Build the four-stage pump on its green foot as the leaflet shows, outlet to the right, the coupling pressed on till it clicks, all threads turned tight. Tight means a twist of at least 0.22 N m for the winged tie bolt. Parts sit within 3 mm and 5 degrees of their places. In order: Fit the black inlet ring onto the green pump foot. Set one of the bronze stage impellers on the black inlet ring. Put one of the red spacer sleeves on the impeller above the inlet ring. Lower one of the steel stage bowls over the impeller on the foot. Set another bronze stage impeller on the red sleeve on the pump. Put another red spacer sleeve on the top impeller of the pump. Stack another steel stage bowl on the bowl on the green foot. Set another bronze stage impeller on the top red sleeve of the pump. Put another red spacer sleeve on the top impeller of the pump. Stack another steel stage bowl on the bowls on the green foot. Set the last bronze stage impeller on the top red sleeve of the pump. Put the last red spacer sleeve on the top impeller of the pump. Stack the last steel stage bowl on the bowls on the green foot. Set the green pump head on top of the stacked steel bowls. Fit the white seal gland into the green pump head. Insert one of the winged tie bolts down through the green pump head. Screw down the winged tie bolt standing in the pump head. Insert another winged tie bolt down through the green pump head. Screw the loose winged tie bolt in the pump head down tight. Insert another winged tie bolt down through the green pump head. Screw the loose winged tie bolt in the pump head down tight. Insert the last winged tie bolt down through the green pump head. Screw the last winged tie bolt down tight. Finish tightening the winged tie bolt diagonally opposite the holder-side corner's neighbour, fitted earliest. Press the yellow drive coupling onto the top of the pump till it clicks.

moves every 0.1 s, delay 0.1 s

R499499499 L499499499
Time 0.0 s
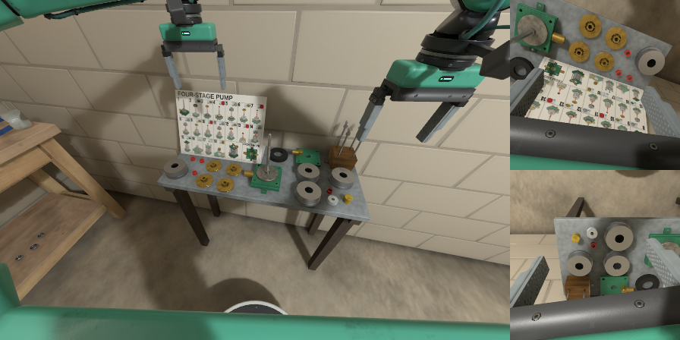C544 R569549321500600500400500504110e643508267 L466540370500600499400500504110e398500308

B504503498
B514512492
B526521486
B534528481
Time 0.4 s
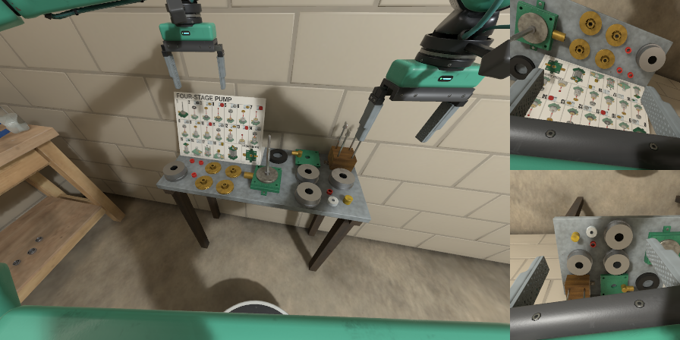C544 R569548322500600500400500504110e641508270 L465539371500600500400500504110e397501310

B536530480
B532526483
B522518488
R504498493
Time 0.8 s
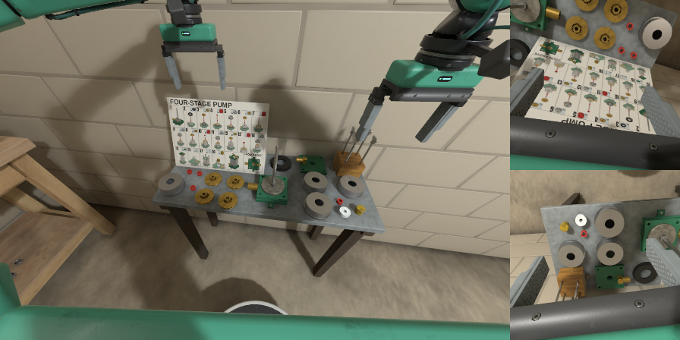C545 R569549321501600499400501504110e644508265 L466541370501600499400501504110e399500306

L504496493
hold
hold
hold
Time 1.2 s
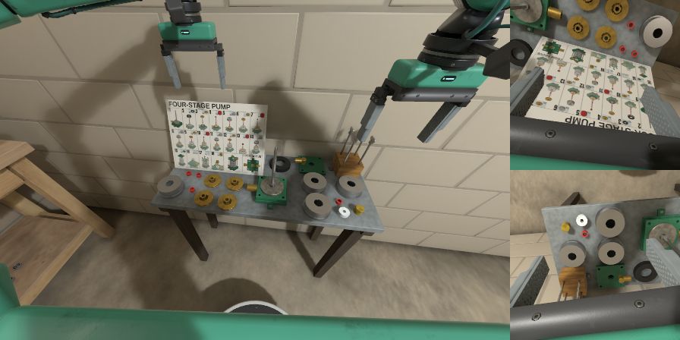C544 R569548321500600500400500504110e642508268 L465539370500600500400500504110e397500308

hold
hold
hold
hold
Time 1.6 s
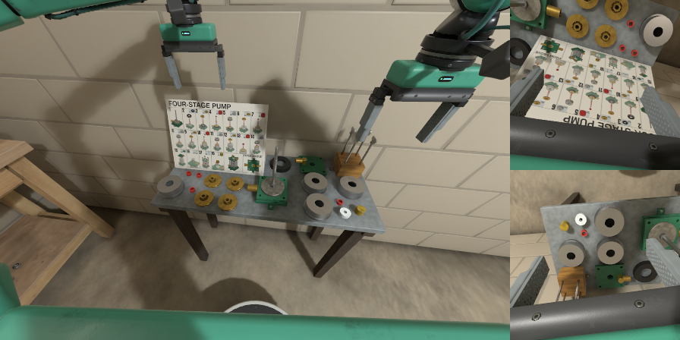C544 R569549321500600499400500504110e643508267 L466540370500600499400500504110e398500307

hold
hold
Le499511508
Le496521513
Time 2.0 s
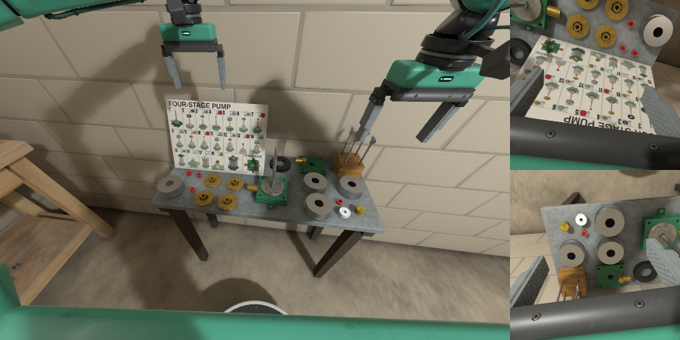C544 R569549321500600499400500504110e643508267 L466540370500600499400500504110e397502309

Le496525515
Le498525515
Le500525515
Le501524514
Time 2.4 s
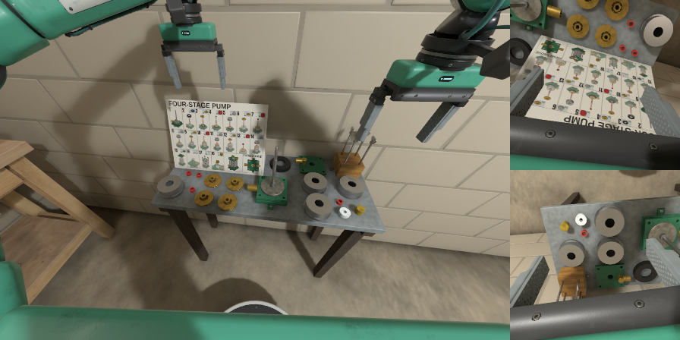C544 R569548321500600499400500504110e643508267 L466540370500600499400500504110e396513315

hold
Le502506504
hold
hold
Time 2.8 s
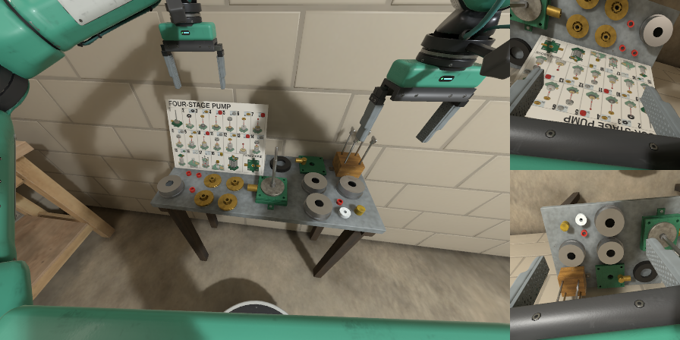C544 R569548321500600499400500504110e643508267 L465540370500600499400500504110e396516317

hold
hold
Re502510510
Re504519516
Re504521516
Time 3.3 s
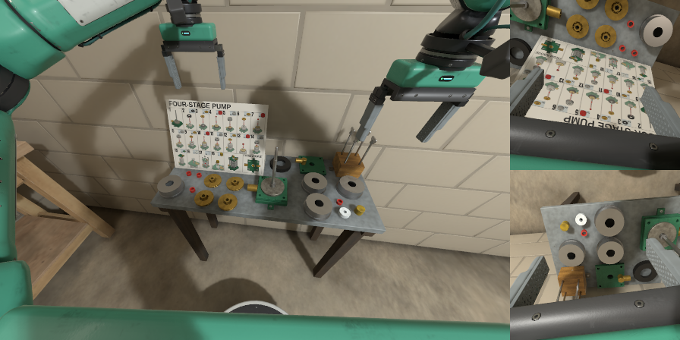C544 R569549321500600500400500504110e644513271 L466540370500600499400500504110e396517317

Re503520515
Re502519515
Re501519515
Re500519515
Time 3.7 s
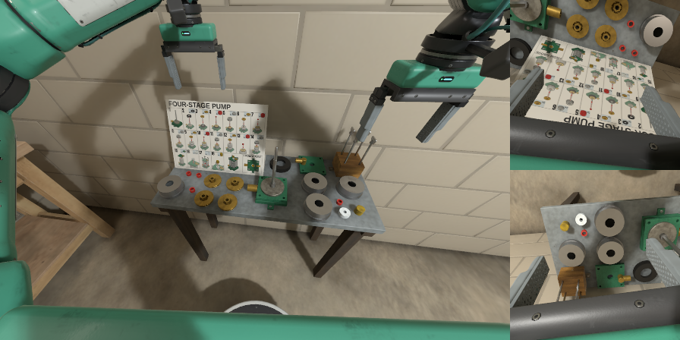C544 R569549321500600500400500504110e645519275 L466540370500600499400500504110e396517317

Re500515511
R500499499
hold
R499499498
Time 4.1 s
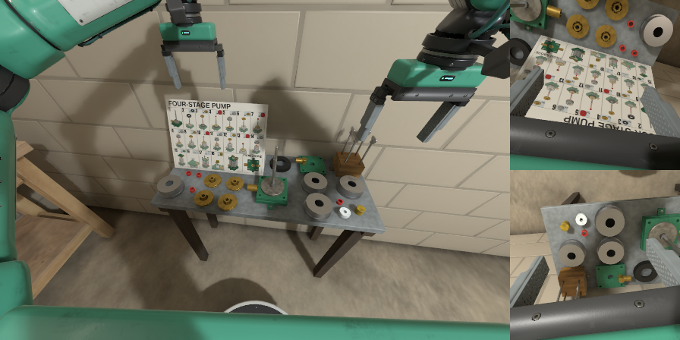C544 R569548321500600500400500504110e645524279 L466540370500600499400500504110e396516317

hold
hold
R497504505498506500500 L500507496498495500500e499499499
R493510512495514501500 L500517492496488500500e498495497
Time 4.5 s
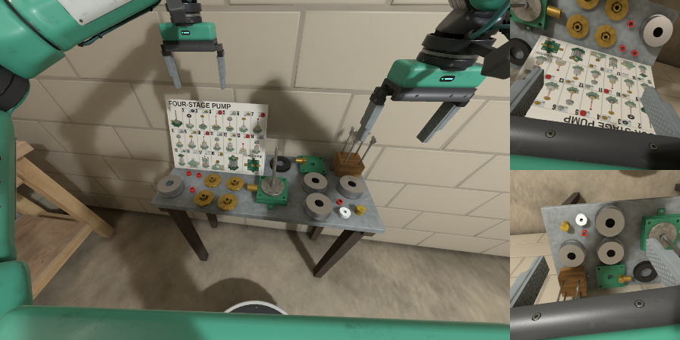C544 R569549322500600498400500508110e644524280 L466541370500600498400500501110e395516317

R488519521491525502500 L501531488492479499500e494495494
R483527529488535504500 L502543484489472497460e490505497
R480530535488539506500 L503548482488468495460e485517500
R479531537488540508500 L504550482488467494460e481524500
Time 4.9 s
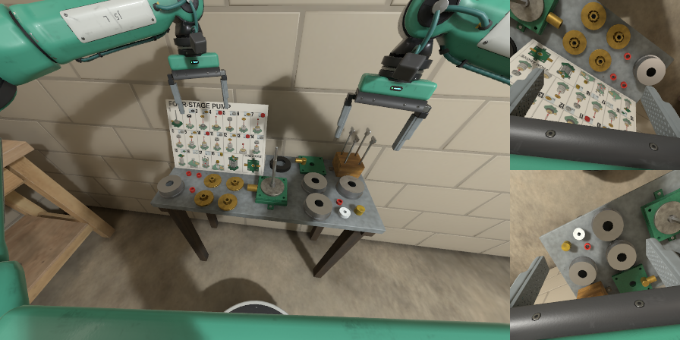C544 R562560335490598484416500554110e640526288 L467559364507598484408501461089e390518314

R478531537490541510500 L506550481489467493460e478526498
R478530538492541511500 L507549481490466491474e475527494
R479530539494540512500 L506549483491466490500e472528490
R479531540496539513500 L506549485492467489500e471530488
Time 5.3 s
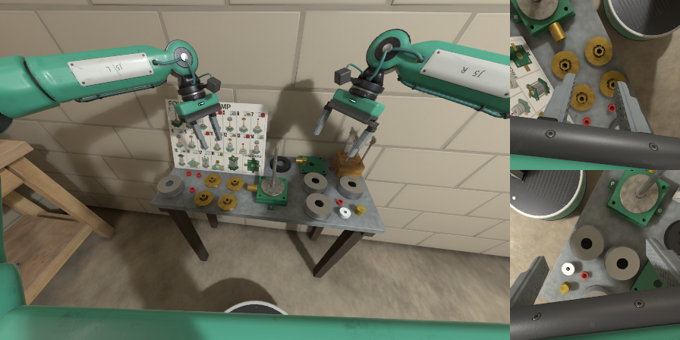C544 R553574352464592485463501593110e637533294 L470582356529593478439500420044e379529311

R480532541498537514500 L507548486494467487500e471530485
R481533541500535513500 L506548486496467487500e472529482
R483534539501532511500 L506548487497467487500e473527480
R484534538503529510500 L505548489499466487500e476524480
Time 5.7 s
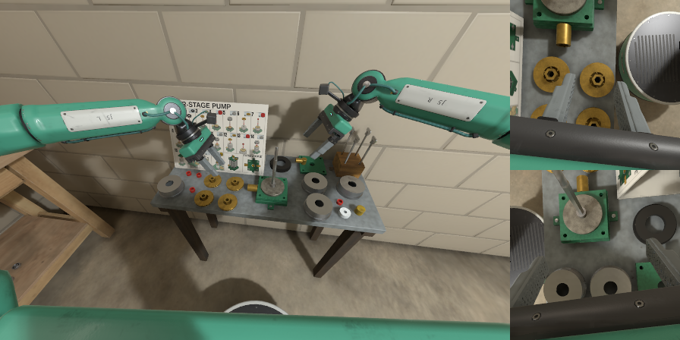C544 R545590370445583508516501599110e637541297 L473604350554584493486500401044e366542303

R485535536503525509500 L504546491501468487500e482518483
R487535533503522508500 L504541492502471488500
R488536532504519506500 L503532493502477491500
R488539532504517505500 L502520494502484493500
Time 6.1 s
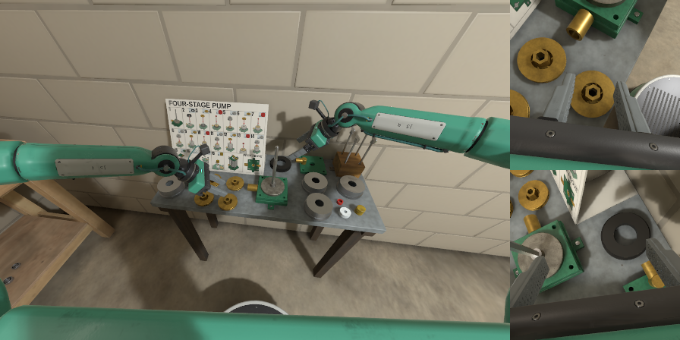C544 R539606386443576531548501588110e633546303 L474622347565573520530500405044e361547298

R488540531504515505500 L501510496501491496500
R489539528504513504500
R492530521503509503500
R494520514502506502500
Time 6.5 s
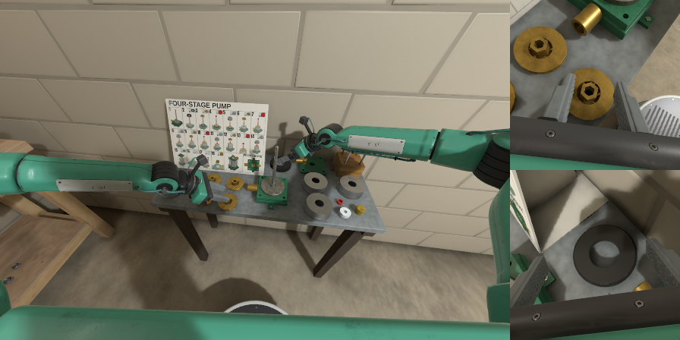C544 R535623398446571544564501577110e625553310 L475625346566571526537499407044e360549297

R497509506e490502508 L501499499
R499502501
hold
hold
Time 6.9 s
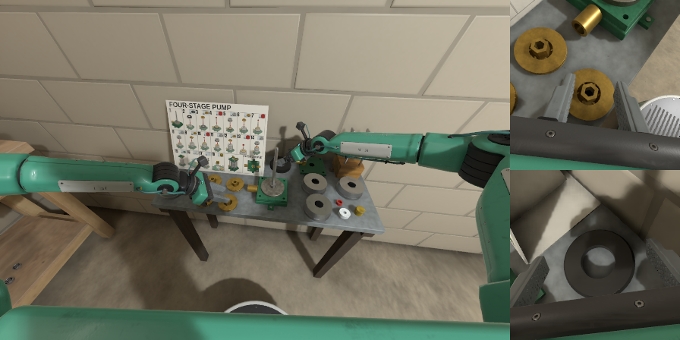C544 R534627400446571546566501575110e623554312 L475626346566571526537500407044e360550298

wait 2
R500498498
L501498498
R501498498
hold
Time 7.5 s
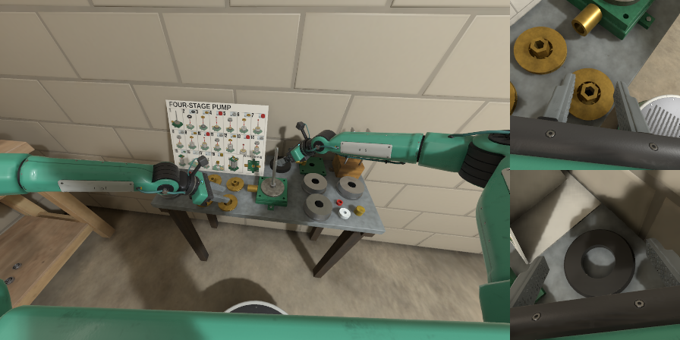C544 R534627400446571546566500575110e623554312 L475626346566571526537500407044e360550298

hold
hold
R497505500 L502504500501502500500
R494512502 L503509501501503500500
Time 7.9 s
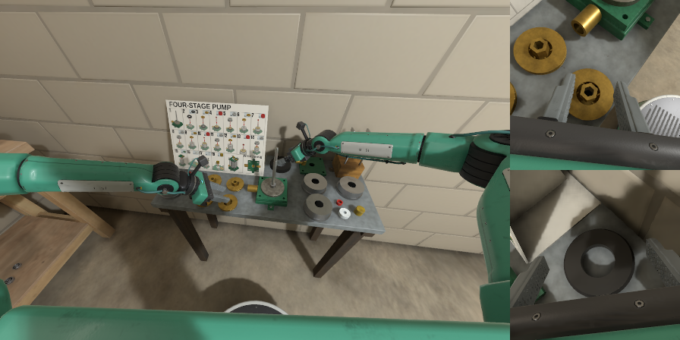C544 R534628400446571546566500575110e623554312 L475627346566571526536500407044e361550298

R494518503500501499500 L504515502500504500500
R495520503 L505518502500504500500e509510511
R497520501 L504517501500503500500e505516507
R500517499 L501514499e502515503
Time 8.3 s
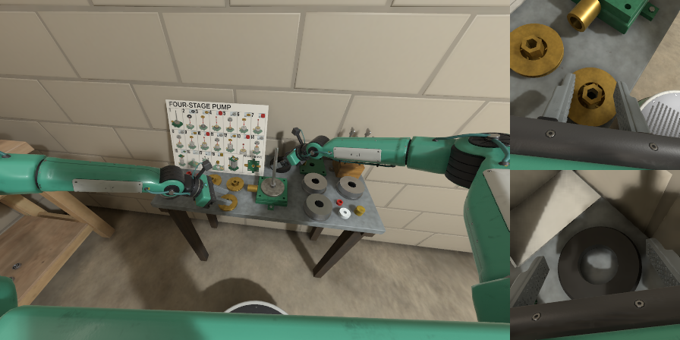C544 R532636402447571546566500575110e619558315 L477634347567571522531500405044e363554301

R500509498 L500508499
R499504498 L500503499
R500501499 L501501498
hold
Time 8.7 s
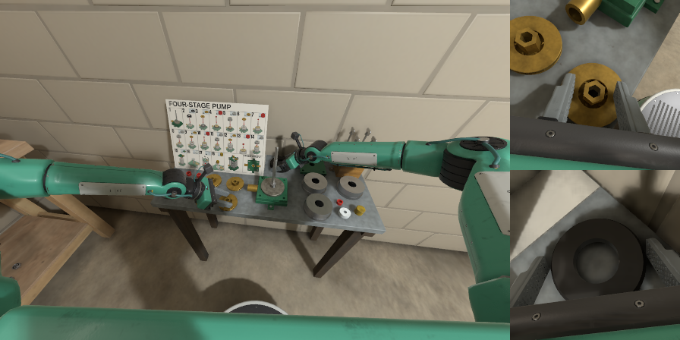C544 R532639402447571547566500575110e618560315 L477636348568570522531500405044e363556302

hold
R500500499500500500460 L500500499500500500460
R500499499500500500460 L500500499500500500460
R500499499500500501460 L500500499500500501471
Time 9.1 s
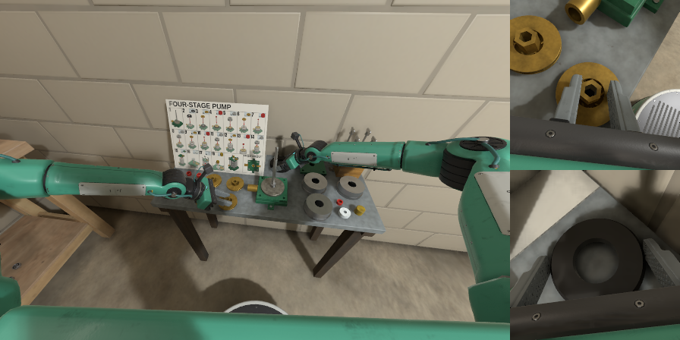C544 R532639402447571547566500575101e618560315 L476636348568570522531500405022e363556301

R500499499500500501490
R500498498500500500490 L501499498
R500491498500500500490 L501492498500500500500
R499480499 L501481499
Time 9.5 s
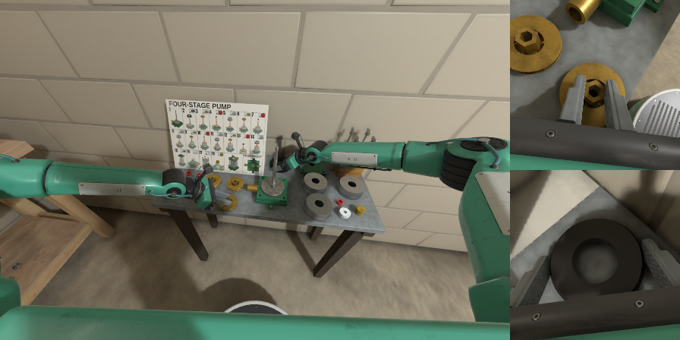C544 R532638401447571547566500575101e619559314 L477635347567571522531500405022e363555301

R500464499 L500465500
R500452498e505476496 L500452501e495478492
R500446498e505474495 L499445503
R500445497e505476494 L497445506500499500500
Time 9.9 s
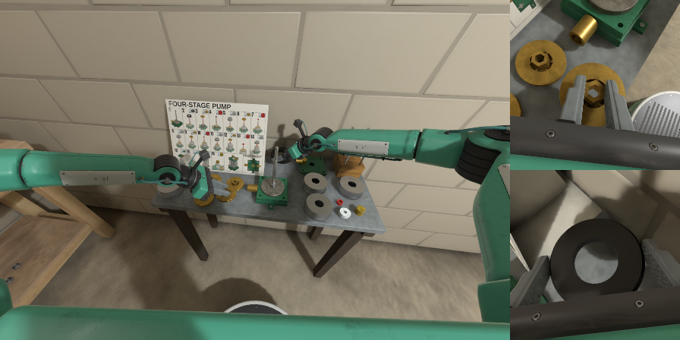C544 R532619402447571547566500575101e622549312 L476616349567571522531500405022e360547297

R499445495e504477494 L496447509500498500500
R498446491e504476493 L496447512
R496448485500501500500 L494448516501498500500
R493450478 L493449519501498500500
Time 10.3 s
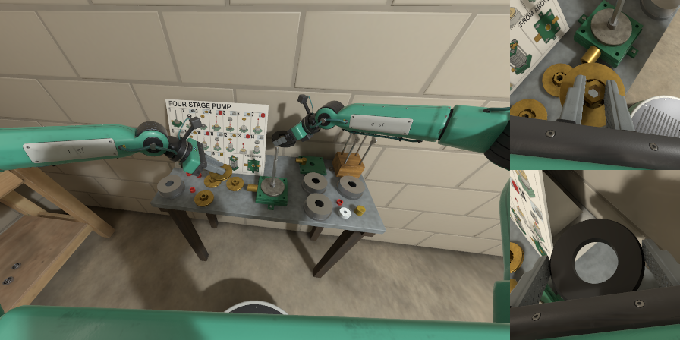C544 R531595398447571547567500574101e624537308 L474593354566571524533500406022e358539293

R490457469500501500500 L492451520500498500500
R489464462500502500500 L492455520500497499500
R487473456500503500500e503472485 L494466516
R485481452500503500500 L496478510e504492502
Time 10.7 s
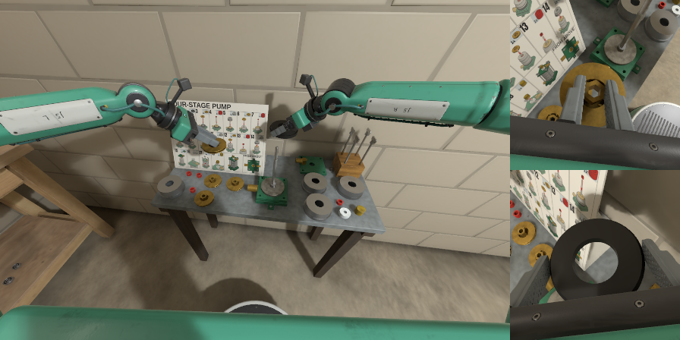C544 R525579382449570549570500572101e627524301 L470574363566570526536500407022e359535293

R485489451500502500500 L498489504500499500500e503494502
R486494453500502500500
R489498464500502500500
R493499476
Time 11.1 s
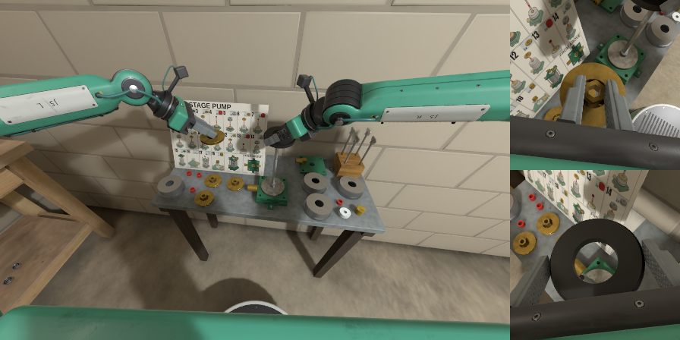C544 R519576363451570552572500569101e628517297 L470571365566571526537500407022e360533293

R496499488499500500500
R499499496
R500500499500500500500
hold
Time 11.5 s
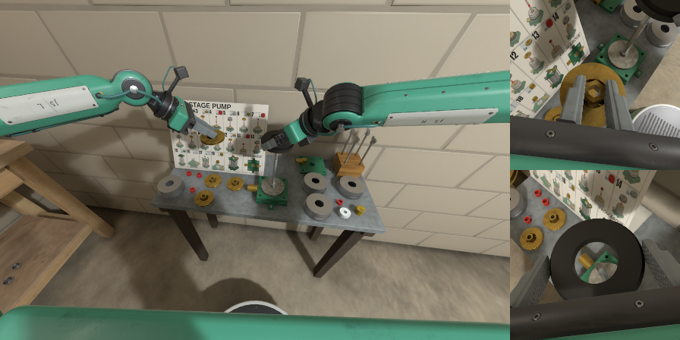C544 R518576361451571551572500569101e628517296 L470572364566571526537500407022e360533293

hold
R501507498
R501516499
R501528500e498514509
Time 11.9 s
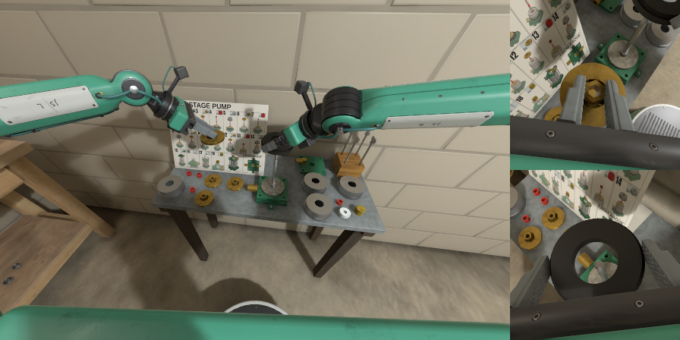C544 R518580361451571551572500569101e628519298 L470572364566571526537500407022e360533293

R501538499e498519512
R501544499e498526514
R501546499e498532515
R501547499e499534514
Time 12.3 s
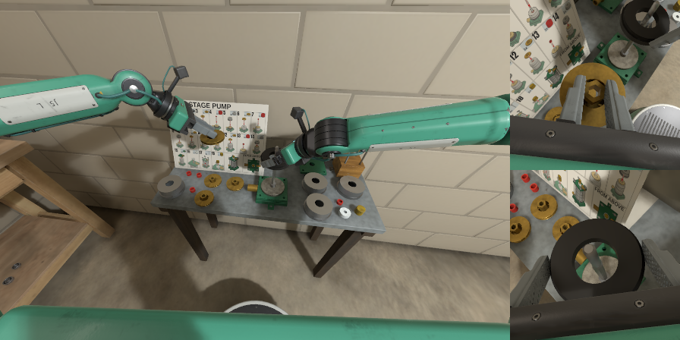C544 R518596361451571551572500569101e628526302 L470571364566571526537500407022e360533293

R501546499e497535513
R501546499e498537511
R501543499e497537509
R501533499e498527506
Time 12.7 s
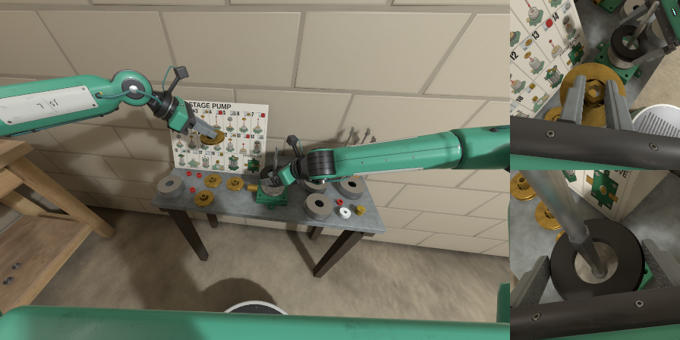C544 R518620361451571551572500569101e627546308 L470572364566571526537500407022e360533293

R501521499e497518504
R501510499e499509502
R500502498e499503501
Re498501501
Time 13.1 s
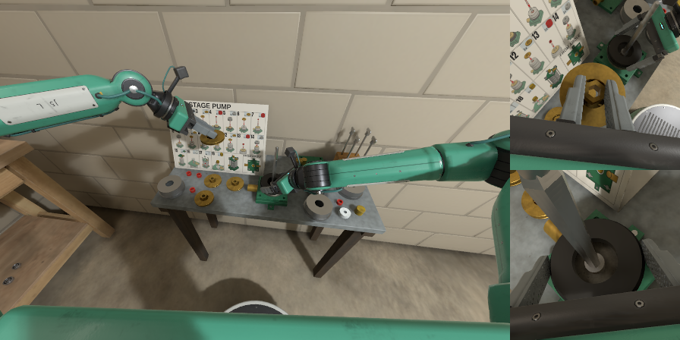C544 R519626361451571551572500569101e627551308 L470572364566571526537500407022e360533293

hold
R501499499
R500501499
R500504499
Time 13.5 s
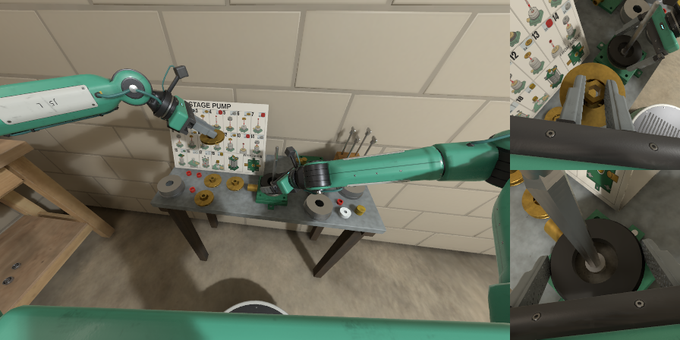C544 R519626361451571551572500569101e627551308 L470571364566571526537500407022e360533293

R500505499
R500505498
R500504498
R500502499
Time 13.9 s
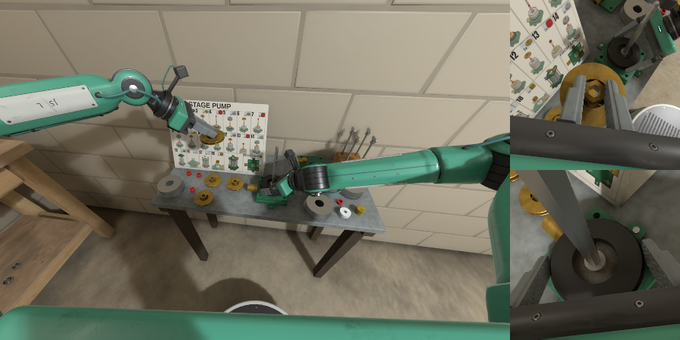C544 R518629360451571551572500569101e627553309 L470571364566571526537500407022e360533293

R500501499
hold
R501500499500501500500
hold
hold
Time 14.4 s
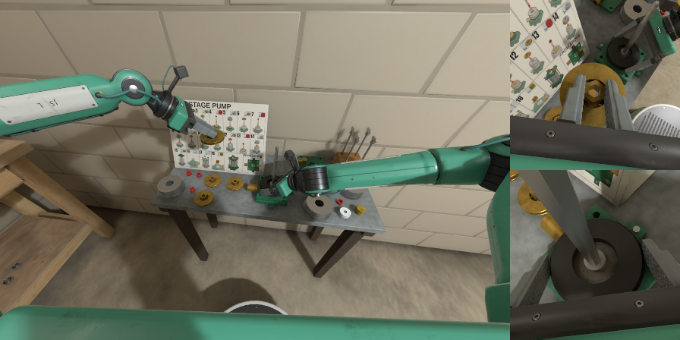C544 R518629360451571551572500569101e627554309 L470571364566571526537500407022e360533293

R500501499500500500510
hold
hold
hold
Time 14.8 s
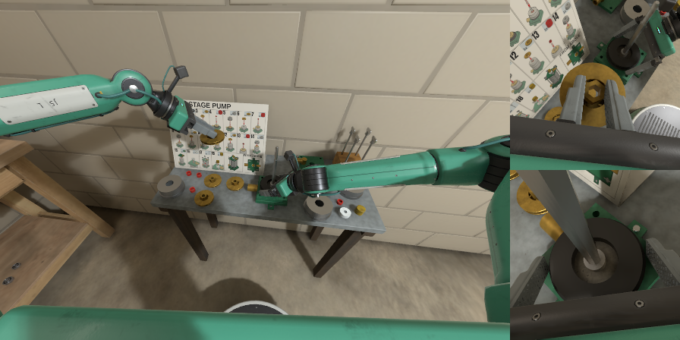C544 R518630360451571551572500569110e627554309 L470571364566571526537500407022e360533293

R501497498e498496501 L501498498
R504493495e502492498 L506498498
R508486491e508488493 L513499499
R515477486e514484486 L526500499
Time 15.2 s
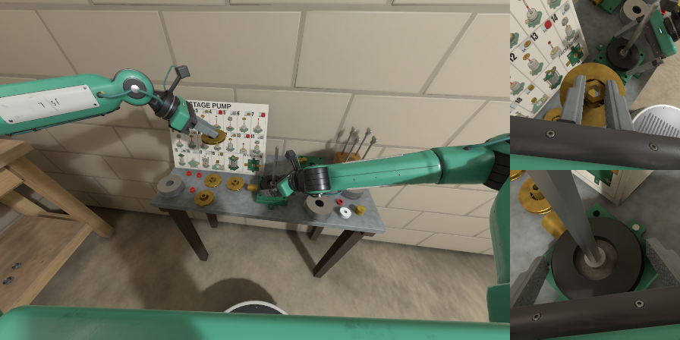C544 R520627359451571551572500569110e629551307 L473572364566570526537500407022e362532294

R523473481500501500500e521481478 L536501498
R534477481500504500500e527487470 L542500498501500500500
R542486484500507500500e532494464 L544500498
R548498489500510500500e531504462 L543500498
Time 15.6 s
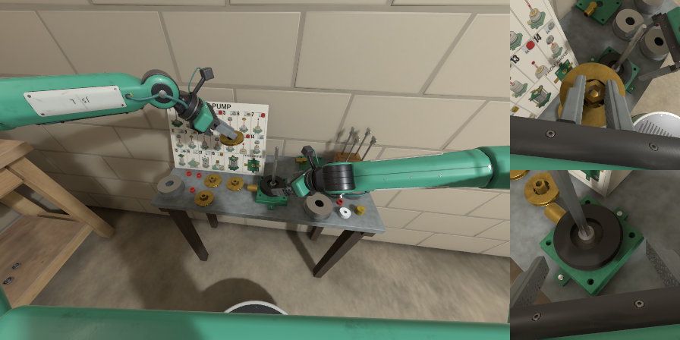C544 R534618351454571554577500564110e641546294 L490572364566571526537500407022e372527304

R551507492500511500460e528510461 L539500499
R552511493500512500460 L528500499
R552511494500513500460e527521455 L516499499
R552510493500513499460 L506499498
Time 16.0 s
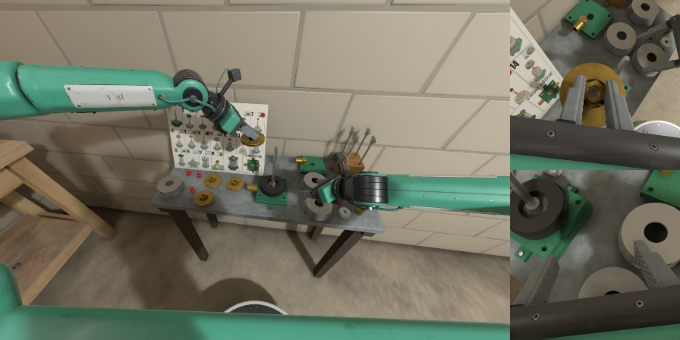C544 R556622348465571562587501549066e653553274 L503573364566571526537500407022e382522311

R552510493500512499476
R551510493500512500500
R547509494500511500500
R535507495500509499500
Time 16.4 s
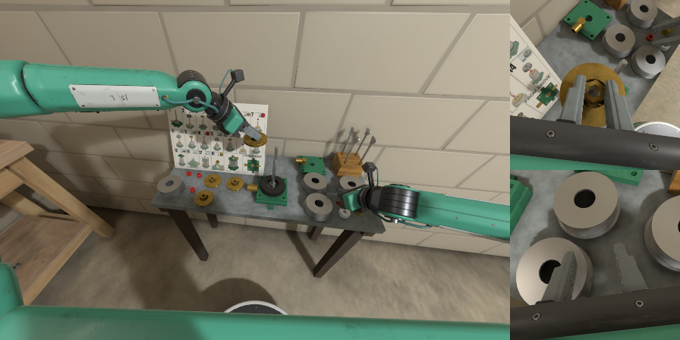C544 R579627345476571567594501533042e661558254 L503573364566570527537500407022e382522311

R522504497500506499500
R510501498
hold
hold
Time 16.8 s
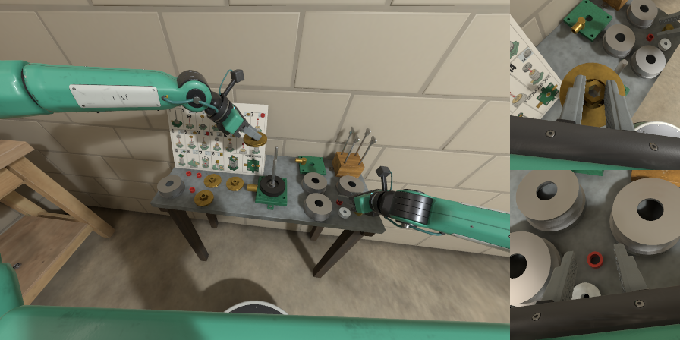C544 R585628344481571568596500528042e662558249 L503573364566570527537500407022e383522311

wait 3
R499499500 L499498499
R498499500 L498498499
hold
hold
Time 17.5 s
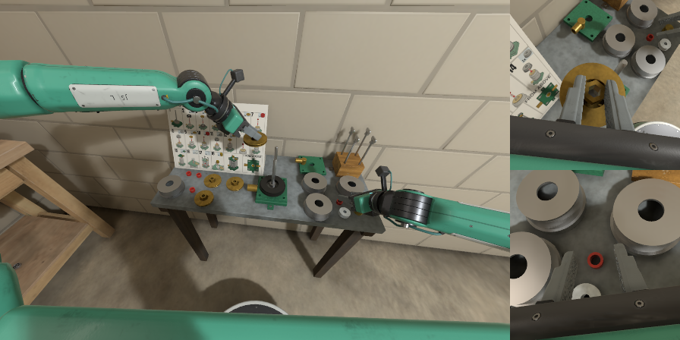C544 R585628345480571568596500528042e661558250 L503573364566571527537500407022e382522311

hold
L507499497
L516499495
L530498492500501500500
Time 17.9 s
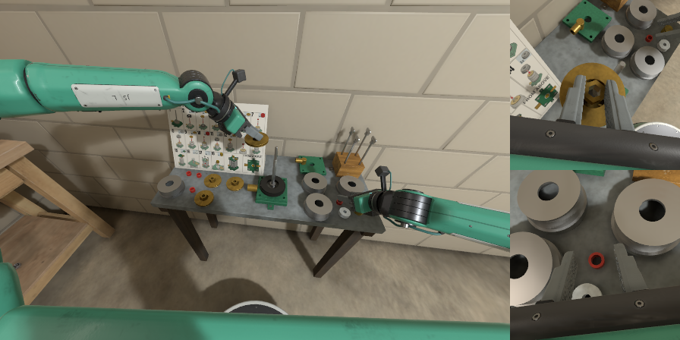C544 R585628345481571568596500528042e662558250 L507573363566570526537500407022e385521313

L538499490e534486514
L532504491
L518509494
L506511497
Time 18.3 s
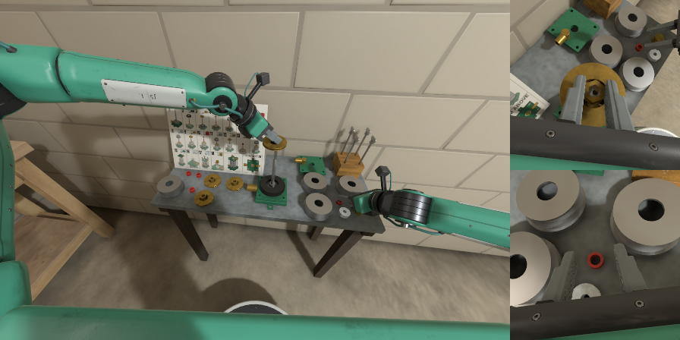C544 R585628345480571568596500528042e661558250 L520575360566571526536500407022e396517318

L500512498
L498518498
L499525498
L499526499
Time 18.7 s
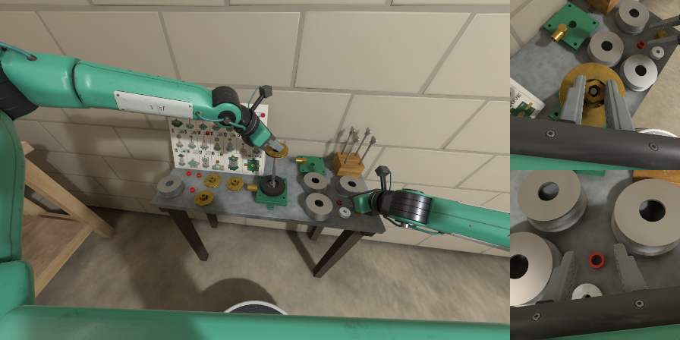C544 R585628345481571568596500528042e661558250 L521584360566570526536500407022e398519320

L499524499e505508506
L499525498e506508506
Re499497503 L499528498e506511507
L499533498e507516509
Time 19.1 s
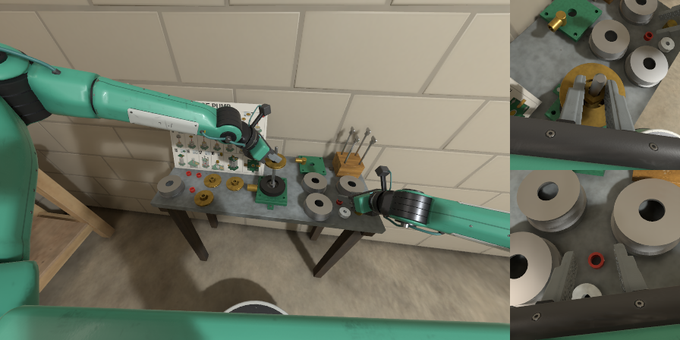C544 R585628344481571568596500528042e661558250 L520596360566571526537501407022e401523322

L499537498e507520510
L499539498e506525511
R499499499 L499538498e503528510
L499531498
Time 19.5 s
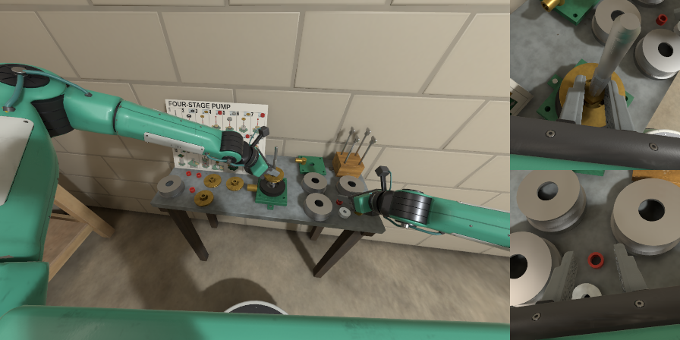C544 R585628345481571568596500528042e661557250 L520614360566570526537501407022e402534326

L499522498
L499513498
L499507499
hold
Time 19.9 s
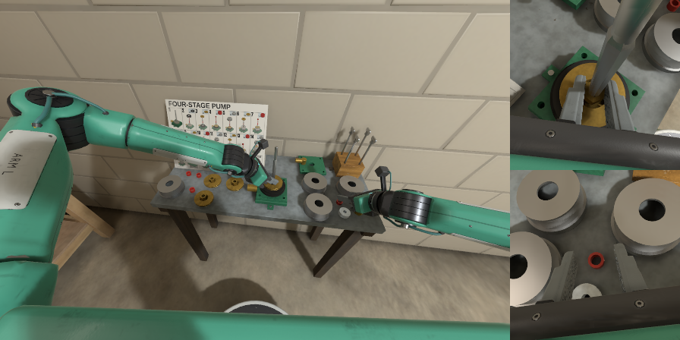C544 R585628344481571568596500528042e661557250 L520621360566570526536500407022e402541328

hold
R498503501
R496508503
R495513505
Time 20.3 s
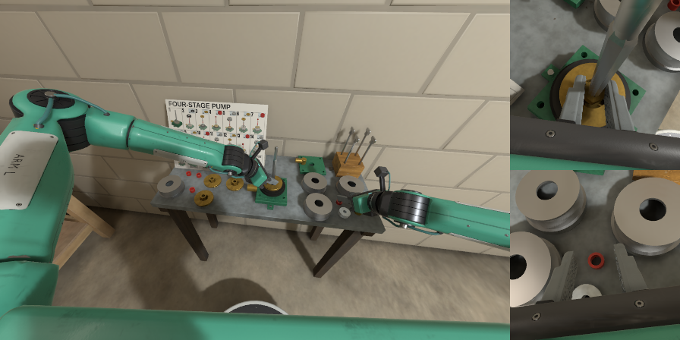C544 R584630345481571568596500528042e661558252 L520621360566571526536500407022e402541328

R495516505
R497517503
R498514500
R500508499e498508503
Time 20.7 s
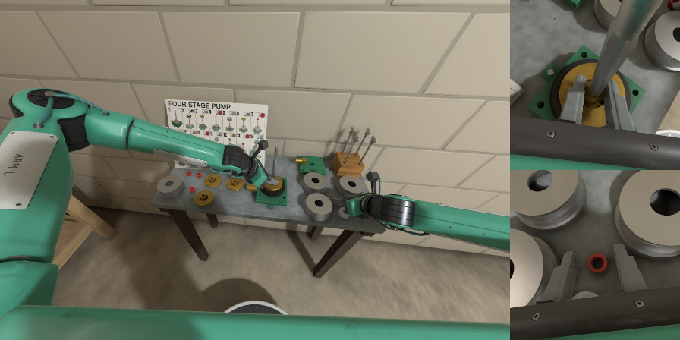C544 R583637347481571568596500528042e660560257 L520621360566571526536500407022e402541328

R500503499
R499501499
hold
hold
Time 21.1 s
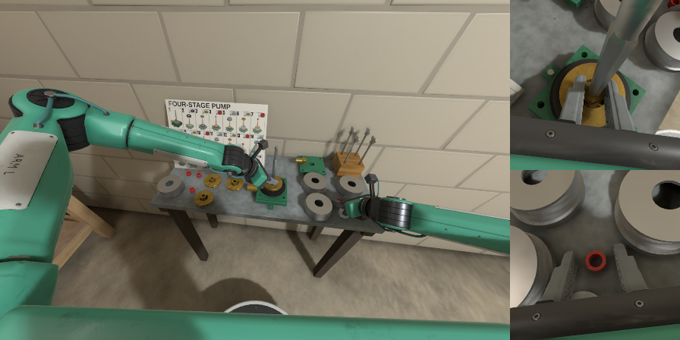C544 R583639347481571568596500528042e660561257 L520621360566571526536500407022e402541328

R499499499500500501460 L499500498500500500515
R499499499500500501460
R500498499501500500460
R499498499501500499479 L500500499
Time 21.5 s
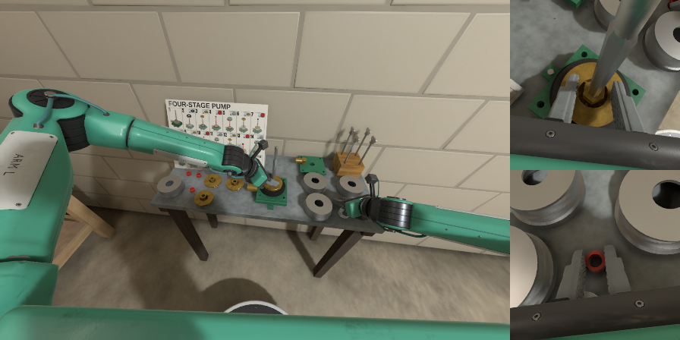C544 R583638347480570568596500528021e660561256 L520621360566571526536500407037e402541328

R499498499 L499499499
R499491499500500500500 L495494497
R499481499 L489486495500500500540
R497466499 L478478493500500500540e484477488
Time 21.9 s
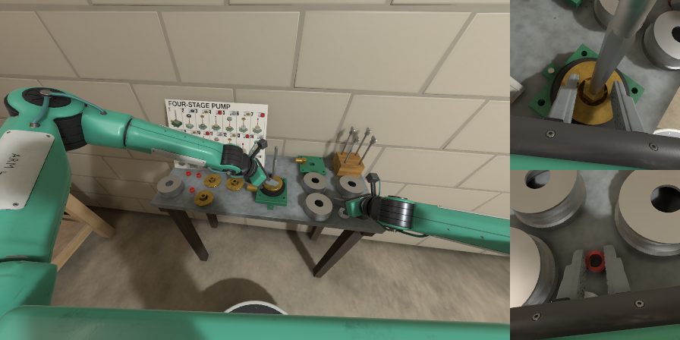C544 R583635347480570568596500528021e660560255 L518619359566571526536500407049e400538326

R495454499500499500500 L467475492500499500540e476475482
R488450500500497500500 L457484495500496500539e467483478
R482450501500496500500 L451496499500495500500e462493476
R475453502500494500500 L448502502500495500500e458508474
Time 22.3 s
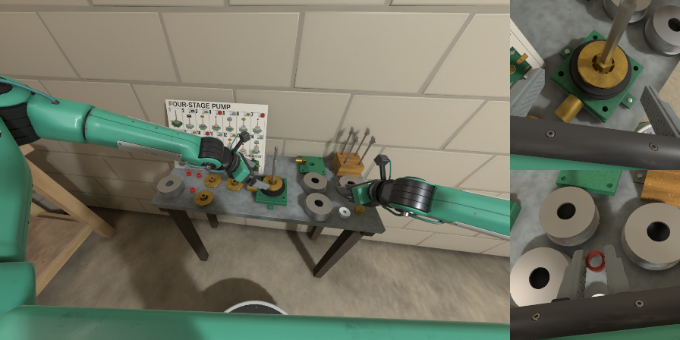C544 R579614348478570567595500531021e661556253 L500612358565571529541500409110e385531317

R468456503500492500500 L447504503500494500500e457517472
R462460503500491500500 L447505502500494500500e457520469
R457465503500490500500 L446505502500494500500e460519466
R454469504500489500500 L446505502500494500500e464515464
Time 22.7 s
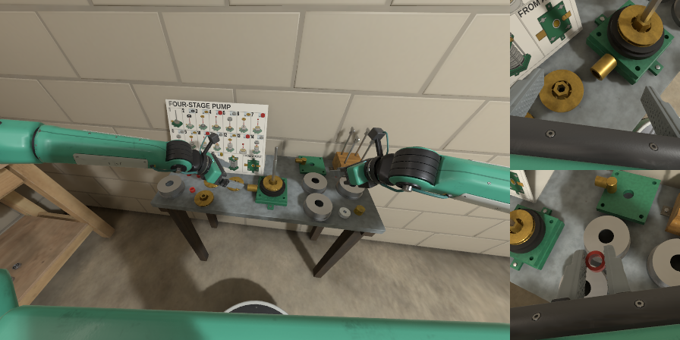C544 R563597349469571564590500544021e657548264 L477614359562570535549500413110e366539302

R453472504500488500500 L447504503500494500500e467519463
R452473504501488500500 L448504503500494501500e469518462
R452473503500489500500 L447505502500494501500e475513463
R454474503500489500500e475478534 L447505502500494500500e479510464
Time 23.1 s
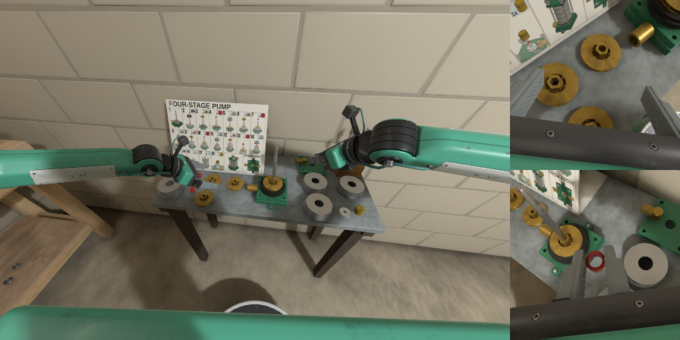C544 R542584352459571557581500559021e648539281 L453616361558571540557501418110e352546285

R457476502500489501500e476480529 L448504503500494500500
R468481502501492501500 L448503503500494500500
R480488501501495500500 L448504502500494500500
R491493499500497500500 L450504502500494500500
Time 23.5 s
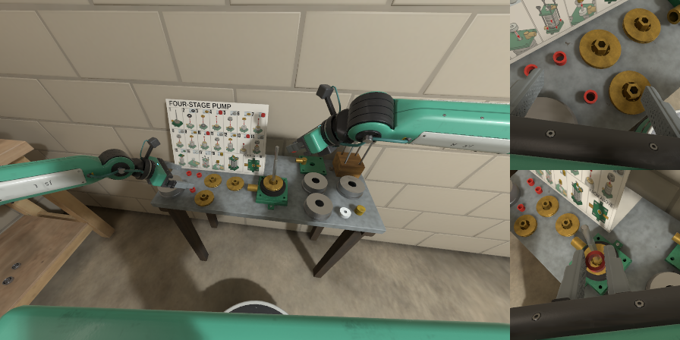C544 R527576353452571552573500569021e640532291 L430619363555570545564500423110e344552268

R499497499 L453503502500494501500
L465502501500495501500
L478501501500497500500
L490501500
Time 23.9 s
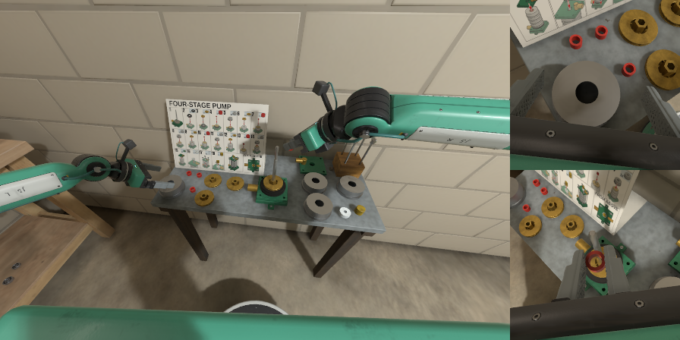C544 R527576353451571551572500569021e640532292 L414620364551570549569500428110e341555259

L498500500
hold
hold
hold
hold
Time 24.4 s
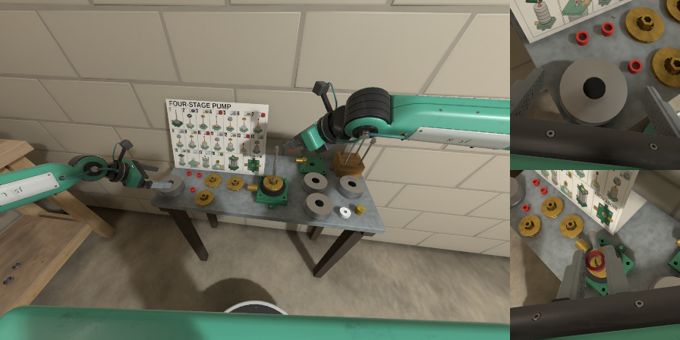C544 R527576353451571551572500569021e640532291 L413620364551571549569500428110e341555258

R502499499 L502498499
L503498499
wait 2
R501500499
hold
L502502500
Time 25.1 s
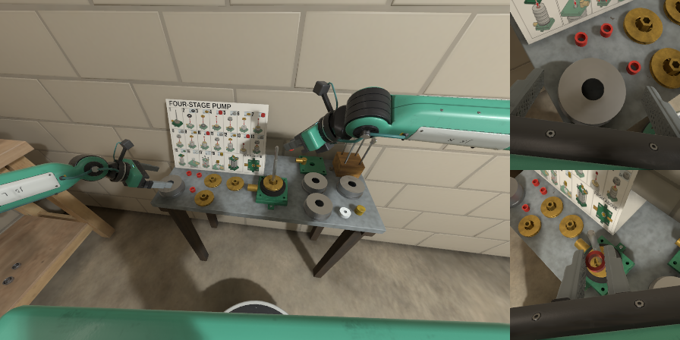C544 R527576353451571551572500569021e640532291 L413620364551571549569500428110e341555259

L505509502
L507515504e504496515
R501499499 L507520504e505498518
L505522503e503505514
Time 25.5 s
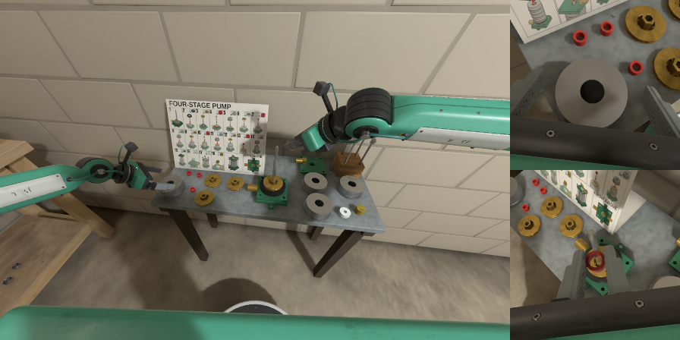C544 R527576353451571551572500569021e640532291 L415625366551571549569500428110e343554264

L502521500
L501516499
L500508499
hold
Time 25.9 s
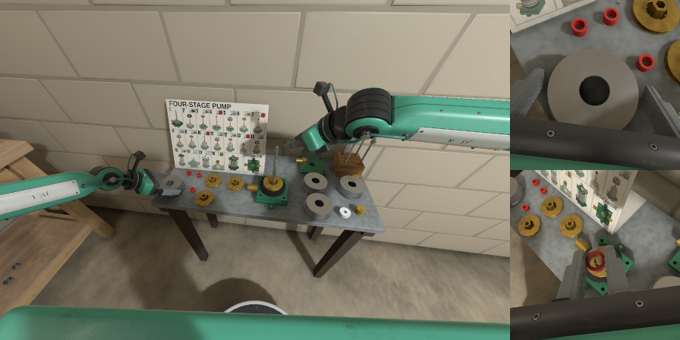C544 R527576353451571551572500569021e640532291 L416634366551571549569500428110e343557267

hold
L501499499500500500460
L501499499500500500460
L501499500500500500460
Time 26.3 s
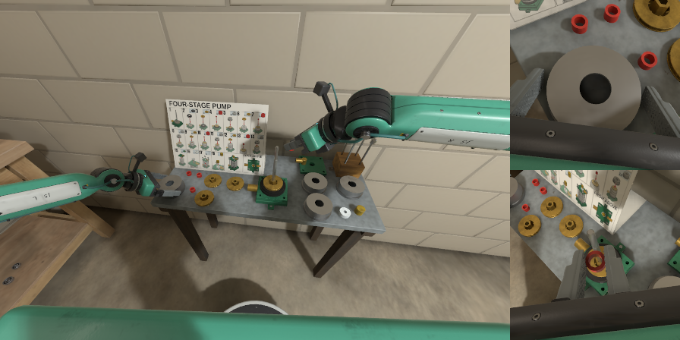C544 R527576353451571551572500569021e640532291 L416635366551571549569500428094e343557267

L501498499500500500490
R500499499 L501497499500500500490
R495499503 L501491499500500500490
R490500508 L501482499
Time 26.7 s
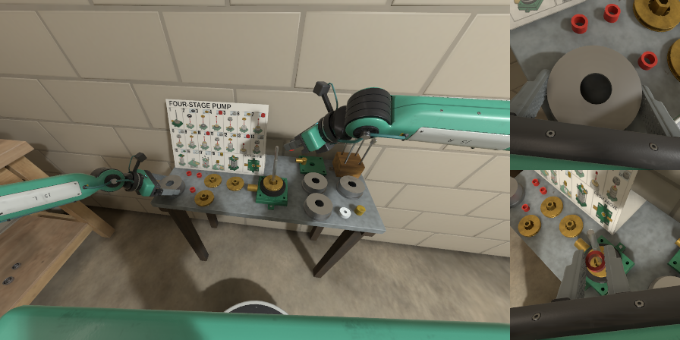C544 R527576353451571551572500569021e639532292 L416634366551571549569500428094e343556266

R483502514 L502467499
R479504518 L504454499
R485508512e486500516 L509448499500502500500
R495511503501500501500e494503507 L515448499500503500500
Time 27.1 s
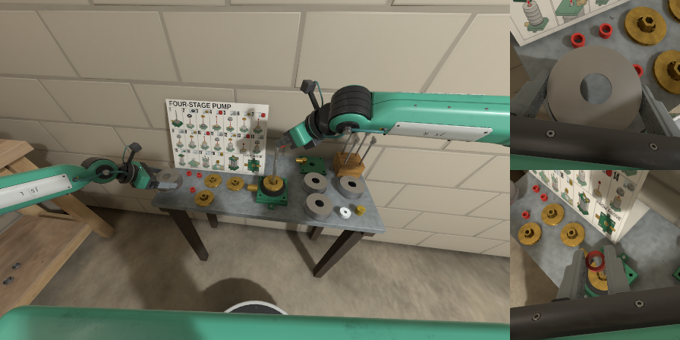C544 R519578360451571551572500569021e632532300 L417619366551571549569500428094e342554262

R501513499 L524450498501504500500
R503517498 L530452499501506500500
R502523499 L535458499500507500500
R501528500 L540463499500508500500e511482527
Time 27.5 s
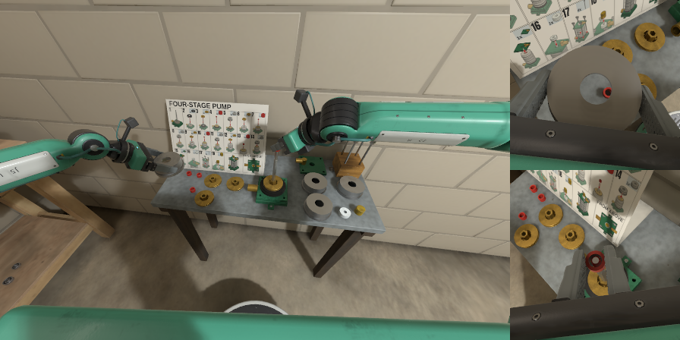C544 R519585361451570551572500569021e632536302 L428598366555571545563500423094e344550267

R501527499 L543467499500509500500e513480529
R501522498 L545468498501509500500e516481531
R501526498 L547470497501509500500e517482531
R501533499 L547471498500510499500e520482533
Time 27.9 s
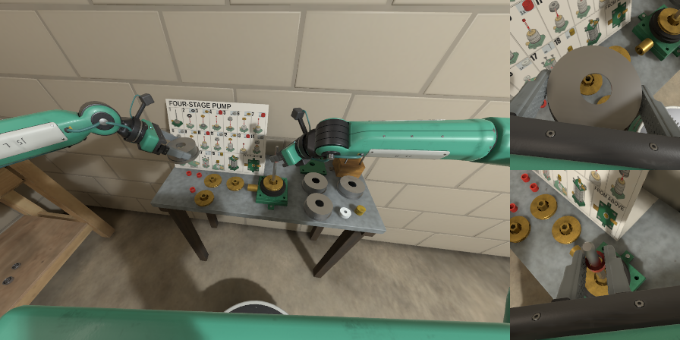C544 R519597361451570551572500569021e632543303 L447584365560571537552501415094e350541280

R501538500 L545472499500510499500
R500538500e497522506 L542473499501509500500
R501531499500501500500 L533479498500506500500
R501522499 L521485498500504499500
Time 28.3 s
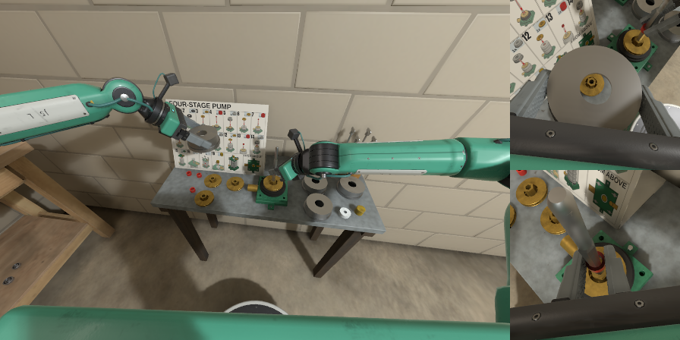C544 R518614360451570551572500569021e631552305 L467573365564571528539500408094e359534292

R501515499 L510492498
R501508499
R501503499 L500498499
hold
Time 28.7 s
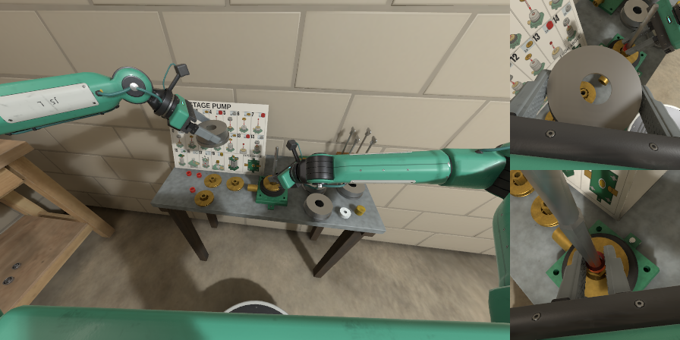C544 R519619361451570551572500569021e631556306 L470570365566571526537500407094e360533293

hold
hold
hold
R501499499500500500500
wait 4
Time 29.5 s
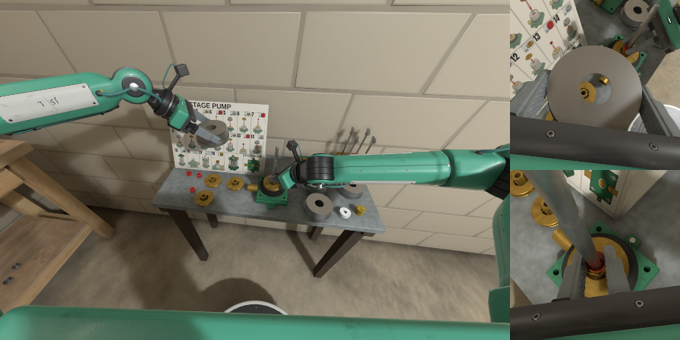C544 R519619361451570552572500569021e631556305 L470570365566571526537500407094e360533293

hold
hold
hold
R501499499500500500515
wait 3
R500498498 L501498498
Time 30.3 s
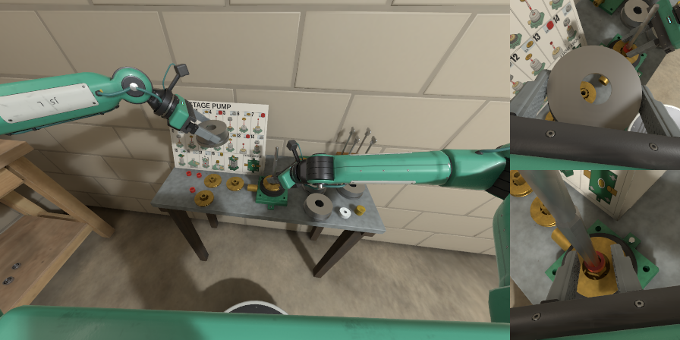C544 R519619361451570551572500569036e631556305 L470570365566571526537500407094e360533293

R503493495 L507498498
R509487491500500499540 L516498497
R519481484500500499540 L530498496
R528479479500500500540e525485473 L542498495
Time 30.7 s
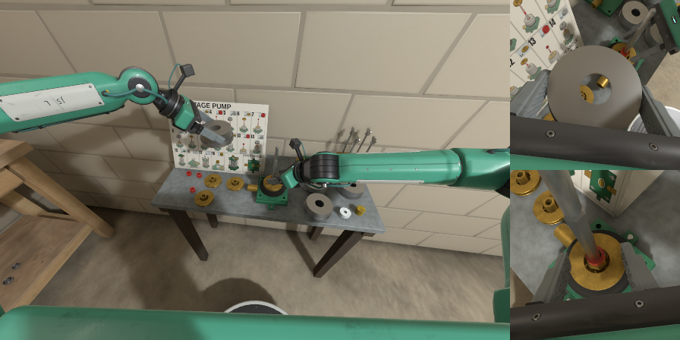C544 R523614357451571551572500569076e636553301 L478570364566571526537500407094e364531297

R538490477500500500534e531491464 L549499494
R545505477e533502457 L551498494
R547514478e533507453 L550498494e538482525
R546515479e529507450 L549499494e540482524
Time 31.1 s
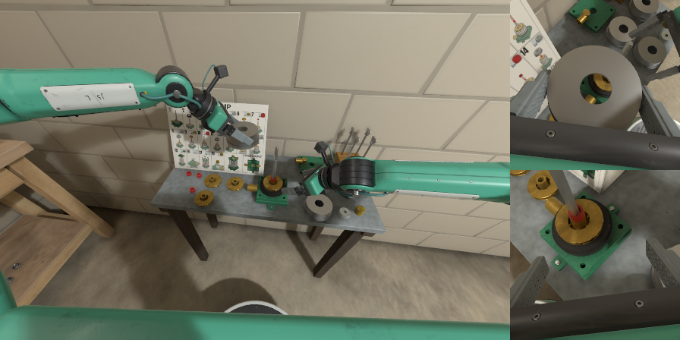C544 R541615347451570551572500569110e649552282 L499571362565571526537500407094e379523309

R546514479e526506449 L549498494e542484523
R543514480e521506451 L546501494e541487520
R532510485e513505463 L533510495e532494515
R519506490e507501478 L519520497
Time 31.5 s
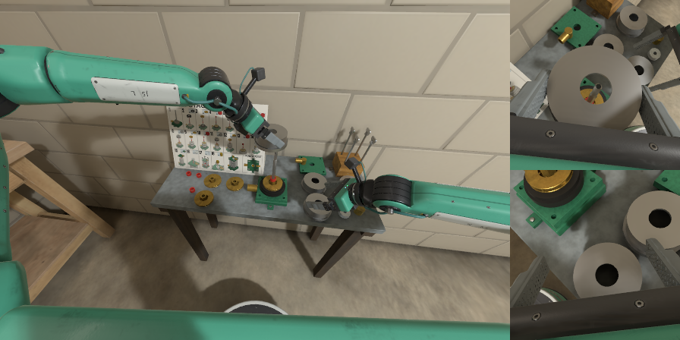C544 R559621339451570551572500569110e658555261 L519573360565571526537500407094e395517317

R507502495e503500491 L506529499
L499537499
L497541499
L499542499
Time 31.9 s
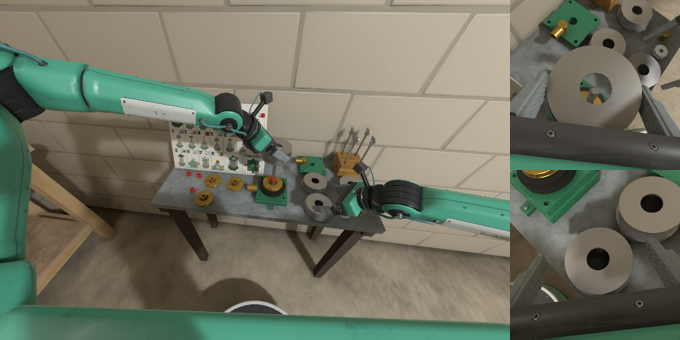C544 R561622338451570551572500569110e660555257 L521590360565571526538500407094e400522321

L499542498501501500500e508518510
L498543498
R499499499 L498542498500500500500
L498539499e504530510
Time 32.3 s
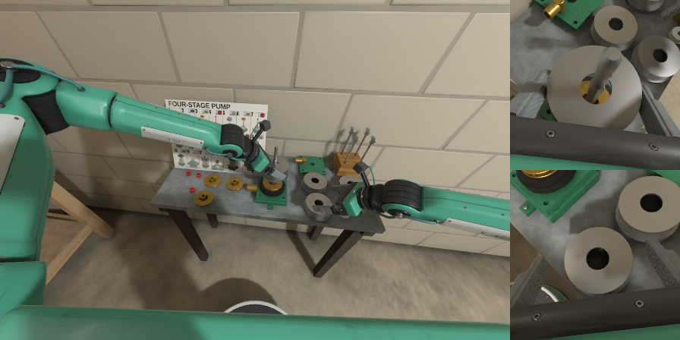C544 R561621338451570551572500569110e660555257 L521609360565571526537501407094e402532326

L499530499e503523507
L499518498e502516504
L499507498e501508502
Le501502501
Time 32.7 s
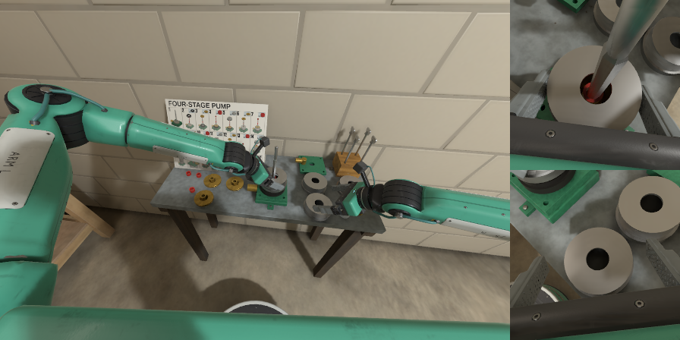C544 R561621338451570551572500569110e660555257 L521619360565571526537500407094e403540328

hold
hold
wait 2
R498498499 L498498498
L497498498
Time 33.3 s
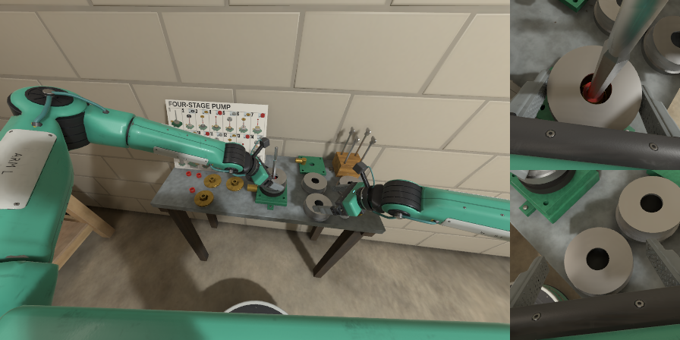C544 R561622338451570551572500569110e660555258 L521620360565571526537500407094e402540328

R498499499
hold
hold
L499501499
L499503499
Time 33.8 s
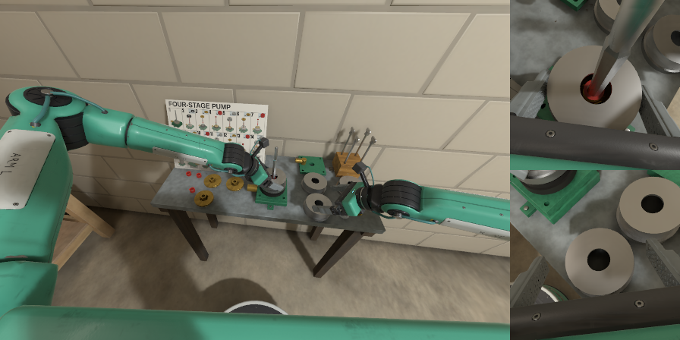C544 R561622338451570551572500569110e659555258 L520620360565571526537500407094e402540328

L499504499
L499504499
L499504499
L499502499
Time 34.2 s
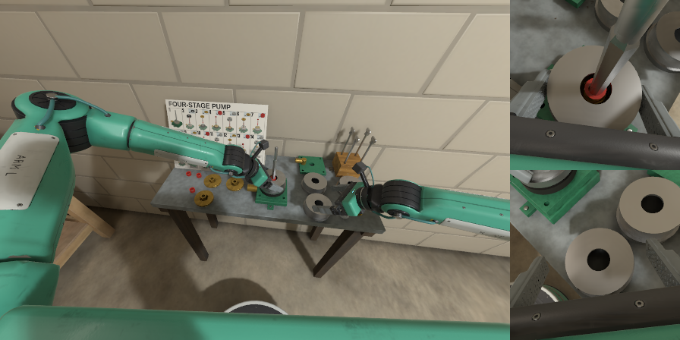C544 R561622338451570551572500569110e660555258 L521622360565571526537500407094e402543328

L499501499
hold
hold
L499498499
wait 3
L499499499500500500516
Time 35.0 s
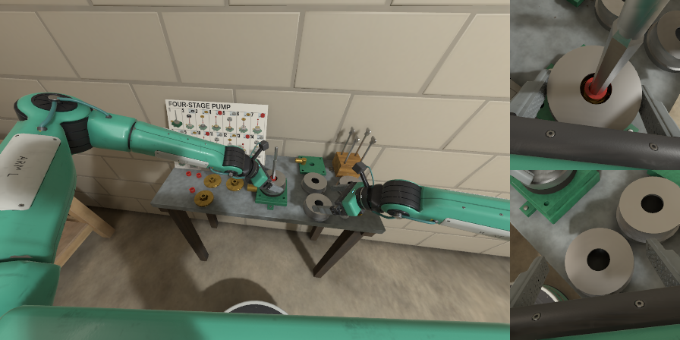C544 R561622338451570551572500569110e660555258 L521622360565571526537500407094e402543328

hold
hold
L499500499
L497498498
L493493496
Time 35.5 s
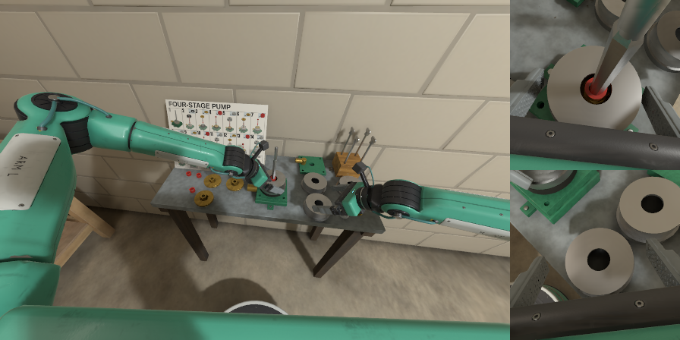C544 R561622338451570551572500569110e660555258 L520622360565571526537500407110e402543328

L486485494
L477476491
L468475493e475473482
L460486500e473479480
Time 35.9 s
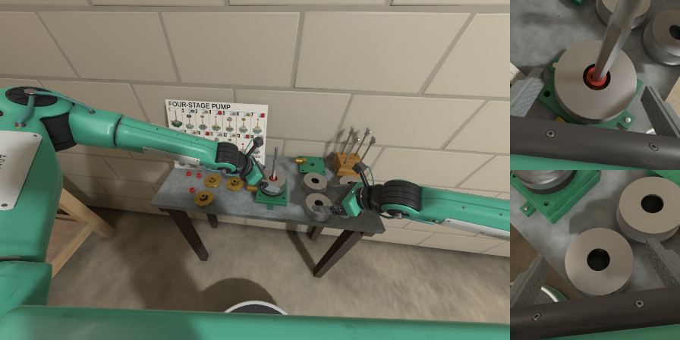C544 R561622338451570551572500569110e659555258 L513615358565571526537500407110e393535322

L456501509e467502481
L455514516e468518484
L455521519500499500460e472524486
L458522519500499500460e474526486
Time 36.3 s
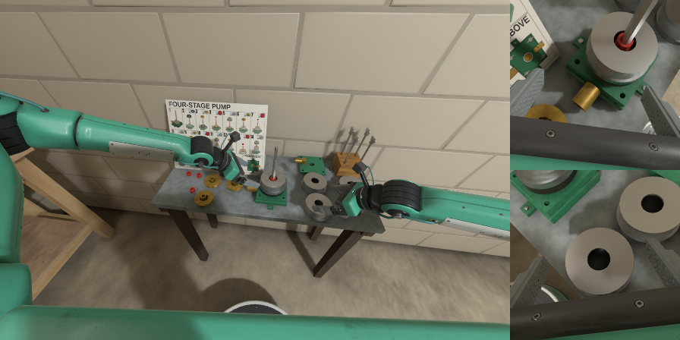C544 R561622338451570551572500569110e660555258 L494617364566571526537500407108e379539314

L463519516500500500460
L473514511500500500468
L484508506
L493503502
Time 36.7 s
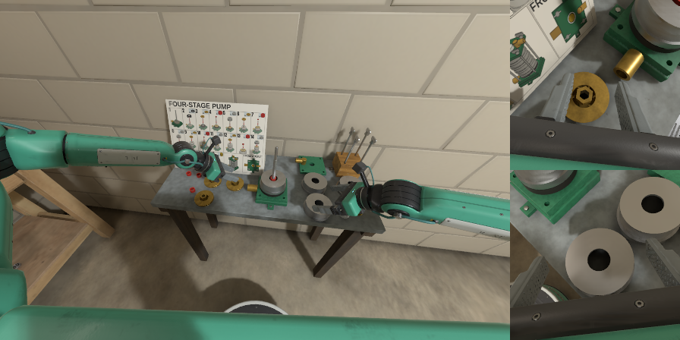C544 R561622338451571551572500569110e660555258 L480625370566571526538499407044e371548309

hold
hold
hold
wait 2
L501499499
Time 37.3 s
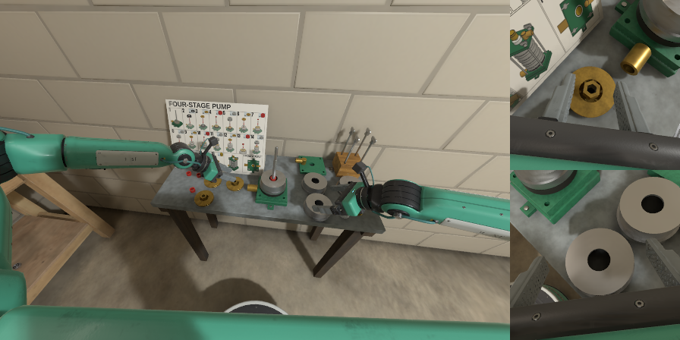C544 R561622338451570551572500569110e660555258 L479625371566571527538500407044e371548309

hold
hold
hold
L502504500
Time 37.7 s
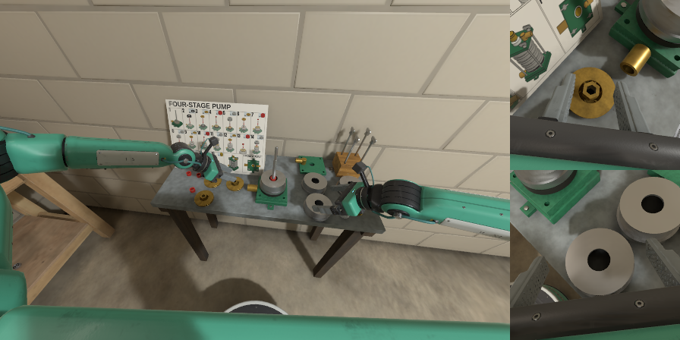C544 R561622338451570551572500569110e660555258 L479625371566571527538500407044e371548310

L504509501501499500500
L506515501
L507518502500499500500
L504518501
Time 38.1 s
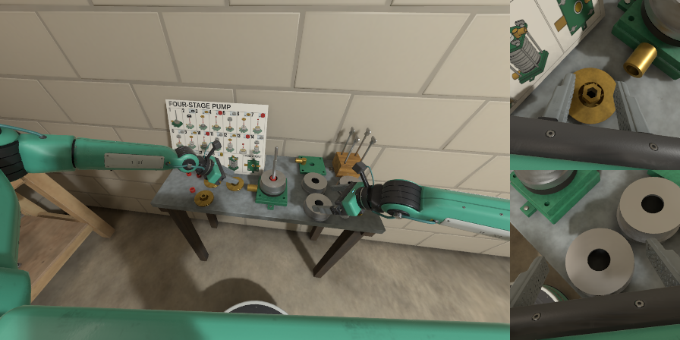C544 R561622338451570551572500569110e660555258 L482631372565571528539500408044e375550313

L501515500
L500509498e505502504
L499503498e504499503
L499501499e501501501
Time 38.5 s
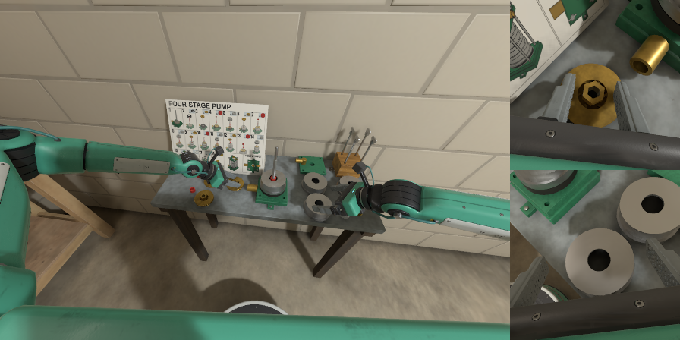C544 R561622338451570551572500569110e660555258 L482636372565571528539500408044e376551314

Le501502501
hold
L499501499500500501460
L499501499500500501460
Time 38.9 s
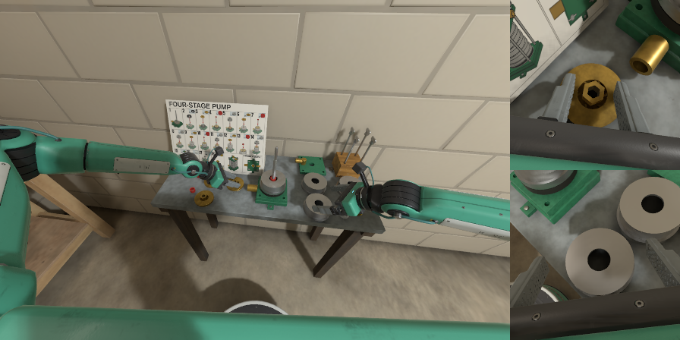C544 R561622338451570551572500569110e660555258 L482636372565571528539500408044e376551314

L499501499500500500460
L499501500500500500476
L500499500
L500493500
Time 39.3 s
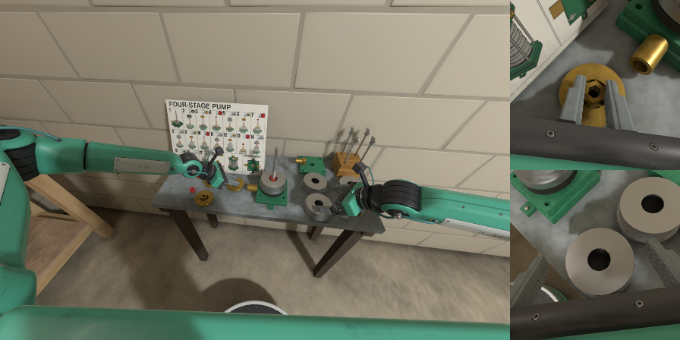C544 R561622338451570551572500569110e660555258 L482636372565571527539500408022e376552314

L500482499
L500466499
L500453498
L500447498
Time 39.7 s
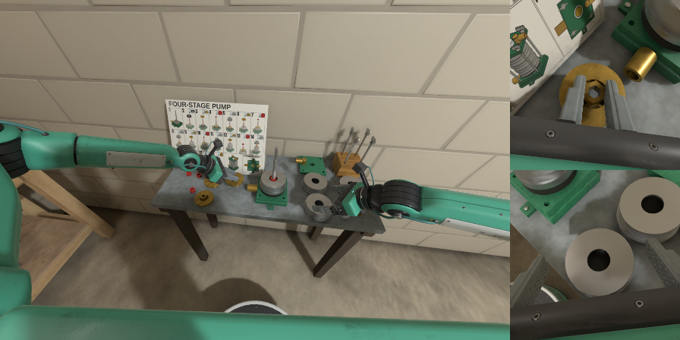C544 R561622338451570551572500569110e660555258 L482623372565571528539500408022e374545311

L500446499
L503446499e497478492
L506447497
L512449495
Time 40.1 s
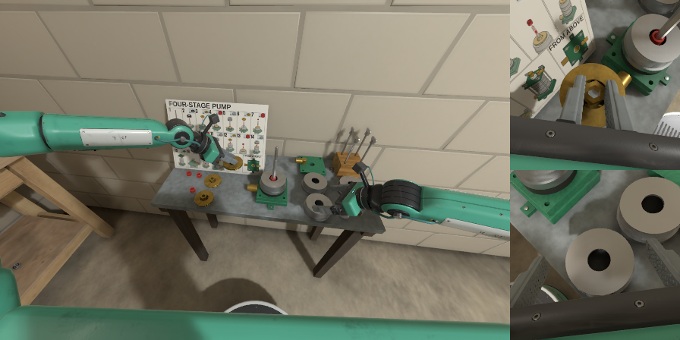C544 R561621338451571551572500569110e660555258 L483599371565571527539500408022e372535307

L518452493
L527457491
L535462489e524473510
L541471487501501500500e530473512
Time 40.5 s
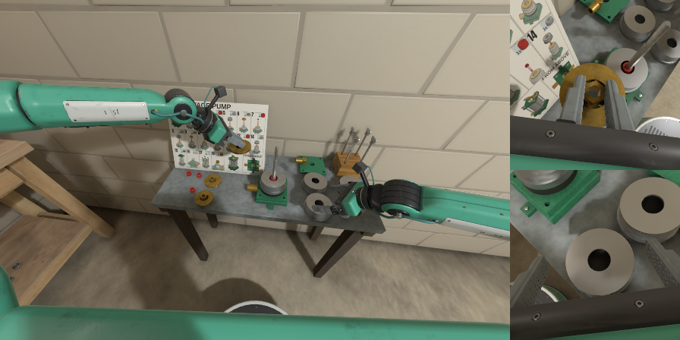C544 R561622338451570551572500569110e660555258 L495580368565571527539500408022e378524309

L545479485e534476514
L547486485500501499500e537479515
L544491486500501499500
L533496489
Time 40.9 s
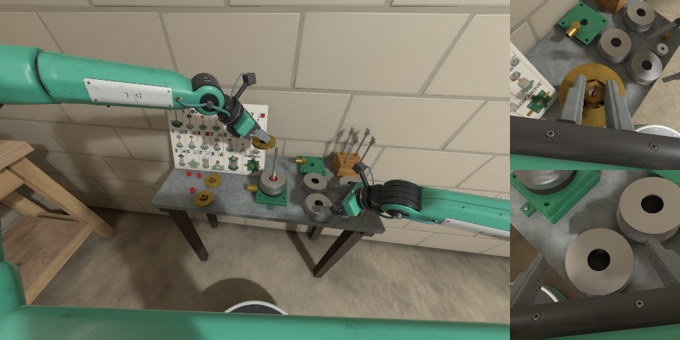C544 R561622338451570551572500569110e659556258 L515574362565571526538500407022e394514315

L520498492
L508499496
hold
hold
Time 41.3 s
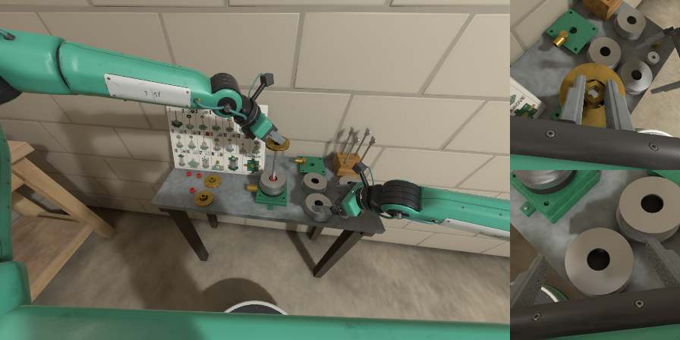C544 R561622338451570551572500569110e659556258 L521574360565571527538500407022e399512316

hold
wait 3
L498499498
hold
hold
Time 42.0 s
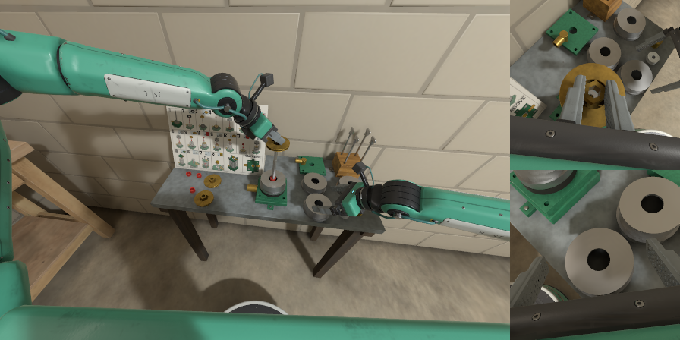C544 R561622338451570551572500569110e660556258 L521574360565571527538500407022e399512316

L499498499
hold
L499501499500501500500
L499506499500502500500
L498510500
L498511499
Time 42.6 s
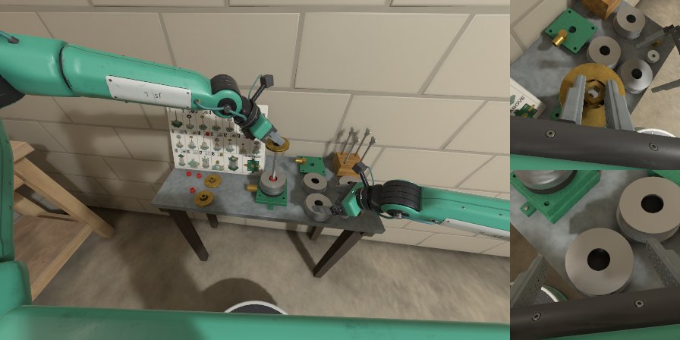C544 R561622338451570551572500569110e659556258 L521576360566571525536500407022e399514317

L499516498
L499523498e506507506
L499526499e507507506
L499524499e507507506
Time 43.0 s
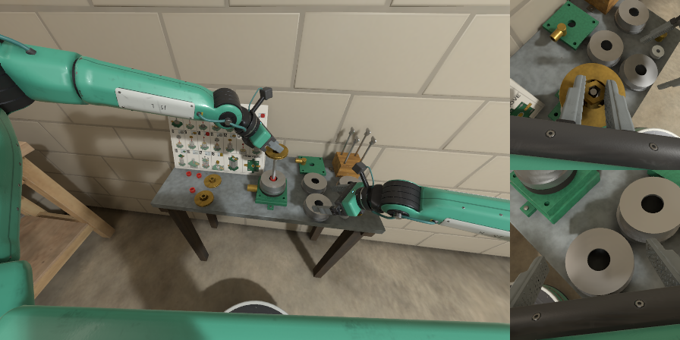C544 R561622338451570551572500569110e660556258 L521585360566571525536500407022e401516319

L499524499e507507507
L499527498e508509508
L499533498e509513509
L499537498e503526512
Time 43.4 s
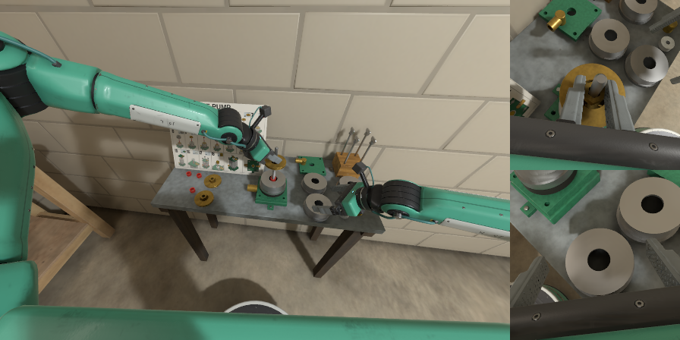C544 R561622338451570551572500569110e660556258 L521598360566571526536500407022e404519322

L499534498e499536513
L499526499e499528509
L499518499e502518506
L499509498e501508503
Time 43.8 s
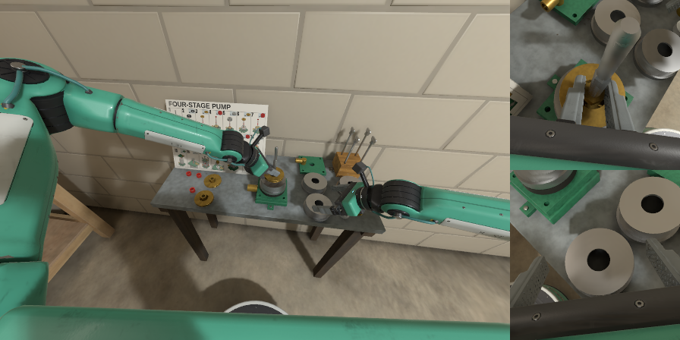C544 R561622338451571551572500569110e660555258 L521612360566571525536500407022e404531326

L499504498
L499501499
hold
hold
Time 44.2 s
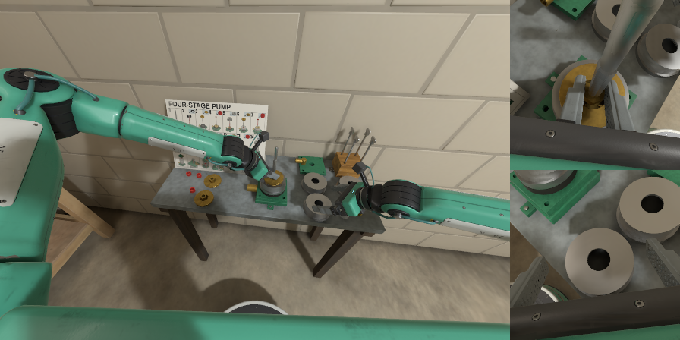C544 R561622338451570551572500569110e660555258 L521614360566571526536500407022e403532326

L499499499
hold
hold
hold
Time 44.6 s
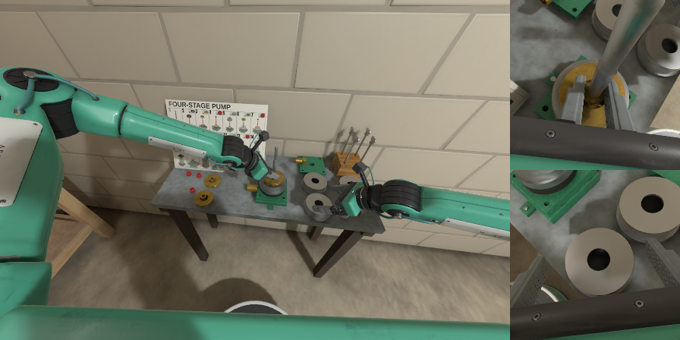C544 R561622338451570551572500569110e660555258 L521614360566571525536500407022e403532326

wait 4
L499499499500500500515
hold
hold
hold
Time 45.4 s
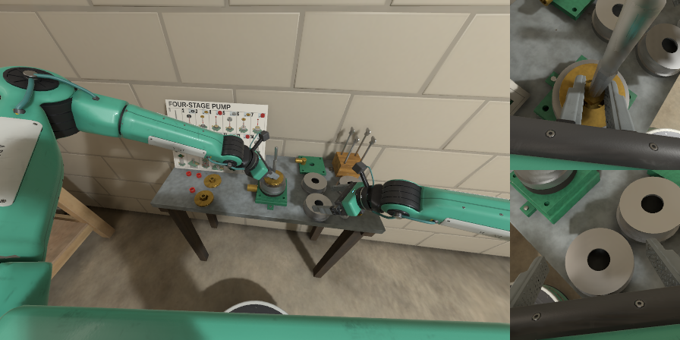C544 R561622338451570551572500569110e660555258 L521614360566571525536500407022e404532326

hold
hold
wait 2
L498498498
L495494496
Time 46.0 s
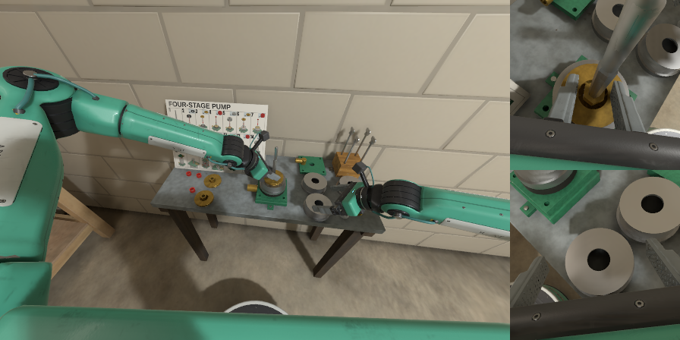C544 R561622338451570551572500569110e660555258 L521613360566571525536500407037e403532326

L489488495500500500505
L479481493500501500500
L470479492500503500500
L461490495500505500500
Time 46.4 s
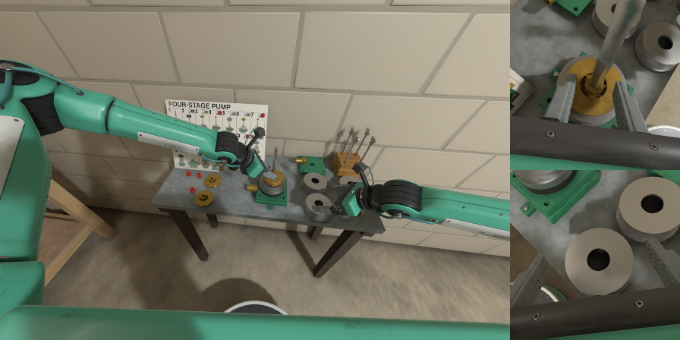C544 R561622338451570551572500569110e659555258 L514607358566571525535500406042e395526320

L455503499500508500500
L452511501500509500500
L452514502500510500500
L453515502500510500500
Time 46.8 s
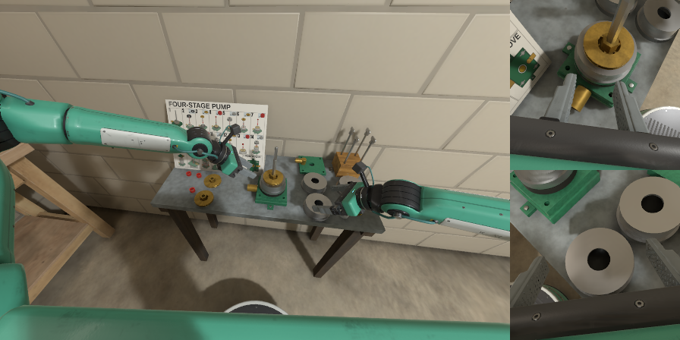C544 R561622338451570551572500569110e660555258 L494609359568571517524500403042e375540311

L453514502500510500500
L453514502501510500500
L453514503501510500500
L453514503500510500500e483517481
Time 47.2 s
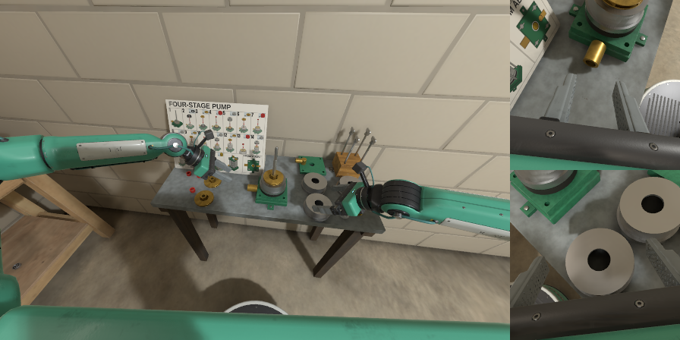C544 R561622338451570551572500569110e660555258 L473616360571571506509500400042e362554300

L452514502500510501500e487512484
L453514502500509501500e489512485
L454514502500509500500e492510489
L454513503500509500500
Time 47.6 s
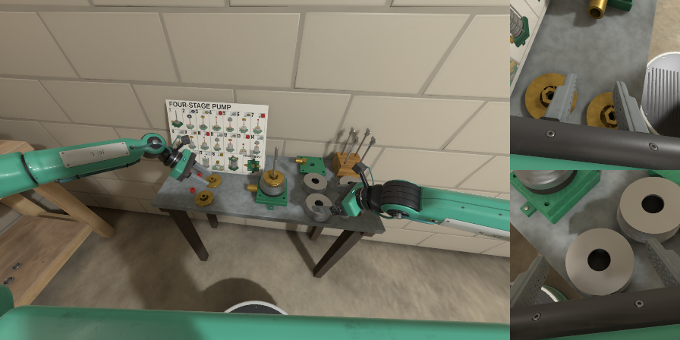C544 R561622338451570551572500569110e660556258 L452622362571571496494500400042e356559293

L458511502500509501500
L470508501500506501500
L482505500500504500500
L492502500
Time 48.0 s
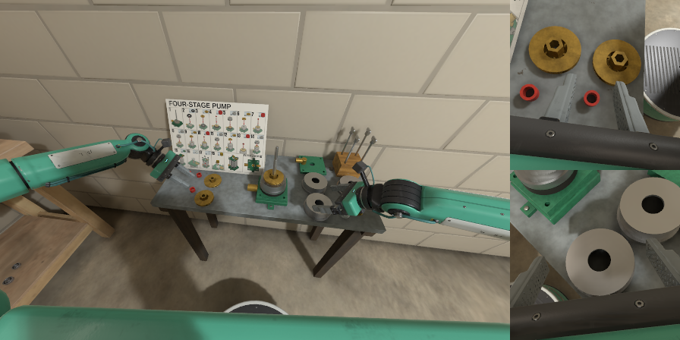C544 R561621338451571551572500569110e660555258 L436626363570571488483500401042e355561290

hold
hold
hold
hold
hold
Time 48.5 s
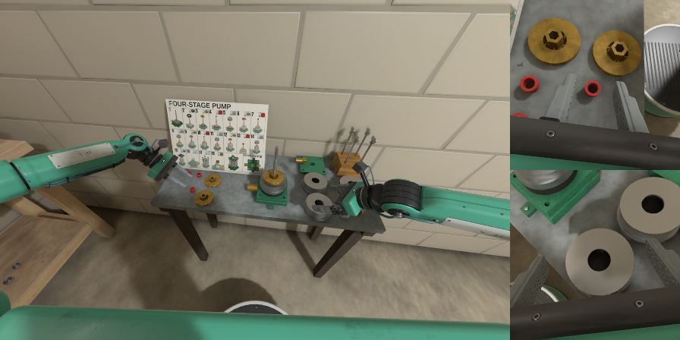C544 R561621338451571551572500569110e660555258 L435627363570571487482500402042e355562290

L501499499
L502499499
hold
hold
R499500500
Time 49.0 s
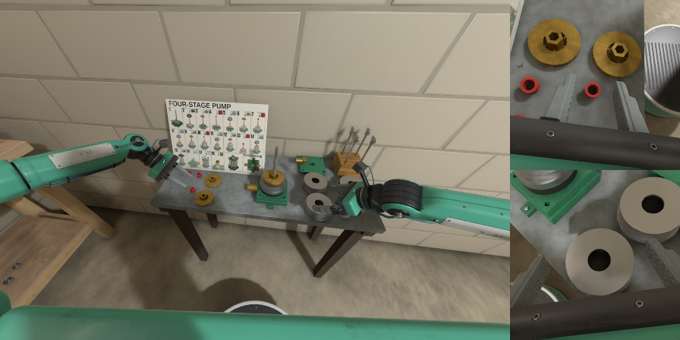C544 R561621338451571551572500569110e660555258 L436627363570571487482500402042e355562291

R497506502 L502503499
R495512504 L505508498
R496519504 L507514497
R497522503 L507517497
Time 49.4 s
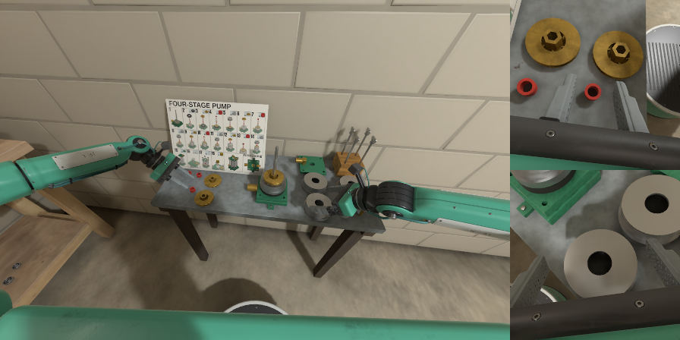C544 R559627340451571551572500569110e659557262 L437630363570571487482500402042e355563292

R498522501500501500500 L504516498
R499519500e496507510 L501513499
R500511499e497502507 L500509499
R500504499 L500504499
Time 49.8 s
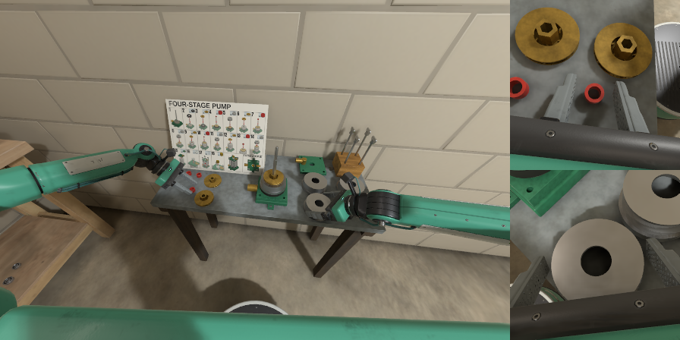C544 R559635340451571551573500569110e657560266 L439637362570571487482500402042e356566293

L500501499
hold
hold
R500499499500500500460 L500498499501500500460
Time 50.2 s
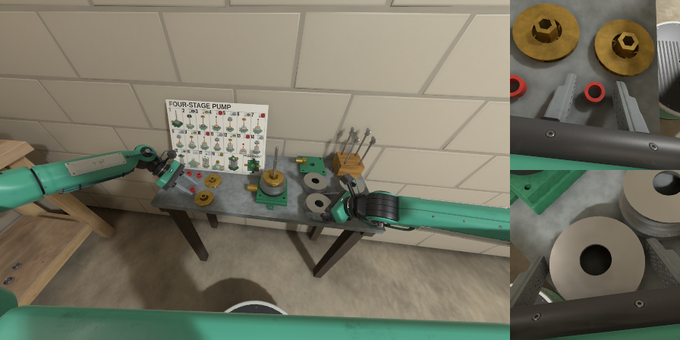C544 R559636340451571551573500569110e657560266 L439638362570571487482500402042e357566293

R500499499500500500460 L500498499501500500460
R500500499500500500460 L500499499500500500464
R500499499500500500490
R500498499500500500490 L500498499
R500491499500500500490 L500492499
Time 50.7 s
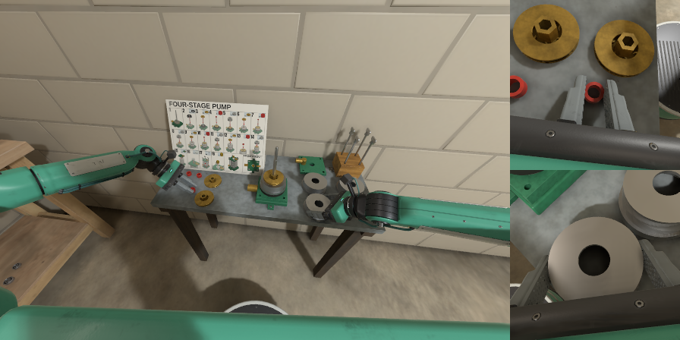C544 R559636340451571551573500569093e657561266 L439638362570571488482500402021e356566293

R500481499 L500482499
R501465499 L500468499
R502452499 L500456499e496482496
R502446501 L503450498500499500500e496480496
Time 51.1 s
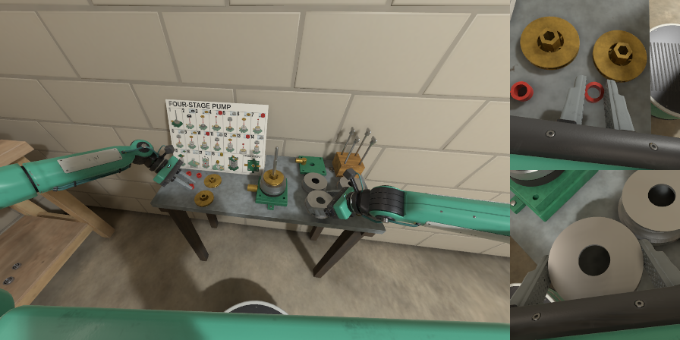C544 R559625340452571551573500568093e659555261 L439627362570571488482500402021e355561290

R504445504 L507449498
R505445506 L512450499500498500500
R507447507e500484493 L518452499500496500500
R509447509 L526455499500495500500e505481506
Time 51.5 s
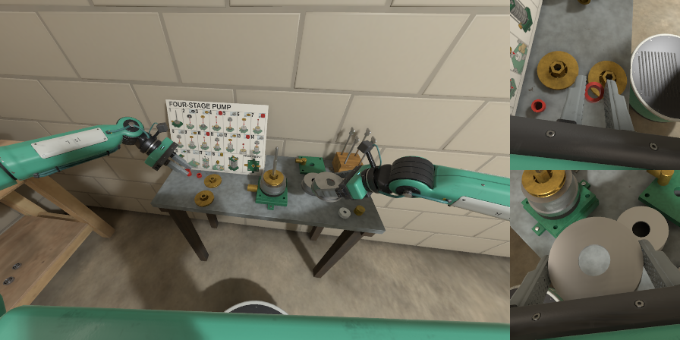C544 R561601343452571551573500569093e660549257 L443605362570571490485500401021e354554289

R510447511 L532459499500494500500
R512450513 L538466498500493500500
R512454513501499500500 L543472498500492499500
R509465510 L547478498500491499500
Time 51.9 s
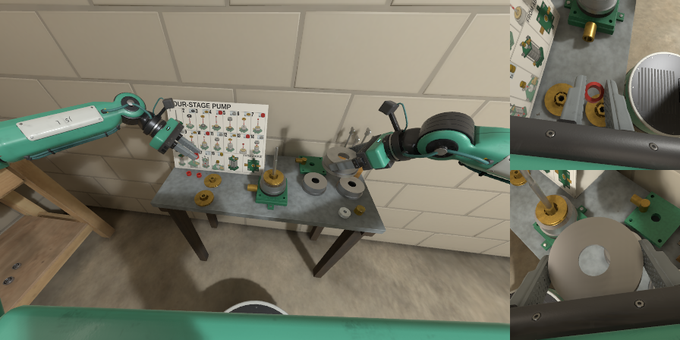C544 R566579348452571551573500569093e659544256 L458588362570571497495500400021e358546294

R506477506 L549483498501491499500e518483520
R503488502 L550488498501491499500e521480521
L549490498500490500500
L549491498500490500500
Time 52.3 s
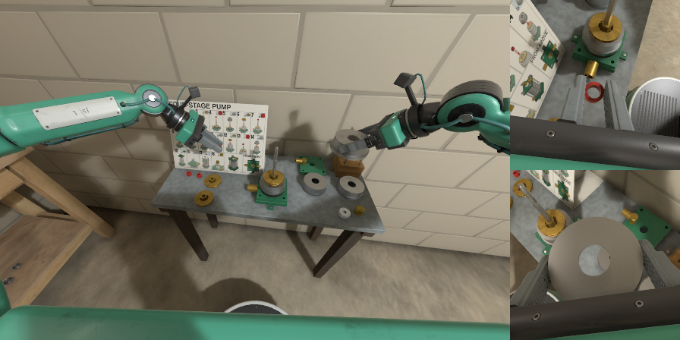C544 R568571351451571551572500569093e659543256 L480582361570571507509500400021e367537303

R500498499 L550491498501490499500
L550492497501490499500e537469521
L549491497500490500500e542464519
L548491497500490500500e546464517
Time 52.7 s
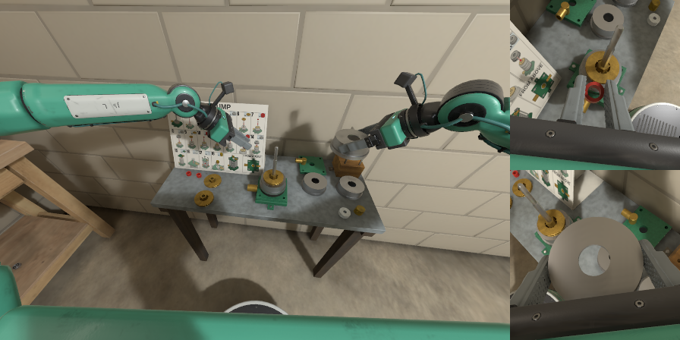C544 R568571351451571551572500569093e659543256 L502579360568571518525500403021e383523312

L545492498500491499500e546466513
L533494498500493499500
L519496498500496500500
L507497499500498500500
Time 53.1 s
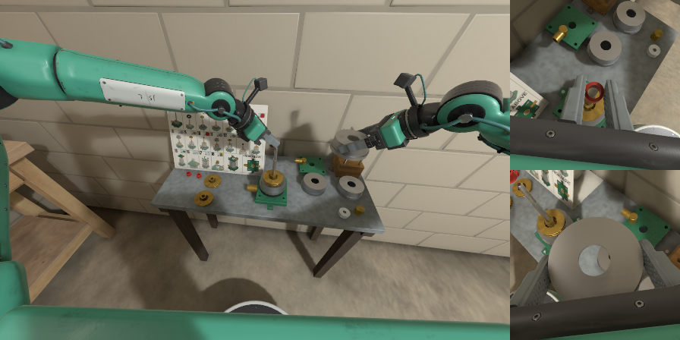C544 R568572351451571551572500569093e658543256 L520576360566571525536500407021e399511316

L501498499
hold
hold
hold
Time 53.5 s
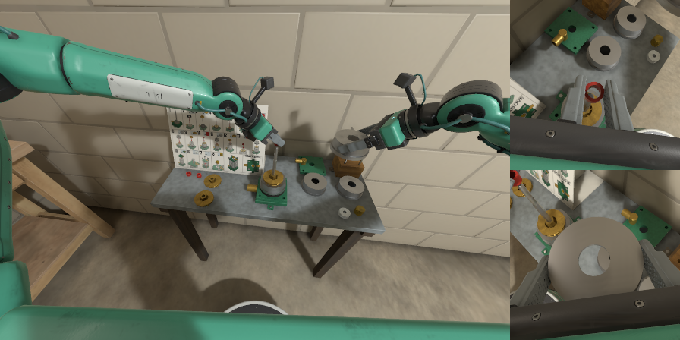C544 R568572351451571551572500569093e659543256 L521576360566571526537500407021e400511316

hold
L497499499
hold
hold
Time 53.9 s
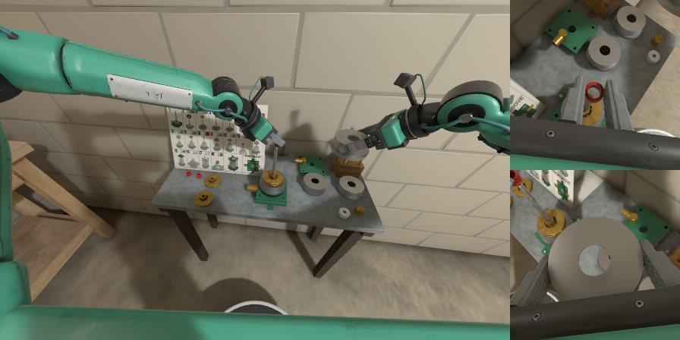C544 R568572351451571551572500569093e659543256 L521576360566571526537500407021e400511316

hold
L499504498
L499509499
L499511499
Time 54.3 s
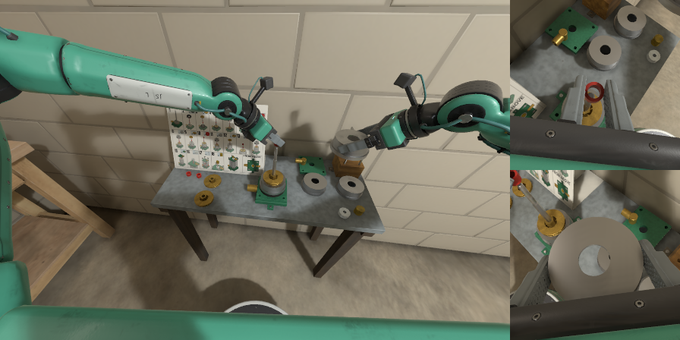C544 R568572351451571551572500569093e659543256 L521578360566571526537500407021e400512316

L499511499
L498516498
L498522498
L499525499
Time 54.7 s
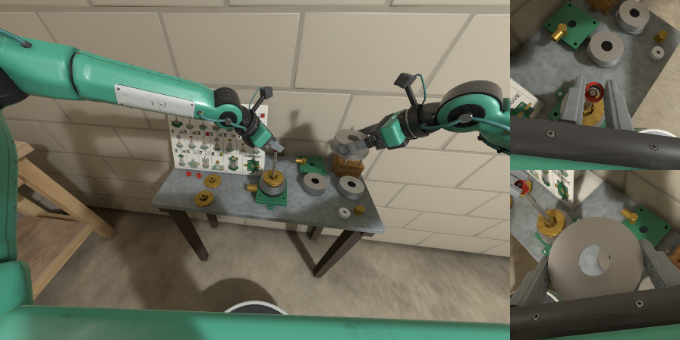C544 R568572351451571551572500569093e659543256 L521585360566571526537500407021e401513318

L499525499e510504506
L499523498
L499522498
L499528498e503524512
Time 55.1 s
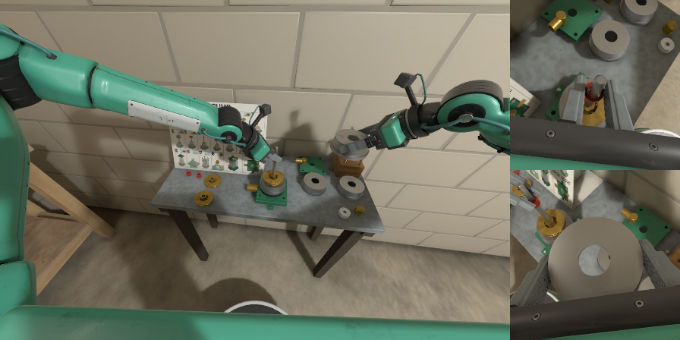C544 R568571351451571551572500569093e659543256 L520595360566571526537500407021e405515320

L499533498e499532514
L499529499e500527511
L500519499e501517507
L500511498e502512505
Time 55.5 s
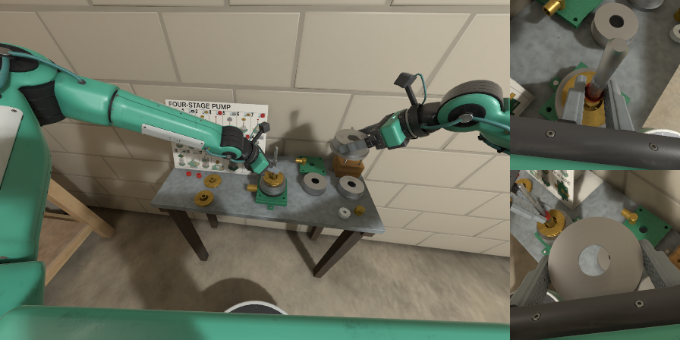C544 R568571351451571551572500569093e659543256 L521608360566571526537500407021e405526325

L499506498e501507503
L499503498e503504502
Le502501501
L499502499500500500500
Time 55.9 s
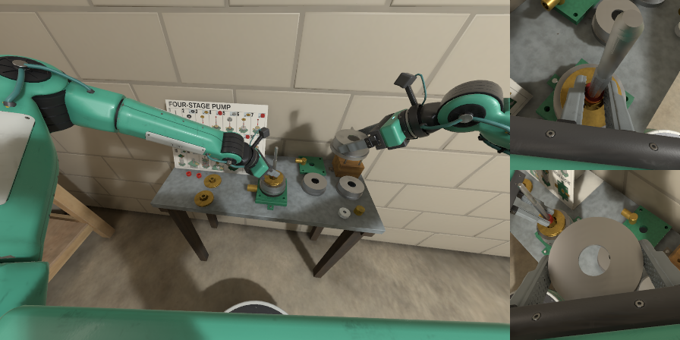C544 R568571351451571551572500569093e659543256 L521610360566571526537500407021e404528325

hold
hold
L499499499
hold
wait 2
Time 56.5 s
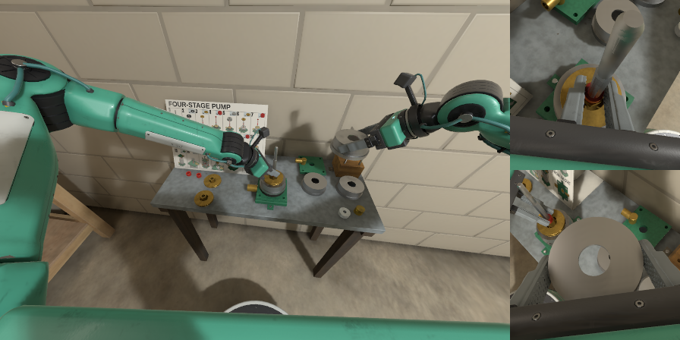C544 R568571351451571551572500569093e659543256 L521610360566571526537500407021e404527325

L499499499500500500515
hold
hold
hold
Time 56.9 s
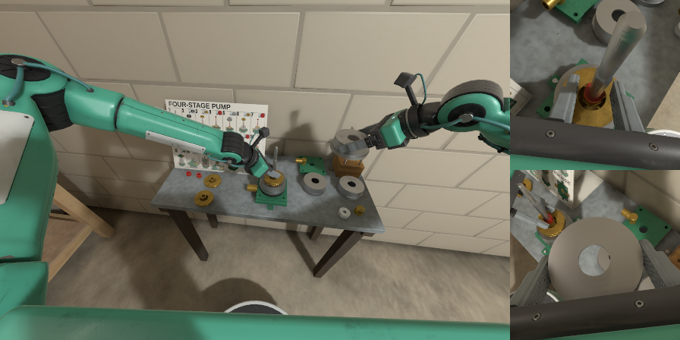C544 R568571351451571551572500569093e659543256 L520610360566571526537500407036e405527325

L499499498
R493498500 L495495496
R484498501 L490490494500500500508
R470498504500500500500 L478483492
R458498506 L467479490e466495482
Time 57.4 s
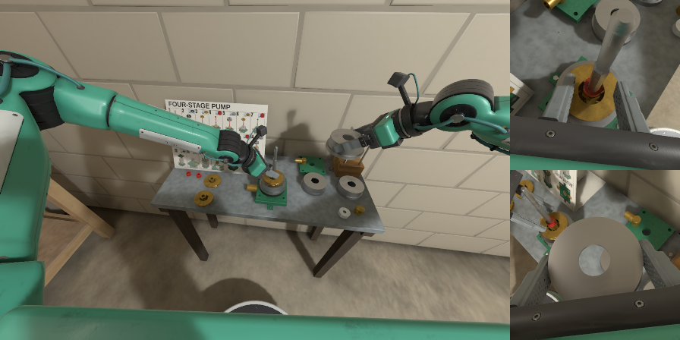C544 R561572352451571551572500569093e656540262 L515606359565571526537500407044e399524322

R451498507 L457490490e458507480
R448499508 L451507492e457513479
R448499509500500501500 L450516493e454526478
R449499509 L450519494e454531475
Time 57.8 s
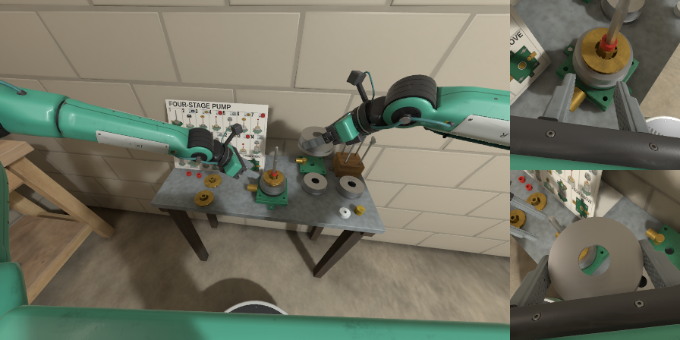C544 R540572357451571551572500569093e646530281 L496607355566571526537500407044e379530312

R450498508 L449520494e459526472
R451499507 L449519493e463521469
R463508505 L449519494e465522467
R479520503 L450518494e467524465
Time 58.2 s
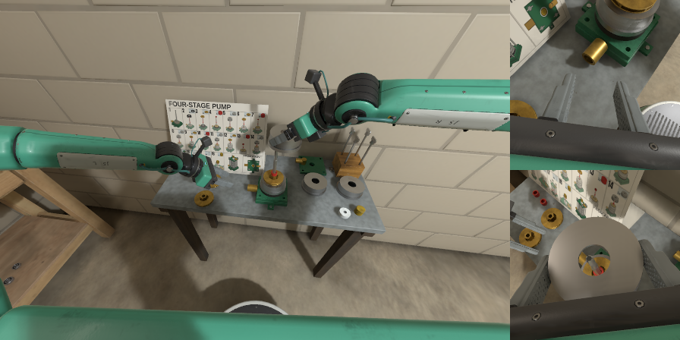C544 R520574361451571551572500569093e632524297 L473616353566570526537500407044e362540297

R493531500 L452518494e472524465
R500538499e497519510 L454518495e475523466
R502542499e499522510 L464514496
R501543499e497525511 L476508497
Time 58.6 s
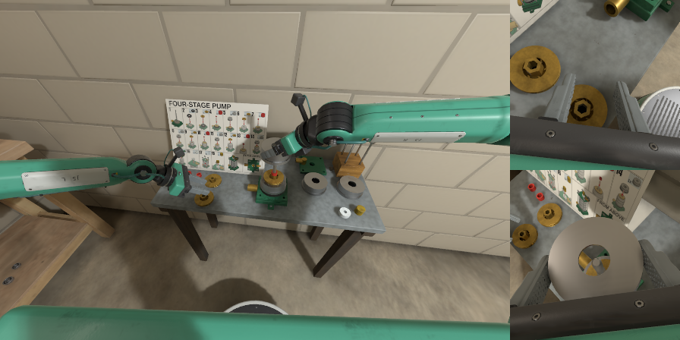C544 R517590361451571551572500569093e630532302 L453624352566570526537500407044e350550282

R502544499e497528510 L488504498
R502543499e497529509
R502533499e499524506
R501521498e499516504 L501499499
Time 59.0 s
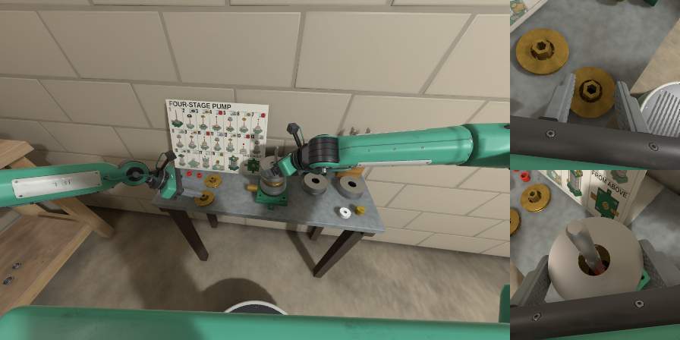C544 R518609361451571551572500569093e629544306 L450625351566571526537500407044e349551279

R501510498e497508503
hold
hold
hold
hold
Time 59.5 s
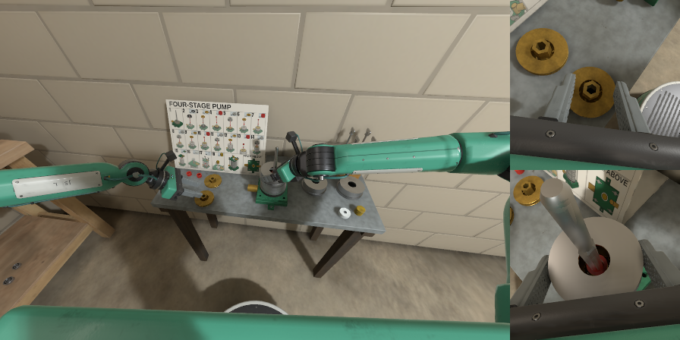C544 R518612361451571551572500569093e629546306 L450625351566571526537500407044e349551279

hold
R502498499 L502498499
hold
L502499499
R501498498
hold
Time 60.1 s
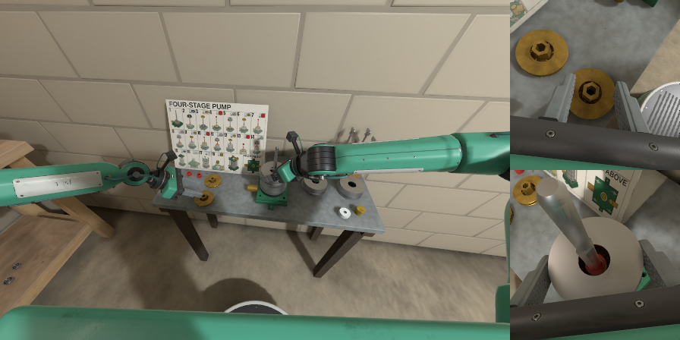C544 R518612361451571551572500569093e629546306 L450625352566571526537500407044e349551280

hold
R501501498
R502504497
R502505498
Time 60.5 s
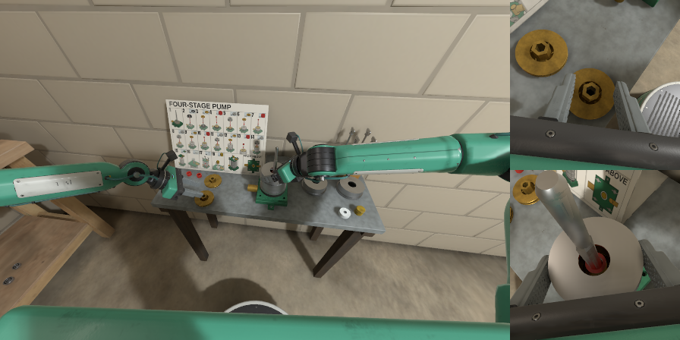C544 R518614361451571551572500569093e630547306 L450625352566571526537500407044e349551280

R501504498
R500503499
R500501499
R501500498
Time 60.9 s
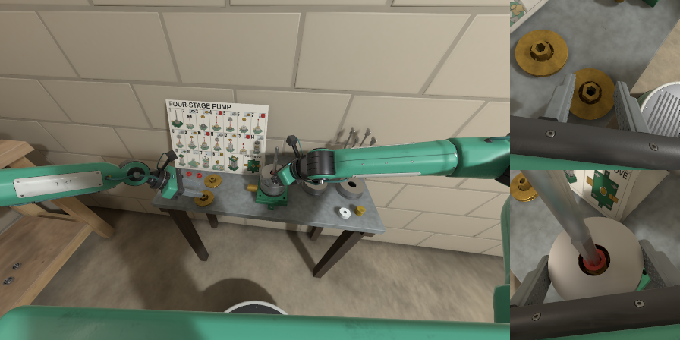C544 R518615361451571551572500569093e630549306 L450625352566571526537500407044e349551280

hold
hold
L502503500
L505509501
L506515502501499500500
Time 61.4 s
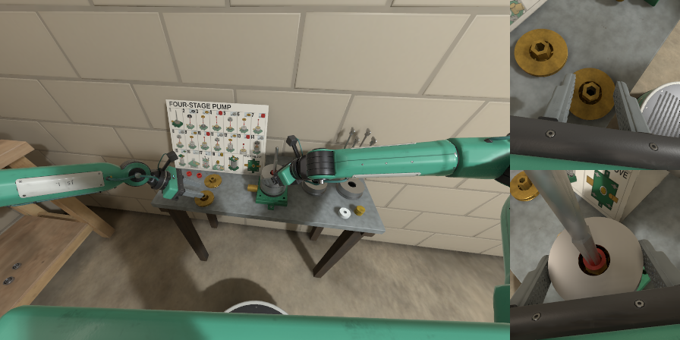C544 R518615361451571551572500569093e630549306 L451627352566571526537500407044e350551282

L507518502
L505517500500499500500
L502514499
L500509499
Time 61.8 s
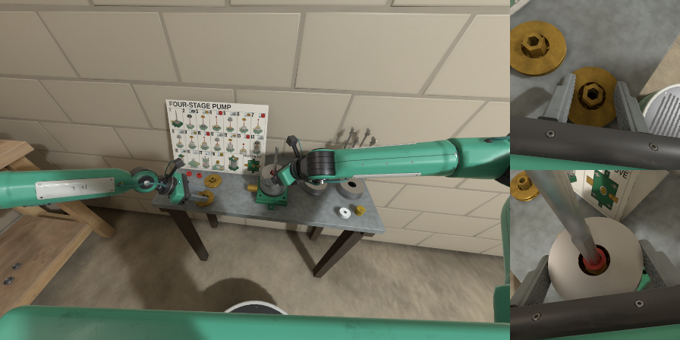C544 R518615361451571551572500569093e630549306 L453635353566571527538500408044e352554286

L500503500
L501500499
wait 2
R500500499499500500517 L501500499500500500460
L500500499500500500460
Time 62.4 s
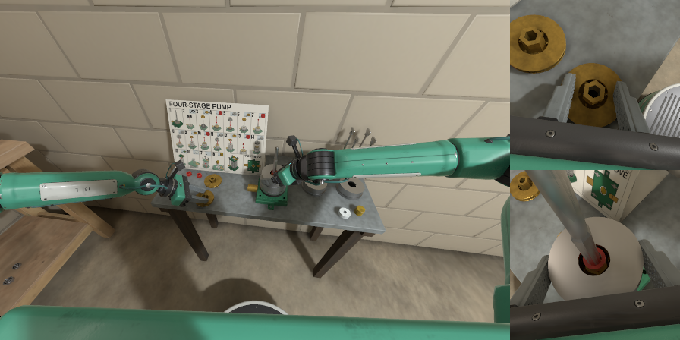C544 R518615361451571551572500569095e630549306 L453636353566570527538500408044e352554286

L500500499500500501464
hold
R501498499 L501498499
R504494496 L500491499
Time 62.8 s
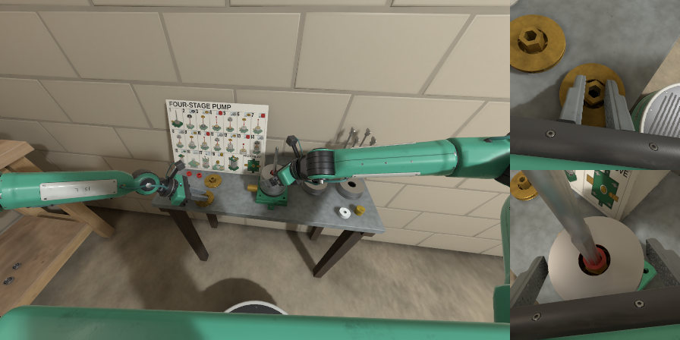C544 R518616361451571551572500569110e630548306 L453636353565571527538500408022e352554286

R508487492 L500480499
R514478486e514486485 L501464499
R521473482e519482478 L501451499e495485488
R531481488501501500500e524487471 L501446499e495483489
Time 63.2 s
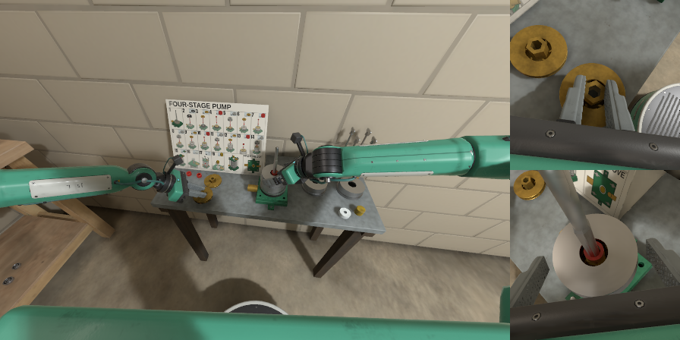C544 R523609356451571551572500569110e636543299 L453625353565571527538500408022e350549281

R540494497e526495468 L502445499e497485490
R543507506e524503470 L506445500e498486493
R543517513e519507475 L510446500e502484499
R543522516500501500500e515508479 L516448501e506481506
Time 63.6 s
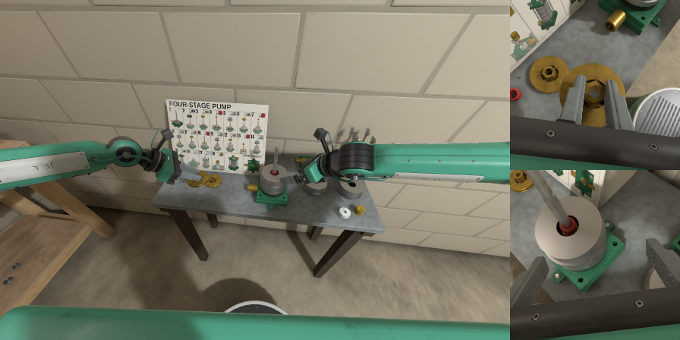C544 R540608357451570552573500569110e646543286 L454601353565571527538500408022e349542278

R543522516e512507482 L523451502e511478513
R541521514500501500500e510505485 L533457503e518473522
R538518513e508509487 L541464503
R529514510e507513490 L547474504
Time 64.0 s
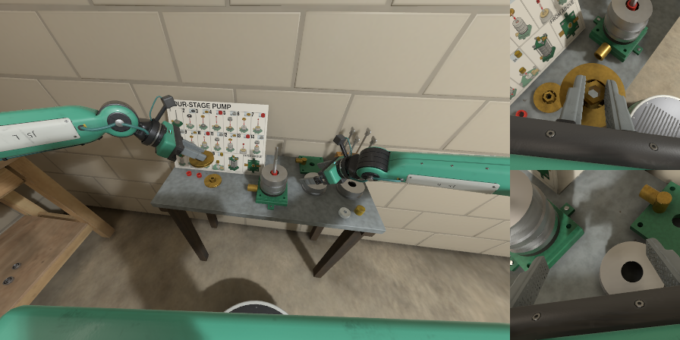C544 R558618363452570552574500568110e652546278 L466581354565571527538500408022e356530286

R519509506e504510494 L550482504
R508503502 L552488505501501499500
L553494505e542478535
R499498499 L553497505e545477533
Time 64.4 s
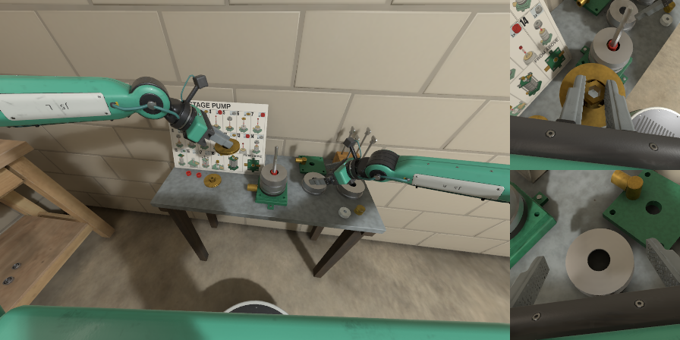C544 R565621366452570552574500568110e652548276 L488573356565571526537500407022e373518301

L553499504e547481530
L552500504e548485527
L549499504e546488523
L536499503e535493517
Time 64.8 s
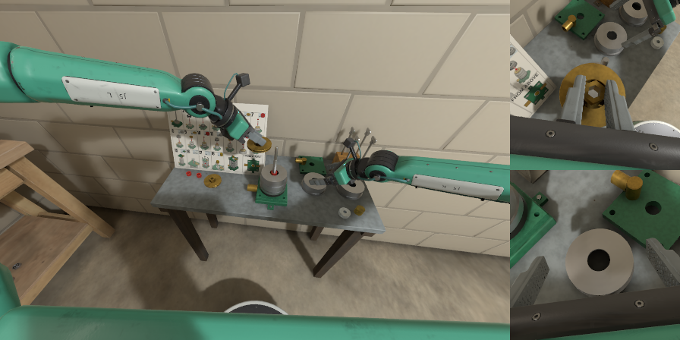C544 R565621366452570552574500568110e652549276 L512574358565571526537500407022e394511313

L522499502e523497511
L508498500e510500505
L500499499e503502502
Le500503502
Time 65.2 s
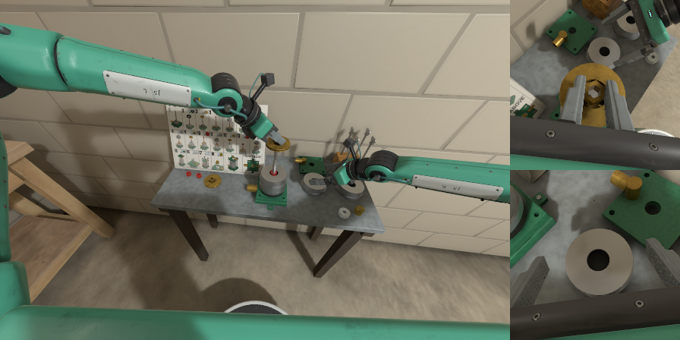C544 R565621366452570552574500568110e652549276 L521574359565571527537501407022e400509315

hold
hold
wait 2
R498499498 L498498499
R497499499 L497498499
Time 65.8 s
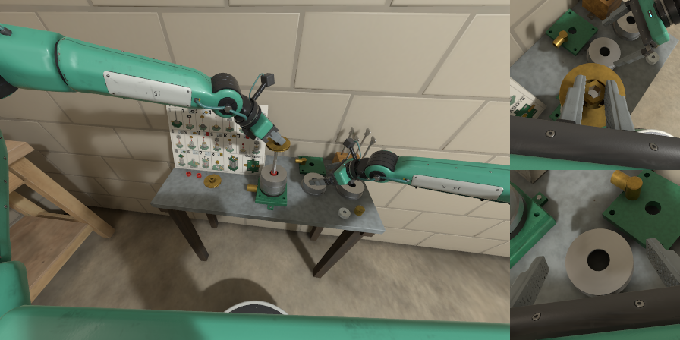C544 R565622366452570552574500568110e652549276 L521574359565571527537501407022e400510315

L497499499
hold
hold
hold
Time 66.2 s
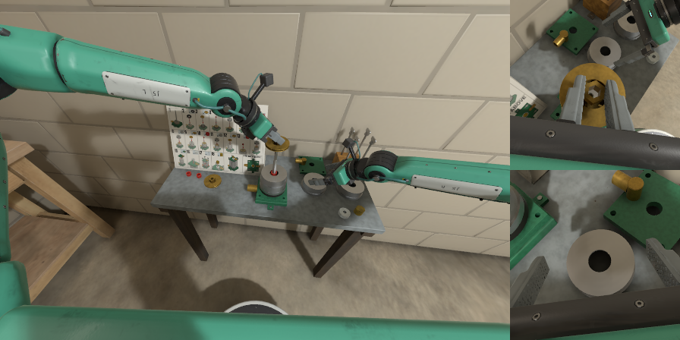C544 R564622366452570552574500568110e652549276 L521574360565571527537501407022e399510315

L499504499500501500500
L499509499500502499500
L499511500
L499513499e504504504
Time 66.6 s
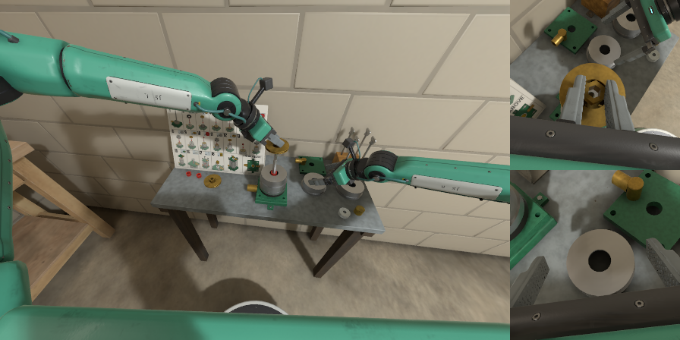C544 R564622366452570552574500568110e652549276 L521578360566570525536500407022e399513316

L499520498e507504505
L499526498500500500500e508507507
L499526498
L499524498
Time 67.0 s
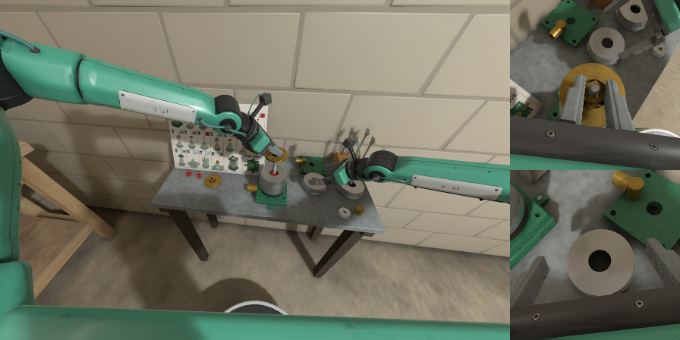C544 R564622366452570552574500568110e652549276 L521589360566570525536500407022e402514318

L499526498
L499530498
L500529498e504518510
L499523498e500523510
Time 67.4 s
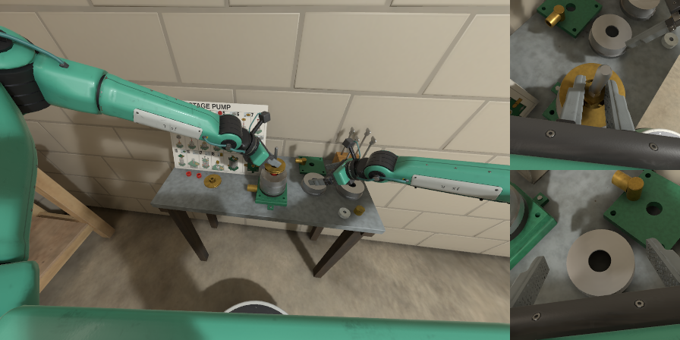C544 R564621366452570552574500568110e652549276 L521601360566571525536500407022e405518322

L499514498e498518507
L499508498
R499499498
hold
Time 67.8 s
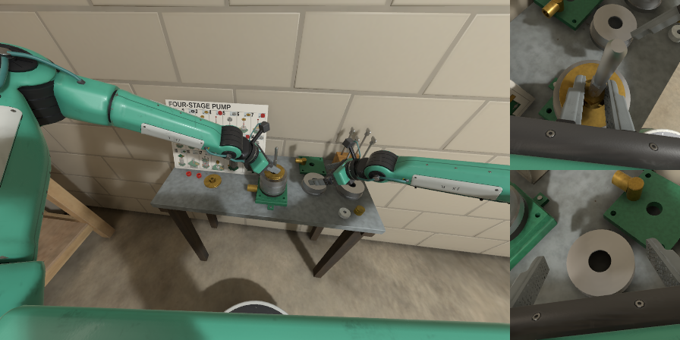C544 R564621366452570552574500568110e652549276 L521606360566570526536500407022e404523324

hold
L499499499
hold
hold
hold
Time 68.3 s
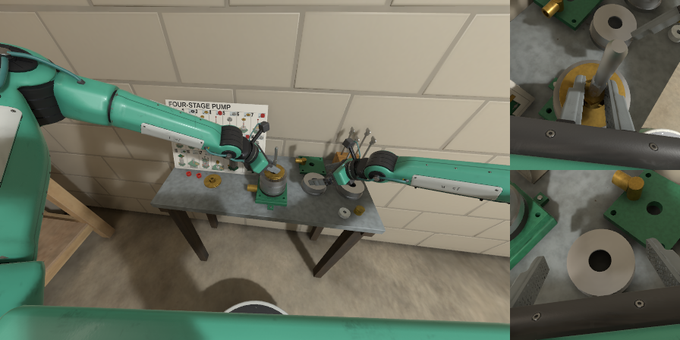C544 R564622366452570552574500568110e652549276 L521606360566570525536500407022e404523324

L499499499500500500515
hold
hold
hold
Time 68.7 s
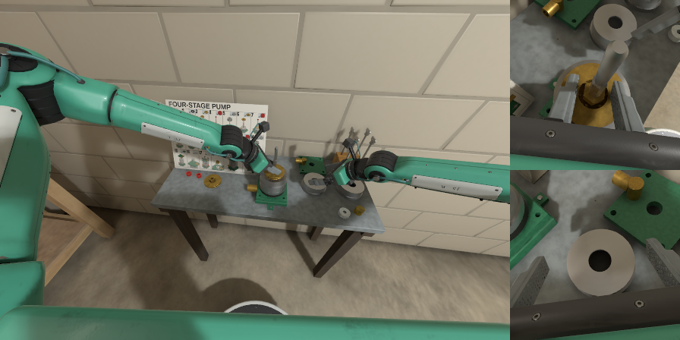C544 R564622366452570552574500568110e652549276 L521606360566571525536500407037e404523324

L499499498
L496495496
L491490495500500500505
L481483494
L471478494
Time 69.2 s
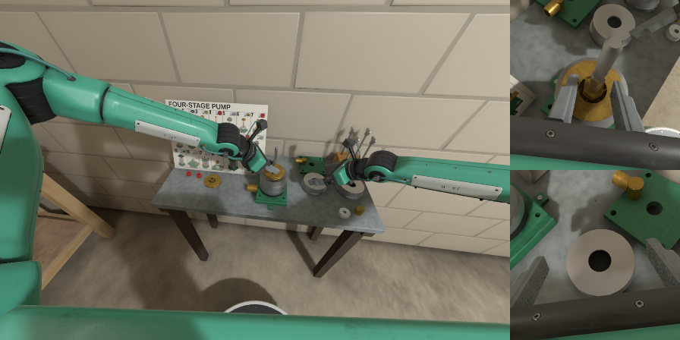C544 R564622366452570552574500568110e652549276 L516602359566571525536500407042e399521321

L462488500
L456505508
L454516513500500500500
L454519514e465529486
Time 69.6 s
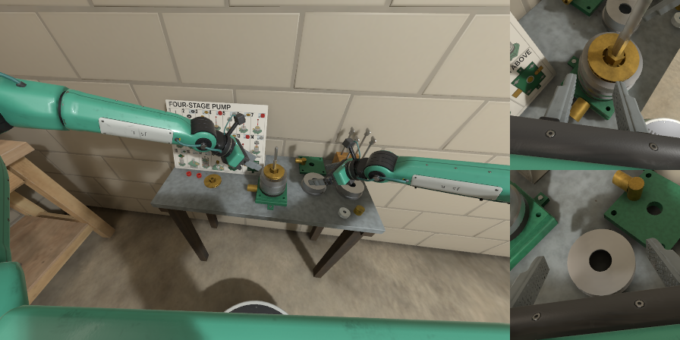C544 R564621366452570552574500568110e652549276 L498602362566570525536500407042e382528313

L454518514
L454518514
L454519514
L454518514
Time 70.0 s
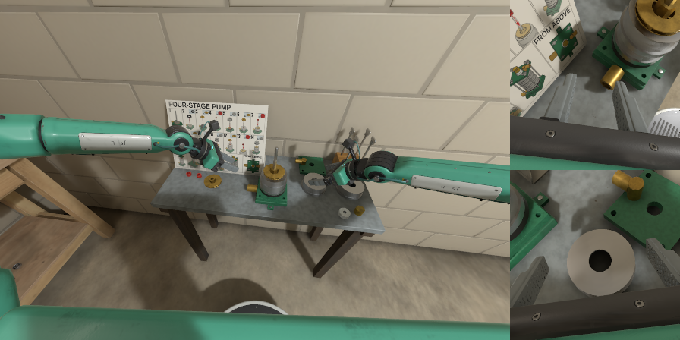C544 R564622366452570552574500568110e652549276 L478610369566570525536500407042e368542305

L455518514
L455518514
L455518514
L455518515e489516487
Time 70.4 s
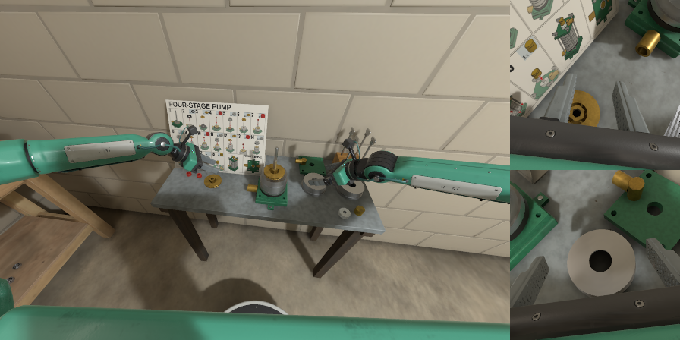C544 R565622366452570552574500568110e652549276 L458619376567570525536500407042e359553297

L456518514500499501500
L459516513
L468512510
L479508507
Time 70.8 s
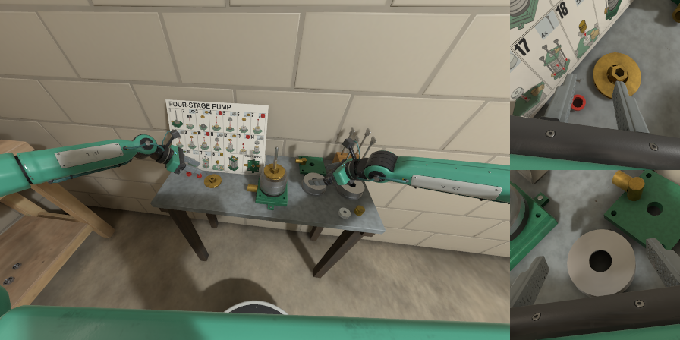C544 R565621366452570552574500568110e653549276 L440626382566571525536500407042e356558292

L489504503
hold
hold
hold
hold
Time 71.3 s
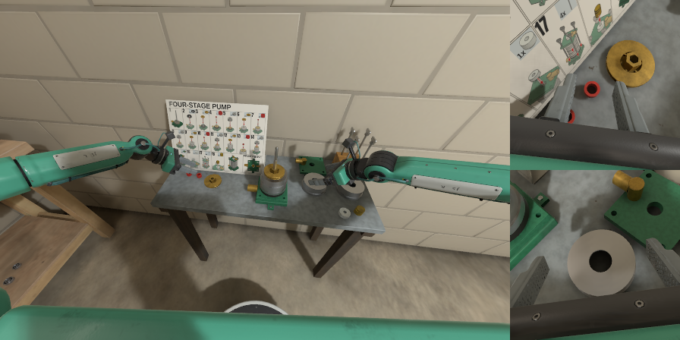C544 R565621366452570552574500568110e653549276 L437627383566571526536500407042e356559292

L501499499
L502499500
hold
hold
hold
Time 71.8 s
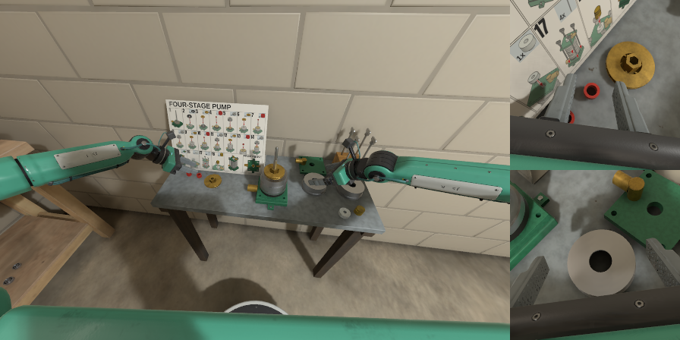C544 R565622366452570552574500568110e653549276 L438627383566571526536500407042e356559292

R498506502 L503503499
R496514504 L505508500
R496520504 L506514502
R497522504500501499500 L507518502
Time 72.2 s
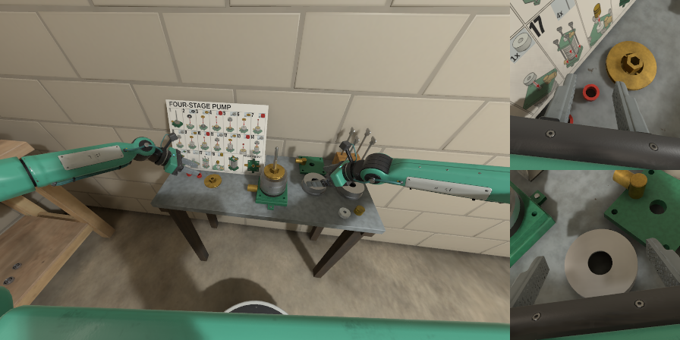C544 R563627367452570552574500568110e651551280 L440631384566571526536500407042e357561294

R498522501 L504518500
R499519499500500500500 L501515499
R500511499 L501508499
R501505499 L501503499
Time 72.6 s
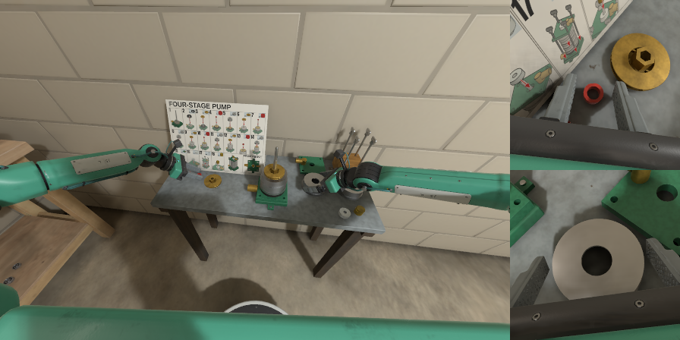C544 R563635368453571552574500567110e650556282 L441638384566571526536500407042e359564296

hold
hold
R500499499500500500460 L499499499500500500460
R500499499500500500460e498498503 L499499499500500500460
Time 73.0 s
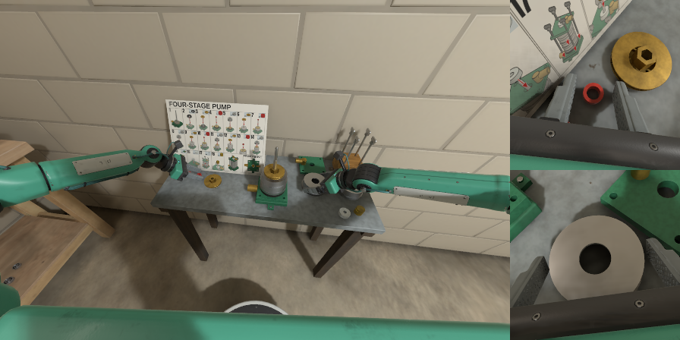C544 R563636368453571552574500567100e650556282 L441638384566571526536500407040e359564296

R499499499500500500460e498496504 L500499499500500500460
R499499499500500500490
R500497499500500500490 L500498499
R500490498500500500490 L500492499
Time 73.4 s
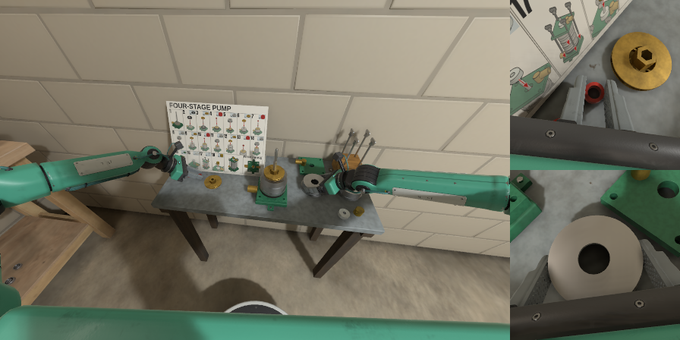C544 R563637368453571552574500567093e649556282 L441639384566571525536500407021e359565296

R499479499 L500481499
R500464498 L500467498
R501451495e504478489 L501456498
R501444493e505477485 L503449498e496479497
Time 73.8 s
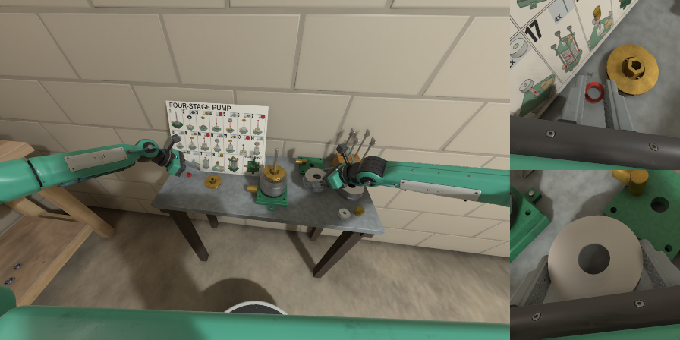C544 R563622367453571552574500567093e651549278 L441626384566571526536500407021e357559293

R502444491e506482483 L506448497e499477498
R503445488e507486481 L512448496e500479499
R505446485500499500500e508489479 L518451494e502480501
R506447482e508491478 L525456491e505479503
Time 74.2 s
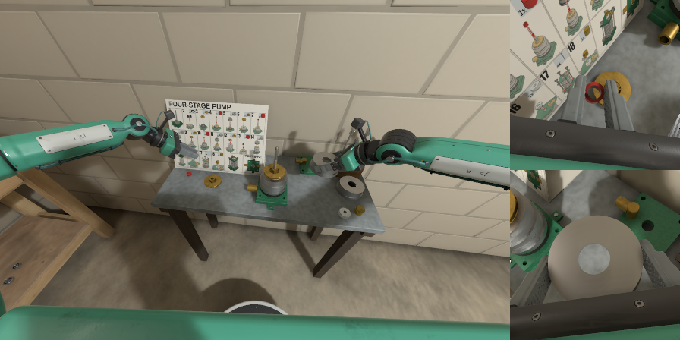C544 R565598363453571552574500568093e655542269 L446603382566571526536500407021e356549292

R506448479e507494478 L531460490
R507451477500499501500e507496477 L537466489
R507454477 L542471487501500499500
R505465481501499500500 L546478485
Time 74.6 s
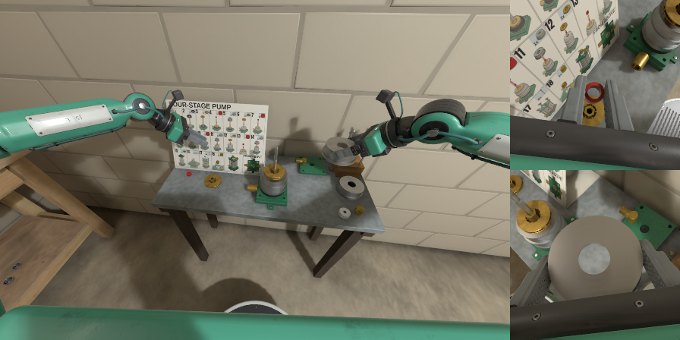C544 R567577353452571551573501568093e658540258 L462587378566571526536500407021e361539296

R503478488 L547483485
R502489494 L548488486
L549491485e527477520
L549491484
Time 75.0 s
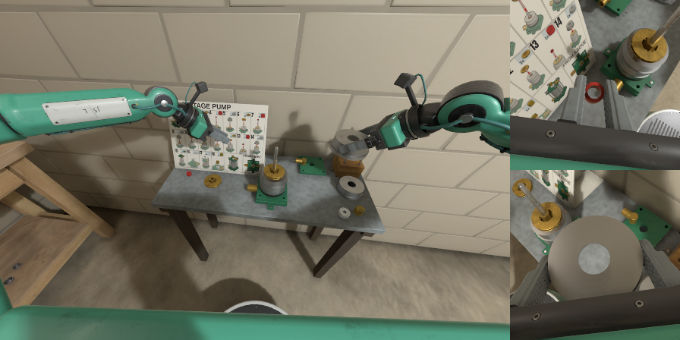C544 R568571350452571551573500569093e659540255 L483582371566571526536500407021e371530304

L548490484
L548491483
L548491484
L547491485e541475515
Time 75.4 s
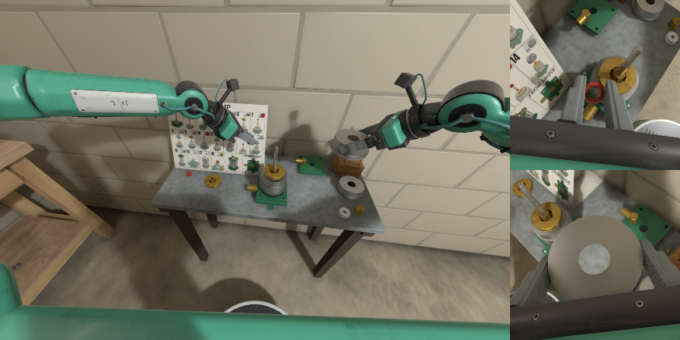C544 R568571350452571551573500569093e659540255 L503579365566571526537500407021e381522310

L544492486
L533494489
L520496492
L507497496
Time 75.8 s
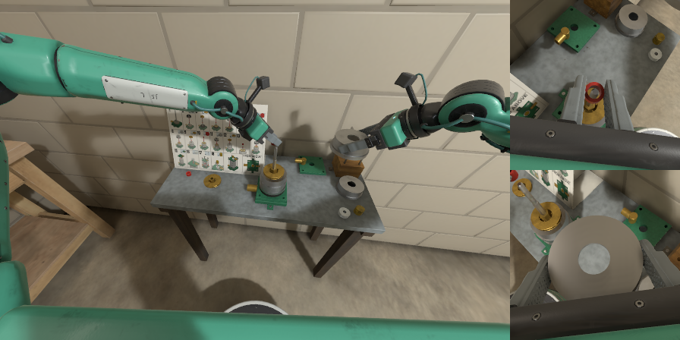C544 R568571350451571551573500569093e658540255 L520576360566571526537500407021e399511316

L500498498
hold
hold
hold
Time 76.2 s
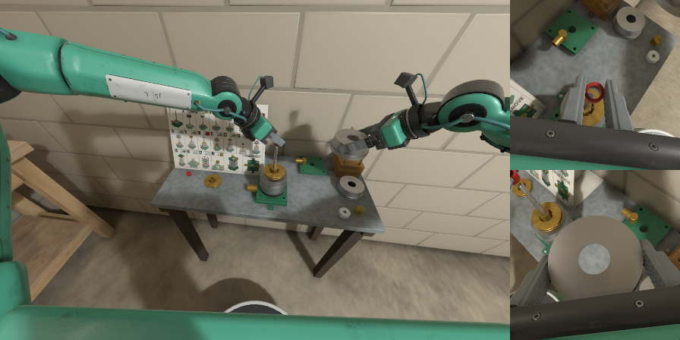C544 R568571350452571551573500569093e659540255 L521576360566571526537500407021e400511316

hold
hold
L498499498
hold
L498499499
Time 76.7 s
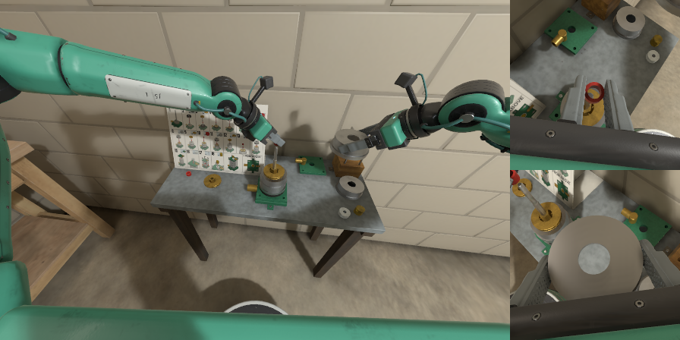C544 R568571350451571551573500569093e659540255 L521576360566571526537500407021e399511316

hold
hold
L499504499
L499509500
L499511500
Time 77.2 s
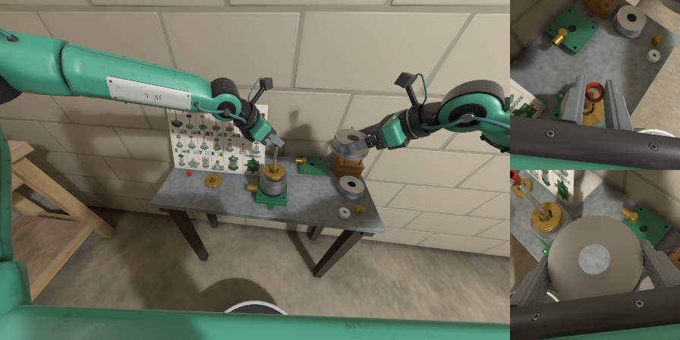C544 R568571350451571551573500569093e659540255 L521578360566571526537500407021e400512316

L499512499500499500500
L499517498
L499522498500500500500
L499524498e507506507
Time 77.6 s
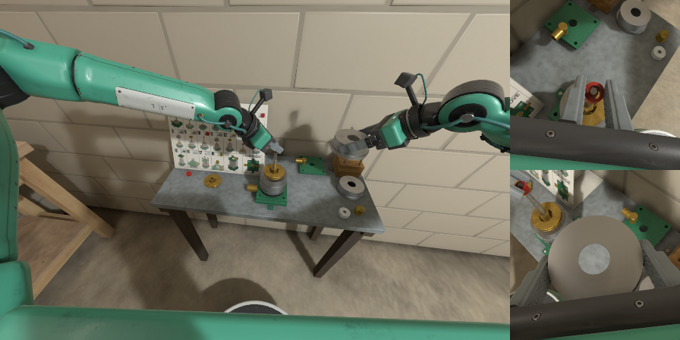C544 R568571350451571551573500569093e659540256 L521586360566571526537500407021e401514318

L499524499e509505507
L499524499e509506507
L499523499
L499520498e502516508
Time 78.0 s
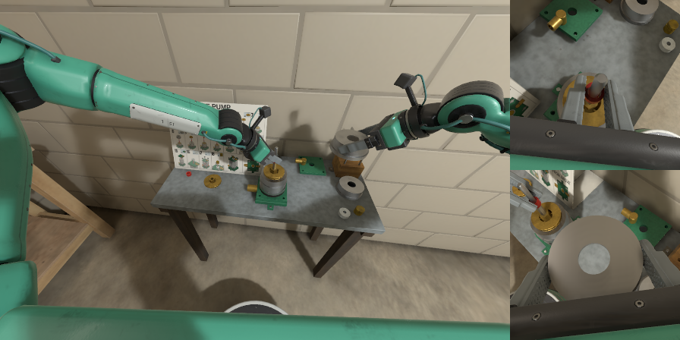C544 R568572350452571551573500569093e659540255 L521597360566571526537500407021e405516321

L499516498e497524509
L499512498
L499507498
L499503499
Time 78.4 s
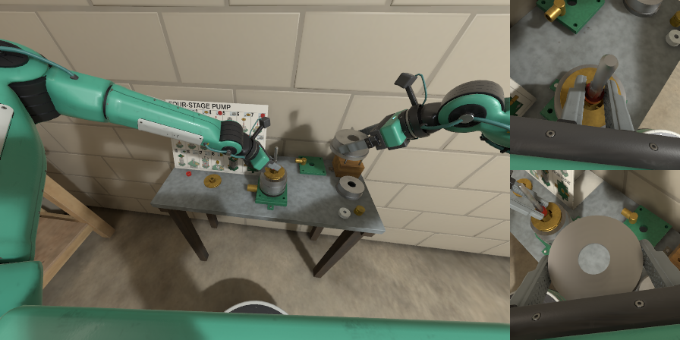C544 R568571350452571551573500569093e659540255 L521603360566571526537500407021e404522323

hold
hold
hold
L499500499500500500515
hold
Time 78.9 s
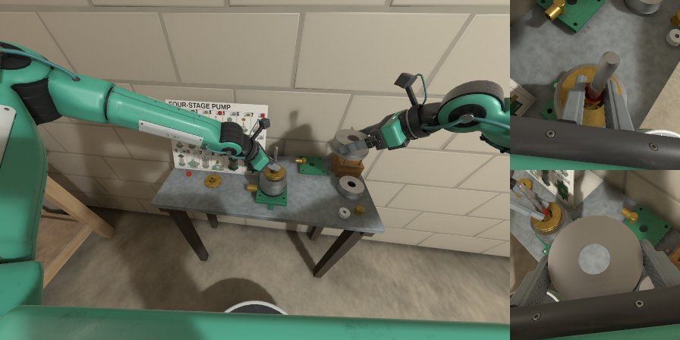C544 R568571350451571551573500569093e659540255 L521603360566571526537500407021e404522323

hold
hold
R494497499 L497495497
R487498501 L492488495
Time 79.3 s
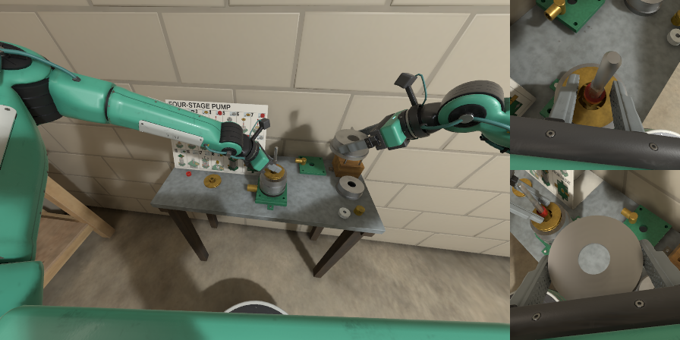C544 R567571351451571551573500569093e658540256 L520603360566571526537500407036e403522323

R474498503 L481483494500500500509
R460498506e484478533 L469480494
R451499508e477473541 L459489498
R447499508e473475544 L454507506500501500500
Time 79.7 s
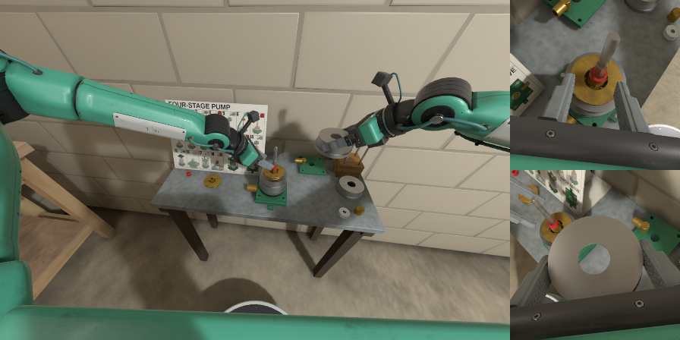C544 R552572354452571551573500569093e652531269 L508596359566571526537500407045e390520316

R447498509500500501500e469476544 L453521512500502500500
R448499509e465477543 L454526513
R448499508e463480541 L454526512500501500500
R449499507e461484539 L453524512
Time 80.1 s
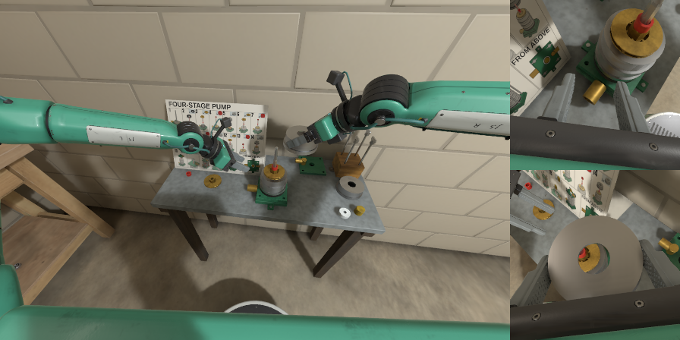C544 R529572358452571551573500569093e637521288 L488607364566571525535500406045e374535309

R460507505e468492532 L453524513500501500500
R479520502e482504522 L454525512
R494532500e493514515 L455525512501501501500
R501540499e498521513 L457523512501502501500
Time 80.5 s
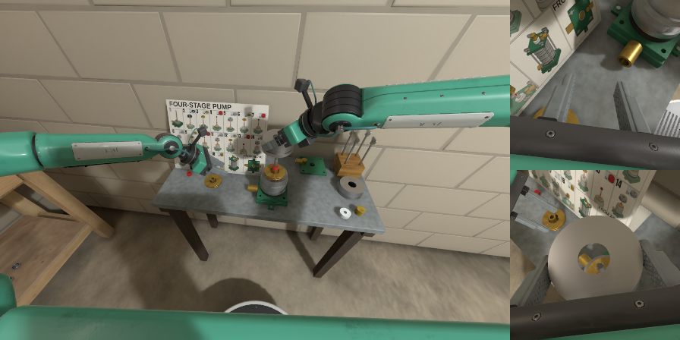C544 R518581360452571551573500569093e629521299 L467618371567571524534500406045e363549300

R502543499e499526513 L463520510
R501544499e499528513 L474514507
R501538499e498525511 L486507504
R501526498 L495502501
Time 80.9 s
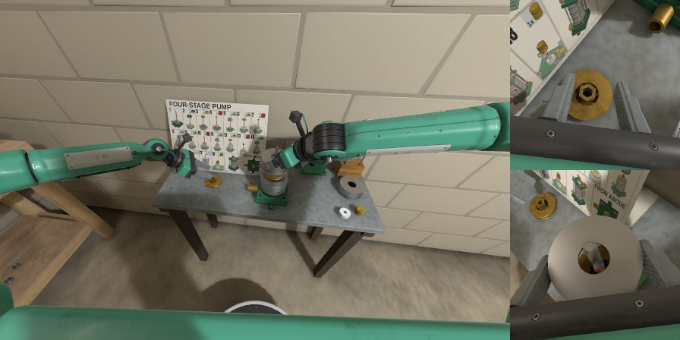C544 R518600360451571551573500569093e628533304 L455625375567571523533500405045e359556296

R502514498 L500499499500500500500
hold
hold
hold
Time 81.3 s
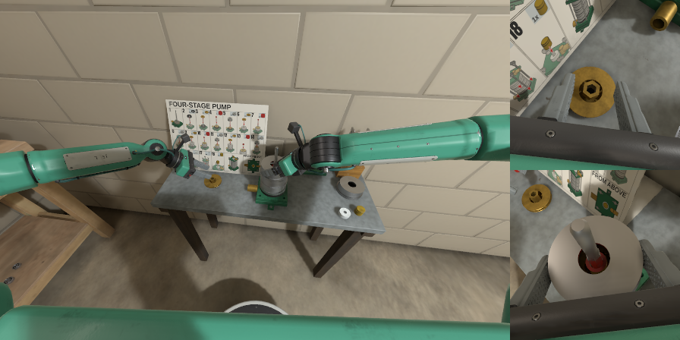C544 R518604360451571551573500569093e628536305 L454625375567571523533500405045e358556296

hold
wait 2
R502498499 L502499499
hold
hold
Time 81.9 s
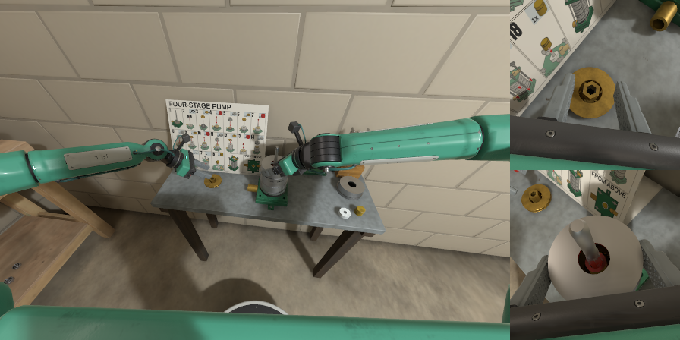C544 R518604360451571551573500569093e629536304 L455625375567571523532500405045e359556296

L501498499
hold
R501499498
R501501498
R500503498
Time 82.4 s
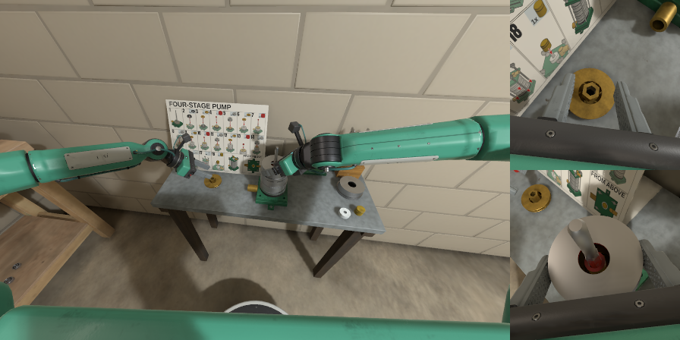C544 R519605360451571551573500569093e629536304 L455625375567571523532500405045e359556296

R500504498
R501505499
R501504499
R500503498
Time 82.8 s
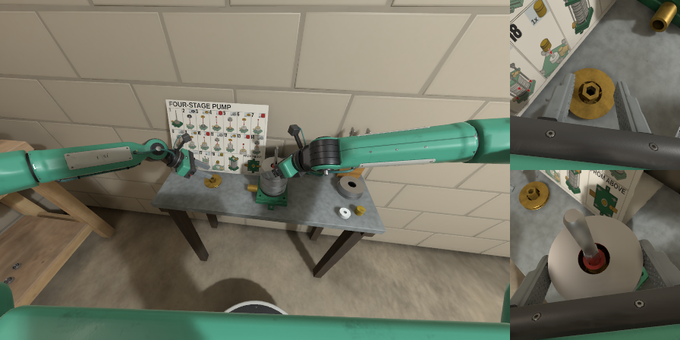C544 R519607360452571551573500569093e629538305 L455625375567571523532500405045e359556296

hold
hold
L503504500
L505509500
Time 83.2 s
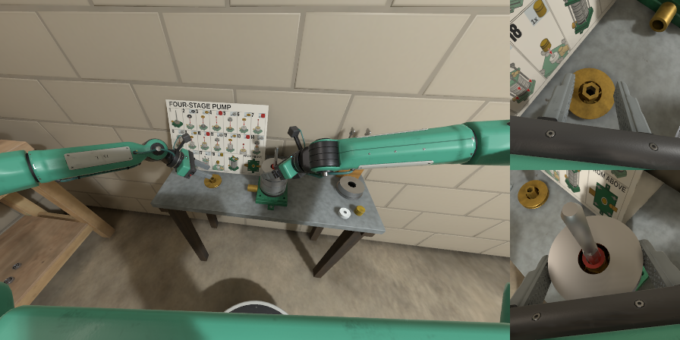C544 R519608360452571551573499569093e629539305 L455625375567571523533500405045e359556297

L506514501500499500500
L506518501500498500500
L505518501
L502514500
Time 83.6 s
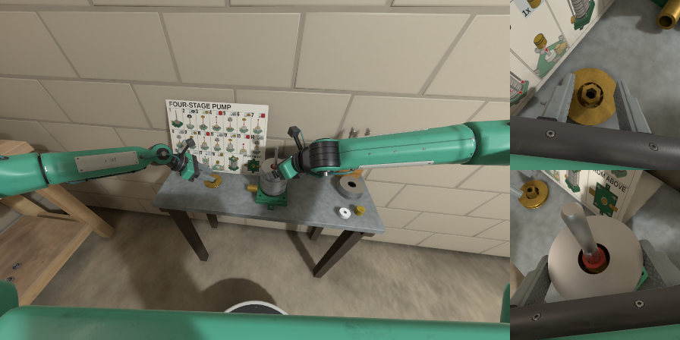C544 R519608360452571551572499569093e629539305 L457633376567571524534500406045e361559299

L500509499
L500503499
hold
hold
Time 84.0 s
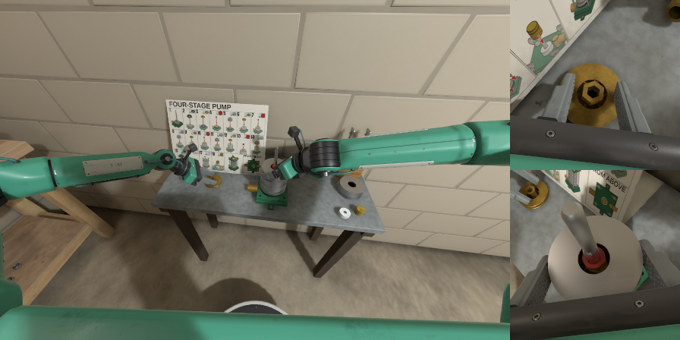C544 R519608360452571552573499569093e629539305 L458636376567570524534500406045e362561300

R500501499499500500517 L500500499500500500460
L500500499500500500460
L500500499500500500465
hold
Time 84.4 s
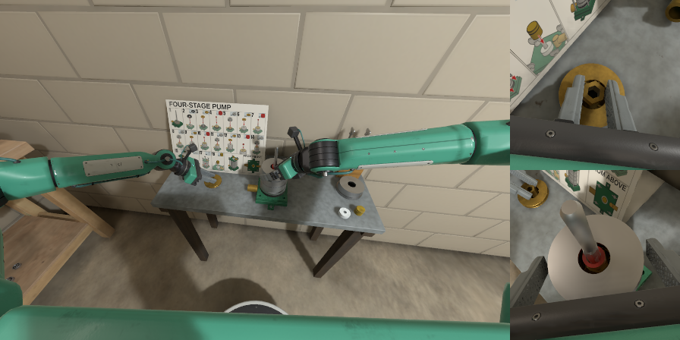C544 R518608360452571551573500569110e628539305 L458636376567570524534500406022e362561300

R502496498 L501495499
R506491494 L501487499
R511482488e511489487 L501473499
R517474483e516482479 L500458498
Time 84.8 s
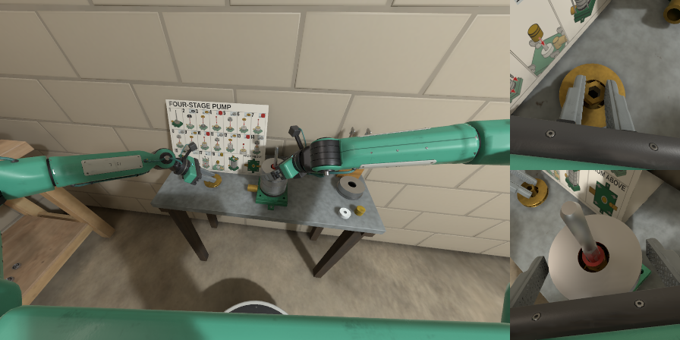C544 R520605358452571551573500569110e631536302 L458633375567571524534499406022e361558298

R526475483e522484472 L500448498
R537483487500501500500e528493465 L501445499
R544496494500502500500e529503464 L503446500
R547510501500503500500e526510467 L506447499
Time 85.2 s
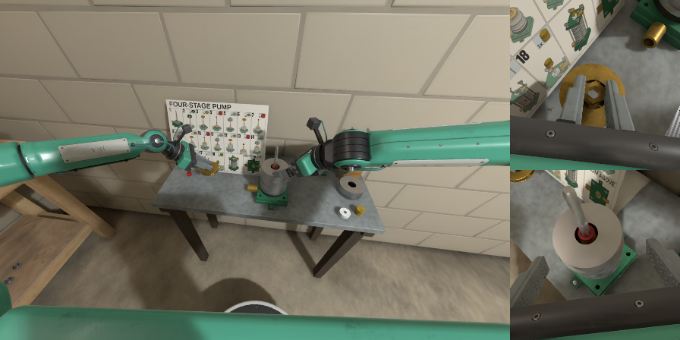C544 R533597353452571552573500568110e643533287 L458611376567571524534500406022e359549296

R548516506500504500500 L511447497
R548517506500504500500 L517449495e507477504
R548517505500503500500e521524469 L525453493e511475507
R548518505500503499500 L533459491501499500500
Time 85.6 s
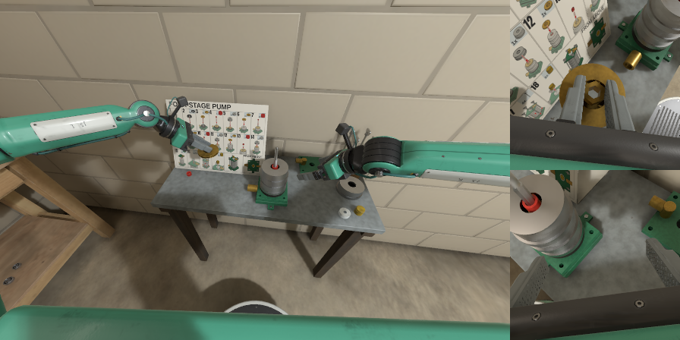C544 R554604355454571554577501564110e654541272 L463588374567571524534500406022e361538296

R548518506500504500500 L541468489
R547516506500504500500e512520473 L545476488
R548517506500503499500 L548483487
R548517505500503500500 L550490487500499500500e532477521
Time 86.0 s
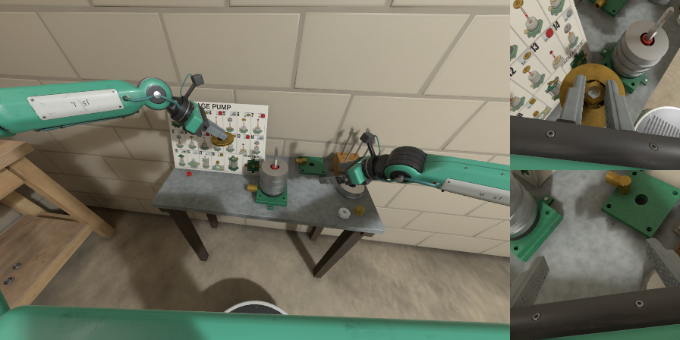C544 R575612358457571556580501560110e659550259 L482576370566571525535500406022e371528304

R546516505501504500500 L551495486e535476520
R544515505501504499500 L551497486e538477520
R536512504500503500500 L549498486500499499500e539478518
R525509503500502500500 L548499487e542479516
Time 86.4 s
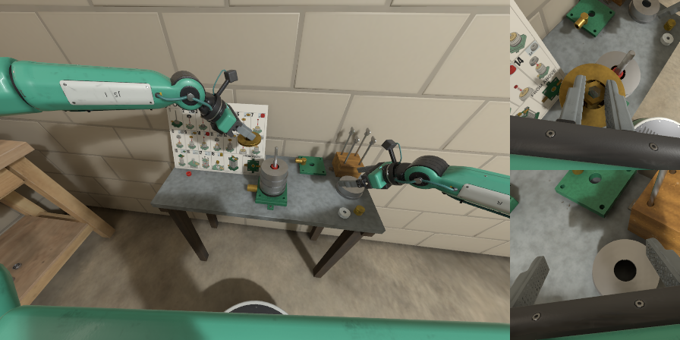C544 R595620360460571559583500556110e661554250 L505574364566571526536500407022e387517312

R514505501 L540498489e538483513
L527498492
L514498494
hold
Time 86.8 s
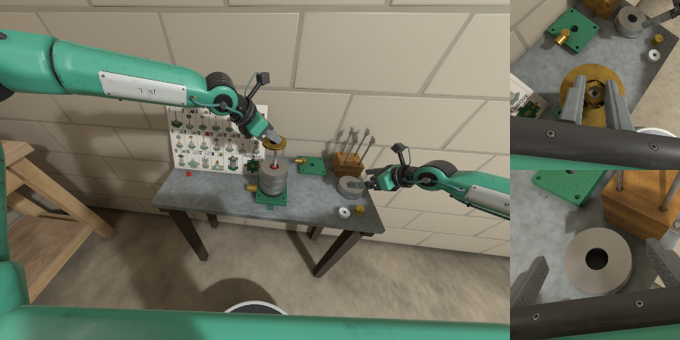C544 R600622361461571559584500555110e661554249 L520574360566571526537500407022e399510315

hold
hold
hold
hold
hold
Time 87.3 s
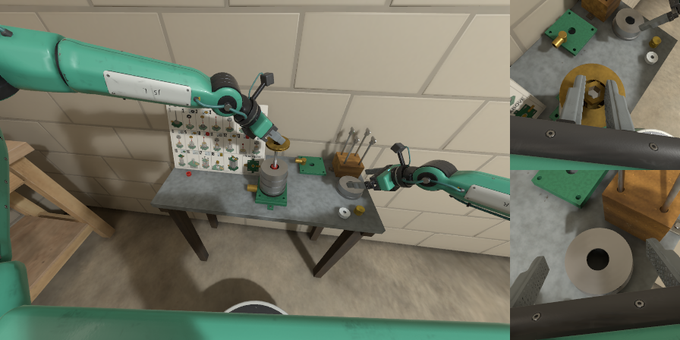C544 R600622361461571559584500555110e661554249 L521574360566571526537500407022e399510315

R498499499 L497499499
hold
R498498499
hold
hold
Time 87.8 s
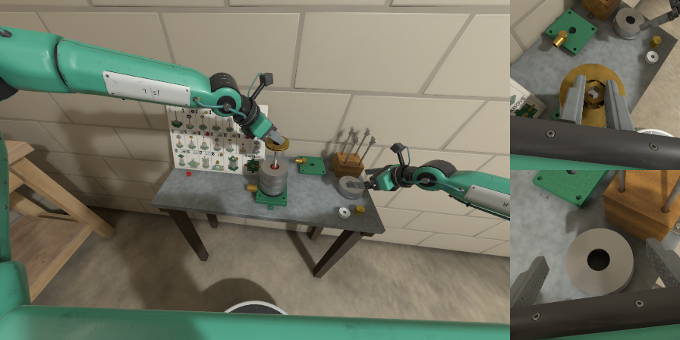C544 R600622361461571559584500555110e661554249 L521574360566571526537500407022e399511315

R499499499 L499504499
L499509499
L499511499
L499513499
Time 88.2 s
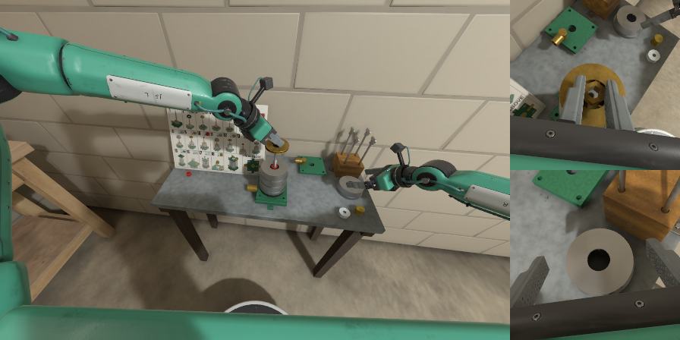C544 R600622361461571559584500555110e661554249 L521578360566571526537500407022e400511316

L499521499
L499528499
L499527498e510504506
L499522498e510501505
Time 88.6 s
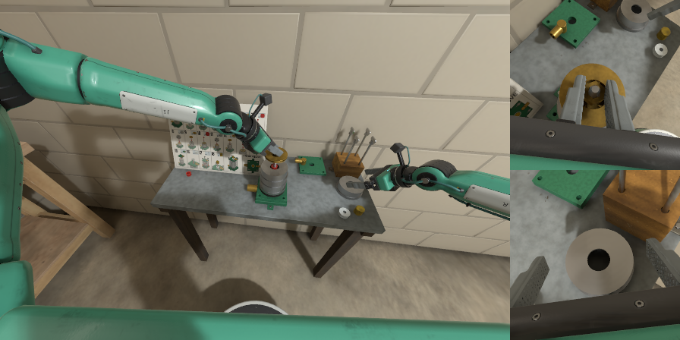C544 R600622361461571559584500555110e661554249 L521589360566571526537500407022e403513318

L499519498e508503505
L499518498e507507506
L499514498e502511506
L499508498e498511505
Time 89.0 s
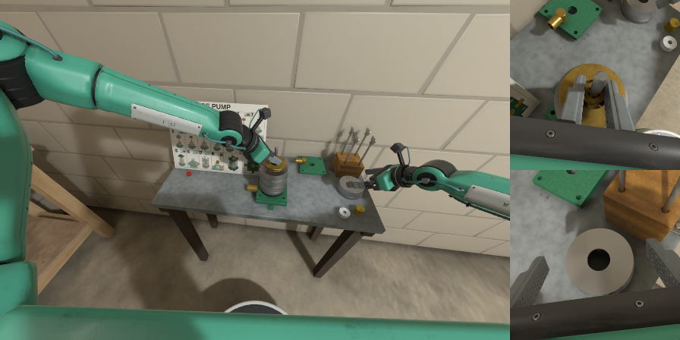C544 R600622361461571559584500555110e661554249 L521597360566571526537500407022e405515320

L499503498e499509504
Le499505502
hold
hold
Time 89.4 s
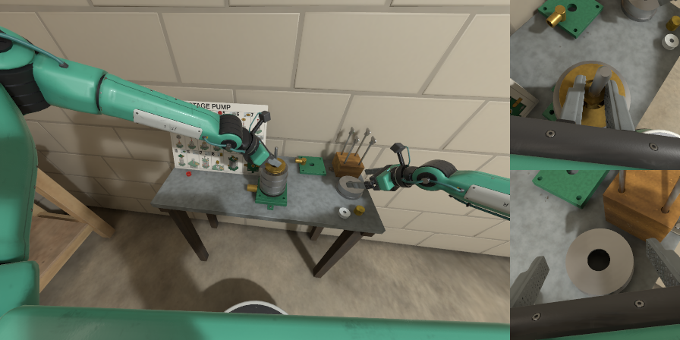C544 R600622361461571559584500555110e661554249 L521598360566571526537500407022e405517321

L499500498500500500515
hold
hold
hold
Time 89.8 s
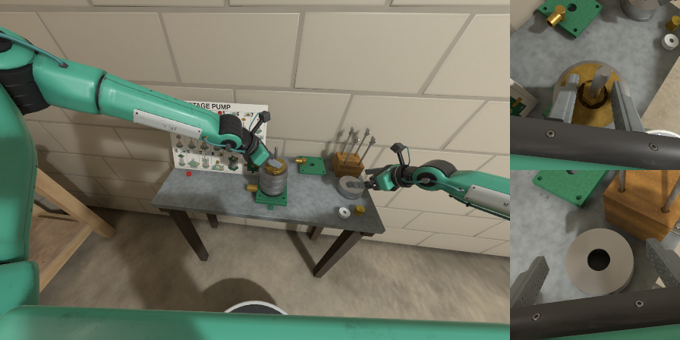C544 R600622361461571559584500555110e661554249 L521598360566571526537500407037e404517321

L499499498
L495494497
L489488495500499500505
L479480494
L469478495500497500500
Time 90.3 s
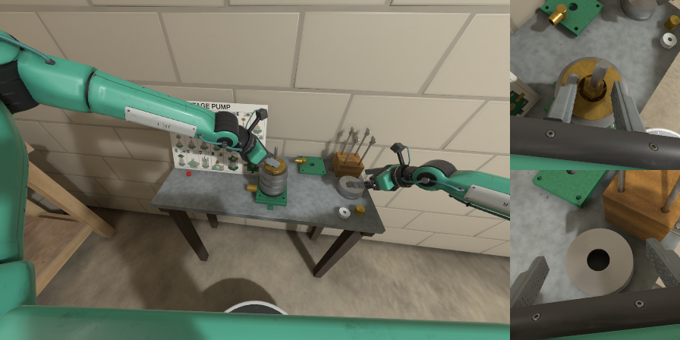C544 R600622361461571559584500555110e661554249 L516593359566571527538500407042e398515317

L460492502500494500500
L455509509500491500500e468510486
L454518513500489500500e467522489
L454520514500489500500e464531489
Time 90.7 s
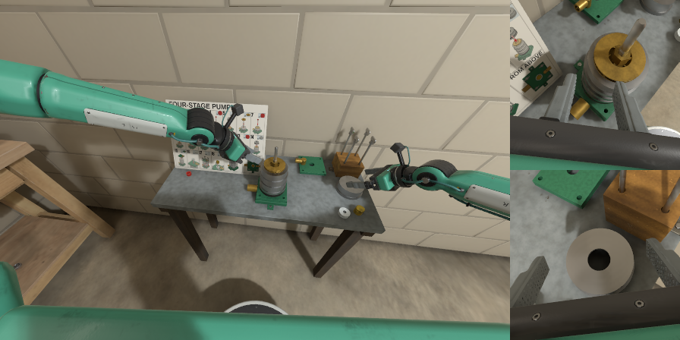C544 R600622361461571559584500555110e661554249 L497595362561571535549500413042e383519311

L453520514500489500500e466533488
L453521513500488500500
L453520513500488500500
L454520514500489500500
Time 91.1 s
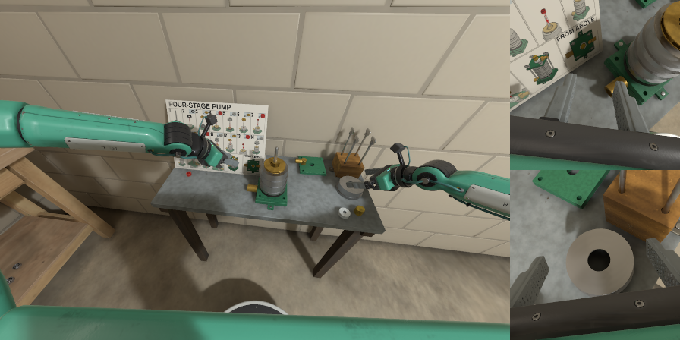C544 R600622361461571559584500555110e662554249 L477604369555571545564500423042e369532304

L454520514500489500500e475527482
L453520513501488500500e478526482
L453520513501488500500
L453520513500489501500
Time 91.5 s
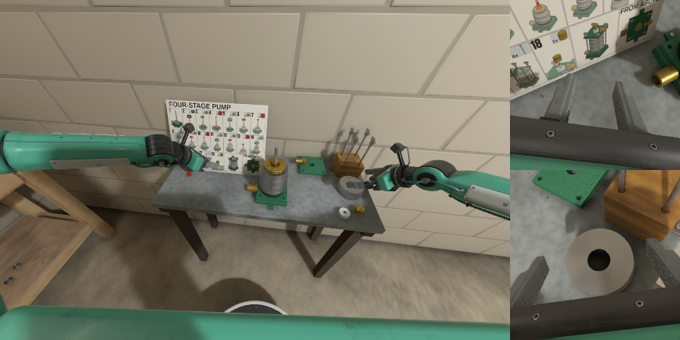C544 R600622361461571559584500555110e662554249 L456614375546570554576500435042e359542295

L453520514500489501500
L454520513500489500500e490512487
L455519513500489500500e491510488
L458517512500490500500e493510490
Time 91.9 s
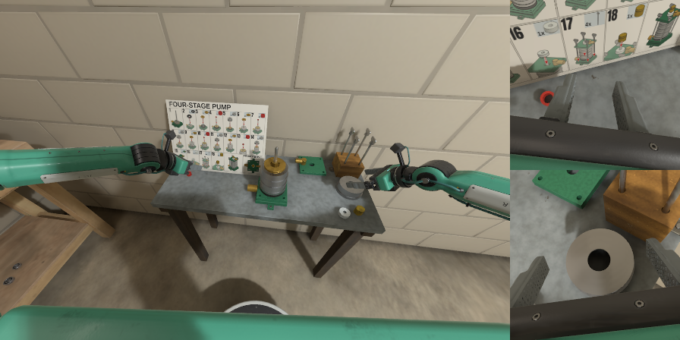C544 R600622361461571559584500555110e662554249 L435623382536571561586500449042e353548288

L468513508500492500500e495508493
L480508505500495500500e497505496
L491503502e499502499
L498500500e501500502
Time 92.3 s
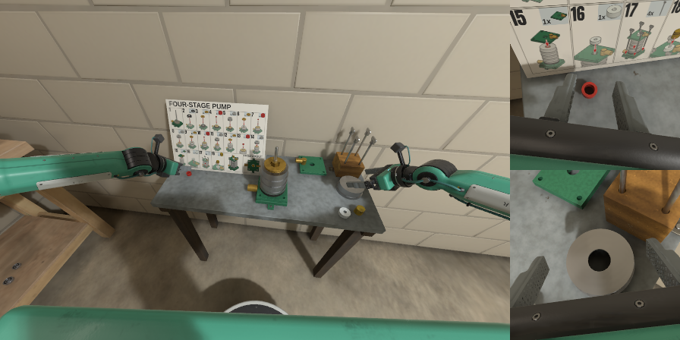C544 R600621361461571559584500555110e662554249 L426627385531571563590500456042e352550286

Le501499502
hold
hold
hold
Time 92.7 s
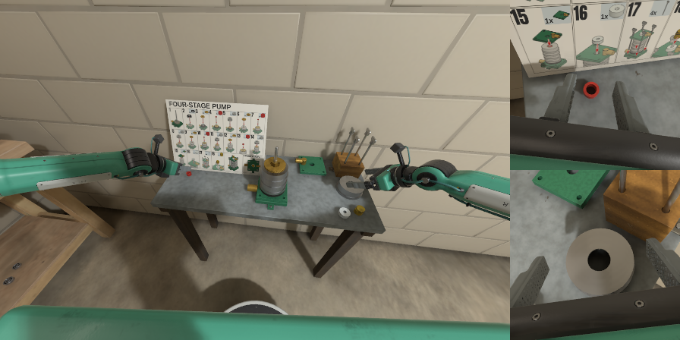C544 R600621361461571559584500555110e662554249 L426627385531571563590500456042e352550286

hold
hold
L501499499
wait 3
R497506502 L501504501
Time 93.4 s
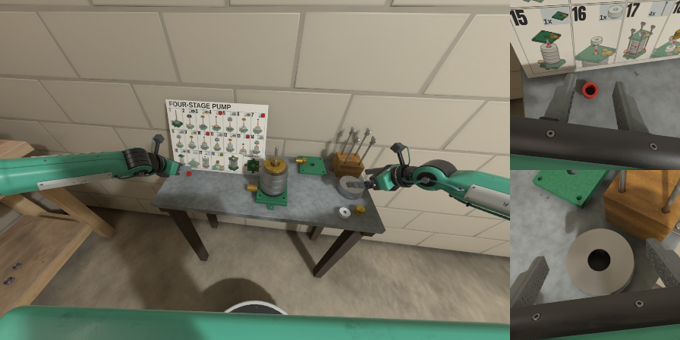C544 R600621361461571559584500555110e662554249 L426627385531571563590500456042e352550286

R495514505 L502509504501499500500
R496520506 L502515506
R497523504 L502518506
R498522501 L501518503
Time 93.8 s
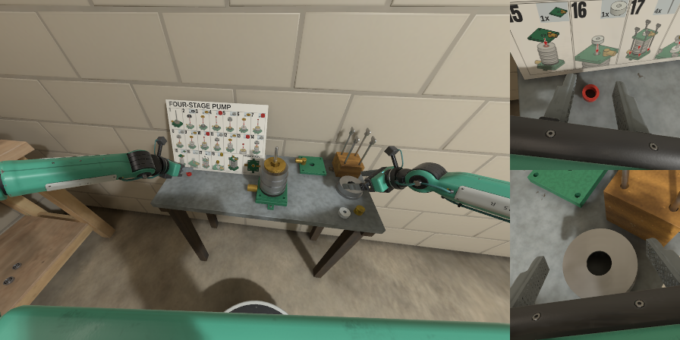C544 R599629363461571559584500555110e661555255 L427632387531570564590500457042e354554289

R499519499 L500515500e505505508
R500512499 L500509499e503502505
R500504499 L500503499
hold
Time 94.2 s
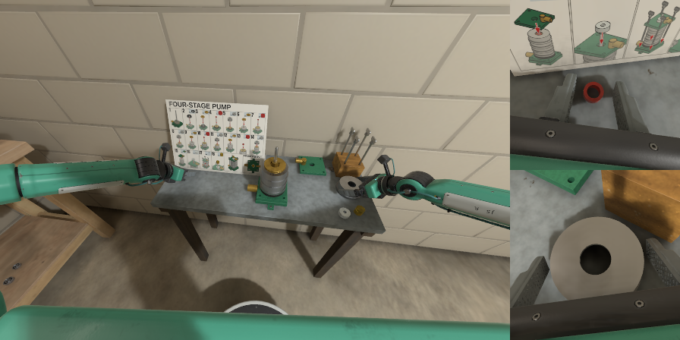C544 R599636364461571559584500555110e660556258 L427638388531570564590500457042e355556291

R499499499
R499499499500500500460 L500499499500500500460
R500499499500500500460 L500499499500500500460
R500499499500500500460 L500499500500500500471
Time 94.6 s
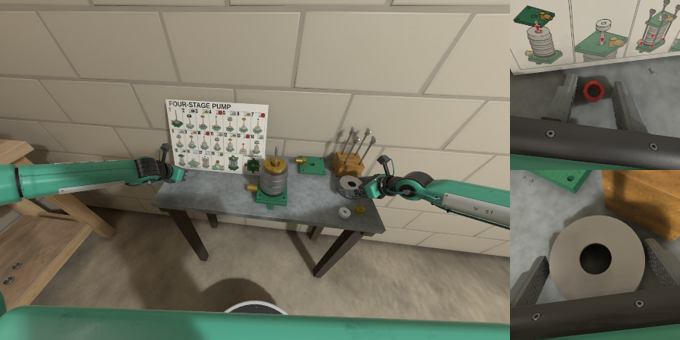C544 R599636363461571559584500555093e660556258 L427638388531570564590500457021e355556291

R500499499500500500490
R500498499500500500490 L500498499
R500491499500500500490 L500491499
R499481499 L500482499
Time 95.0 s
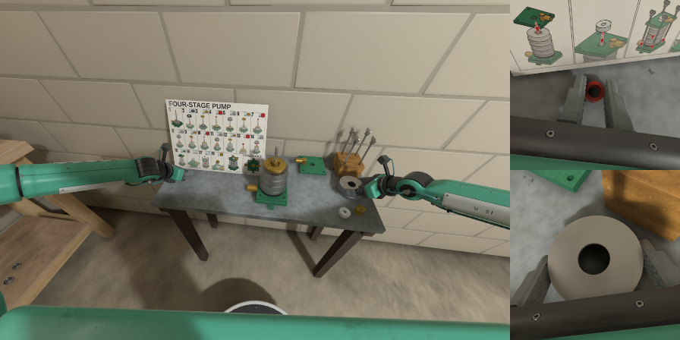C544 R599636363461571559584500555093e660556257 L427637388530570564590500457021e354555290

R498466499 L500468498
R497454497 L500456498e498476494
R493448495500499500500 L502450498500501500500e497479492
R490448495500498500500 L506449497e496488491
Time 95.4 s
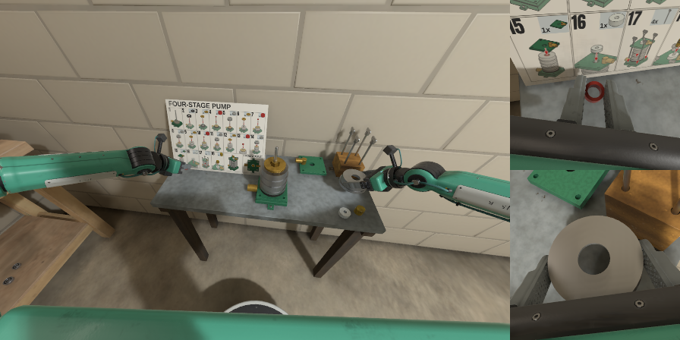C544 R598620363461571559584500555094e661554251 L427622388531570564590500457021e352547287

R485450494501497500500 L512451496500503500500e499488495
R481451492501497500500 L518452495500504500500e502484500
R478453489500496500500 L525455492500506500500e505483504
R474455487500495500500 L532460490500507500500e508483508
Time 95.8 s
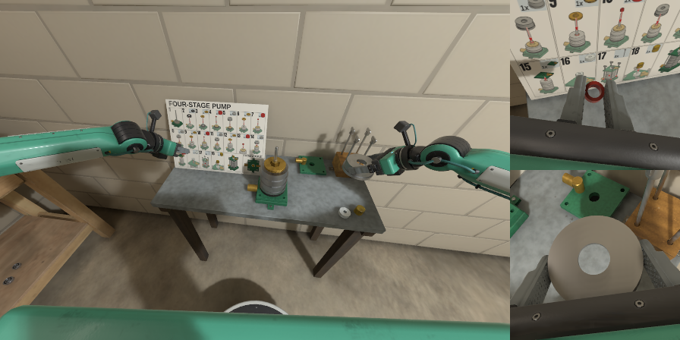C544 R591599360459571557581500559094e661551250 L434601386534570562588500452021e353541285

R470458486500495500500 L538467489500508500500e511485513
R467460486500494501500 L543472487500510500500e514484516
R466462486501494501500 L546479486500511500500
R469466486501495500500 L549484485500511500500
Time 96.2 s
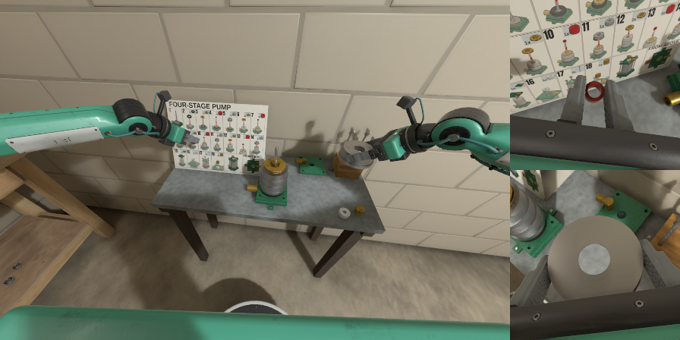C544 R577581355454571553576500565094e660546253 L451587381542571557581500441021e358534291

R477473488500496500500 L550489485500512500500
R485483492500497501500 L550492485500512500500e521489523
R493491496 L551492484500511499500e525488524
L551492484501511499500e527490524
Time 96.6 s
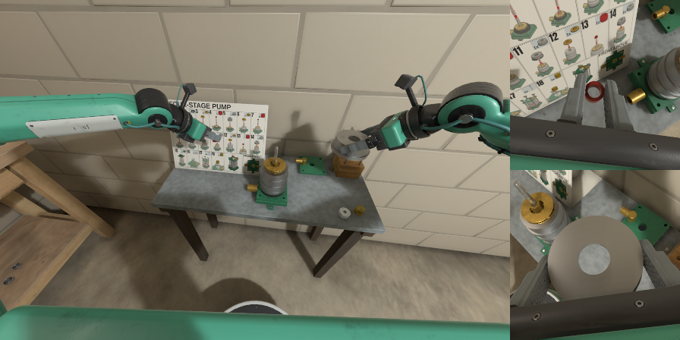C544 R568572351451571551572500569094e659542256 L474583374551571549569500427021e368529301

L550493484500512500500e528493524
L550493484500512500500e529494524
R499498499 L550492484500512499500e530494523
L549492484500511499500e534495523
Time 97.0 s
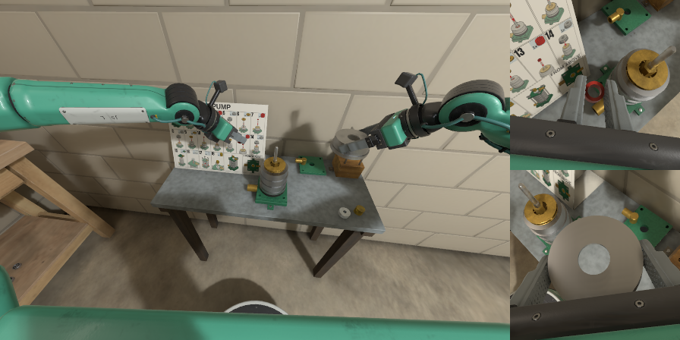C544 R568571351451571551572500569094e659542256 L494580368558571540557500418021e377526309

L548492485500511500500e534497522
L544493485500511500500e532499519
L533495488501508499500
L520496492501505499500
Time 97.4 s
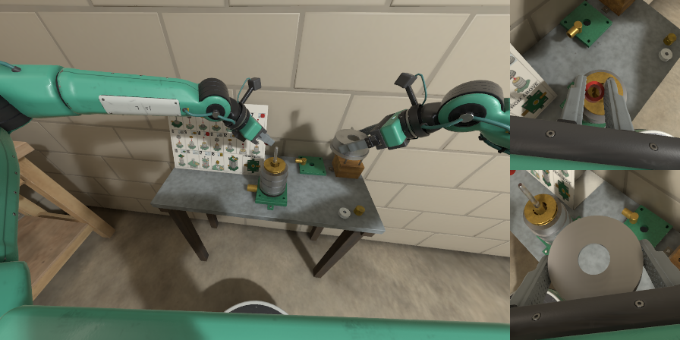C544 R568571351451571551572501569094e659542256 L517577361564571528540500408021e394524319

L508497496
hold
hold
hold
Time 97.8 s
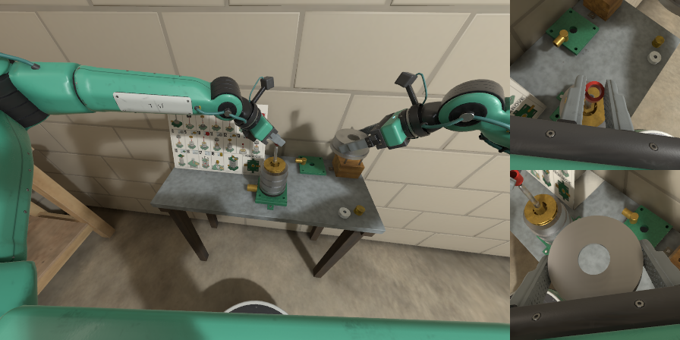C544 R568571351451571551572500569094e659542256 L521576360566571527537500407021e396524320

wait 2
L498499499
hold
L498499498
hold
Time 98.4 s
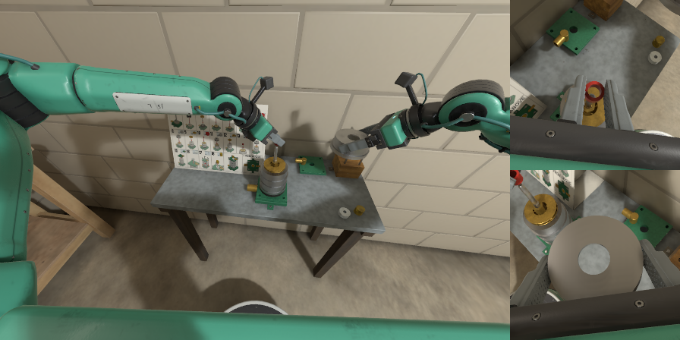C544 R568571351451571551572501569094e659542256 L521576360566571527537500407021e396524320

hold
hold
L498504499
L498509499
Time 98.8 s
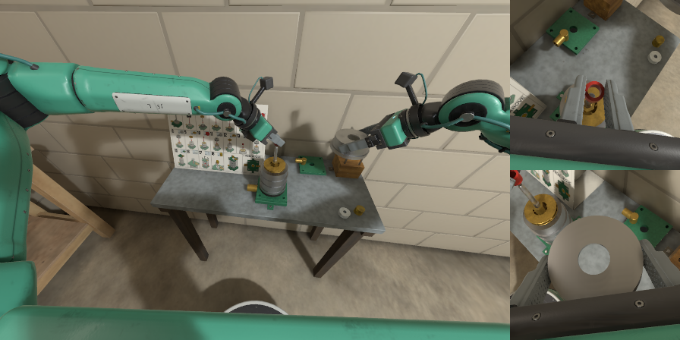C544 R568571351451571551572500569094e659542256 L521577360566571527537500407021e395524320

L498511499
L498513499
L499520499
L499527499e504511506
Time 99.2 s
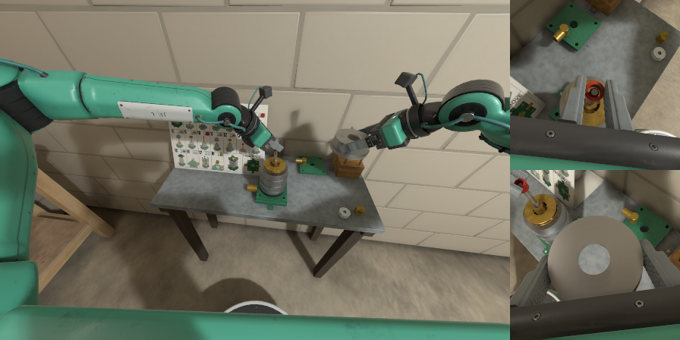C544 R568571351451571551572500569094e659542256 L521584360566571527538500407021e396528322

L499527498e504511506
L499521498e504511505
L499514498e502508503
L499507499e502505502
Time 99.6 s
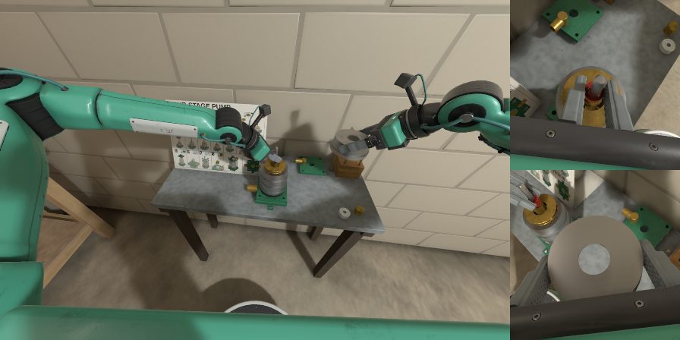C544 R568571351451571551572501569094e659542256 L521594360566571527538500407021e397531323

L499503499
hold
hold
L499501499499500501515
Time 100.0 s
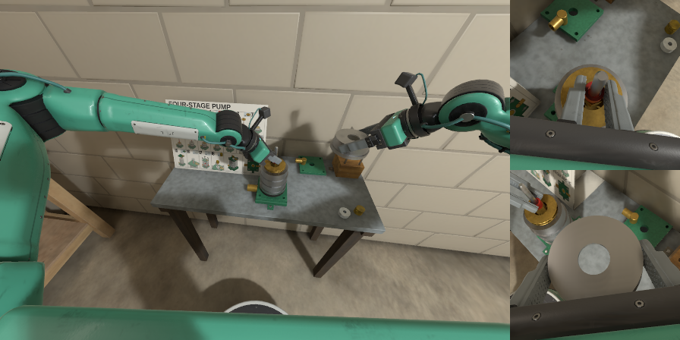C544 R568571351451571551572500569094e659542256 L521595360566570527537500407021e397532323

hold
hold
hold
R497497499 L498497498
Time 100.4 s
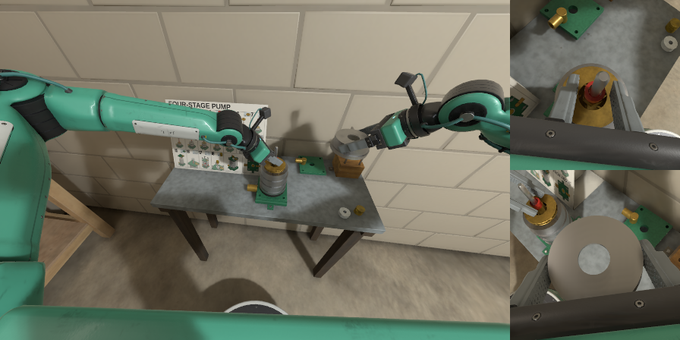C544 R568571351451571551572501569094e659542256 L521595360565571526537500407036e397532323

R490498500 L493491496
R481499502 L487485495
R466498505 L477477493
R453498507 L467472491
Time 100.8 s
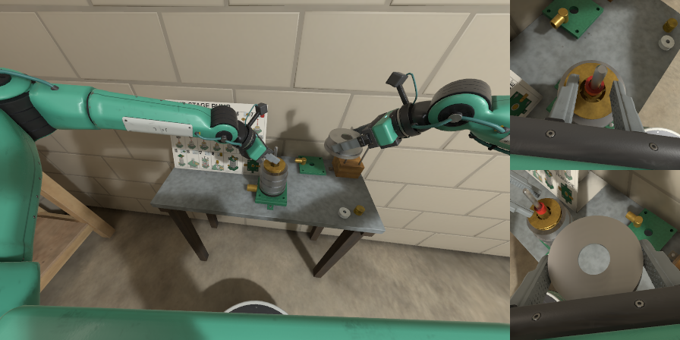C544 R560571353451571551572501569094e656539263 L515589359565571526537500407036e391530320

R446499508e475476545 L457477492e462498475
R445499508e471475546 L450485494e458505471
R446499508e467478546 L447488496e457511468
R447499508e464481544 L447490497e459514467
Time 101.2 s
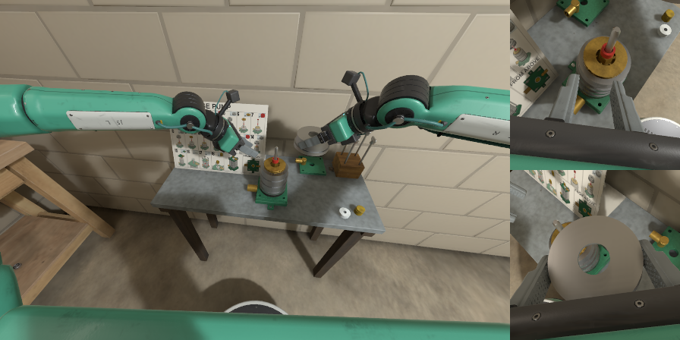C544 R537572357451571551572500569094e644529283 L494581356565571527538500407036e373531306

R449501508e462485542 L447491497e462515465
R454505507e464490537 L447491497e465515464
R472517504e477502526 L447490496e469515462
R491529501e490513515 L448490496
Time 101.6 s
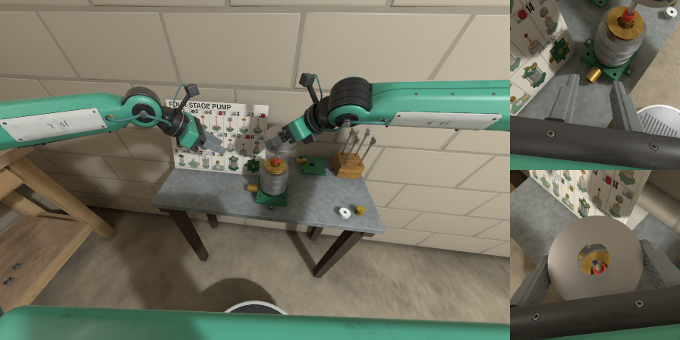C544 R518577360452571551572500569094e631525298 L471578355566571526537500407036e357538289

R501539499e498520510 L450490497
R503542499e499523510 L453490497
R502534499 L464493498
R501521499 L477495499
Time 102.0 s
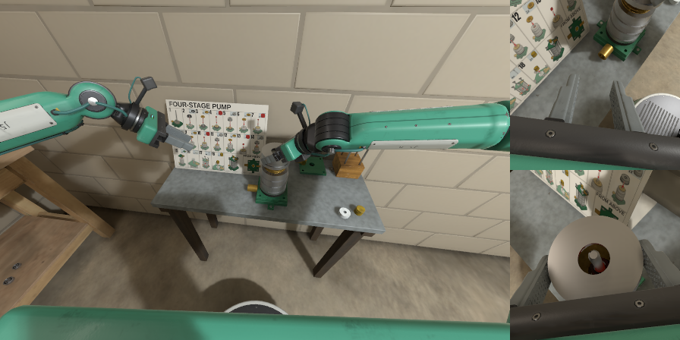C544 R518594361451571551572500569094e630534303 L450574355566570526537500407036e348543275

R502510499 L490497498
hold
L501499499
hold
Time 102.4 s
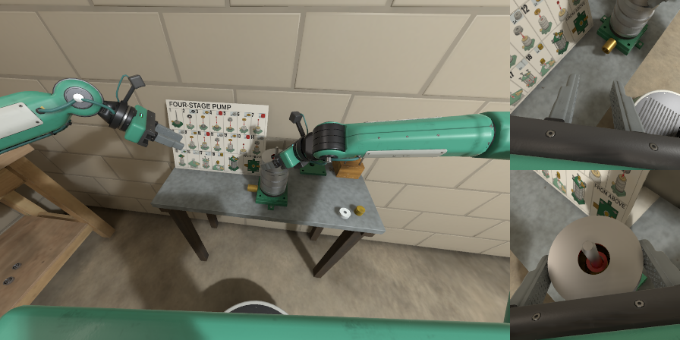C544 R518597361451571551572500569094e630536303 L447573355566571526537500407036e347544273

hold
hold
L502499499
R502498498 L503499499
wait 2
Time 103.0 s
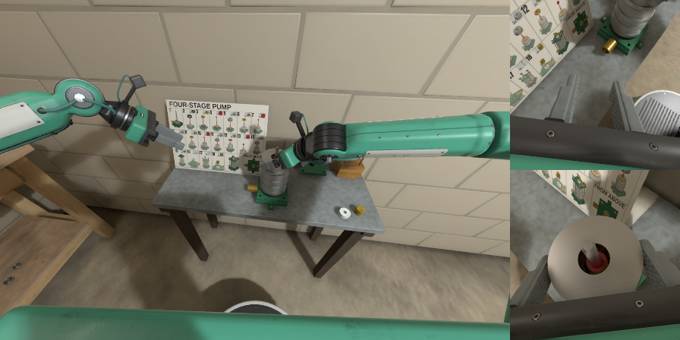C544 R518597361451571551572500569094e630536303 L448574355566571526537500407036e347544274

hold
R500501499
R501504499
R501504499
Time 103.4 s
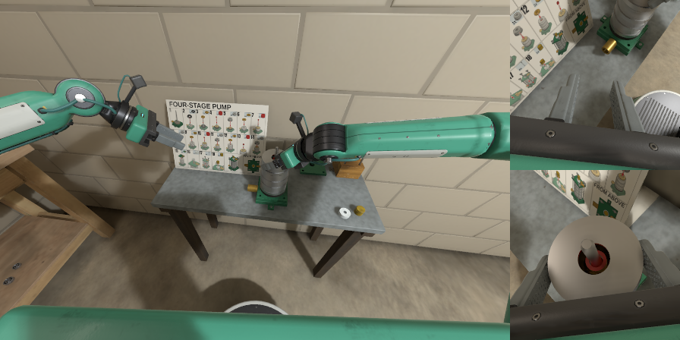C544 R518598361451571551572500569094e630537303 L448574355566571526537500407036e347544274

R501504499
R501503499
R501503499
hold
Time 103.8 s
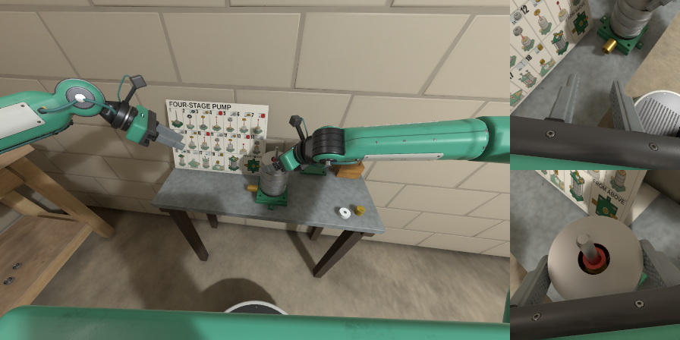C544 R518600361451571551572500569094e630538304 L448573355566571526537500407036e347544274

hold
R501498499
hold
hold
hold
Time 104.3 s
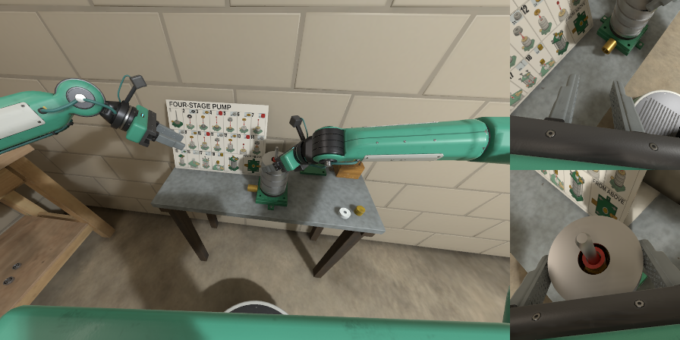C544 R519600361451571551572500569094e630538304 L448574355566571526537500407036e347544274

R500499499500500500516
hold
hold
hold
R502498497
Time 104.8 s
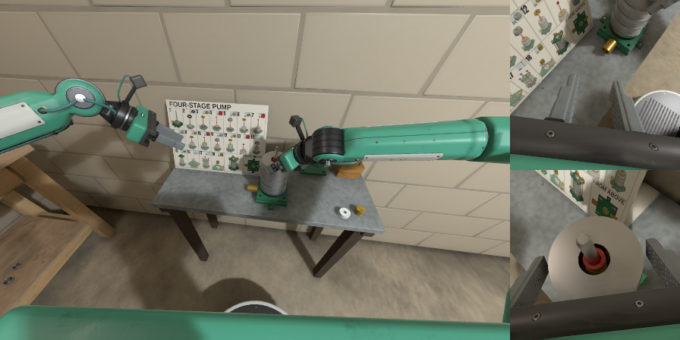C544 R518600361451571551572500569110e630538304 L448574355566571526537500407036e347544274

R505493494
R510485490500499500500
R516476484500498499500
R519475484499493498500e515478476
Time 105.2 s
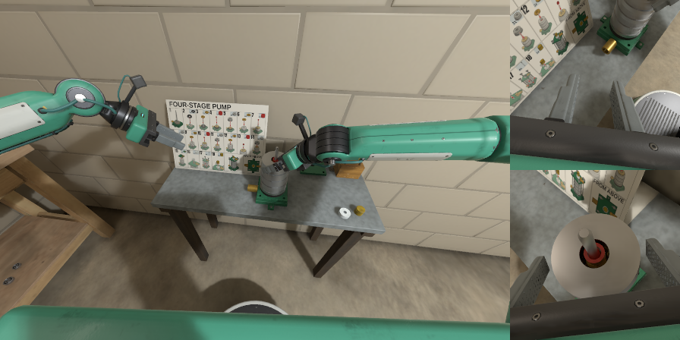C544 R522595358451571550572500570110e635535298 L448574355566571526537500407036e347544274

R517486493496484495500e509478482
R515495503495478493500e503492493
R513499507495475493500e503513502
R513505511496470491500e499531513
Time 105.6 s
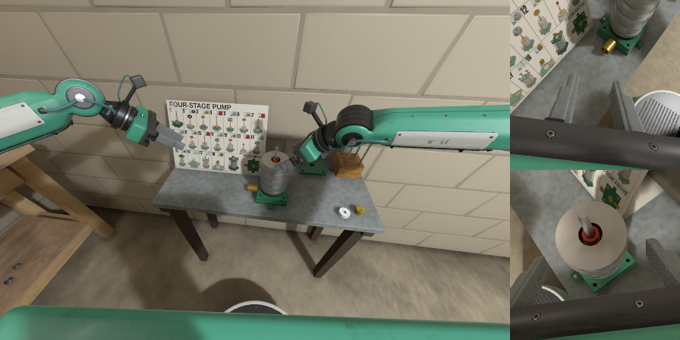C544 R529590357446578533552499586110e638532294 L448574355566571526537500407036e347544274

R514511514496465489460e488529523
R514514516497462488460
R515515519500459487462
R517517522503458486500
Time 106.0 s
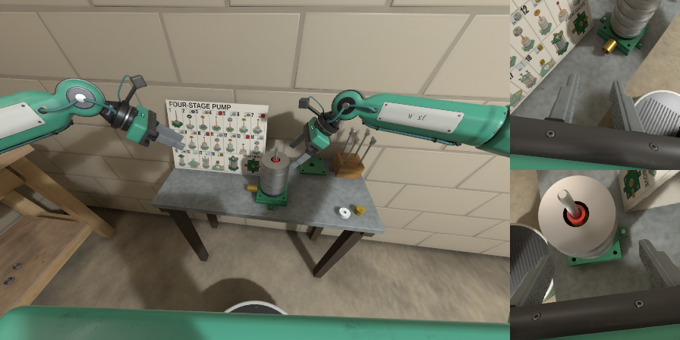C544 R535595363452588500500500600073e630542305 L448574355566571526537500407036e347544274

R519518525505458486500
R520520528508458487500e465502526
R521522530510458488500
R522523533512459489500
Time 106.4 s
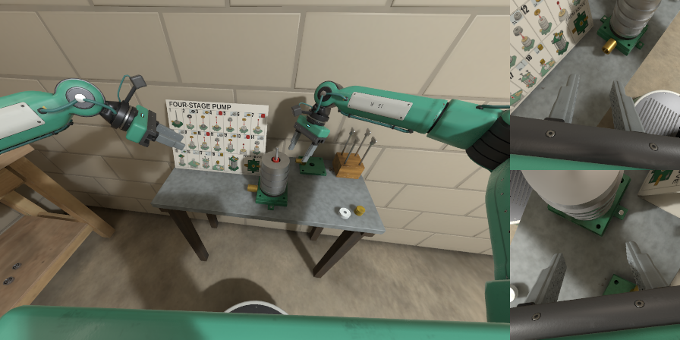C544 R544604375476596483439499579068e616544316 L448574355566571526537500407036e347544273

R523526536513459490500
R522528537514462492500
R521529537513467494500
R517524529510476496500
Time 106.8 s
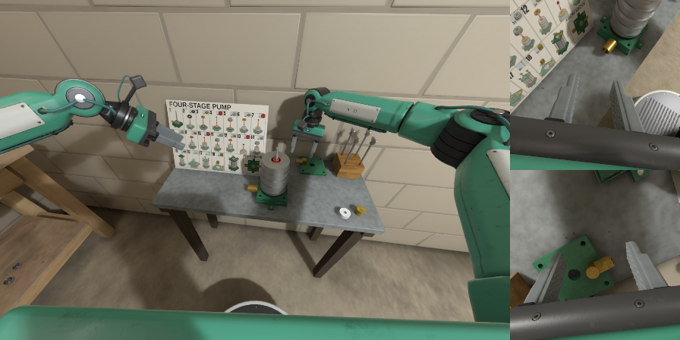C544 R553615391497600493405499531068e608549321 L448574355566571526537500407036e347544273

R511515519506486498500
R506507510504493499500
R503502503
hold
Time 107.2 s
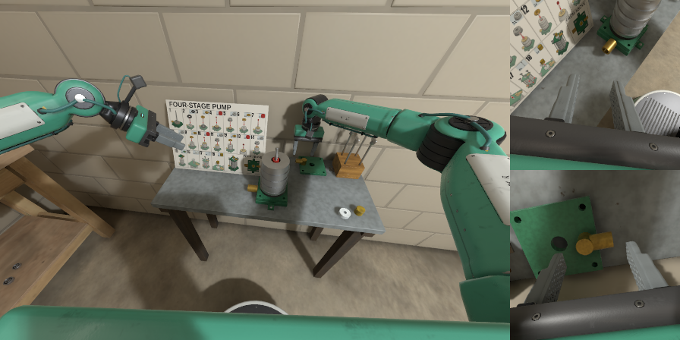C544 R557622399500600499401500511068e607552322 L448574355566571526537500407036e347544273

hold
R501507500
R502515501
R502521501e494509503
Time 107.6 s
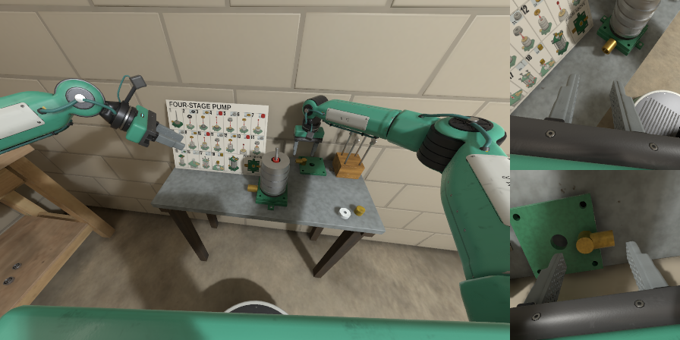C544 R557624399500600500401500512068e606554322 L448574355566571526537500407036e347544273

R501522500
R500521499
R501519499
R501512499
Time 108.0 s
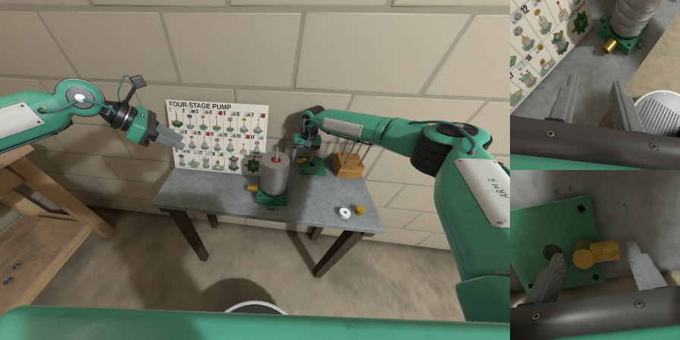C544 R557634400501600500401501512068e605558323 L448573355566571526537500407036e347544273

R500505499500500501460
R500501499500500501460
R500500498501500500460
R501500499500500500460
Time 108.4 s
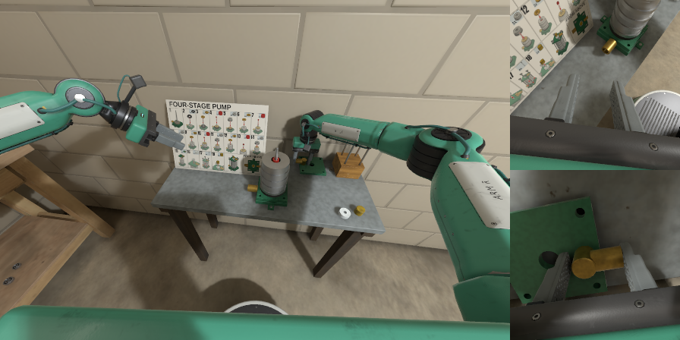C544 R557636400500600500401500512050e605558323 L448573355566571526537500407036e347544273

R501499499500500501490
R501492499500500501490
R501481498500501500490
R500464497501505500500
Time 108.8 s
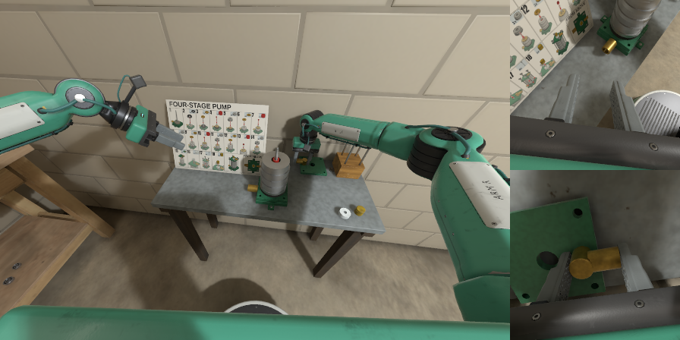C544 R557635399500600500401500512050e606557322 L448574355566571526537500407036e347544273

R500449494500511499500
R500443490500520499500
R499444488500528499500
R499446487499531499500e503471494
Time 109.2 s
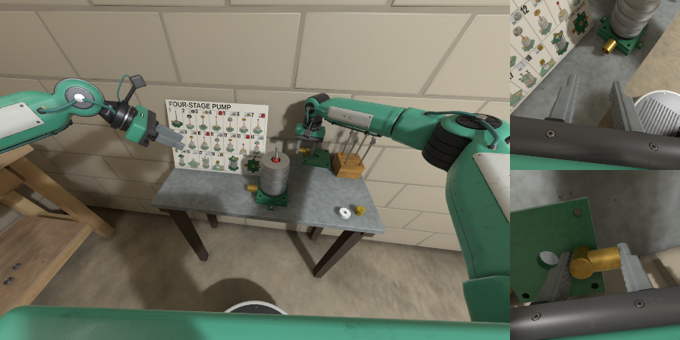C544 R557614397500600500406500535050e610546319 L448573355566571526537500407036e347544273

R499446486499533500500e502470494
R497448483500537500500e503470492
R494450481499541499500
R492457479499543499500
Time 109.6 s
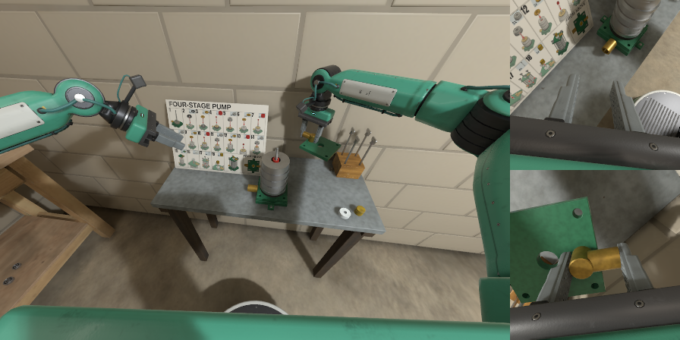C544 R555592390499600501439499579050e612532315 L448573355566571526537500407036e347544273

R490465478499545499500
R489473477499546500500
R487478477499545500500e498481494
R486483477499545500500e496481495
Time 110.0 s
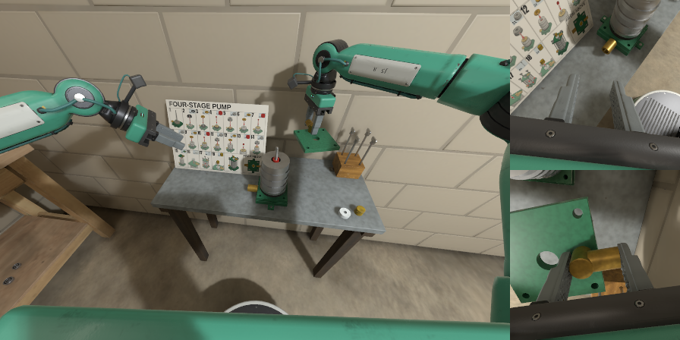C544 R551578381500600501504499600050e613523311 L448573355566571526537500407036e347544273

R485487476498546500500e495483495
R484491475498545500500e495485495
R484493475499545500500e495485496
R484495475499546500500e494485496
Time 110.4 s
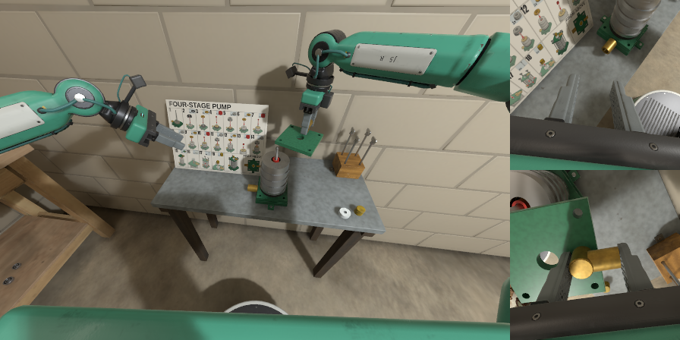C544 R543574371500600501568499573050e612515308 L448573355566571526537500407036e347544273

R484497476499545501500e493485496
R484498476499544501500e493485495
R485497477499542501500e492485496
R488497482499532501500e493489497
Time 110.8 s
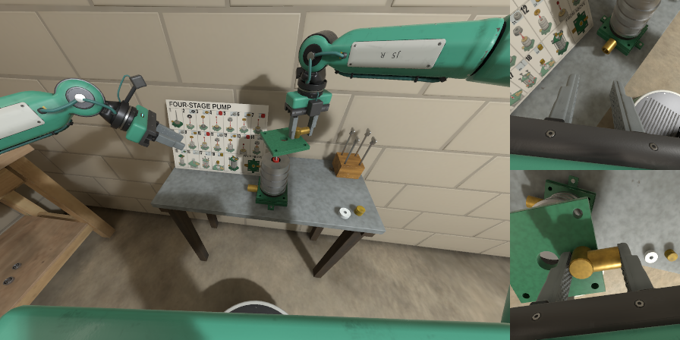C544 R536574361501600501599499513050e610508305 L448574355566571526537500407036e347544273

R493497488499520501500e495493498
R498498494500510501500
hold
hold
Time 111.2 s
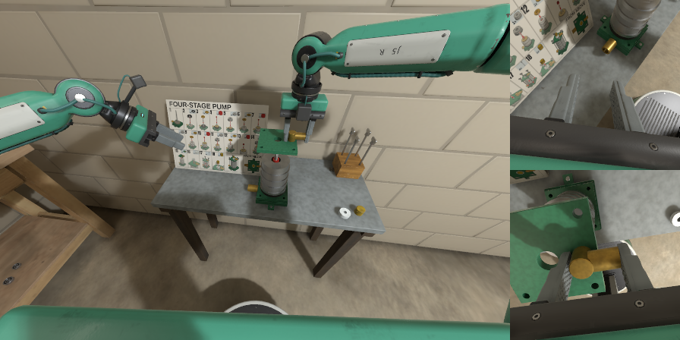C544 R533574357501600500599499485050e608505305 L448574355566571526537500407036e347544273

R501497499500500502500
R500498499
R501504499
R502511499500500502500
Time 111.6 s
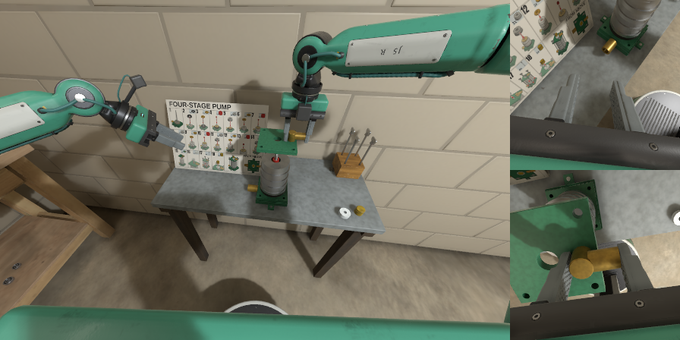C544 R533574357500600500599500485050e609506305 L448573355566571526537500407036e347544273

R502521499
R501527499
R501523499
R500514499
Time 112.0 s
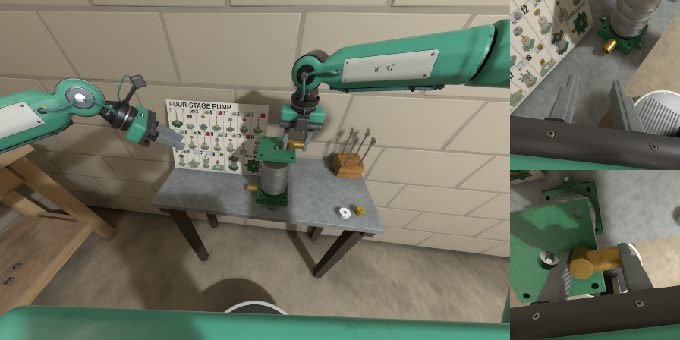C544 R533585357500600499599500485050e609511307 L448573355566571526537500407036e347544273

R500506498
hold
hold
hold
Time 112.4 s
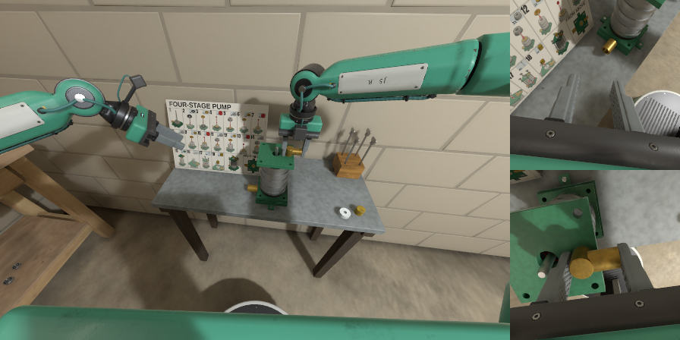C544 R533589357499600500599501485050e610512308 L448573355566571526537500407036e347544273

R501500499
R501502499
R501504498
R500505498
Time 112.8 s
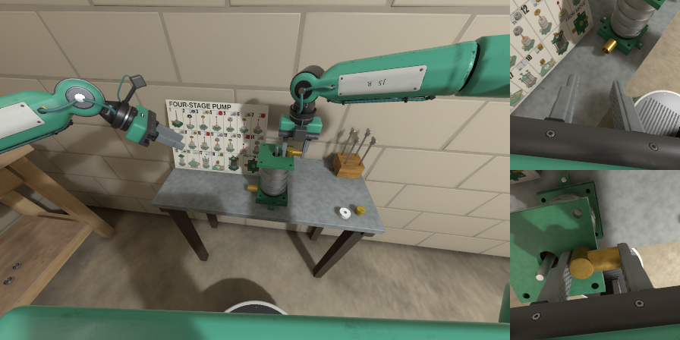C544 R534590357499600500599500485050e610513308 L448573355566571526537500407036e347544273

R500504499
R500503499
hold
hold
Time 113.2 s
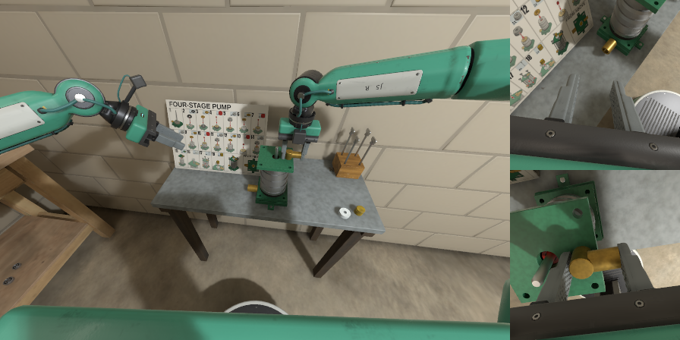C544 R534592357499600500599501486050e610513309 L448574355566571526537500407036e347544274

R501498499
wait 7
R501499499500500500512
hold
hold
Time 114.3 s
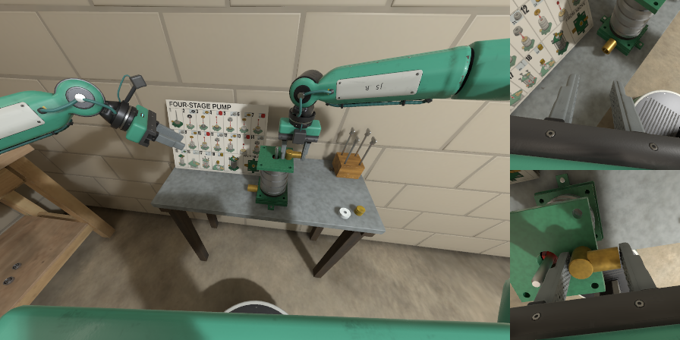C544 R534592357500600500599500486062e609513309 L448573355566571526537500407036e347544274

hold
R501498498
R500493498
R500484498
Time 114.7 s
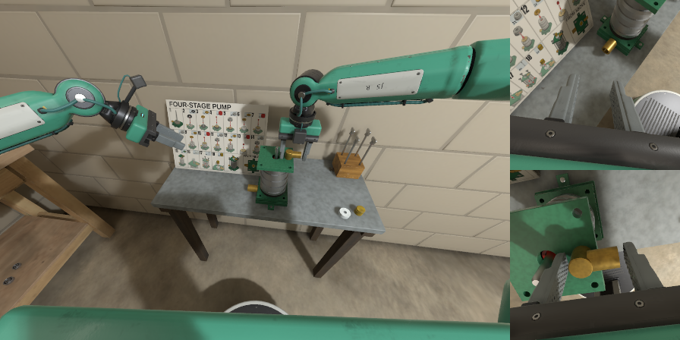C544 R534591357499600500599501485062e610513309 L448574355566571526537500407036e347544273

R502471498
R507465497501501500500
R522477489500505500500
R537493482500509500500
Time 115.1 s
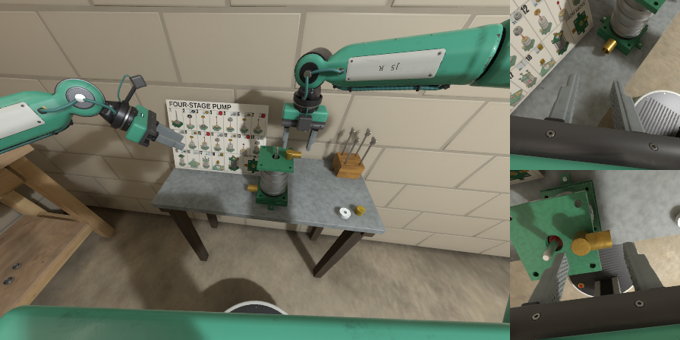C544 R538579355499600500598501482062e614509303 L448574355566571526537500407036e347544274

R545505480500510500500e535503474
R546512479500510500496e535506473
R543518479500510500500e534511475
R541522481500509500500
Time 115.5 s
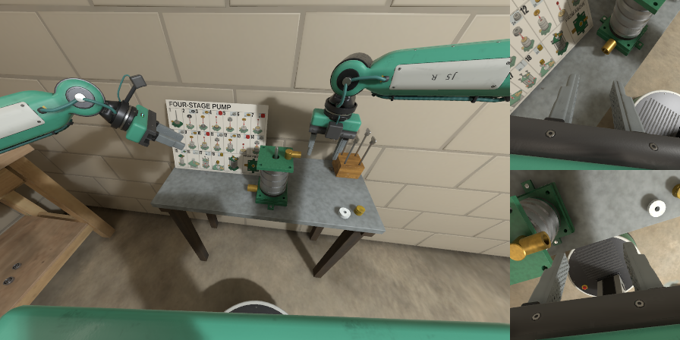C544 R557584346499600501594501467058e630512291 L448573355566571526537500407036e347544274

R538527482500508499500
R535533484500507499500
R530537486500505500500e525532486
R527540487500504500500e522534488
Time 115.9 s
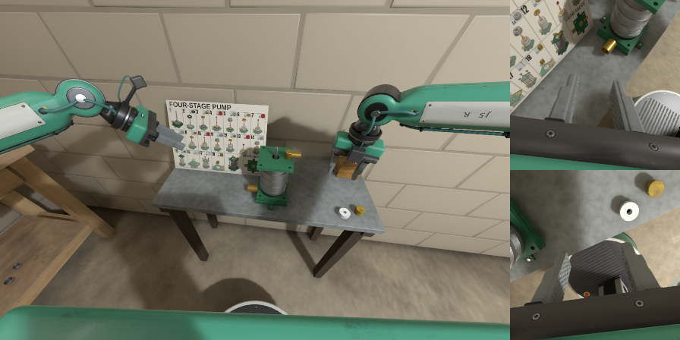C544 R572599339499600501590501457058e643523282 L448574355566571526537500407036e347544274

R523543489500504499500e517533492
R520544490500503499500e514533494
R517544492500502500500e511530495
R514540493e510531495
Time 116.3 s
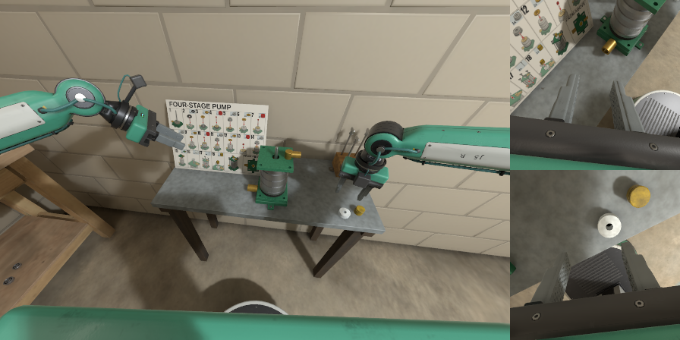C544 R581618335500600500588501453058e650537278 L448573355566571526537500407036e347544274

R511530494500501500500
R507518496
R503507498
hold
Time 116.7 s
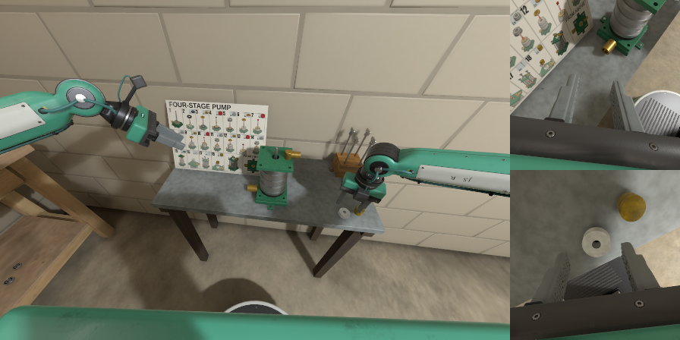C544 R584628333499600500588501453058e652544277 L448574355566571526537500407036e347544274

hold
hold
R499504498
R499510498
R499515498
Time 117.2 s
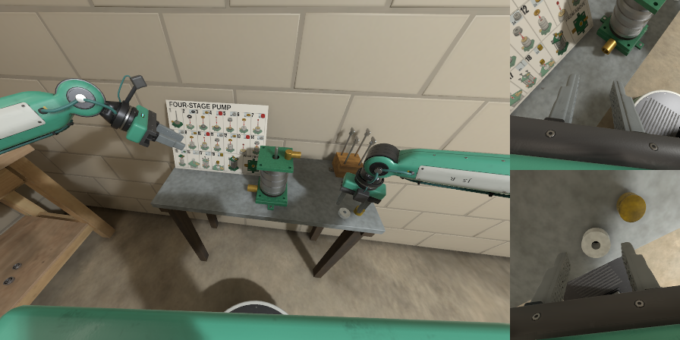C544 R584630333500600500588501453058e652544277 L448574355566571526537500407036e347544274

R499518498
R500517498
R500514499
R500509499
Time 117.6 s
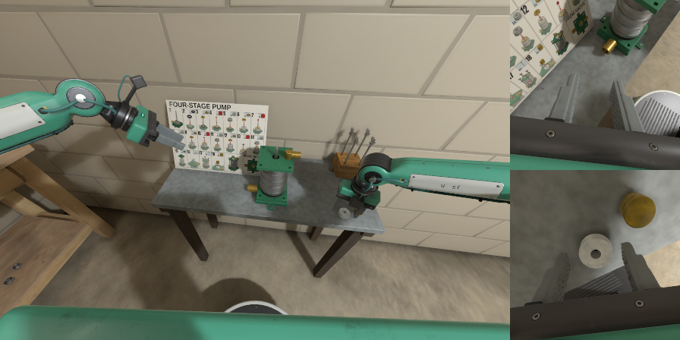C544 R584637332500600500588500453058e651547279 L448574355566571526537500407036e347544274

R500504499
hold
hold
R500499499500500500460
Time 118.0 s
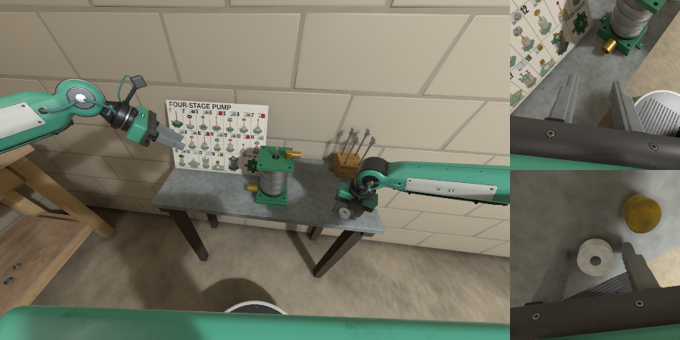C544 R584639332500600500588500453058e651548279 L448574355566571526537500407036e347544274

R500499499500500500460
R500500499500500500460
R500499499500500500490
R500498499500500500490
R500492500500500500490
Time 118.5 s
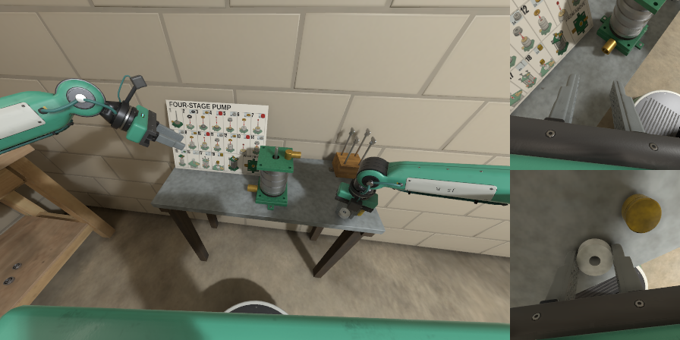C544 R584639332500600500588500453037e651548279 L448574355566571526537500407036e347544274

R500483499e500492498
R500470499e501487495
R498458500500501500500e501486494
R493452501500502500500e498485498
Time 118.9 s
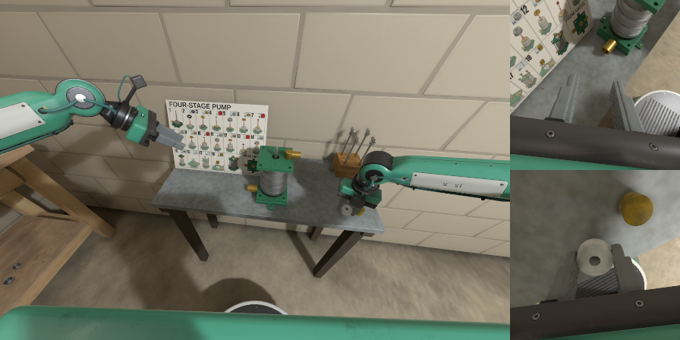C544 R583630333500600500588500452037e652543277 L448574355566571526537500407036e347544274

R489452503500502499500e495482503
R483453506500503500500e489478510
R477455508499504500500e486478516
R472459510499505500500e482478521
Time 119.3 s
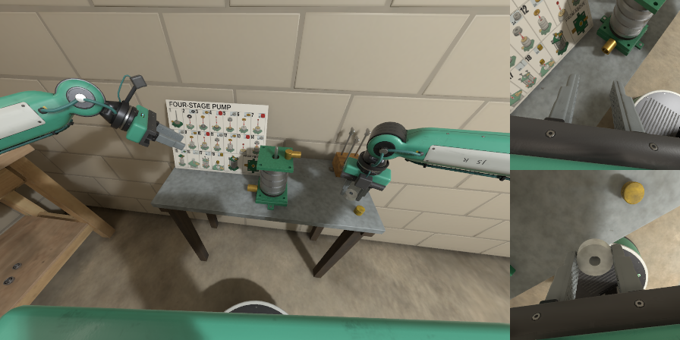C544 R577608335500600500586500448037e648534280 L448573355566571526537500407036e347544274

R468464512500506500500
R464468514500506500500
R461472514500507500500
R460475515500508501500
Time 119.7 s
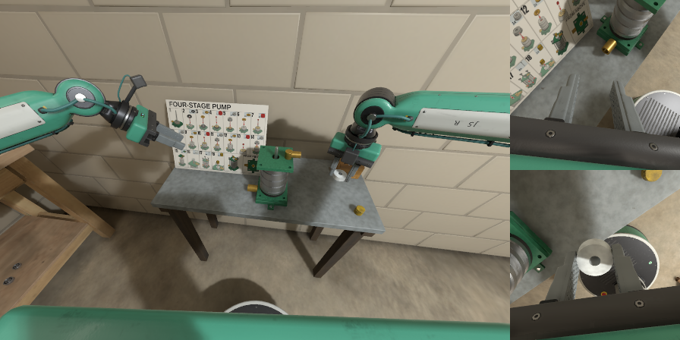C544 R565594341500600500581499442037e640526288 L448573355566571526537500407036e347544274

R459477516500508501500e466481527
R459477516500507500500e463481526
R459477515501507500500e462483523
R459477515501508501500e462485521
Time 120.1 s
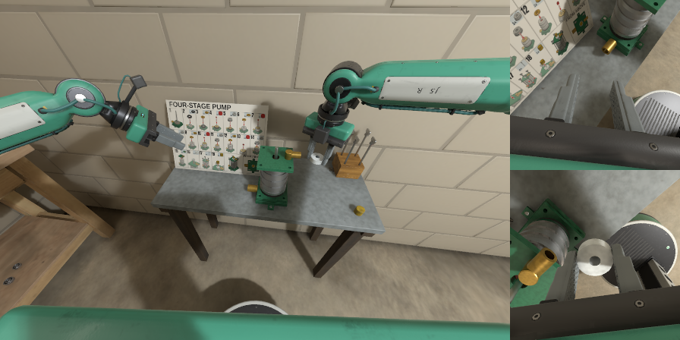C544 R544583349500600499573499431037e621516302 L448574355566571526537500407036e347544274

R459477515500508501500
R461478515500507500500
R464480514500506500500
R473484510500505501500
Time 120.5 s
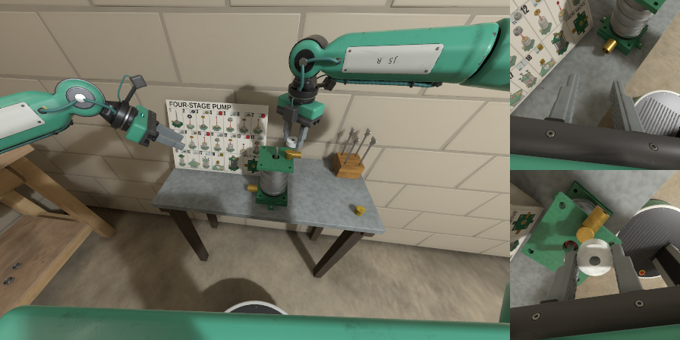C544 R526573357501600500564499423037e604510310 L448574355566571526537500407036e347544274

R484490506501504501500
R495495502
hold
R501499499
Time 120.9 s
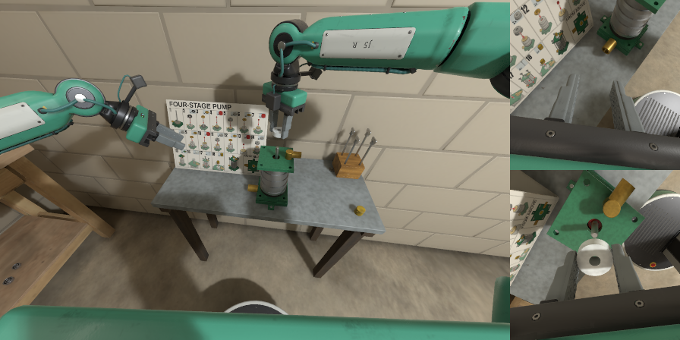C544 R520569359500600500561500420037e600509312 L448574355566571526537500407036e347544274

hold
hold
hold
R502500498
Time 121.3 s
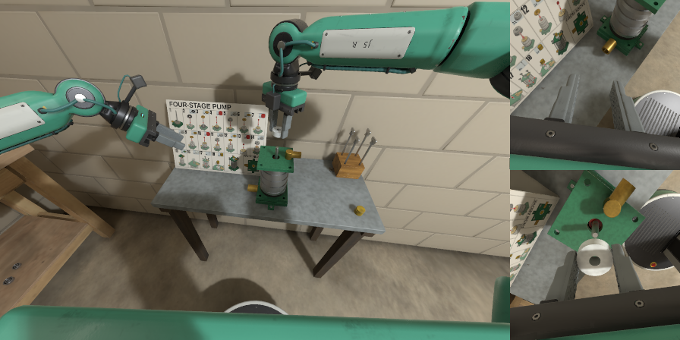C544 R520569360500600500561500421037e600509312 L448574355566571526537500407036e347544274

hold
hold
hold
R501507499
R502515500
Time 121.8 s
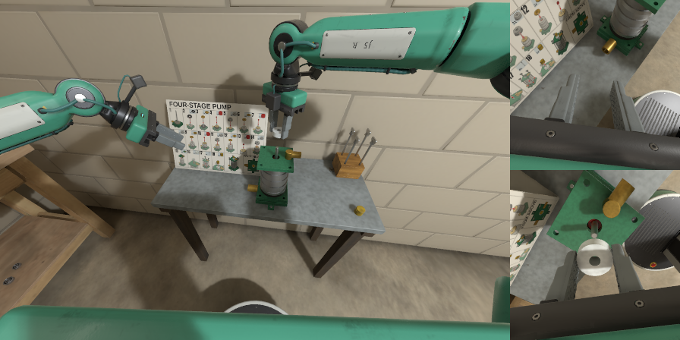C544 R520570359500600500561500421037e600510312 L448574355566571526537500407036e347544274

R502520500
R502522500
R501518499
R501514498
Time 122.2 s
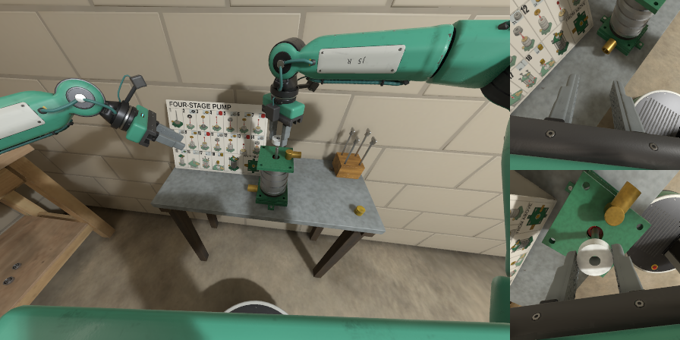C544 R520579360500600500561500421037e600514314 L448574355566571526537500407036e347544274

R501516499
R501520499
R501521499
R501518499
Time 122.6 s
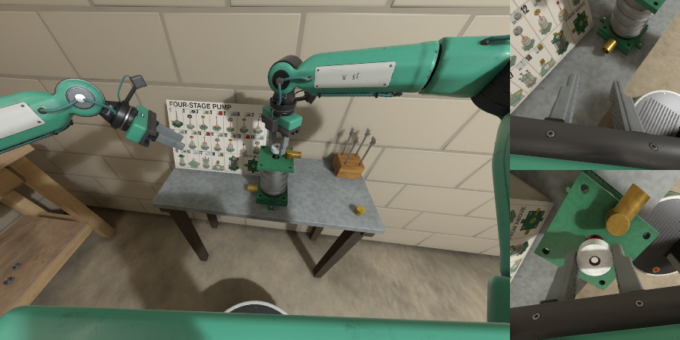C544 R520588360500600500561500421037e601517316 L448574355566571526537500407036e347544274

R501512499
R501508499e497502502
hold
hold
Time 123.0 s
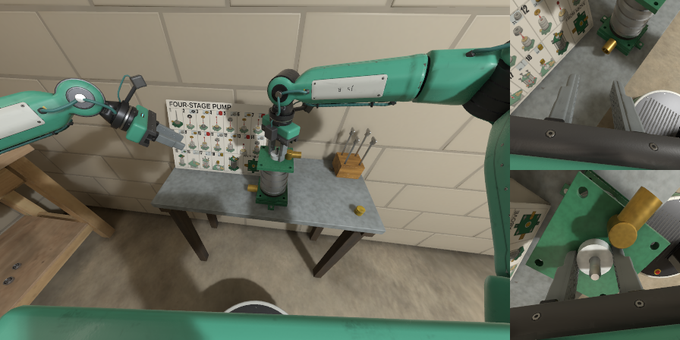C544 R520592360500600500561500421037e600518316 L448573355566571526537500407036e347544274

hold
R501500500
L501499499
hold
hold
R501499499
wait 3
R501499499500500500511
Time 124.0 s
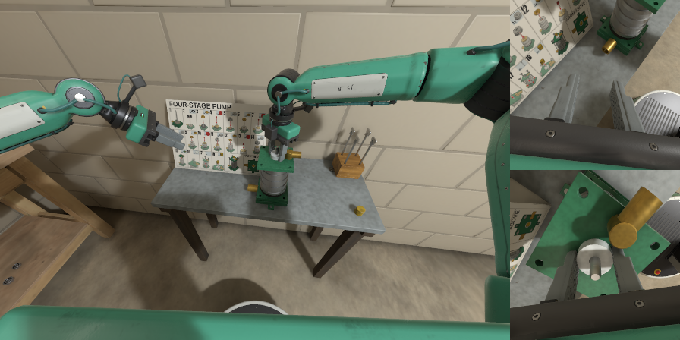C544 R520592360500600500561500421037e600518316 L448573355566571526537500407036e347544274

hold
hold
hold
hold
R501495499
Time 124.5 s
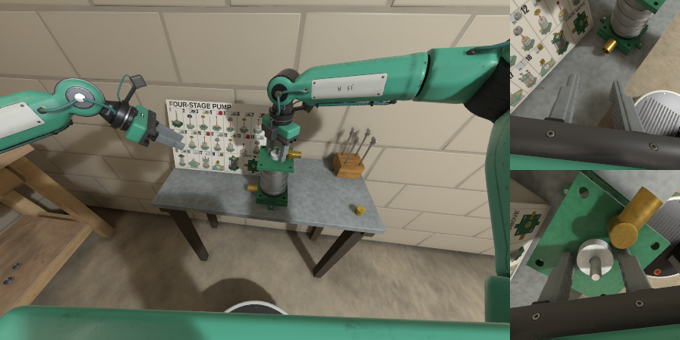C544 R520592360500600500561500421048e600518316 L448573355566571526537500407036e347544274

R501488498
R505479499500492500500
R512471502500481500500
R520475505501469500500
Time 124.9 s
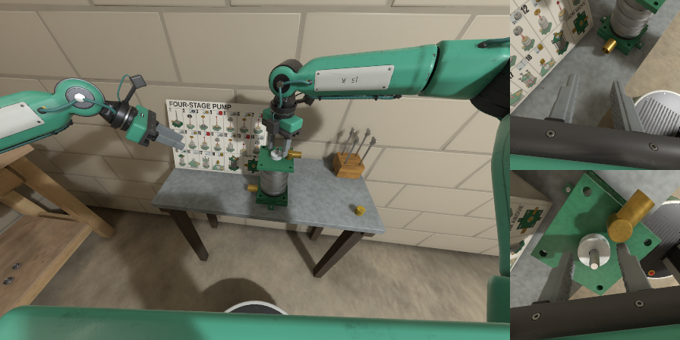C544 R523583360500600500571500430048e602516314 L448573355566571526537500407036e347544274

R526488507501459500476
R528497508500455500500
R528499509500453500500e517513497
R528498508501453500500
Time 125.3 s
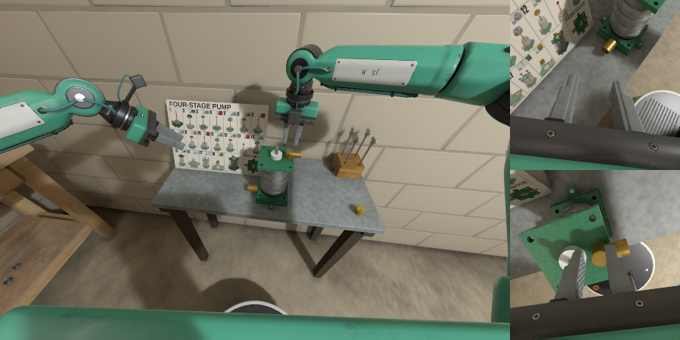C544 R532580364500600500598500480024e609520313 L448573355566571526537500407036e347544274

R528498507501453500500
R528498507501453500500
R528499508500453500500
R528499508500453500500e512510495
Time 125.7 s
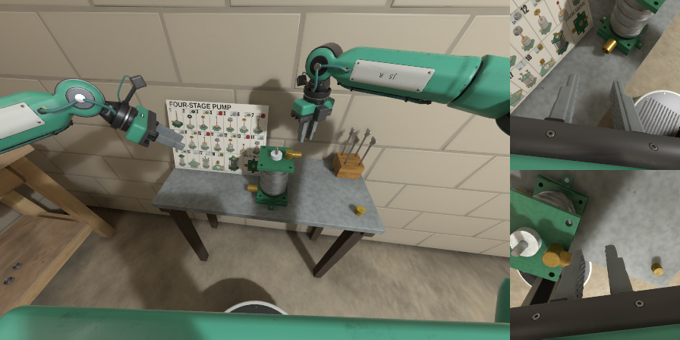C544 R546580368500600500582500558024e618527310 L448574355566571526537500407036e347544274

R527499508501453500500e512508494
R528498508501453500500e511509495
R529498508501453500500
R530500509501453500500
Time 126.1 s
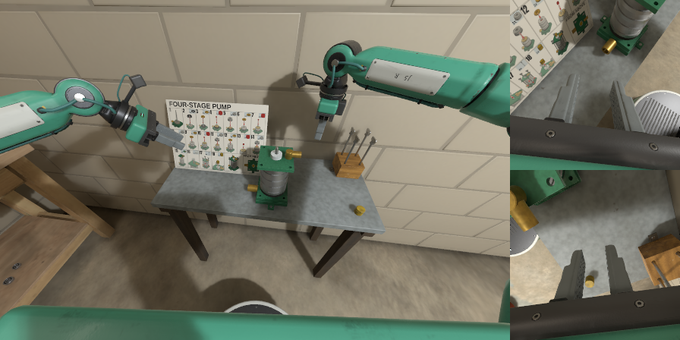C544 R558579372500600500523500597024e624531307 L448573355566571526537500407036e347544274

R531501509500453500500
R533501510500453500500
R535502510501453500500e510508494
R538503511501453500500e510507493
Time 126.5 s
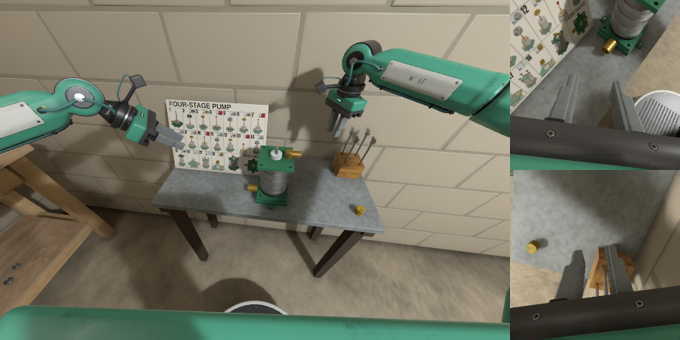C544 R573580376500600500452500588024e630535303 L448573355566571526537500407036e347544273

R540504511501453500500e509508494
R543506513501454500500e508509495
R546508514501456499500
R539508511501465499500
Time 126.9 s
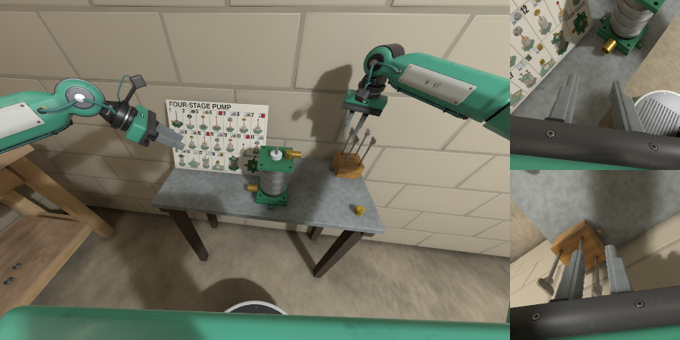C544 R592583383500600500407500537024e634539300 L448573355566571526537500407036e347544273

R527506507500477500500
R514502504500487500500
hold
R500499499
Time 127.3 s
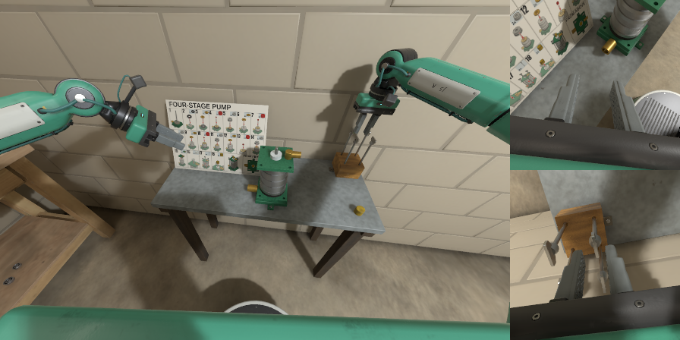C544 R599585385500600499401500514024e635541300 L448574355566571526537500407036e347544273

hold
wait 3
R499498499
hold
hold
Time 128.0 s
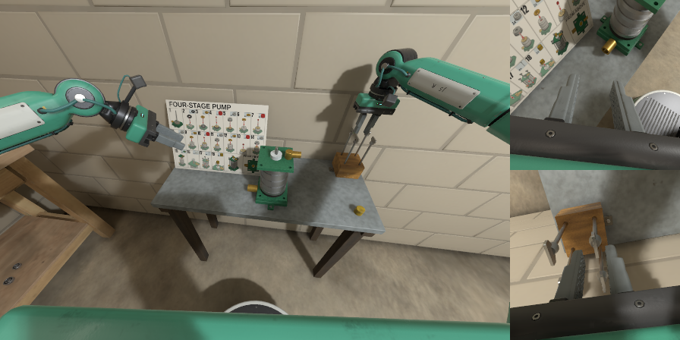C544 R599585385500600500401500514024e635541300 L448573355566571526537500407036e347544273

R500500499
R501506499
R501512500501499500500
R501516500
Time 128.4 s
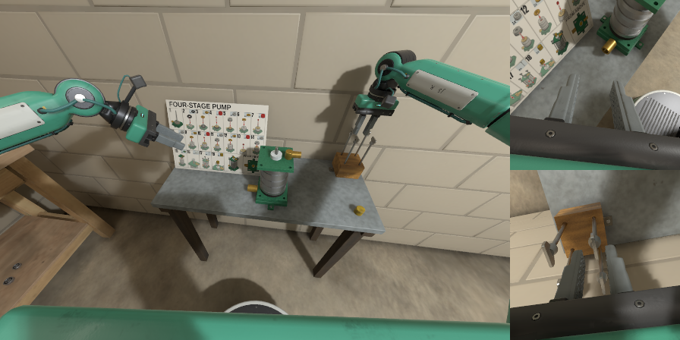C544 R599588385500600500401500514024e635542300 L448574355566571526537500407036e347544273

R500517499
R500511499
R500504499
R500501499
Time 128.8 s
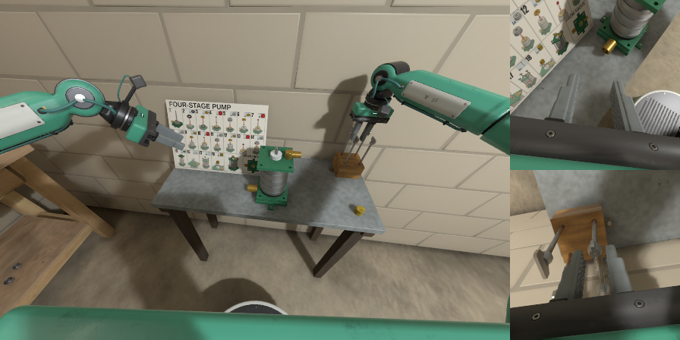C544 R599593385500600500401500513024e636544300 L448574355566571526537500407036e347544273

hold
hold
R501499499500500500476
hold
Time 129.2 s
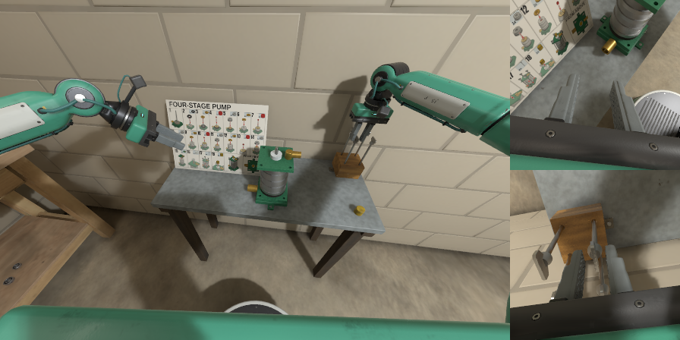C544 R599593385500600500401500513012e636545300 L448574355566571526537500407036e347544273

hold
hold
R500500499
R500493499
R500483499
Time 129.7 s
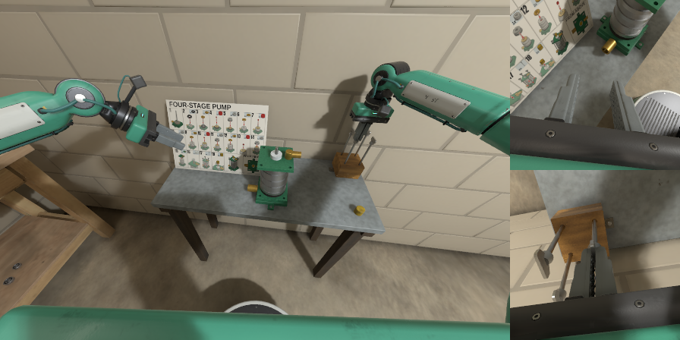C544 R599593385500600500401500514003e636544300 L448574355566571526537500407036e347544274

R500466498
R499453498e492479503
R499448498
R499447498
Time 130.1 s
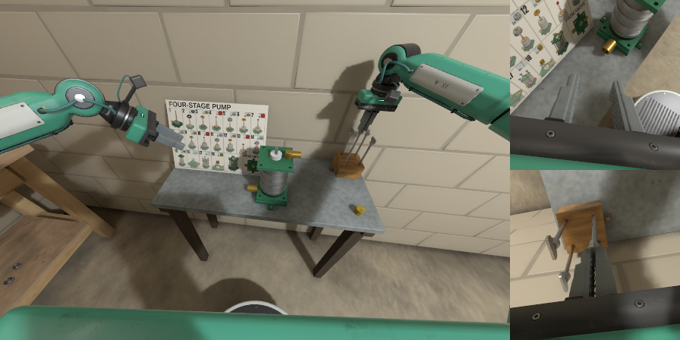C544 R599577385500600500401500514003e633536300 L448573355566571526537500407036e347544273

R497447498
R492448496
R485450492e484475505
R477454489e483469501
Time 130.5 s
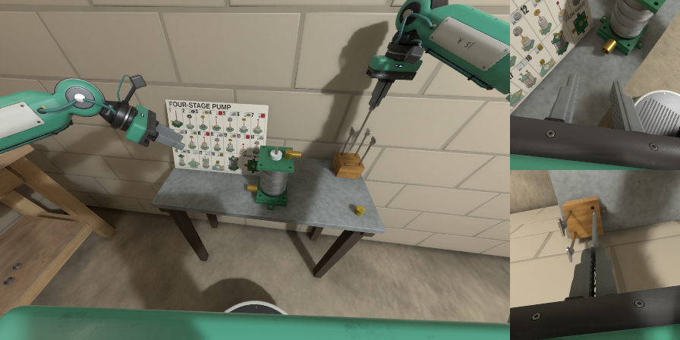C544 R597554384500600500401500514003e628526301 L448573355566571526537500407036e347544273

R468462486e482466499
R462469483e483470498
R457479481500499500500e485479500
R454487480e485480500
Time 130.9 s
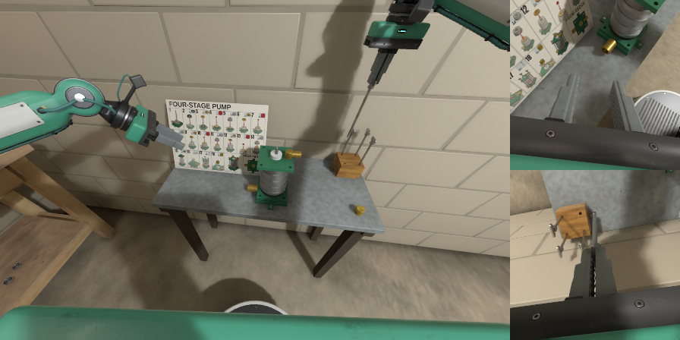C544 R582538378500600501401500514003e622513300 L448573355566571526537500407036e347544274

R453494479e485482501
R452497479e485488504
R452499479e484492507
R452499479e482492508
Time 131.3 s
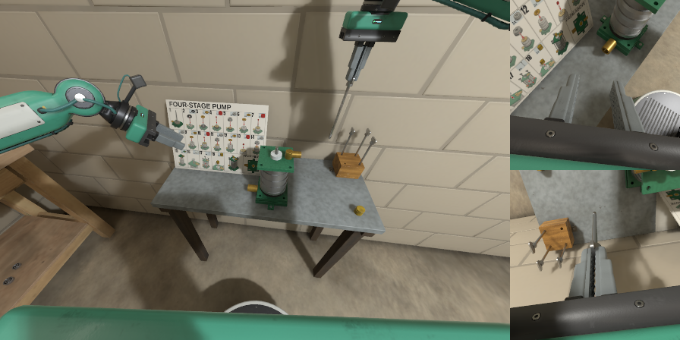C544 R560536370500600501401500513003e615506300 L448573355566571526537500407036e347544274

R452500479e480492508
R452499478e478492509
R452499479e475492509
R452499479e473491509
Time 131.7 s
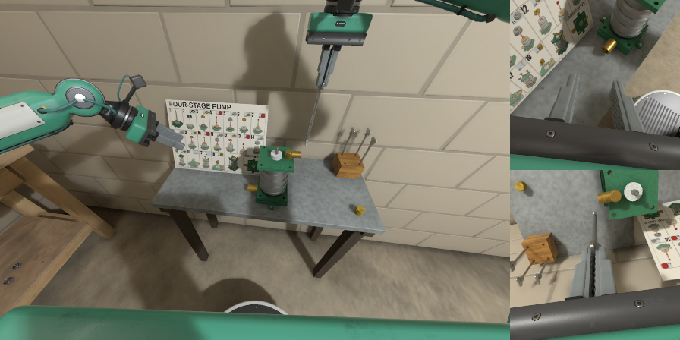C544 R538536361500600501401500513003e606502303 L448573355566571526537500407036e347544273

R453499479e472491509
R454500479499500500500e471492508
R459506481e473496508
R466512485e479500508
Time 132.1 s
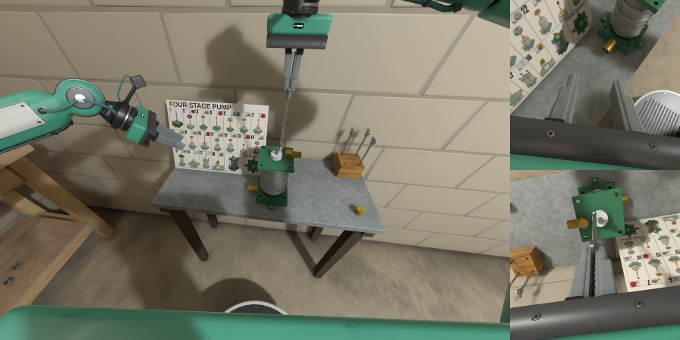C544 R517537353501600500401501513003e594498307 L448574355566571526537500407036e347544274

R482515491e490504507
R496516496e499506505
R502509498
R502502499
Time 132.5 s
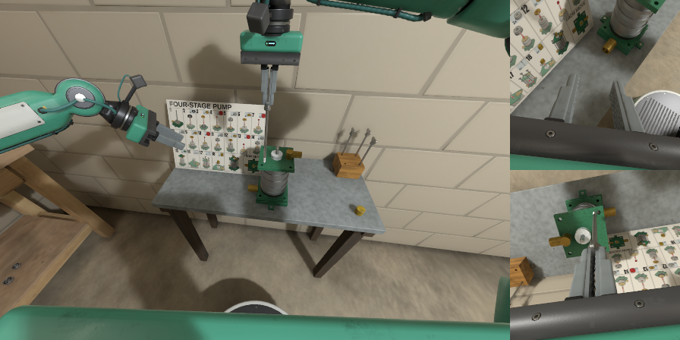C544 R510544350500600500401500513003e592500308 L448573355566571526537500407036e347544274

hold
hold
hold
hold
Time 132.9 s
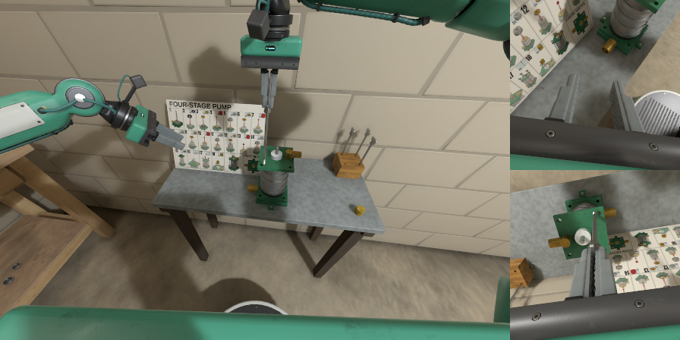C544 R510544350500600500401500513003e592500308 L448573355566571526537500407036e347544274

hold
R503499498
hold
hold
hold
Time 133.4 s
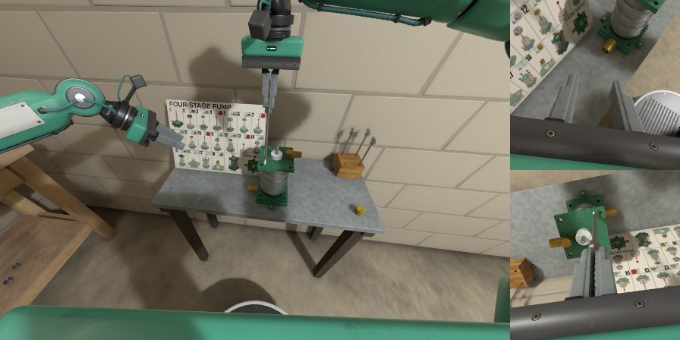C544 R510544350500600500401500513003e593500308 L448573355566571526537500407036e347544274

R497500502
R493501504
R494502502
R498502500
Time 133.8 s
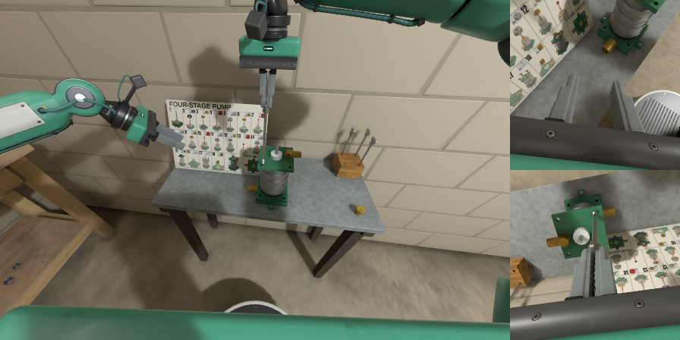C544 R508545351501600500401501513003e590500310 L448573355566571526537500407036e347544274

R501502499
R502503499
R501504499
R501504499
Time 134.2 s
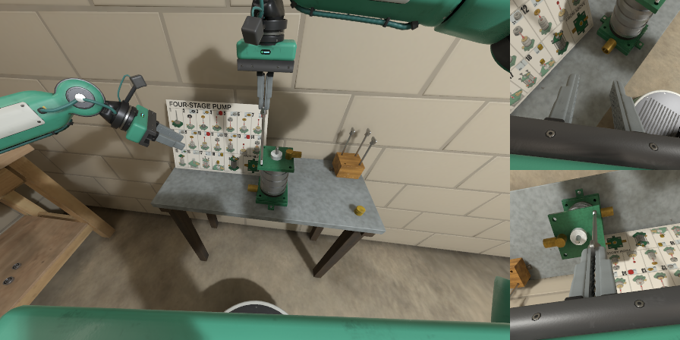C544 R508546351500600500401500513003e590501310 L448573355566571526537500407036e347544274

R501504498
R501503498
R501501499
hold
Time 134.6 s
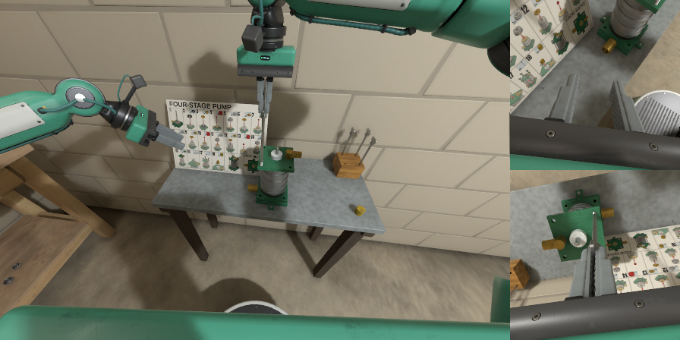C544 R508548351501600500401501513003e591502310 L448573355566571526537500407036e347544274

hold
hold
R501508498
R502519498
R502533499501500501500e505512506
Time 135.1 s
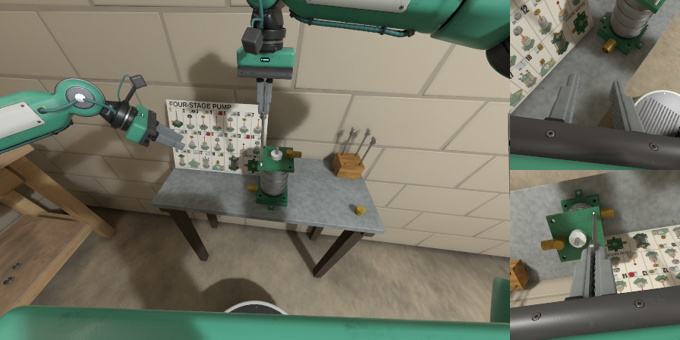C544 R508551351500600500401500513003e592504312 L448573355566571526537500407036e347544274

R501545499e505516508
R501551498e504520511
R501549498e503520511
R502537498501500500500
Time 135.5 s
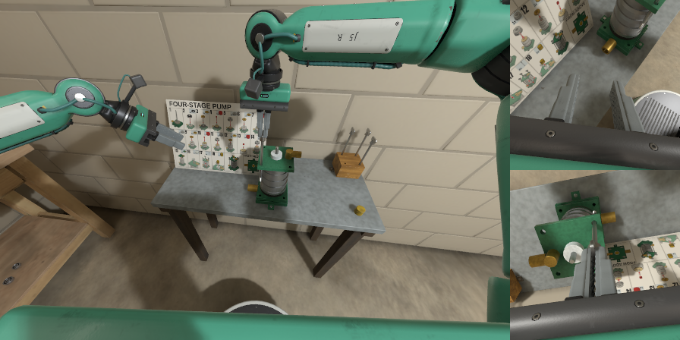C544 R508572351500600501401500513003e594511315 L448573355566571526537500407036e347544274

R502523498
R501510498
hold
hold
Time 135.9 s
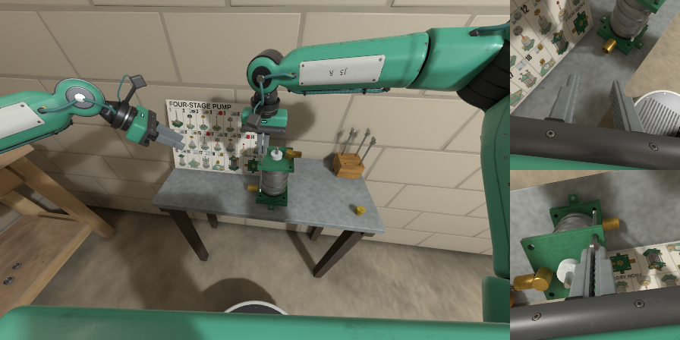C544 R508581351500600501401500513003e594514316 L448573355566571526537500407036e347544274

hold
hold
R502505499
R502510500
R502511500
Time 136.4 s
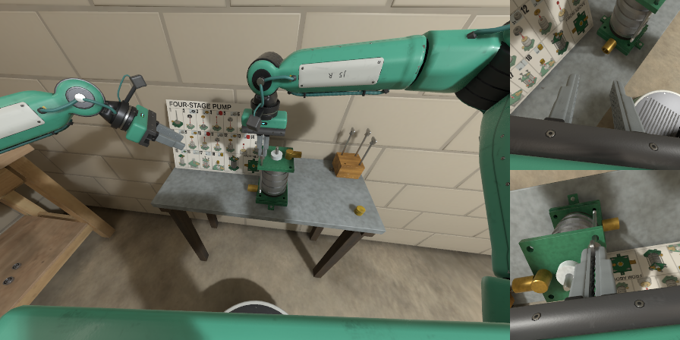C544 R508583351500600501401499513003e594515317 L448573355566571526537500407036e347544274

R502509499
R502506499
R502504499
R502504499
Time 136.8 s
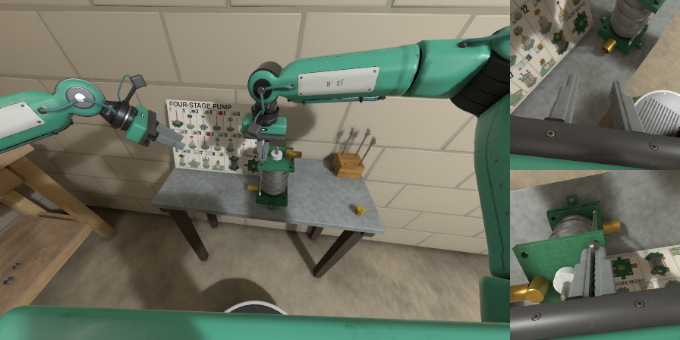C544 R508586351499600501401499513003e595517318 L448573355566571526537500407036e347544274

R501504499
R501503499
hold
hold
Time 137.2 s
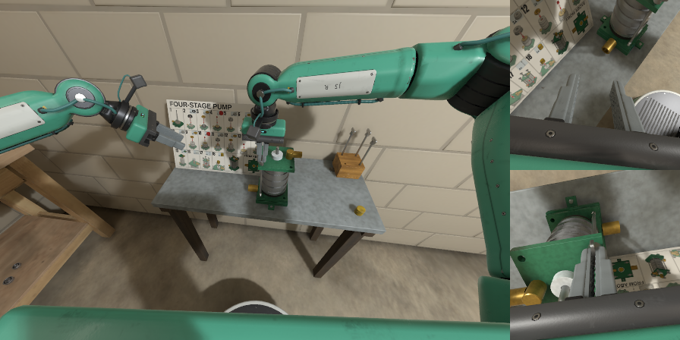C544 R508588351500600501401499513003e594517318 L448573355566571526537500407036e347544274

R502499499
hold
hold
hold
R501499499
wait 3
R501499499500500500529
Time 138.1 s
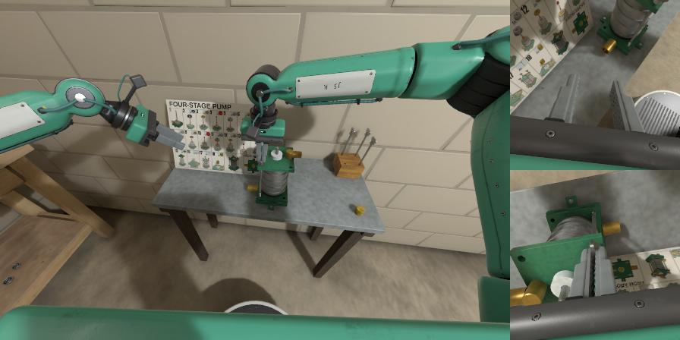C544 R508588351500600501401500513003e594517318 L448573355566571526537500407036e347544274

hold
hold
hold
hold
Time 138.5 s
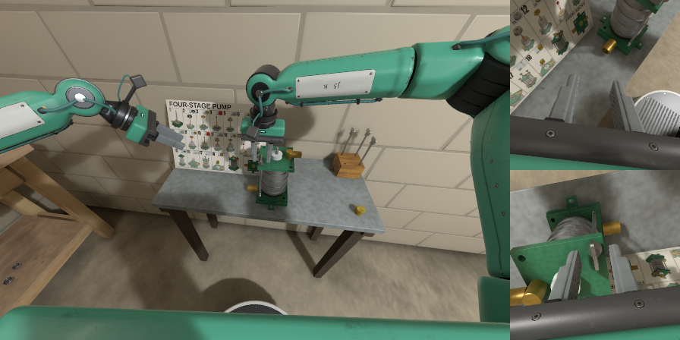C544 R508588351500600501401500513032e593517318 L448573355566571526537500407036e347544274

R499499495
R497498489499500500500
R492498488
R486499490
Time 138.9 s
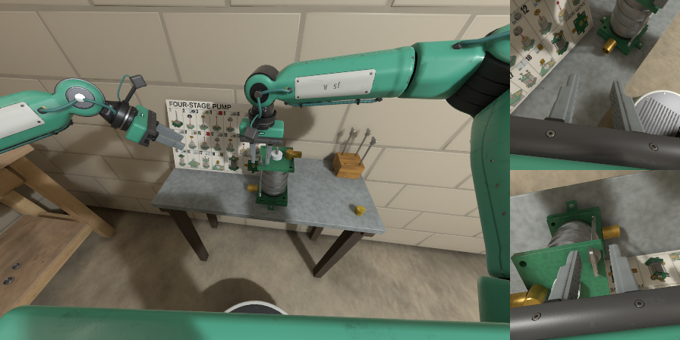C544 R505587347500600500401500513032e592516318 L448573355566571526537500407036e347544274

R484500496
R485500504
R488500514
R496500523
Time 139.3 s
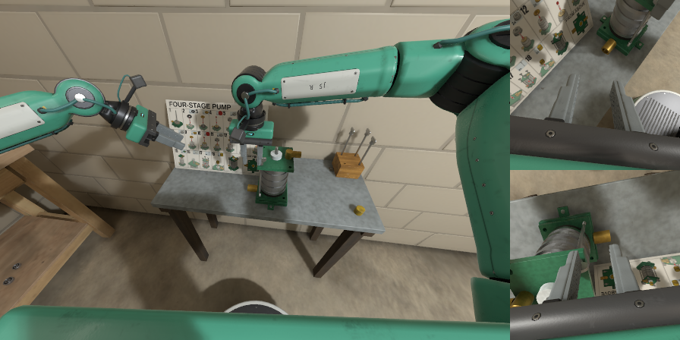C544 R499587349501600500401501513033e586517321 L448573355566571526537500407036e347544274

R506499524
R516500515e508502499
R520500503
R519499493
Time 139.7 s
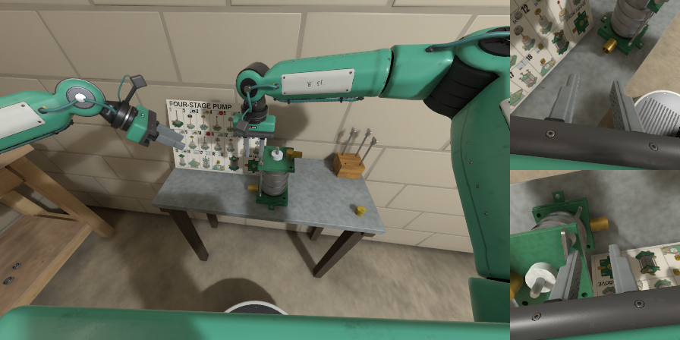C544 R504588356500600500401500513032e589518320 L448574355566571526537500407036e347544274

R513499484
R504499476
R494499476
R486499483
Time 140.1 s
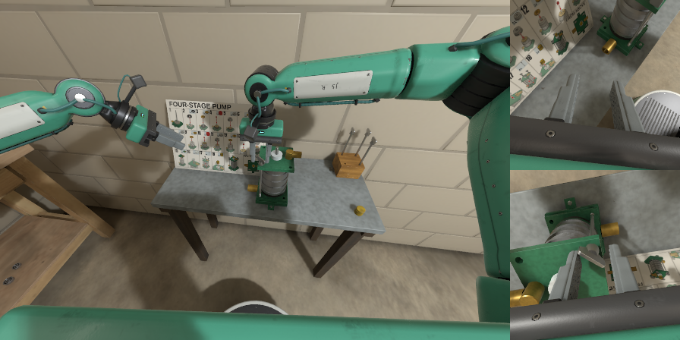C544 R505588348500600500401500513032e592517319 L448573355566571526537500407036e347544273

R483499495
R484500505e482500505
R489499514
R497499523
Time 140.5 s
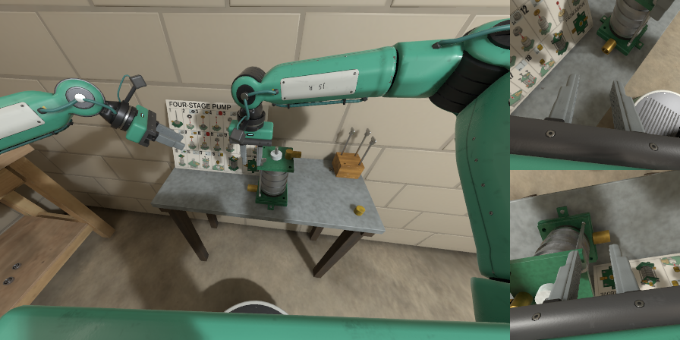C544 R499588349501600500401501513033e586517321 L448573355566571526537500407036e347544274

R507500523
R516500515
R519499503
R519499494
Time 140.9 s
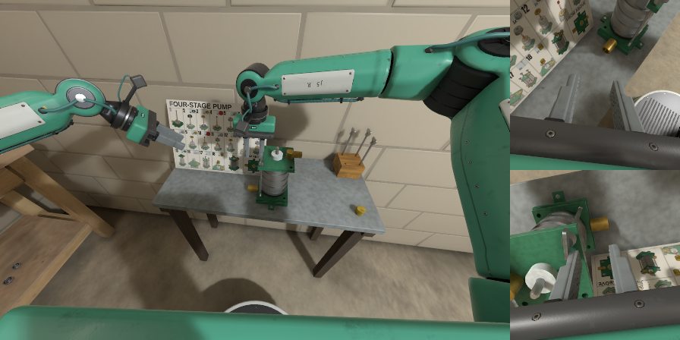C544 R504588356500600500401500513032e589519320 L448574355566571526537500407036e347544273

R513499484
R504499475
R494499476e497494498
R487499484e488495501
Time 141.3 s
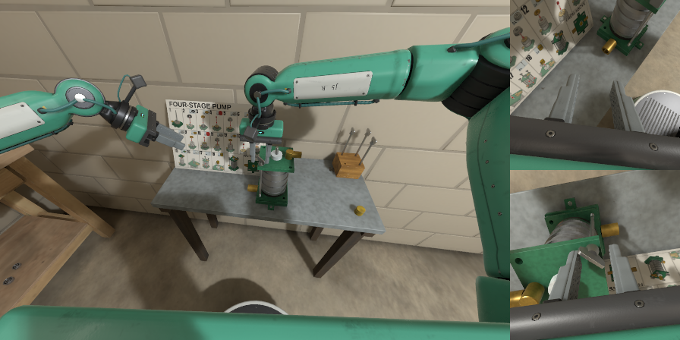C544 R505588348500600500401500513032e592517319 L448573355566571526537500407036e347544273

R484499495
R484499504
R488499514
R496500523
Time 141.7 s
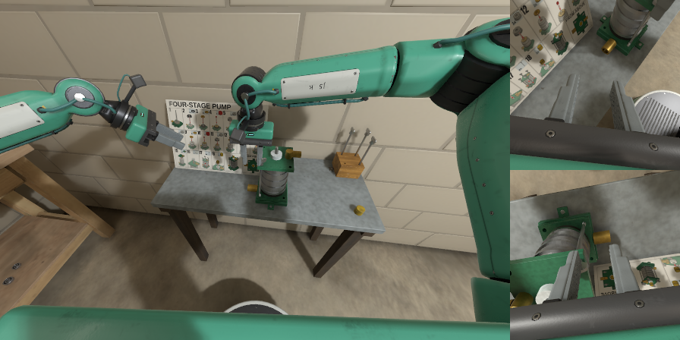C544 R499588349501600500401501513033e586517321 L448573355566571526537500407036e347544274

R506500524
R516500516
R520499503
R519499493
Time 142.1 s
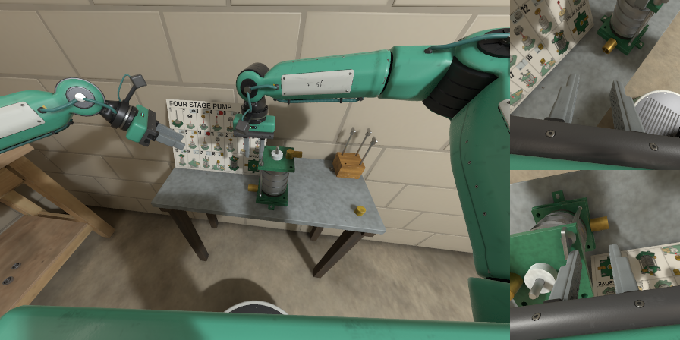C544 R504588356500600500401500513032e589519320 L448573355566571526537500407036e347544273

R513499492e510497496
R506499495
hold
hold
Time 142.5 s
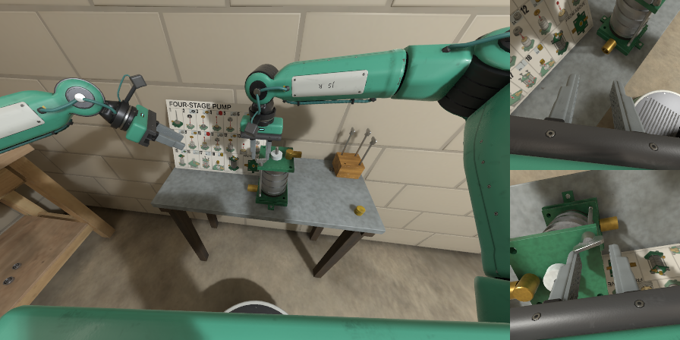C544 R507588354500600500401500513032e592518319 L448573355566571526537500407036e347544274

hold
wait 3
R500499498
hold
hold
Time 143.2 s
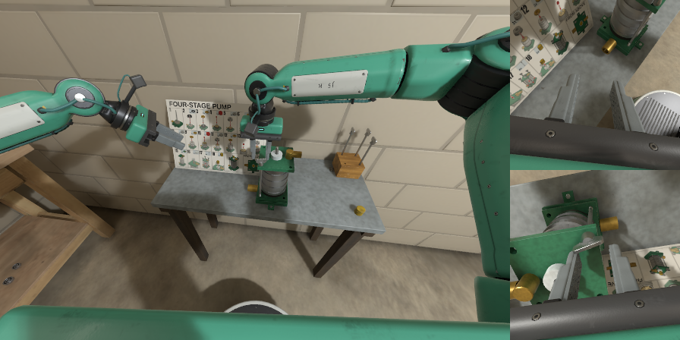C544 R507588354500600500401500513032e592518319 L448573355566571526537500407036e347544273

R501499497
R499499486
R497499476
R491499478
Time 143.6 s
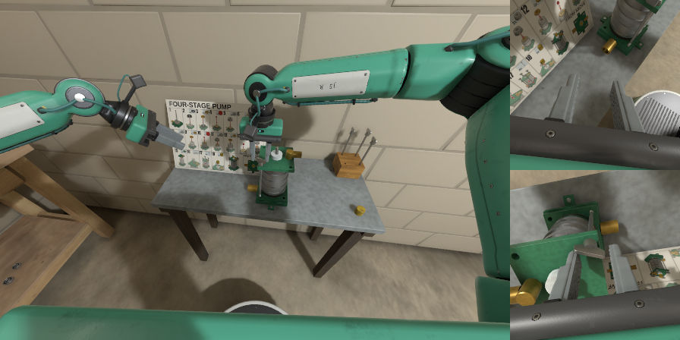C544 R506588349500600501401500513032e592517318 L448573355566571526537500407036e347544273

R486499487
R483500499
R484500508
R492500518e487504505
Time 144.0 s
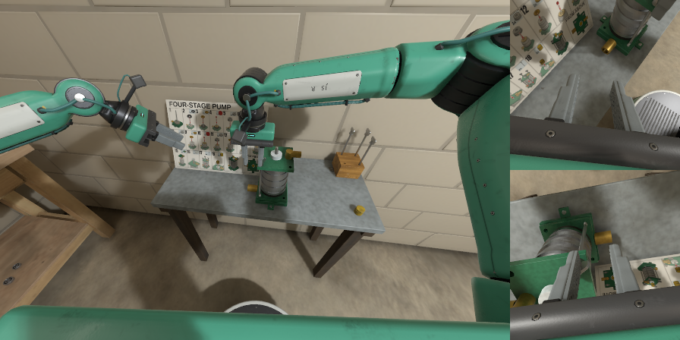C544 R499588348501600500401501513032e586517321 L448573355566571526537500407036e347544274

R501500524
R511500520
R518500510
R519499499
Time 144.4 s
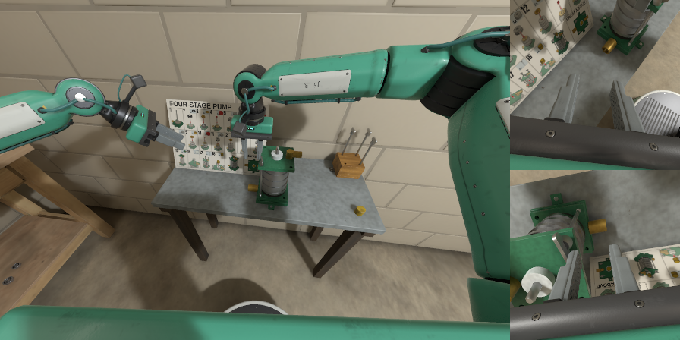C544 R502588356500600500401500513032e588519321 L448573355566571526537500407036e347544274

R517499491
R510499487
R502499486
R499499490
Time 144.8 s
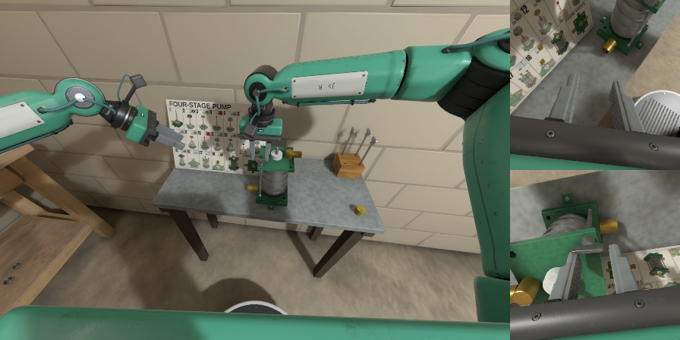C544 R506588352500600500401500513032e592518319 L448573355566571526537500407036e347544273

hold
hold
hold
R500491498
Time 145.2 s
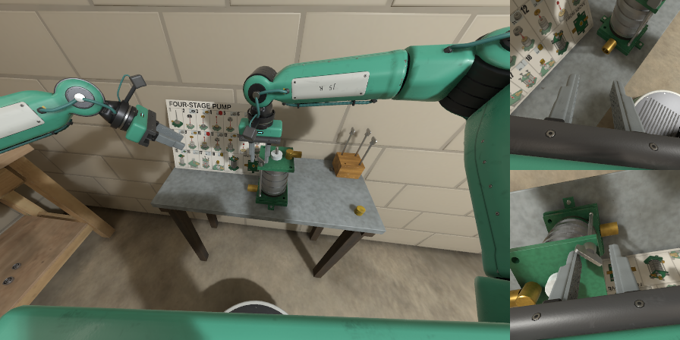C544 R506588351500600500401500513032e592518319 L448573355566571526537500407036e347544273

R502482499
R510473502e506489493
R521471505e514489490
R535482509e525497489
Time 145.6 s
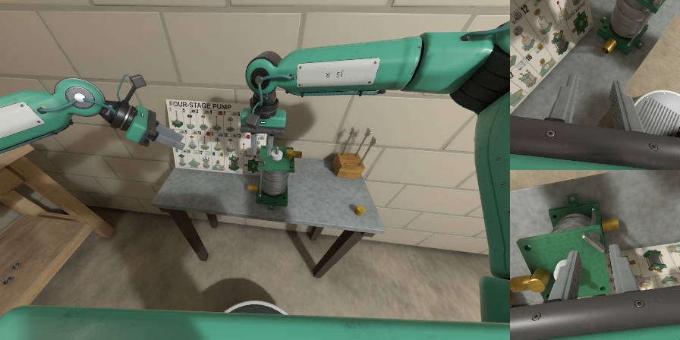C544 R510578352500600500401500513032e596514316 L448573355566571526537500407036e347544274

R547497513500500500492e533506489
R552503515e534510489
R551503514e533511488
R550503514e530510487
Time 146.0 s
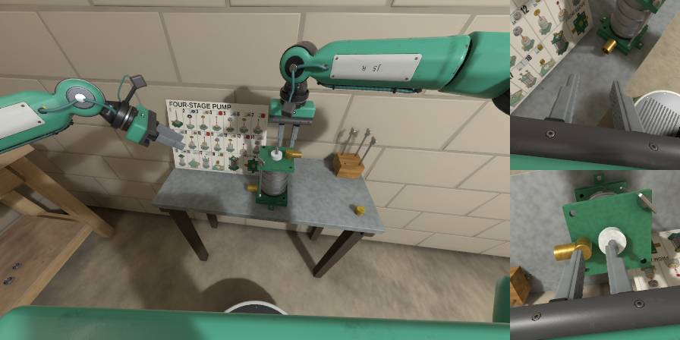C544 R531578358500600500401500513024e611517310 L448574355566571526537500407036e347544273

R550503514e528510487
R551503515e526511487
R551504515e524511487
R551504514e522511487
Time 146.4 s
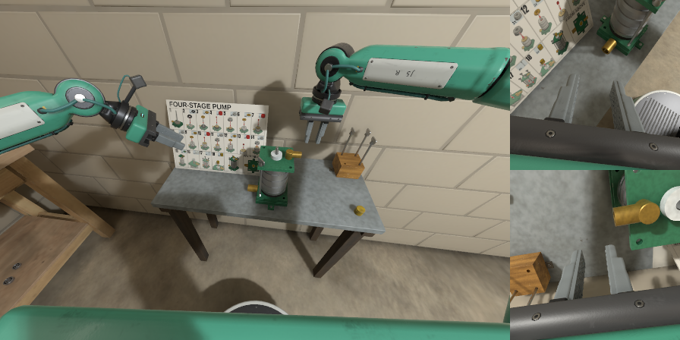C544 R554580365500600500401500513024e623522304 L448573355566571526537500407036e347544274

R551503514e520510487
R551503515501501499500
R550503514
R550503514
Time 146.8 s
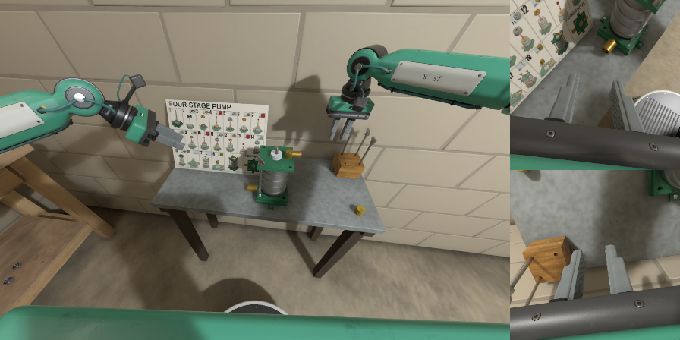C544 R576582372500600500401500513024e632526297 L448573355566571526537500407036e347544274

R550503515e511508492
R550503514500501500500e508506494
R550503514e507507495
R548503514e505508498
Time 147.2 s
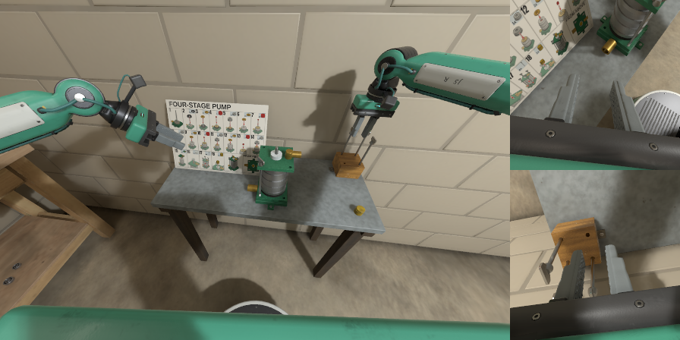C544 R598584378500600500401500514024e637530294 L448573355566571526537500407036e347544274

R545502513e503507499
R534502509e501505500
R521501505
R509499502
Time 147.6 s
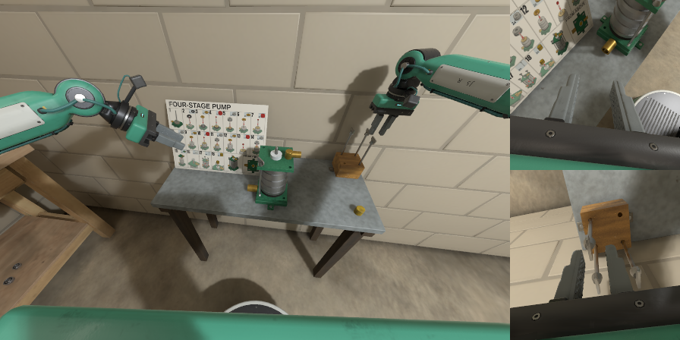C544 R614585383500600500401500514024e638532293 L448573355566571526537500407036e346544273

R502499500
hold
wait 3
R499499499
hold
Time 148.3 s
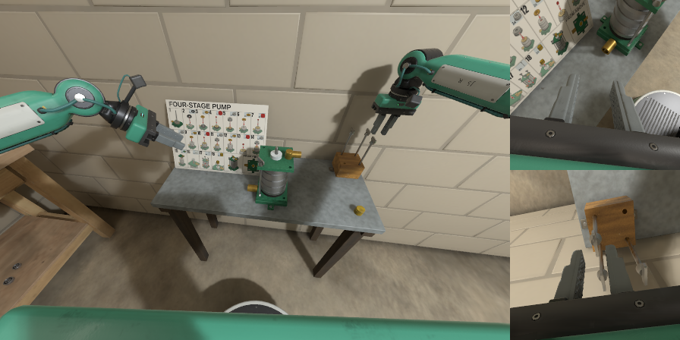C544 R614585383500600500401500514024e638532293 L448573355566571526537500407036e347544274

hold
hold
R500505499
R500512499
R500516499
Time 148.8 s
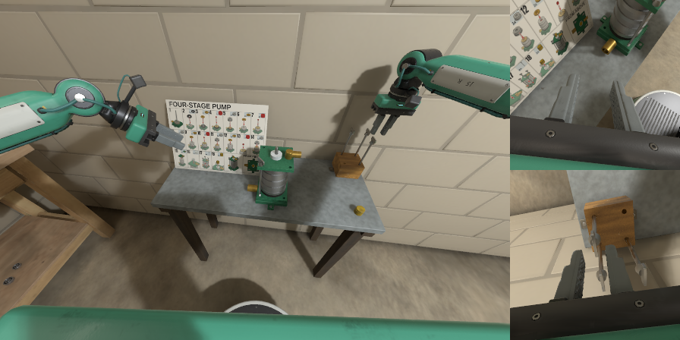C544 R614586383500600500401500514024e638532293 L448573355566571526537500407036e347544274

R500516498
R500511498
R500505499500500500476
hold
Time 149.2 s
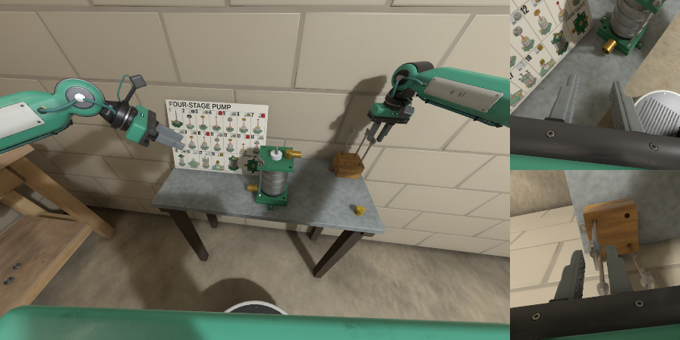C544 R614593383500600500401500514024e639535293 L448573355566571526537500407036e347544273

R500499499
hold
R501499499
R500492499
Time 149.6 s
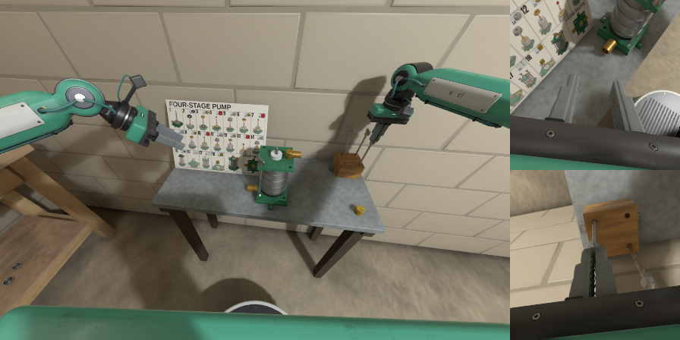C544 R614593383500600500401500514003e639535294 L448573355566571526537500407036e347544274

R500482499
R500467498
R499454498e493482500
R497448498500502500500e490478501
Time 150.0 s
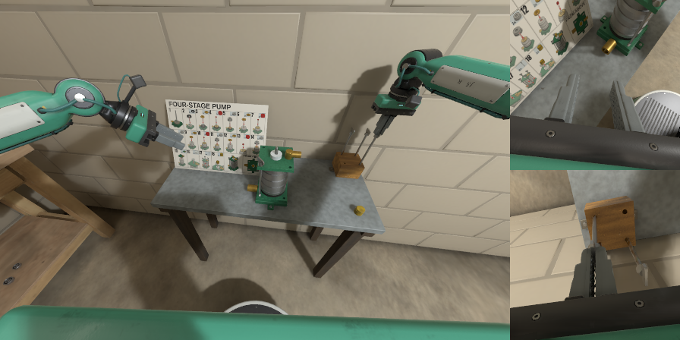C544 R614580383500600500401500514003e637530293 L448573355566571526537500407036e346544273

R494448497500504500500e489479503
R485451496500509500500e487480504
R476456494500516500500e485480505
R465464492500523500500e485481505
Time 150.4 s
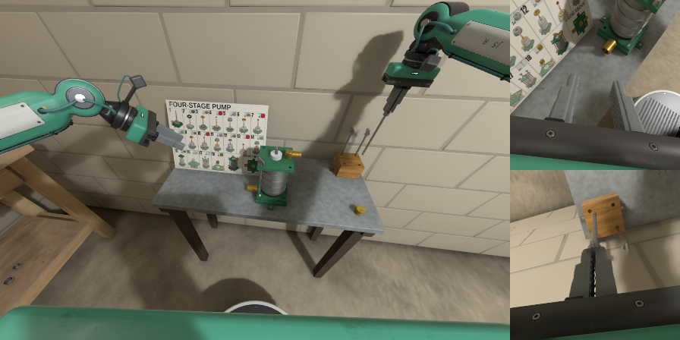C544 R608558382500600500404500529003e633520294 L448573355566571526537500407036e347544273

R458472490500528500500e485482505
R454480489500531500500e484483506
R451486489499533501500e483485507
R450488488499534501500e482485507
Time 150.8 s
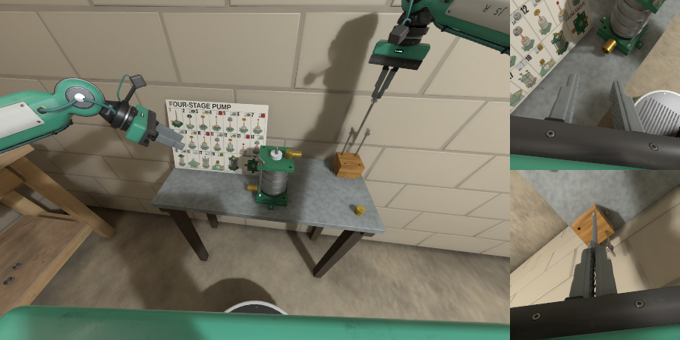C544 R588549378500600500428500569003e626513295 L448573355566571526537500407036e347544274

R450489488500534500500e480484507
R450489488500534500500e478483507
R450489488500534501500e476483507
R451489488500534501500e474483507
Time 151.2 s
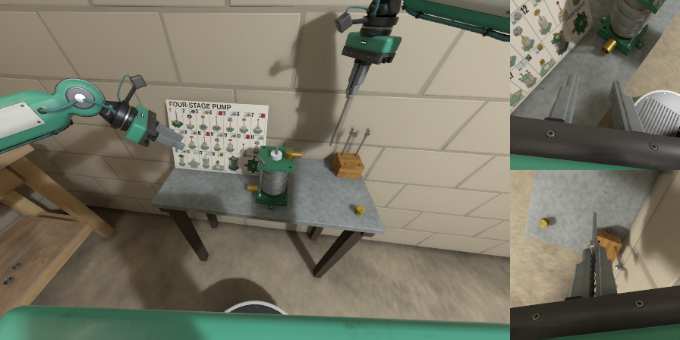C544 R565545373500600500472500596003e617505298 L448573355566571526537500407036e347544274

R451489489500534500500e470482507
R451489489500534500500e468481507
R451490488500534500500e467482505
R453493488500532501500e467484505
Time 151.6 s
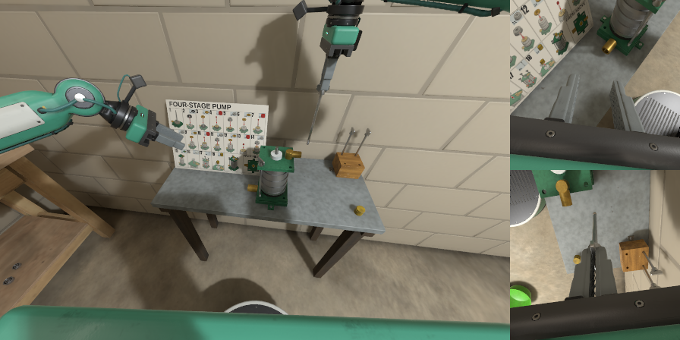C544 R543540369501600500524500597003e604496300 L448573355566571526537500407036e347544273

R459498490500529501500e470487504
R476506494500518501500
R493512497500506500500
R502509499
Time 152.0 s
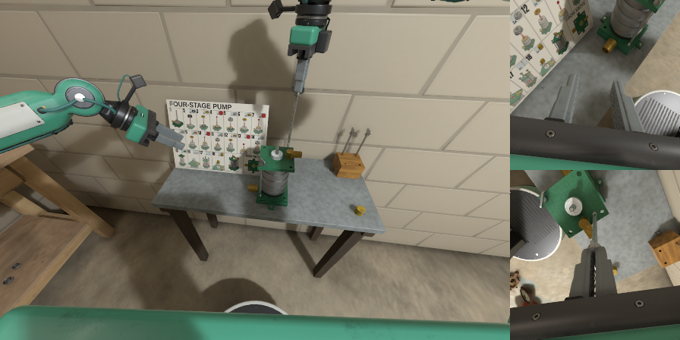C544 R531543367500600500550499586003e597493301 L448573355566571526537500407036e347544274

R503503499
hold
hold
hold
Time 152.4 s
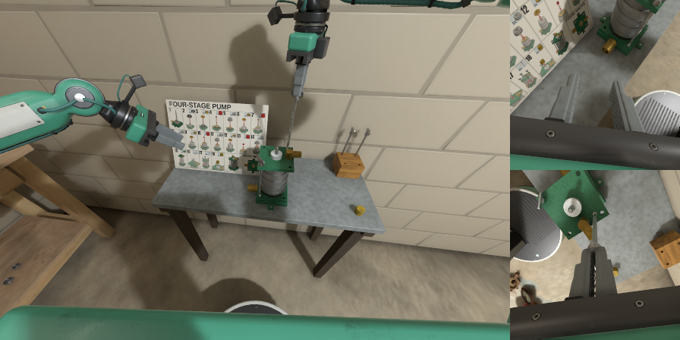C544 R531544367500600500550500586003e597493301 L448573355566571526537500407036e347544274

hold
hold
R503499499
hold
hold
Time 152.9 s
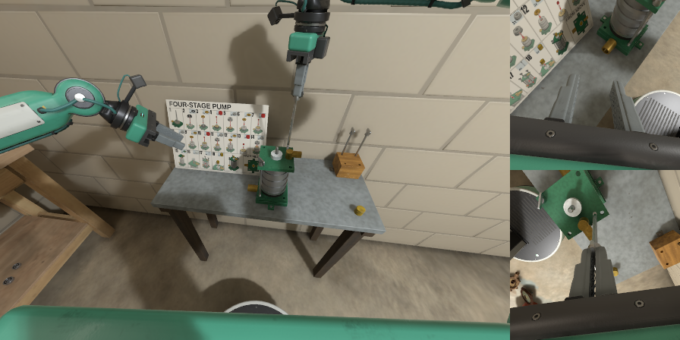C544 R532544367500600500550500586003e597493301 L448573355566571526537500407036e347544274

hold
R506501503
R509502507
R508503506
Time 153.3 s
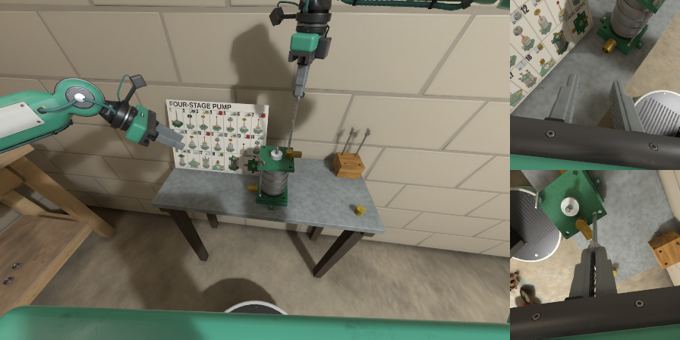C544 R533544369500600500550500586003e598494301 L448573355566571526537500407036e347544274

R505503503
R502502500
R501502499
R501503498
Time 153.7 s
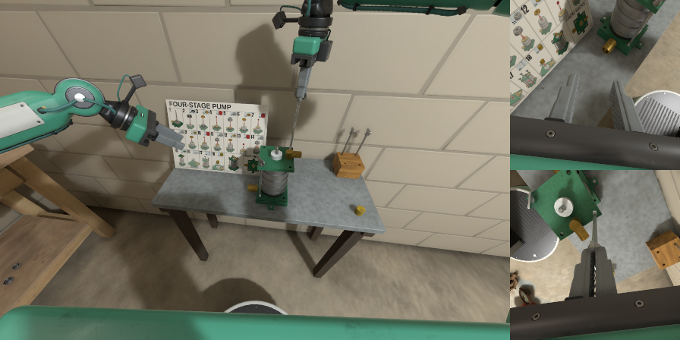C544 R534546370500600500550500586003e598495302 L448573355566571526537500407036e347544274

R501504498
R501504499
R501503499
hold
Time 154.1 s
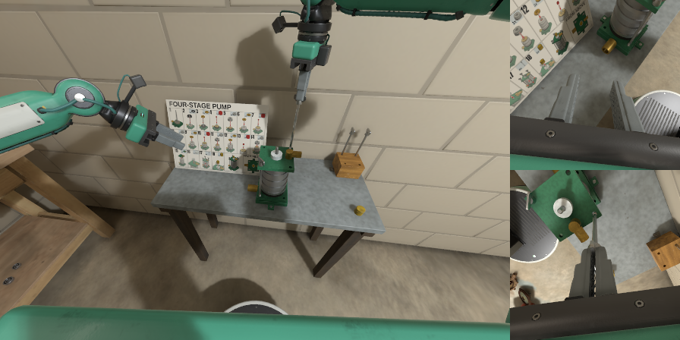C544 R534548370500600500550500586003e599496302 L448573355566571526537500407036e347544273

R501500498
hold
hold
R501508499
R501519499
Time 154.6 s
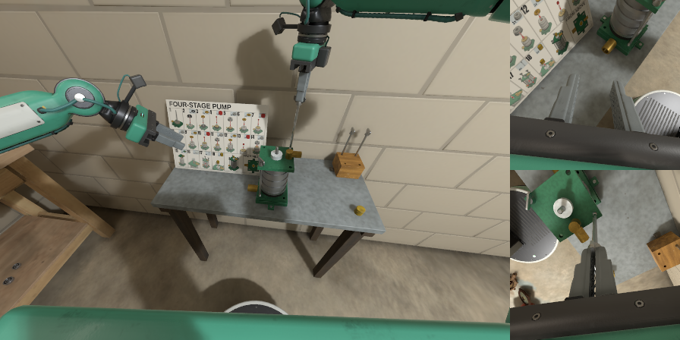C544 R534549370500600500550500586003e599496303 L448573355566571526537500407036e347544274

R501533500
R501544500e504515510
R502550500499501501500e503516511
R502548499
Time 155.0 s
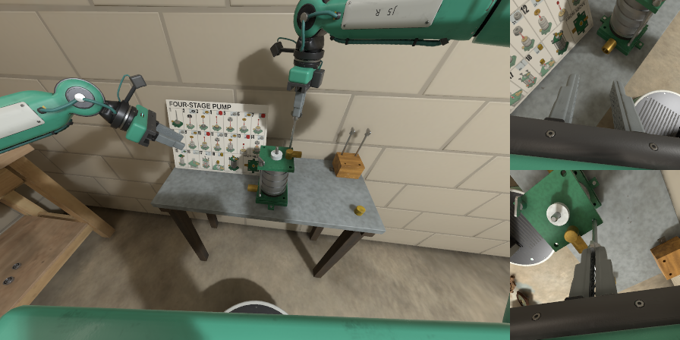C544 R534566370500600500550500586003e601502306 L448573355566571526537500407036e347544274

R501537499
R501523499
R501510499
hold
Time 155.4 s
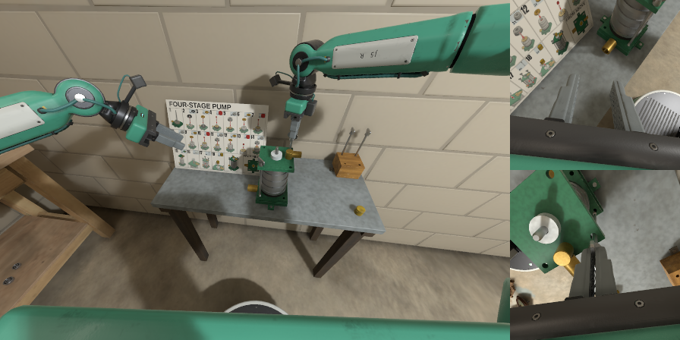C544 R534580370500600499551501586003e602507309 L448573355566571526537500407036e347544273

R501499499
hold
R501500499
R501505498
R501511498501500499500
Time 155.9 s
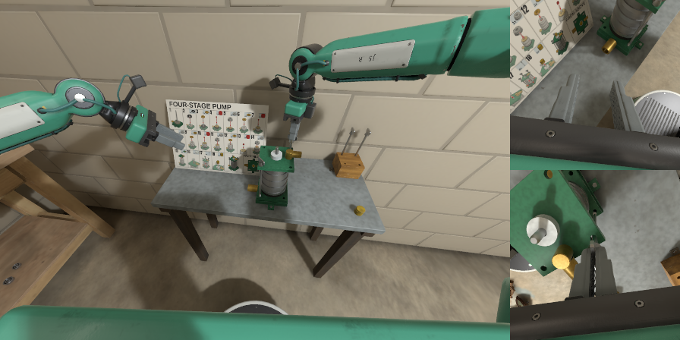C544 R534582370500600499551501586003e602507309 L448573355566571526537500407036e347544274

R501511499
R501508499
R501505498
R501503498
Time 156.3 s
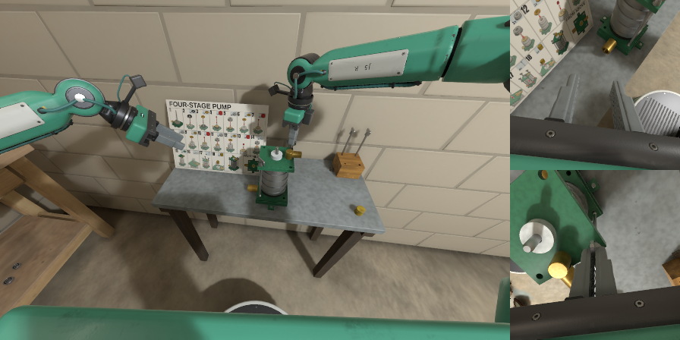C544 R534586370501600500551500586003e602509310 L448573355566571526537500407036e347544273

R501504499
R501505499
hold
hold
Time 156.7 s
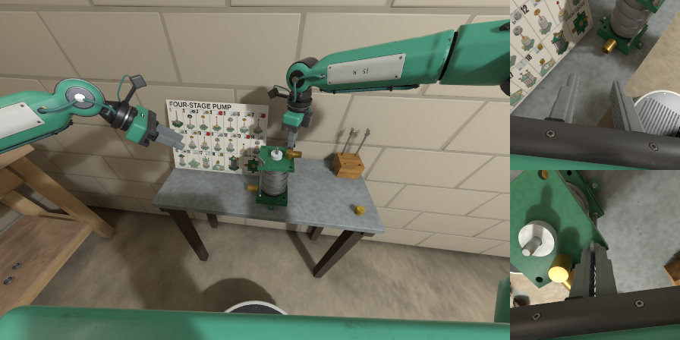C544 R534588370501600500551500586003e602509311 L448573355566571526537500407036e347544274

hold
R501500500
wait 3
R502500500500500500529
hold
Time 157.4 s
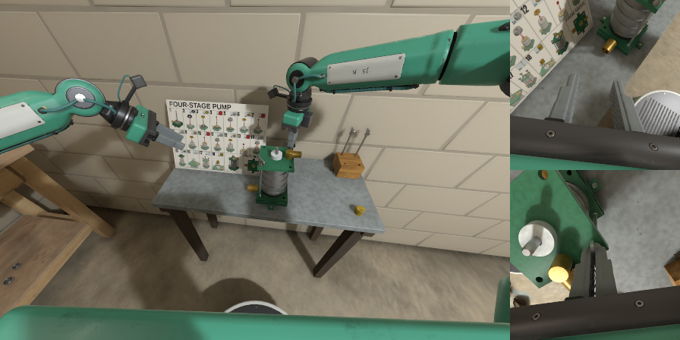C544 R534588370501600500551500586015e602509311 L448573355566571526537500407036e347544274

hold
hold
R499498500
R495498505
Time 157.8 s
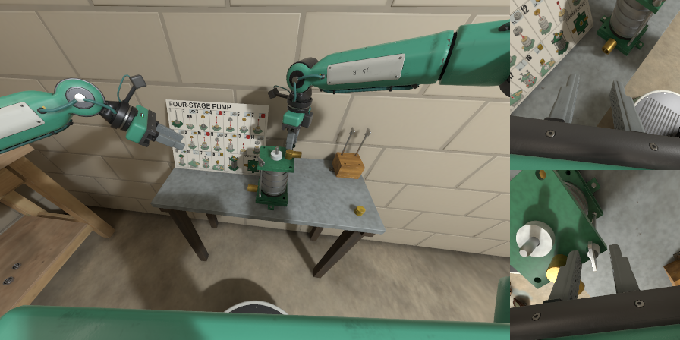C544 R534588370501600500551500586032e601509311 L448573355566571526537500407036e347544274

R494498511500500501500
R497499516
R503499516
R511500513501500500500
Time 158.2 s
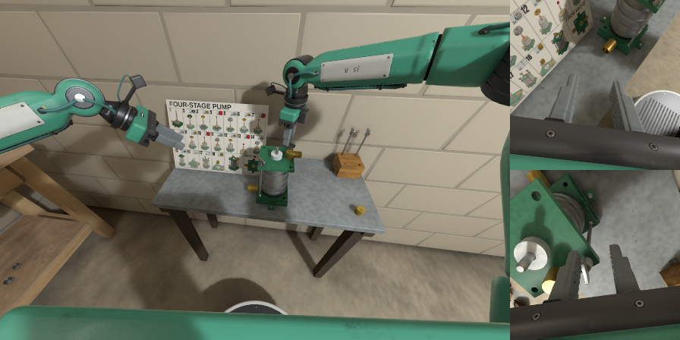C544 R532587376500600499551501586033e598512314 L448573355566571526537500407036e347544274

R519499508
R525499497
R523499487
R514499481
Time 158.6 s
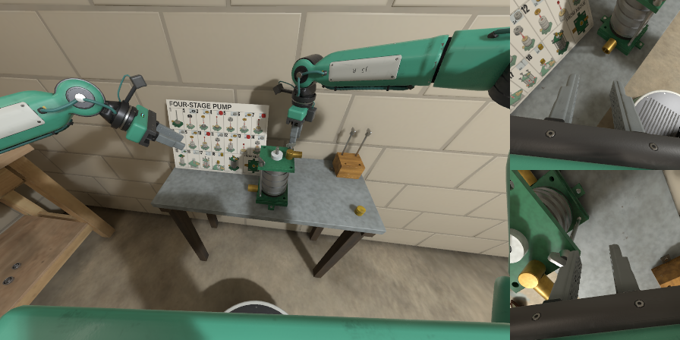C544 R541587376500600500551500586032e605512311 L448574355566571526537500407036e347544273

R501499480e505494494
R491499484
R484499491
R478500501
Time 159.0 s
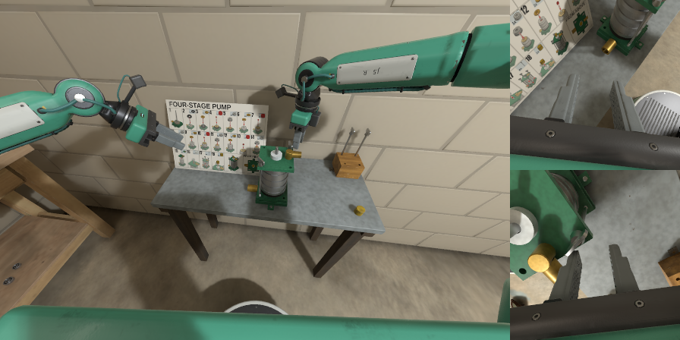C544 R538588370500600501551499586032e605510309 L448573355566571526537500407036e347544273

R479500510
R486500516
R499500518
R510500514
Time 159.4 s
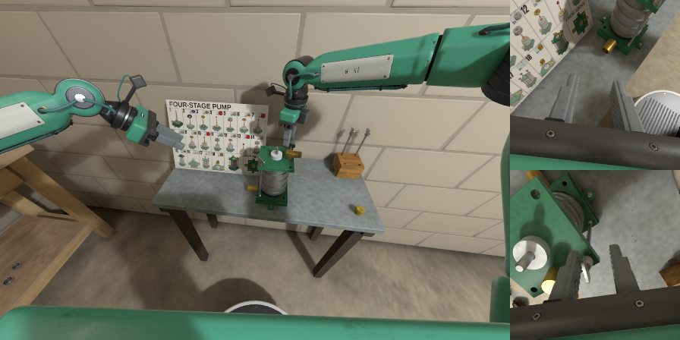C544 R532588376500600500551500586033e599512314 L448574355566571526537500407036e347544274

R519499508
R525499497
R523499487e518496489
R514499481
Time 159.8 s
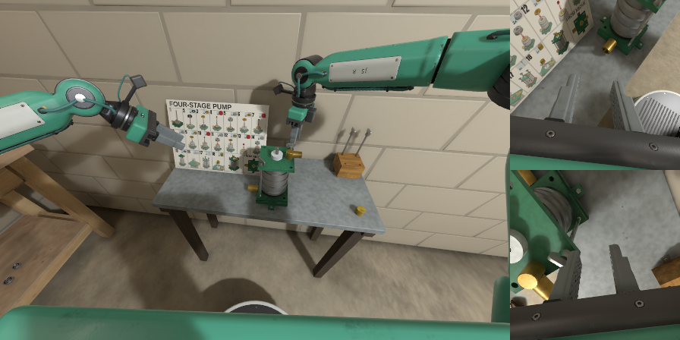C544 R541588376500600500551500586032e604512311 L448573355566571526537500407036e347544273

R501499480
R491499484
R484499491
R478499501
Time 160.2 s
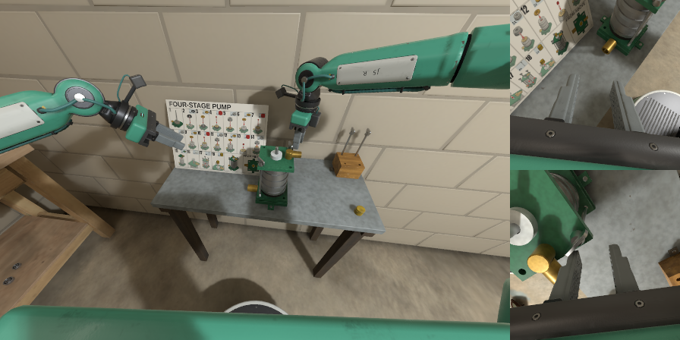C544 R538588370500600501551499586032e605510309 L448573355566571526537500407036e347544273

R479500510
R487500517
R499500518
R510500514
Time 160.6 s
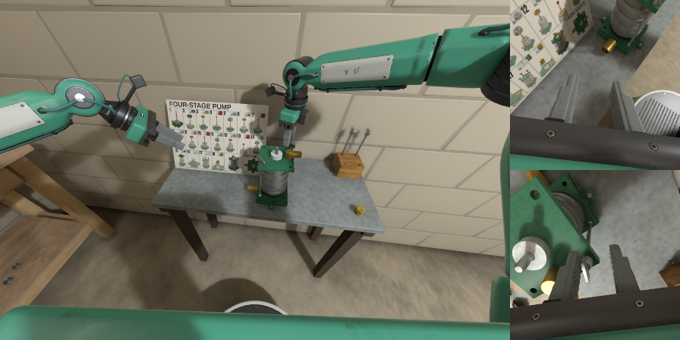C544 R532588376500600500551500586033e599512314 L448573355566571526537500407036e347544274

R519499508
R525499497e515499493
R523499486e518496489
R514499481e514496491
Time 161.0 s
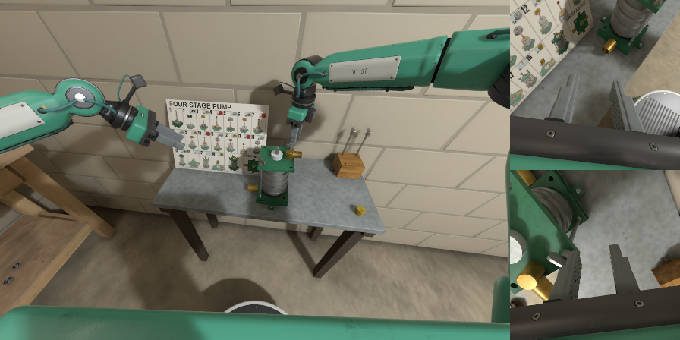C544 R541588376500600500551500586032e604512311 L448573355566571526537500407036e347544273

R501499481
R490499484
R488499488
R493499493
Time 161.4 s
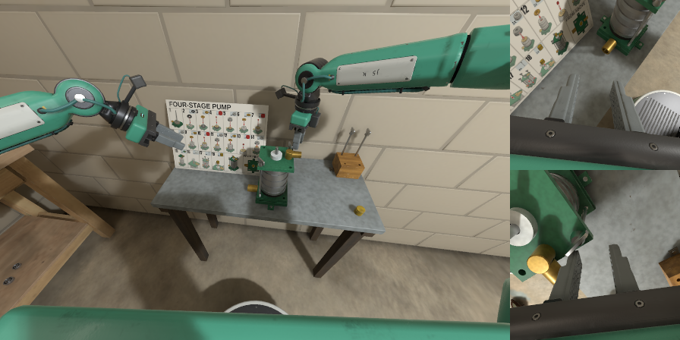C544 R538588369500600500551499586032e605510309 L448574355566571526537500407036e347544273

hold
hold
hold
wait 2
R499500499
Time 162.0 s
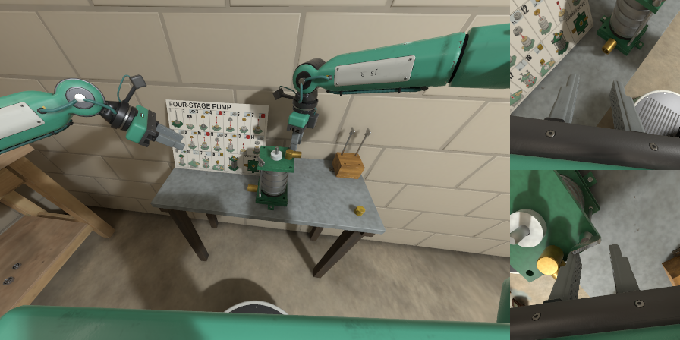C544 R538588369500600500551500586032e605510309 L448573355566571526537500407036e347544273

hold
hold
R489499505
R480499512
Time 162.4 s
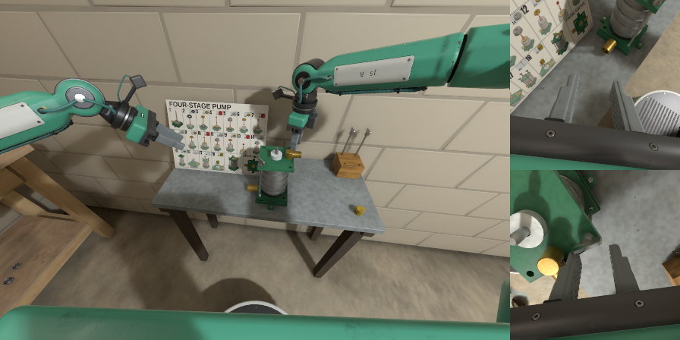C544 R537588369500600500551500586032e603510311 L448573355566571526537500407036e347544274

R484499517
R496500518
R508500514
R517499510
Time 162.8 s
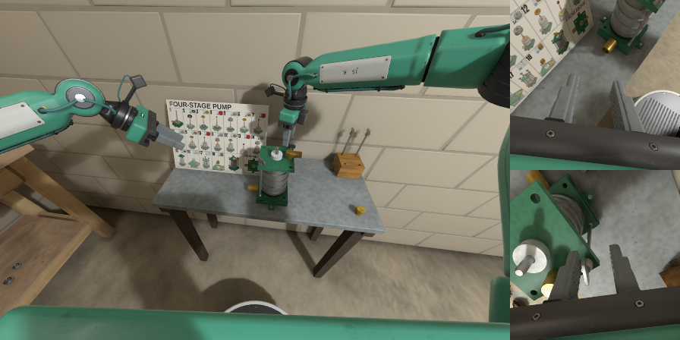C544 R532588377500600500550500586033e599513314 L448574355566571526537500407036e347544274

R523499500
R525499489e518497490
R518499483e515494489
R506499480
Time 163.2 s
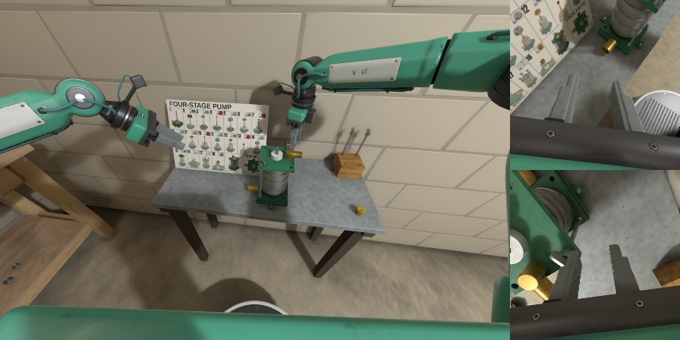C544 R541588375500600500551500586032e605511310 L448573355566571526537500407036e347544273

R494499483
R487499487
R486499495
R488499502
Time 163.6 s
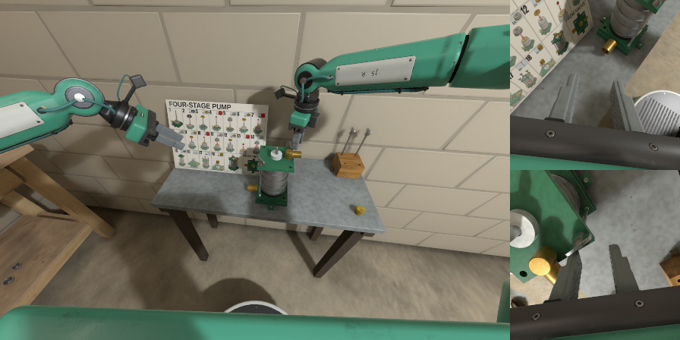C544 R537588370500600500551499586032e604510310 L448573355566571526537500407036e347544273

R490500501
R493499496500500501497
R497499495
hold
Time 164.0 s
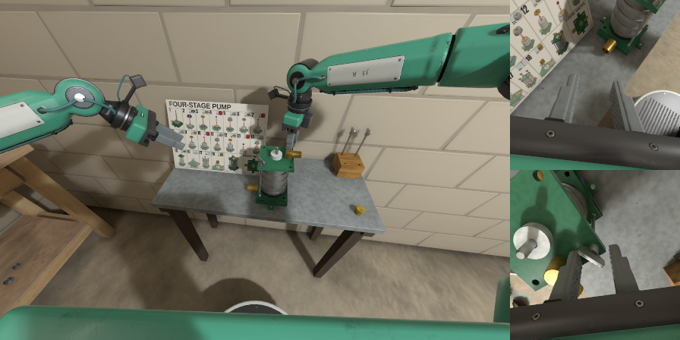C544 R534588369500600500551500586029e602510311 L448573355566571526537500407036e347544273

hold
R502499499500500500493
hold
R501499499
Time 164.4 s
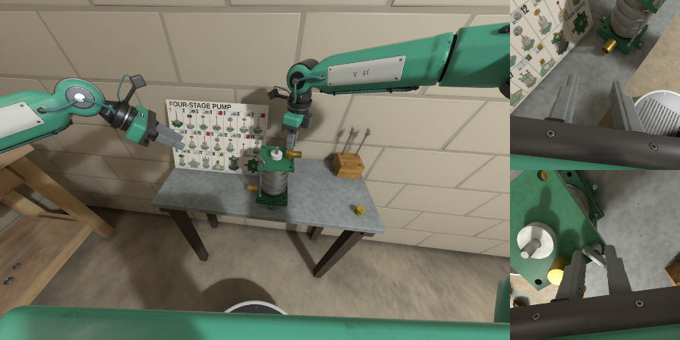C544 R534588369500600500551500586022e602510311 L448573355566571526537500407036e347544273

R501499499500500500478
hold
hold
hold
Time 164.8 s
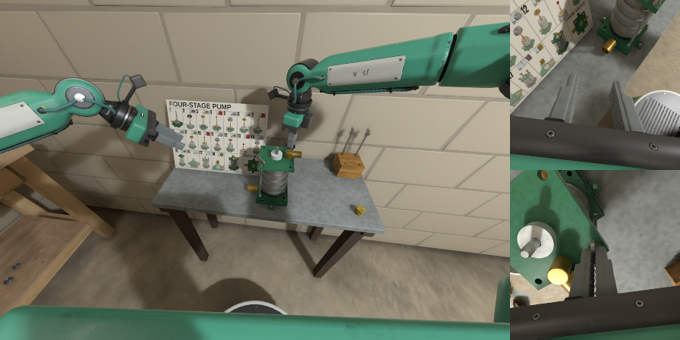C544 R534588369500600500551500586003e602510311 L448573355566571526537500407036e347544274

R501499499500505500500
R501499499500513500500
R501499499500523500500
R500500499500531500500e492491499
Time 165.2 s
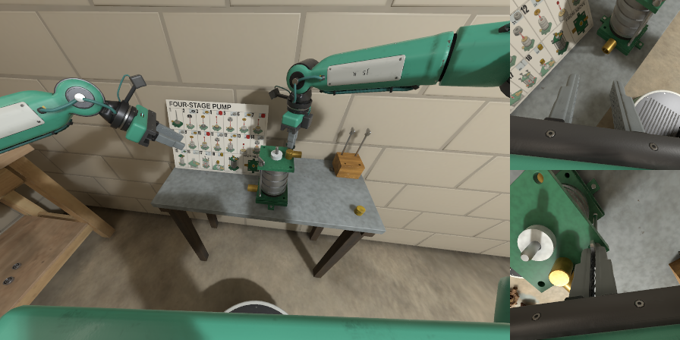C544 R534588369500600500562500579003e602509311 L448573355566571526537500407036e347544274

R500500500500535500500
R500500500500537500500
R501500500500536500500e495497500
R501500500500534500500e499502501
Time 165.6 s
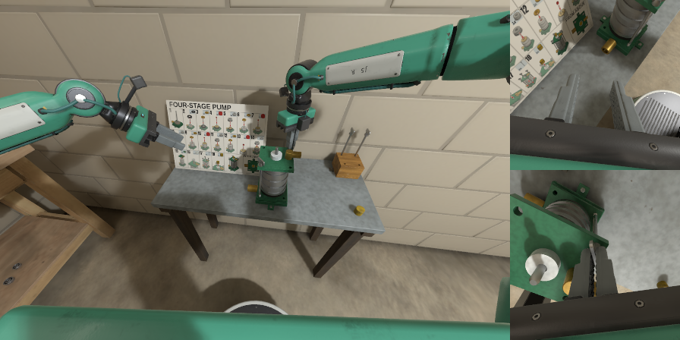C544 R534589370500600500592500539006e599505310 L448574355566571526537500407036e347544274

R501500499500529501500
R501500499500523501500
R501500499500516500500
hold
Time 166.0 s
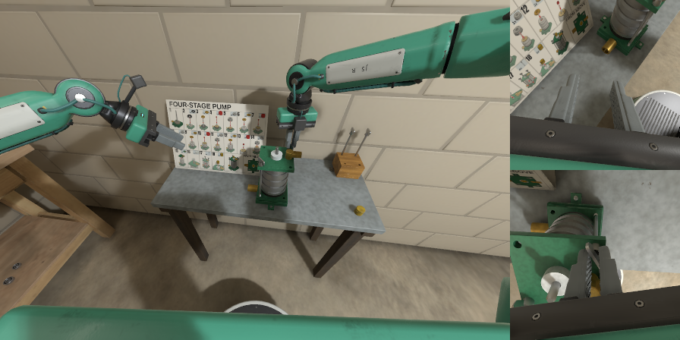C544 R534588370500600501600500504010e598504309 L448573355566571526537500407036e347544274

hold
R501499499499498500500
R501499499499494500512
R501499499500497500500
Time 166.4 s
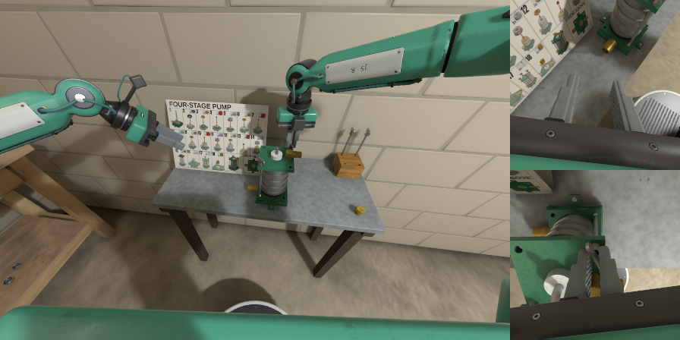C544 R534588370500600500600500507009e599505310 L448573355566571526537500407036e347544274

hold
hold
R501498499
R501492499500500501500
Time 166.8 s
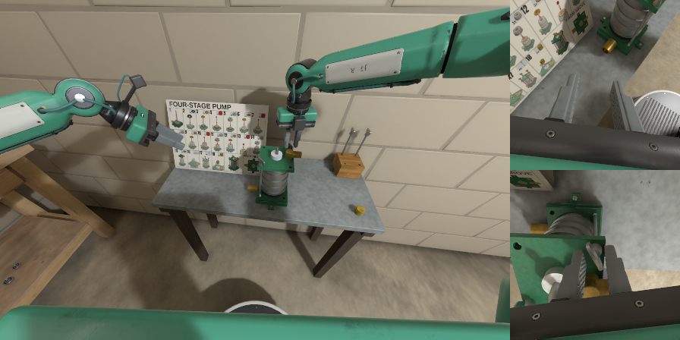C544 R534588370501600500600500508022e599505309 L448573355566571526537500407036e347544274

R502484499500498501500
R508475501500490500500
R515470504500480500500
R523480508500469500500
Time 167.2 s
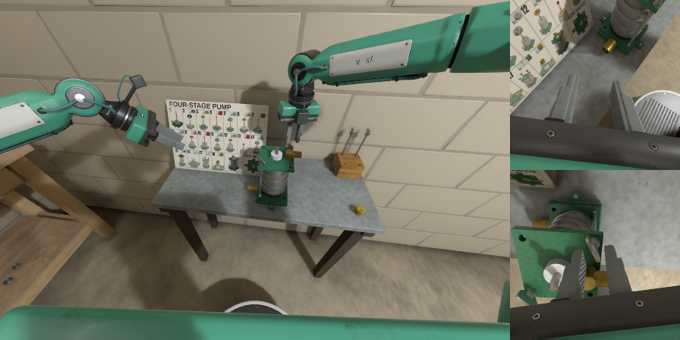C544 R536580370500600500598500519022e602504307 L448573355566571526537500407036e347544273

R528494510499460499500e514514502
R531501512499457499500e514516503
R530500512500456499500e515516502
R531500511500456499500e514516502
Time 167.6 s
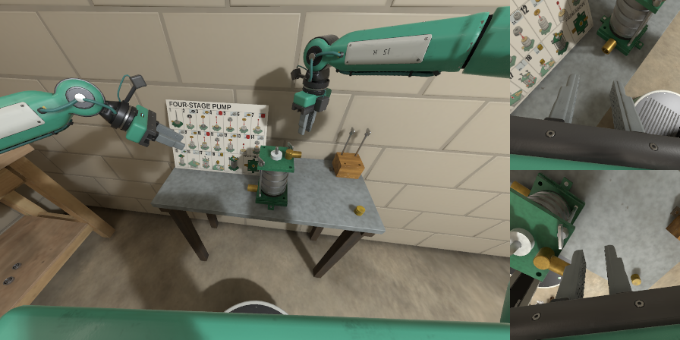C544 R548577375501600499570500571022e609510307 L448574355566571526537500407036e347544273

R531500511500456499500e513516501
R531502512500456499500e512515501
R531502512500456498500
R533502513501456498500
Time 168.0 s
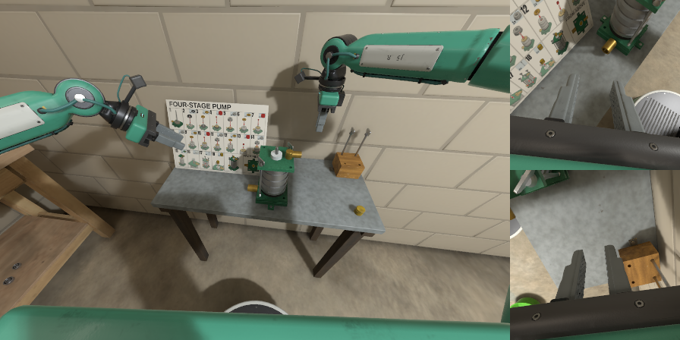C544 R561578381504600500510500600022e615516307 L448574355566571526537500407036e347544273

R534502513501455499500
R535503514501455499500e511513498
R537504515502456499500e511512497
R539506516502456499500e512515498
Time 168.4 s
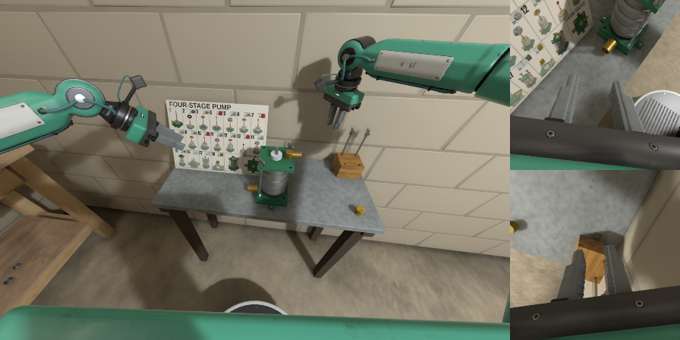C544 R576579387505600503444500583022e622522305 L448573355566571526537500407036e347544273

R541507517502456499500e510516500
R542508518502460499500
R541508517502465499500
R531507512501475499500
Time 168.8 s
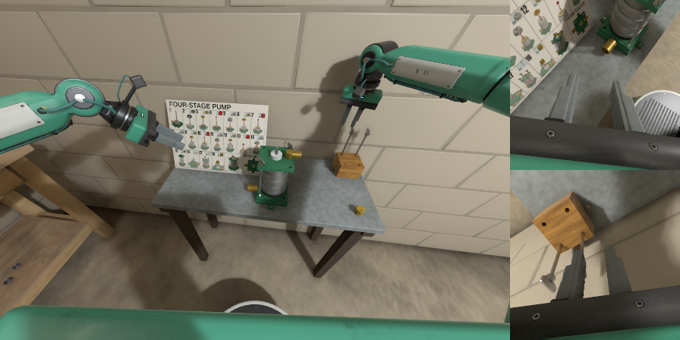C544 R594583395502600508406499534022e627529304 L448573355566571526537500407036e347544273

R519505507501485499500
R508501502501493499500
R502499499
hold
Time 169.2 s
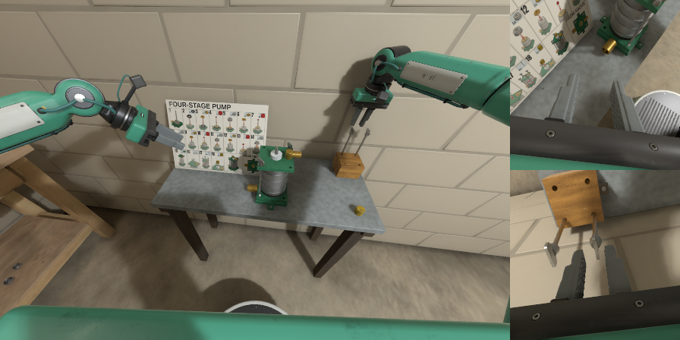C544 R602585398501600509401500514022e627531304 L448573355566571526537500407036e347544273

hold
R500505499
R500512500500501500500
R500516500
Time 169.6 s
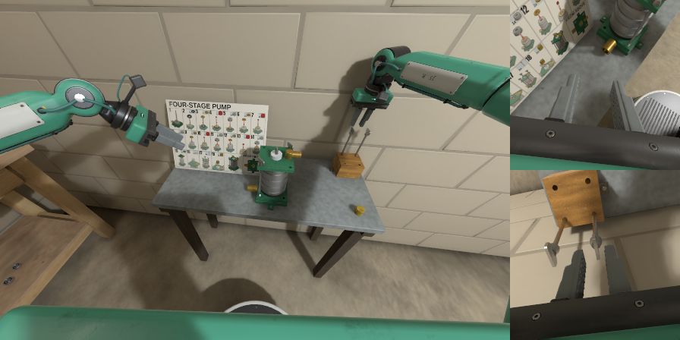C544 R602587398502600509401500515022e627532304 L448573355566571526537500407036e347544273

R500517499
R500511498
R500504499
hold
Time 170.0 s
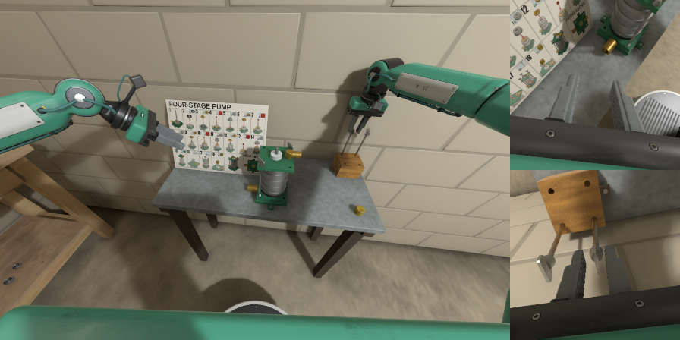C544 R601593398502600509401500515022e628535305 L448573355566571526537500407036e347544273

hold
R500499499500500500478
hold
hold
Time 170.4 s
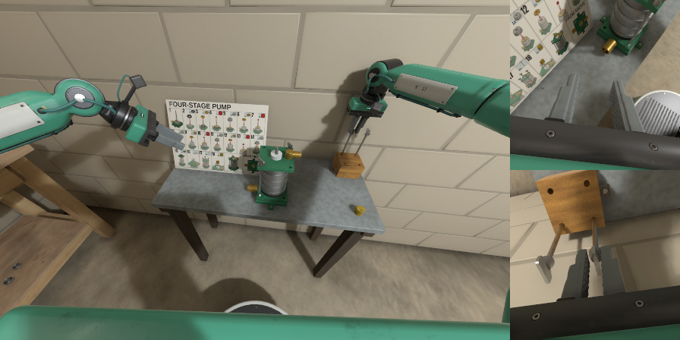C544 R601593399502600509401500515003e628535305 L448573355566571526537500407036e347544273

hold
R501499498
R501492498
R500483499
R499468499
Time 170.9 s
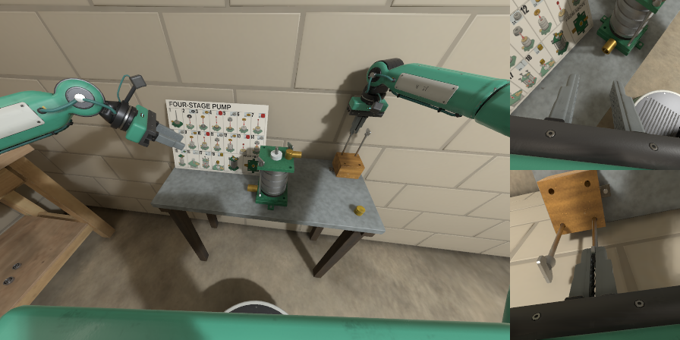C544 R602591398502600508401500515003e628533304 L448573355566571526537500407036e347544273

R499456498e491481501
R498449498e489478500
R496449497e488480501
R487452495500501500500e486481502
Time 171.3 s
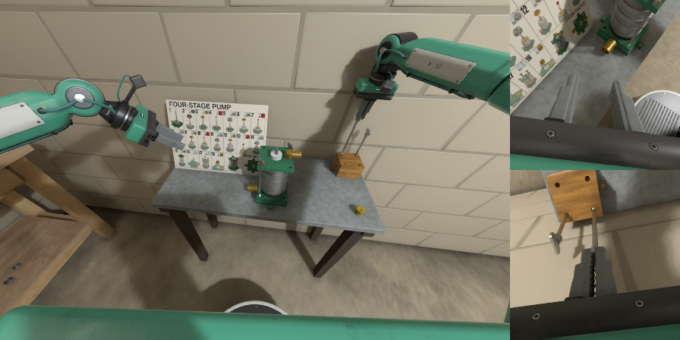C544 R601572398501600509401500515003e624524304 L448573355566571526537500407036e347544273

R479456492500502500500e485481502
R469463489500503500500e486482501
R461471486500504500500
R456480484500504500500
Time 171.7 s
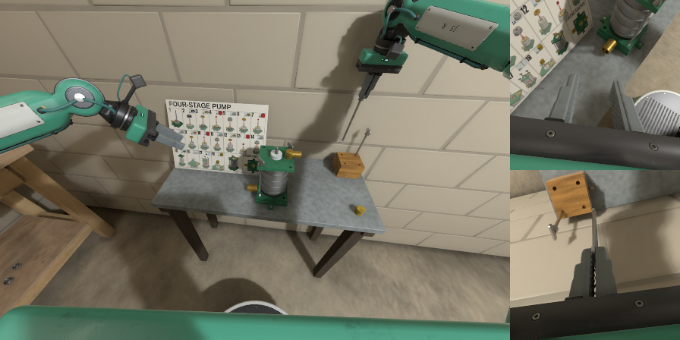C544 R590554395502600509402500519003e619516304 L448573355566571526537500407036e347544273

R454486484500504500500
R453489483500504501500
R453490483500504501500e483489505
R453490483500504500500e479487506
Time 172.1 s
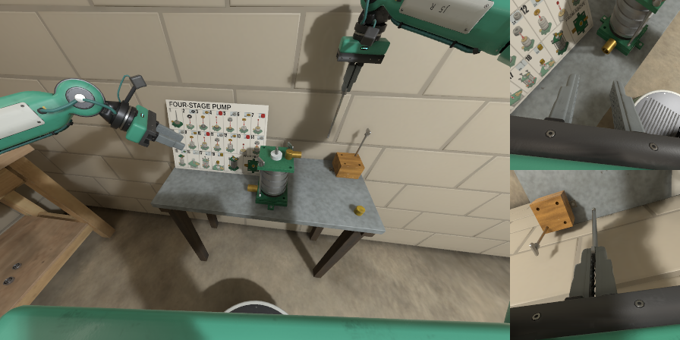C544 R569548388502600509403500526003e613511305 L448574355566571526537500407036e347544273

R453490483499504500500e478489506
R453490483500504501500e476489508
R454490484500504500500e475490507
R454490483500504500500e473490507
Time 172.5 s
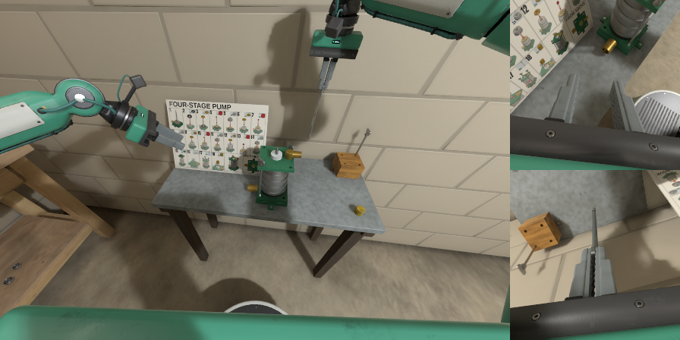C544 R548544382503600509405500532003e604505307 L448573355566571526537500407036e347544273

R453490483500504501500e471490507
R453490484500504501500e470490506
R454491484500504500500
R457494484500504500500
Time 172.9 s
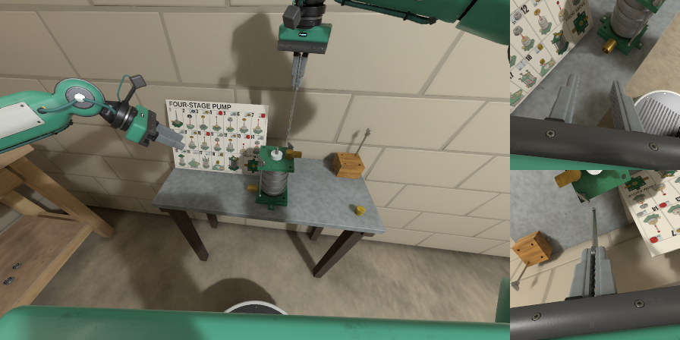C544 R526540375503600508407500538003e591500309 L448573355566571526537500407036e347544273

R462499486500504500500
R478507491
R494513496
R502509499500500501500
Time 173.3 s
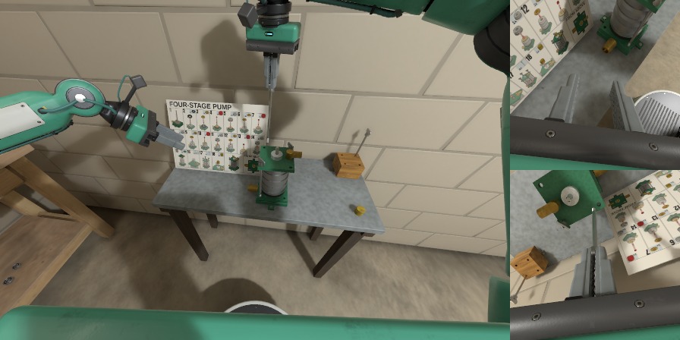C544 R513542371504600508409501542003e585500311 L448574355566571526537500407036e348544274

hold
R501499498
hold
hold
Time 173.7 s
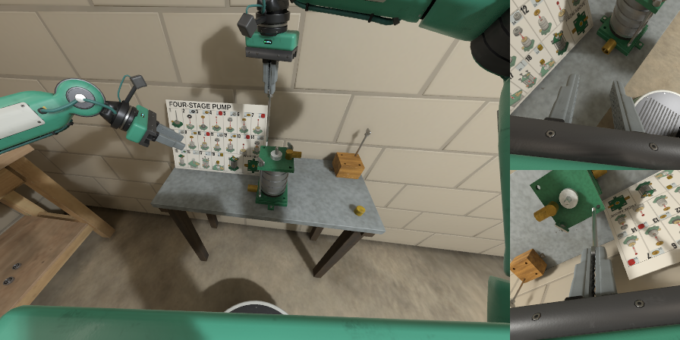C544 R513544371504600508409500542003e585500311 L448574355566571526537500407036e347544273

hold
R503499499
hold
hold
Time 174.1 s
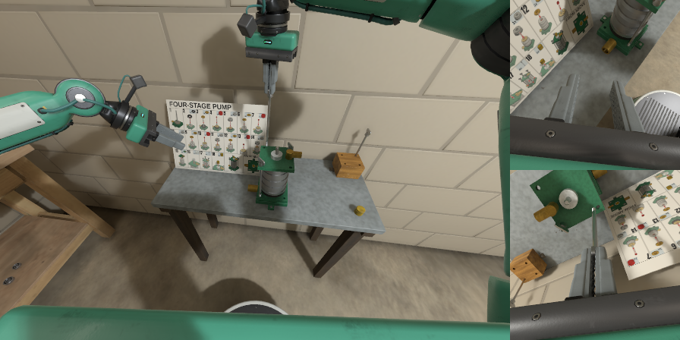C544 R513543371504600508409500542003e585500311 L448574355566571526537500407036e347544273

hold
R498500501
R494502502
R495503502
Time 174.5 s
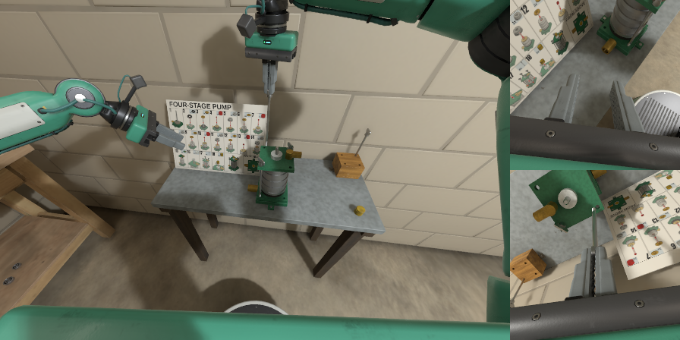C544 R511544372504600508409500542003e583501312 L448574355566571526537500407036e347544274

R498502501
R500502499
R501503498
R502503498
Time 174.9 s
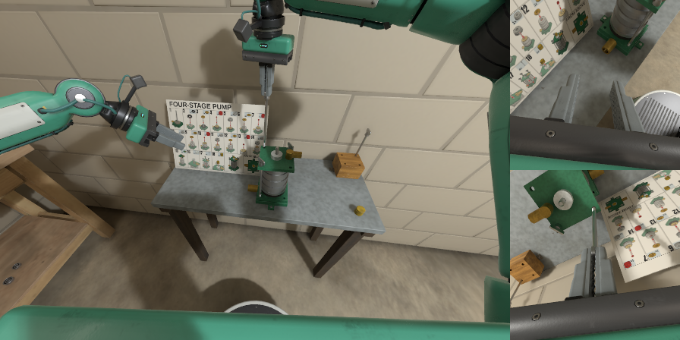C544 R511546372504600508409500542003e583502313 L448574355566571526537500407036e347544274

R501504499e498500500
R501504499
R501503498
hold
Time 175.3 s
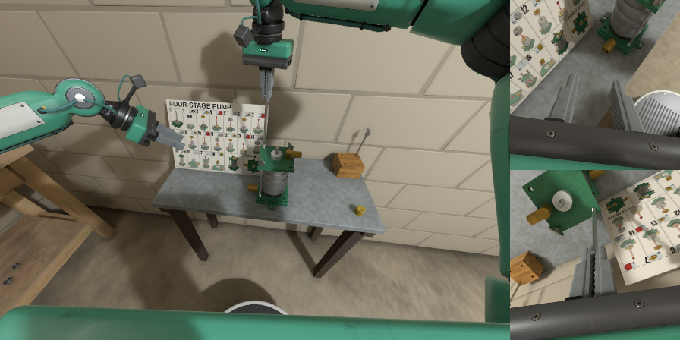C544 R511548372504600508409500542003e583501312 L448573355566571526537500407036e347544273

R501500499
R501499499
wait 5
R500498498
hold
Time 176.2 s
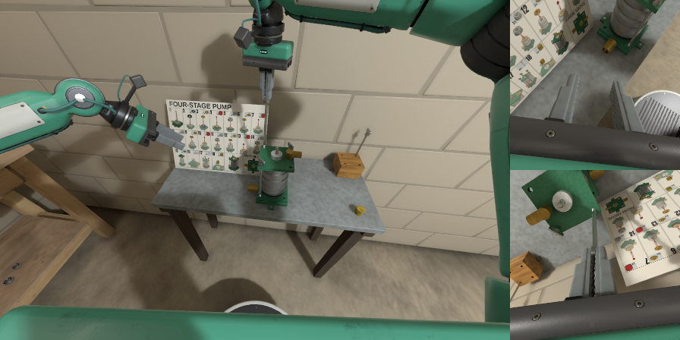C544 R511548372504600508409500542003e583501312 L448573355566571526537500407036e347544274

hold
hold
R502505499
R502512499
R501523499
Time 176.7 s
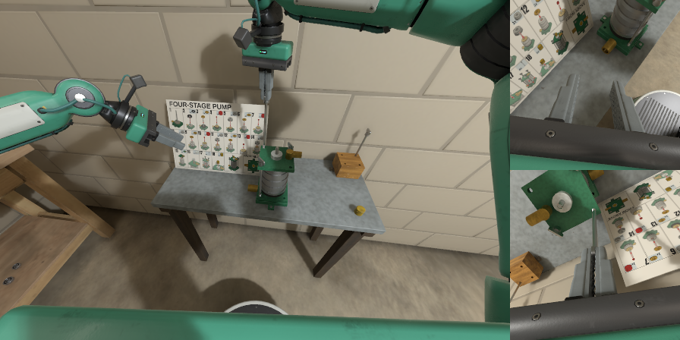C544 R511550372504600508409500542003e584503313 L448573355566571526537500407036e347544274

R501533499
R502540499
R502541499e504515508
R501539498
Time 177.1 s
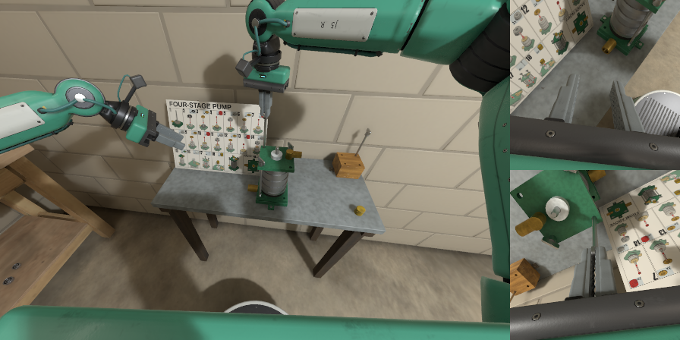C544 R511566372504600508409500542003e586509316 L448573355566571526537500407036e347544273

R501535498
R501526499
R501516499
R501506498
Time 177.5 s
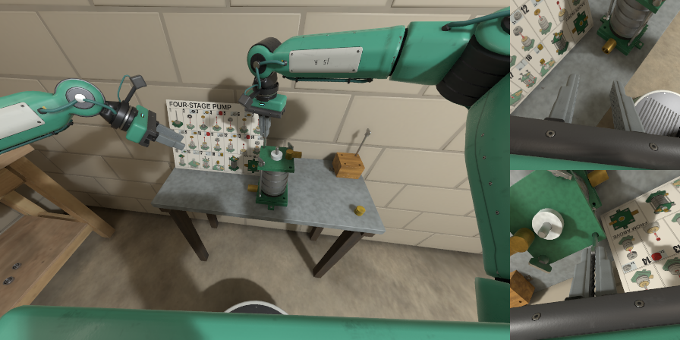C544 R511580372504600508409500542003e587514319 L448574355566571526537500407036e347544273

hold
hold
hold
R501504499
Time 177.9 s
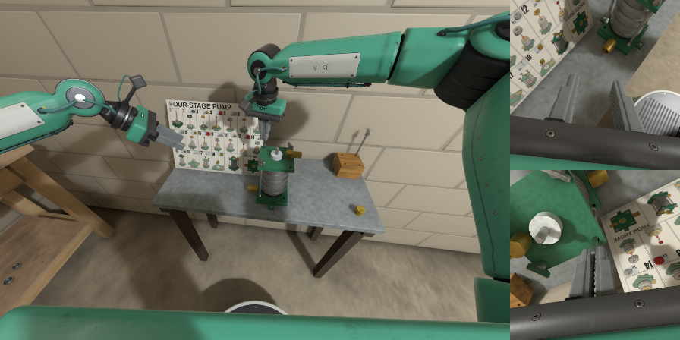C544 R511581372504600508409500542003e587514319 L448574355566571526537500407036e347544273

R501510500
R501511500
R501508499
R501505499
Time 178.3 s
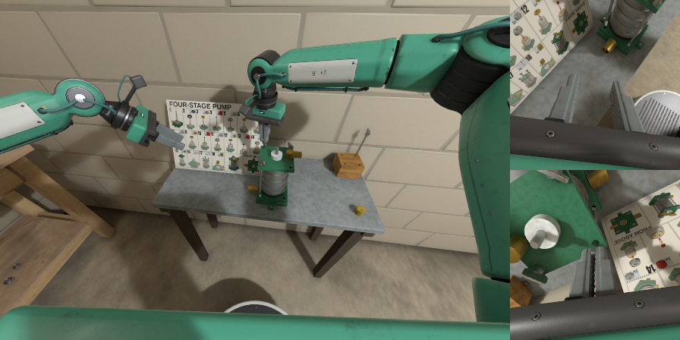C544 R511585372504600508409500542003e587516320 L448574355566571526537500407036e347544273

R501503499
R501504499
R501505499
hold
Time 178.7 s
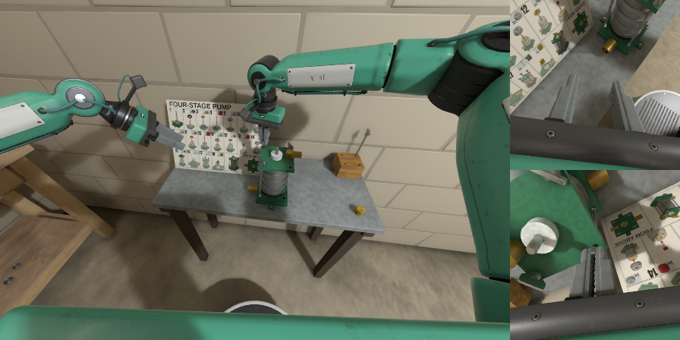C544 R510587372503600508409500541003e588518320 L448574355566571526537500407036e347544274

hold
R503500499501501500529
hold
hold
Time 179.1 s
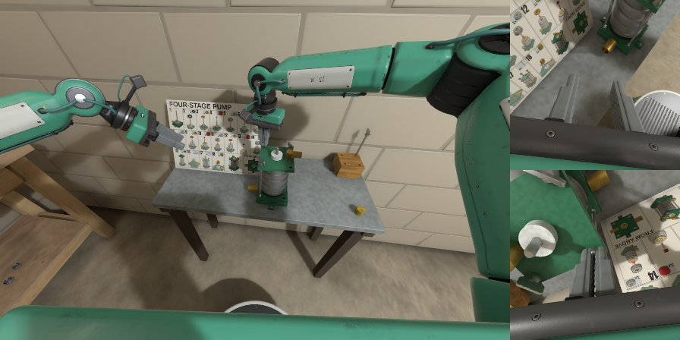C544 R511588372503600508409500542020e588518320 L448574355566571526537500407036e347544274

hold
R499498499500500500500
R496498497496499502500
R492498496492499504500
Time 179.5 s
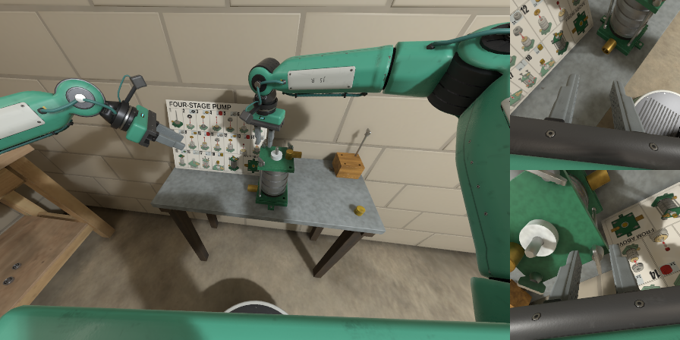C544 R510588372503600507409500542032e587518321 L448574355566571526537500407036e347544274

R488499497494500503500e487505505
R484500498
R485499504
R487499511
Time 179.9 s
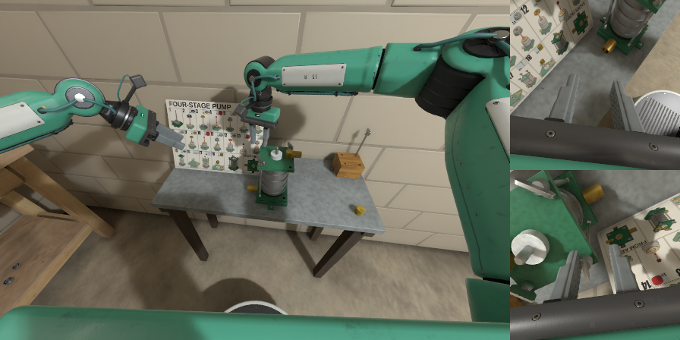C544 R505587372501600500409501542034e581519322 L448573355566571526537500407036e347544274

R494499520
R506500524
R517500519
R521500505
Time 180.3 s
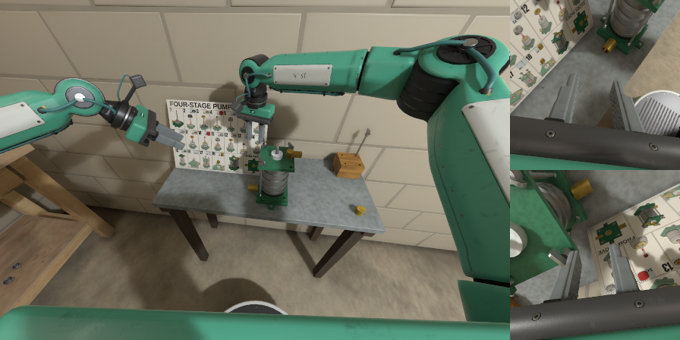C544 R505588380500600500409500542032e580522324 L448574355566571526537500407036e348544274

R519499493
R514498485
R504498479
R493499476
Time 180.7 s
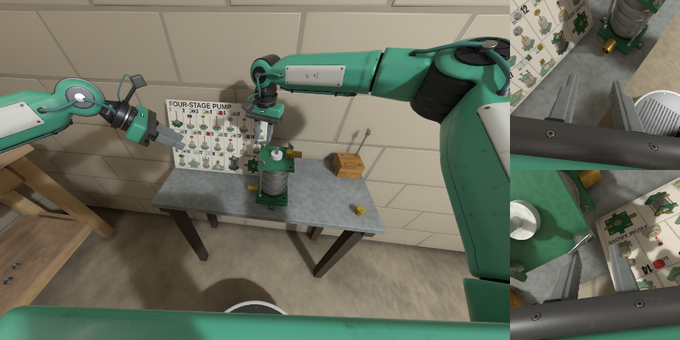C544 R511588376500600500409499542032e586521322 L448573355566571526537500407036e347544273

R485499482e490495501
R482499492
R484499503
R487500511
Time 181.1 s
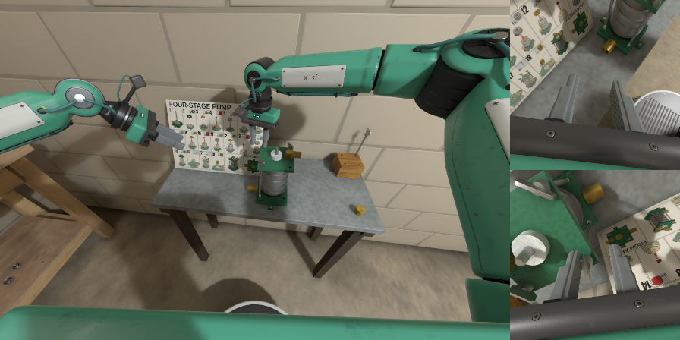C544 R505588372500600500409500542034e582520323 L448574355566571526537500407036e347544274

R496500521
R508500524
R518500518
R521500505
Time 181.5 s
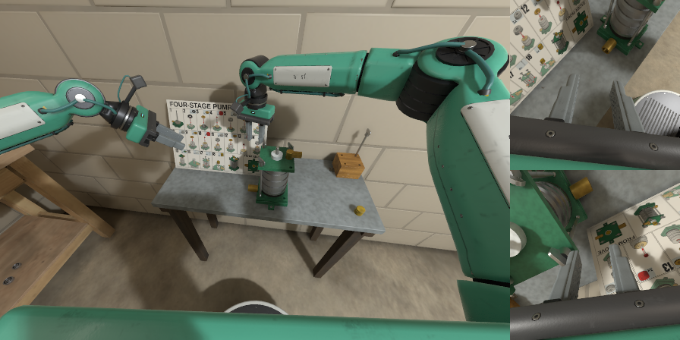C544 R505588380500600500409500542032e580523324 L448574355566571526537500407036e348544274

R518498493
R513498485
R503499479
R493499476e500493497
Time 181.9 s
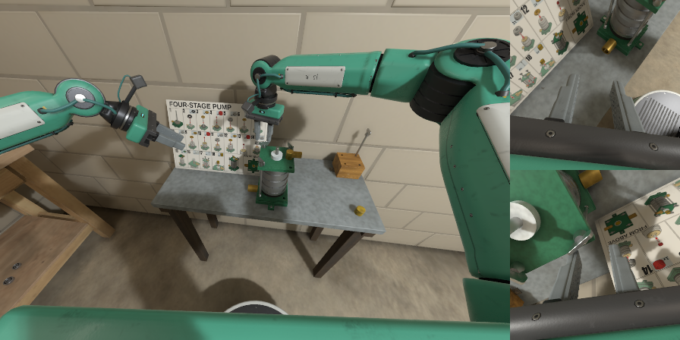C544 R511588376500600501409499542032e586521322 L448574355566571526537500407036e347544273

R486499482
R482499492
R484500504
R488500512
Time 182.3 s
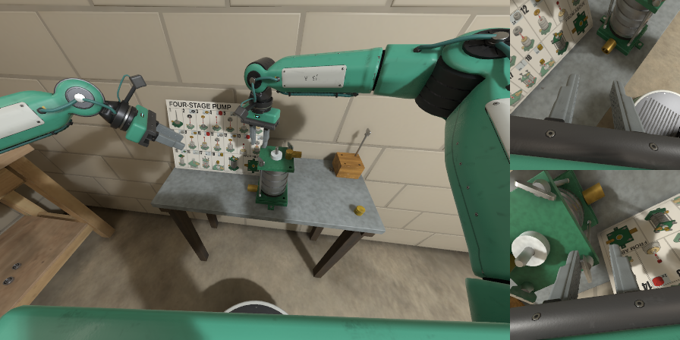C544 R505588372500600500409500542033e582520323 L448573355566571526537500407036e347544274

R496500520
R507500524
R517500518
R521500505
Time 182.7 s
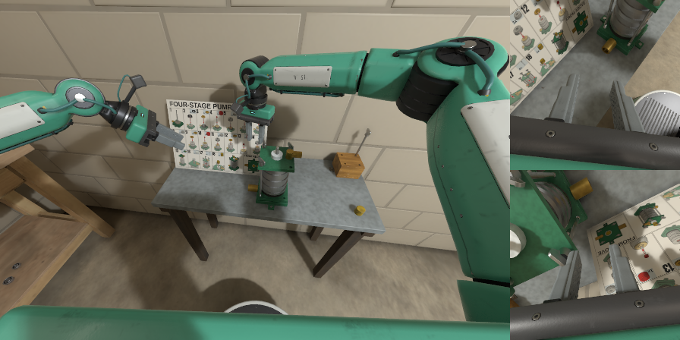C544 R505588380500600500409500542032e580523324 L448574355566571526537500407036e348544274

R519498493
R515498488
R509498491
R503499496
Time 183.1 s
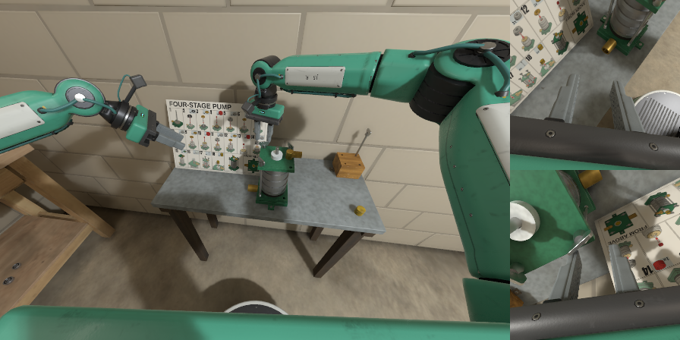C544 R511588378499600500409499542032e586522322 L448573355566571526537500407036e347544274

hold
hold
R496499487e498496499
R491499477e497493498
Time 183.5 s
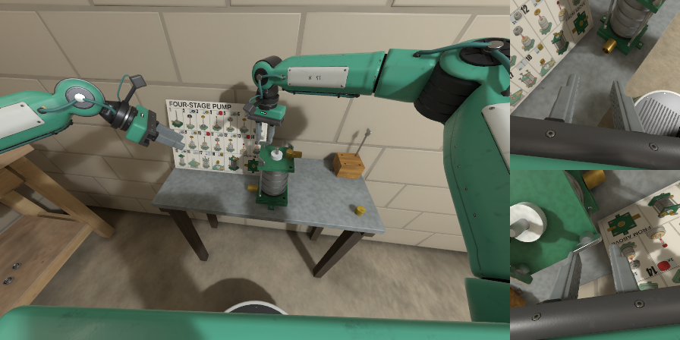C544 R511588377500600500409500542032e586521322 L448573355566571526537500407036e347544273

R485499481
R482499492
R484499504
R487500512
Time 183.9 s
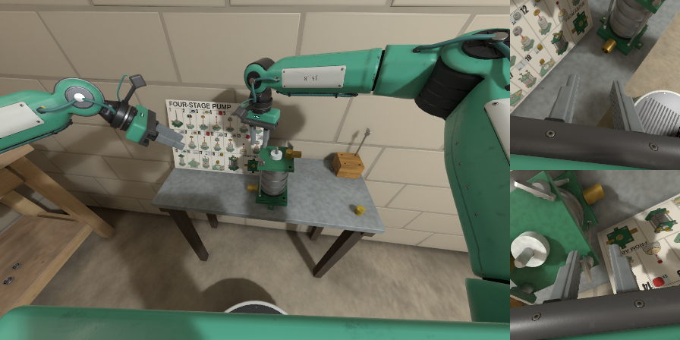C544 R505588372500600500409500542034e582520323 L448573355566571526537500407036e347544274

R497500520
R508500523
R518499517
R521499505
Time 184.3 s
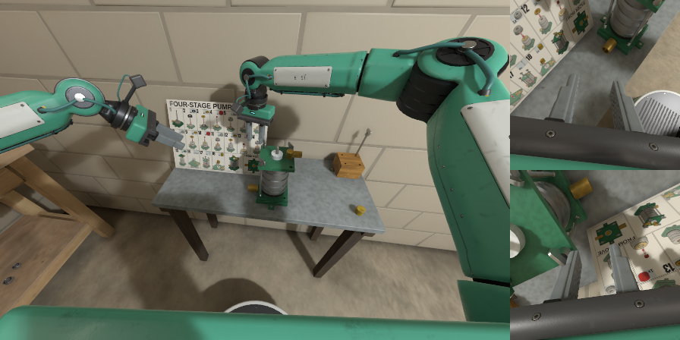C544 R505589380500600500409500542032e580523324 L448573355566571526537500407036e348544274

R519499494
R514499486
R505499485
R497499486500499500497e499495499
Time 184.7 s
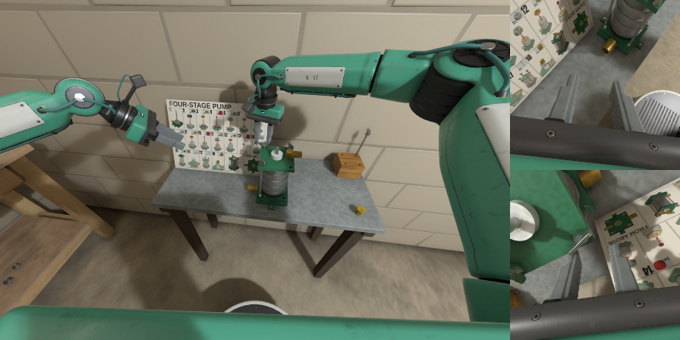C544 R511589377500600500409499542032e586522322 L448573355566571526537500407036e347544273

R499499489
R504498492
hold
hold
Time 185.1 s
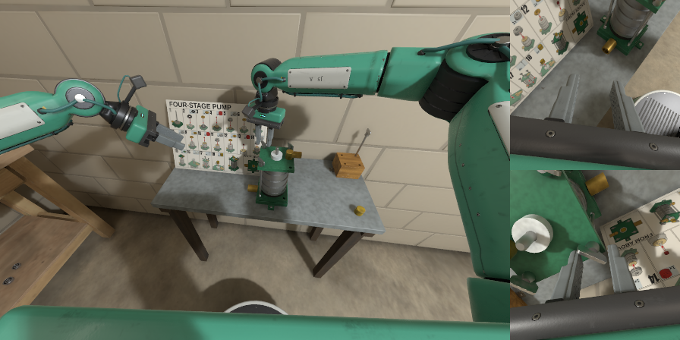C544 R511589374500600500409499541029e588520321 L448574355566571526537500407036e347544273

R502499499500500500493
hold
hold
hold
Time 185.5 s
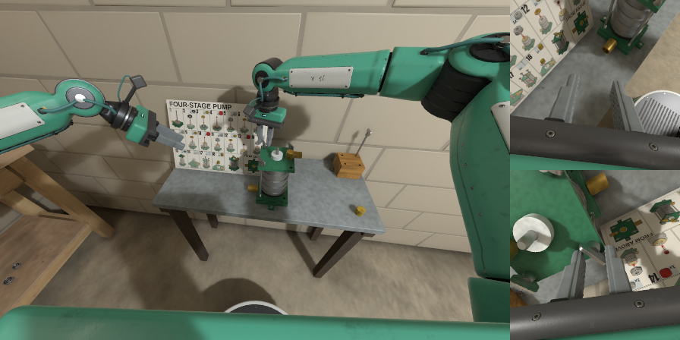C544 R511589374499600501409499541023e588520321 L448574355566571526537500407036e347544273

R502499498499500499477
hold
hold
R501499497
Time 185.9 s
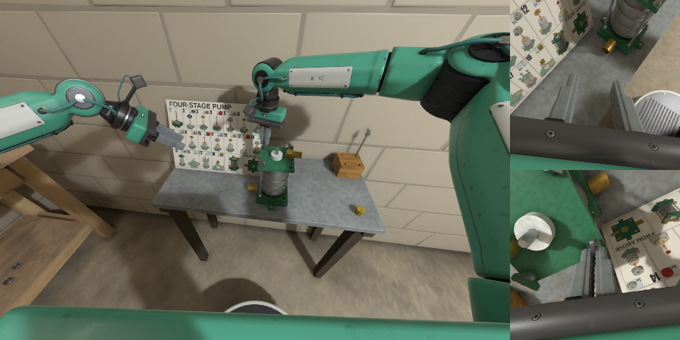C544 R511589374500600500409500541003e587520321 L448574355566571526537500407036e347544273

R501499497500504500500
R501499497500510500500
R501499497500516500500
R501499497500522500500
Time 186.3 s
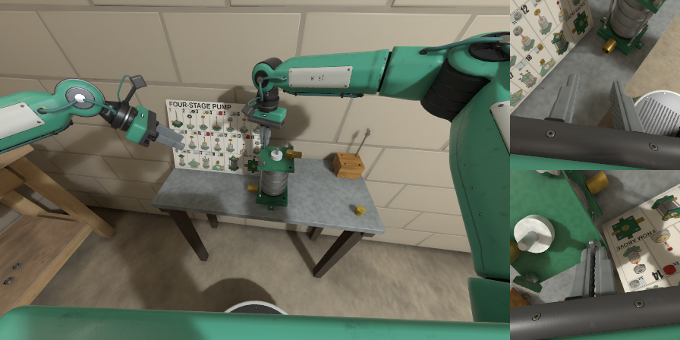C544 R511589374500600500413500550003e587520321 L448574355566571526537500407036e347544273

R500499497500525500500
R500499498500526500500
R500499498500526500500e494494499
R499499498500525500500
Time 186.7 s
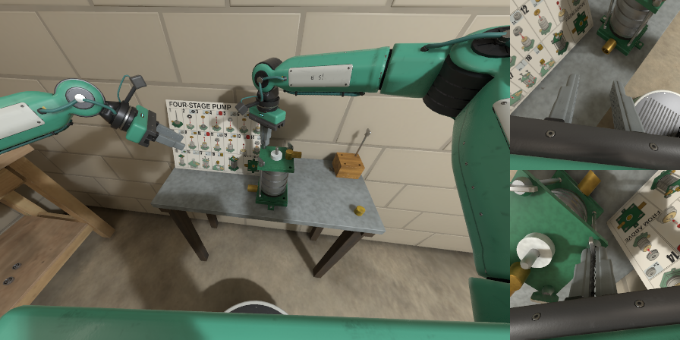C544 R512589374500600500435500576003e586517321 L448574355566571526537500407036e347544273

R499499498500521501500
R499499499500517501500
R499499499500512500500
hold
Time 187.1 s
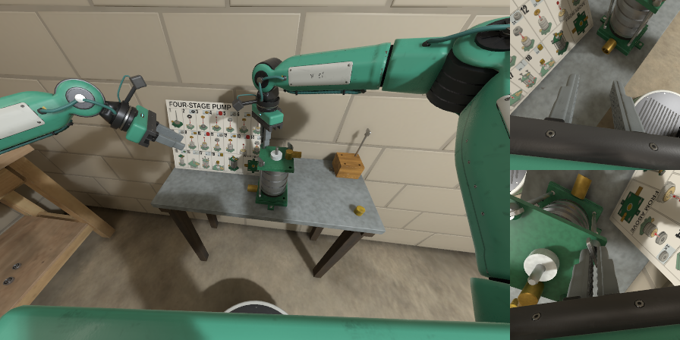C544 R512589374500600500456500590006e585516320 L448574355566571526537500407036e347544273

R499499499500504501500
hold
hold
R499499499500498501500
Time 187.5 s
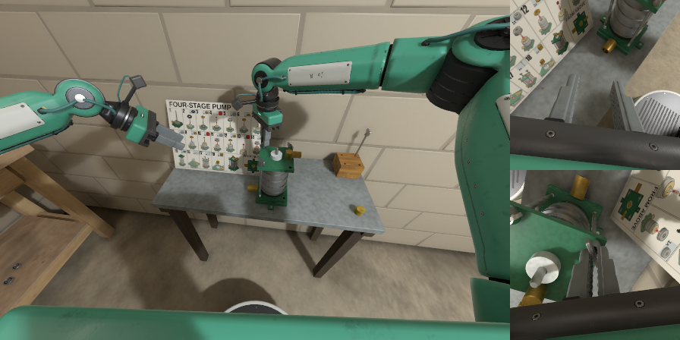C544 R512589374501600500458500591007e585516320 L448574355566571526537500407036e347544273

R499499499500494501515
R499499499500496501500
hold
hold
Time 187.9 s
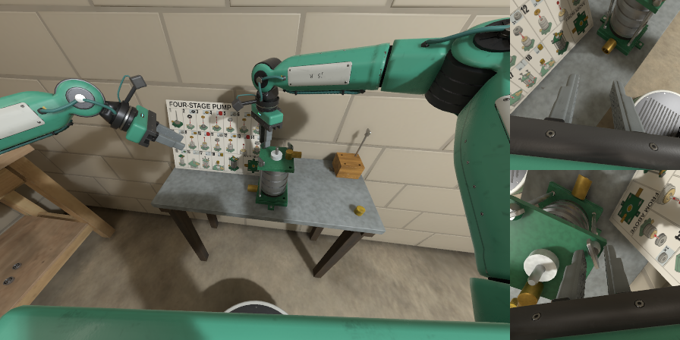C544 R511589374500600500451500587022e586517320 L448574355566571526537500407036e347544273

R502498499
R501491499
R503482499
R513474501500497500503e505490494
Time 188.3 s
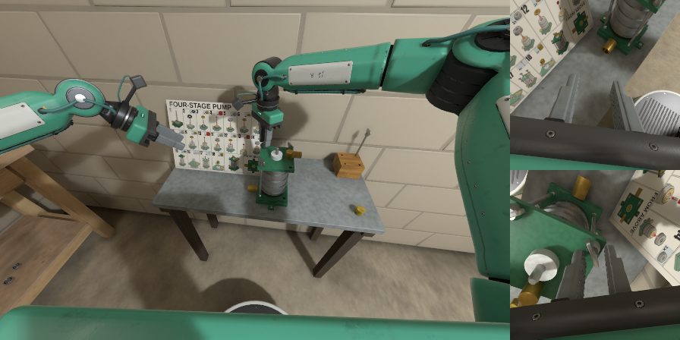C544 R511586374500600500452500588022e586515320 L448574355566571526537500407036e347544273

R525472504501494499500
R540483507501491499500
R551497510501488499500
R555504512501486499500
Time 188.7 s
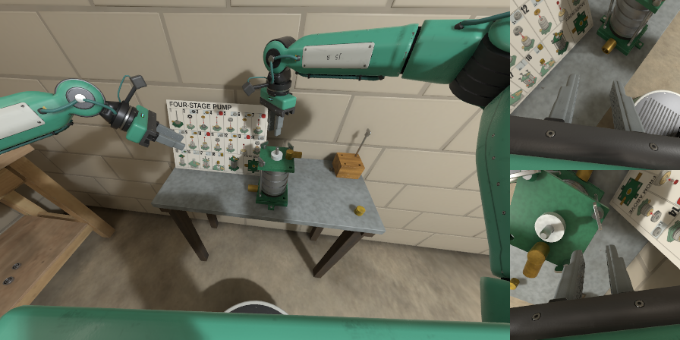C544 R525578376501600501443500582025e597514316 L448574355566571526537500407036e347544274

R554504512501486499500e530509491
R554503511501487499500e529508489
R554502510501487499500e528509489
R555503510501487499500
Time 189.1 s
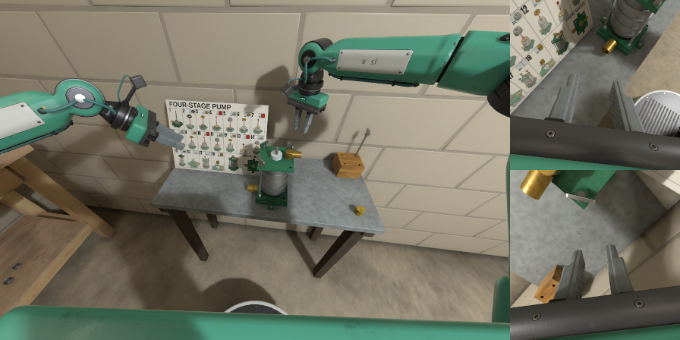C544 R548580382502600502427500568025e611517310 L448573355566571526537500407036e347544273

R555504511502487499500
R554504511502486499500
R554503511501486499500e519511491
R553503511501487499500e516509491
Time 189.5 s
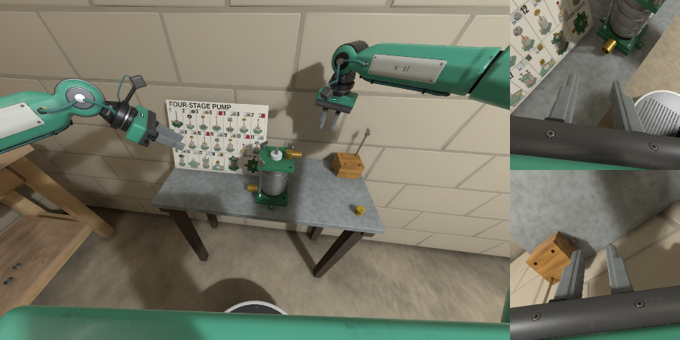C544 R572582387502600504414499551025e622523305 L448574355566571526537500407036e347544273

R553503511502487499500e515510492
R553503511502486499500e514511493
R553503511502486499500
R552503511502487499500
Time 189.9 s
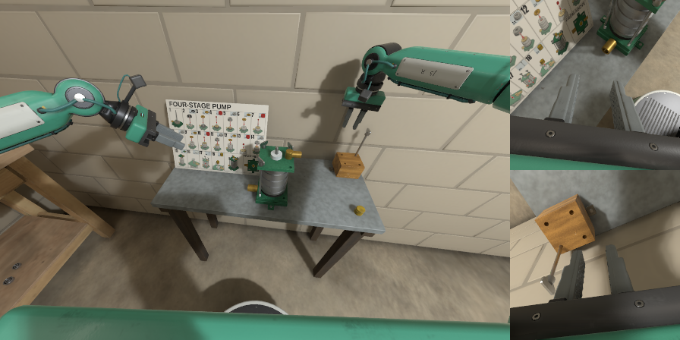C544 R596583392502600507405499532025e629527301 L448573355566571526537500407036e347544273

R549503510502488499500
R537502507501491499500
R523501504501494500500
R511500501
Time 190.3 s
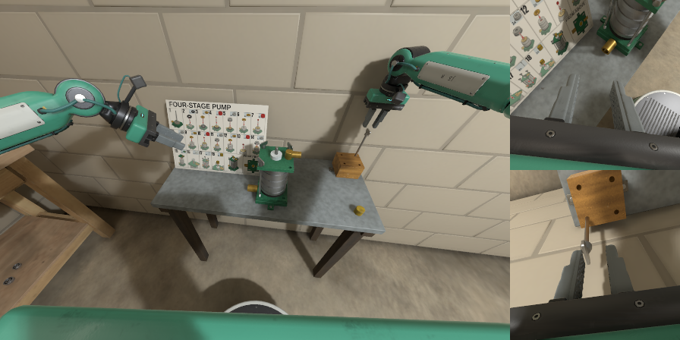C544 R615585396501600508401500516025e632531299 L448574355566571526537500407036e346544273

hold
R500498499500500499500
hold
R499500499
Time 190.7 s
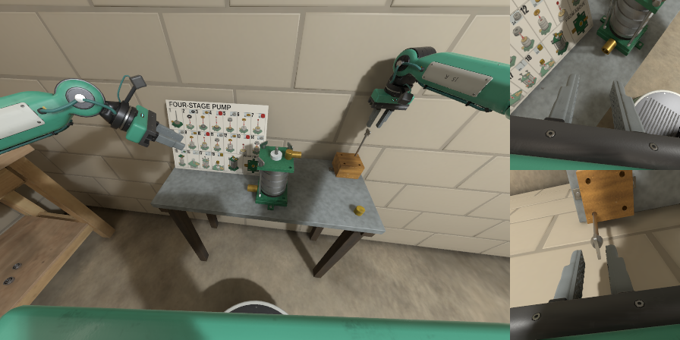C544 R617585396501600509401500514025e632531300 L448574355566571526537500407036e347544273

R499506499501499500500
R500511500501498500500
R500515500501498500500
R499516499e499504502
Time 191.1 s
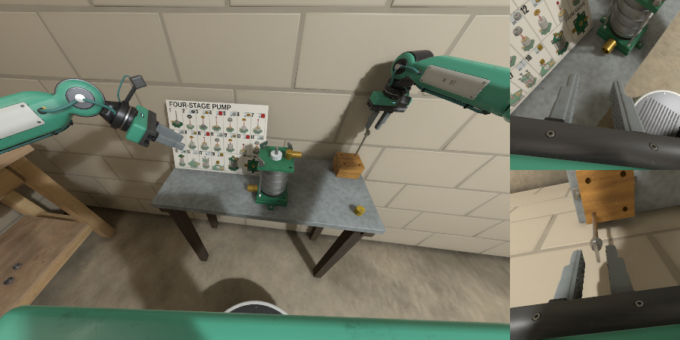C544 R617589397501600510401500513025e633534300 L448574355566571526537500407036e347544273

R499511499
R500504499
hold
hold
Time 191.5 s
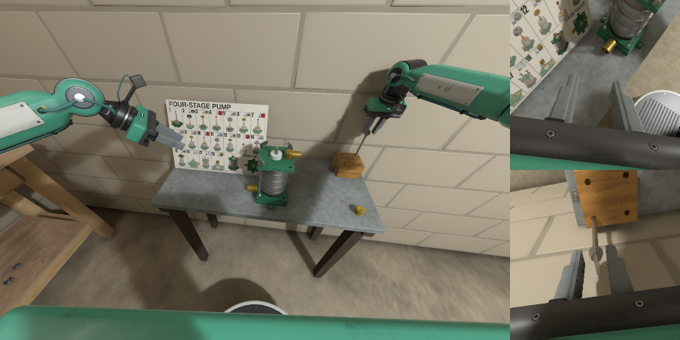C544 R616593397501600510401500512025e633534299 L448573355566571526537500407036e347544273

R500499499501500500475
hold
hold
hold
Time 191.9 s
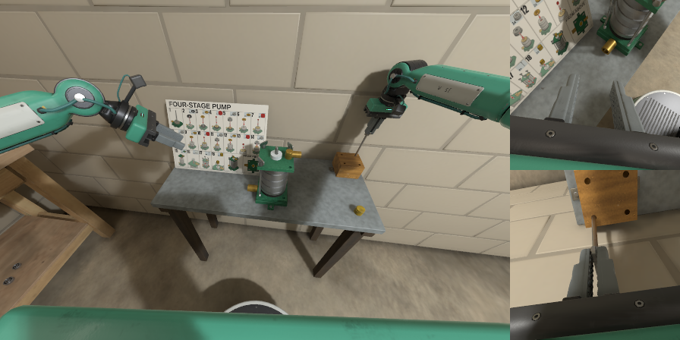C544 R616593397501599511401500512003e633534299 L448573355566571526537500407036e347544273

R500498498
R500491498
R500480499
R500464499
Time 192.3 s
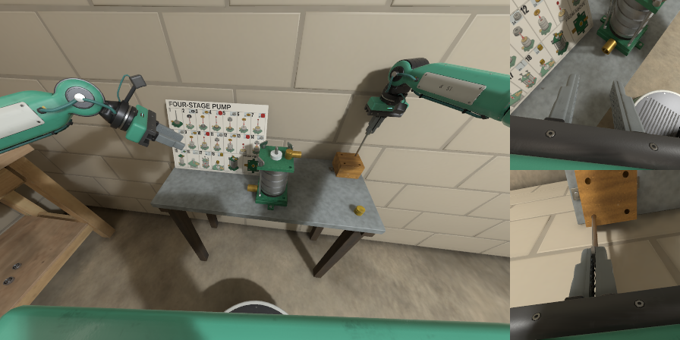C544 R616589396501599511401500512003e633532299 L448573355566571526537500407036e347544273

R499452498
R499446498
R499445498
R495446496e485477504
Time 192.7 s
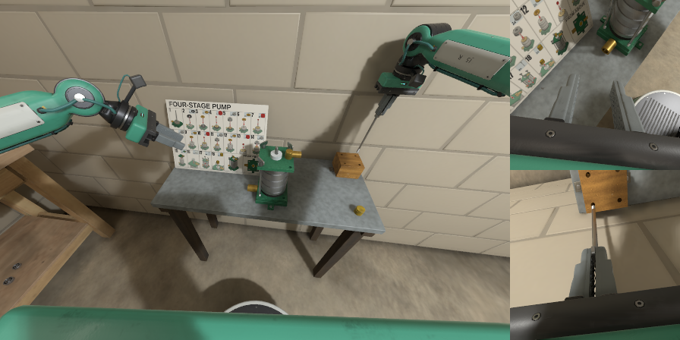C544 R616566396501599511401500512003e630524299 L448573355566571526537500407036e347544273

R491447494e484476503
R483449489500499499500e485478501
R476454484500498500500e489480498
R467463480500498500500
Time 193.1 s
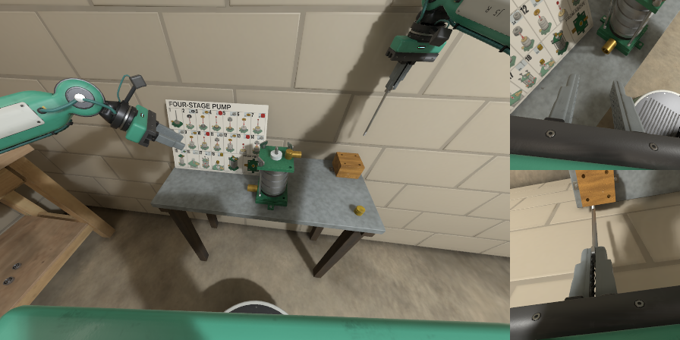C544 R609544392501599511401500511003e625514298 L448573355566571526537500407036e347544273

R461472476500498500500
R457483473
R455490472499498500500
R454495472e498492495
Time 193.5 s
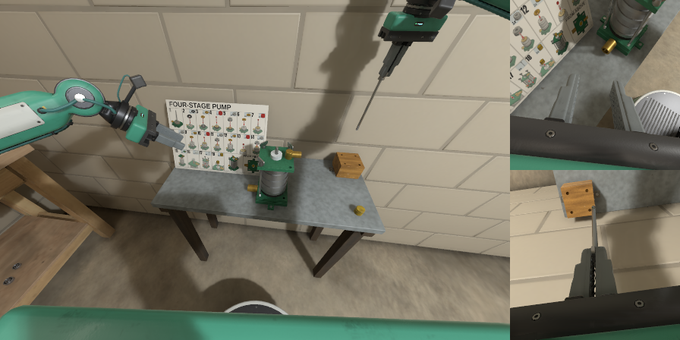C544 R590536382502599511400501508003e625509294 L448573355566571526537500407036e347544274

R453498472500498501500e497491496
R453499471500497501500e495492498
R453500471e492492500
R453500472500498500500e490491502
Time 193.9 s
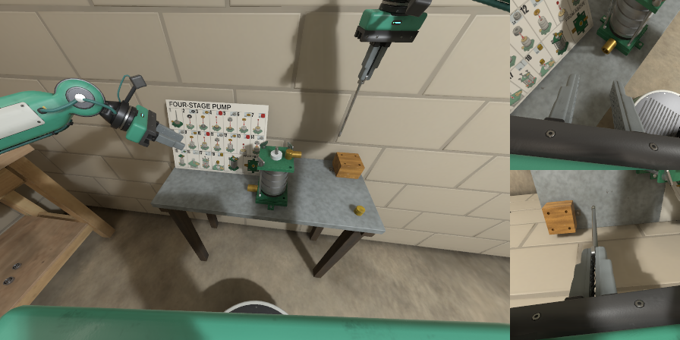C544 R569536370501599511400500505003e623504292 L448573355566571526537500407036e347544274

R453500472500497500500e488491504
R453500471e486490505
R453499471500498501500e483490505
R453499471500497501500e481489506
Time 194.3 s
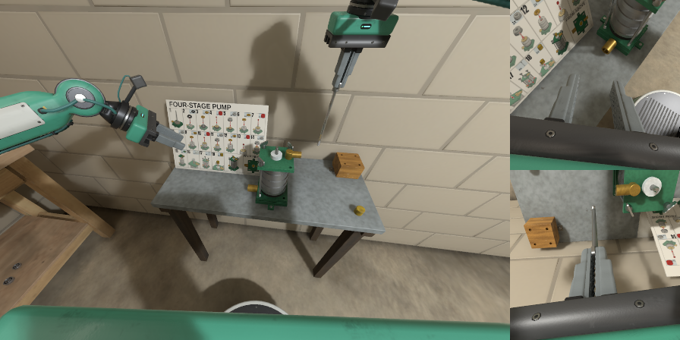C544 R548536358501599511400501502003e617499293 L448574355566571526537500407036e347544274

R455501472e479489507
R459505475499498500500e480491508
R466511479e483496508
R481516488500499501500e492502507
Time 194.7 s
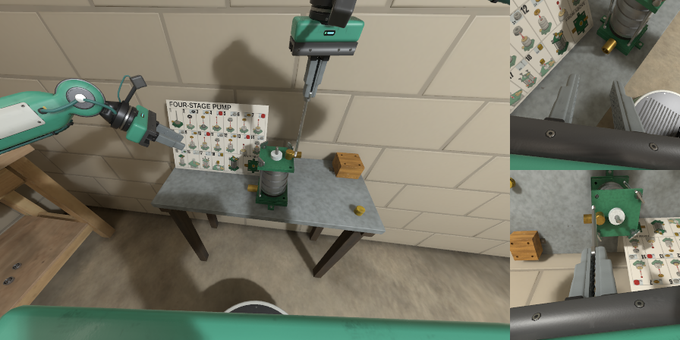C544 R529539347501599510400501499003e609495296 L448574355566571526537500407036e347544274

R495516495e500505505
R502510499
hold
hold
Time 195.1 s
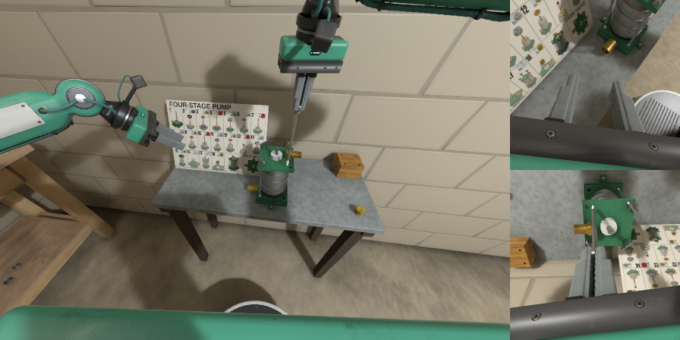C544 R527544346500599510400500498003e609497297 L448574355566571526537500407036e347544274

hold
hold
R507500499
R511501499
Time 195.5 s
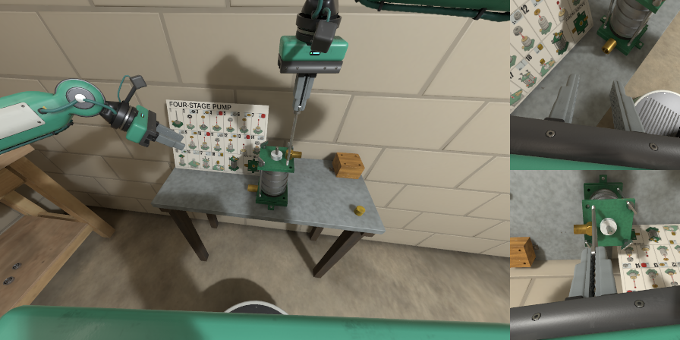C544 R528544346500599510400500498003e610497297 L448574355566571526537500407036e347544274

R509502499
R505502498
R502502498
R501503499
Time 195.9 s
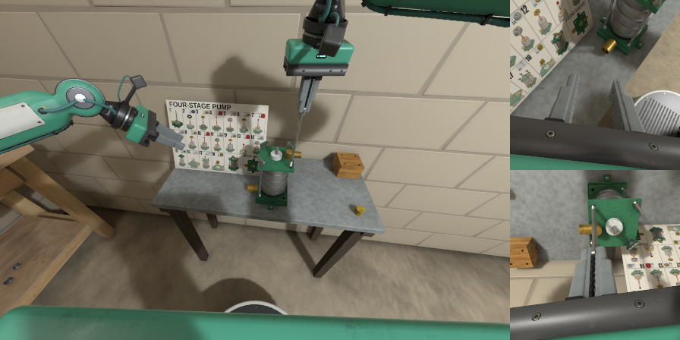C544 R530545346500599510400500498003e612498296 L448574355566571526537500407036e347544274

R501504499
R501504499
R501504499
R501503499
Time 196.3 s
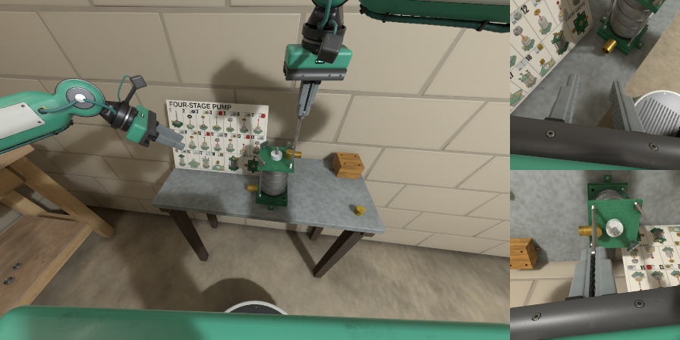C544 R530547346500599510400500498003e612499297 L448574355566571526537500407036e347544274

hold
R501500498
hold
hold
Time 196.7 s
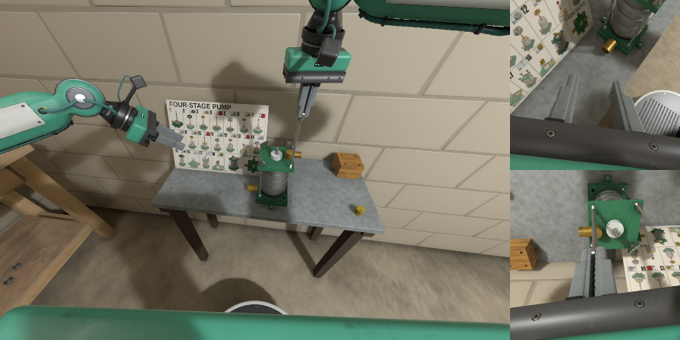C544 R530548346500599510400500498003e612499297 L448574355566571526537500407036e347544274

R501505499
R501512499
R501523499e502507504
R502532499e503509505
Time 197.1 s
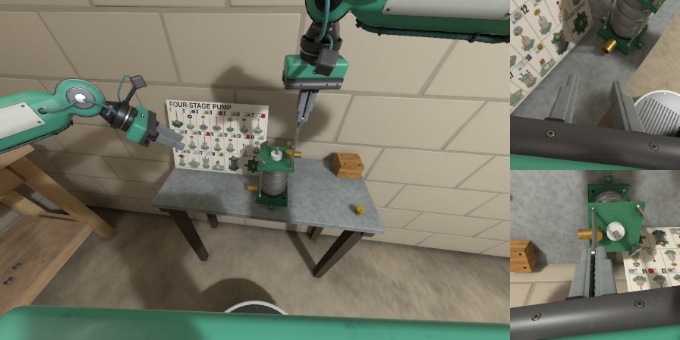C544 R530554346500599510400500498003e613501298 L448574355566571526537500407036e347544274

R502538499e504514508
R501541499e503516510
R501541499501500501500e503516510
R501536499e502514509
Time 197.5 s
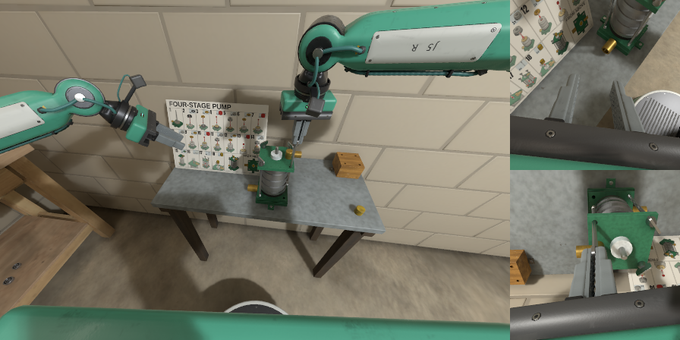C544 R531572346499599511400500498003e615507301 L448573355566571526537500407036e347544274

R501525498
R501515498
R501506499
R501501499
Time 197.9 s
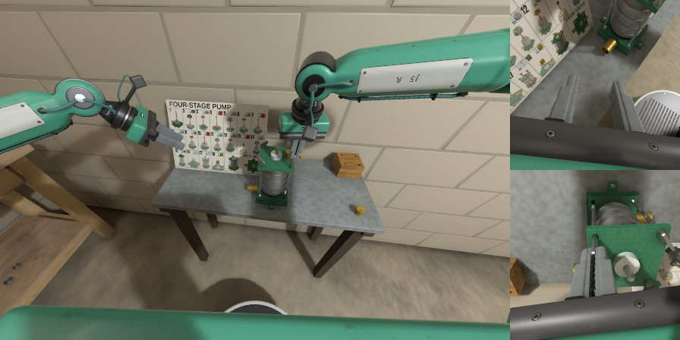C544 R531581346499599511400499498003e615510303 L448574355566571526537500407036e347544274

hold
hold
R501505499
R501511499
R500511498
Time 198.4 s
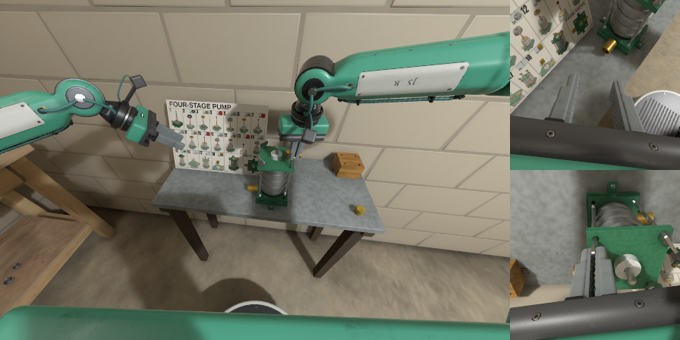C544 R531583346499599511400499498003e615511304 L448573355566571526537500407036e347544274

R500508498
R501505499
R501503499
R501503499
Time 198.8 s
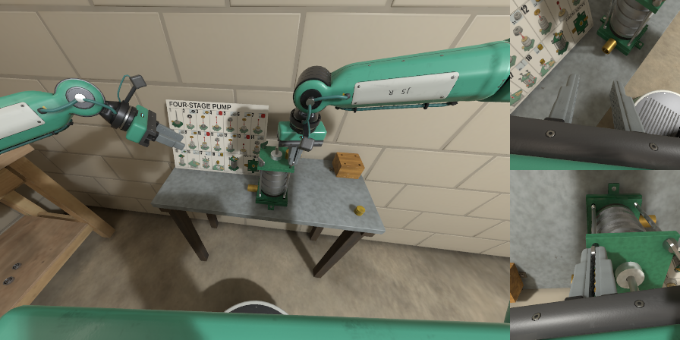C544 R531586346499599511400499498003e615513305 L448573355566571526537500407036e347544274

R501504499
R501503499
hold
hold
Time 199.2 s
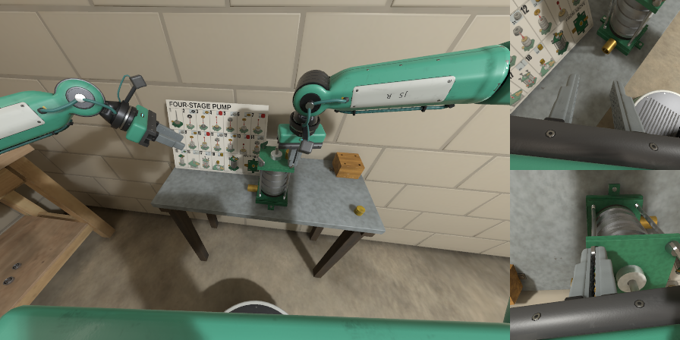C544 R531588346499599511400499498003e615513305 L448573355566571526537500407036e347544274

hold
R501500499500500500529
hold
R501499499
hold
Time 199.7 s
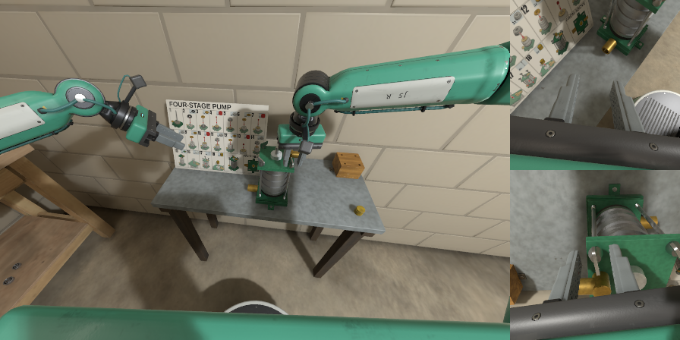C544 R531588346499599511400499498032e615513305 L448574355566571526537500407036e347544274

R500499498499500500500
R497499495494500500500
R494499493490500499500
R490499491492500499500e486499508
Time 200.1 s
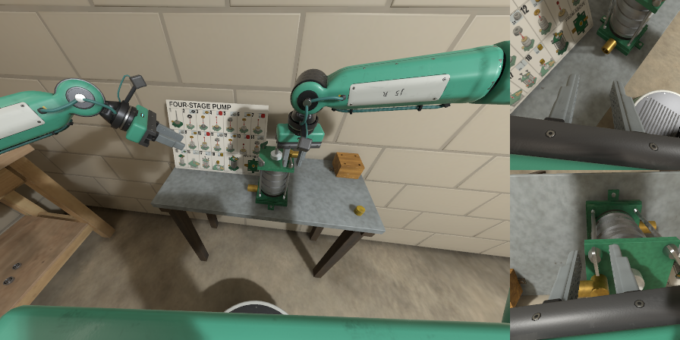C544 R529588345500600503400500498032e613514308 L448573355566571526537500407036e347544274

R486500491
R484499496
R483499504
R483499515
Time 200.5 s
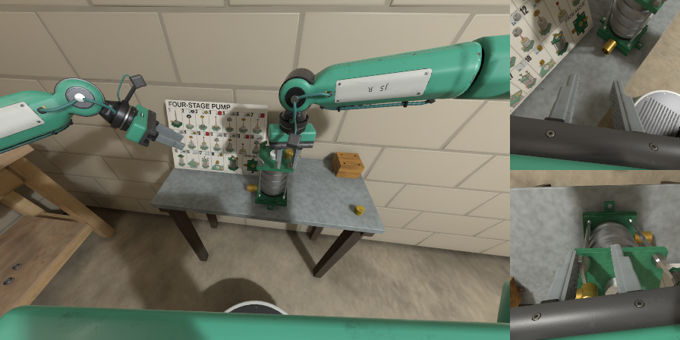C544 R524588344502600499400502499036e606513310 L447573355565571526537500407036e345544274

R485499526
R492499526
R499500518501498503505e504504500
R505500507
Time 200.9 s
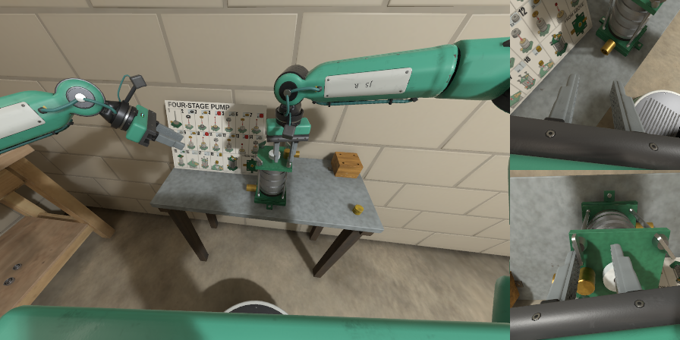C544 R525588352502600498400502498034e605515312 L447573355566571526537500407036e346544274

R510499495
R510499482
R506499474501500500500
R496499478
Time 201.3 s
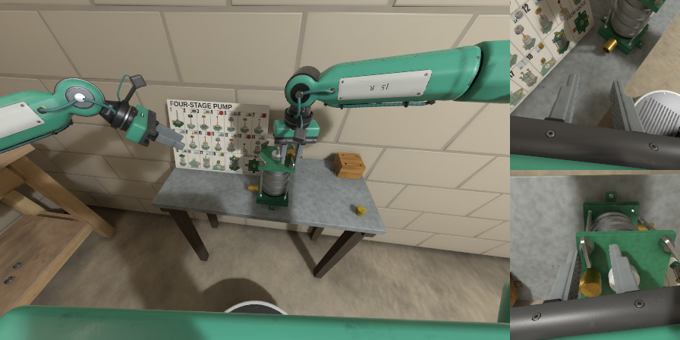C544 R529588345500600500400500498032e612514308 L448573355566571526537500407036e347544274

R487499487
R483500498
R483500506e483499509
R483500517500499502500e484502510
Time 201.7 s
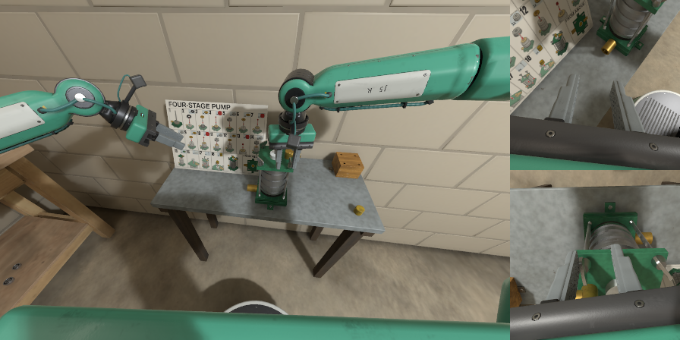C544 R524588343502600499400502499036e606513311 L448573355565571526537500407036e346544274

R485500528
R492500533
R496502506499500499510 B500500500
R494505495497499499500
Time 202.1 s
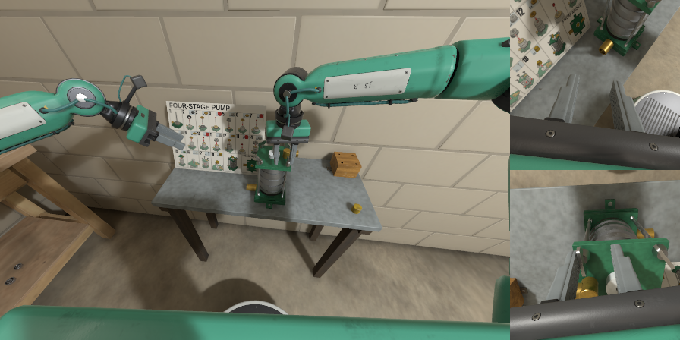C544 R524588347504600495400504501043e604514313 L447573356565571526537500407036e346544275

R496503493499499500494 L499499498
R500503495
hold
R495503496499499502494
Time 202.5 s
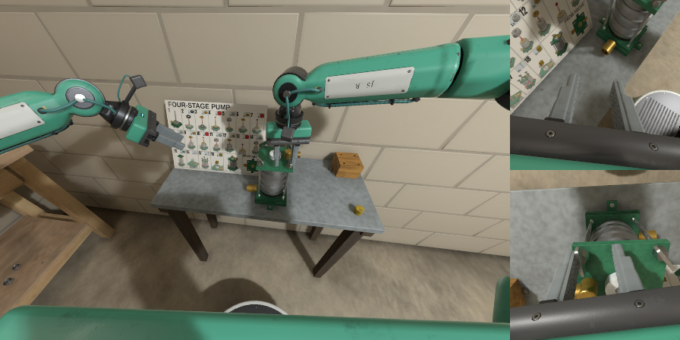C544 R525588346505600495400505501038e604514312 L448573355566571526537500407036e346544273

R499503497500500502500
R502504498502500504492
R505505500502500504500
R506505501502500504495
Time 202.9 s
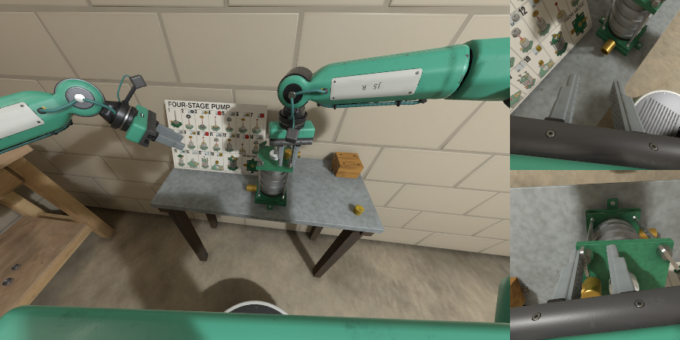C544 R527588346502600498400502501026e608515311 L448573355566571526537500407036e347544274

R507506502502501503500e510504496
R506506502501501502479e506503498
Re503503500
hold
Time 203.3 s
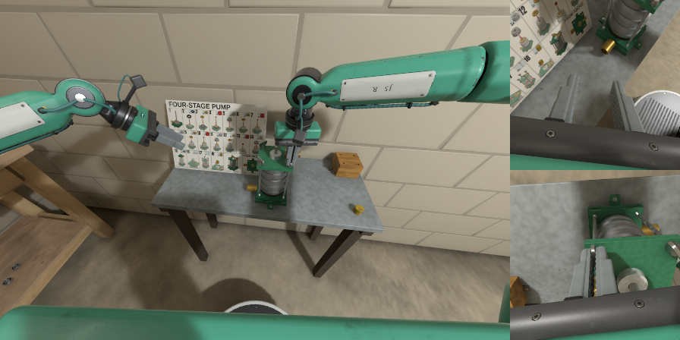C544 R529588347500600500400500501003e611515309 L448573355566571526537500407036e346544275

hold
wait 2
R499504502
R500502502499499501515
hold
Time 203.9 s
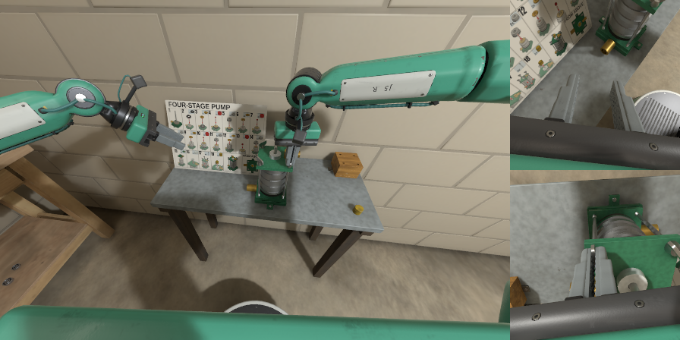C544 R529588347500600500400500501003e611515309 L448573355566571526537500407036e347544274

R501502503500500501500
R503500502
R503499500
hold
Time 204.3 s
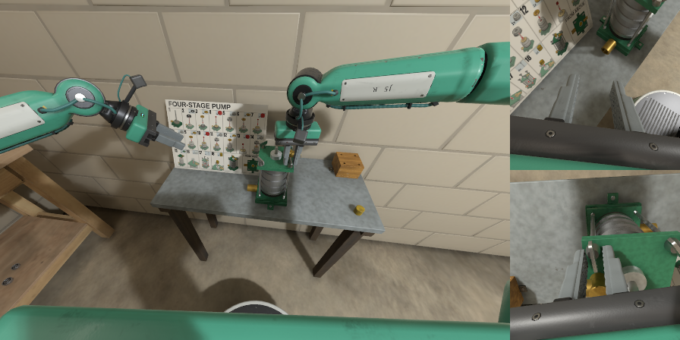C544 R529588348499600499400499501018e612515308 L448573355566571526537500407036e347544273

hold
hold
hold
hold
R501498499500500500514
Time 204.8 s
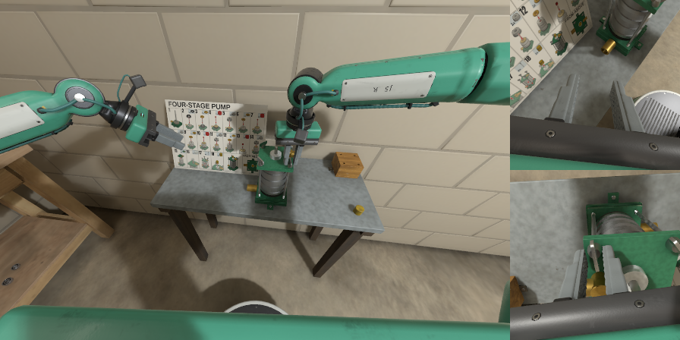C544 R530588348499600499400499501018e612515308 L448573355566571526537500407036e347544274

R501497499500500499500
R501497498501500499500
R500498496
R499499494
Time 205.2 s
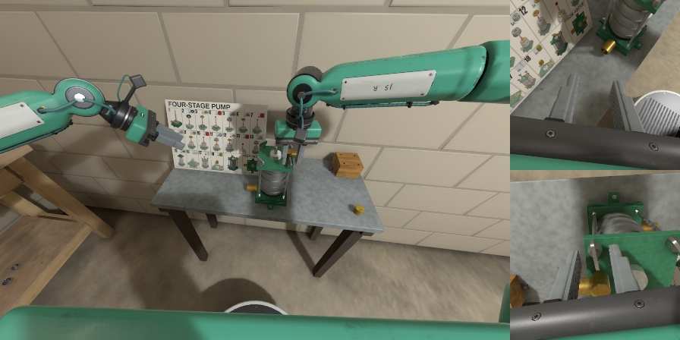C544 R530588347500600500400500501032e612514308 L448573355566571526537500407036e347544274

R498499494
R498499494
R498499494
R497500494
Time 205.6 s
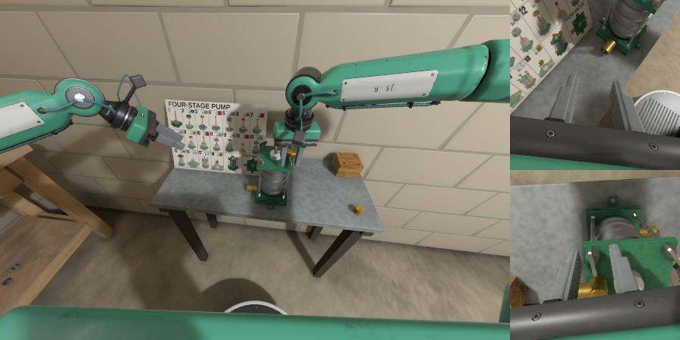C544 R528587345500600500400500501032e611514308 L448573355566571526537500407036e347544274

R497500495
R497499495
R497499495
R497500496
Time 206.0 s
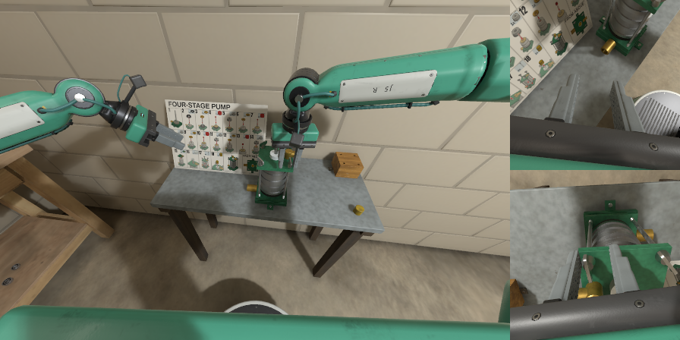C544 R527587343500600500400500501032e611514308 L448573355566571526537500407036e347544274

R496500498
R495499498
R494499498
R492499498
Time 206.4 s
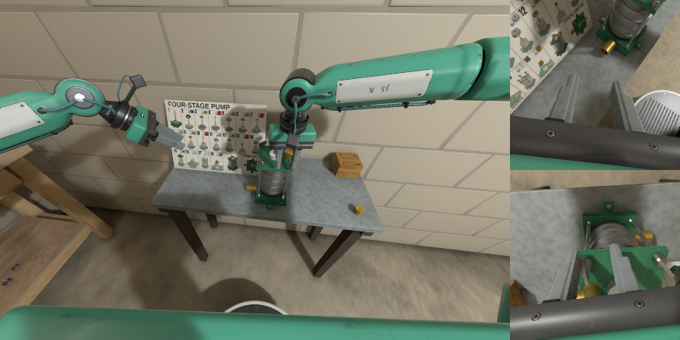C544 R525588343501600500400501501034e608513309 L448573355566571526537500407036e346544273

R500499499500500500500
hold
hold
hold
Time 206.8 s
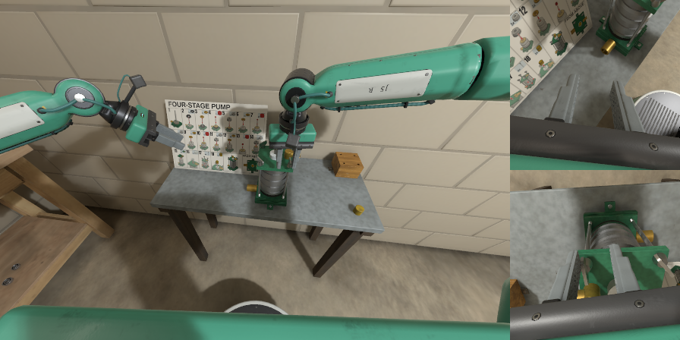C544 R526588343502600500400502502033e609513309 L448573355566571526537500407036e347544274

hold
hold
R503499501500500502497
R508500505500501502500
R510500510500502502494
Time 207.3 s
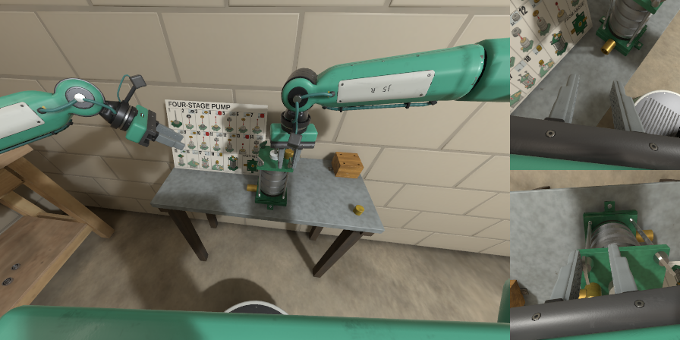C544 R527588344500600500400500502030e611514309 L448573355566571526537500407036e347544274

R509500512
R505500507500501501500
hold
R501499499
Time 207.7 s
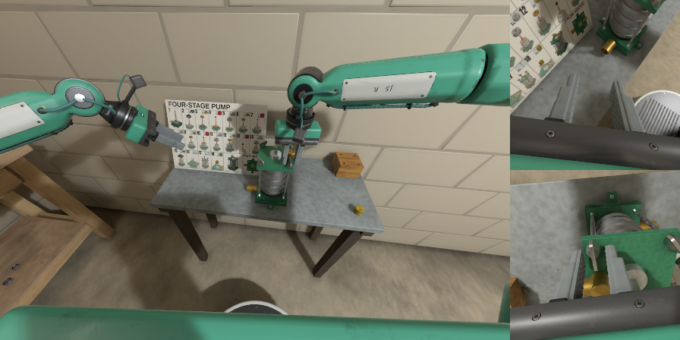C544 R529588348498600500400498504024e612516308 L448573355566571526537500407036e347544273

hold
R501499499500500500497
R501499499500500500476
hold
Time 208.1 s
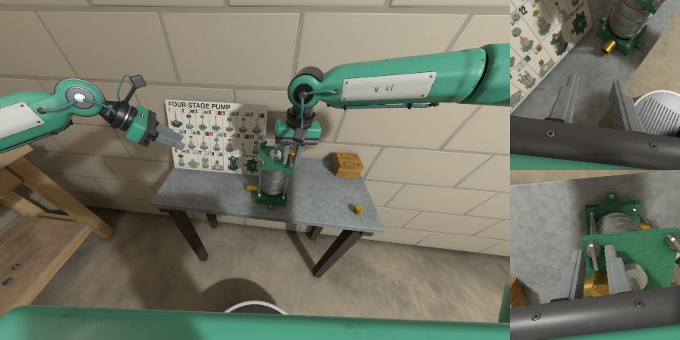C544 R529588348499600500400499504004e613516308 L448573355566571526537500407036e347544274

hold
hold
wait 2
R500500499500508501500
R500500499500516501500
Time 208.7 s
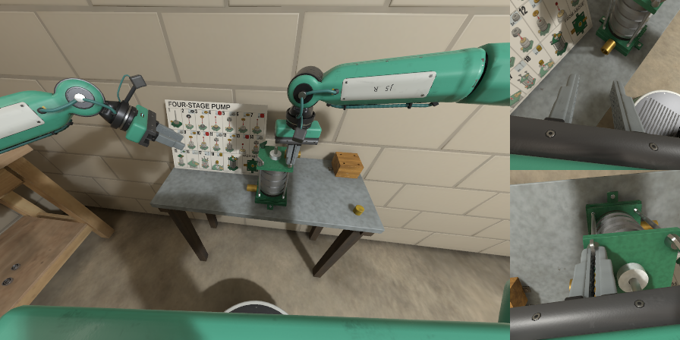C544 R529588348499600500400499506003e612515308 L448573355566571526537500407036e347544274

R500500499500518501500e497495499
R500500499499518501500
R500500499499518501500
R499500499499519501500
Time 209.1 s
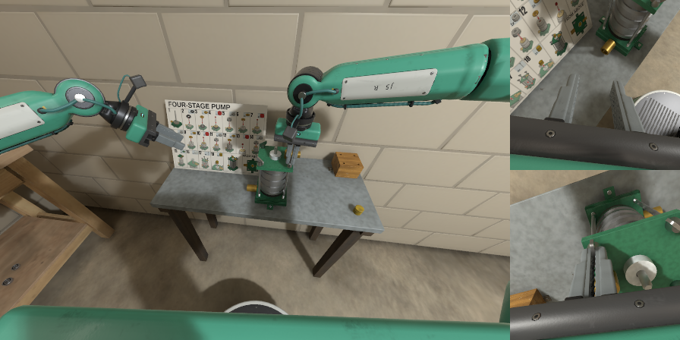C544 R530588348499600500405499532003e611513308 L448573355566571526537500407036e347544274

R499500499499519501500
R499500499499518501500
R499500499499513501500
R499500499500508501500e498497499
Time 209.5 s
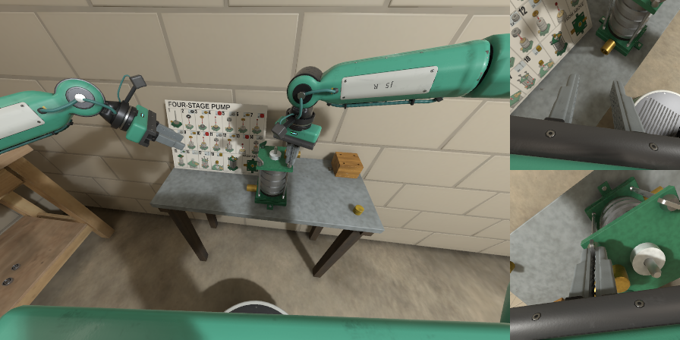C544 R530588348500600500417500556003e610511307 L448573355566571526537500407036e347544274

R499500499500507501500
R498500499500506501500
R498500499500506501500
R498500499500507502500
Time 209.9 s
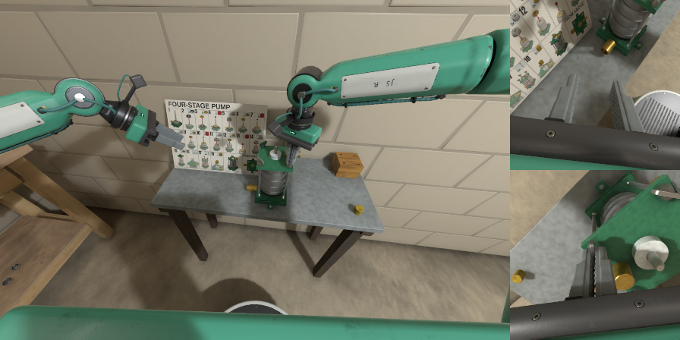C544 R530588348500600500423500564003e610510307 L448573355566571526537500407036e347544274

R498500499500511502500
R498500499499516501500
R498500499499518501500
R498500500500518502500e497495499
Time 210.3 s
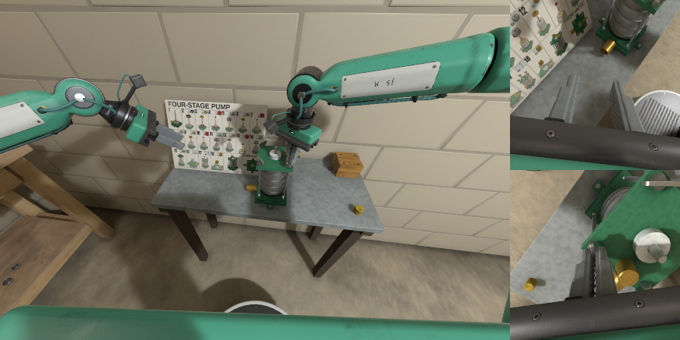C544 R530588348500600500437500578003e609508306 L448573355566571526537500407036e347544274

R498500500500518502500
R498500500500519501500
R497500500499519501500
R497500500500518502500
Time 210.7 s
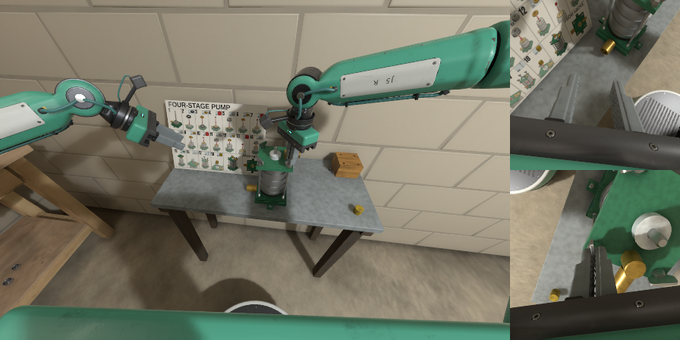C544 R530588348500600500461500592003e607506306 L448573355566571526537500407036e347544274

R497500500500518502500
R497500500500517501500
R497500500500511502500
Re498498500
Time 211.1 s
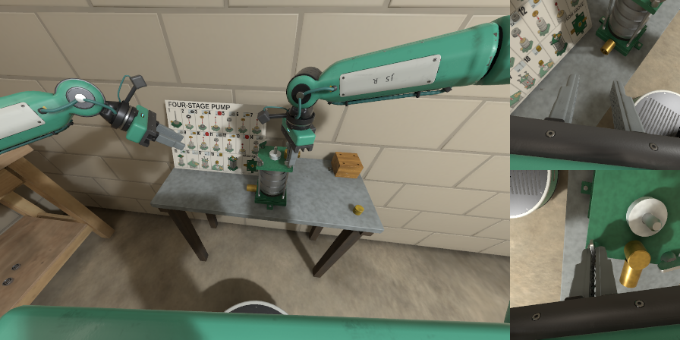C544 R530588348500600499485500599003e607504305 L448573355566571526537500407036e347544274

hold
hold
R497499499
R497499498500500501529
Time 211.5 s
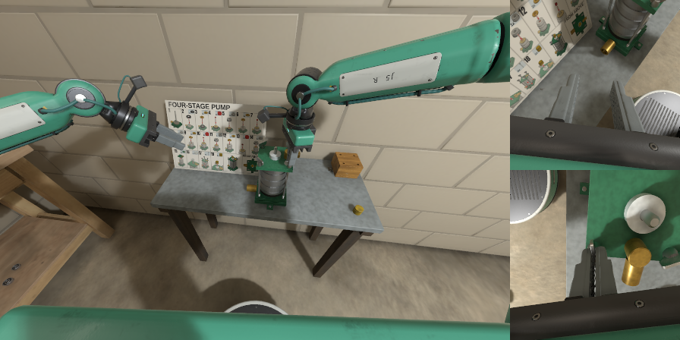C544 R530588347500600499487500599003e606503304 L448574355566571526537500407036e347544274

hold
hold
hold
hold
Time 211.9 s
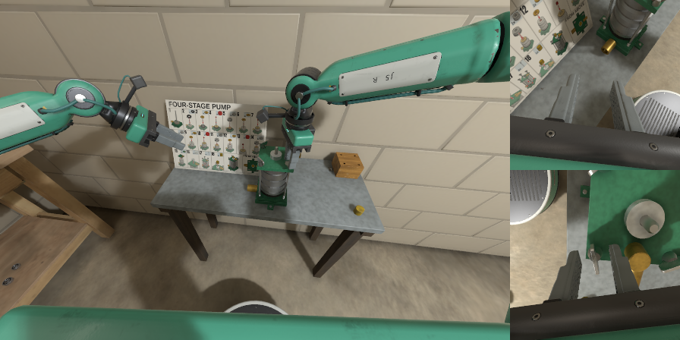C544 R529588347499600499487501599032e607503304 L448574355566571526537500407036e347544274

R502499499
hold
hold
hold
R503499498
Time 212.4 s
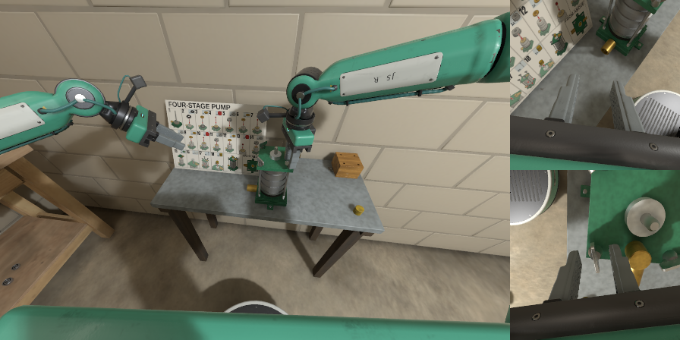C544 R529588347499600499487500599032e607503304 L448574355566571526537500407036e347544274

R506499497
R507500497
R506500497
R506499497
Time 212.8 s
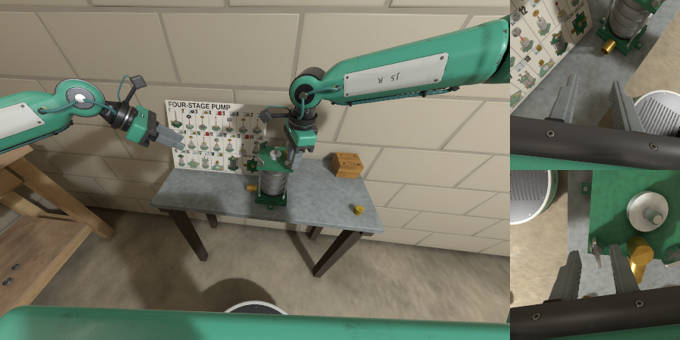C544 R531588346499600499487500599032e609503303 L448574355566571526537500407036e347544274

R506499497
R506499496
R505500496
R505500496
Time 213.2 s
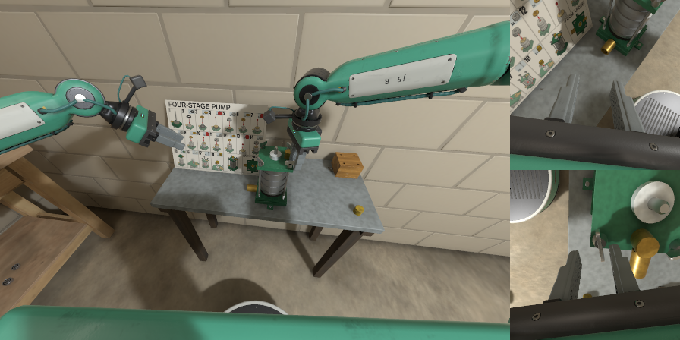C544 R533588345499600499487501599032e611504302 L448574355566571526537500407036e347544274

R505499496
R504499495
R503499494
R503499492
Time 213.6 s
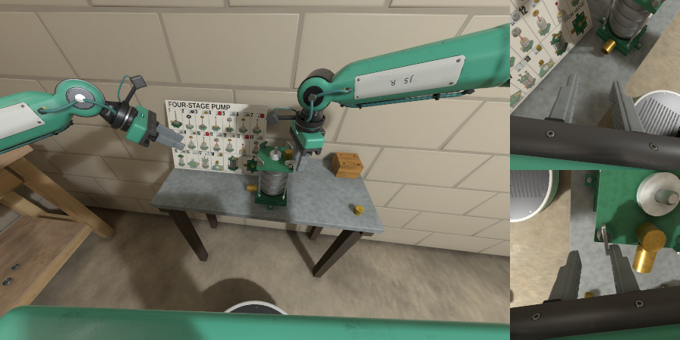C544 R535588344499600500487500599033e613504300 L448574355566571526537500407036e347544273

R503499491500500500500
R503499490
R502499488
R500499489
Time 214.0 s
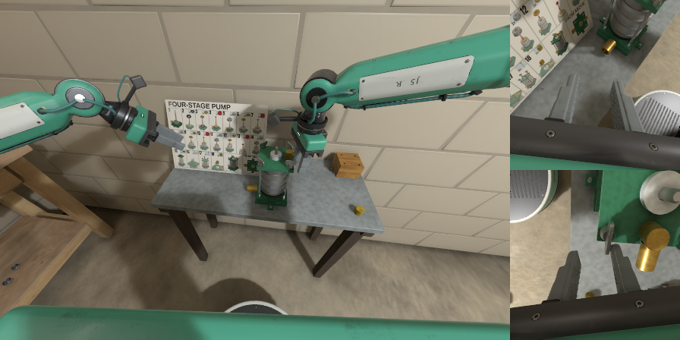C544 R535588341499600500487499599033e614503299 L448574354566571526537500407036e347544273

R497499492
R496500494
R495500494
R495500493
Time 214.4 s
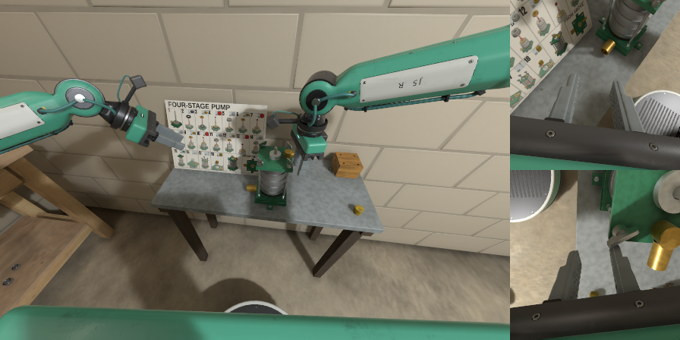C544 R534588339499600500487500599032e613503299 L448574355566571526537500407036e347544273

R495499495
R494499497
R493499498
R493499498
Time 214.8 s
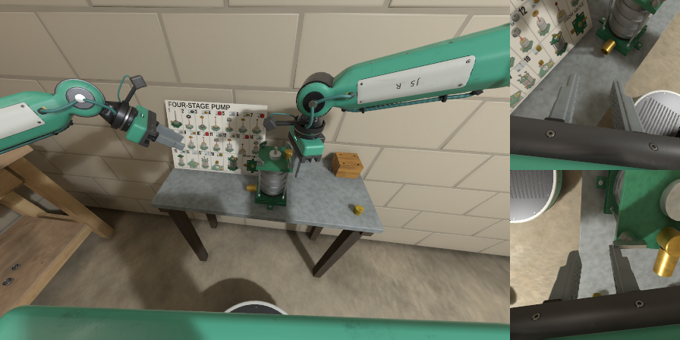C544 R532588338499600500487500599032e611502300 L448574355566571526537500407036e347544274

R491499498
R491499497
R492499497
R494499498e494498502
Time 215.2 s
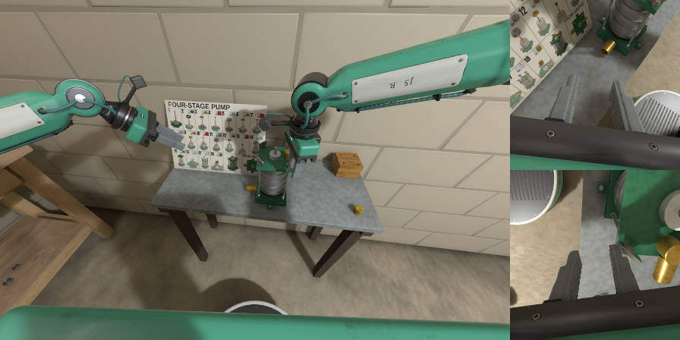C544 R529588337499600500487500599032e609502301 L448574355566571526537500407036e347544274

R496499500
R497499501
R496500502
R496500503
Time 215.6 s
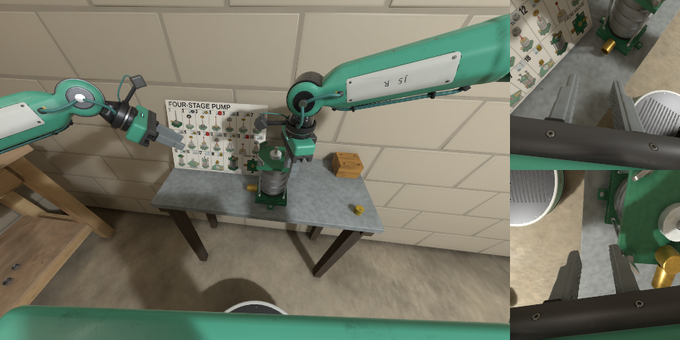C544 R527588338499600500487500599032e607501302 L448573355566571526537500407036e347544274

R495499503
R495499503
R498499504
R499499505
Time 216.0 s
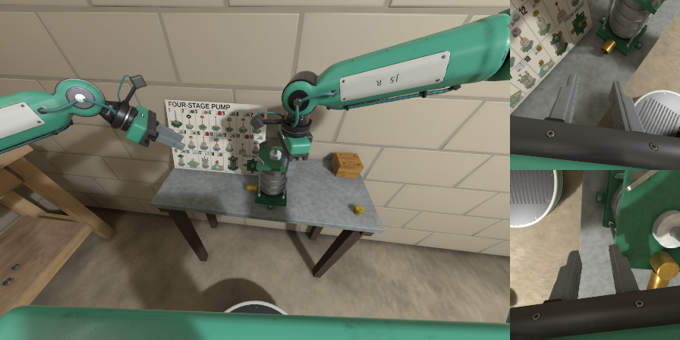C544 R525588339499600499487501599031e605501304 L448573355566571526537500407036e347544274

R499499506
R499499506
R499499507
R500499507
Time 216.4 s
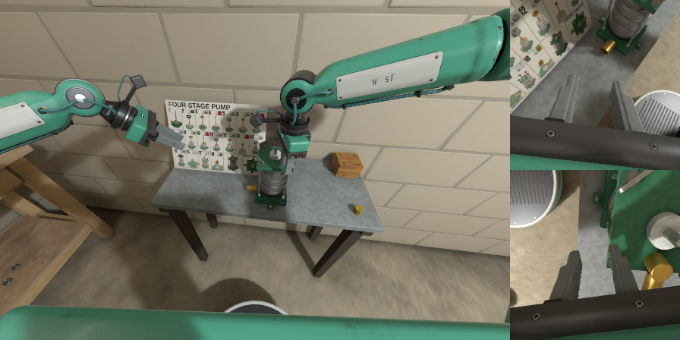C544 R525588342499600499487501599031e604502305 L448573355566571526537500407036e347544274

R502500505
R504500504
R505500505
R506499504
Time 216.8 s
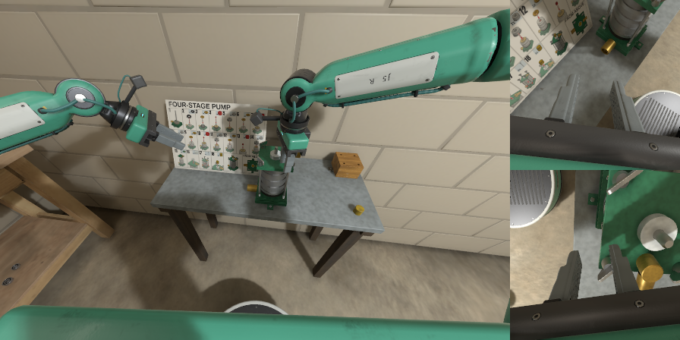C544 R526588344499600500487500599032e605503305 L448573355566571526537500407036e347544274

R505499503
R504499502
hold
hold
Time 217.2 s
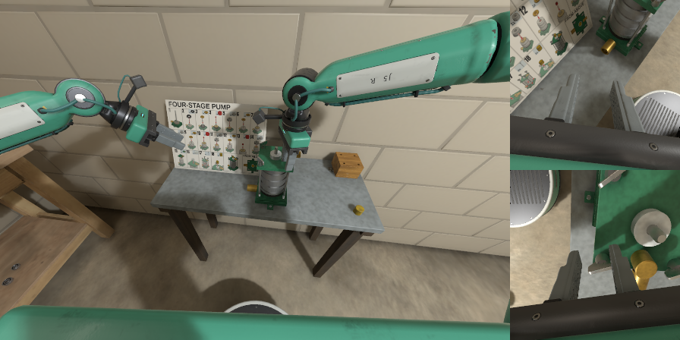C544 R527588345499600499487500599032e606503305 L448573355566571526537500407036e347544274

R512500502
R522500502e514502493
R523500498e515501491
R518500492e512500492
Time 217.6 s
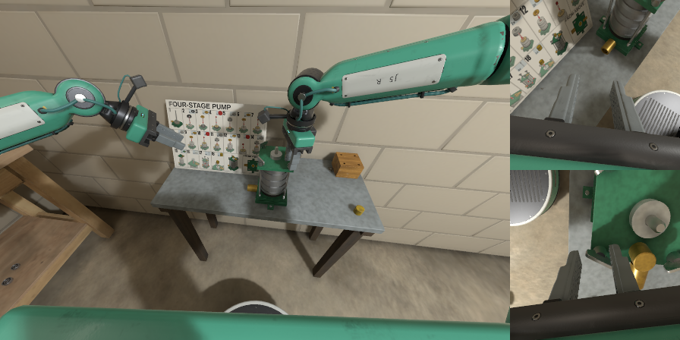C544 R532588346498600500487500599032e611504302 L448573355566571526537500407036e347544274

R510499487
R504499484
R498499483
R492499483
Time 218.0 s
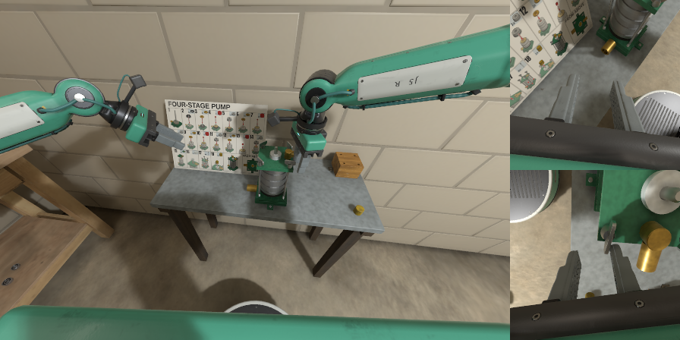C544 R535588341499600500487500599033e613503299 L448573355566571526537500407036e347544273

R485499488
R479499493
R478499499
R483499505
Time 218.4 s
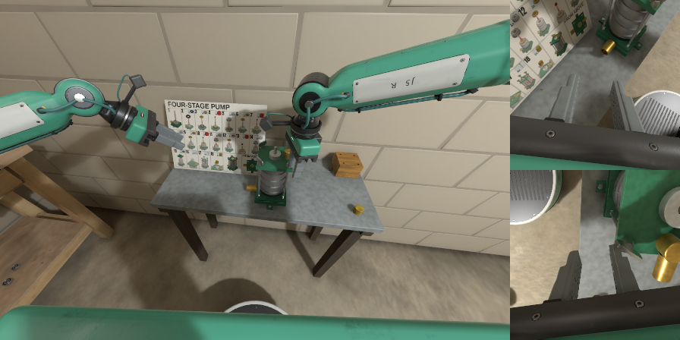C544 R528588338499600500487500599032e607501302 L448573355566571526537500407036e347544274

R491499510
R498499514e493503506
R503499514e498503503
R508500513e504504501
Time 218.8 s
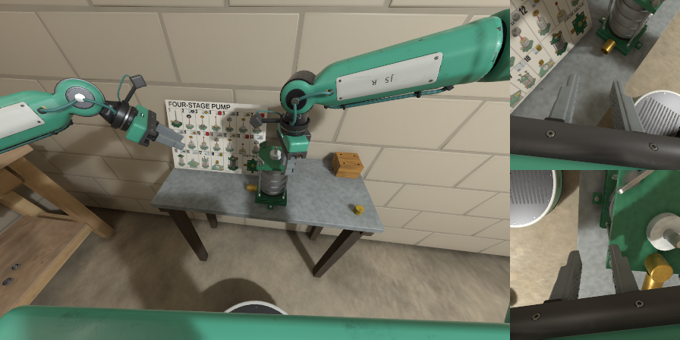C544 R525588343499600499487501599031e604502305 L448573355566571526537500407036e347544274

R516500509
R522500504
R523500498
R518500494
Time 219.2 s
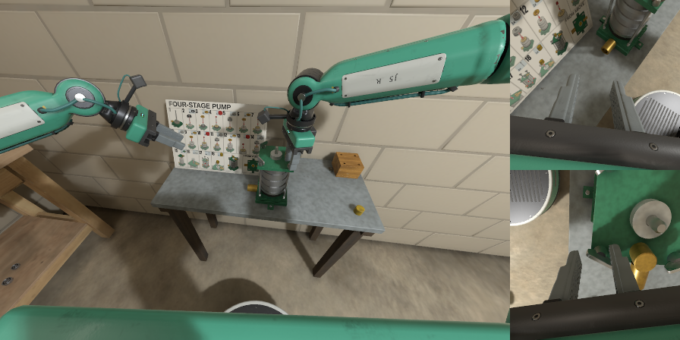C544 R532588346498600499487500599032e611504302 L448573355566571526537500407036e347544274

R509500494
hold
hold
hold
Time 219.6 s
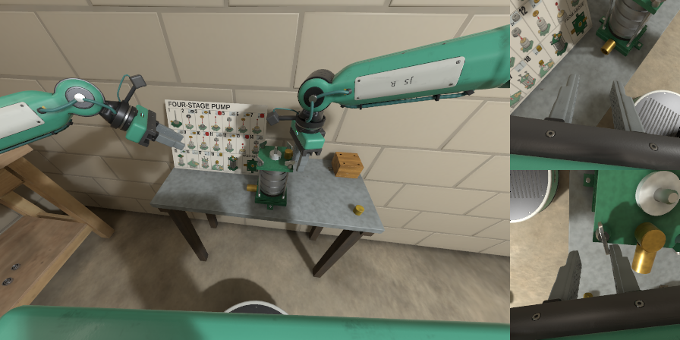C544 R535588344499600500487500599032e612504301 L448573355566571526537500407036e347544273

R501499497
R501499495
R502499493
R502499492
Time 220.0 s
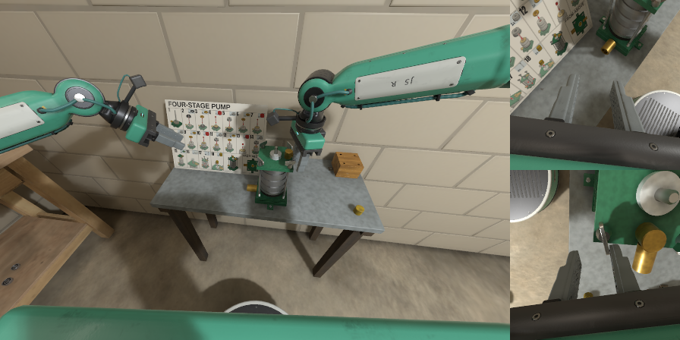C544 R535588344499600500487500599033e613504300 L448573355566571526537500407036e347544273

R502499491
R502499490
R501499490
R498499492
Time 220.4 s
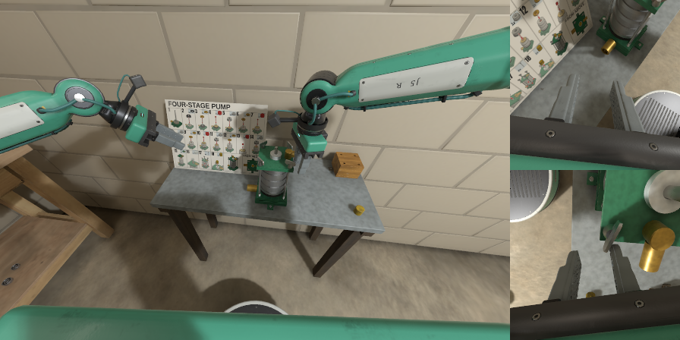C544 R535588341499600500487500599033e614503299 L448573354566571526537500407036e347544273

R496499493
R496499494
R495499493
R495499492
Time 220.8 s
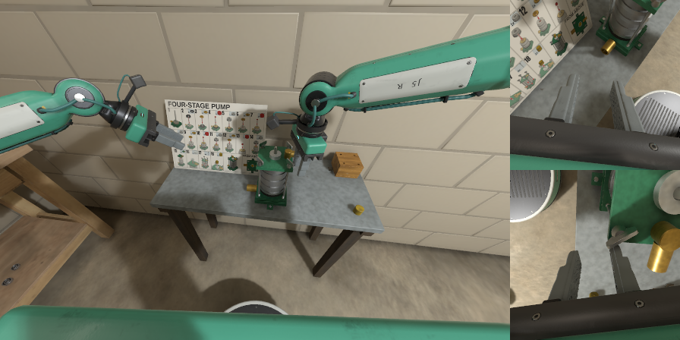C544 R534588339499600500487500599032e613503299 L448573355566571526537500407036e347544273

R495499495e495497502
R493499497
R492499498
R492499498
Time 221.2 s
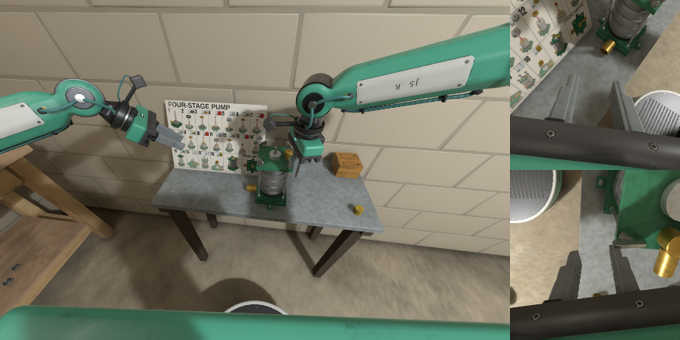C544 R532588338499600500487500599032e611502300 L448574355566571526537500407036e347544274

R491499497
R492499497
R493499498
R493499499
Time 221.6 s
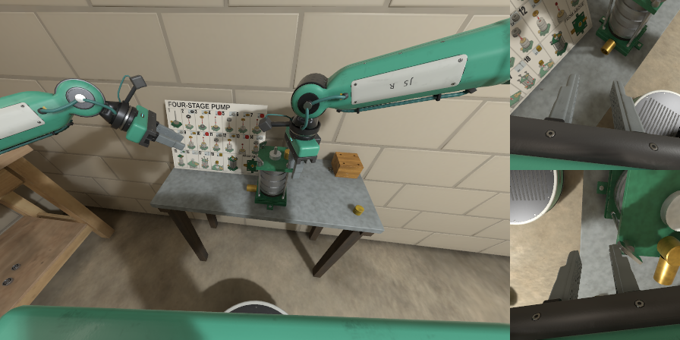C544 R530588338499600500487500599032e609501301 L448574355566571526537500407036e347544274

R495500500
R496500501
R496500502
R496499502
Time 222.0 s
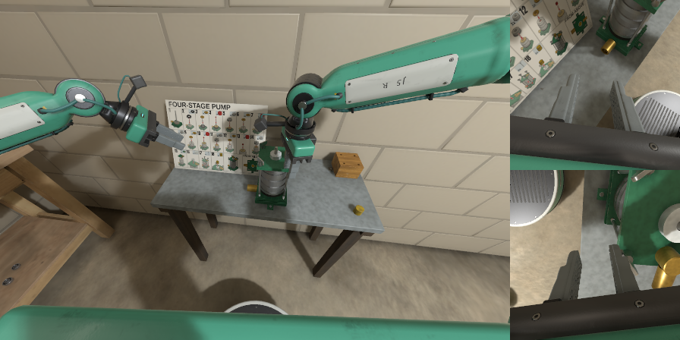C544 R527588338499600500487500599032e607502303 L448574355566571526537500407036e347544274

R495499503
R495499504
R497499504
R499499505
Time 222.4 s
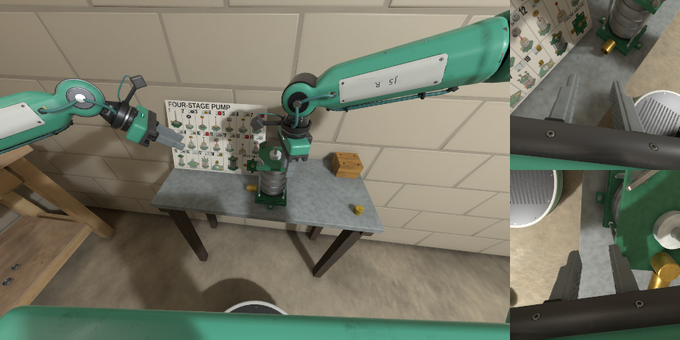C544 R525589340499600499487501599031e605502304 L448574355566571526537500407036e347544274

R499499506
R499499506
R498499507
R499499508
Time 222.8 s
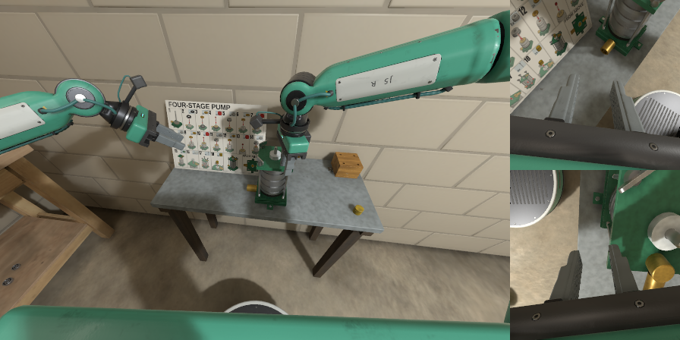C544 R525589342499600499487501599031e604503305 L448573355566571526537500407036e347544274

R502499505
R505499503
R506499503
R507499505
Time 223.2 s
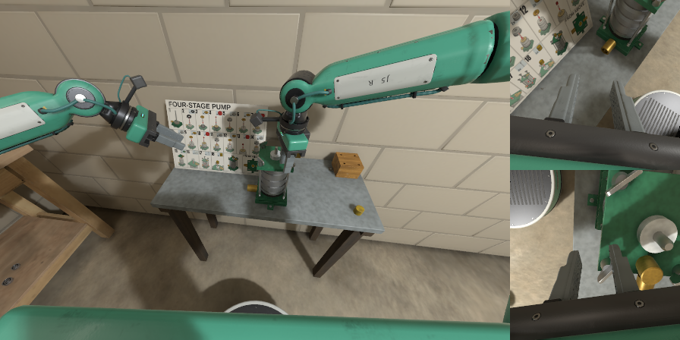C544 R526589344499600499486500599032e605503305 L448574355566571526537500407036e347544274

R507499504
R507499502
R507499501
R509500501
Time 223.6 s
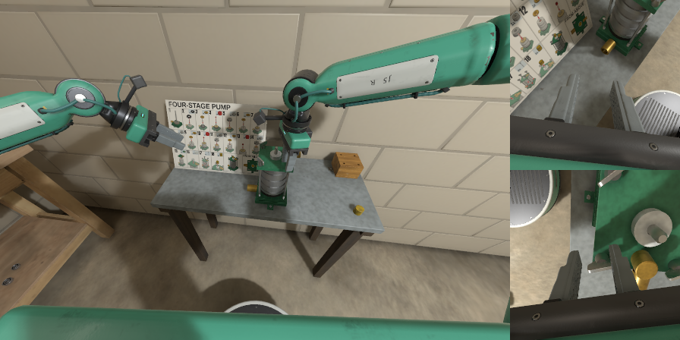C544 R527589345498600499486500599032e607504305 L448574355566571526537500407036e347544274

R509500500e503499497
R510500501
R509499500
R508499499
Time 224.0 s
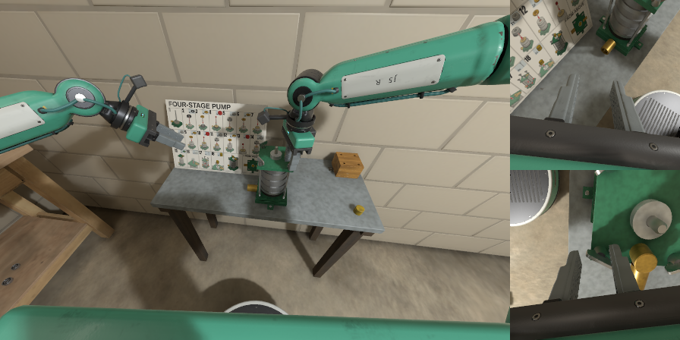C544 R530588346498600500487500599032e608504304 L448573355566571526537500407036e347544274

R508500499
R506499498
R505499497
R506499496
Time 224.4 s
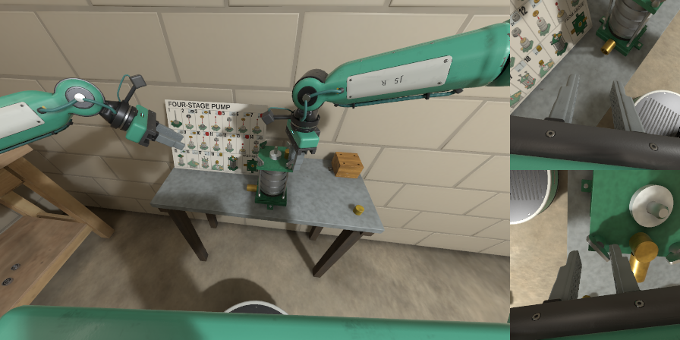C544 R532588346499600500487500599032e610504302 L448573355566571526537500407036e347544274

R506499495
R506500495
R506500494
R504499493
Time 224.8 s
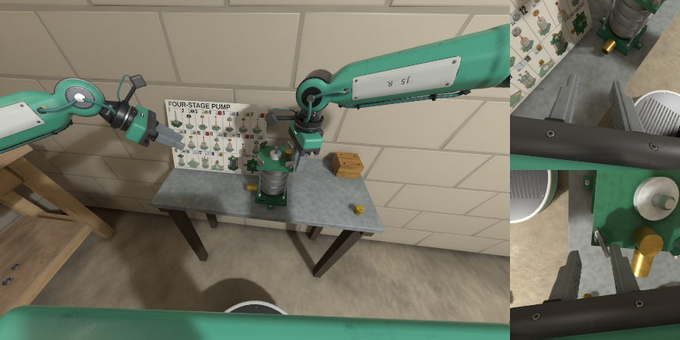C544 R534589344499600500487500599032e612504301 L448573355566571526537500407036e347544273

R503499493
R502499492
R502499491
R502499489
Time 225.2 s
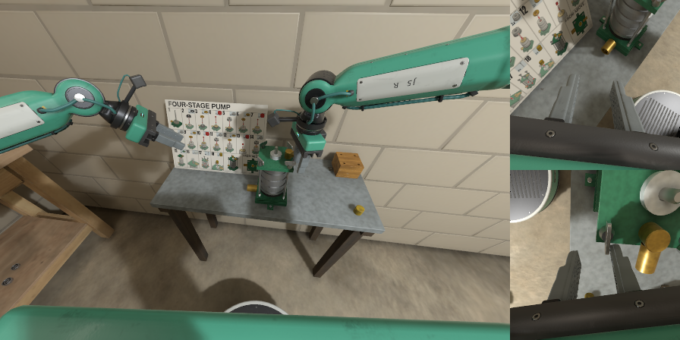C544 R535589343498600500487499599033e614504300 L448573354566571526537500407036e347544273

R501499490
R498499492
R496499494
R496500494
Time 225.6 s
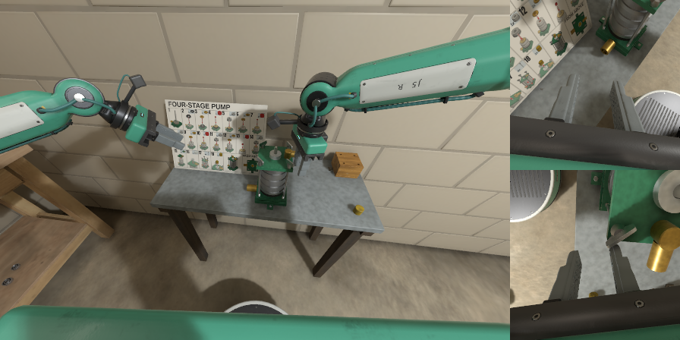C544 R535589340499600500487500599032e613503300 L448573355566571526537500407036e347544274

R496500493
R496499495e495497501
R494499497
R494499498
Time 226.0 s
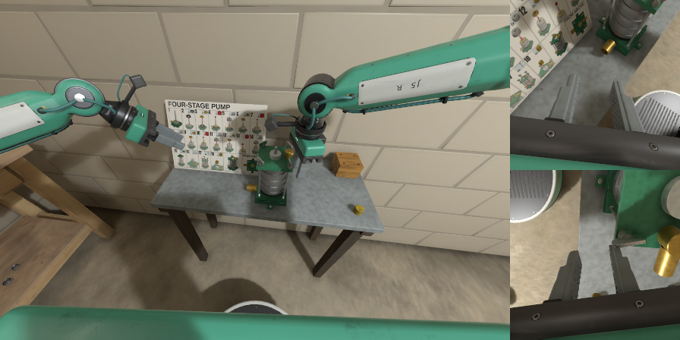C544 R533589338499600500487500599032e611502300 L448573355566571526537500407036e347544274

R494499498
R492499498
R491499497
R492499497
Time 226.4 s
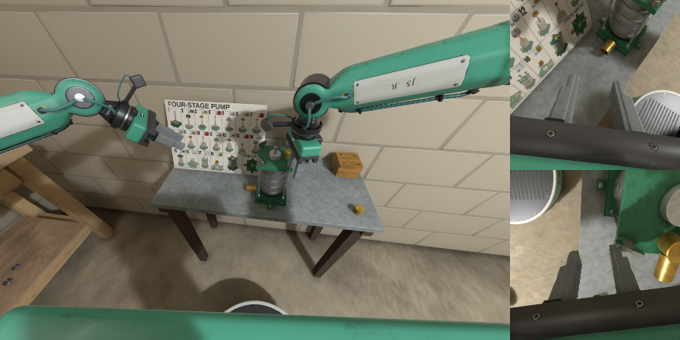C544 R530589338499600500487500599032e609501301 L448573355566571526537500407036e347544273

R495499498
R496499499
R497499501
R497499502
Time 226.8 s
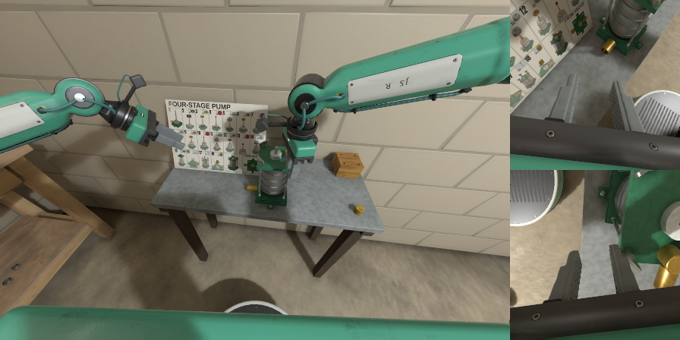C544 R528588338499600500487500599032e608501302 L448573355566571526537500407036e347544274

R496500502
R495500502
R495499503
R497499504
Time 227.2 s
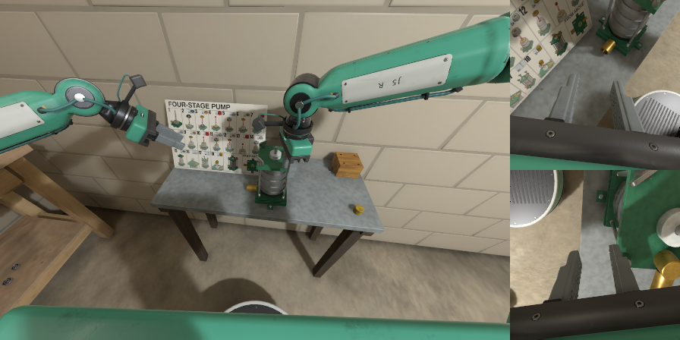C544 R526589339499600500487500599032e605502304 L448573355566571526537500407036e347544274

R499499504
R499499505
R499499505
R499499506
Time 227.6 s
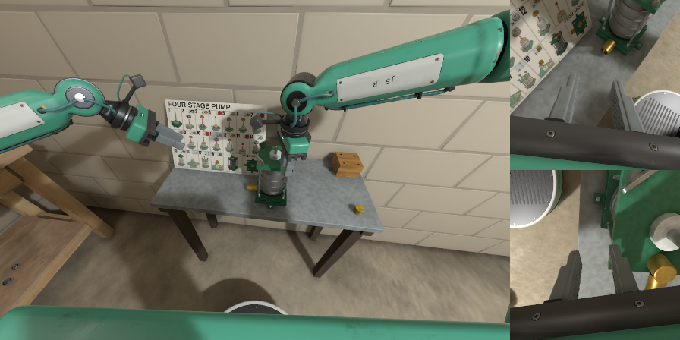C544 R525589341499600499487501599031e605502305 L448573355566571526537500407036e347544274

R499499507
R501499506
R503499504
R505499503
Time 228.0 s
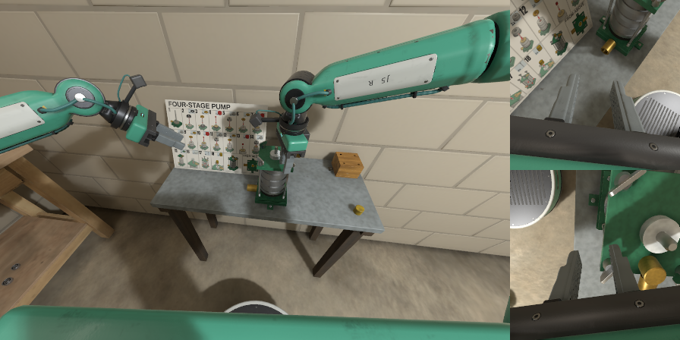C544 R525589343499600499487501599032e605503305 L448573355566571526537500407036e347544274

R506499504
R506500504
R507500504
R509500504
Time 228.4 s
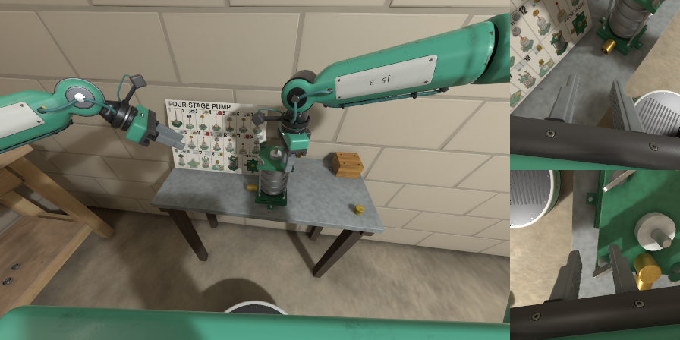C544 R526589345498600499486501599031e606504306 L448573355566571526537500407036e347544274

R501500500500500500500
R500500501
hold
R502499499501501499500
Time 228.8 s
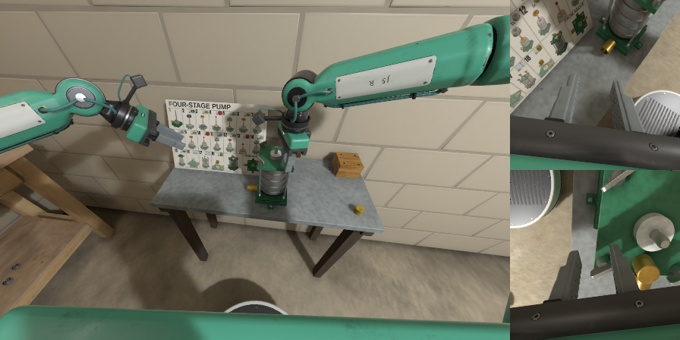C544 R526589345498600499486501599031e605504306 L448573355566571526537500407036e347544274

hold
hold
R503498500501490499500
R505498499502478498500
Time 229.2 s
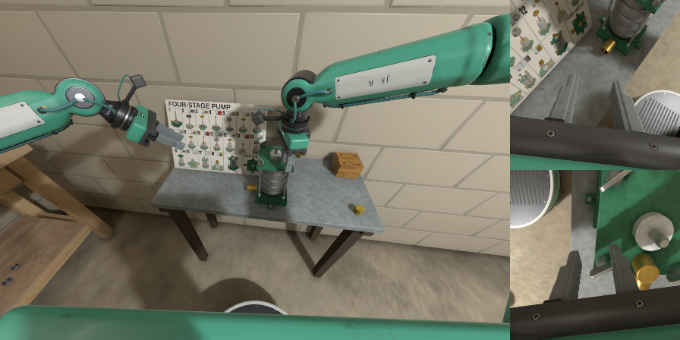C544 R526589345498600499486501599032e605504306 L448573355566571526537500407036e347544274

R507498498502465499500e507509502
R509499498501455500500e511513502
R509499499500450500500e512517504
R508499500500447499500e511518505
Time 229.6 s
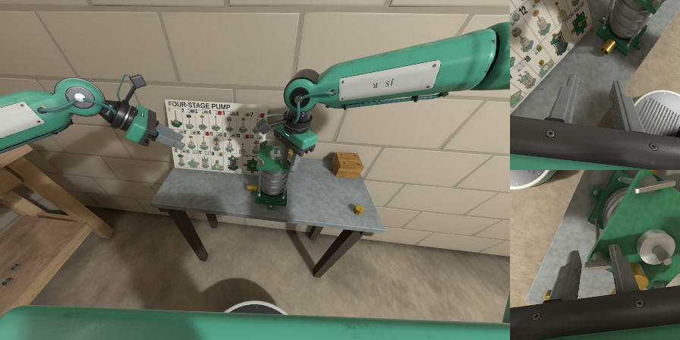C544 R529588345500600500432500574032e610510306 L448573355566571526537500407036e347544274

R506499502501446499500e508517505
R504500503501446500500e505517506
R501499503500450500500e504515506
R500499503500455500500
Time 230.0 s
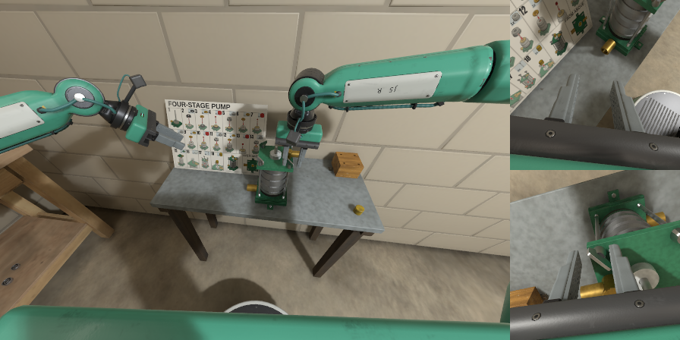C544 R530588346500600501400500501032e613516308 L448573355566571526537500407036e347544274

R500500503500466500500
R500500503500477500490e498505504
R500499501501488500500
hold
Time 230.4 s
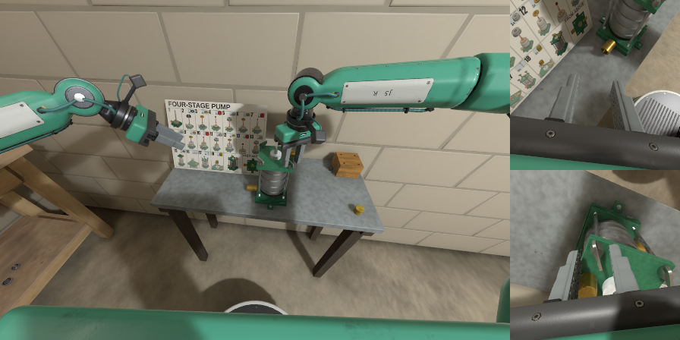C544 R530589348500600500410500456022e613519310 L448573355566571526537500407036e347544273

R501499499500500500500
R501499499500500500478
hold
hold
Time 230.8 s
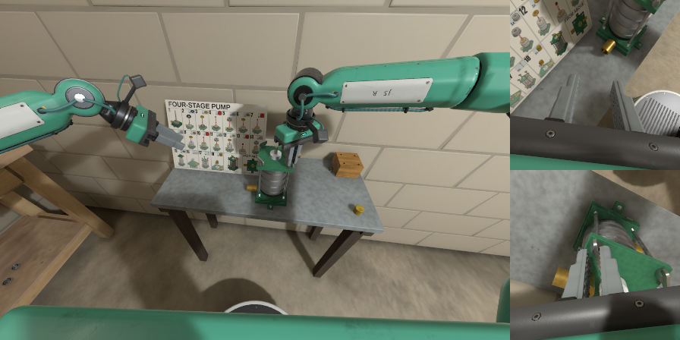C544 R530588347500600500411500455003e614519310 L448573355566571526537500407036e347544274

hold
R503499500500502500500
R503499500500509500500
R503499500500518500500
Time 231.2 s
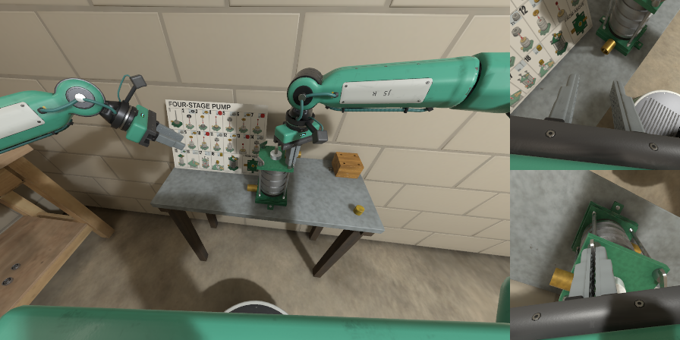C544 R530588348500600500410500457003e614519310 L448573355566571526537500407036e347544274

R503499500500527500500
R503499500500534500500e496491498
R503499500500536500500
R503499500500536500500
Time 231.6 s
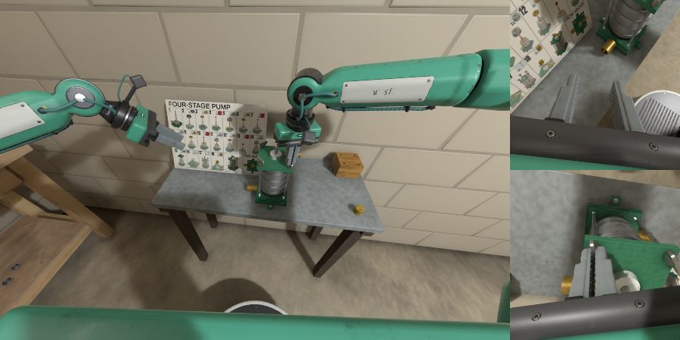C544 R530589348500600501400500496003e613516309 L448573355566571526537500407036e347544274

R502499500499534500500
R502499500499531500500e495491498
R502499500500526500500
R502499500500520500500
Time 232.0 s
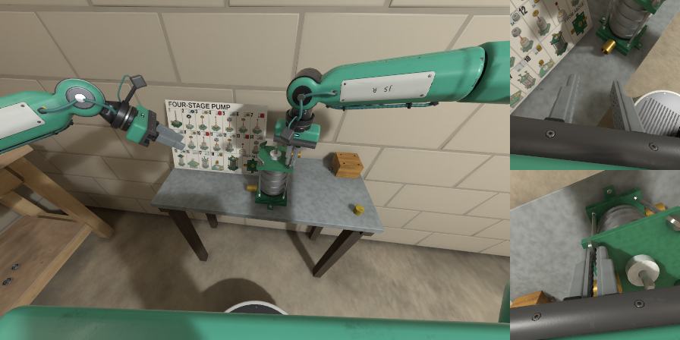C544 R530588348500600500408500539006e611513308 L448573355566571526537500407036e347544274

R502499500500512500500
hold
hold
R502499500500499500500
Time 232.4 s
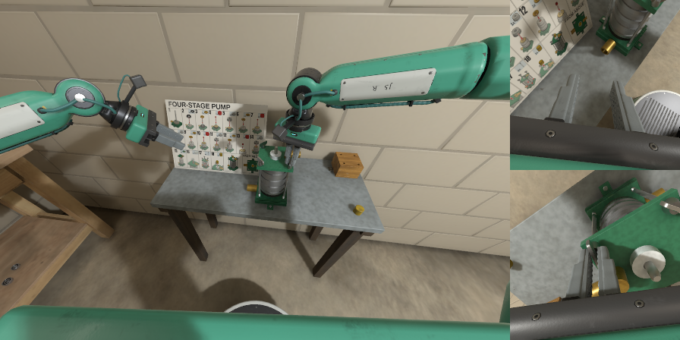C544 R530588348500600500413500549007e611512308 L448573355566571526537500407036e347544274

R502499500500495500514
R502499500501496500500
hold
hold
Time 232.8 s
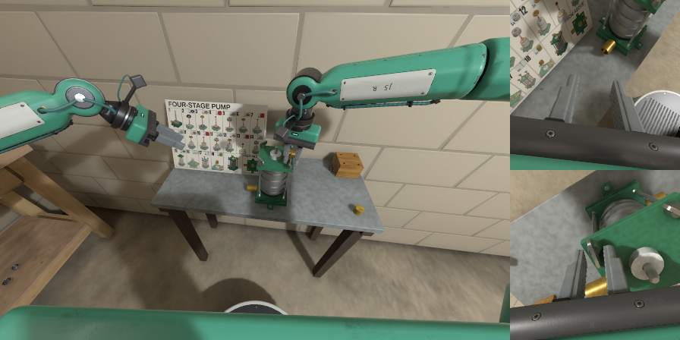C544 R530588348500600501410500543021e611513308 L448573355566571526537500407036e347544274

R500498498
R500491498
R499484499500498500516
R490482500500488500500
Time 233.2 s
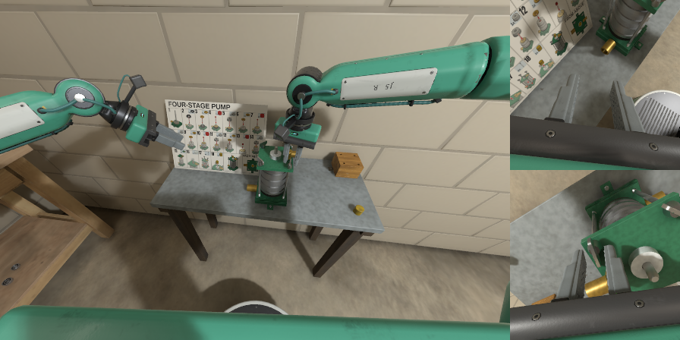C544 R530586348500600501410500544021e611512307 L448573355566571526537500407036e347544273

R480483501500477500500e483498508
R473490502500470500500e477501513
R469496503500467500500e475506517
R469499503500466500500e474510518
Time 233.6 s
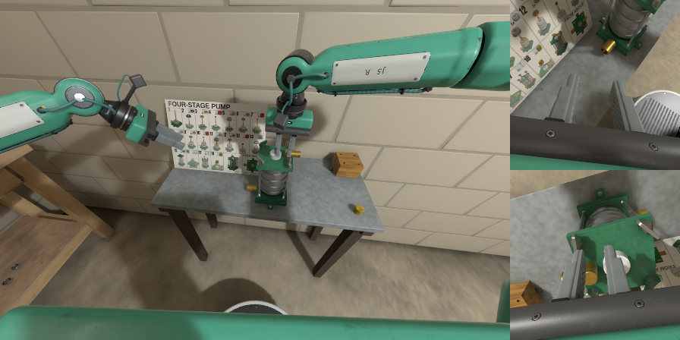C544 R520580349500600501400500508037e602512312 L448573355566571526537500407036e347544274

R471501503500467500500e475510516
R478508502500474501500e480511513
R486514501501483501500
R494517500501492500500
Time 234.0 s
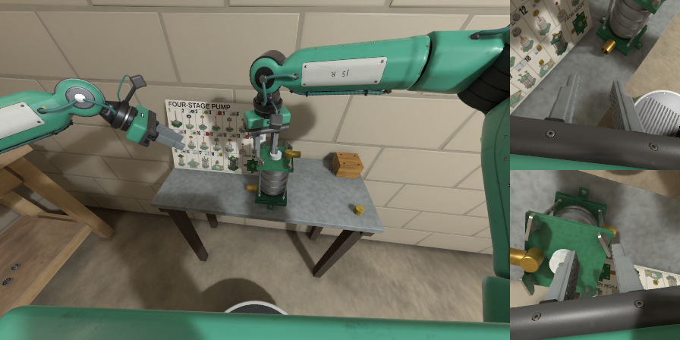C544 R508583351500600500407500465037e594516318 L448573355566571526537500407036e347544274

R499514499500498500462
R501508499
R501502499
hold
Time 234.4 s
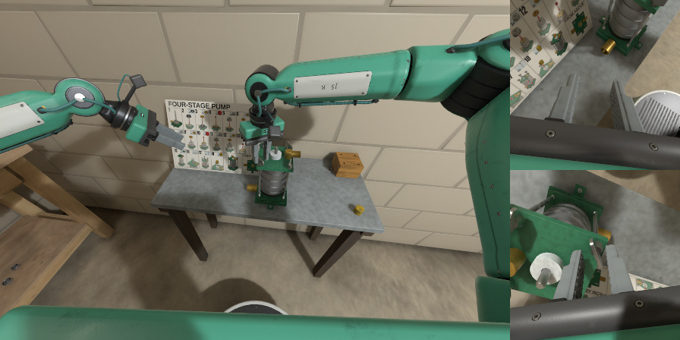C544 R507588351500600500408500460005e593519319 L448573355566571526537500407036e347544273

R503500499500502500500
R503500499500511500500
R503500499500521500500
R502500499500531500500
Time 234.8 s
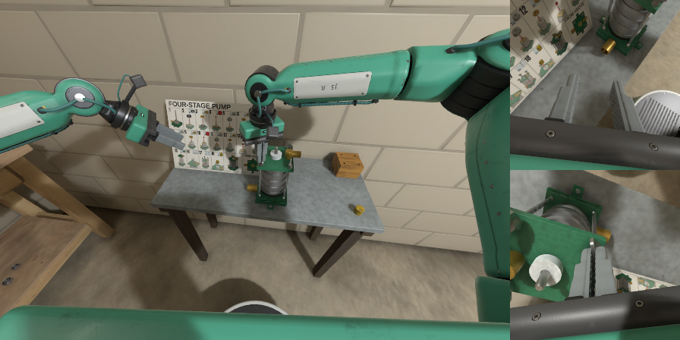C544 R507588351500600500404500471003e593518319 L448573355566571526537500407036e347544274

R502500499500539500500e495489496
R502500499500541500500
R501500499500541500500
R501500499500539500500e494488496
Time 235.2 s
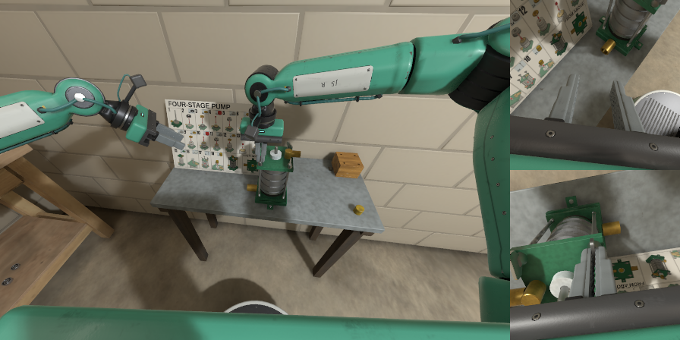C544 R507588351500600501404500527003e591513317 L448573355566571526537500407036e347544274

R501500499500536500500
R500500499500529500500
R500500499500522501500
R500500499500513501500
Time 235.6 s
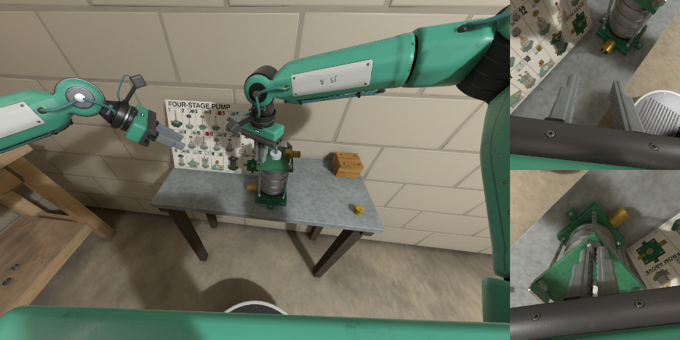C544 R507588351501600501425500566007e589509316 L448573355566571526537500407036e347544274

hold
hold
R500500499500498501500
R500500499500494501514
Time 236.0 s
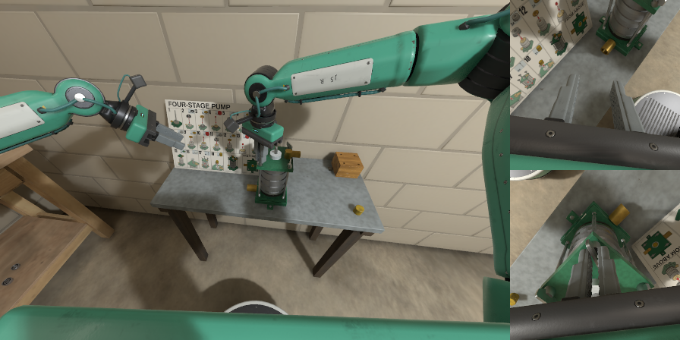C544 R507588351500600501429500570008e590509316 L448573355566571526537500407036e347544274

R500500499500496500500
hold
R501498499
R501497499
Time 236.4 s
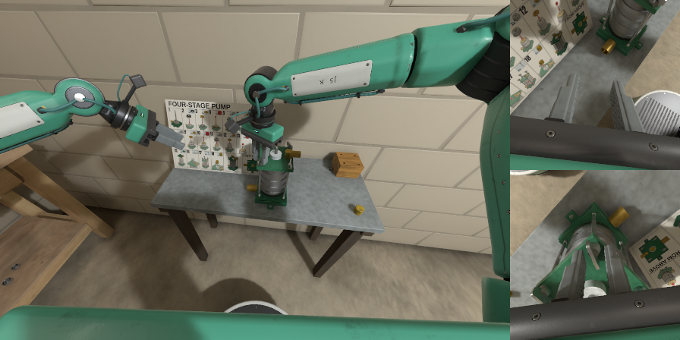C544 R507588351501600500425500566022e590510316 L448573355566571526537500407036e347544273

R501491499
R503483499500500500528e501492495
R512474497
R523470494
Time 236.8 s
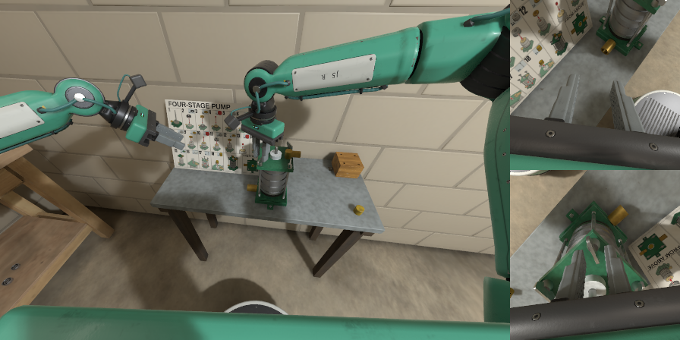C544 R508583351500600500425500566034e592506313 L448573355566571526537500407036e347544273

R537481493500501501500
R548495492500502500500e541501482
R554502492500502500500e543503479
R553502491500502500500e543506478
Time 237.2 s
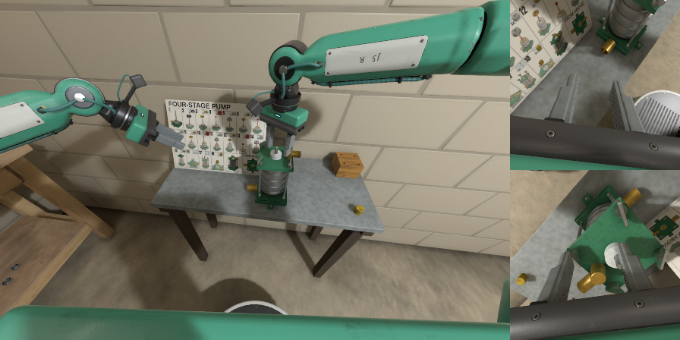C544 R525577348500600500427500568050e609506304 L448573355566571526537500407036e347544274

R553502491e542509477
R553504491500502499500e540511475
R553507491e538514474
R552510492500502500500e537517474
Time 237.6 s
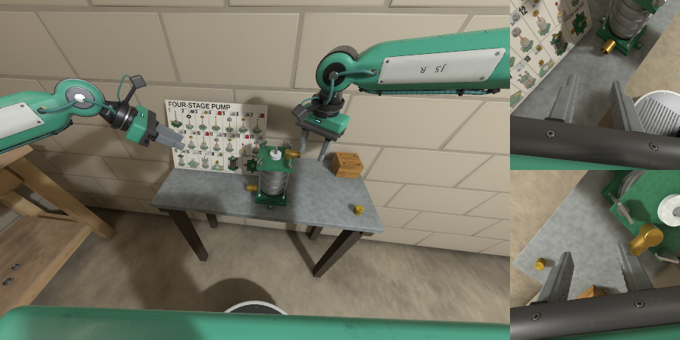C544 R548579344500600501428499570050e628510293 L448573355566571526537500407036e347544274

R550516492500502500500e534519475
R548521492e530521476
R544527493500501499500e527523478
R541531493e524524480
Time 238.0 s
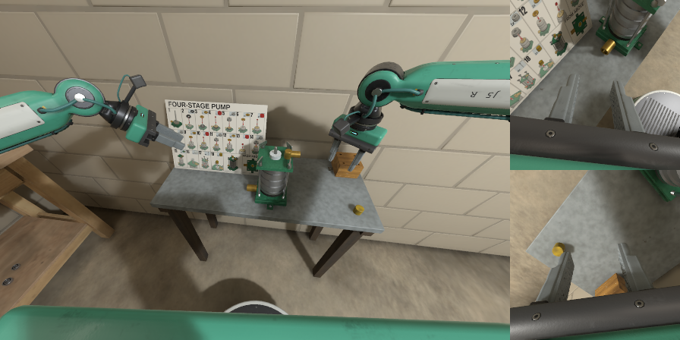C544 R570587341499600501430499571050e642520281 L448573355566571526537500407036e347544274

R537536494500501499500e521525483
R534540495e520534486
R530542495500501500500
R528543495
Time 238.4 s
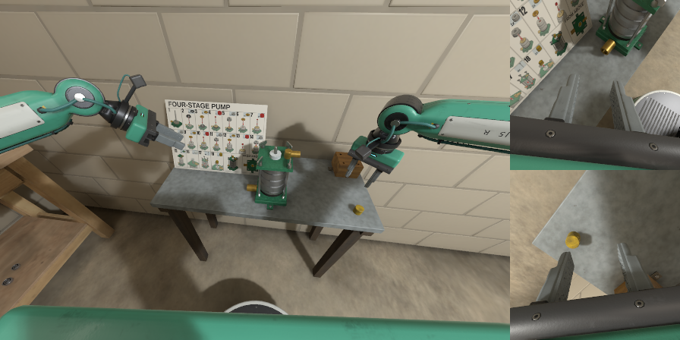C544 R586604338500600500431500572050e651534273 L448573355566571526537500407036e347544274

R526542495e512528488
R524540495e509527491
R518530497
R512519498
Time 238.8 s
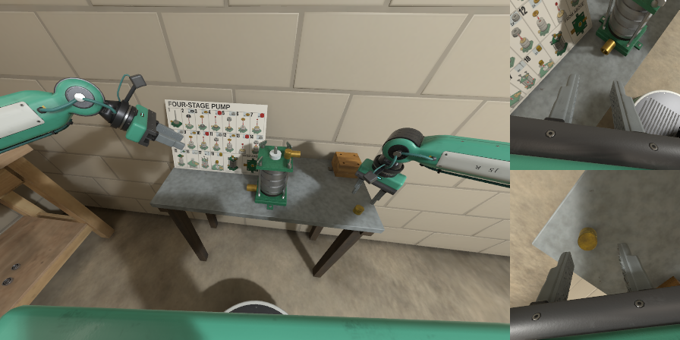C544 R596623336500600500431500572050e655544268 L448573355566571526537500407036e347544274

R505508498
R501501499
hold
hold
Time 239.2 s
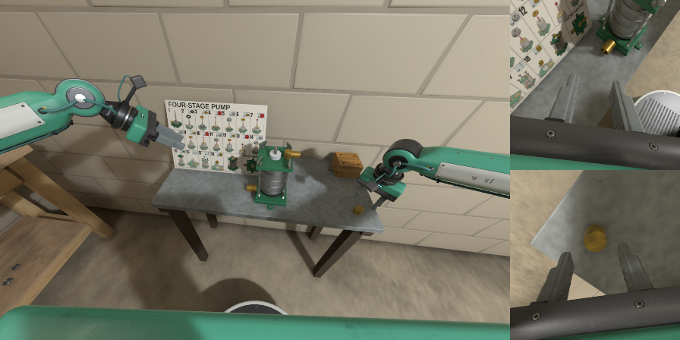C544 R599627336500600500431500572050e656545268 L448573355566571526537500407036e347544274

hold
hold
R499499500
R498499500
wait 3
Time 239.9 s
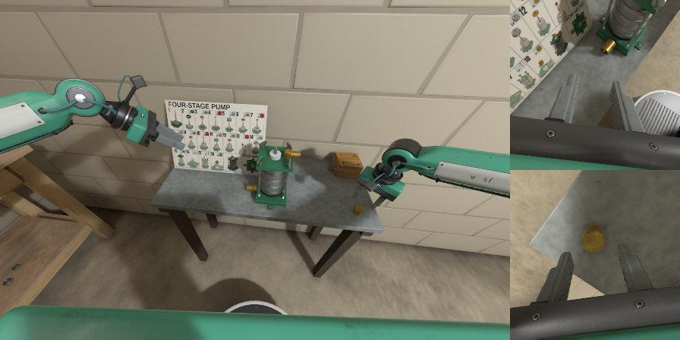C544 R598627336500600500431500572050e656545268 L448573355566571526537500407036e347544274

R500505499
R500512499
R501518499
R501521499
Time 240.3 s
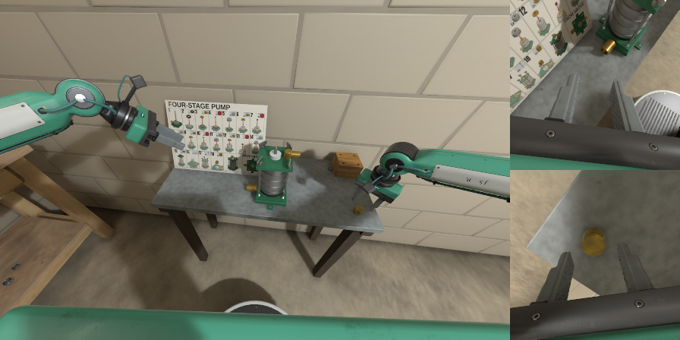C544 R598632336500600500431500572050e656547269 L448573355566571526537500407036e347544274

R500520499e499512505
R500517499e498512506
R501510499e499506503
R500504499
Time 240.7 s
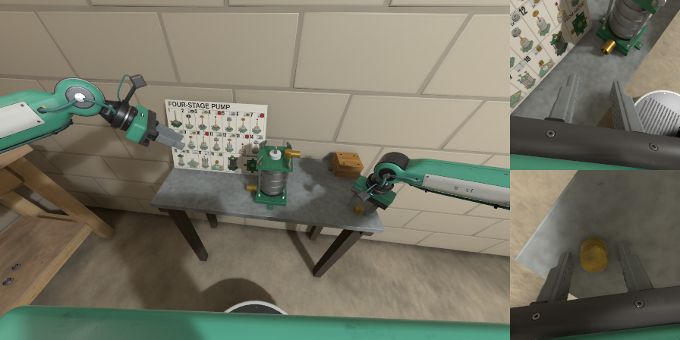C544 R599639336500600500431500572050e655550271 L448573355566571526537500407036e347544274

hold
hold
R500499499500501500460
R500499499500501500460
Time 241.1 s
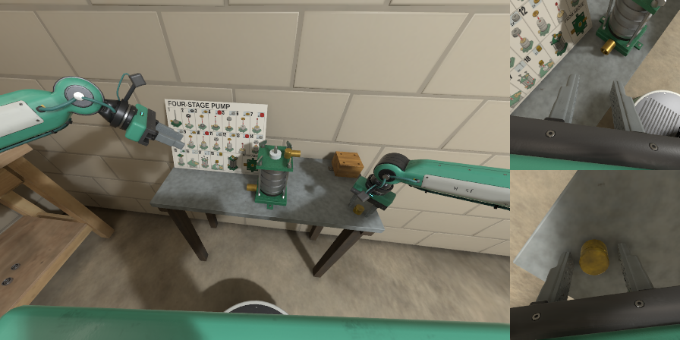C544 R598639336500600500431500573050e655550271 L448573355566571526537500407036e347544274

R500499499500500500460
R500499499500500500471
R500498499
R500491499
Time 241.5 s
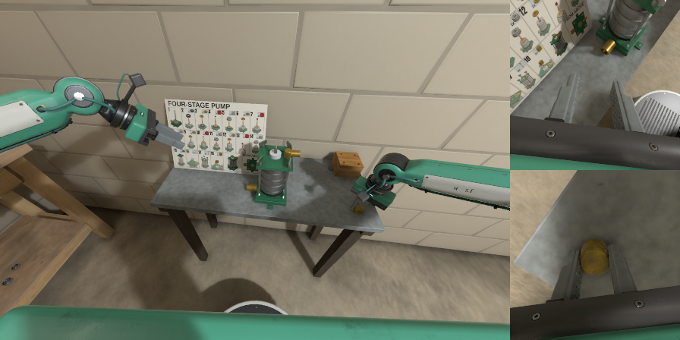C544 R598638336500600500431500573029e655550271 L448573355566571526537500407036e347544274

R500480499
R498465500
R495453500
R489448501
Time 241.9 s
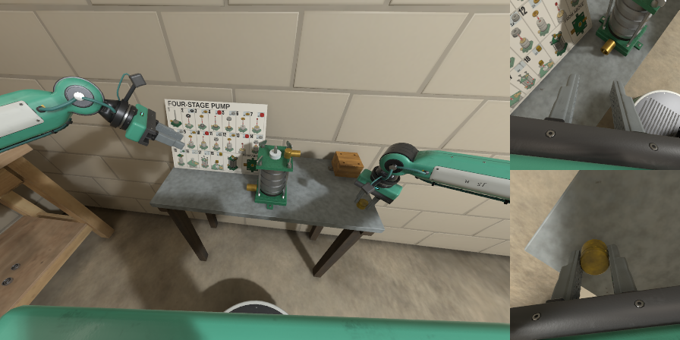C544 R597624337500600500431499573029e656547268 L448573355566571526537500407036e347544274

R484449504e494481509
R476452507e489477518
R469456509e485477524
R462463510e481478529
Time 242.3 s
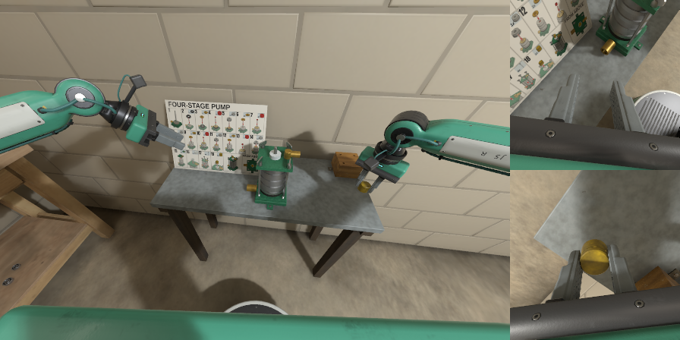C544 R587604340500600500432500573029e652538274 L448573355566571526537500407036e347544274

R458468511e477477532
R455473512
R453476514
R452478514
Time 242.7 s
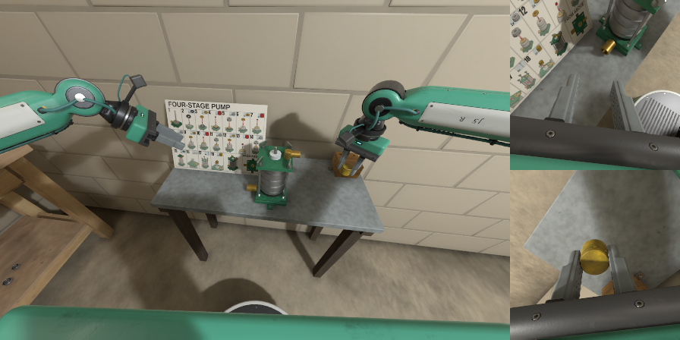C544 R568591346501600500432500573029e640529289 L448573355566571526537500407036e347544274

R452479514
R452479513e463482530
R452478513e460482528
R452478513e459484526
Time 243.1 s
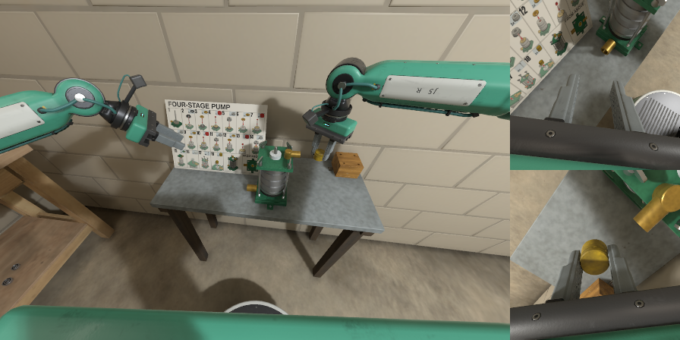C544 R546582353501600500432500573029e624521303 L448573355566571526537500407036e347544274

R453479513500499501500e458486524
R454479513
R458480513
R468485509
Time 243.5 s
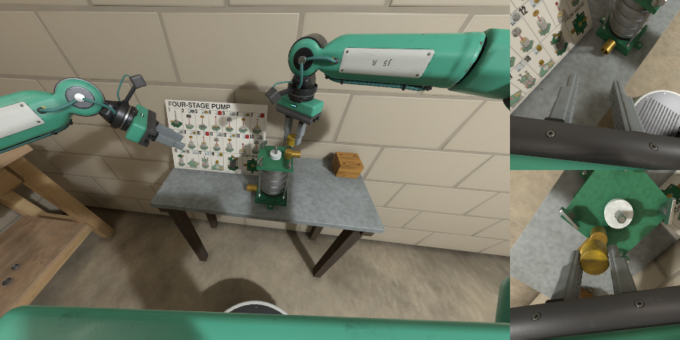C544 R526573359500600500431500573029e606515312 L448573355566571526537500407036e347544273

R480490505
R492495502
hold
hold
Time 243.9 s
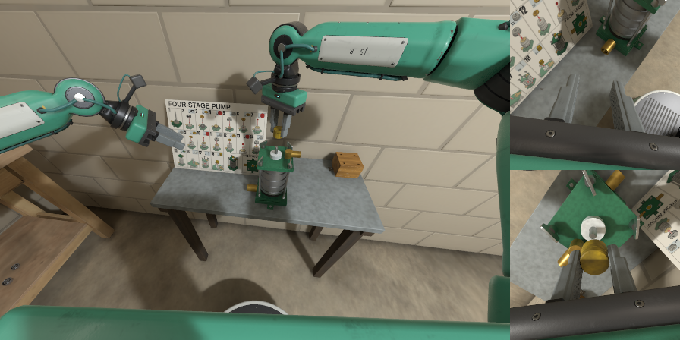C544 R520570361500600500431500573029e600514314 L448573355566571526537500407036e347544274

hold
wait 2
R502499498
hold
hold
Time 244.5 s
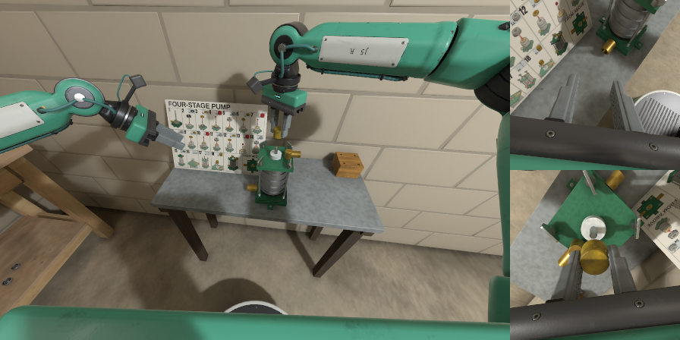C544 R521570361500600500431500573029e601514314 L448573355566571526537500407036e347544273

hold
R501506498
R501513497
R501518498
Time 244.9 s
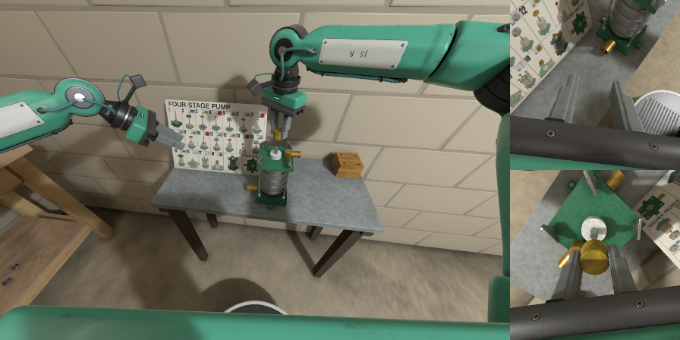C544 R521573361500600500431500573029e601516315 L448573355566571526537500407036e347544274

R500520498
R500516498
R501511499
R501510499e498503502
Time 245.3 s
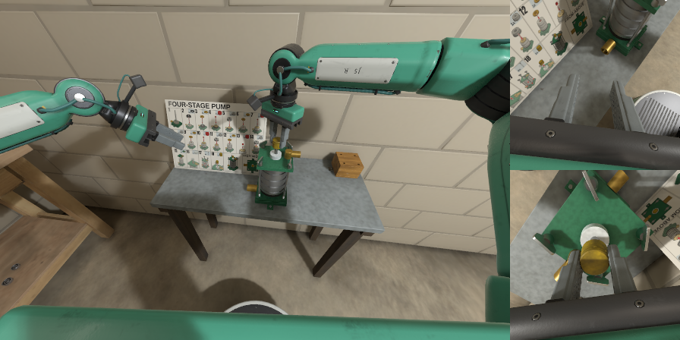C544 R520581361500600500431500573029e602519316 L448573355566571526537500407036e347544273

R501511499
R502513500
R502516500
R502516500
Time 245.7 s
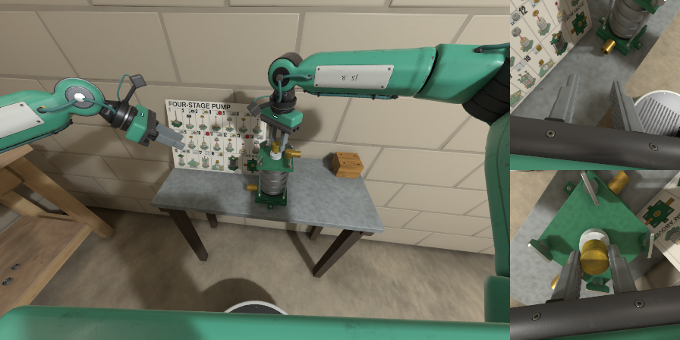C544 R520584361500600501431499572029e602520317 L448573355566571526537500407036e347544274

R502518500
R502516500
hold
hold
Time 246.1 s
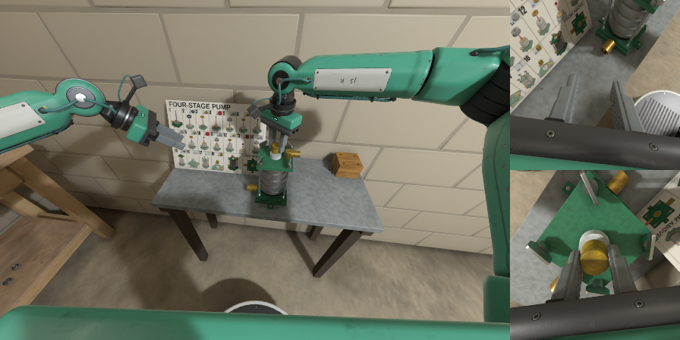C544 R520585361500600501431499572029e602521318 L448573355566571526537500407036e347544275

R503511500
R503506500
R503501500
R502497500
R502496500
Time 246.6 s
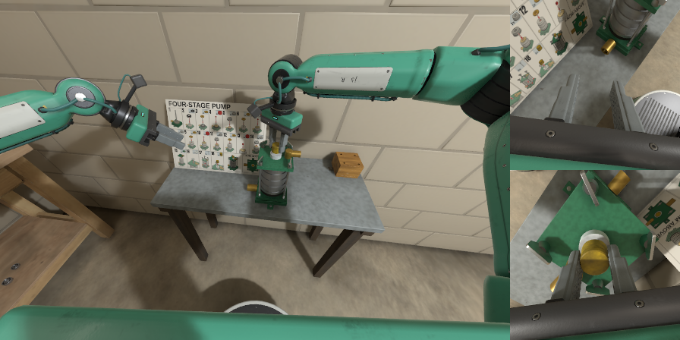C544 R520584360500600500431500572029e602520317 L448573355566571526537500407036e347544274

hold
hold
hold
R501499499500500500500
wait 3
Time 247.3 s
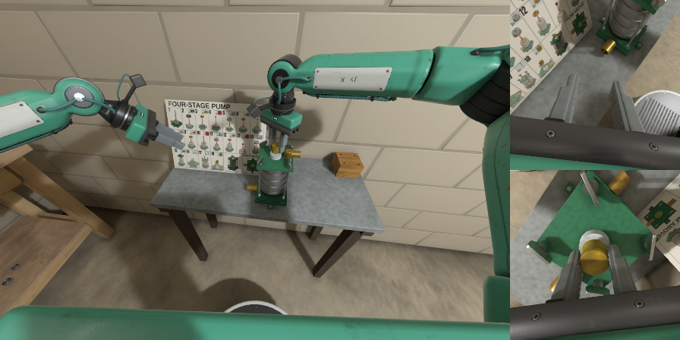C544 R520585360500600500431500572029e601520317 L448573355566571526537500407036e347544274

R501499499500500500513
hold
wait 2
R501499498
R502492499501500500500
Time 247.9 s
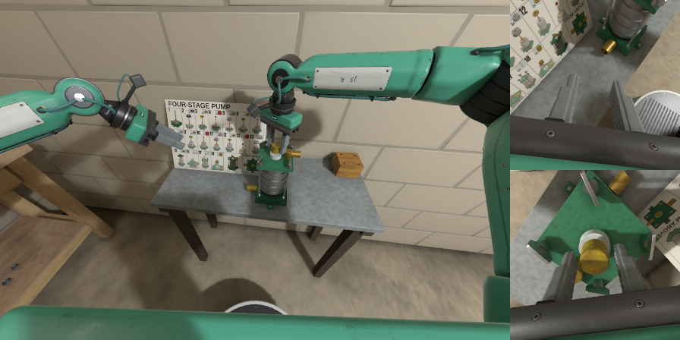C544 R520585360500600500431500572042e601520317 L448573355566571526537500407036e347544273

R503483499
R507474496
R514468490
R526476482
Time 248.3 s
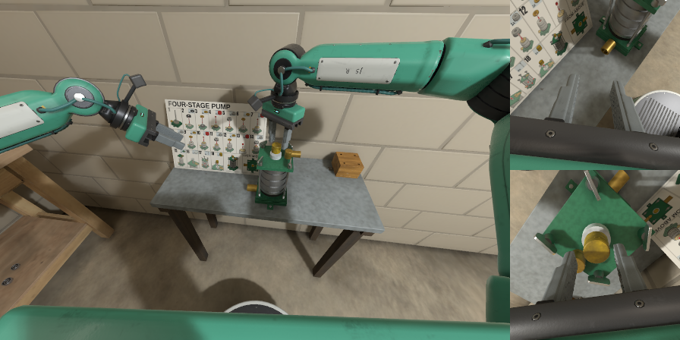C544 R522576359500600501431500572042e604516313 L448573355566571526537500407036e347544273

R538491475e533496479
R543499472
R543500471
R542500472
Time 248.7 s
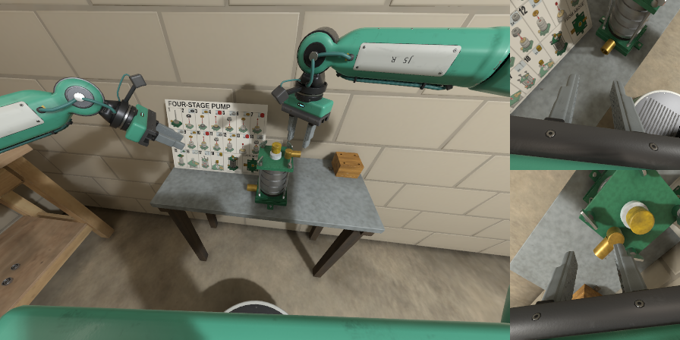C544 R538572349500600501431499572042e622516302 L448573355566571526537500407036e347544274

R540500473500500499500
R531500478e525505477
R520500486e515502485
R510500493
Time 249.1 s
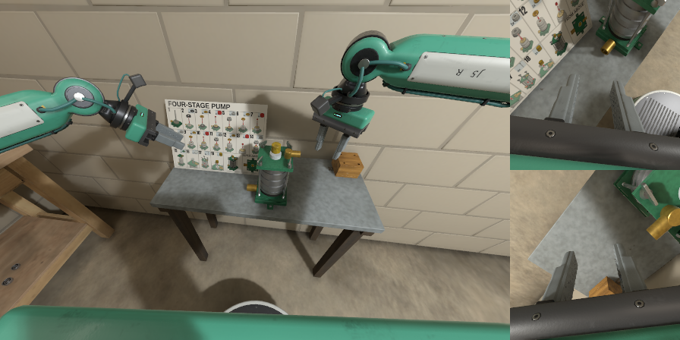C544 R552572338500600501431499572042e634518292 L448573355566571526537500407036e347544274

hold
hold
hold
hold
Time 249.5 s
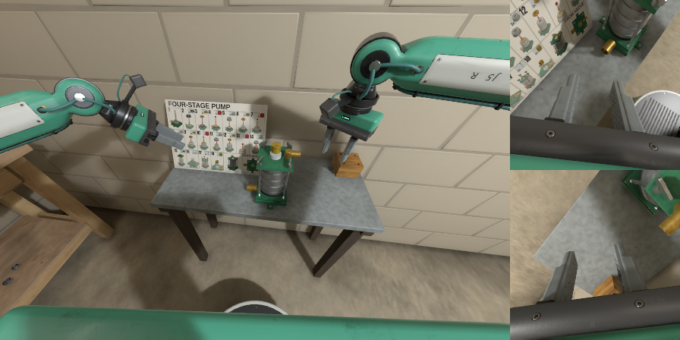C544 R554573337500600500431500572042e634519291 L448573355566571526537500407036e347544274

hold
hold
hold
hold
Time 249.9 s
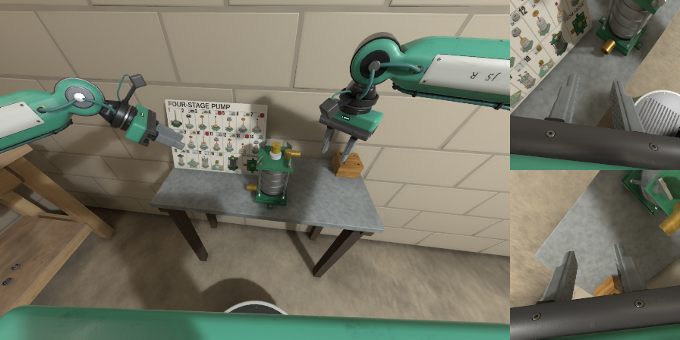C544 R554573337500600500431500572042e634519291 L448573355566571526537500407036e347544274

hold
hold
hold
hold
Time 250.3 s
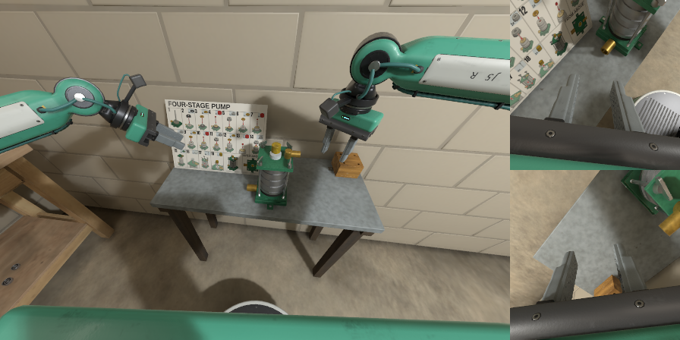C544 R554573337500600500431500572042e634519291 L448573355566571526537500407036e347544274

done
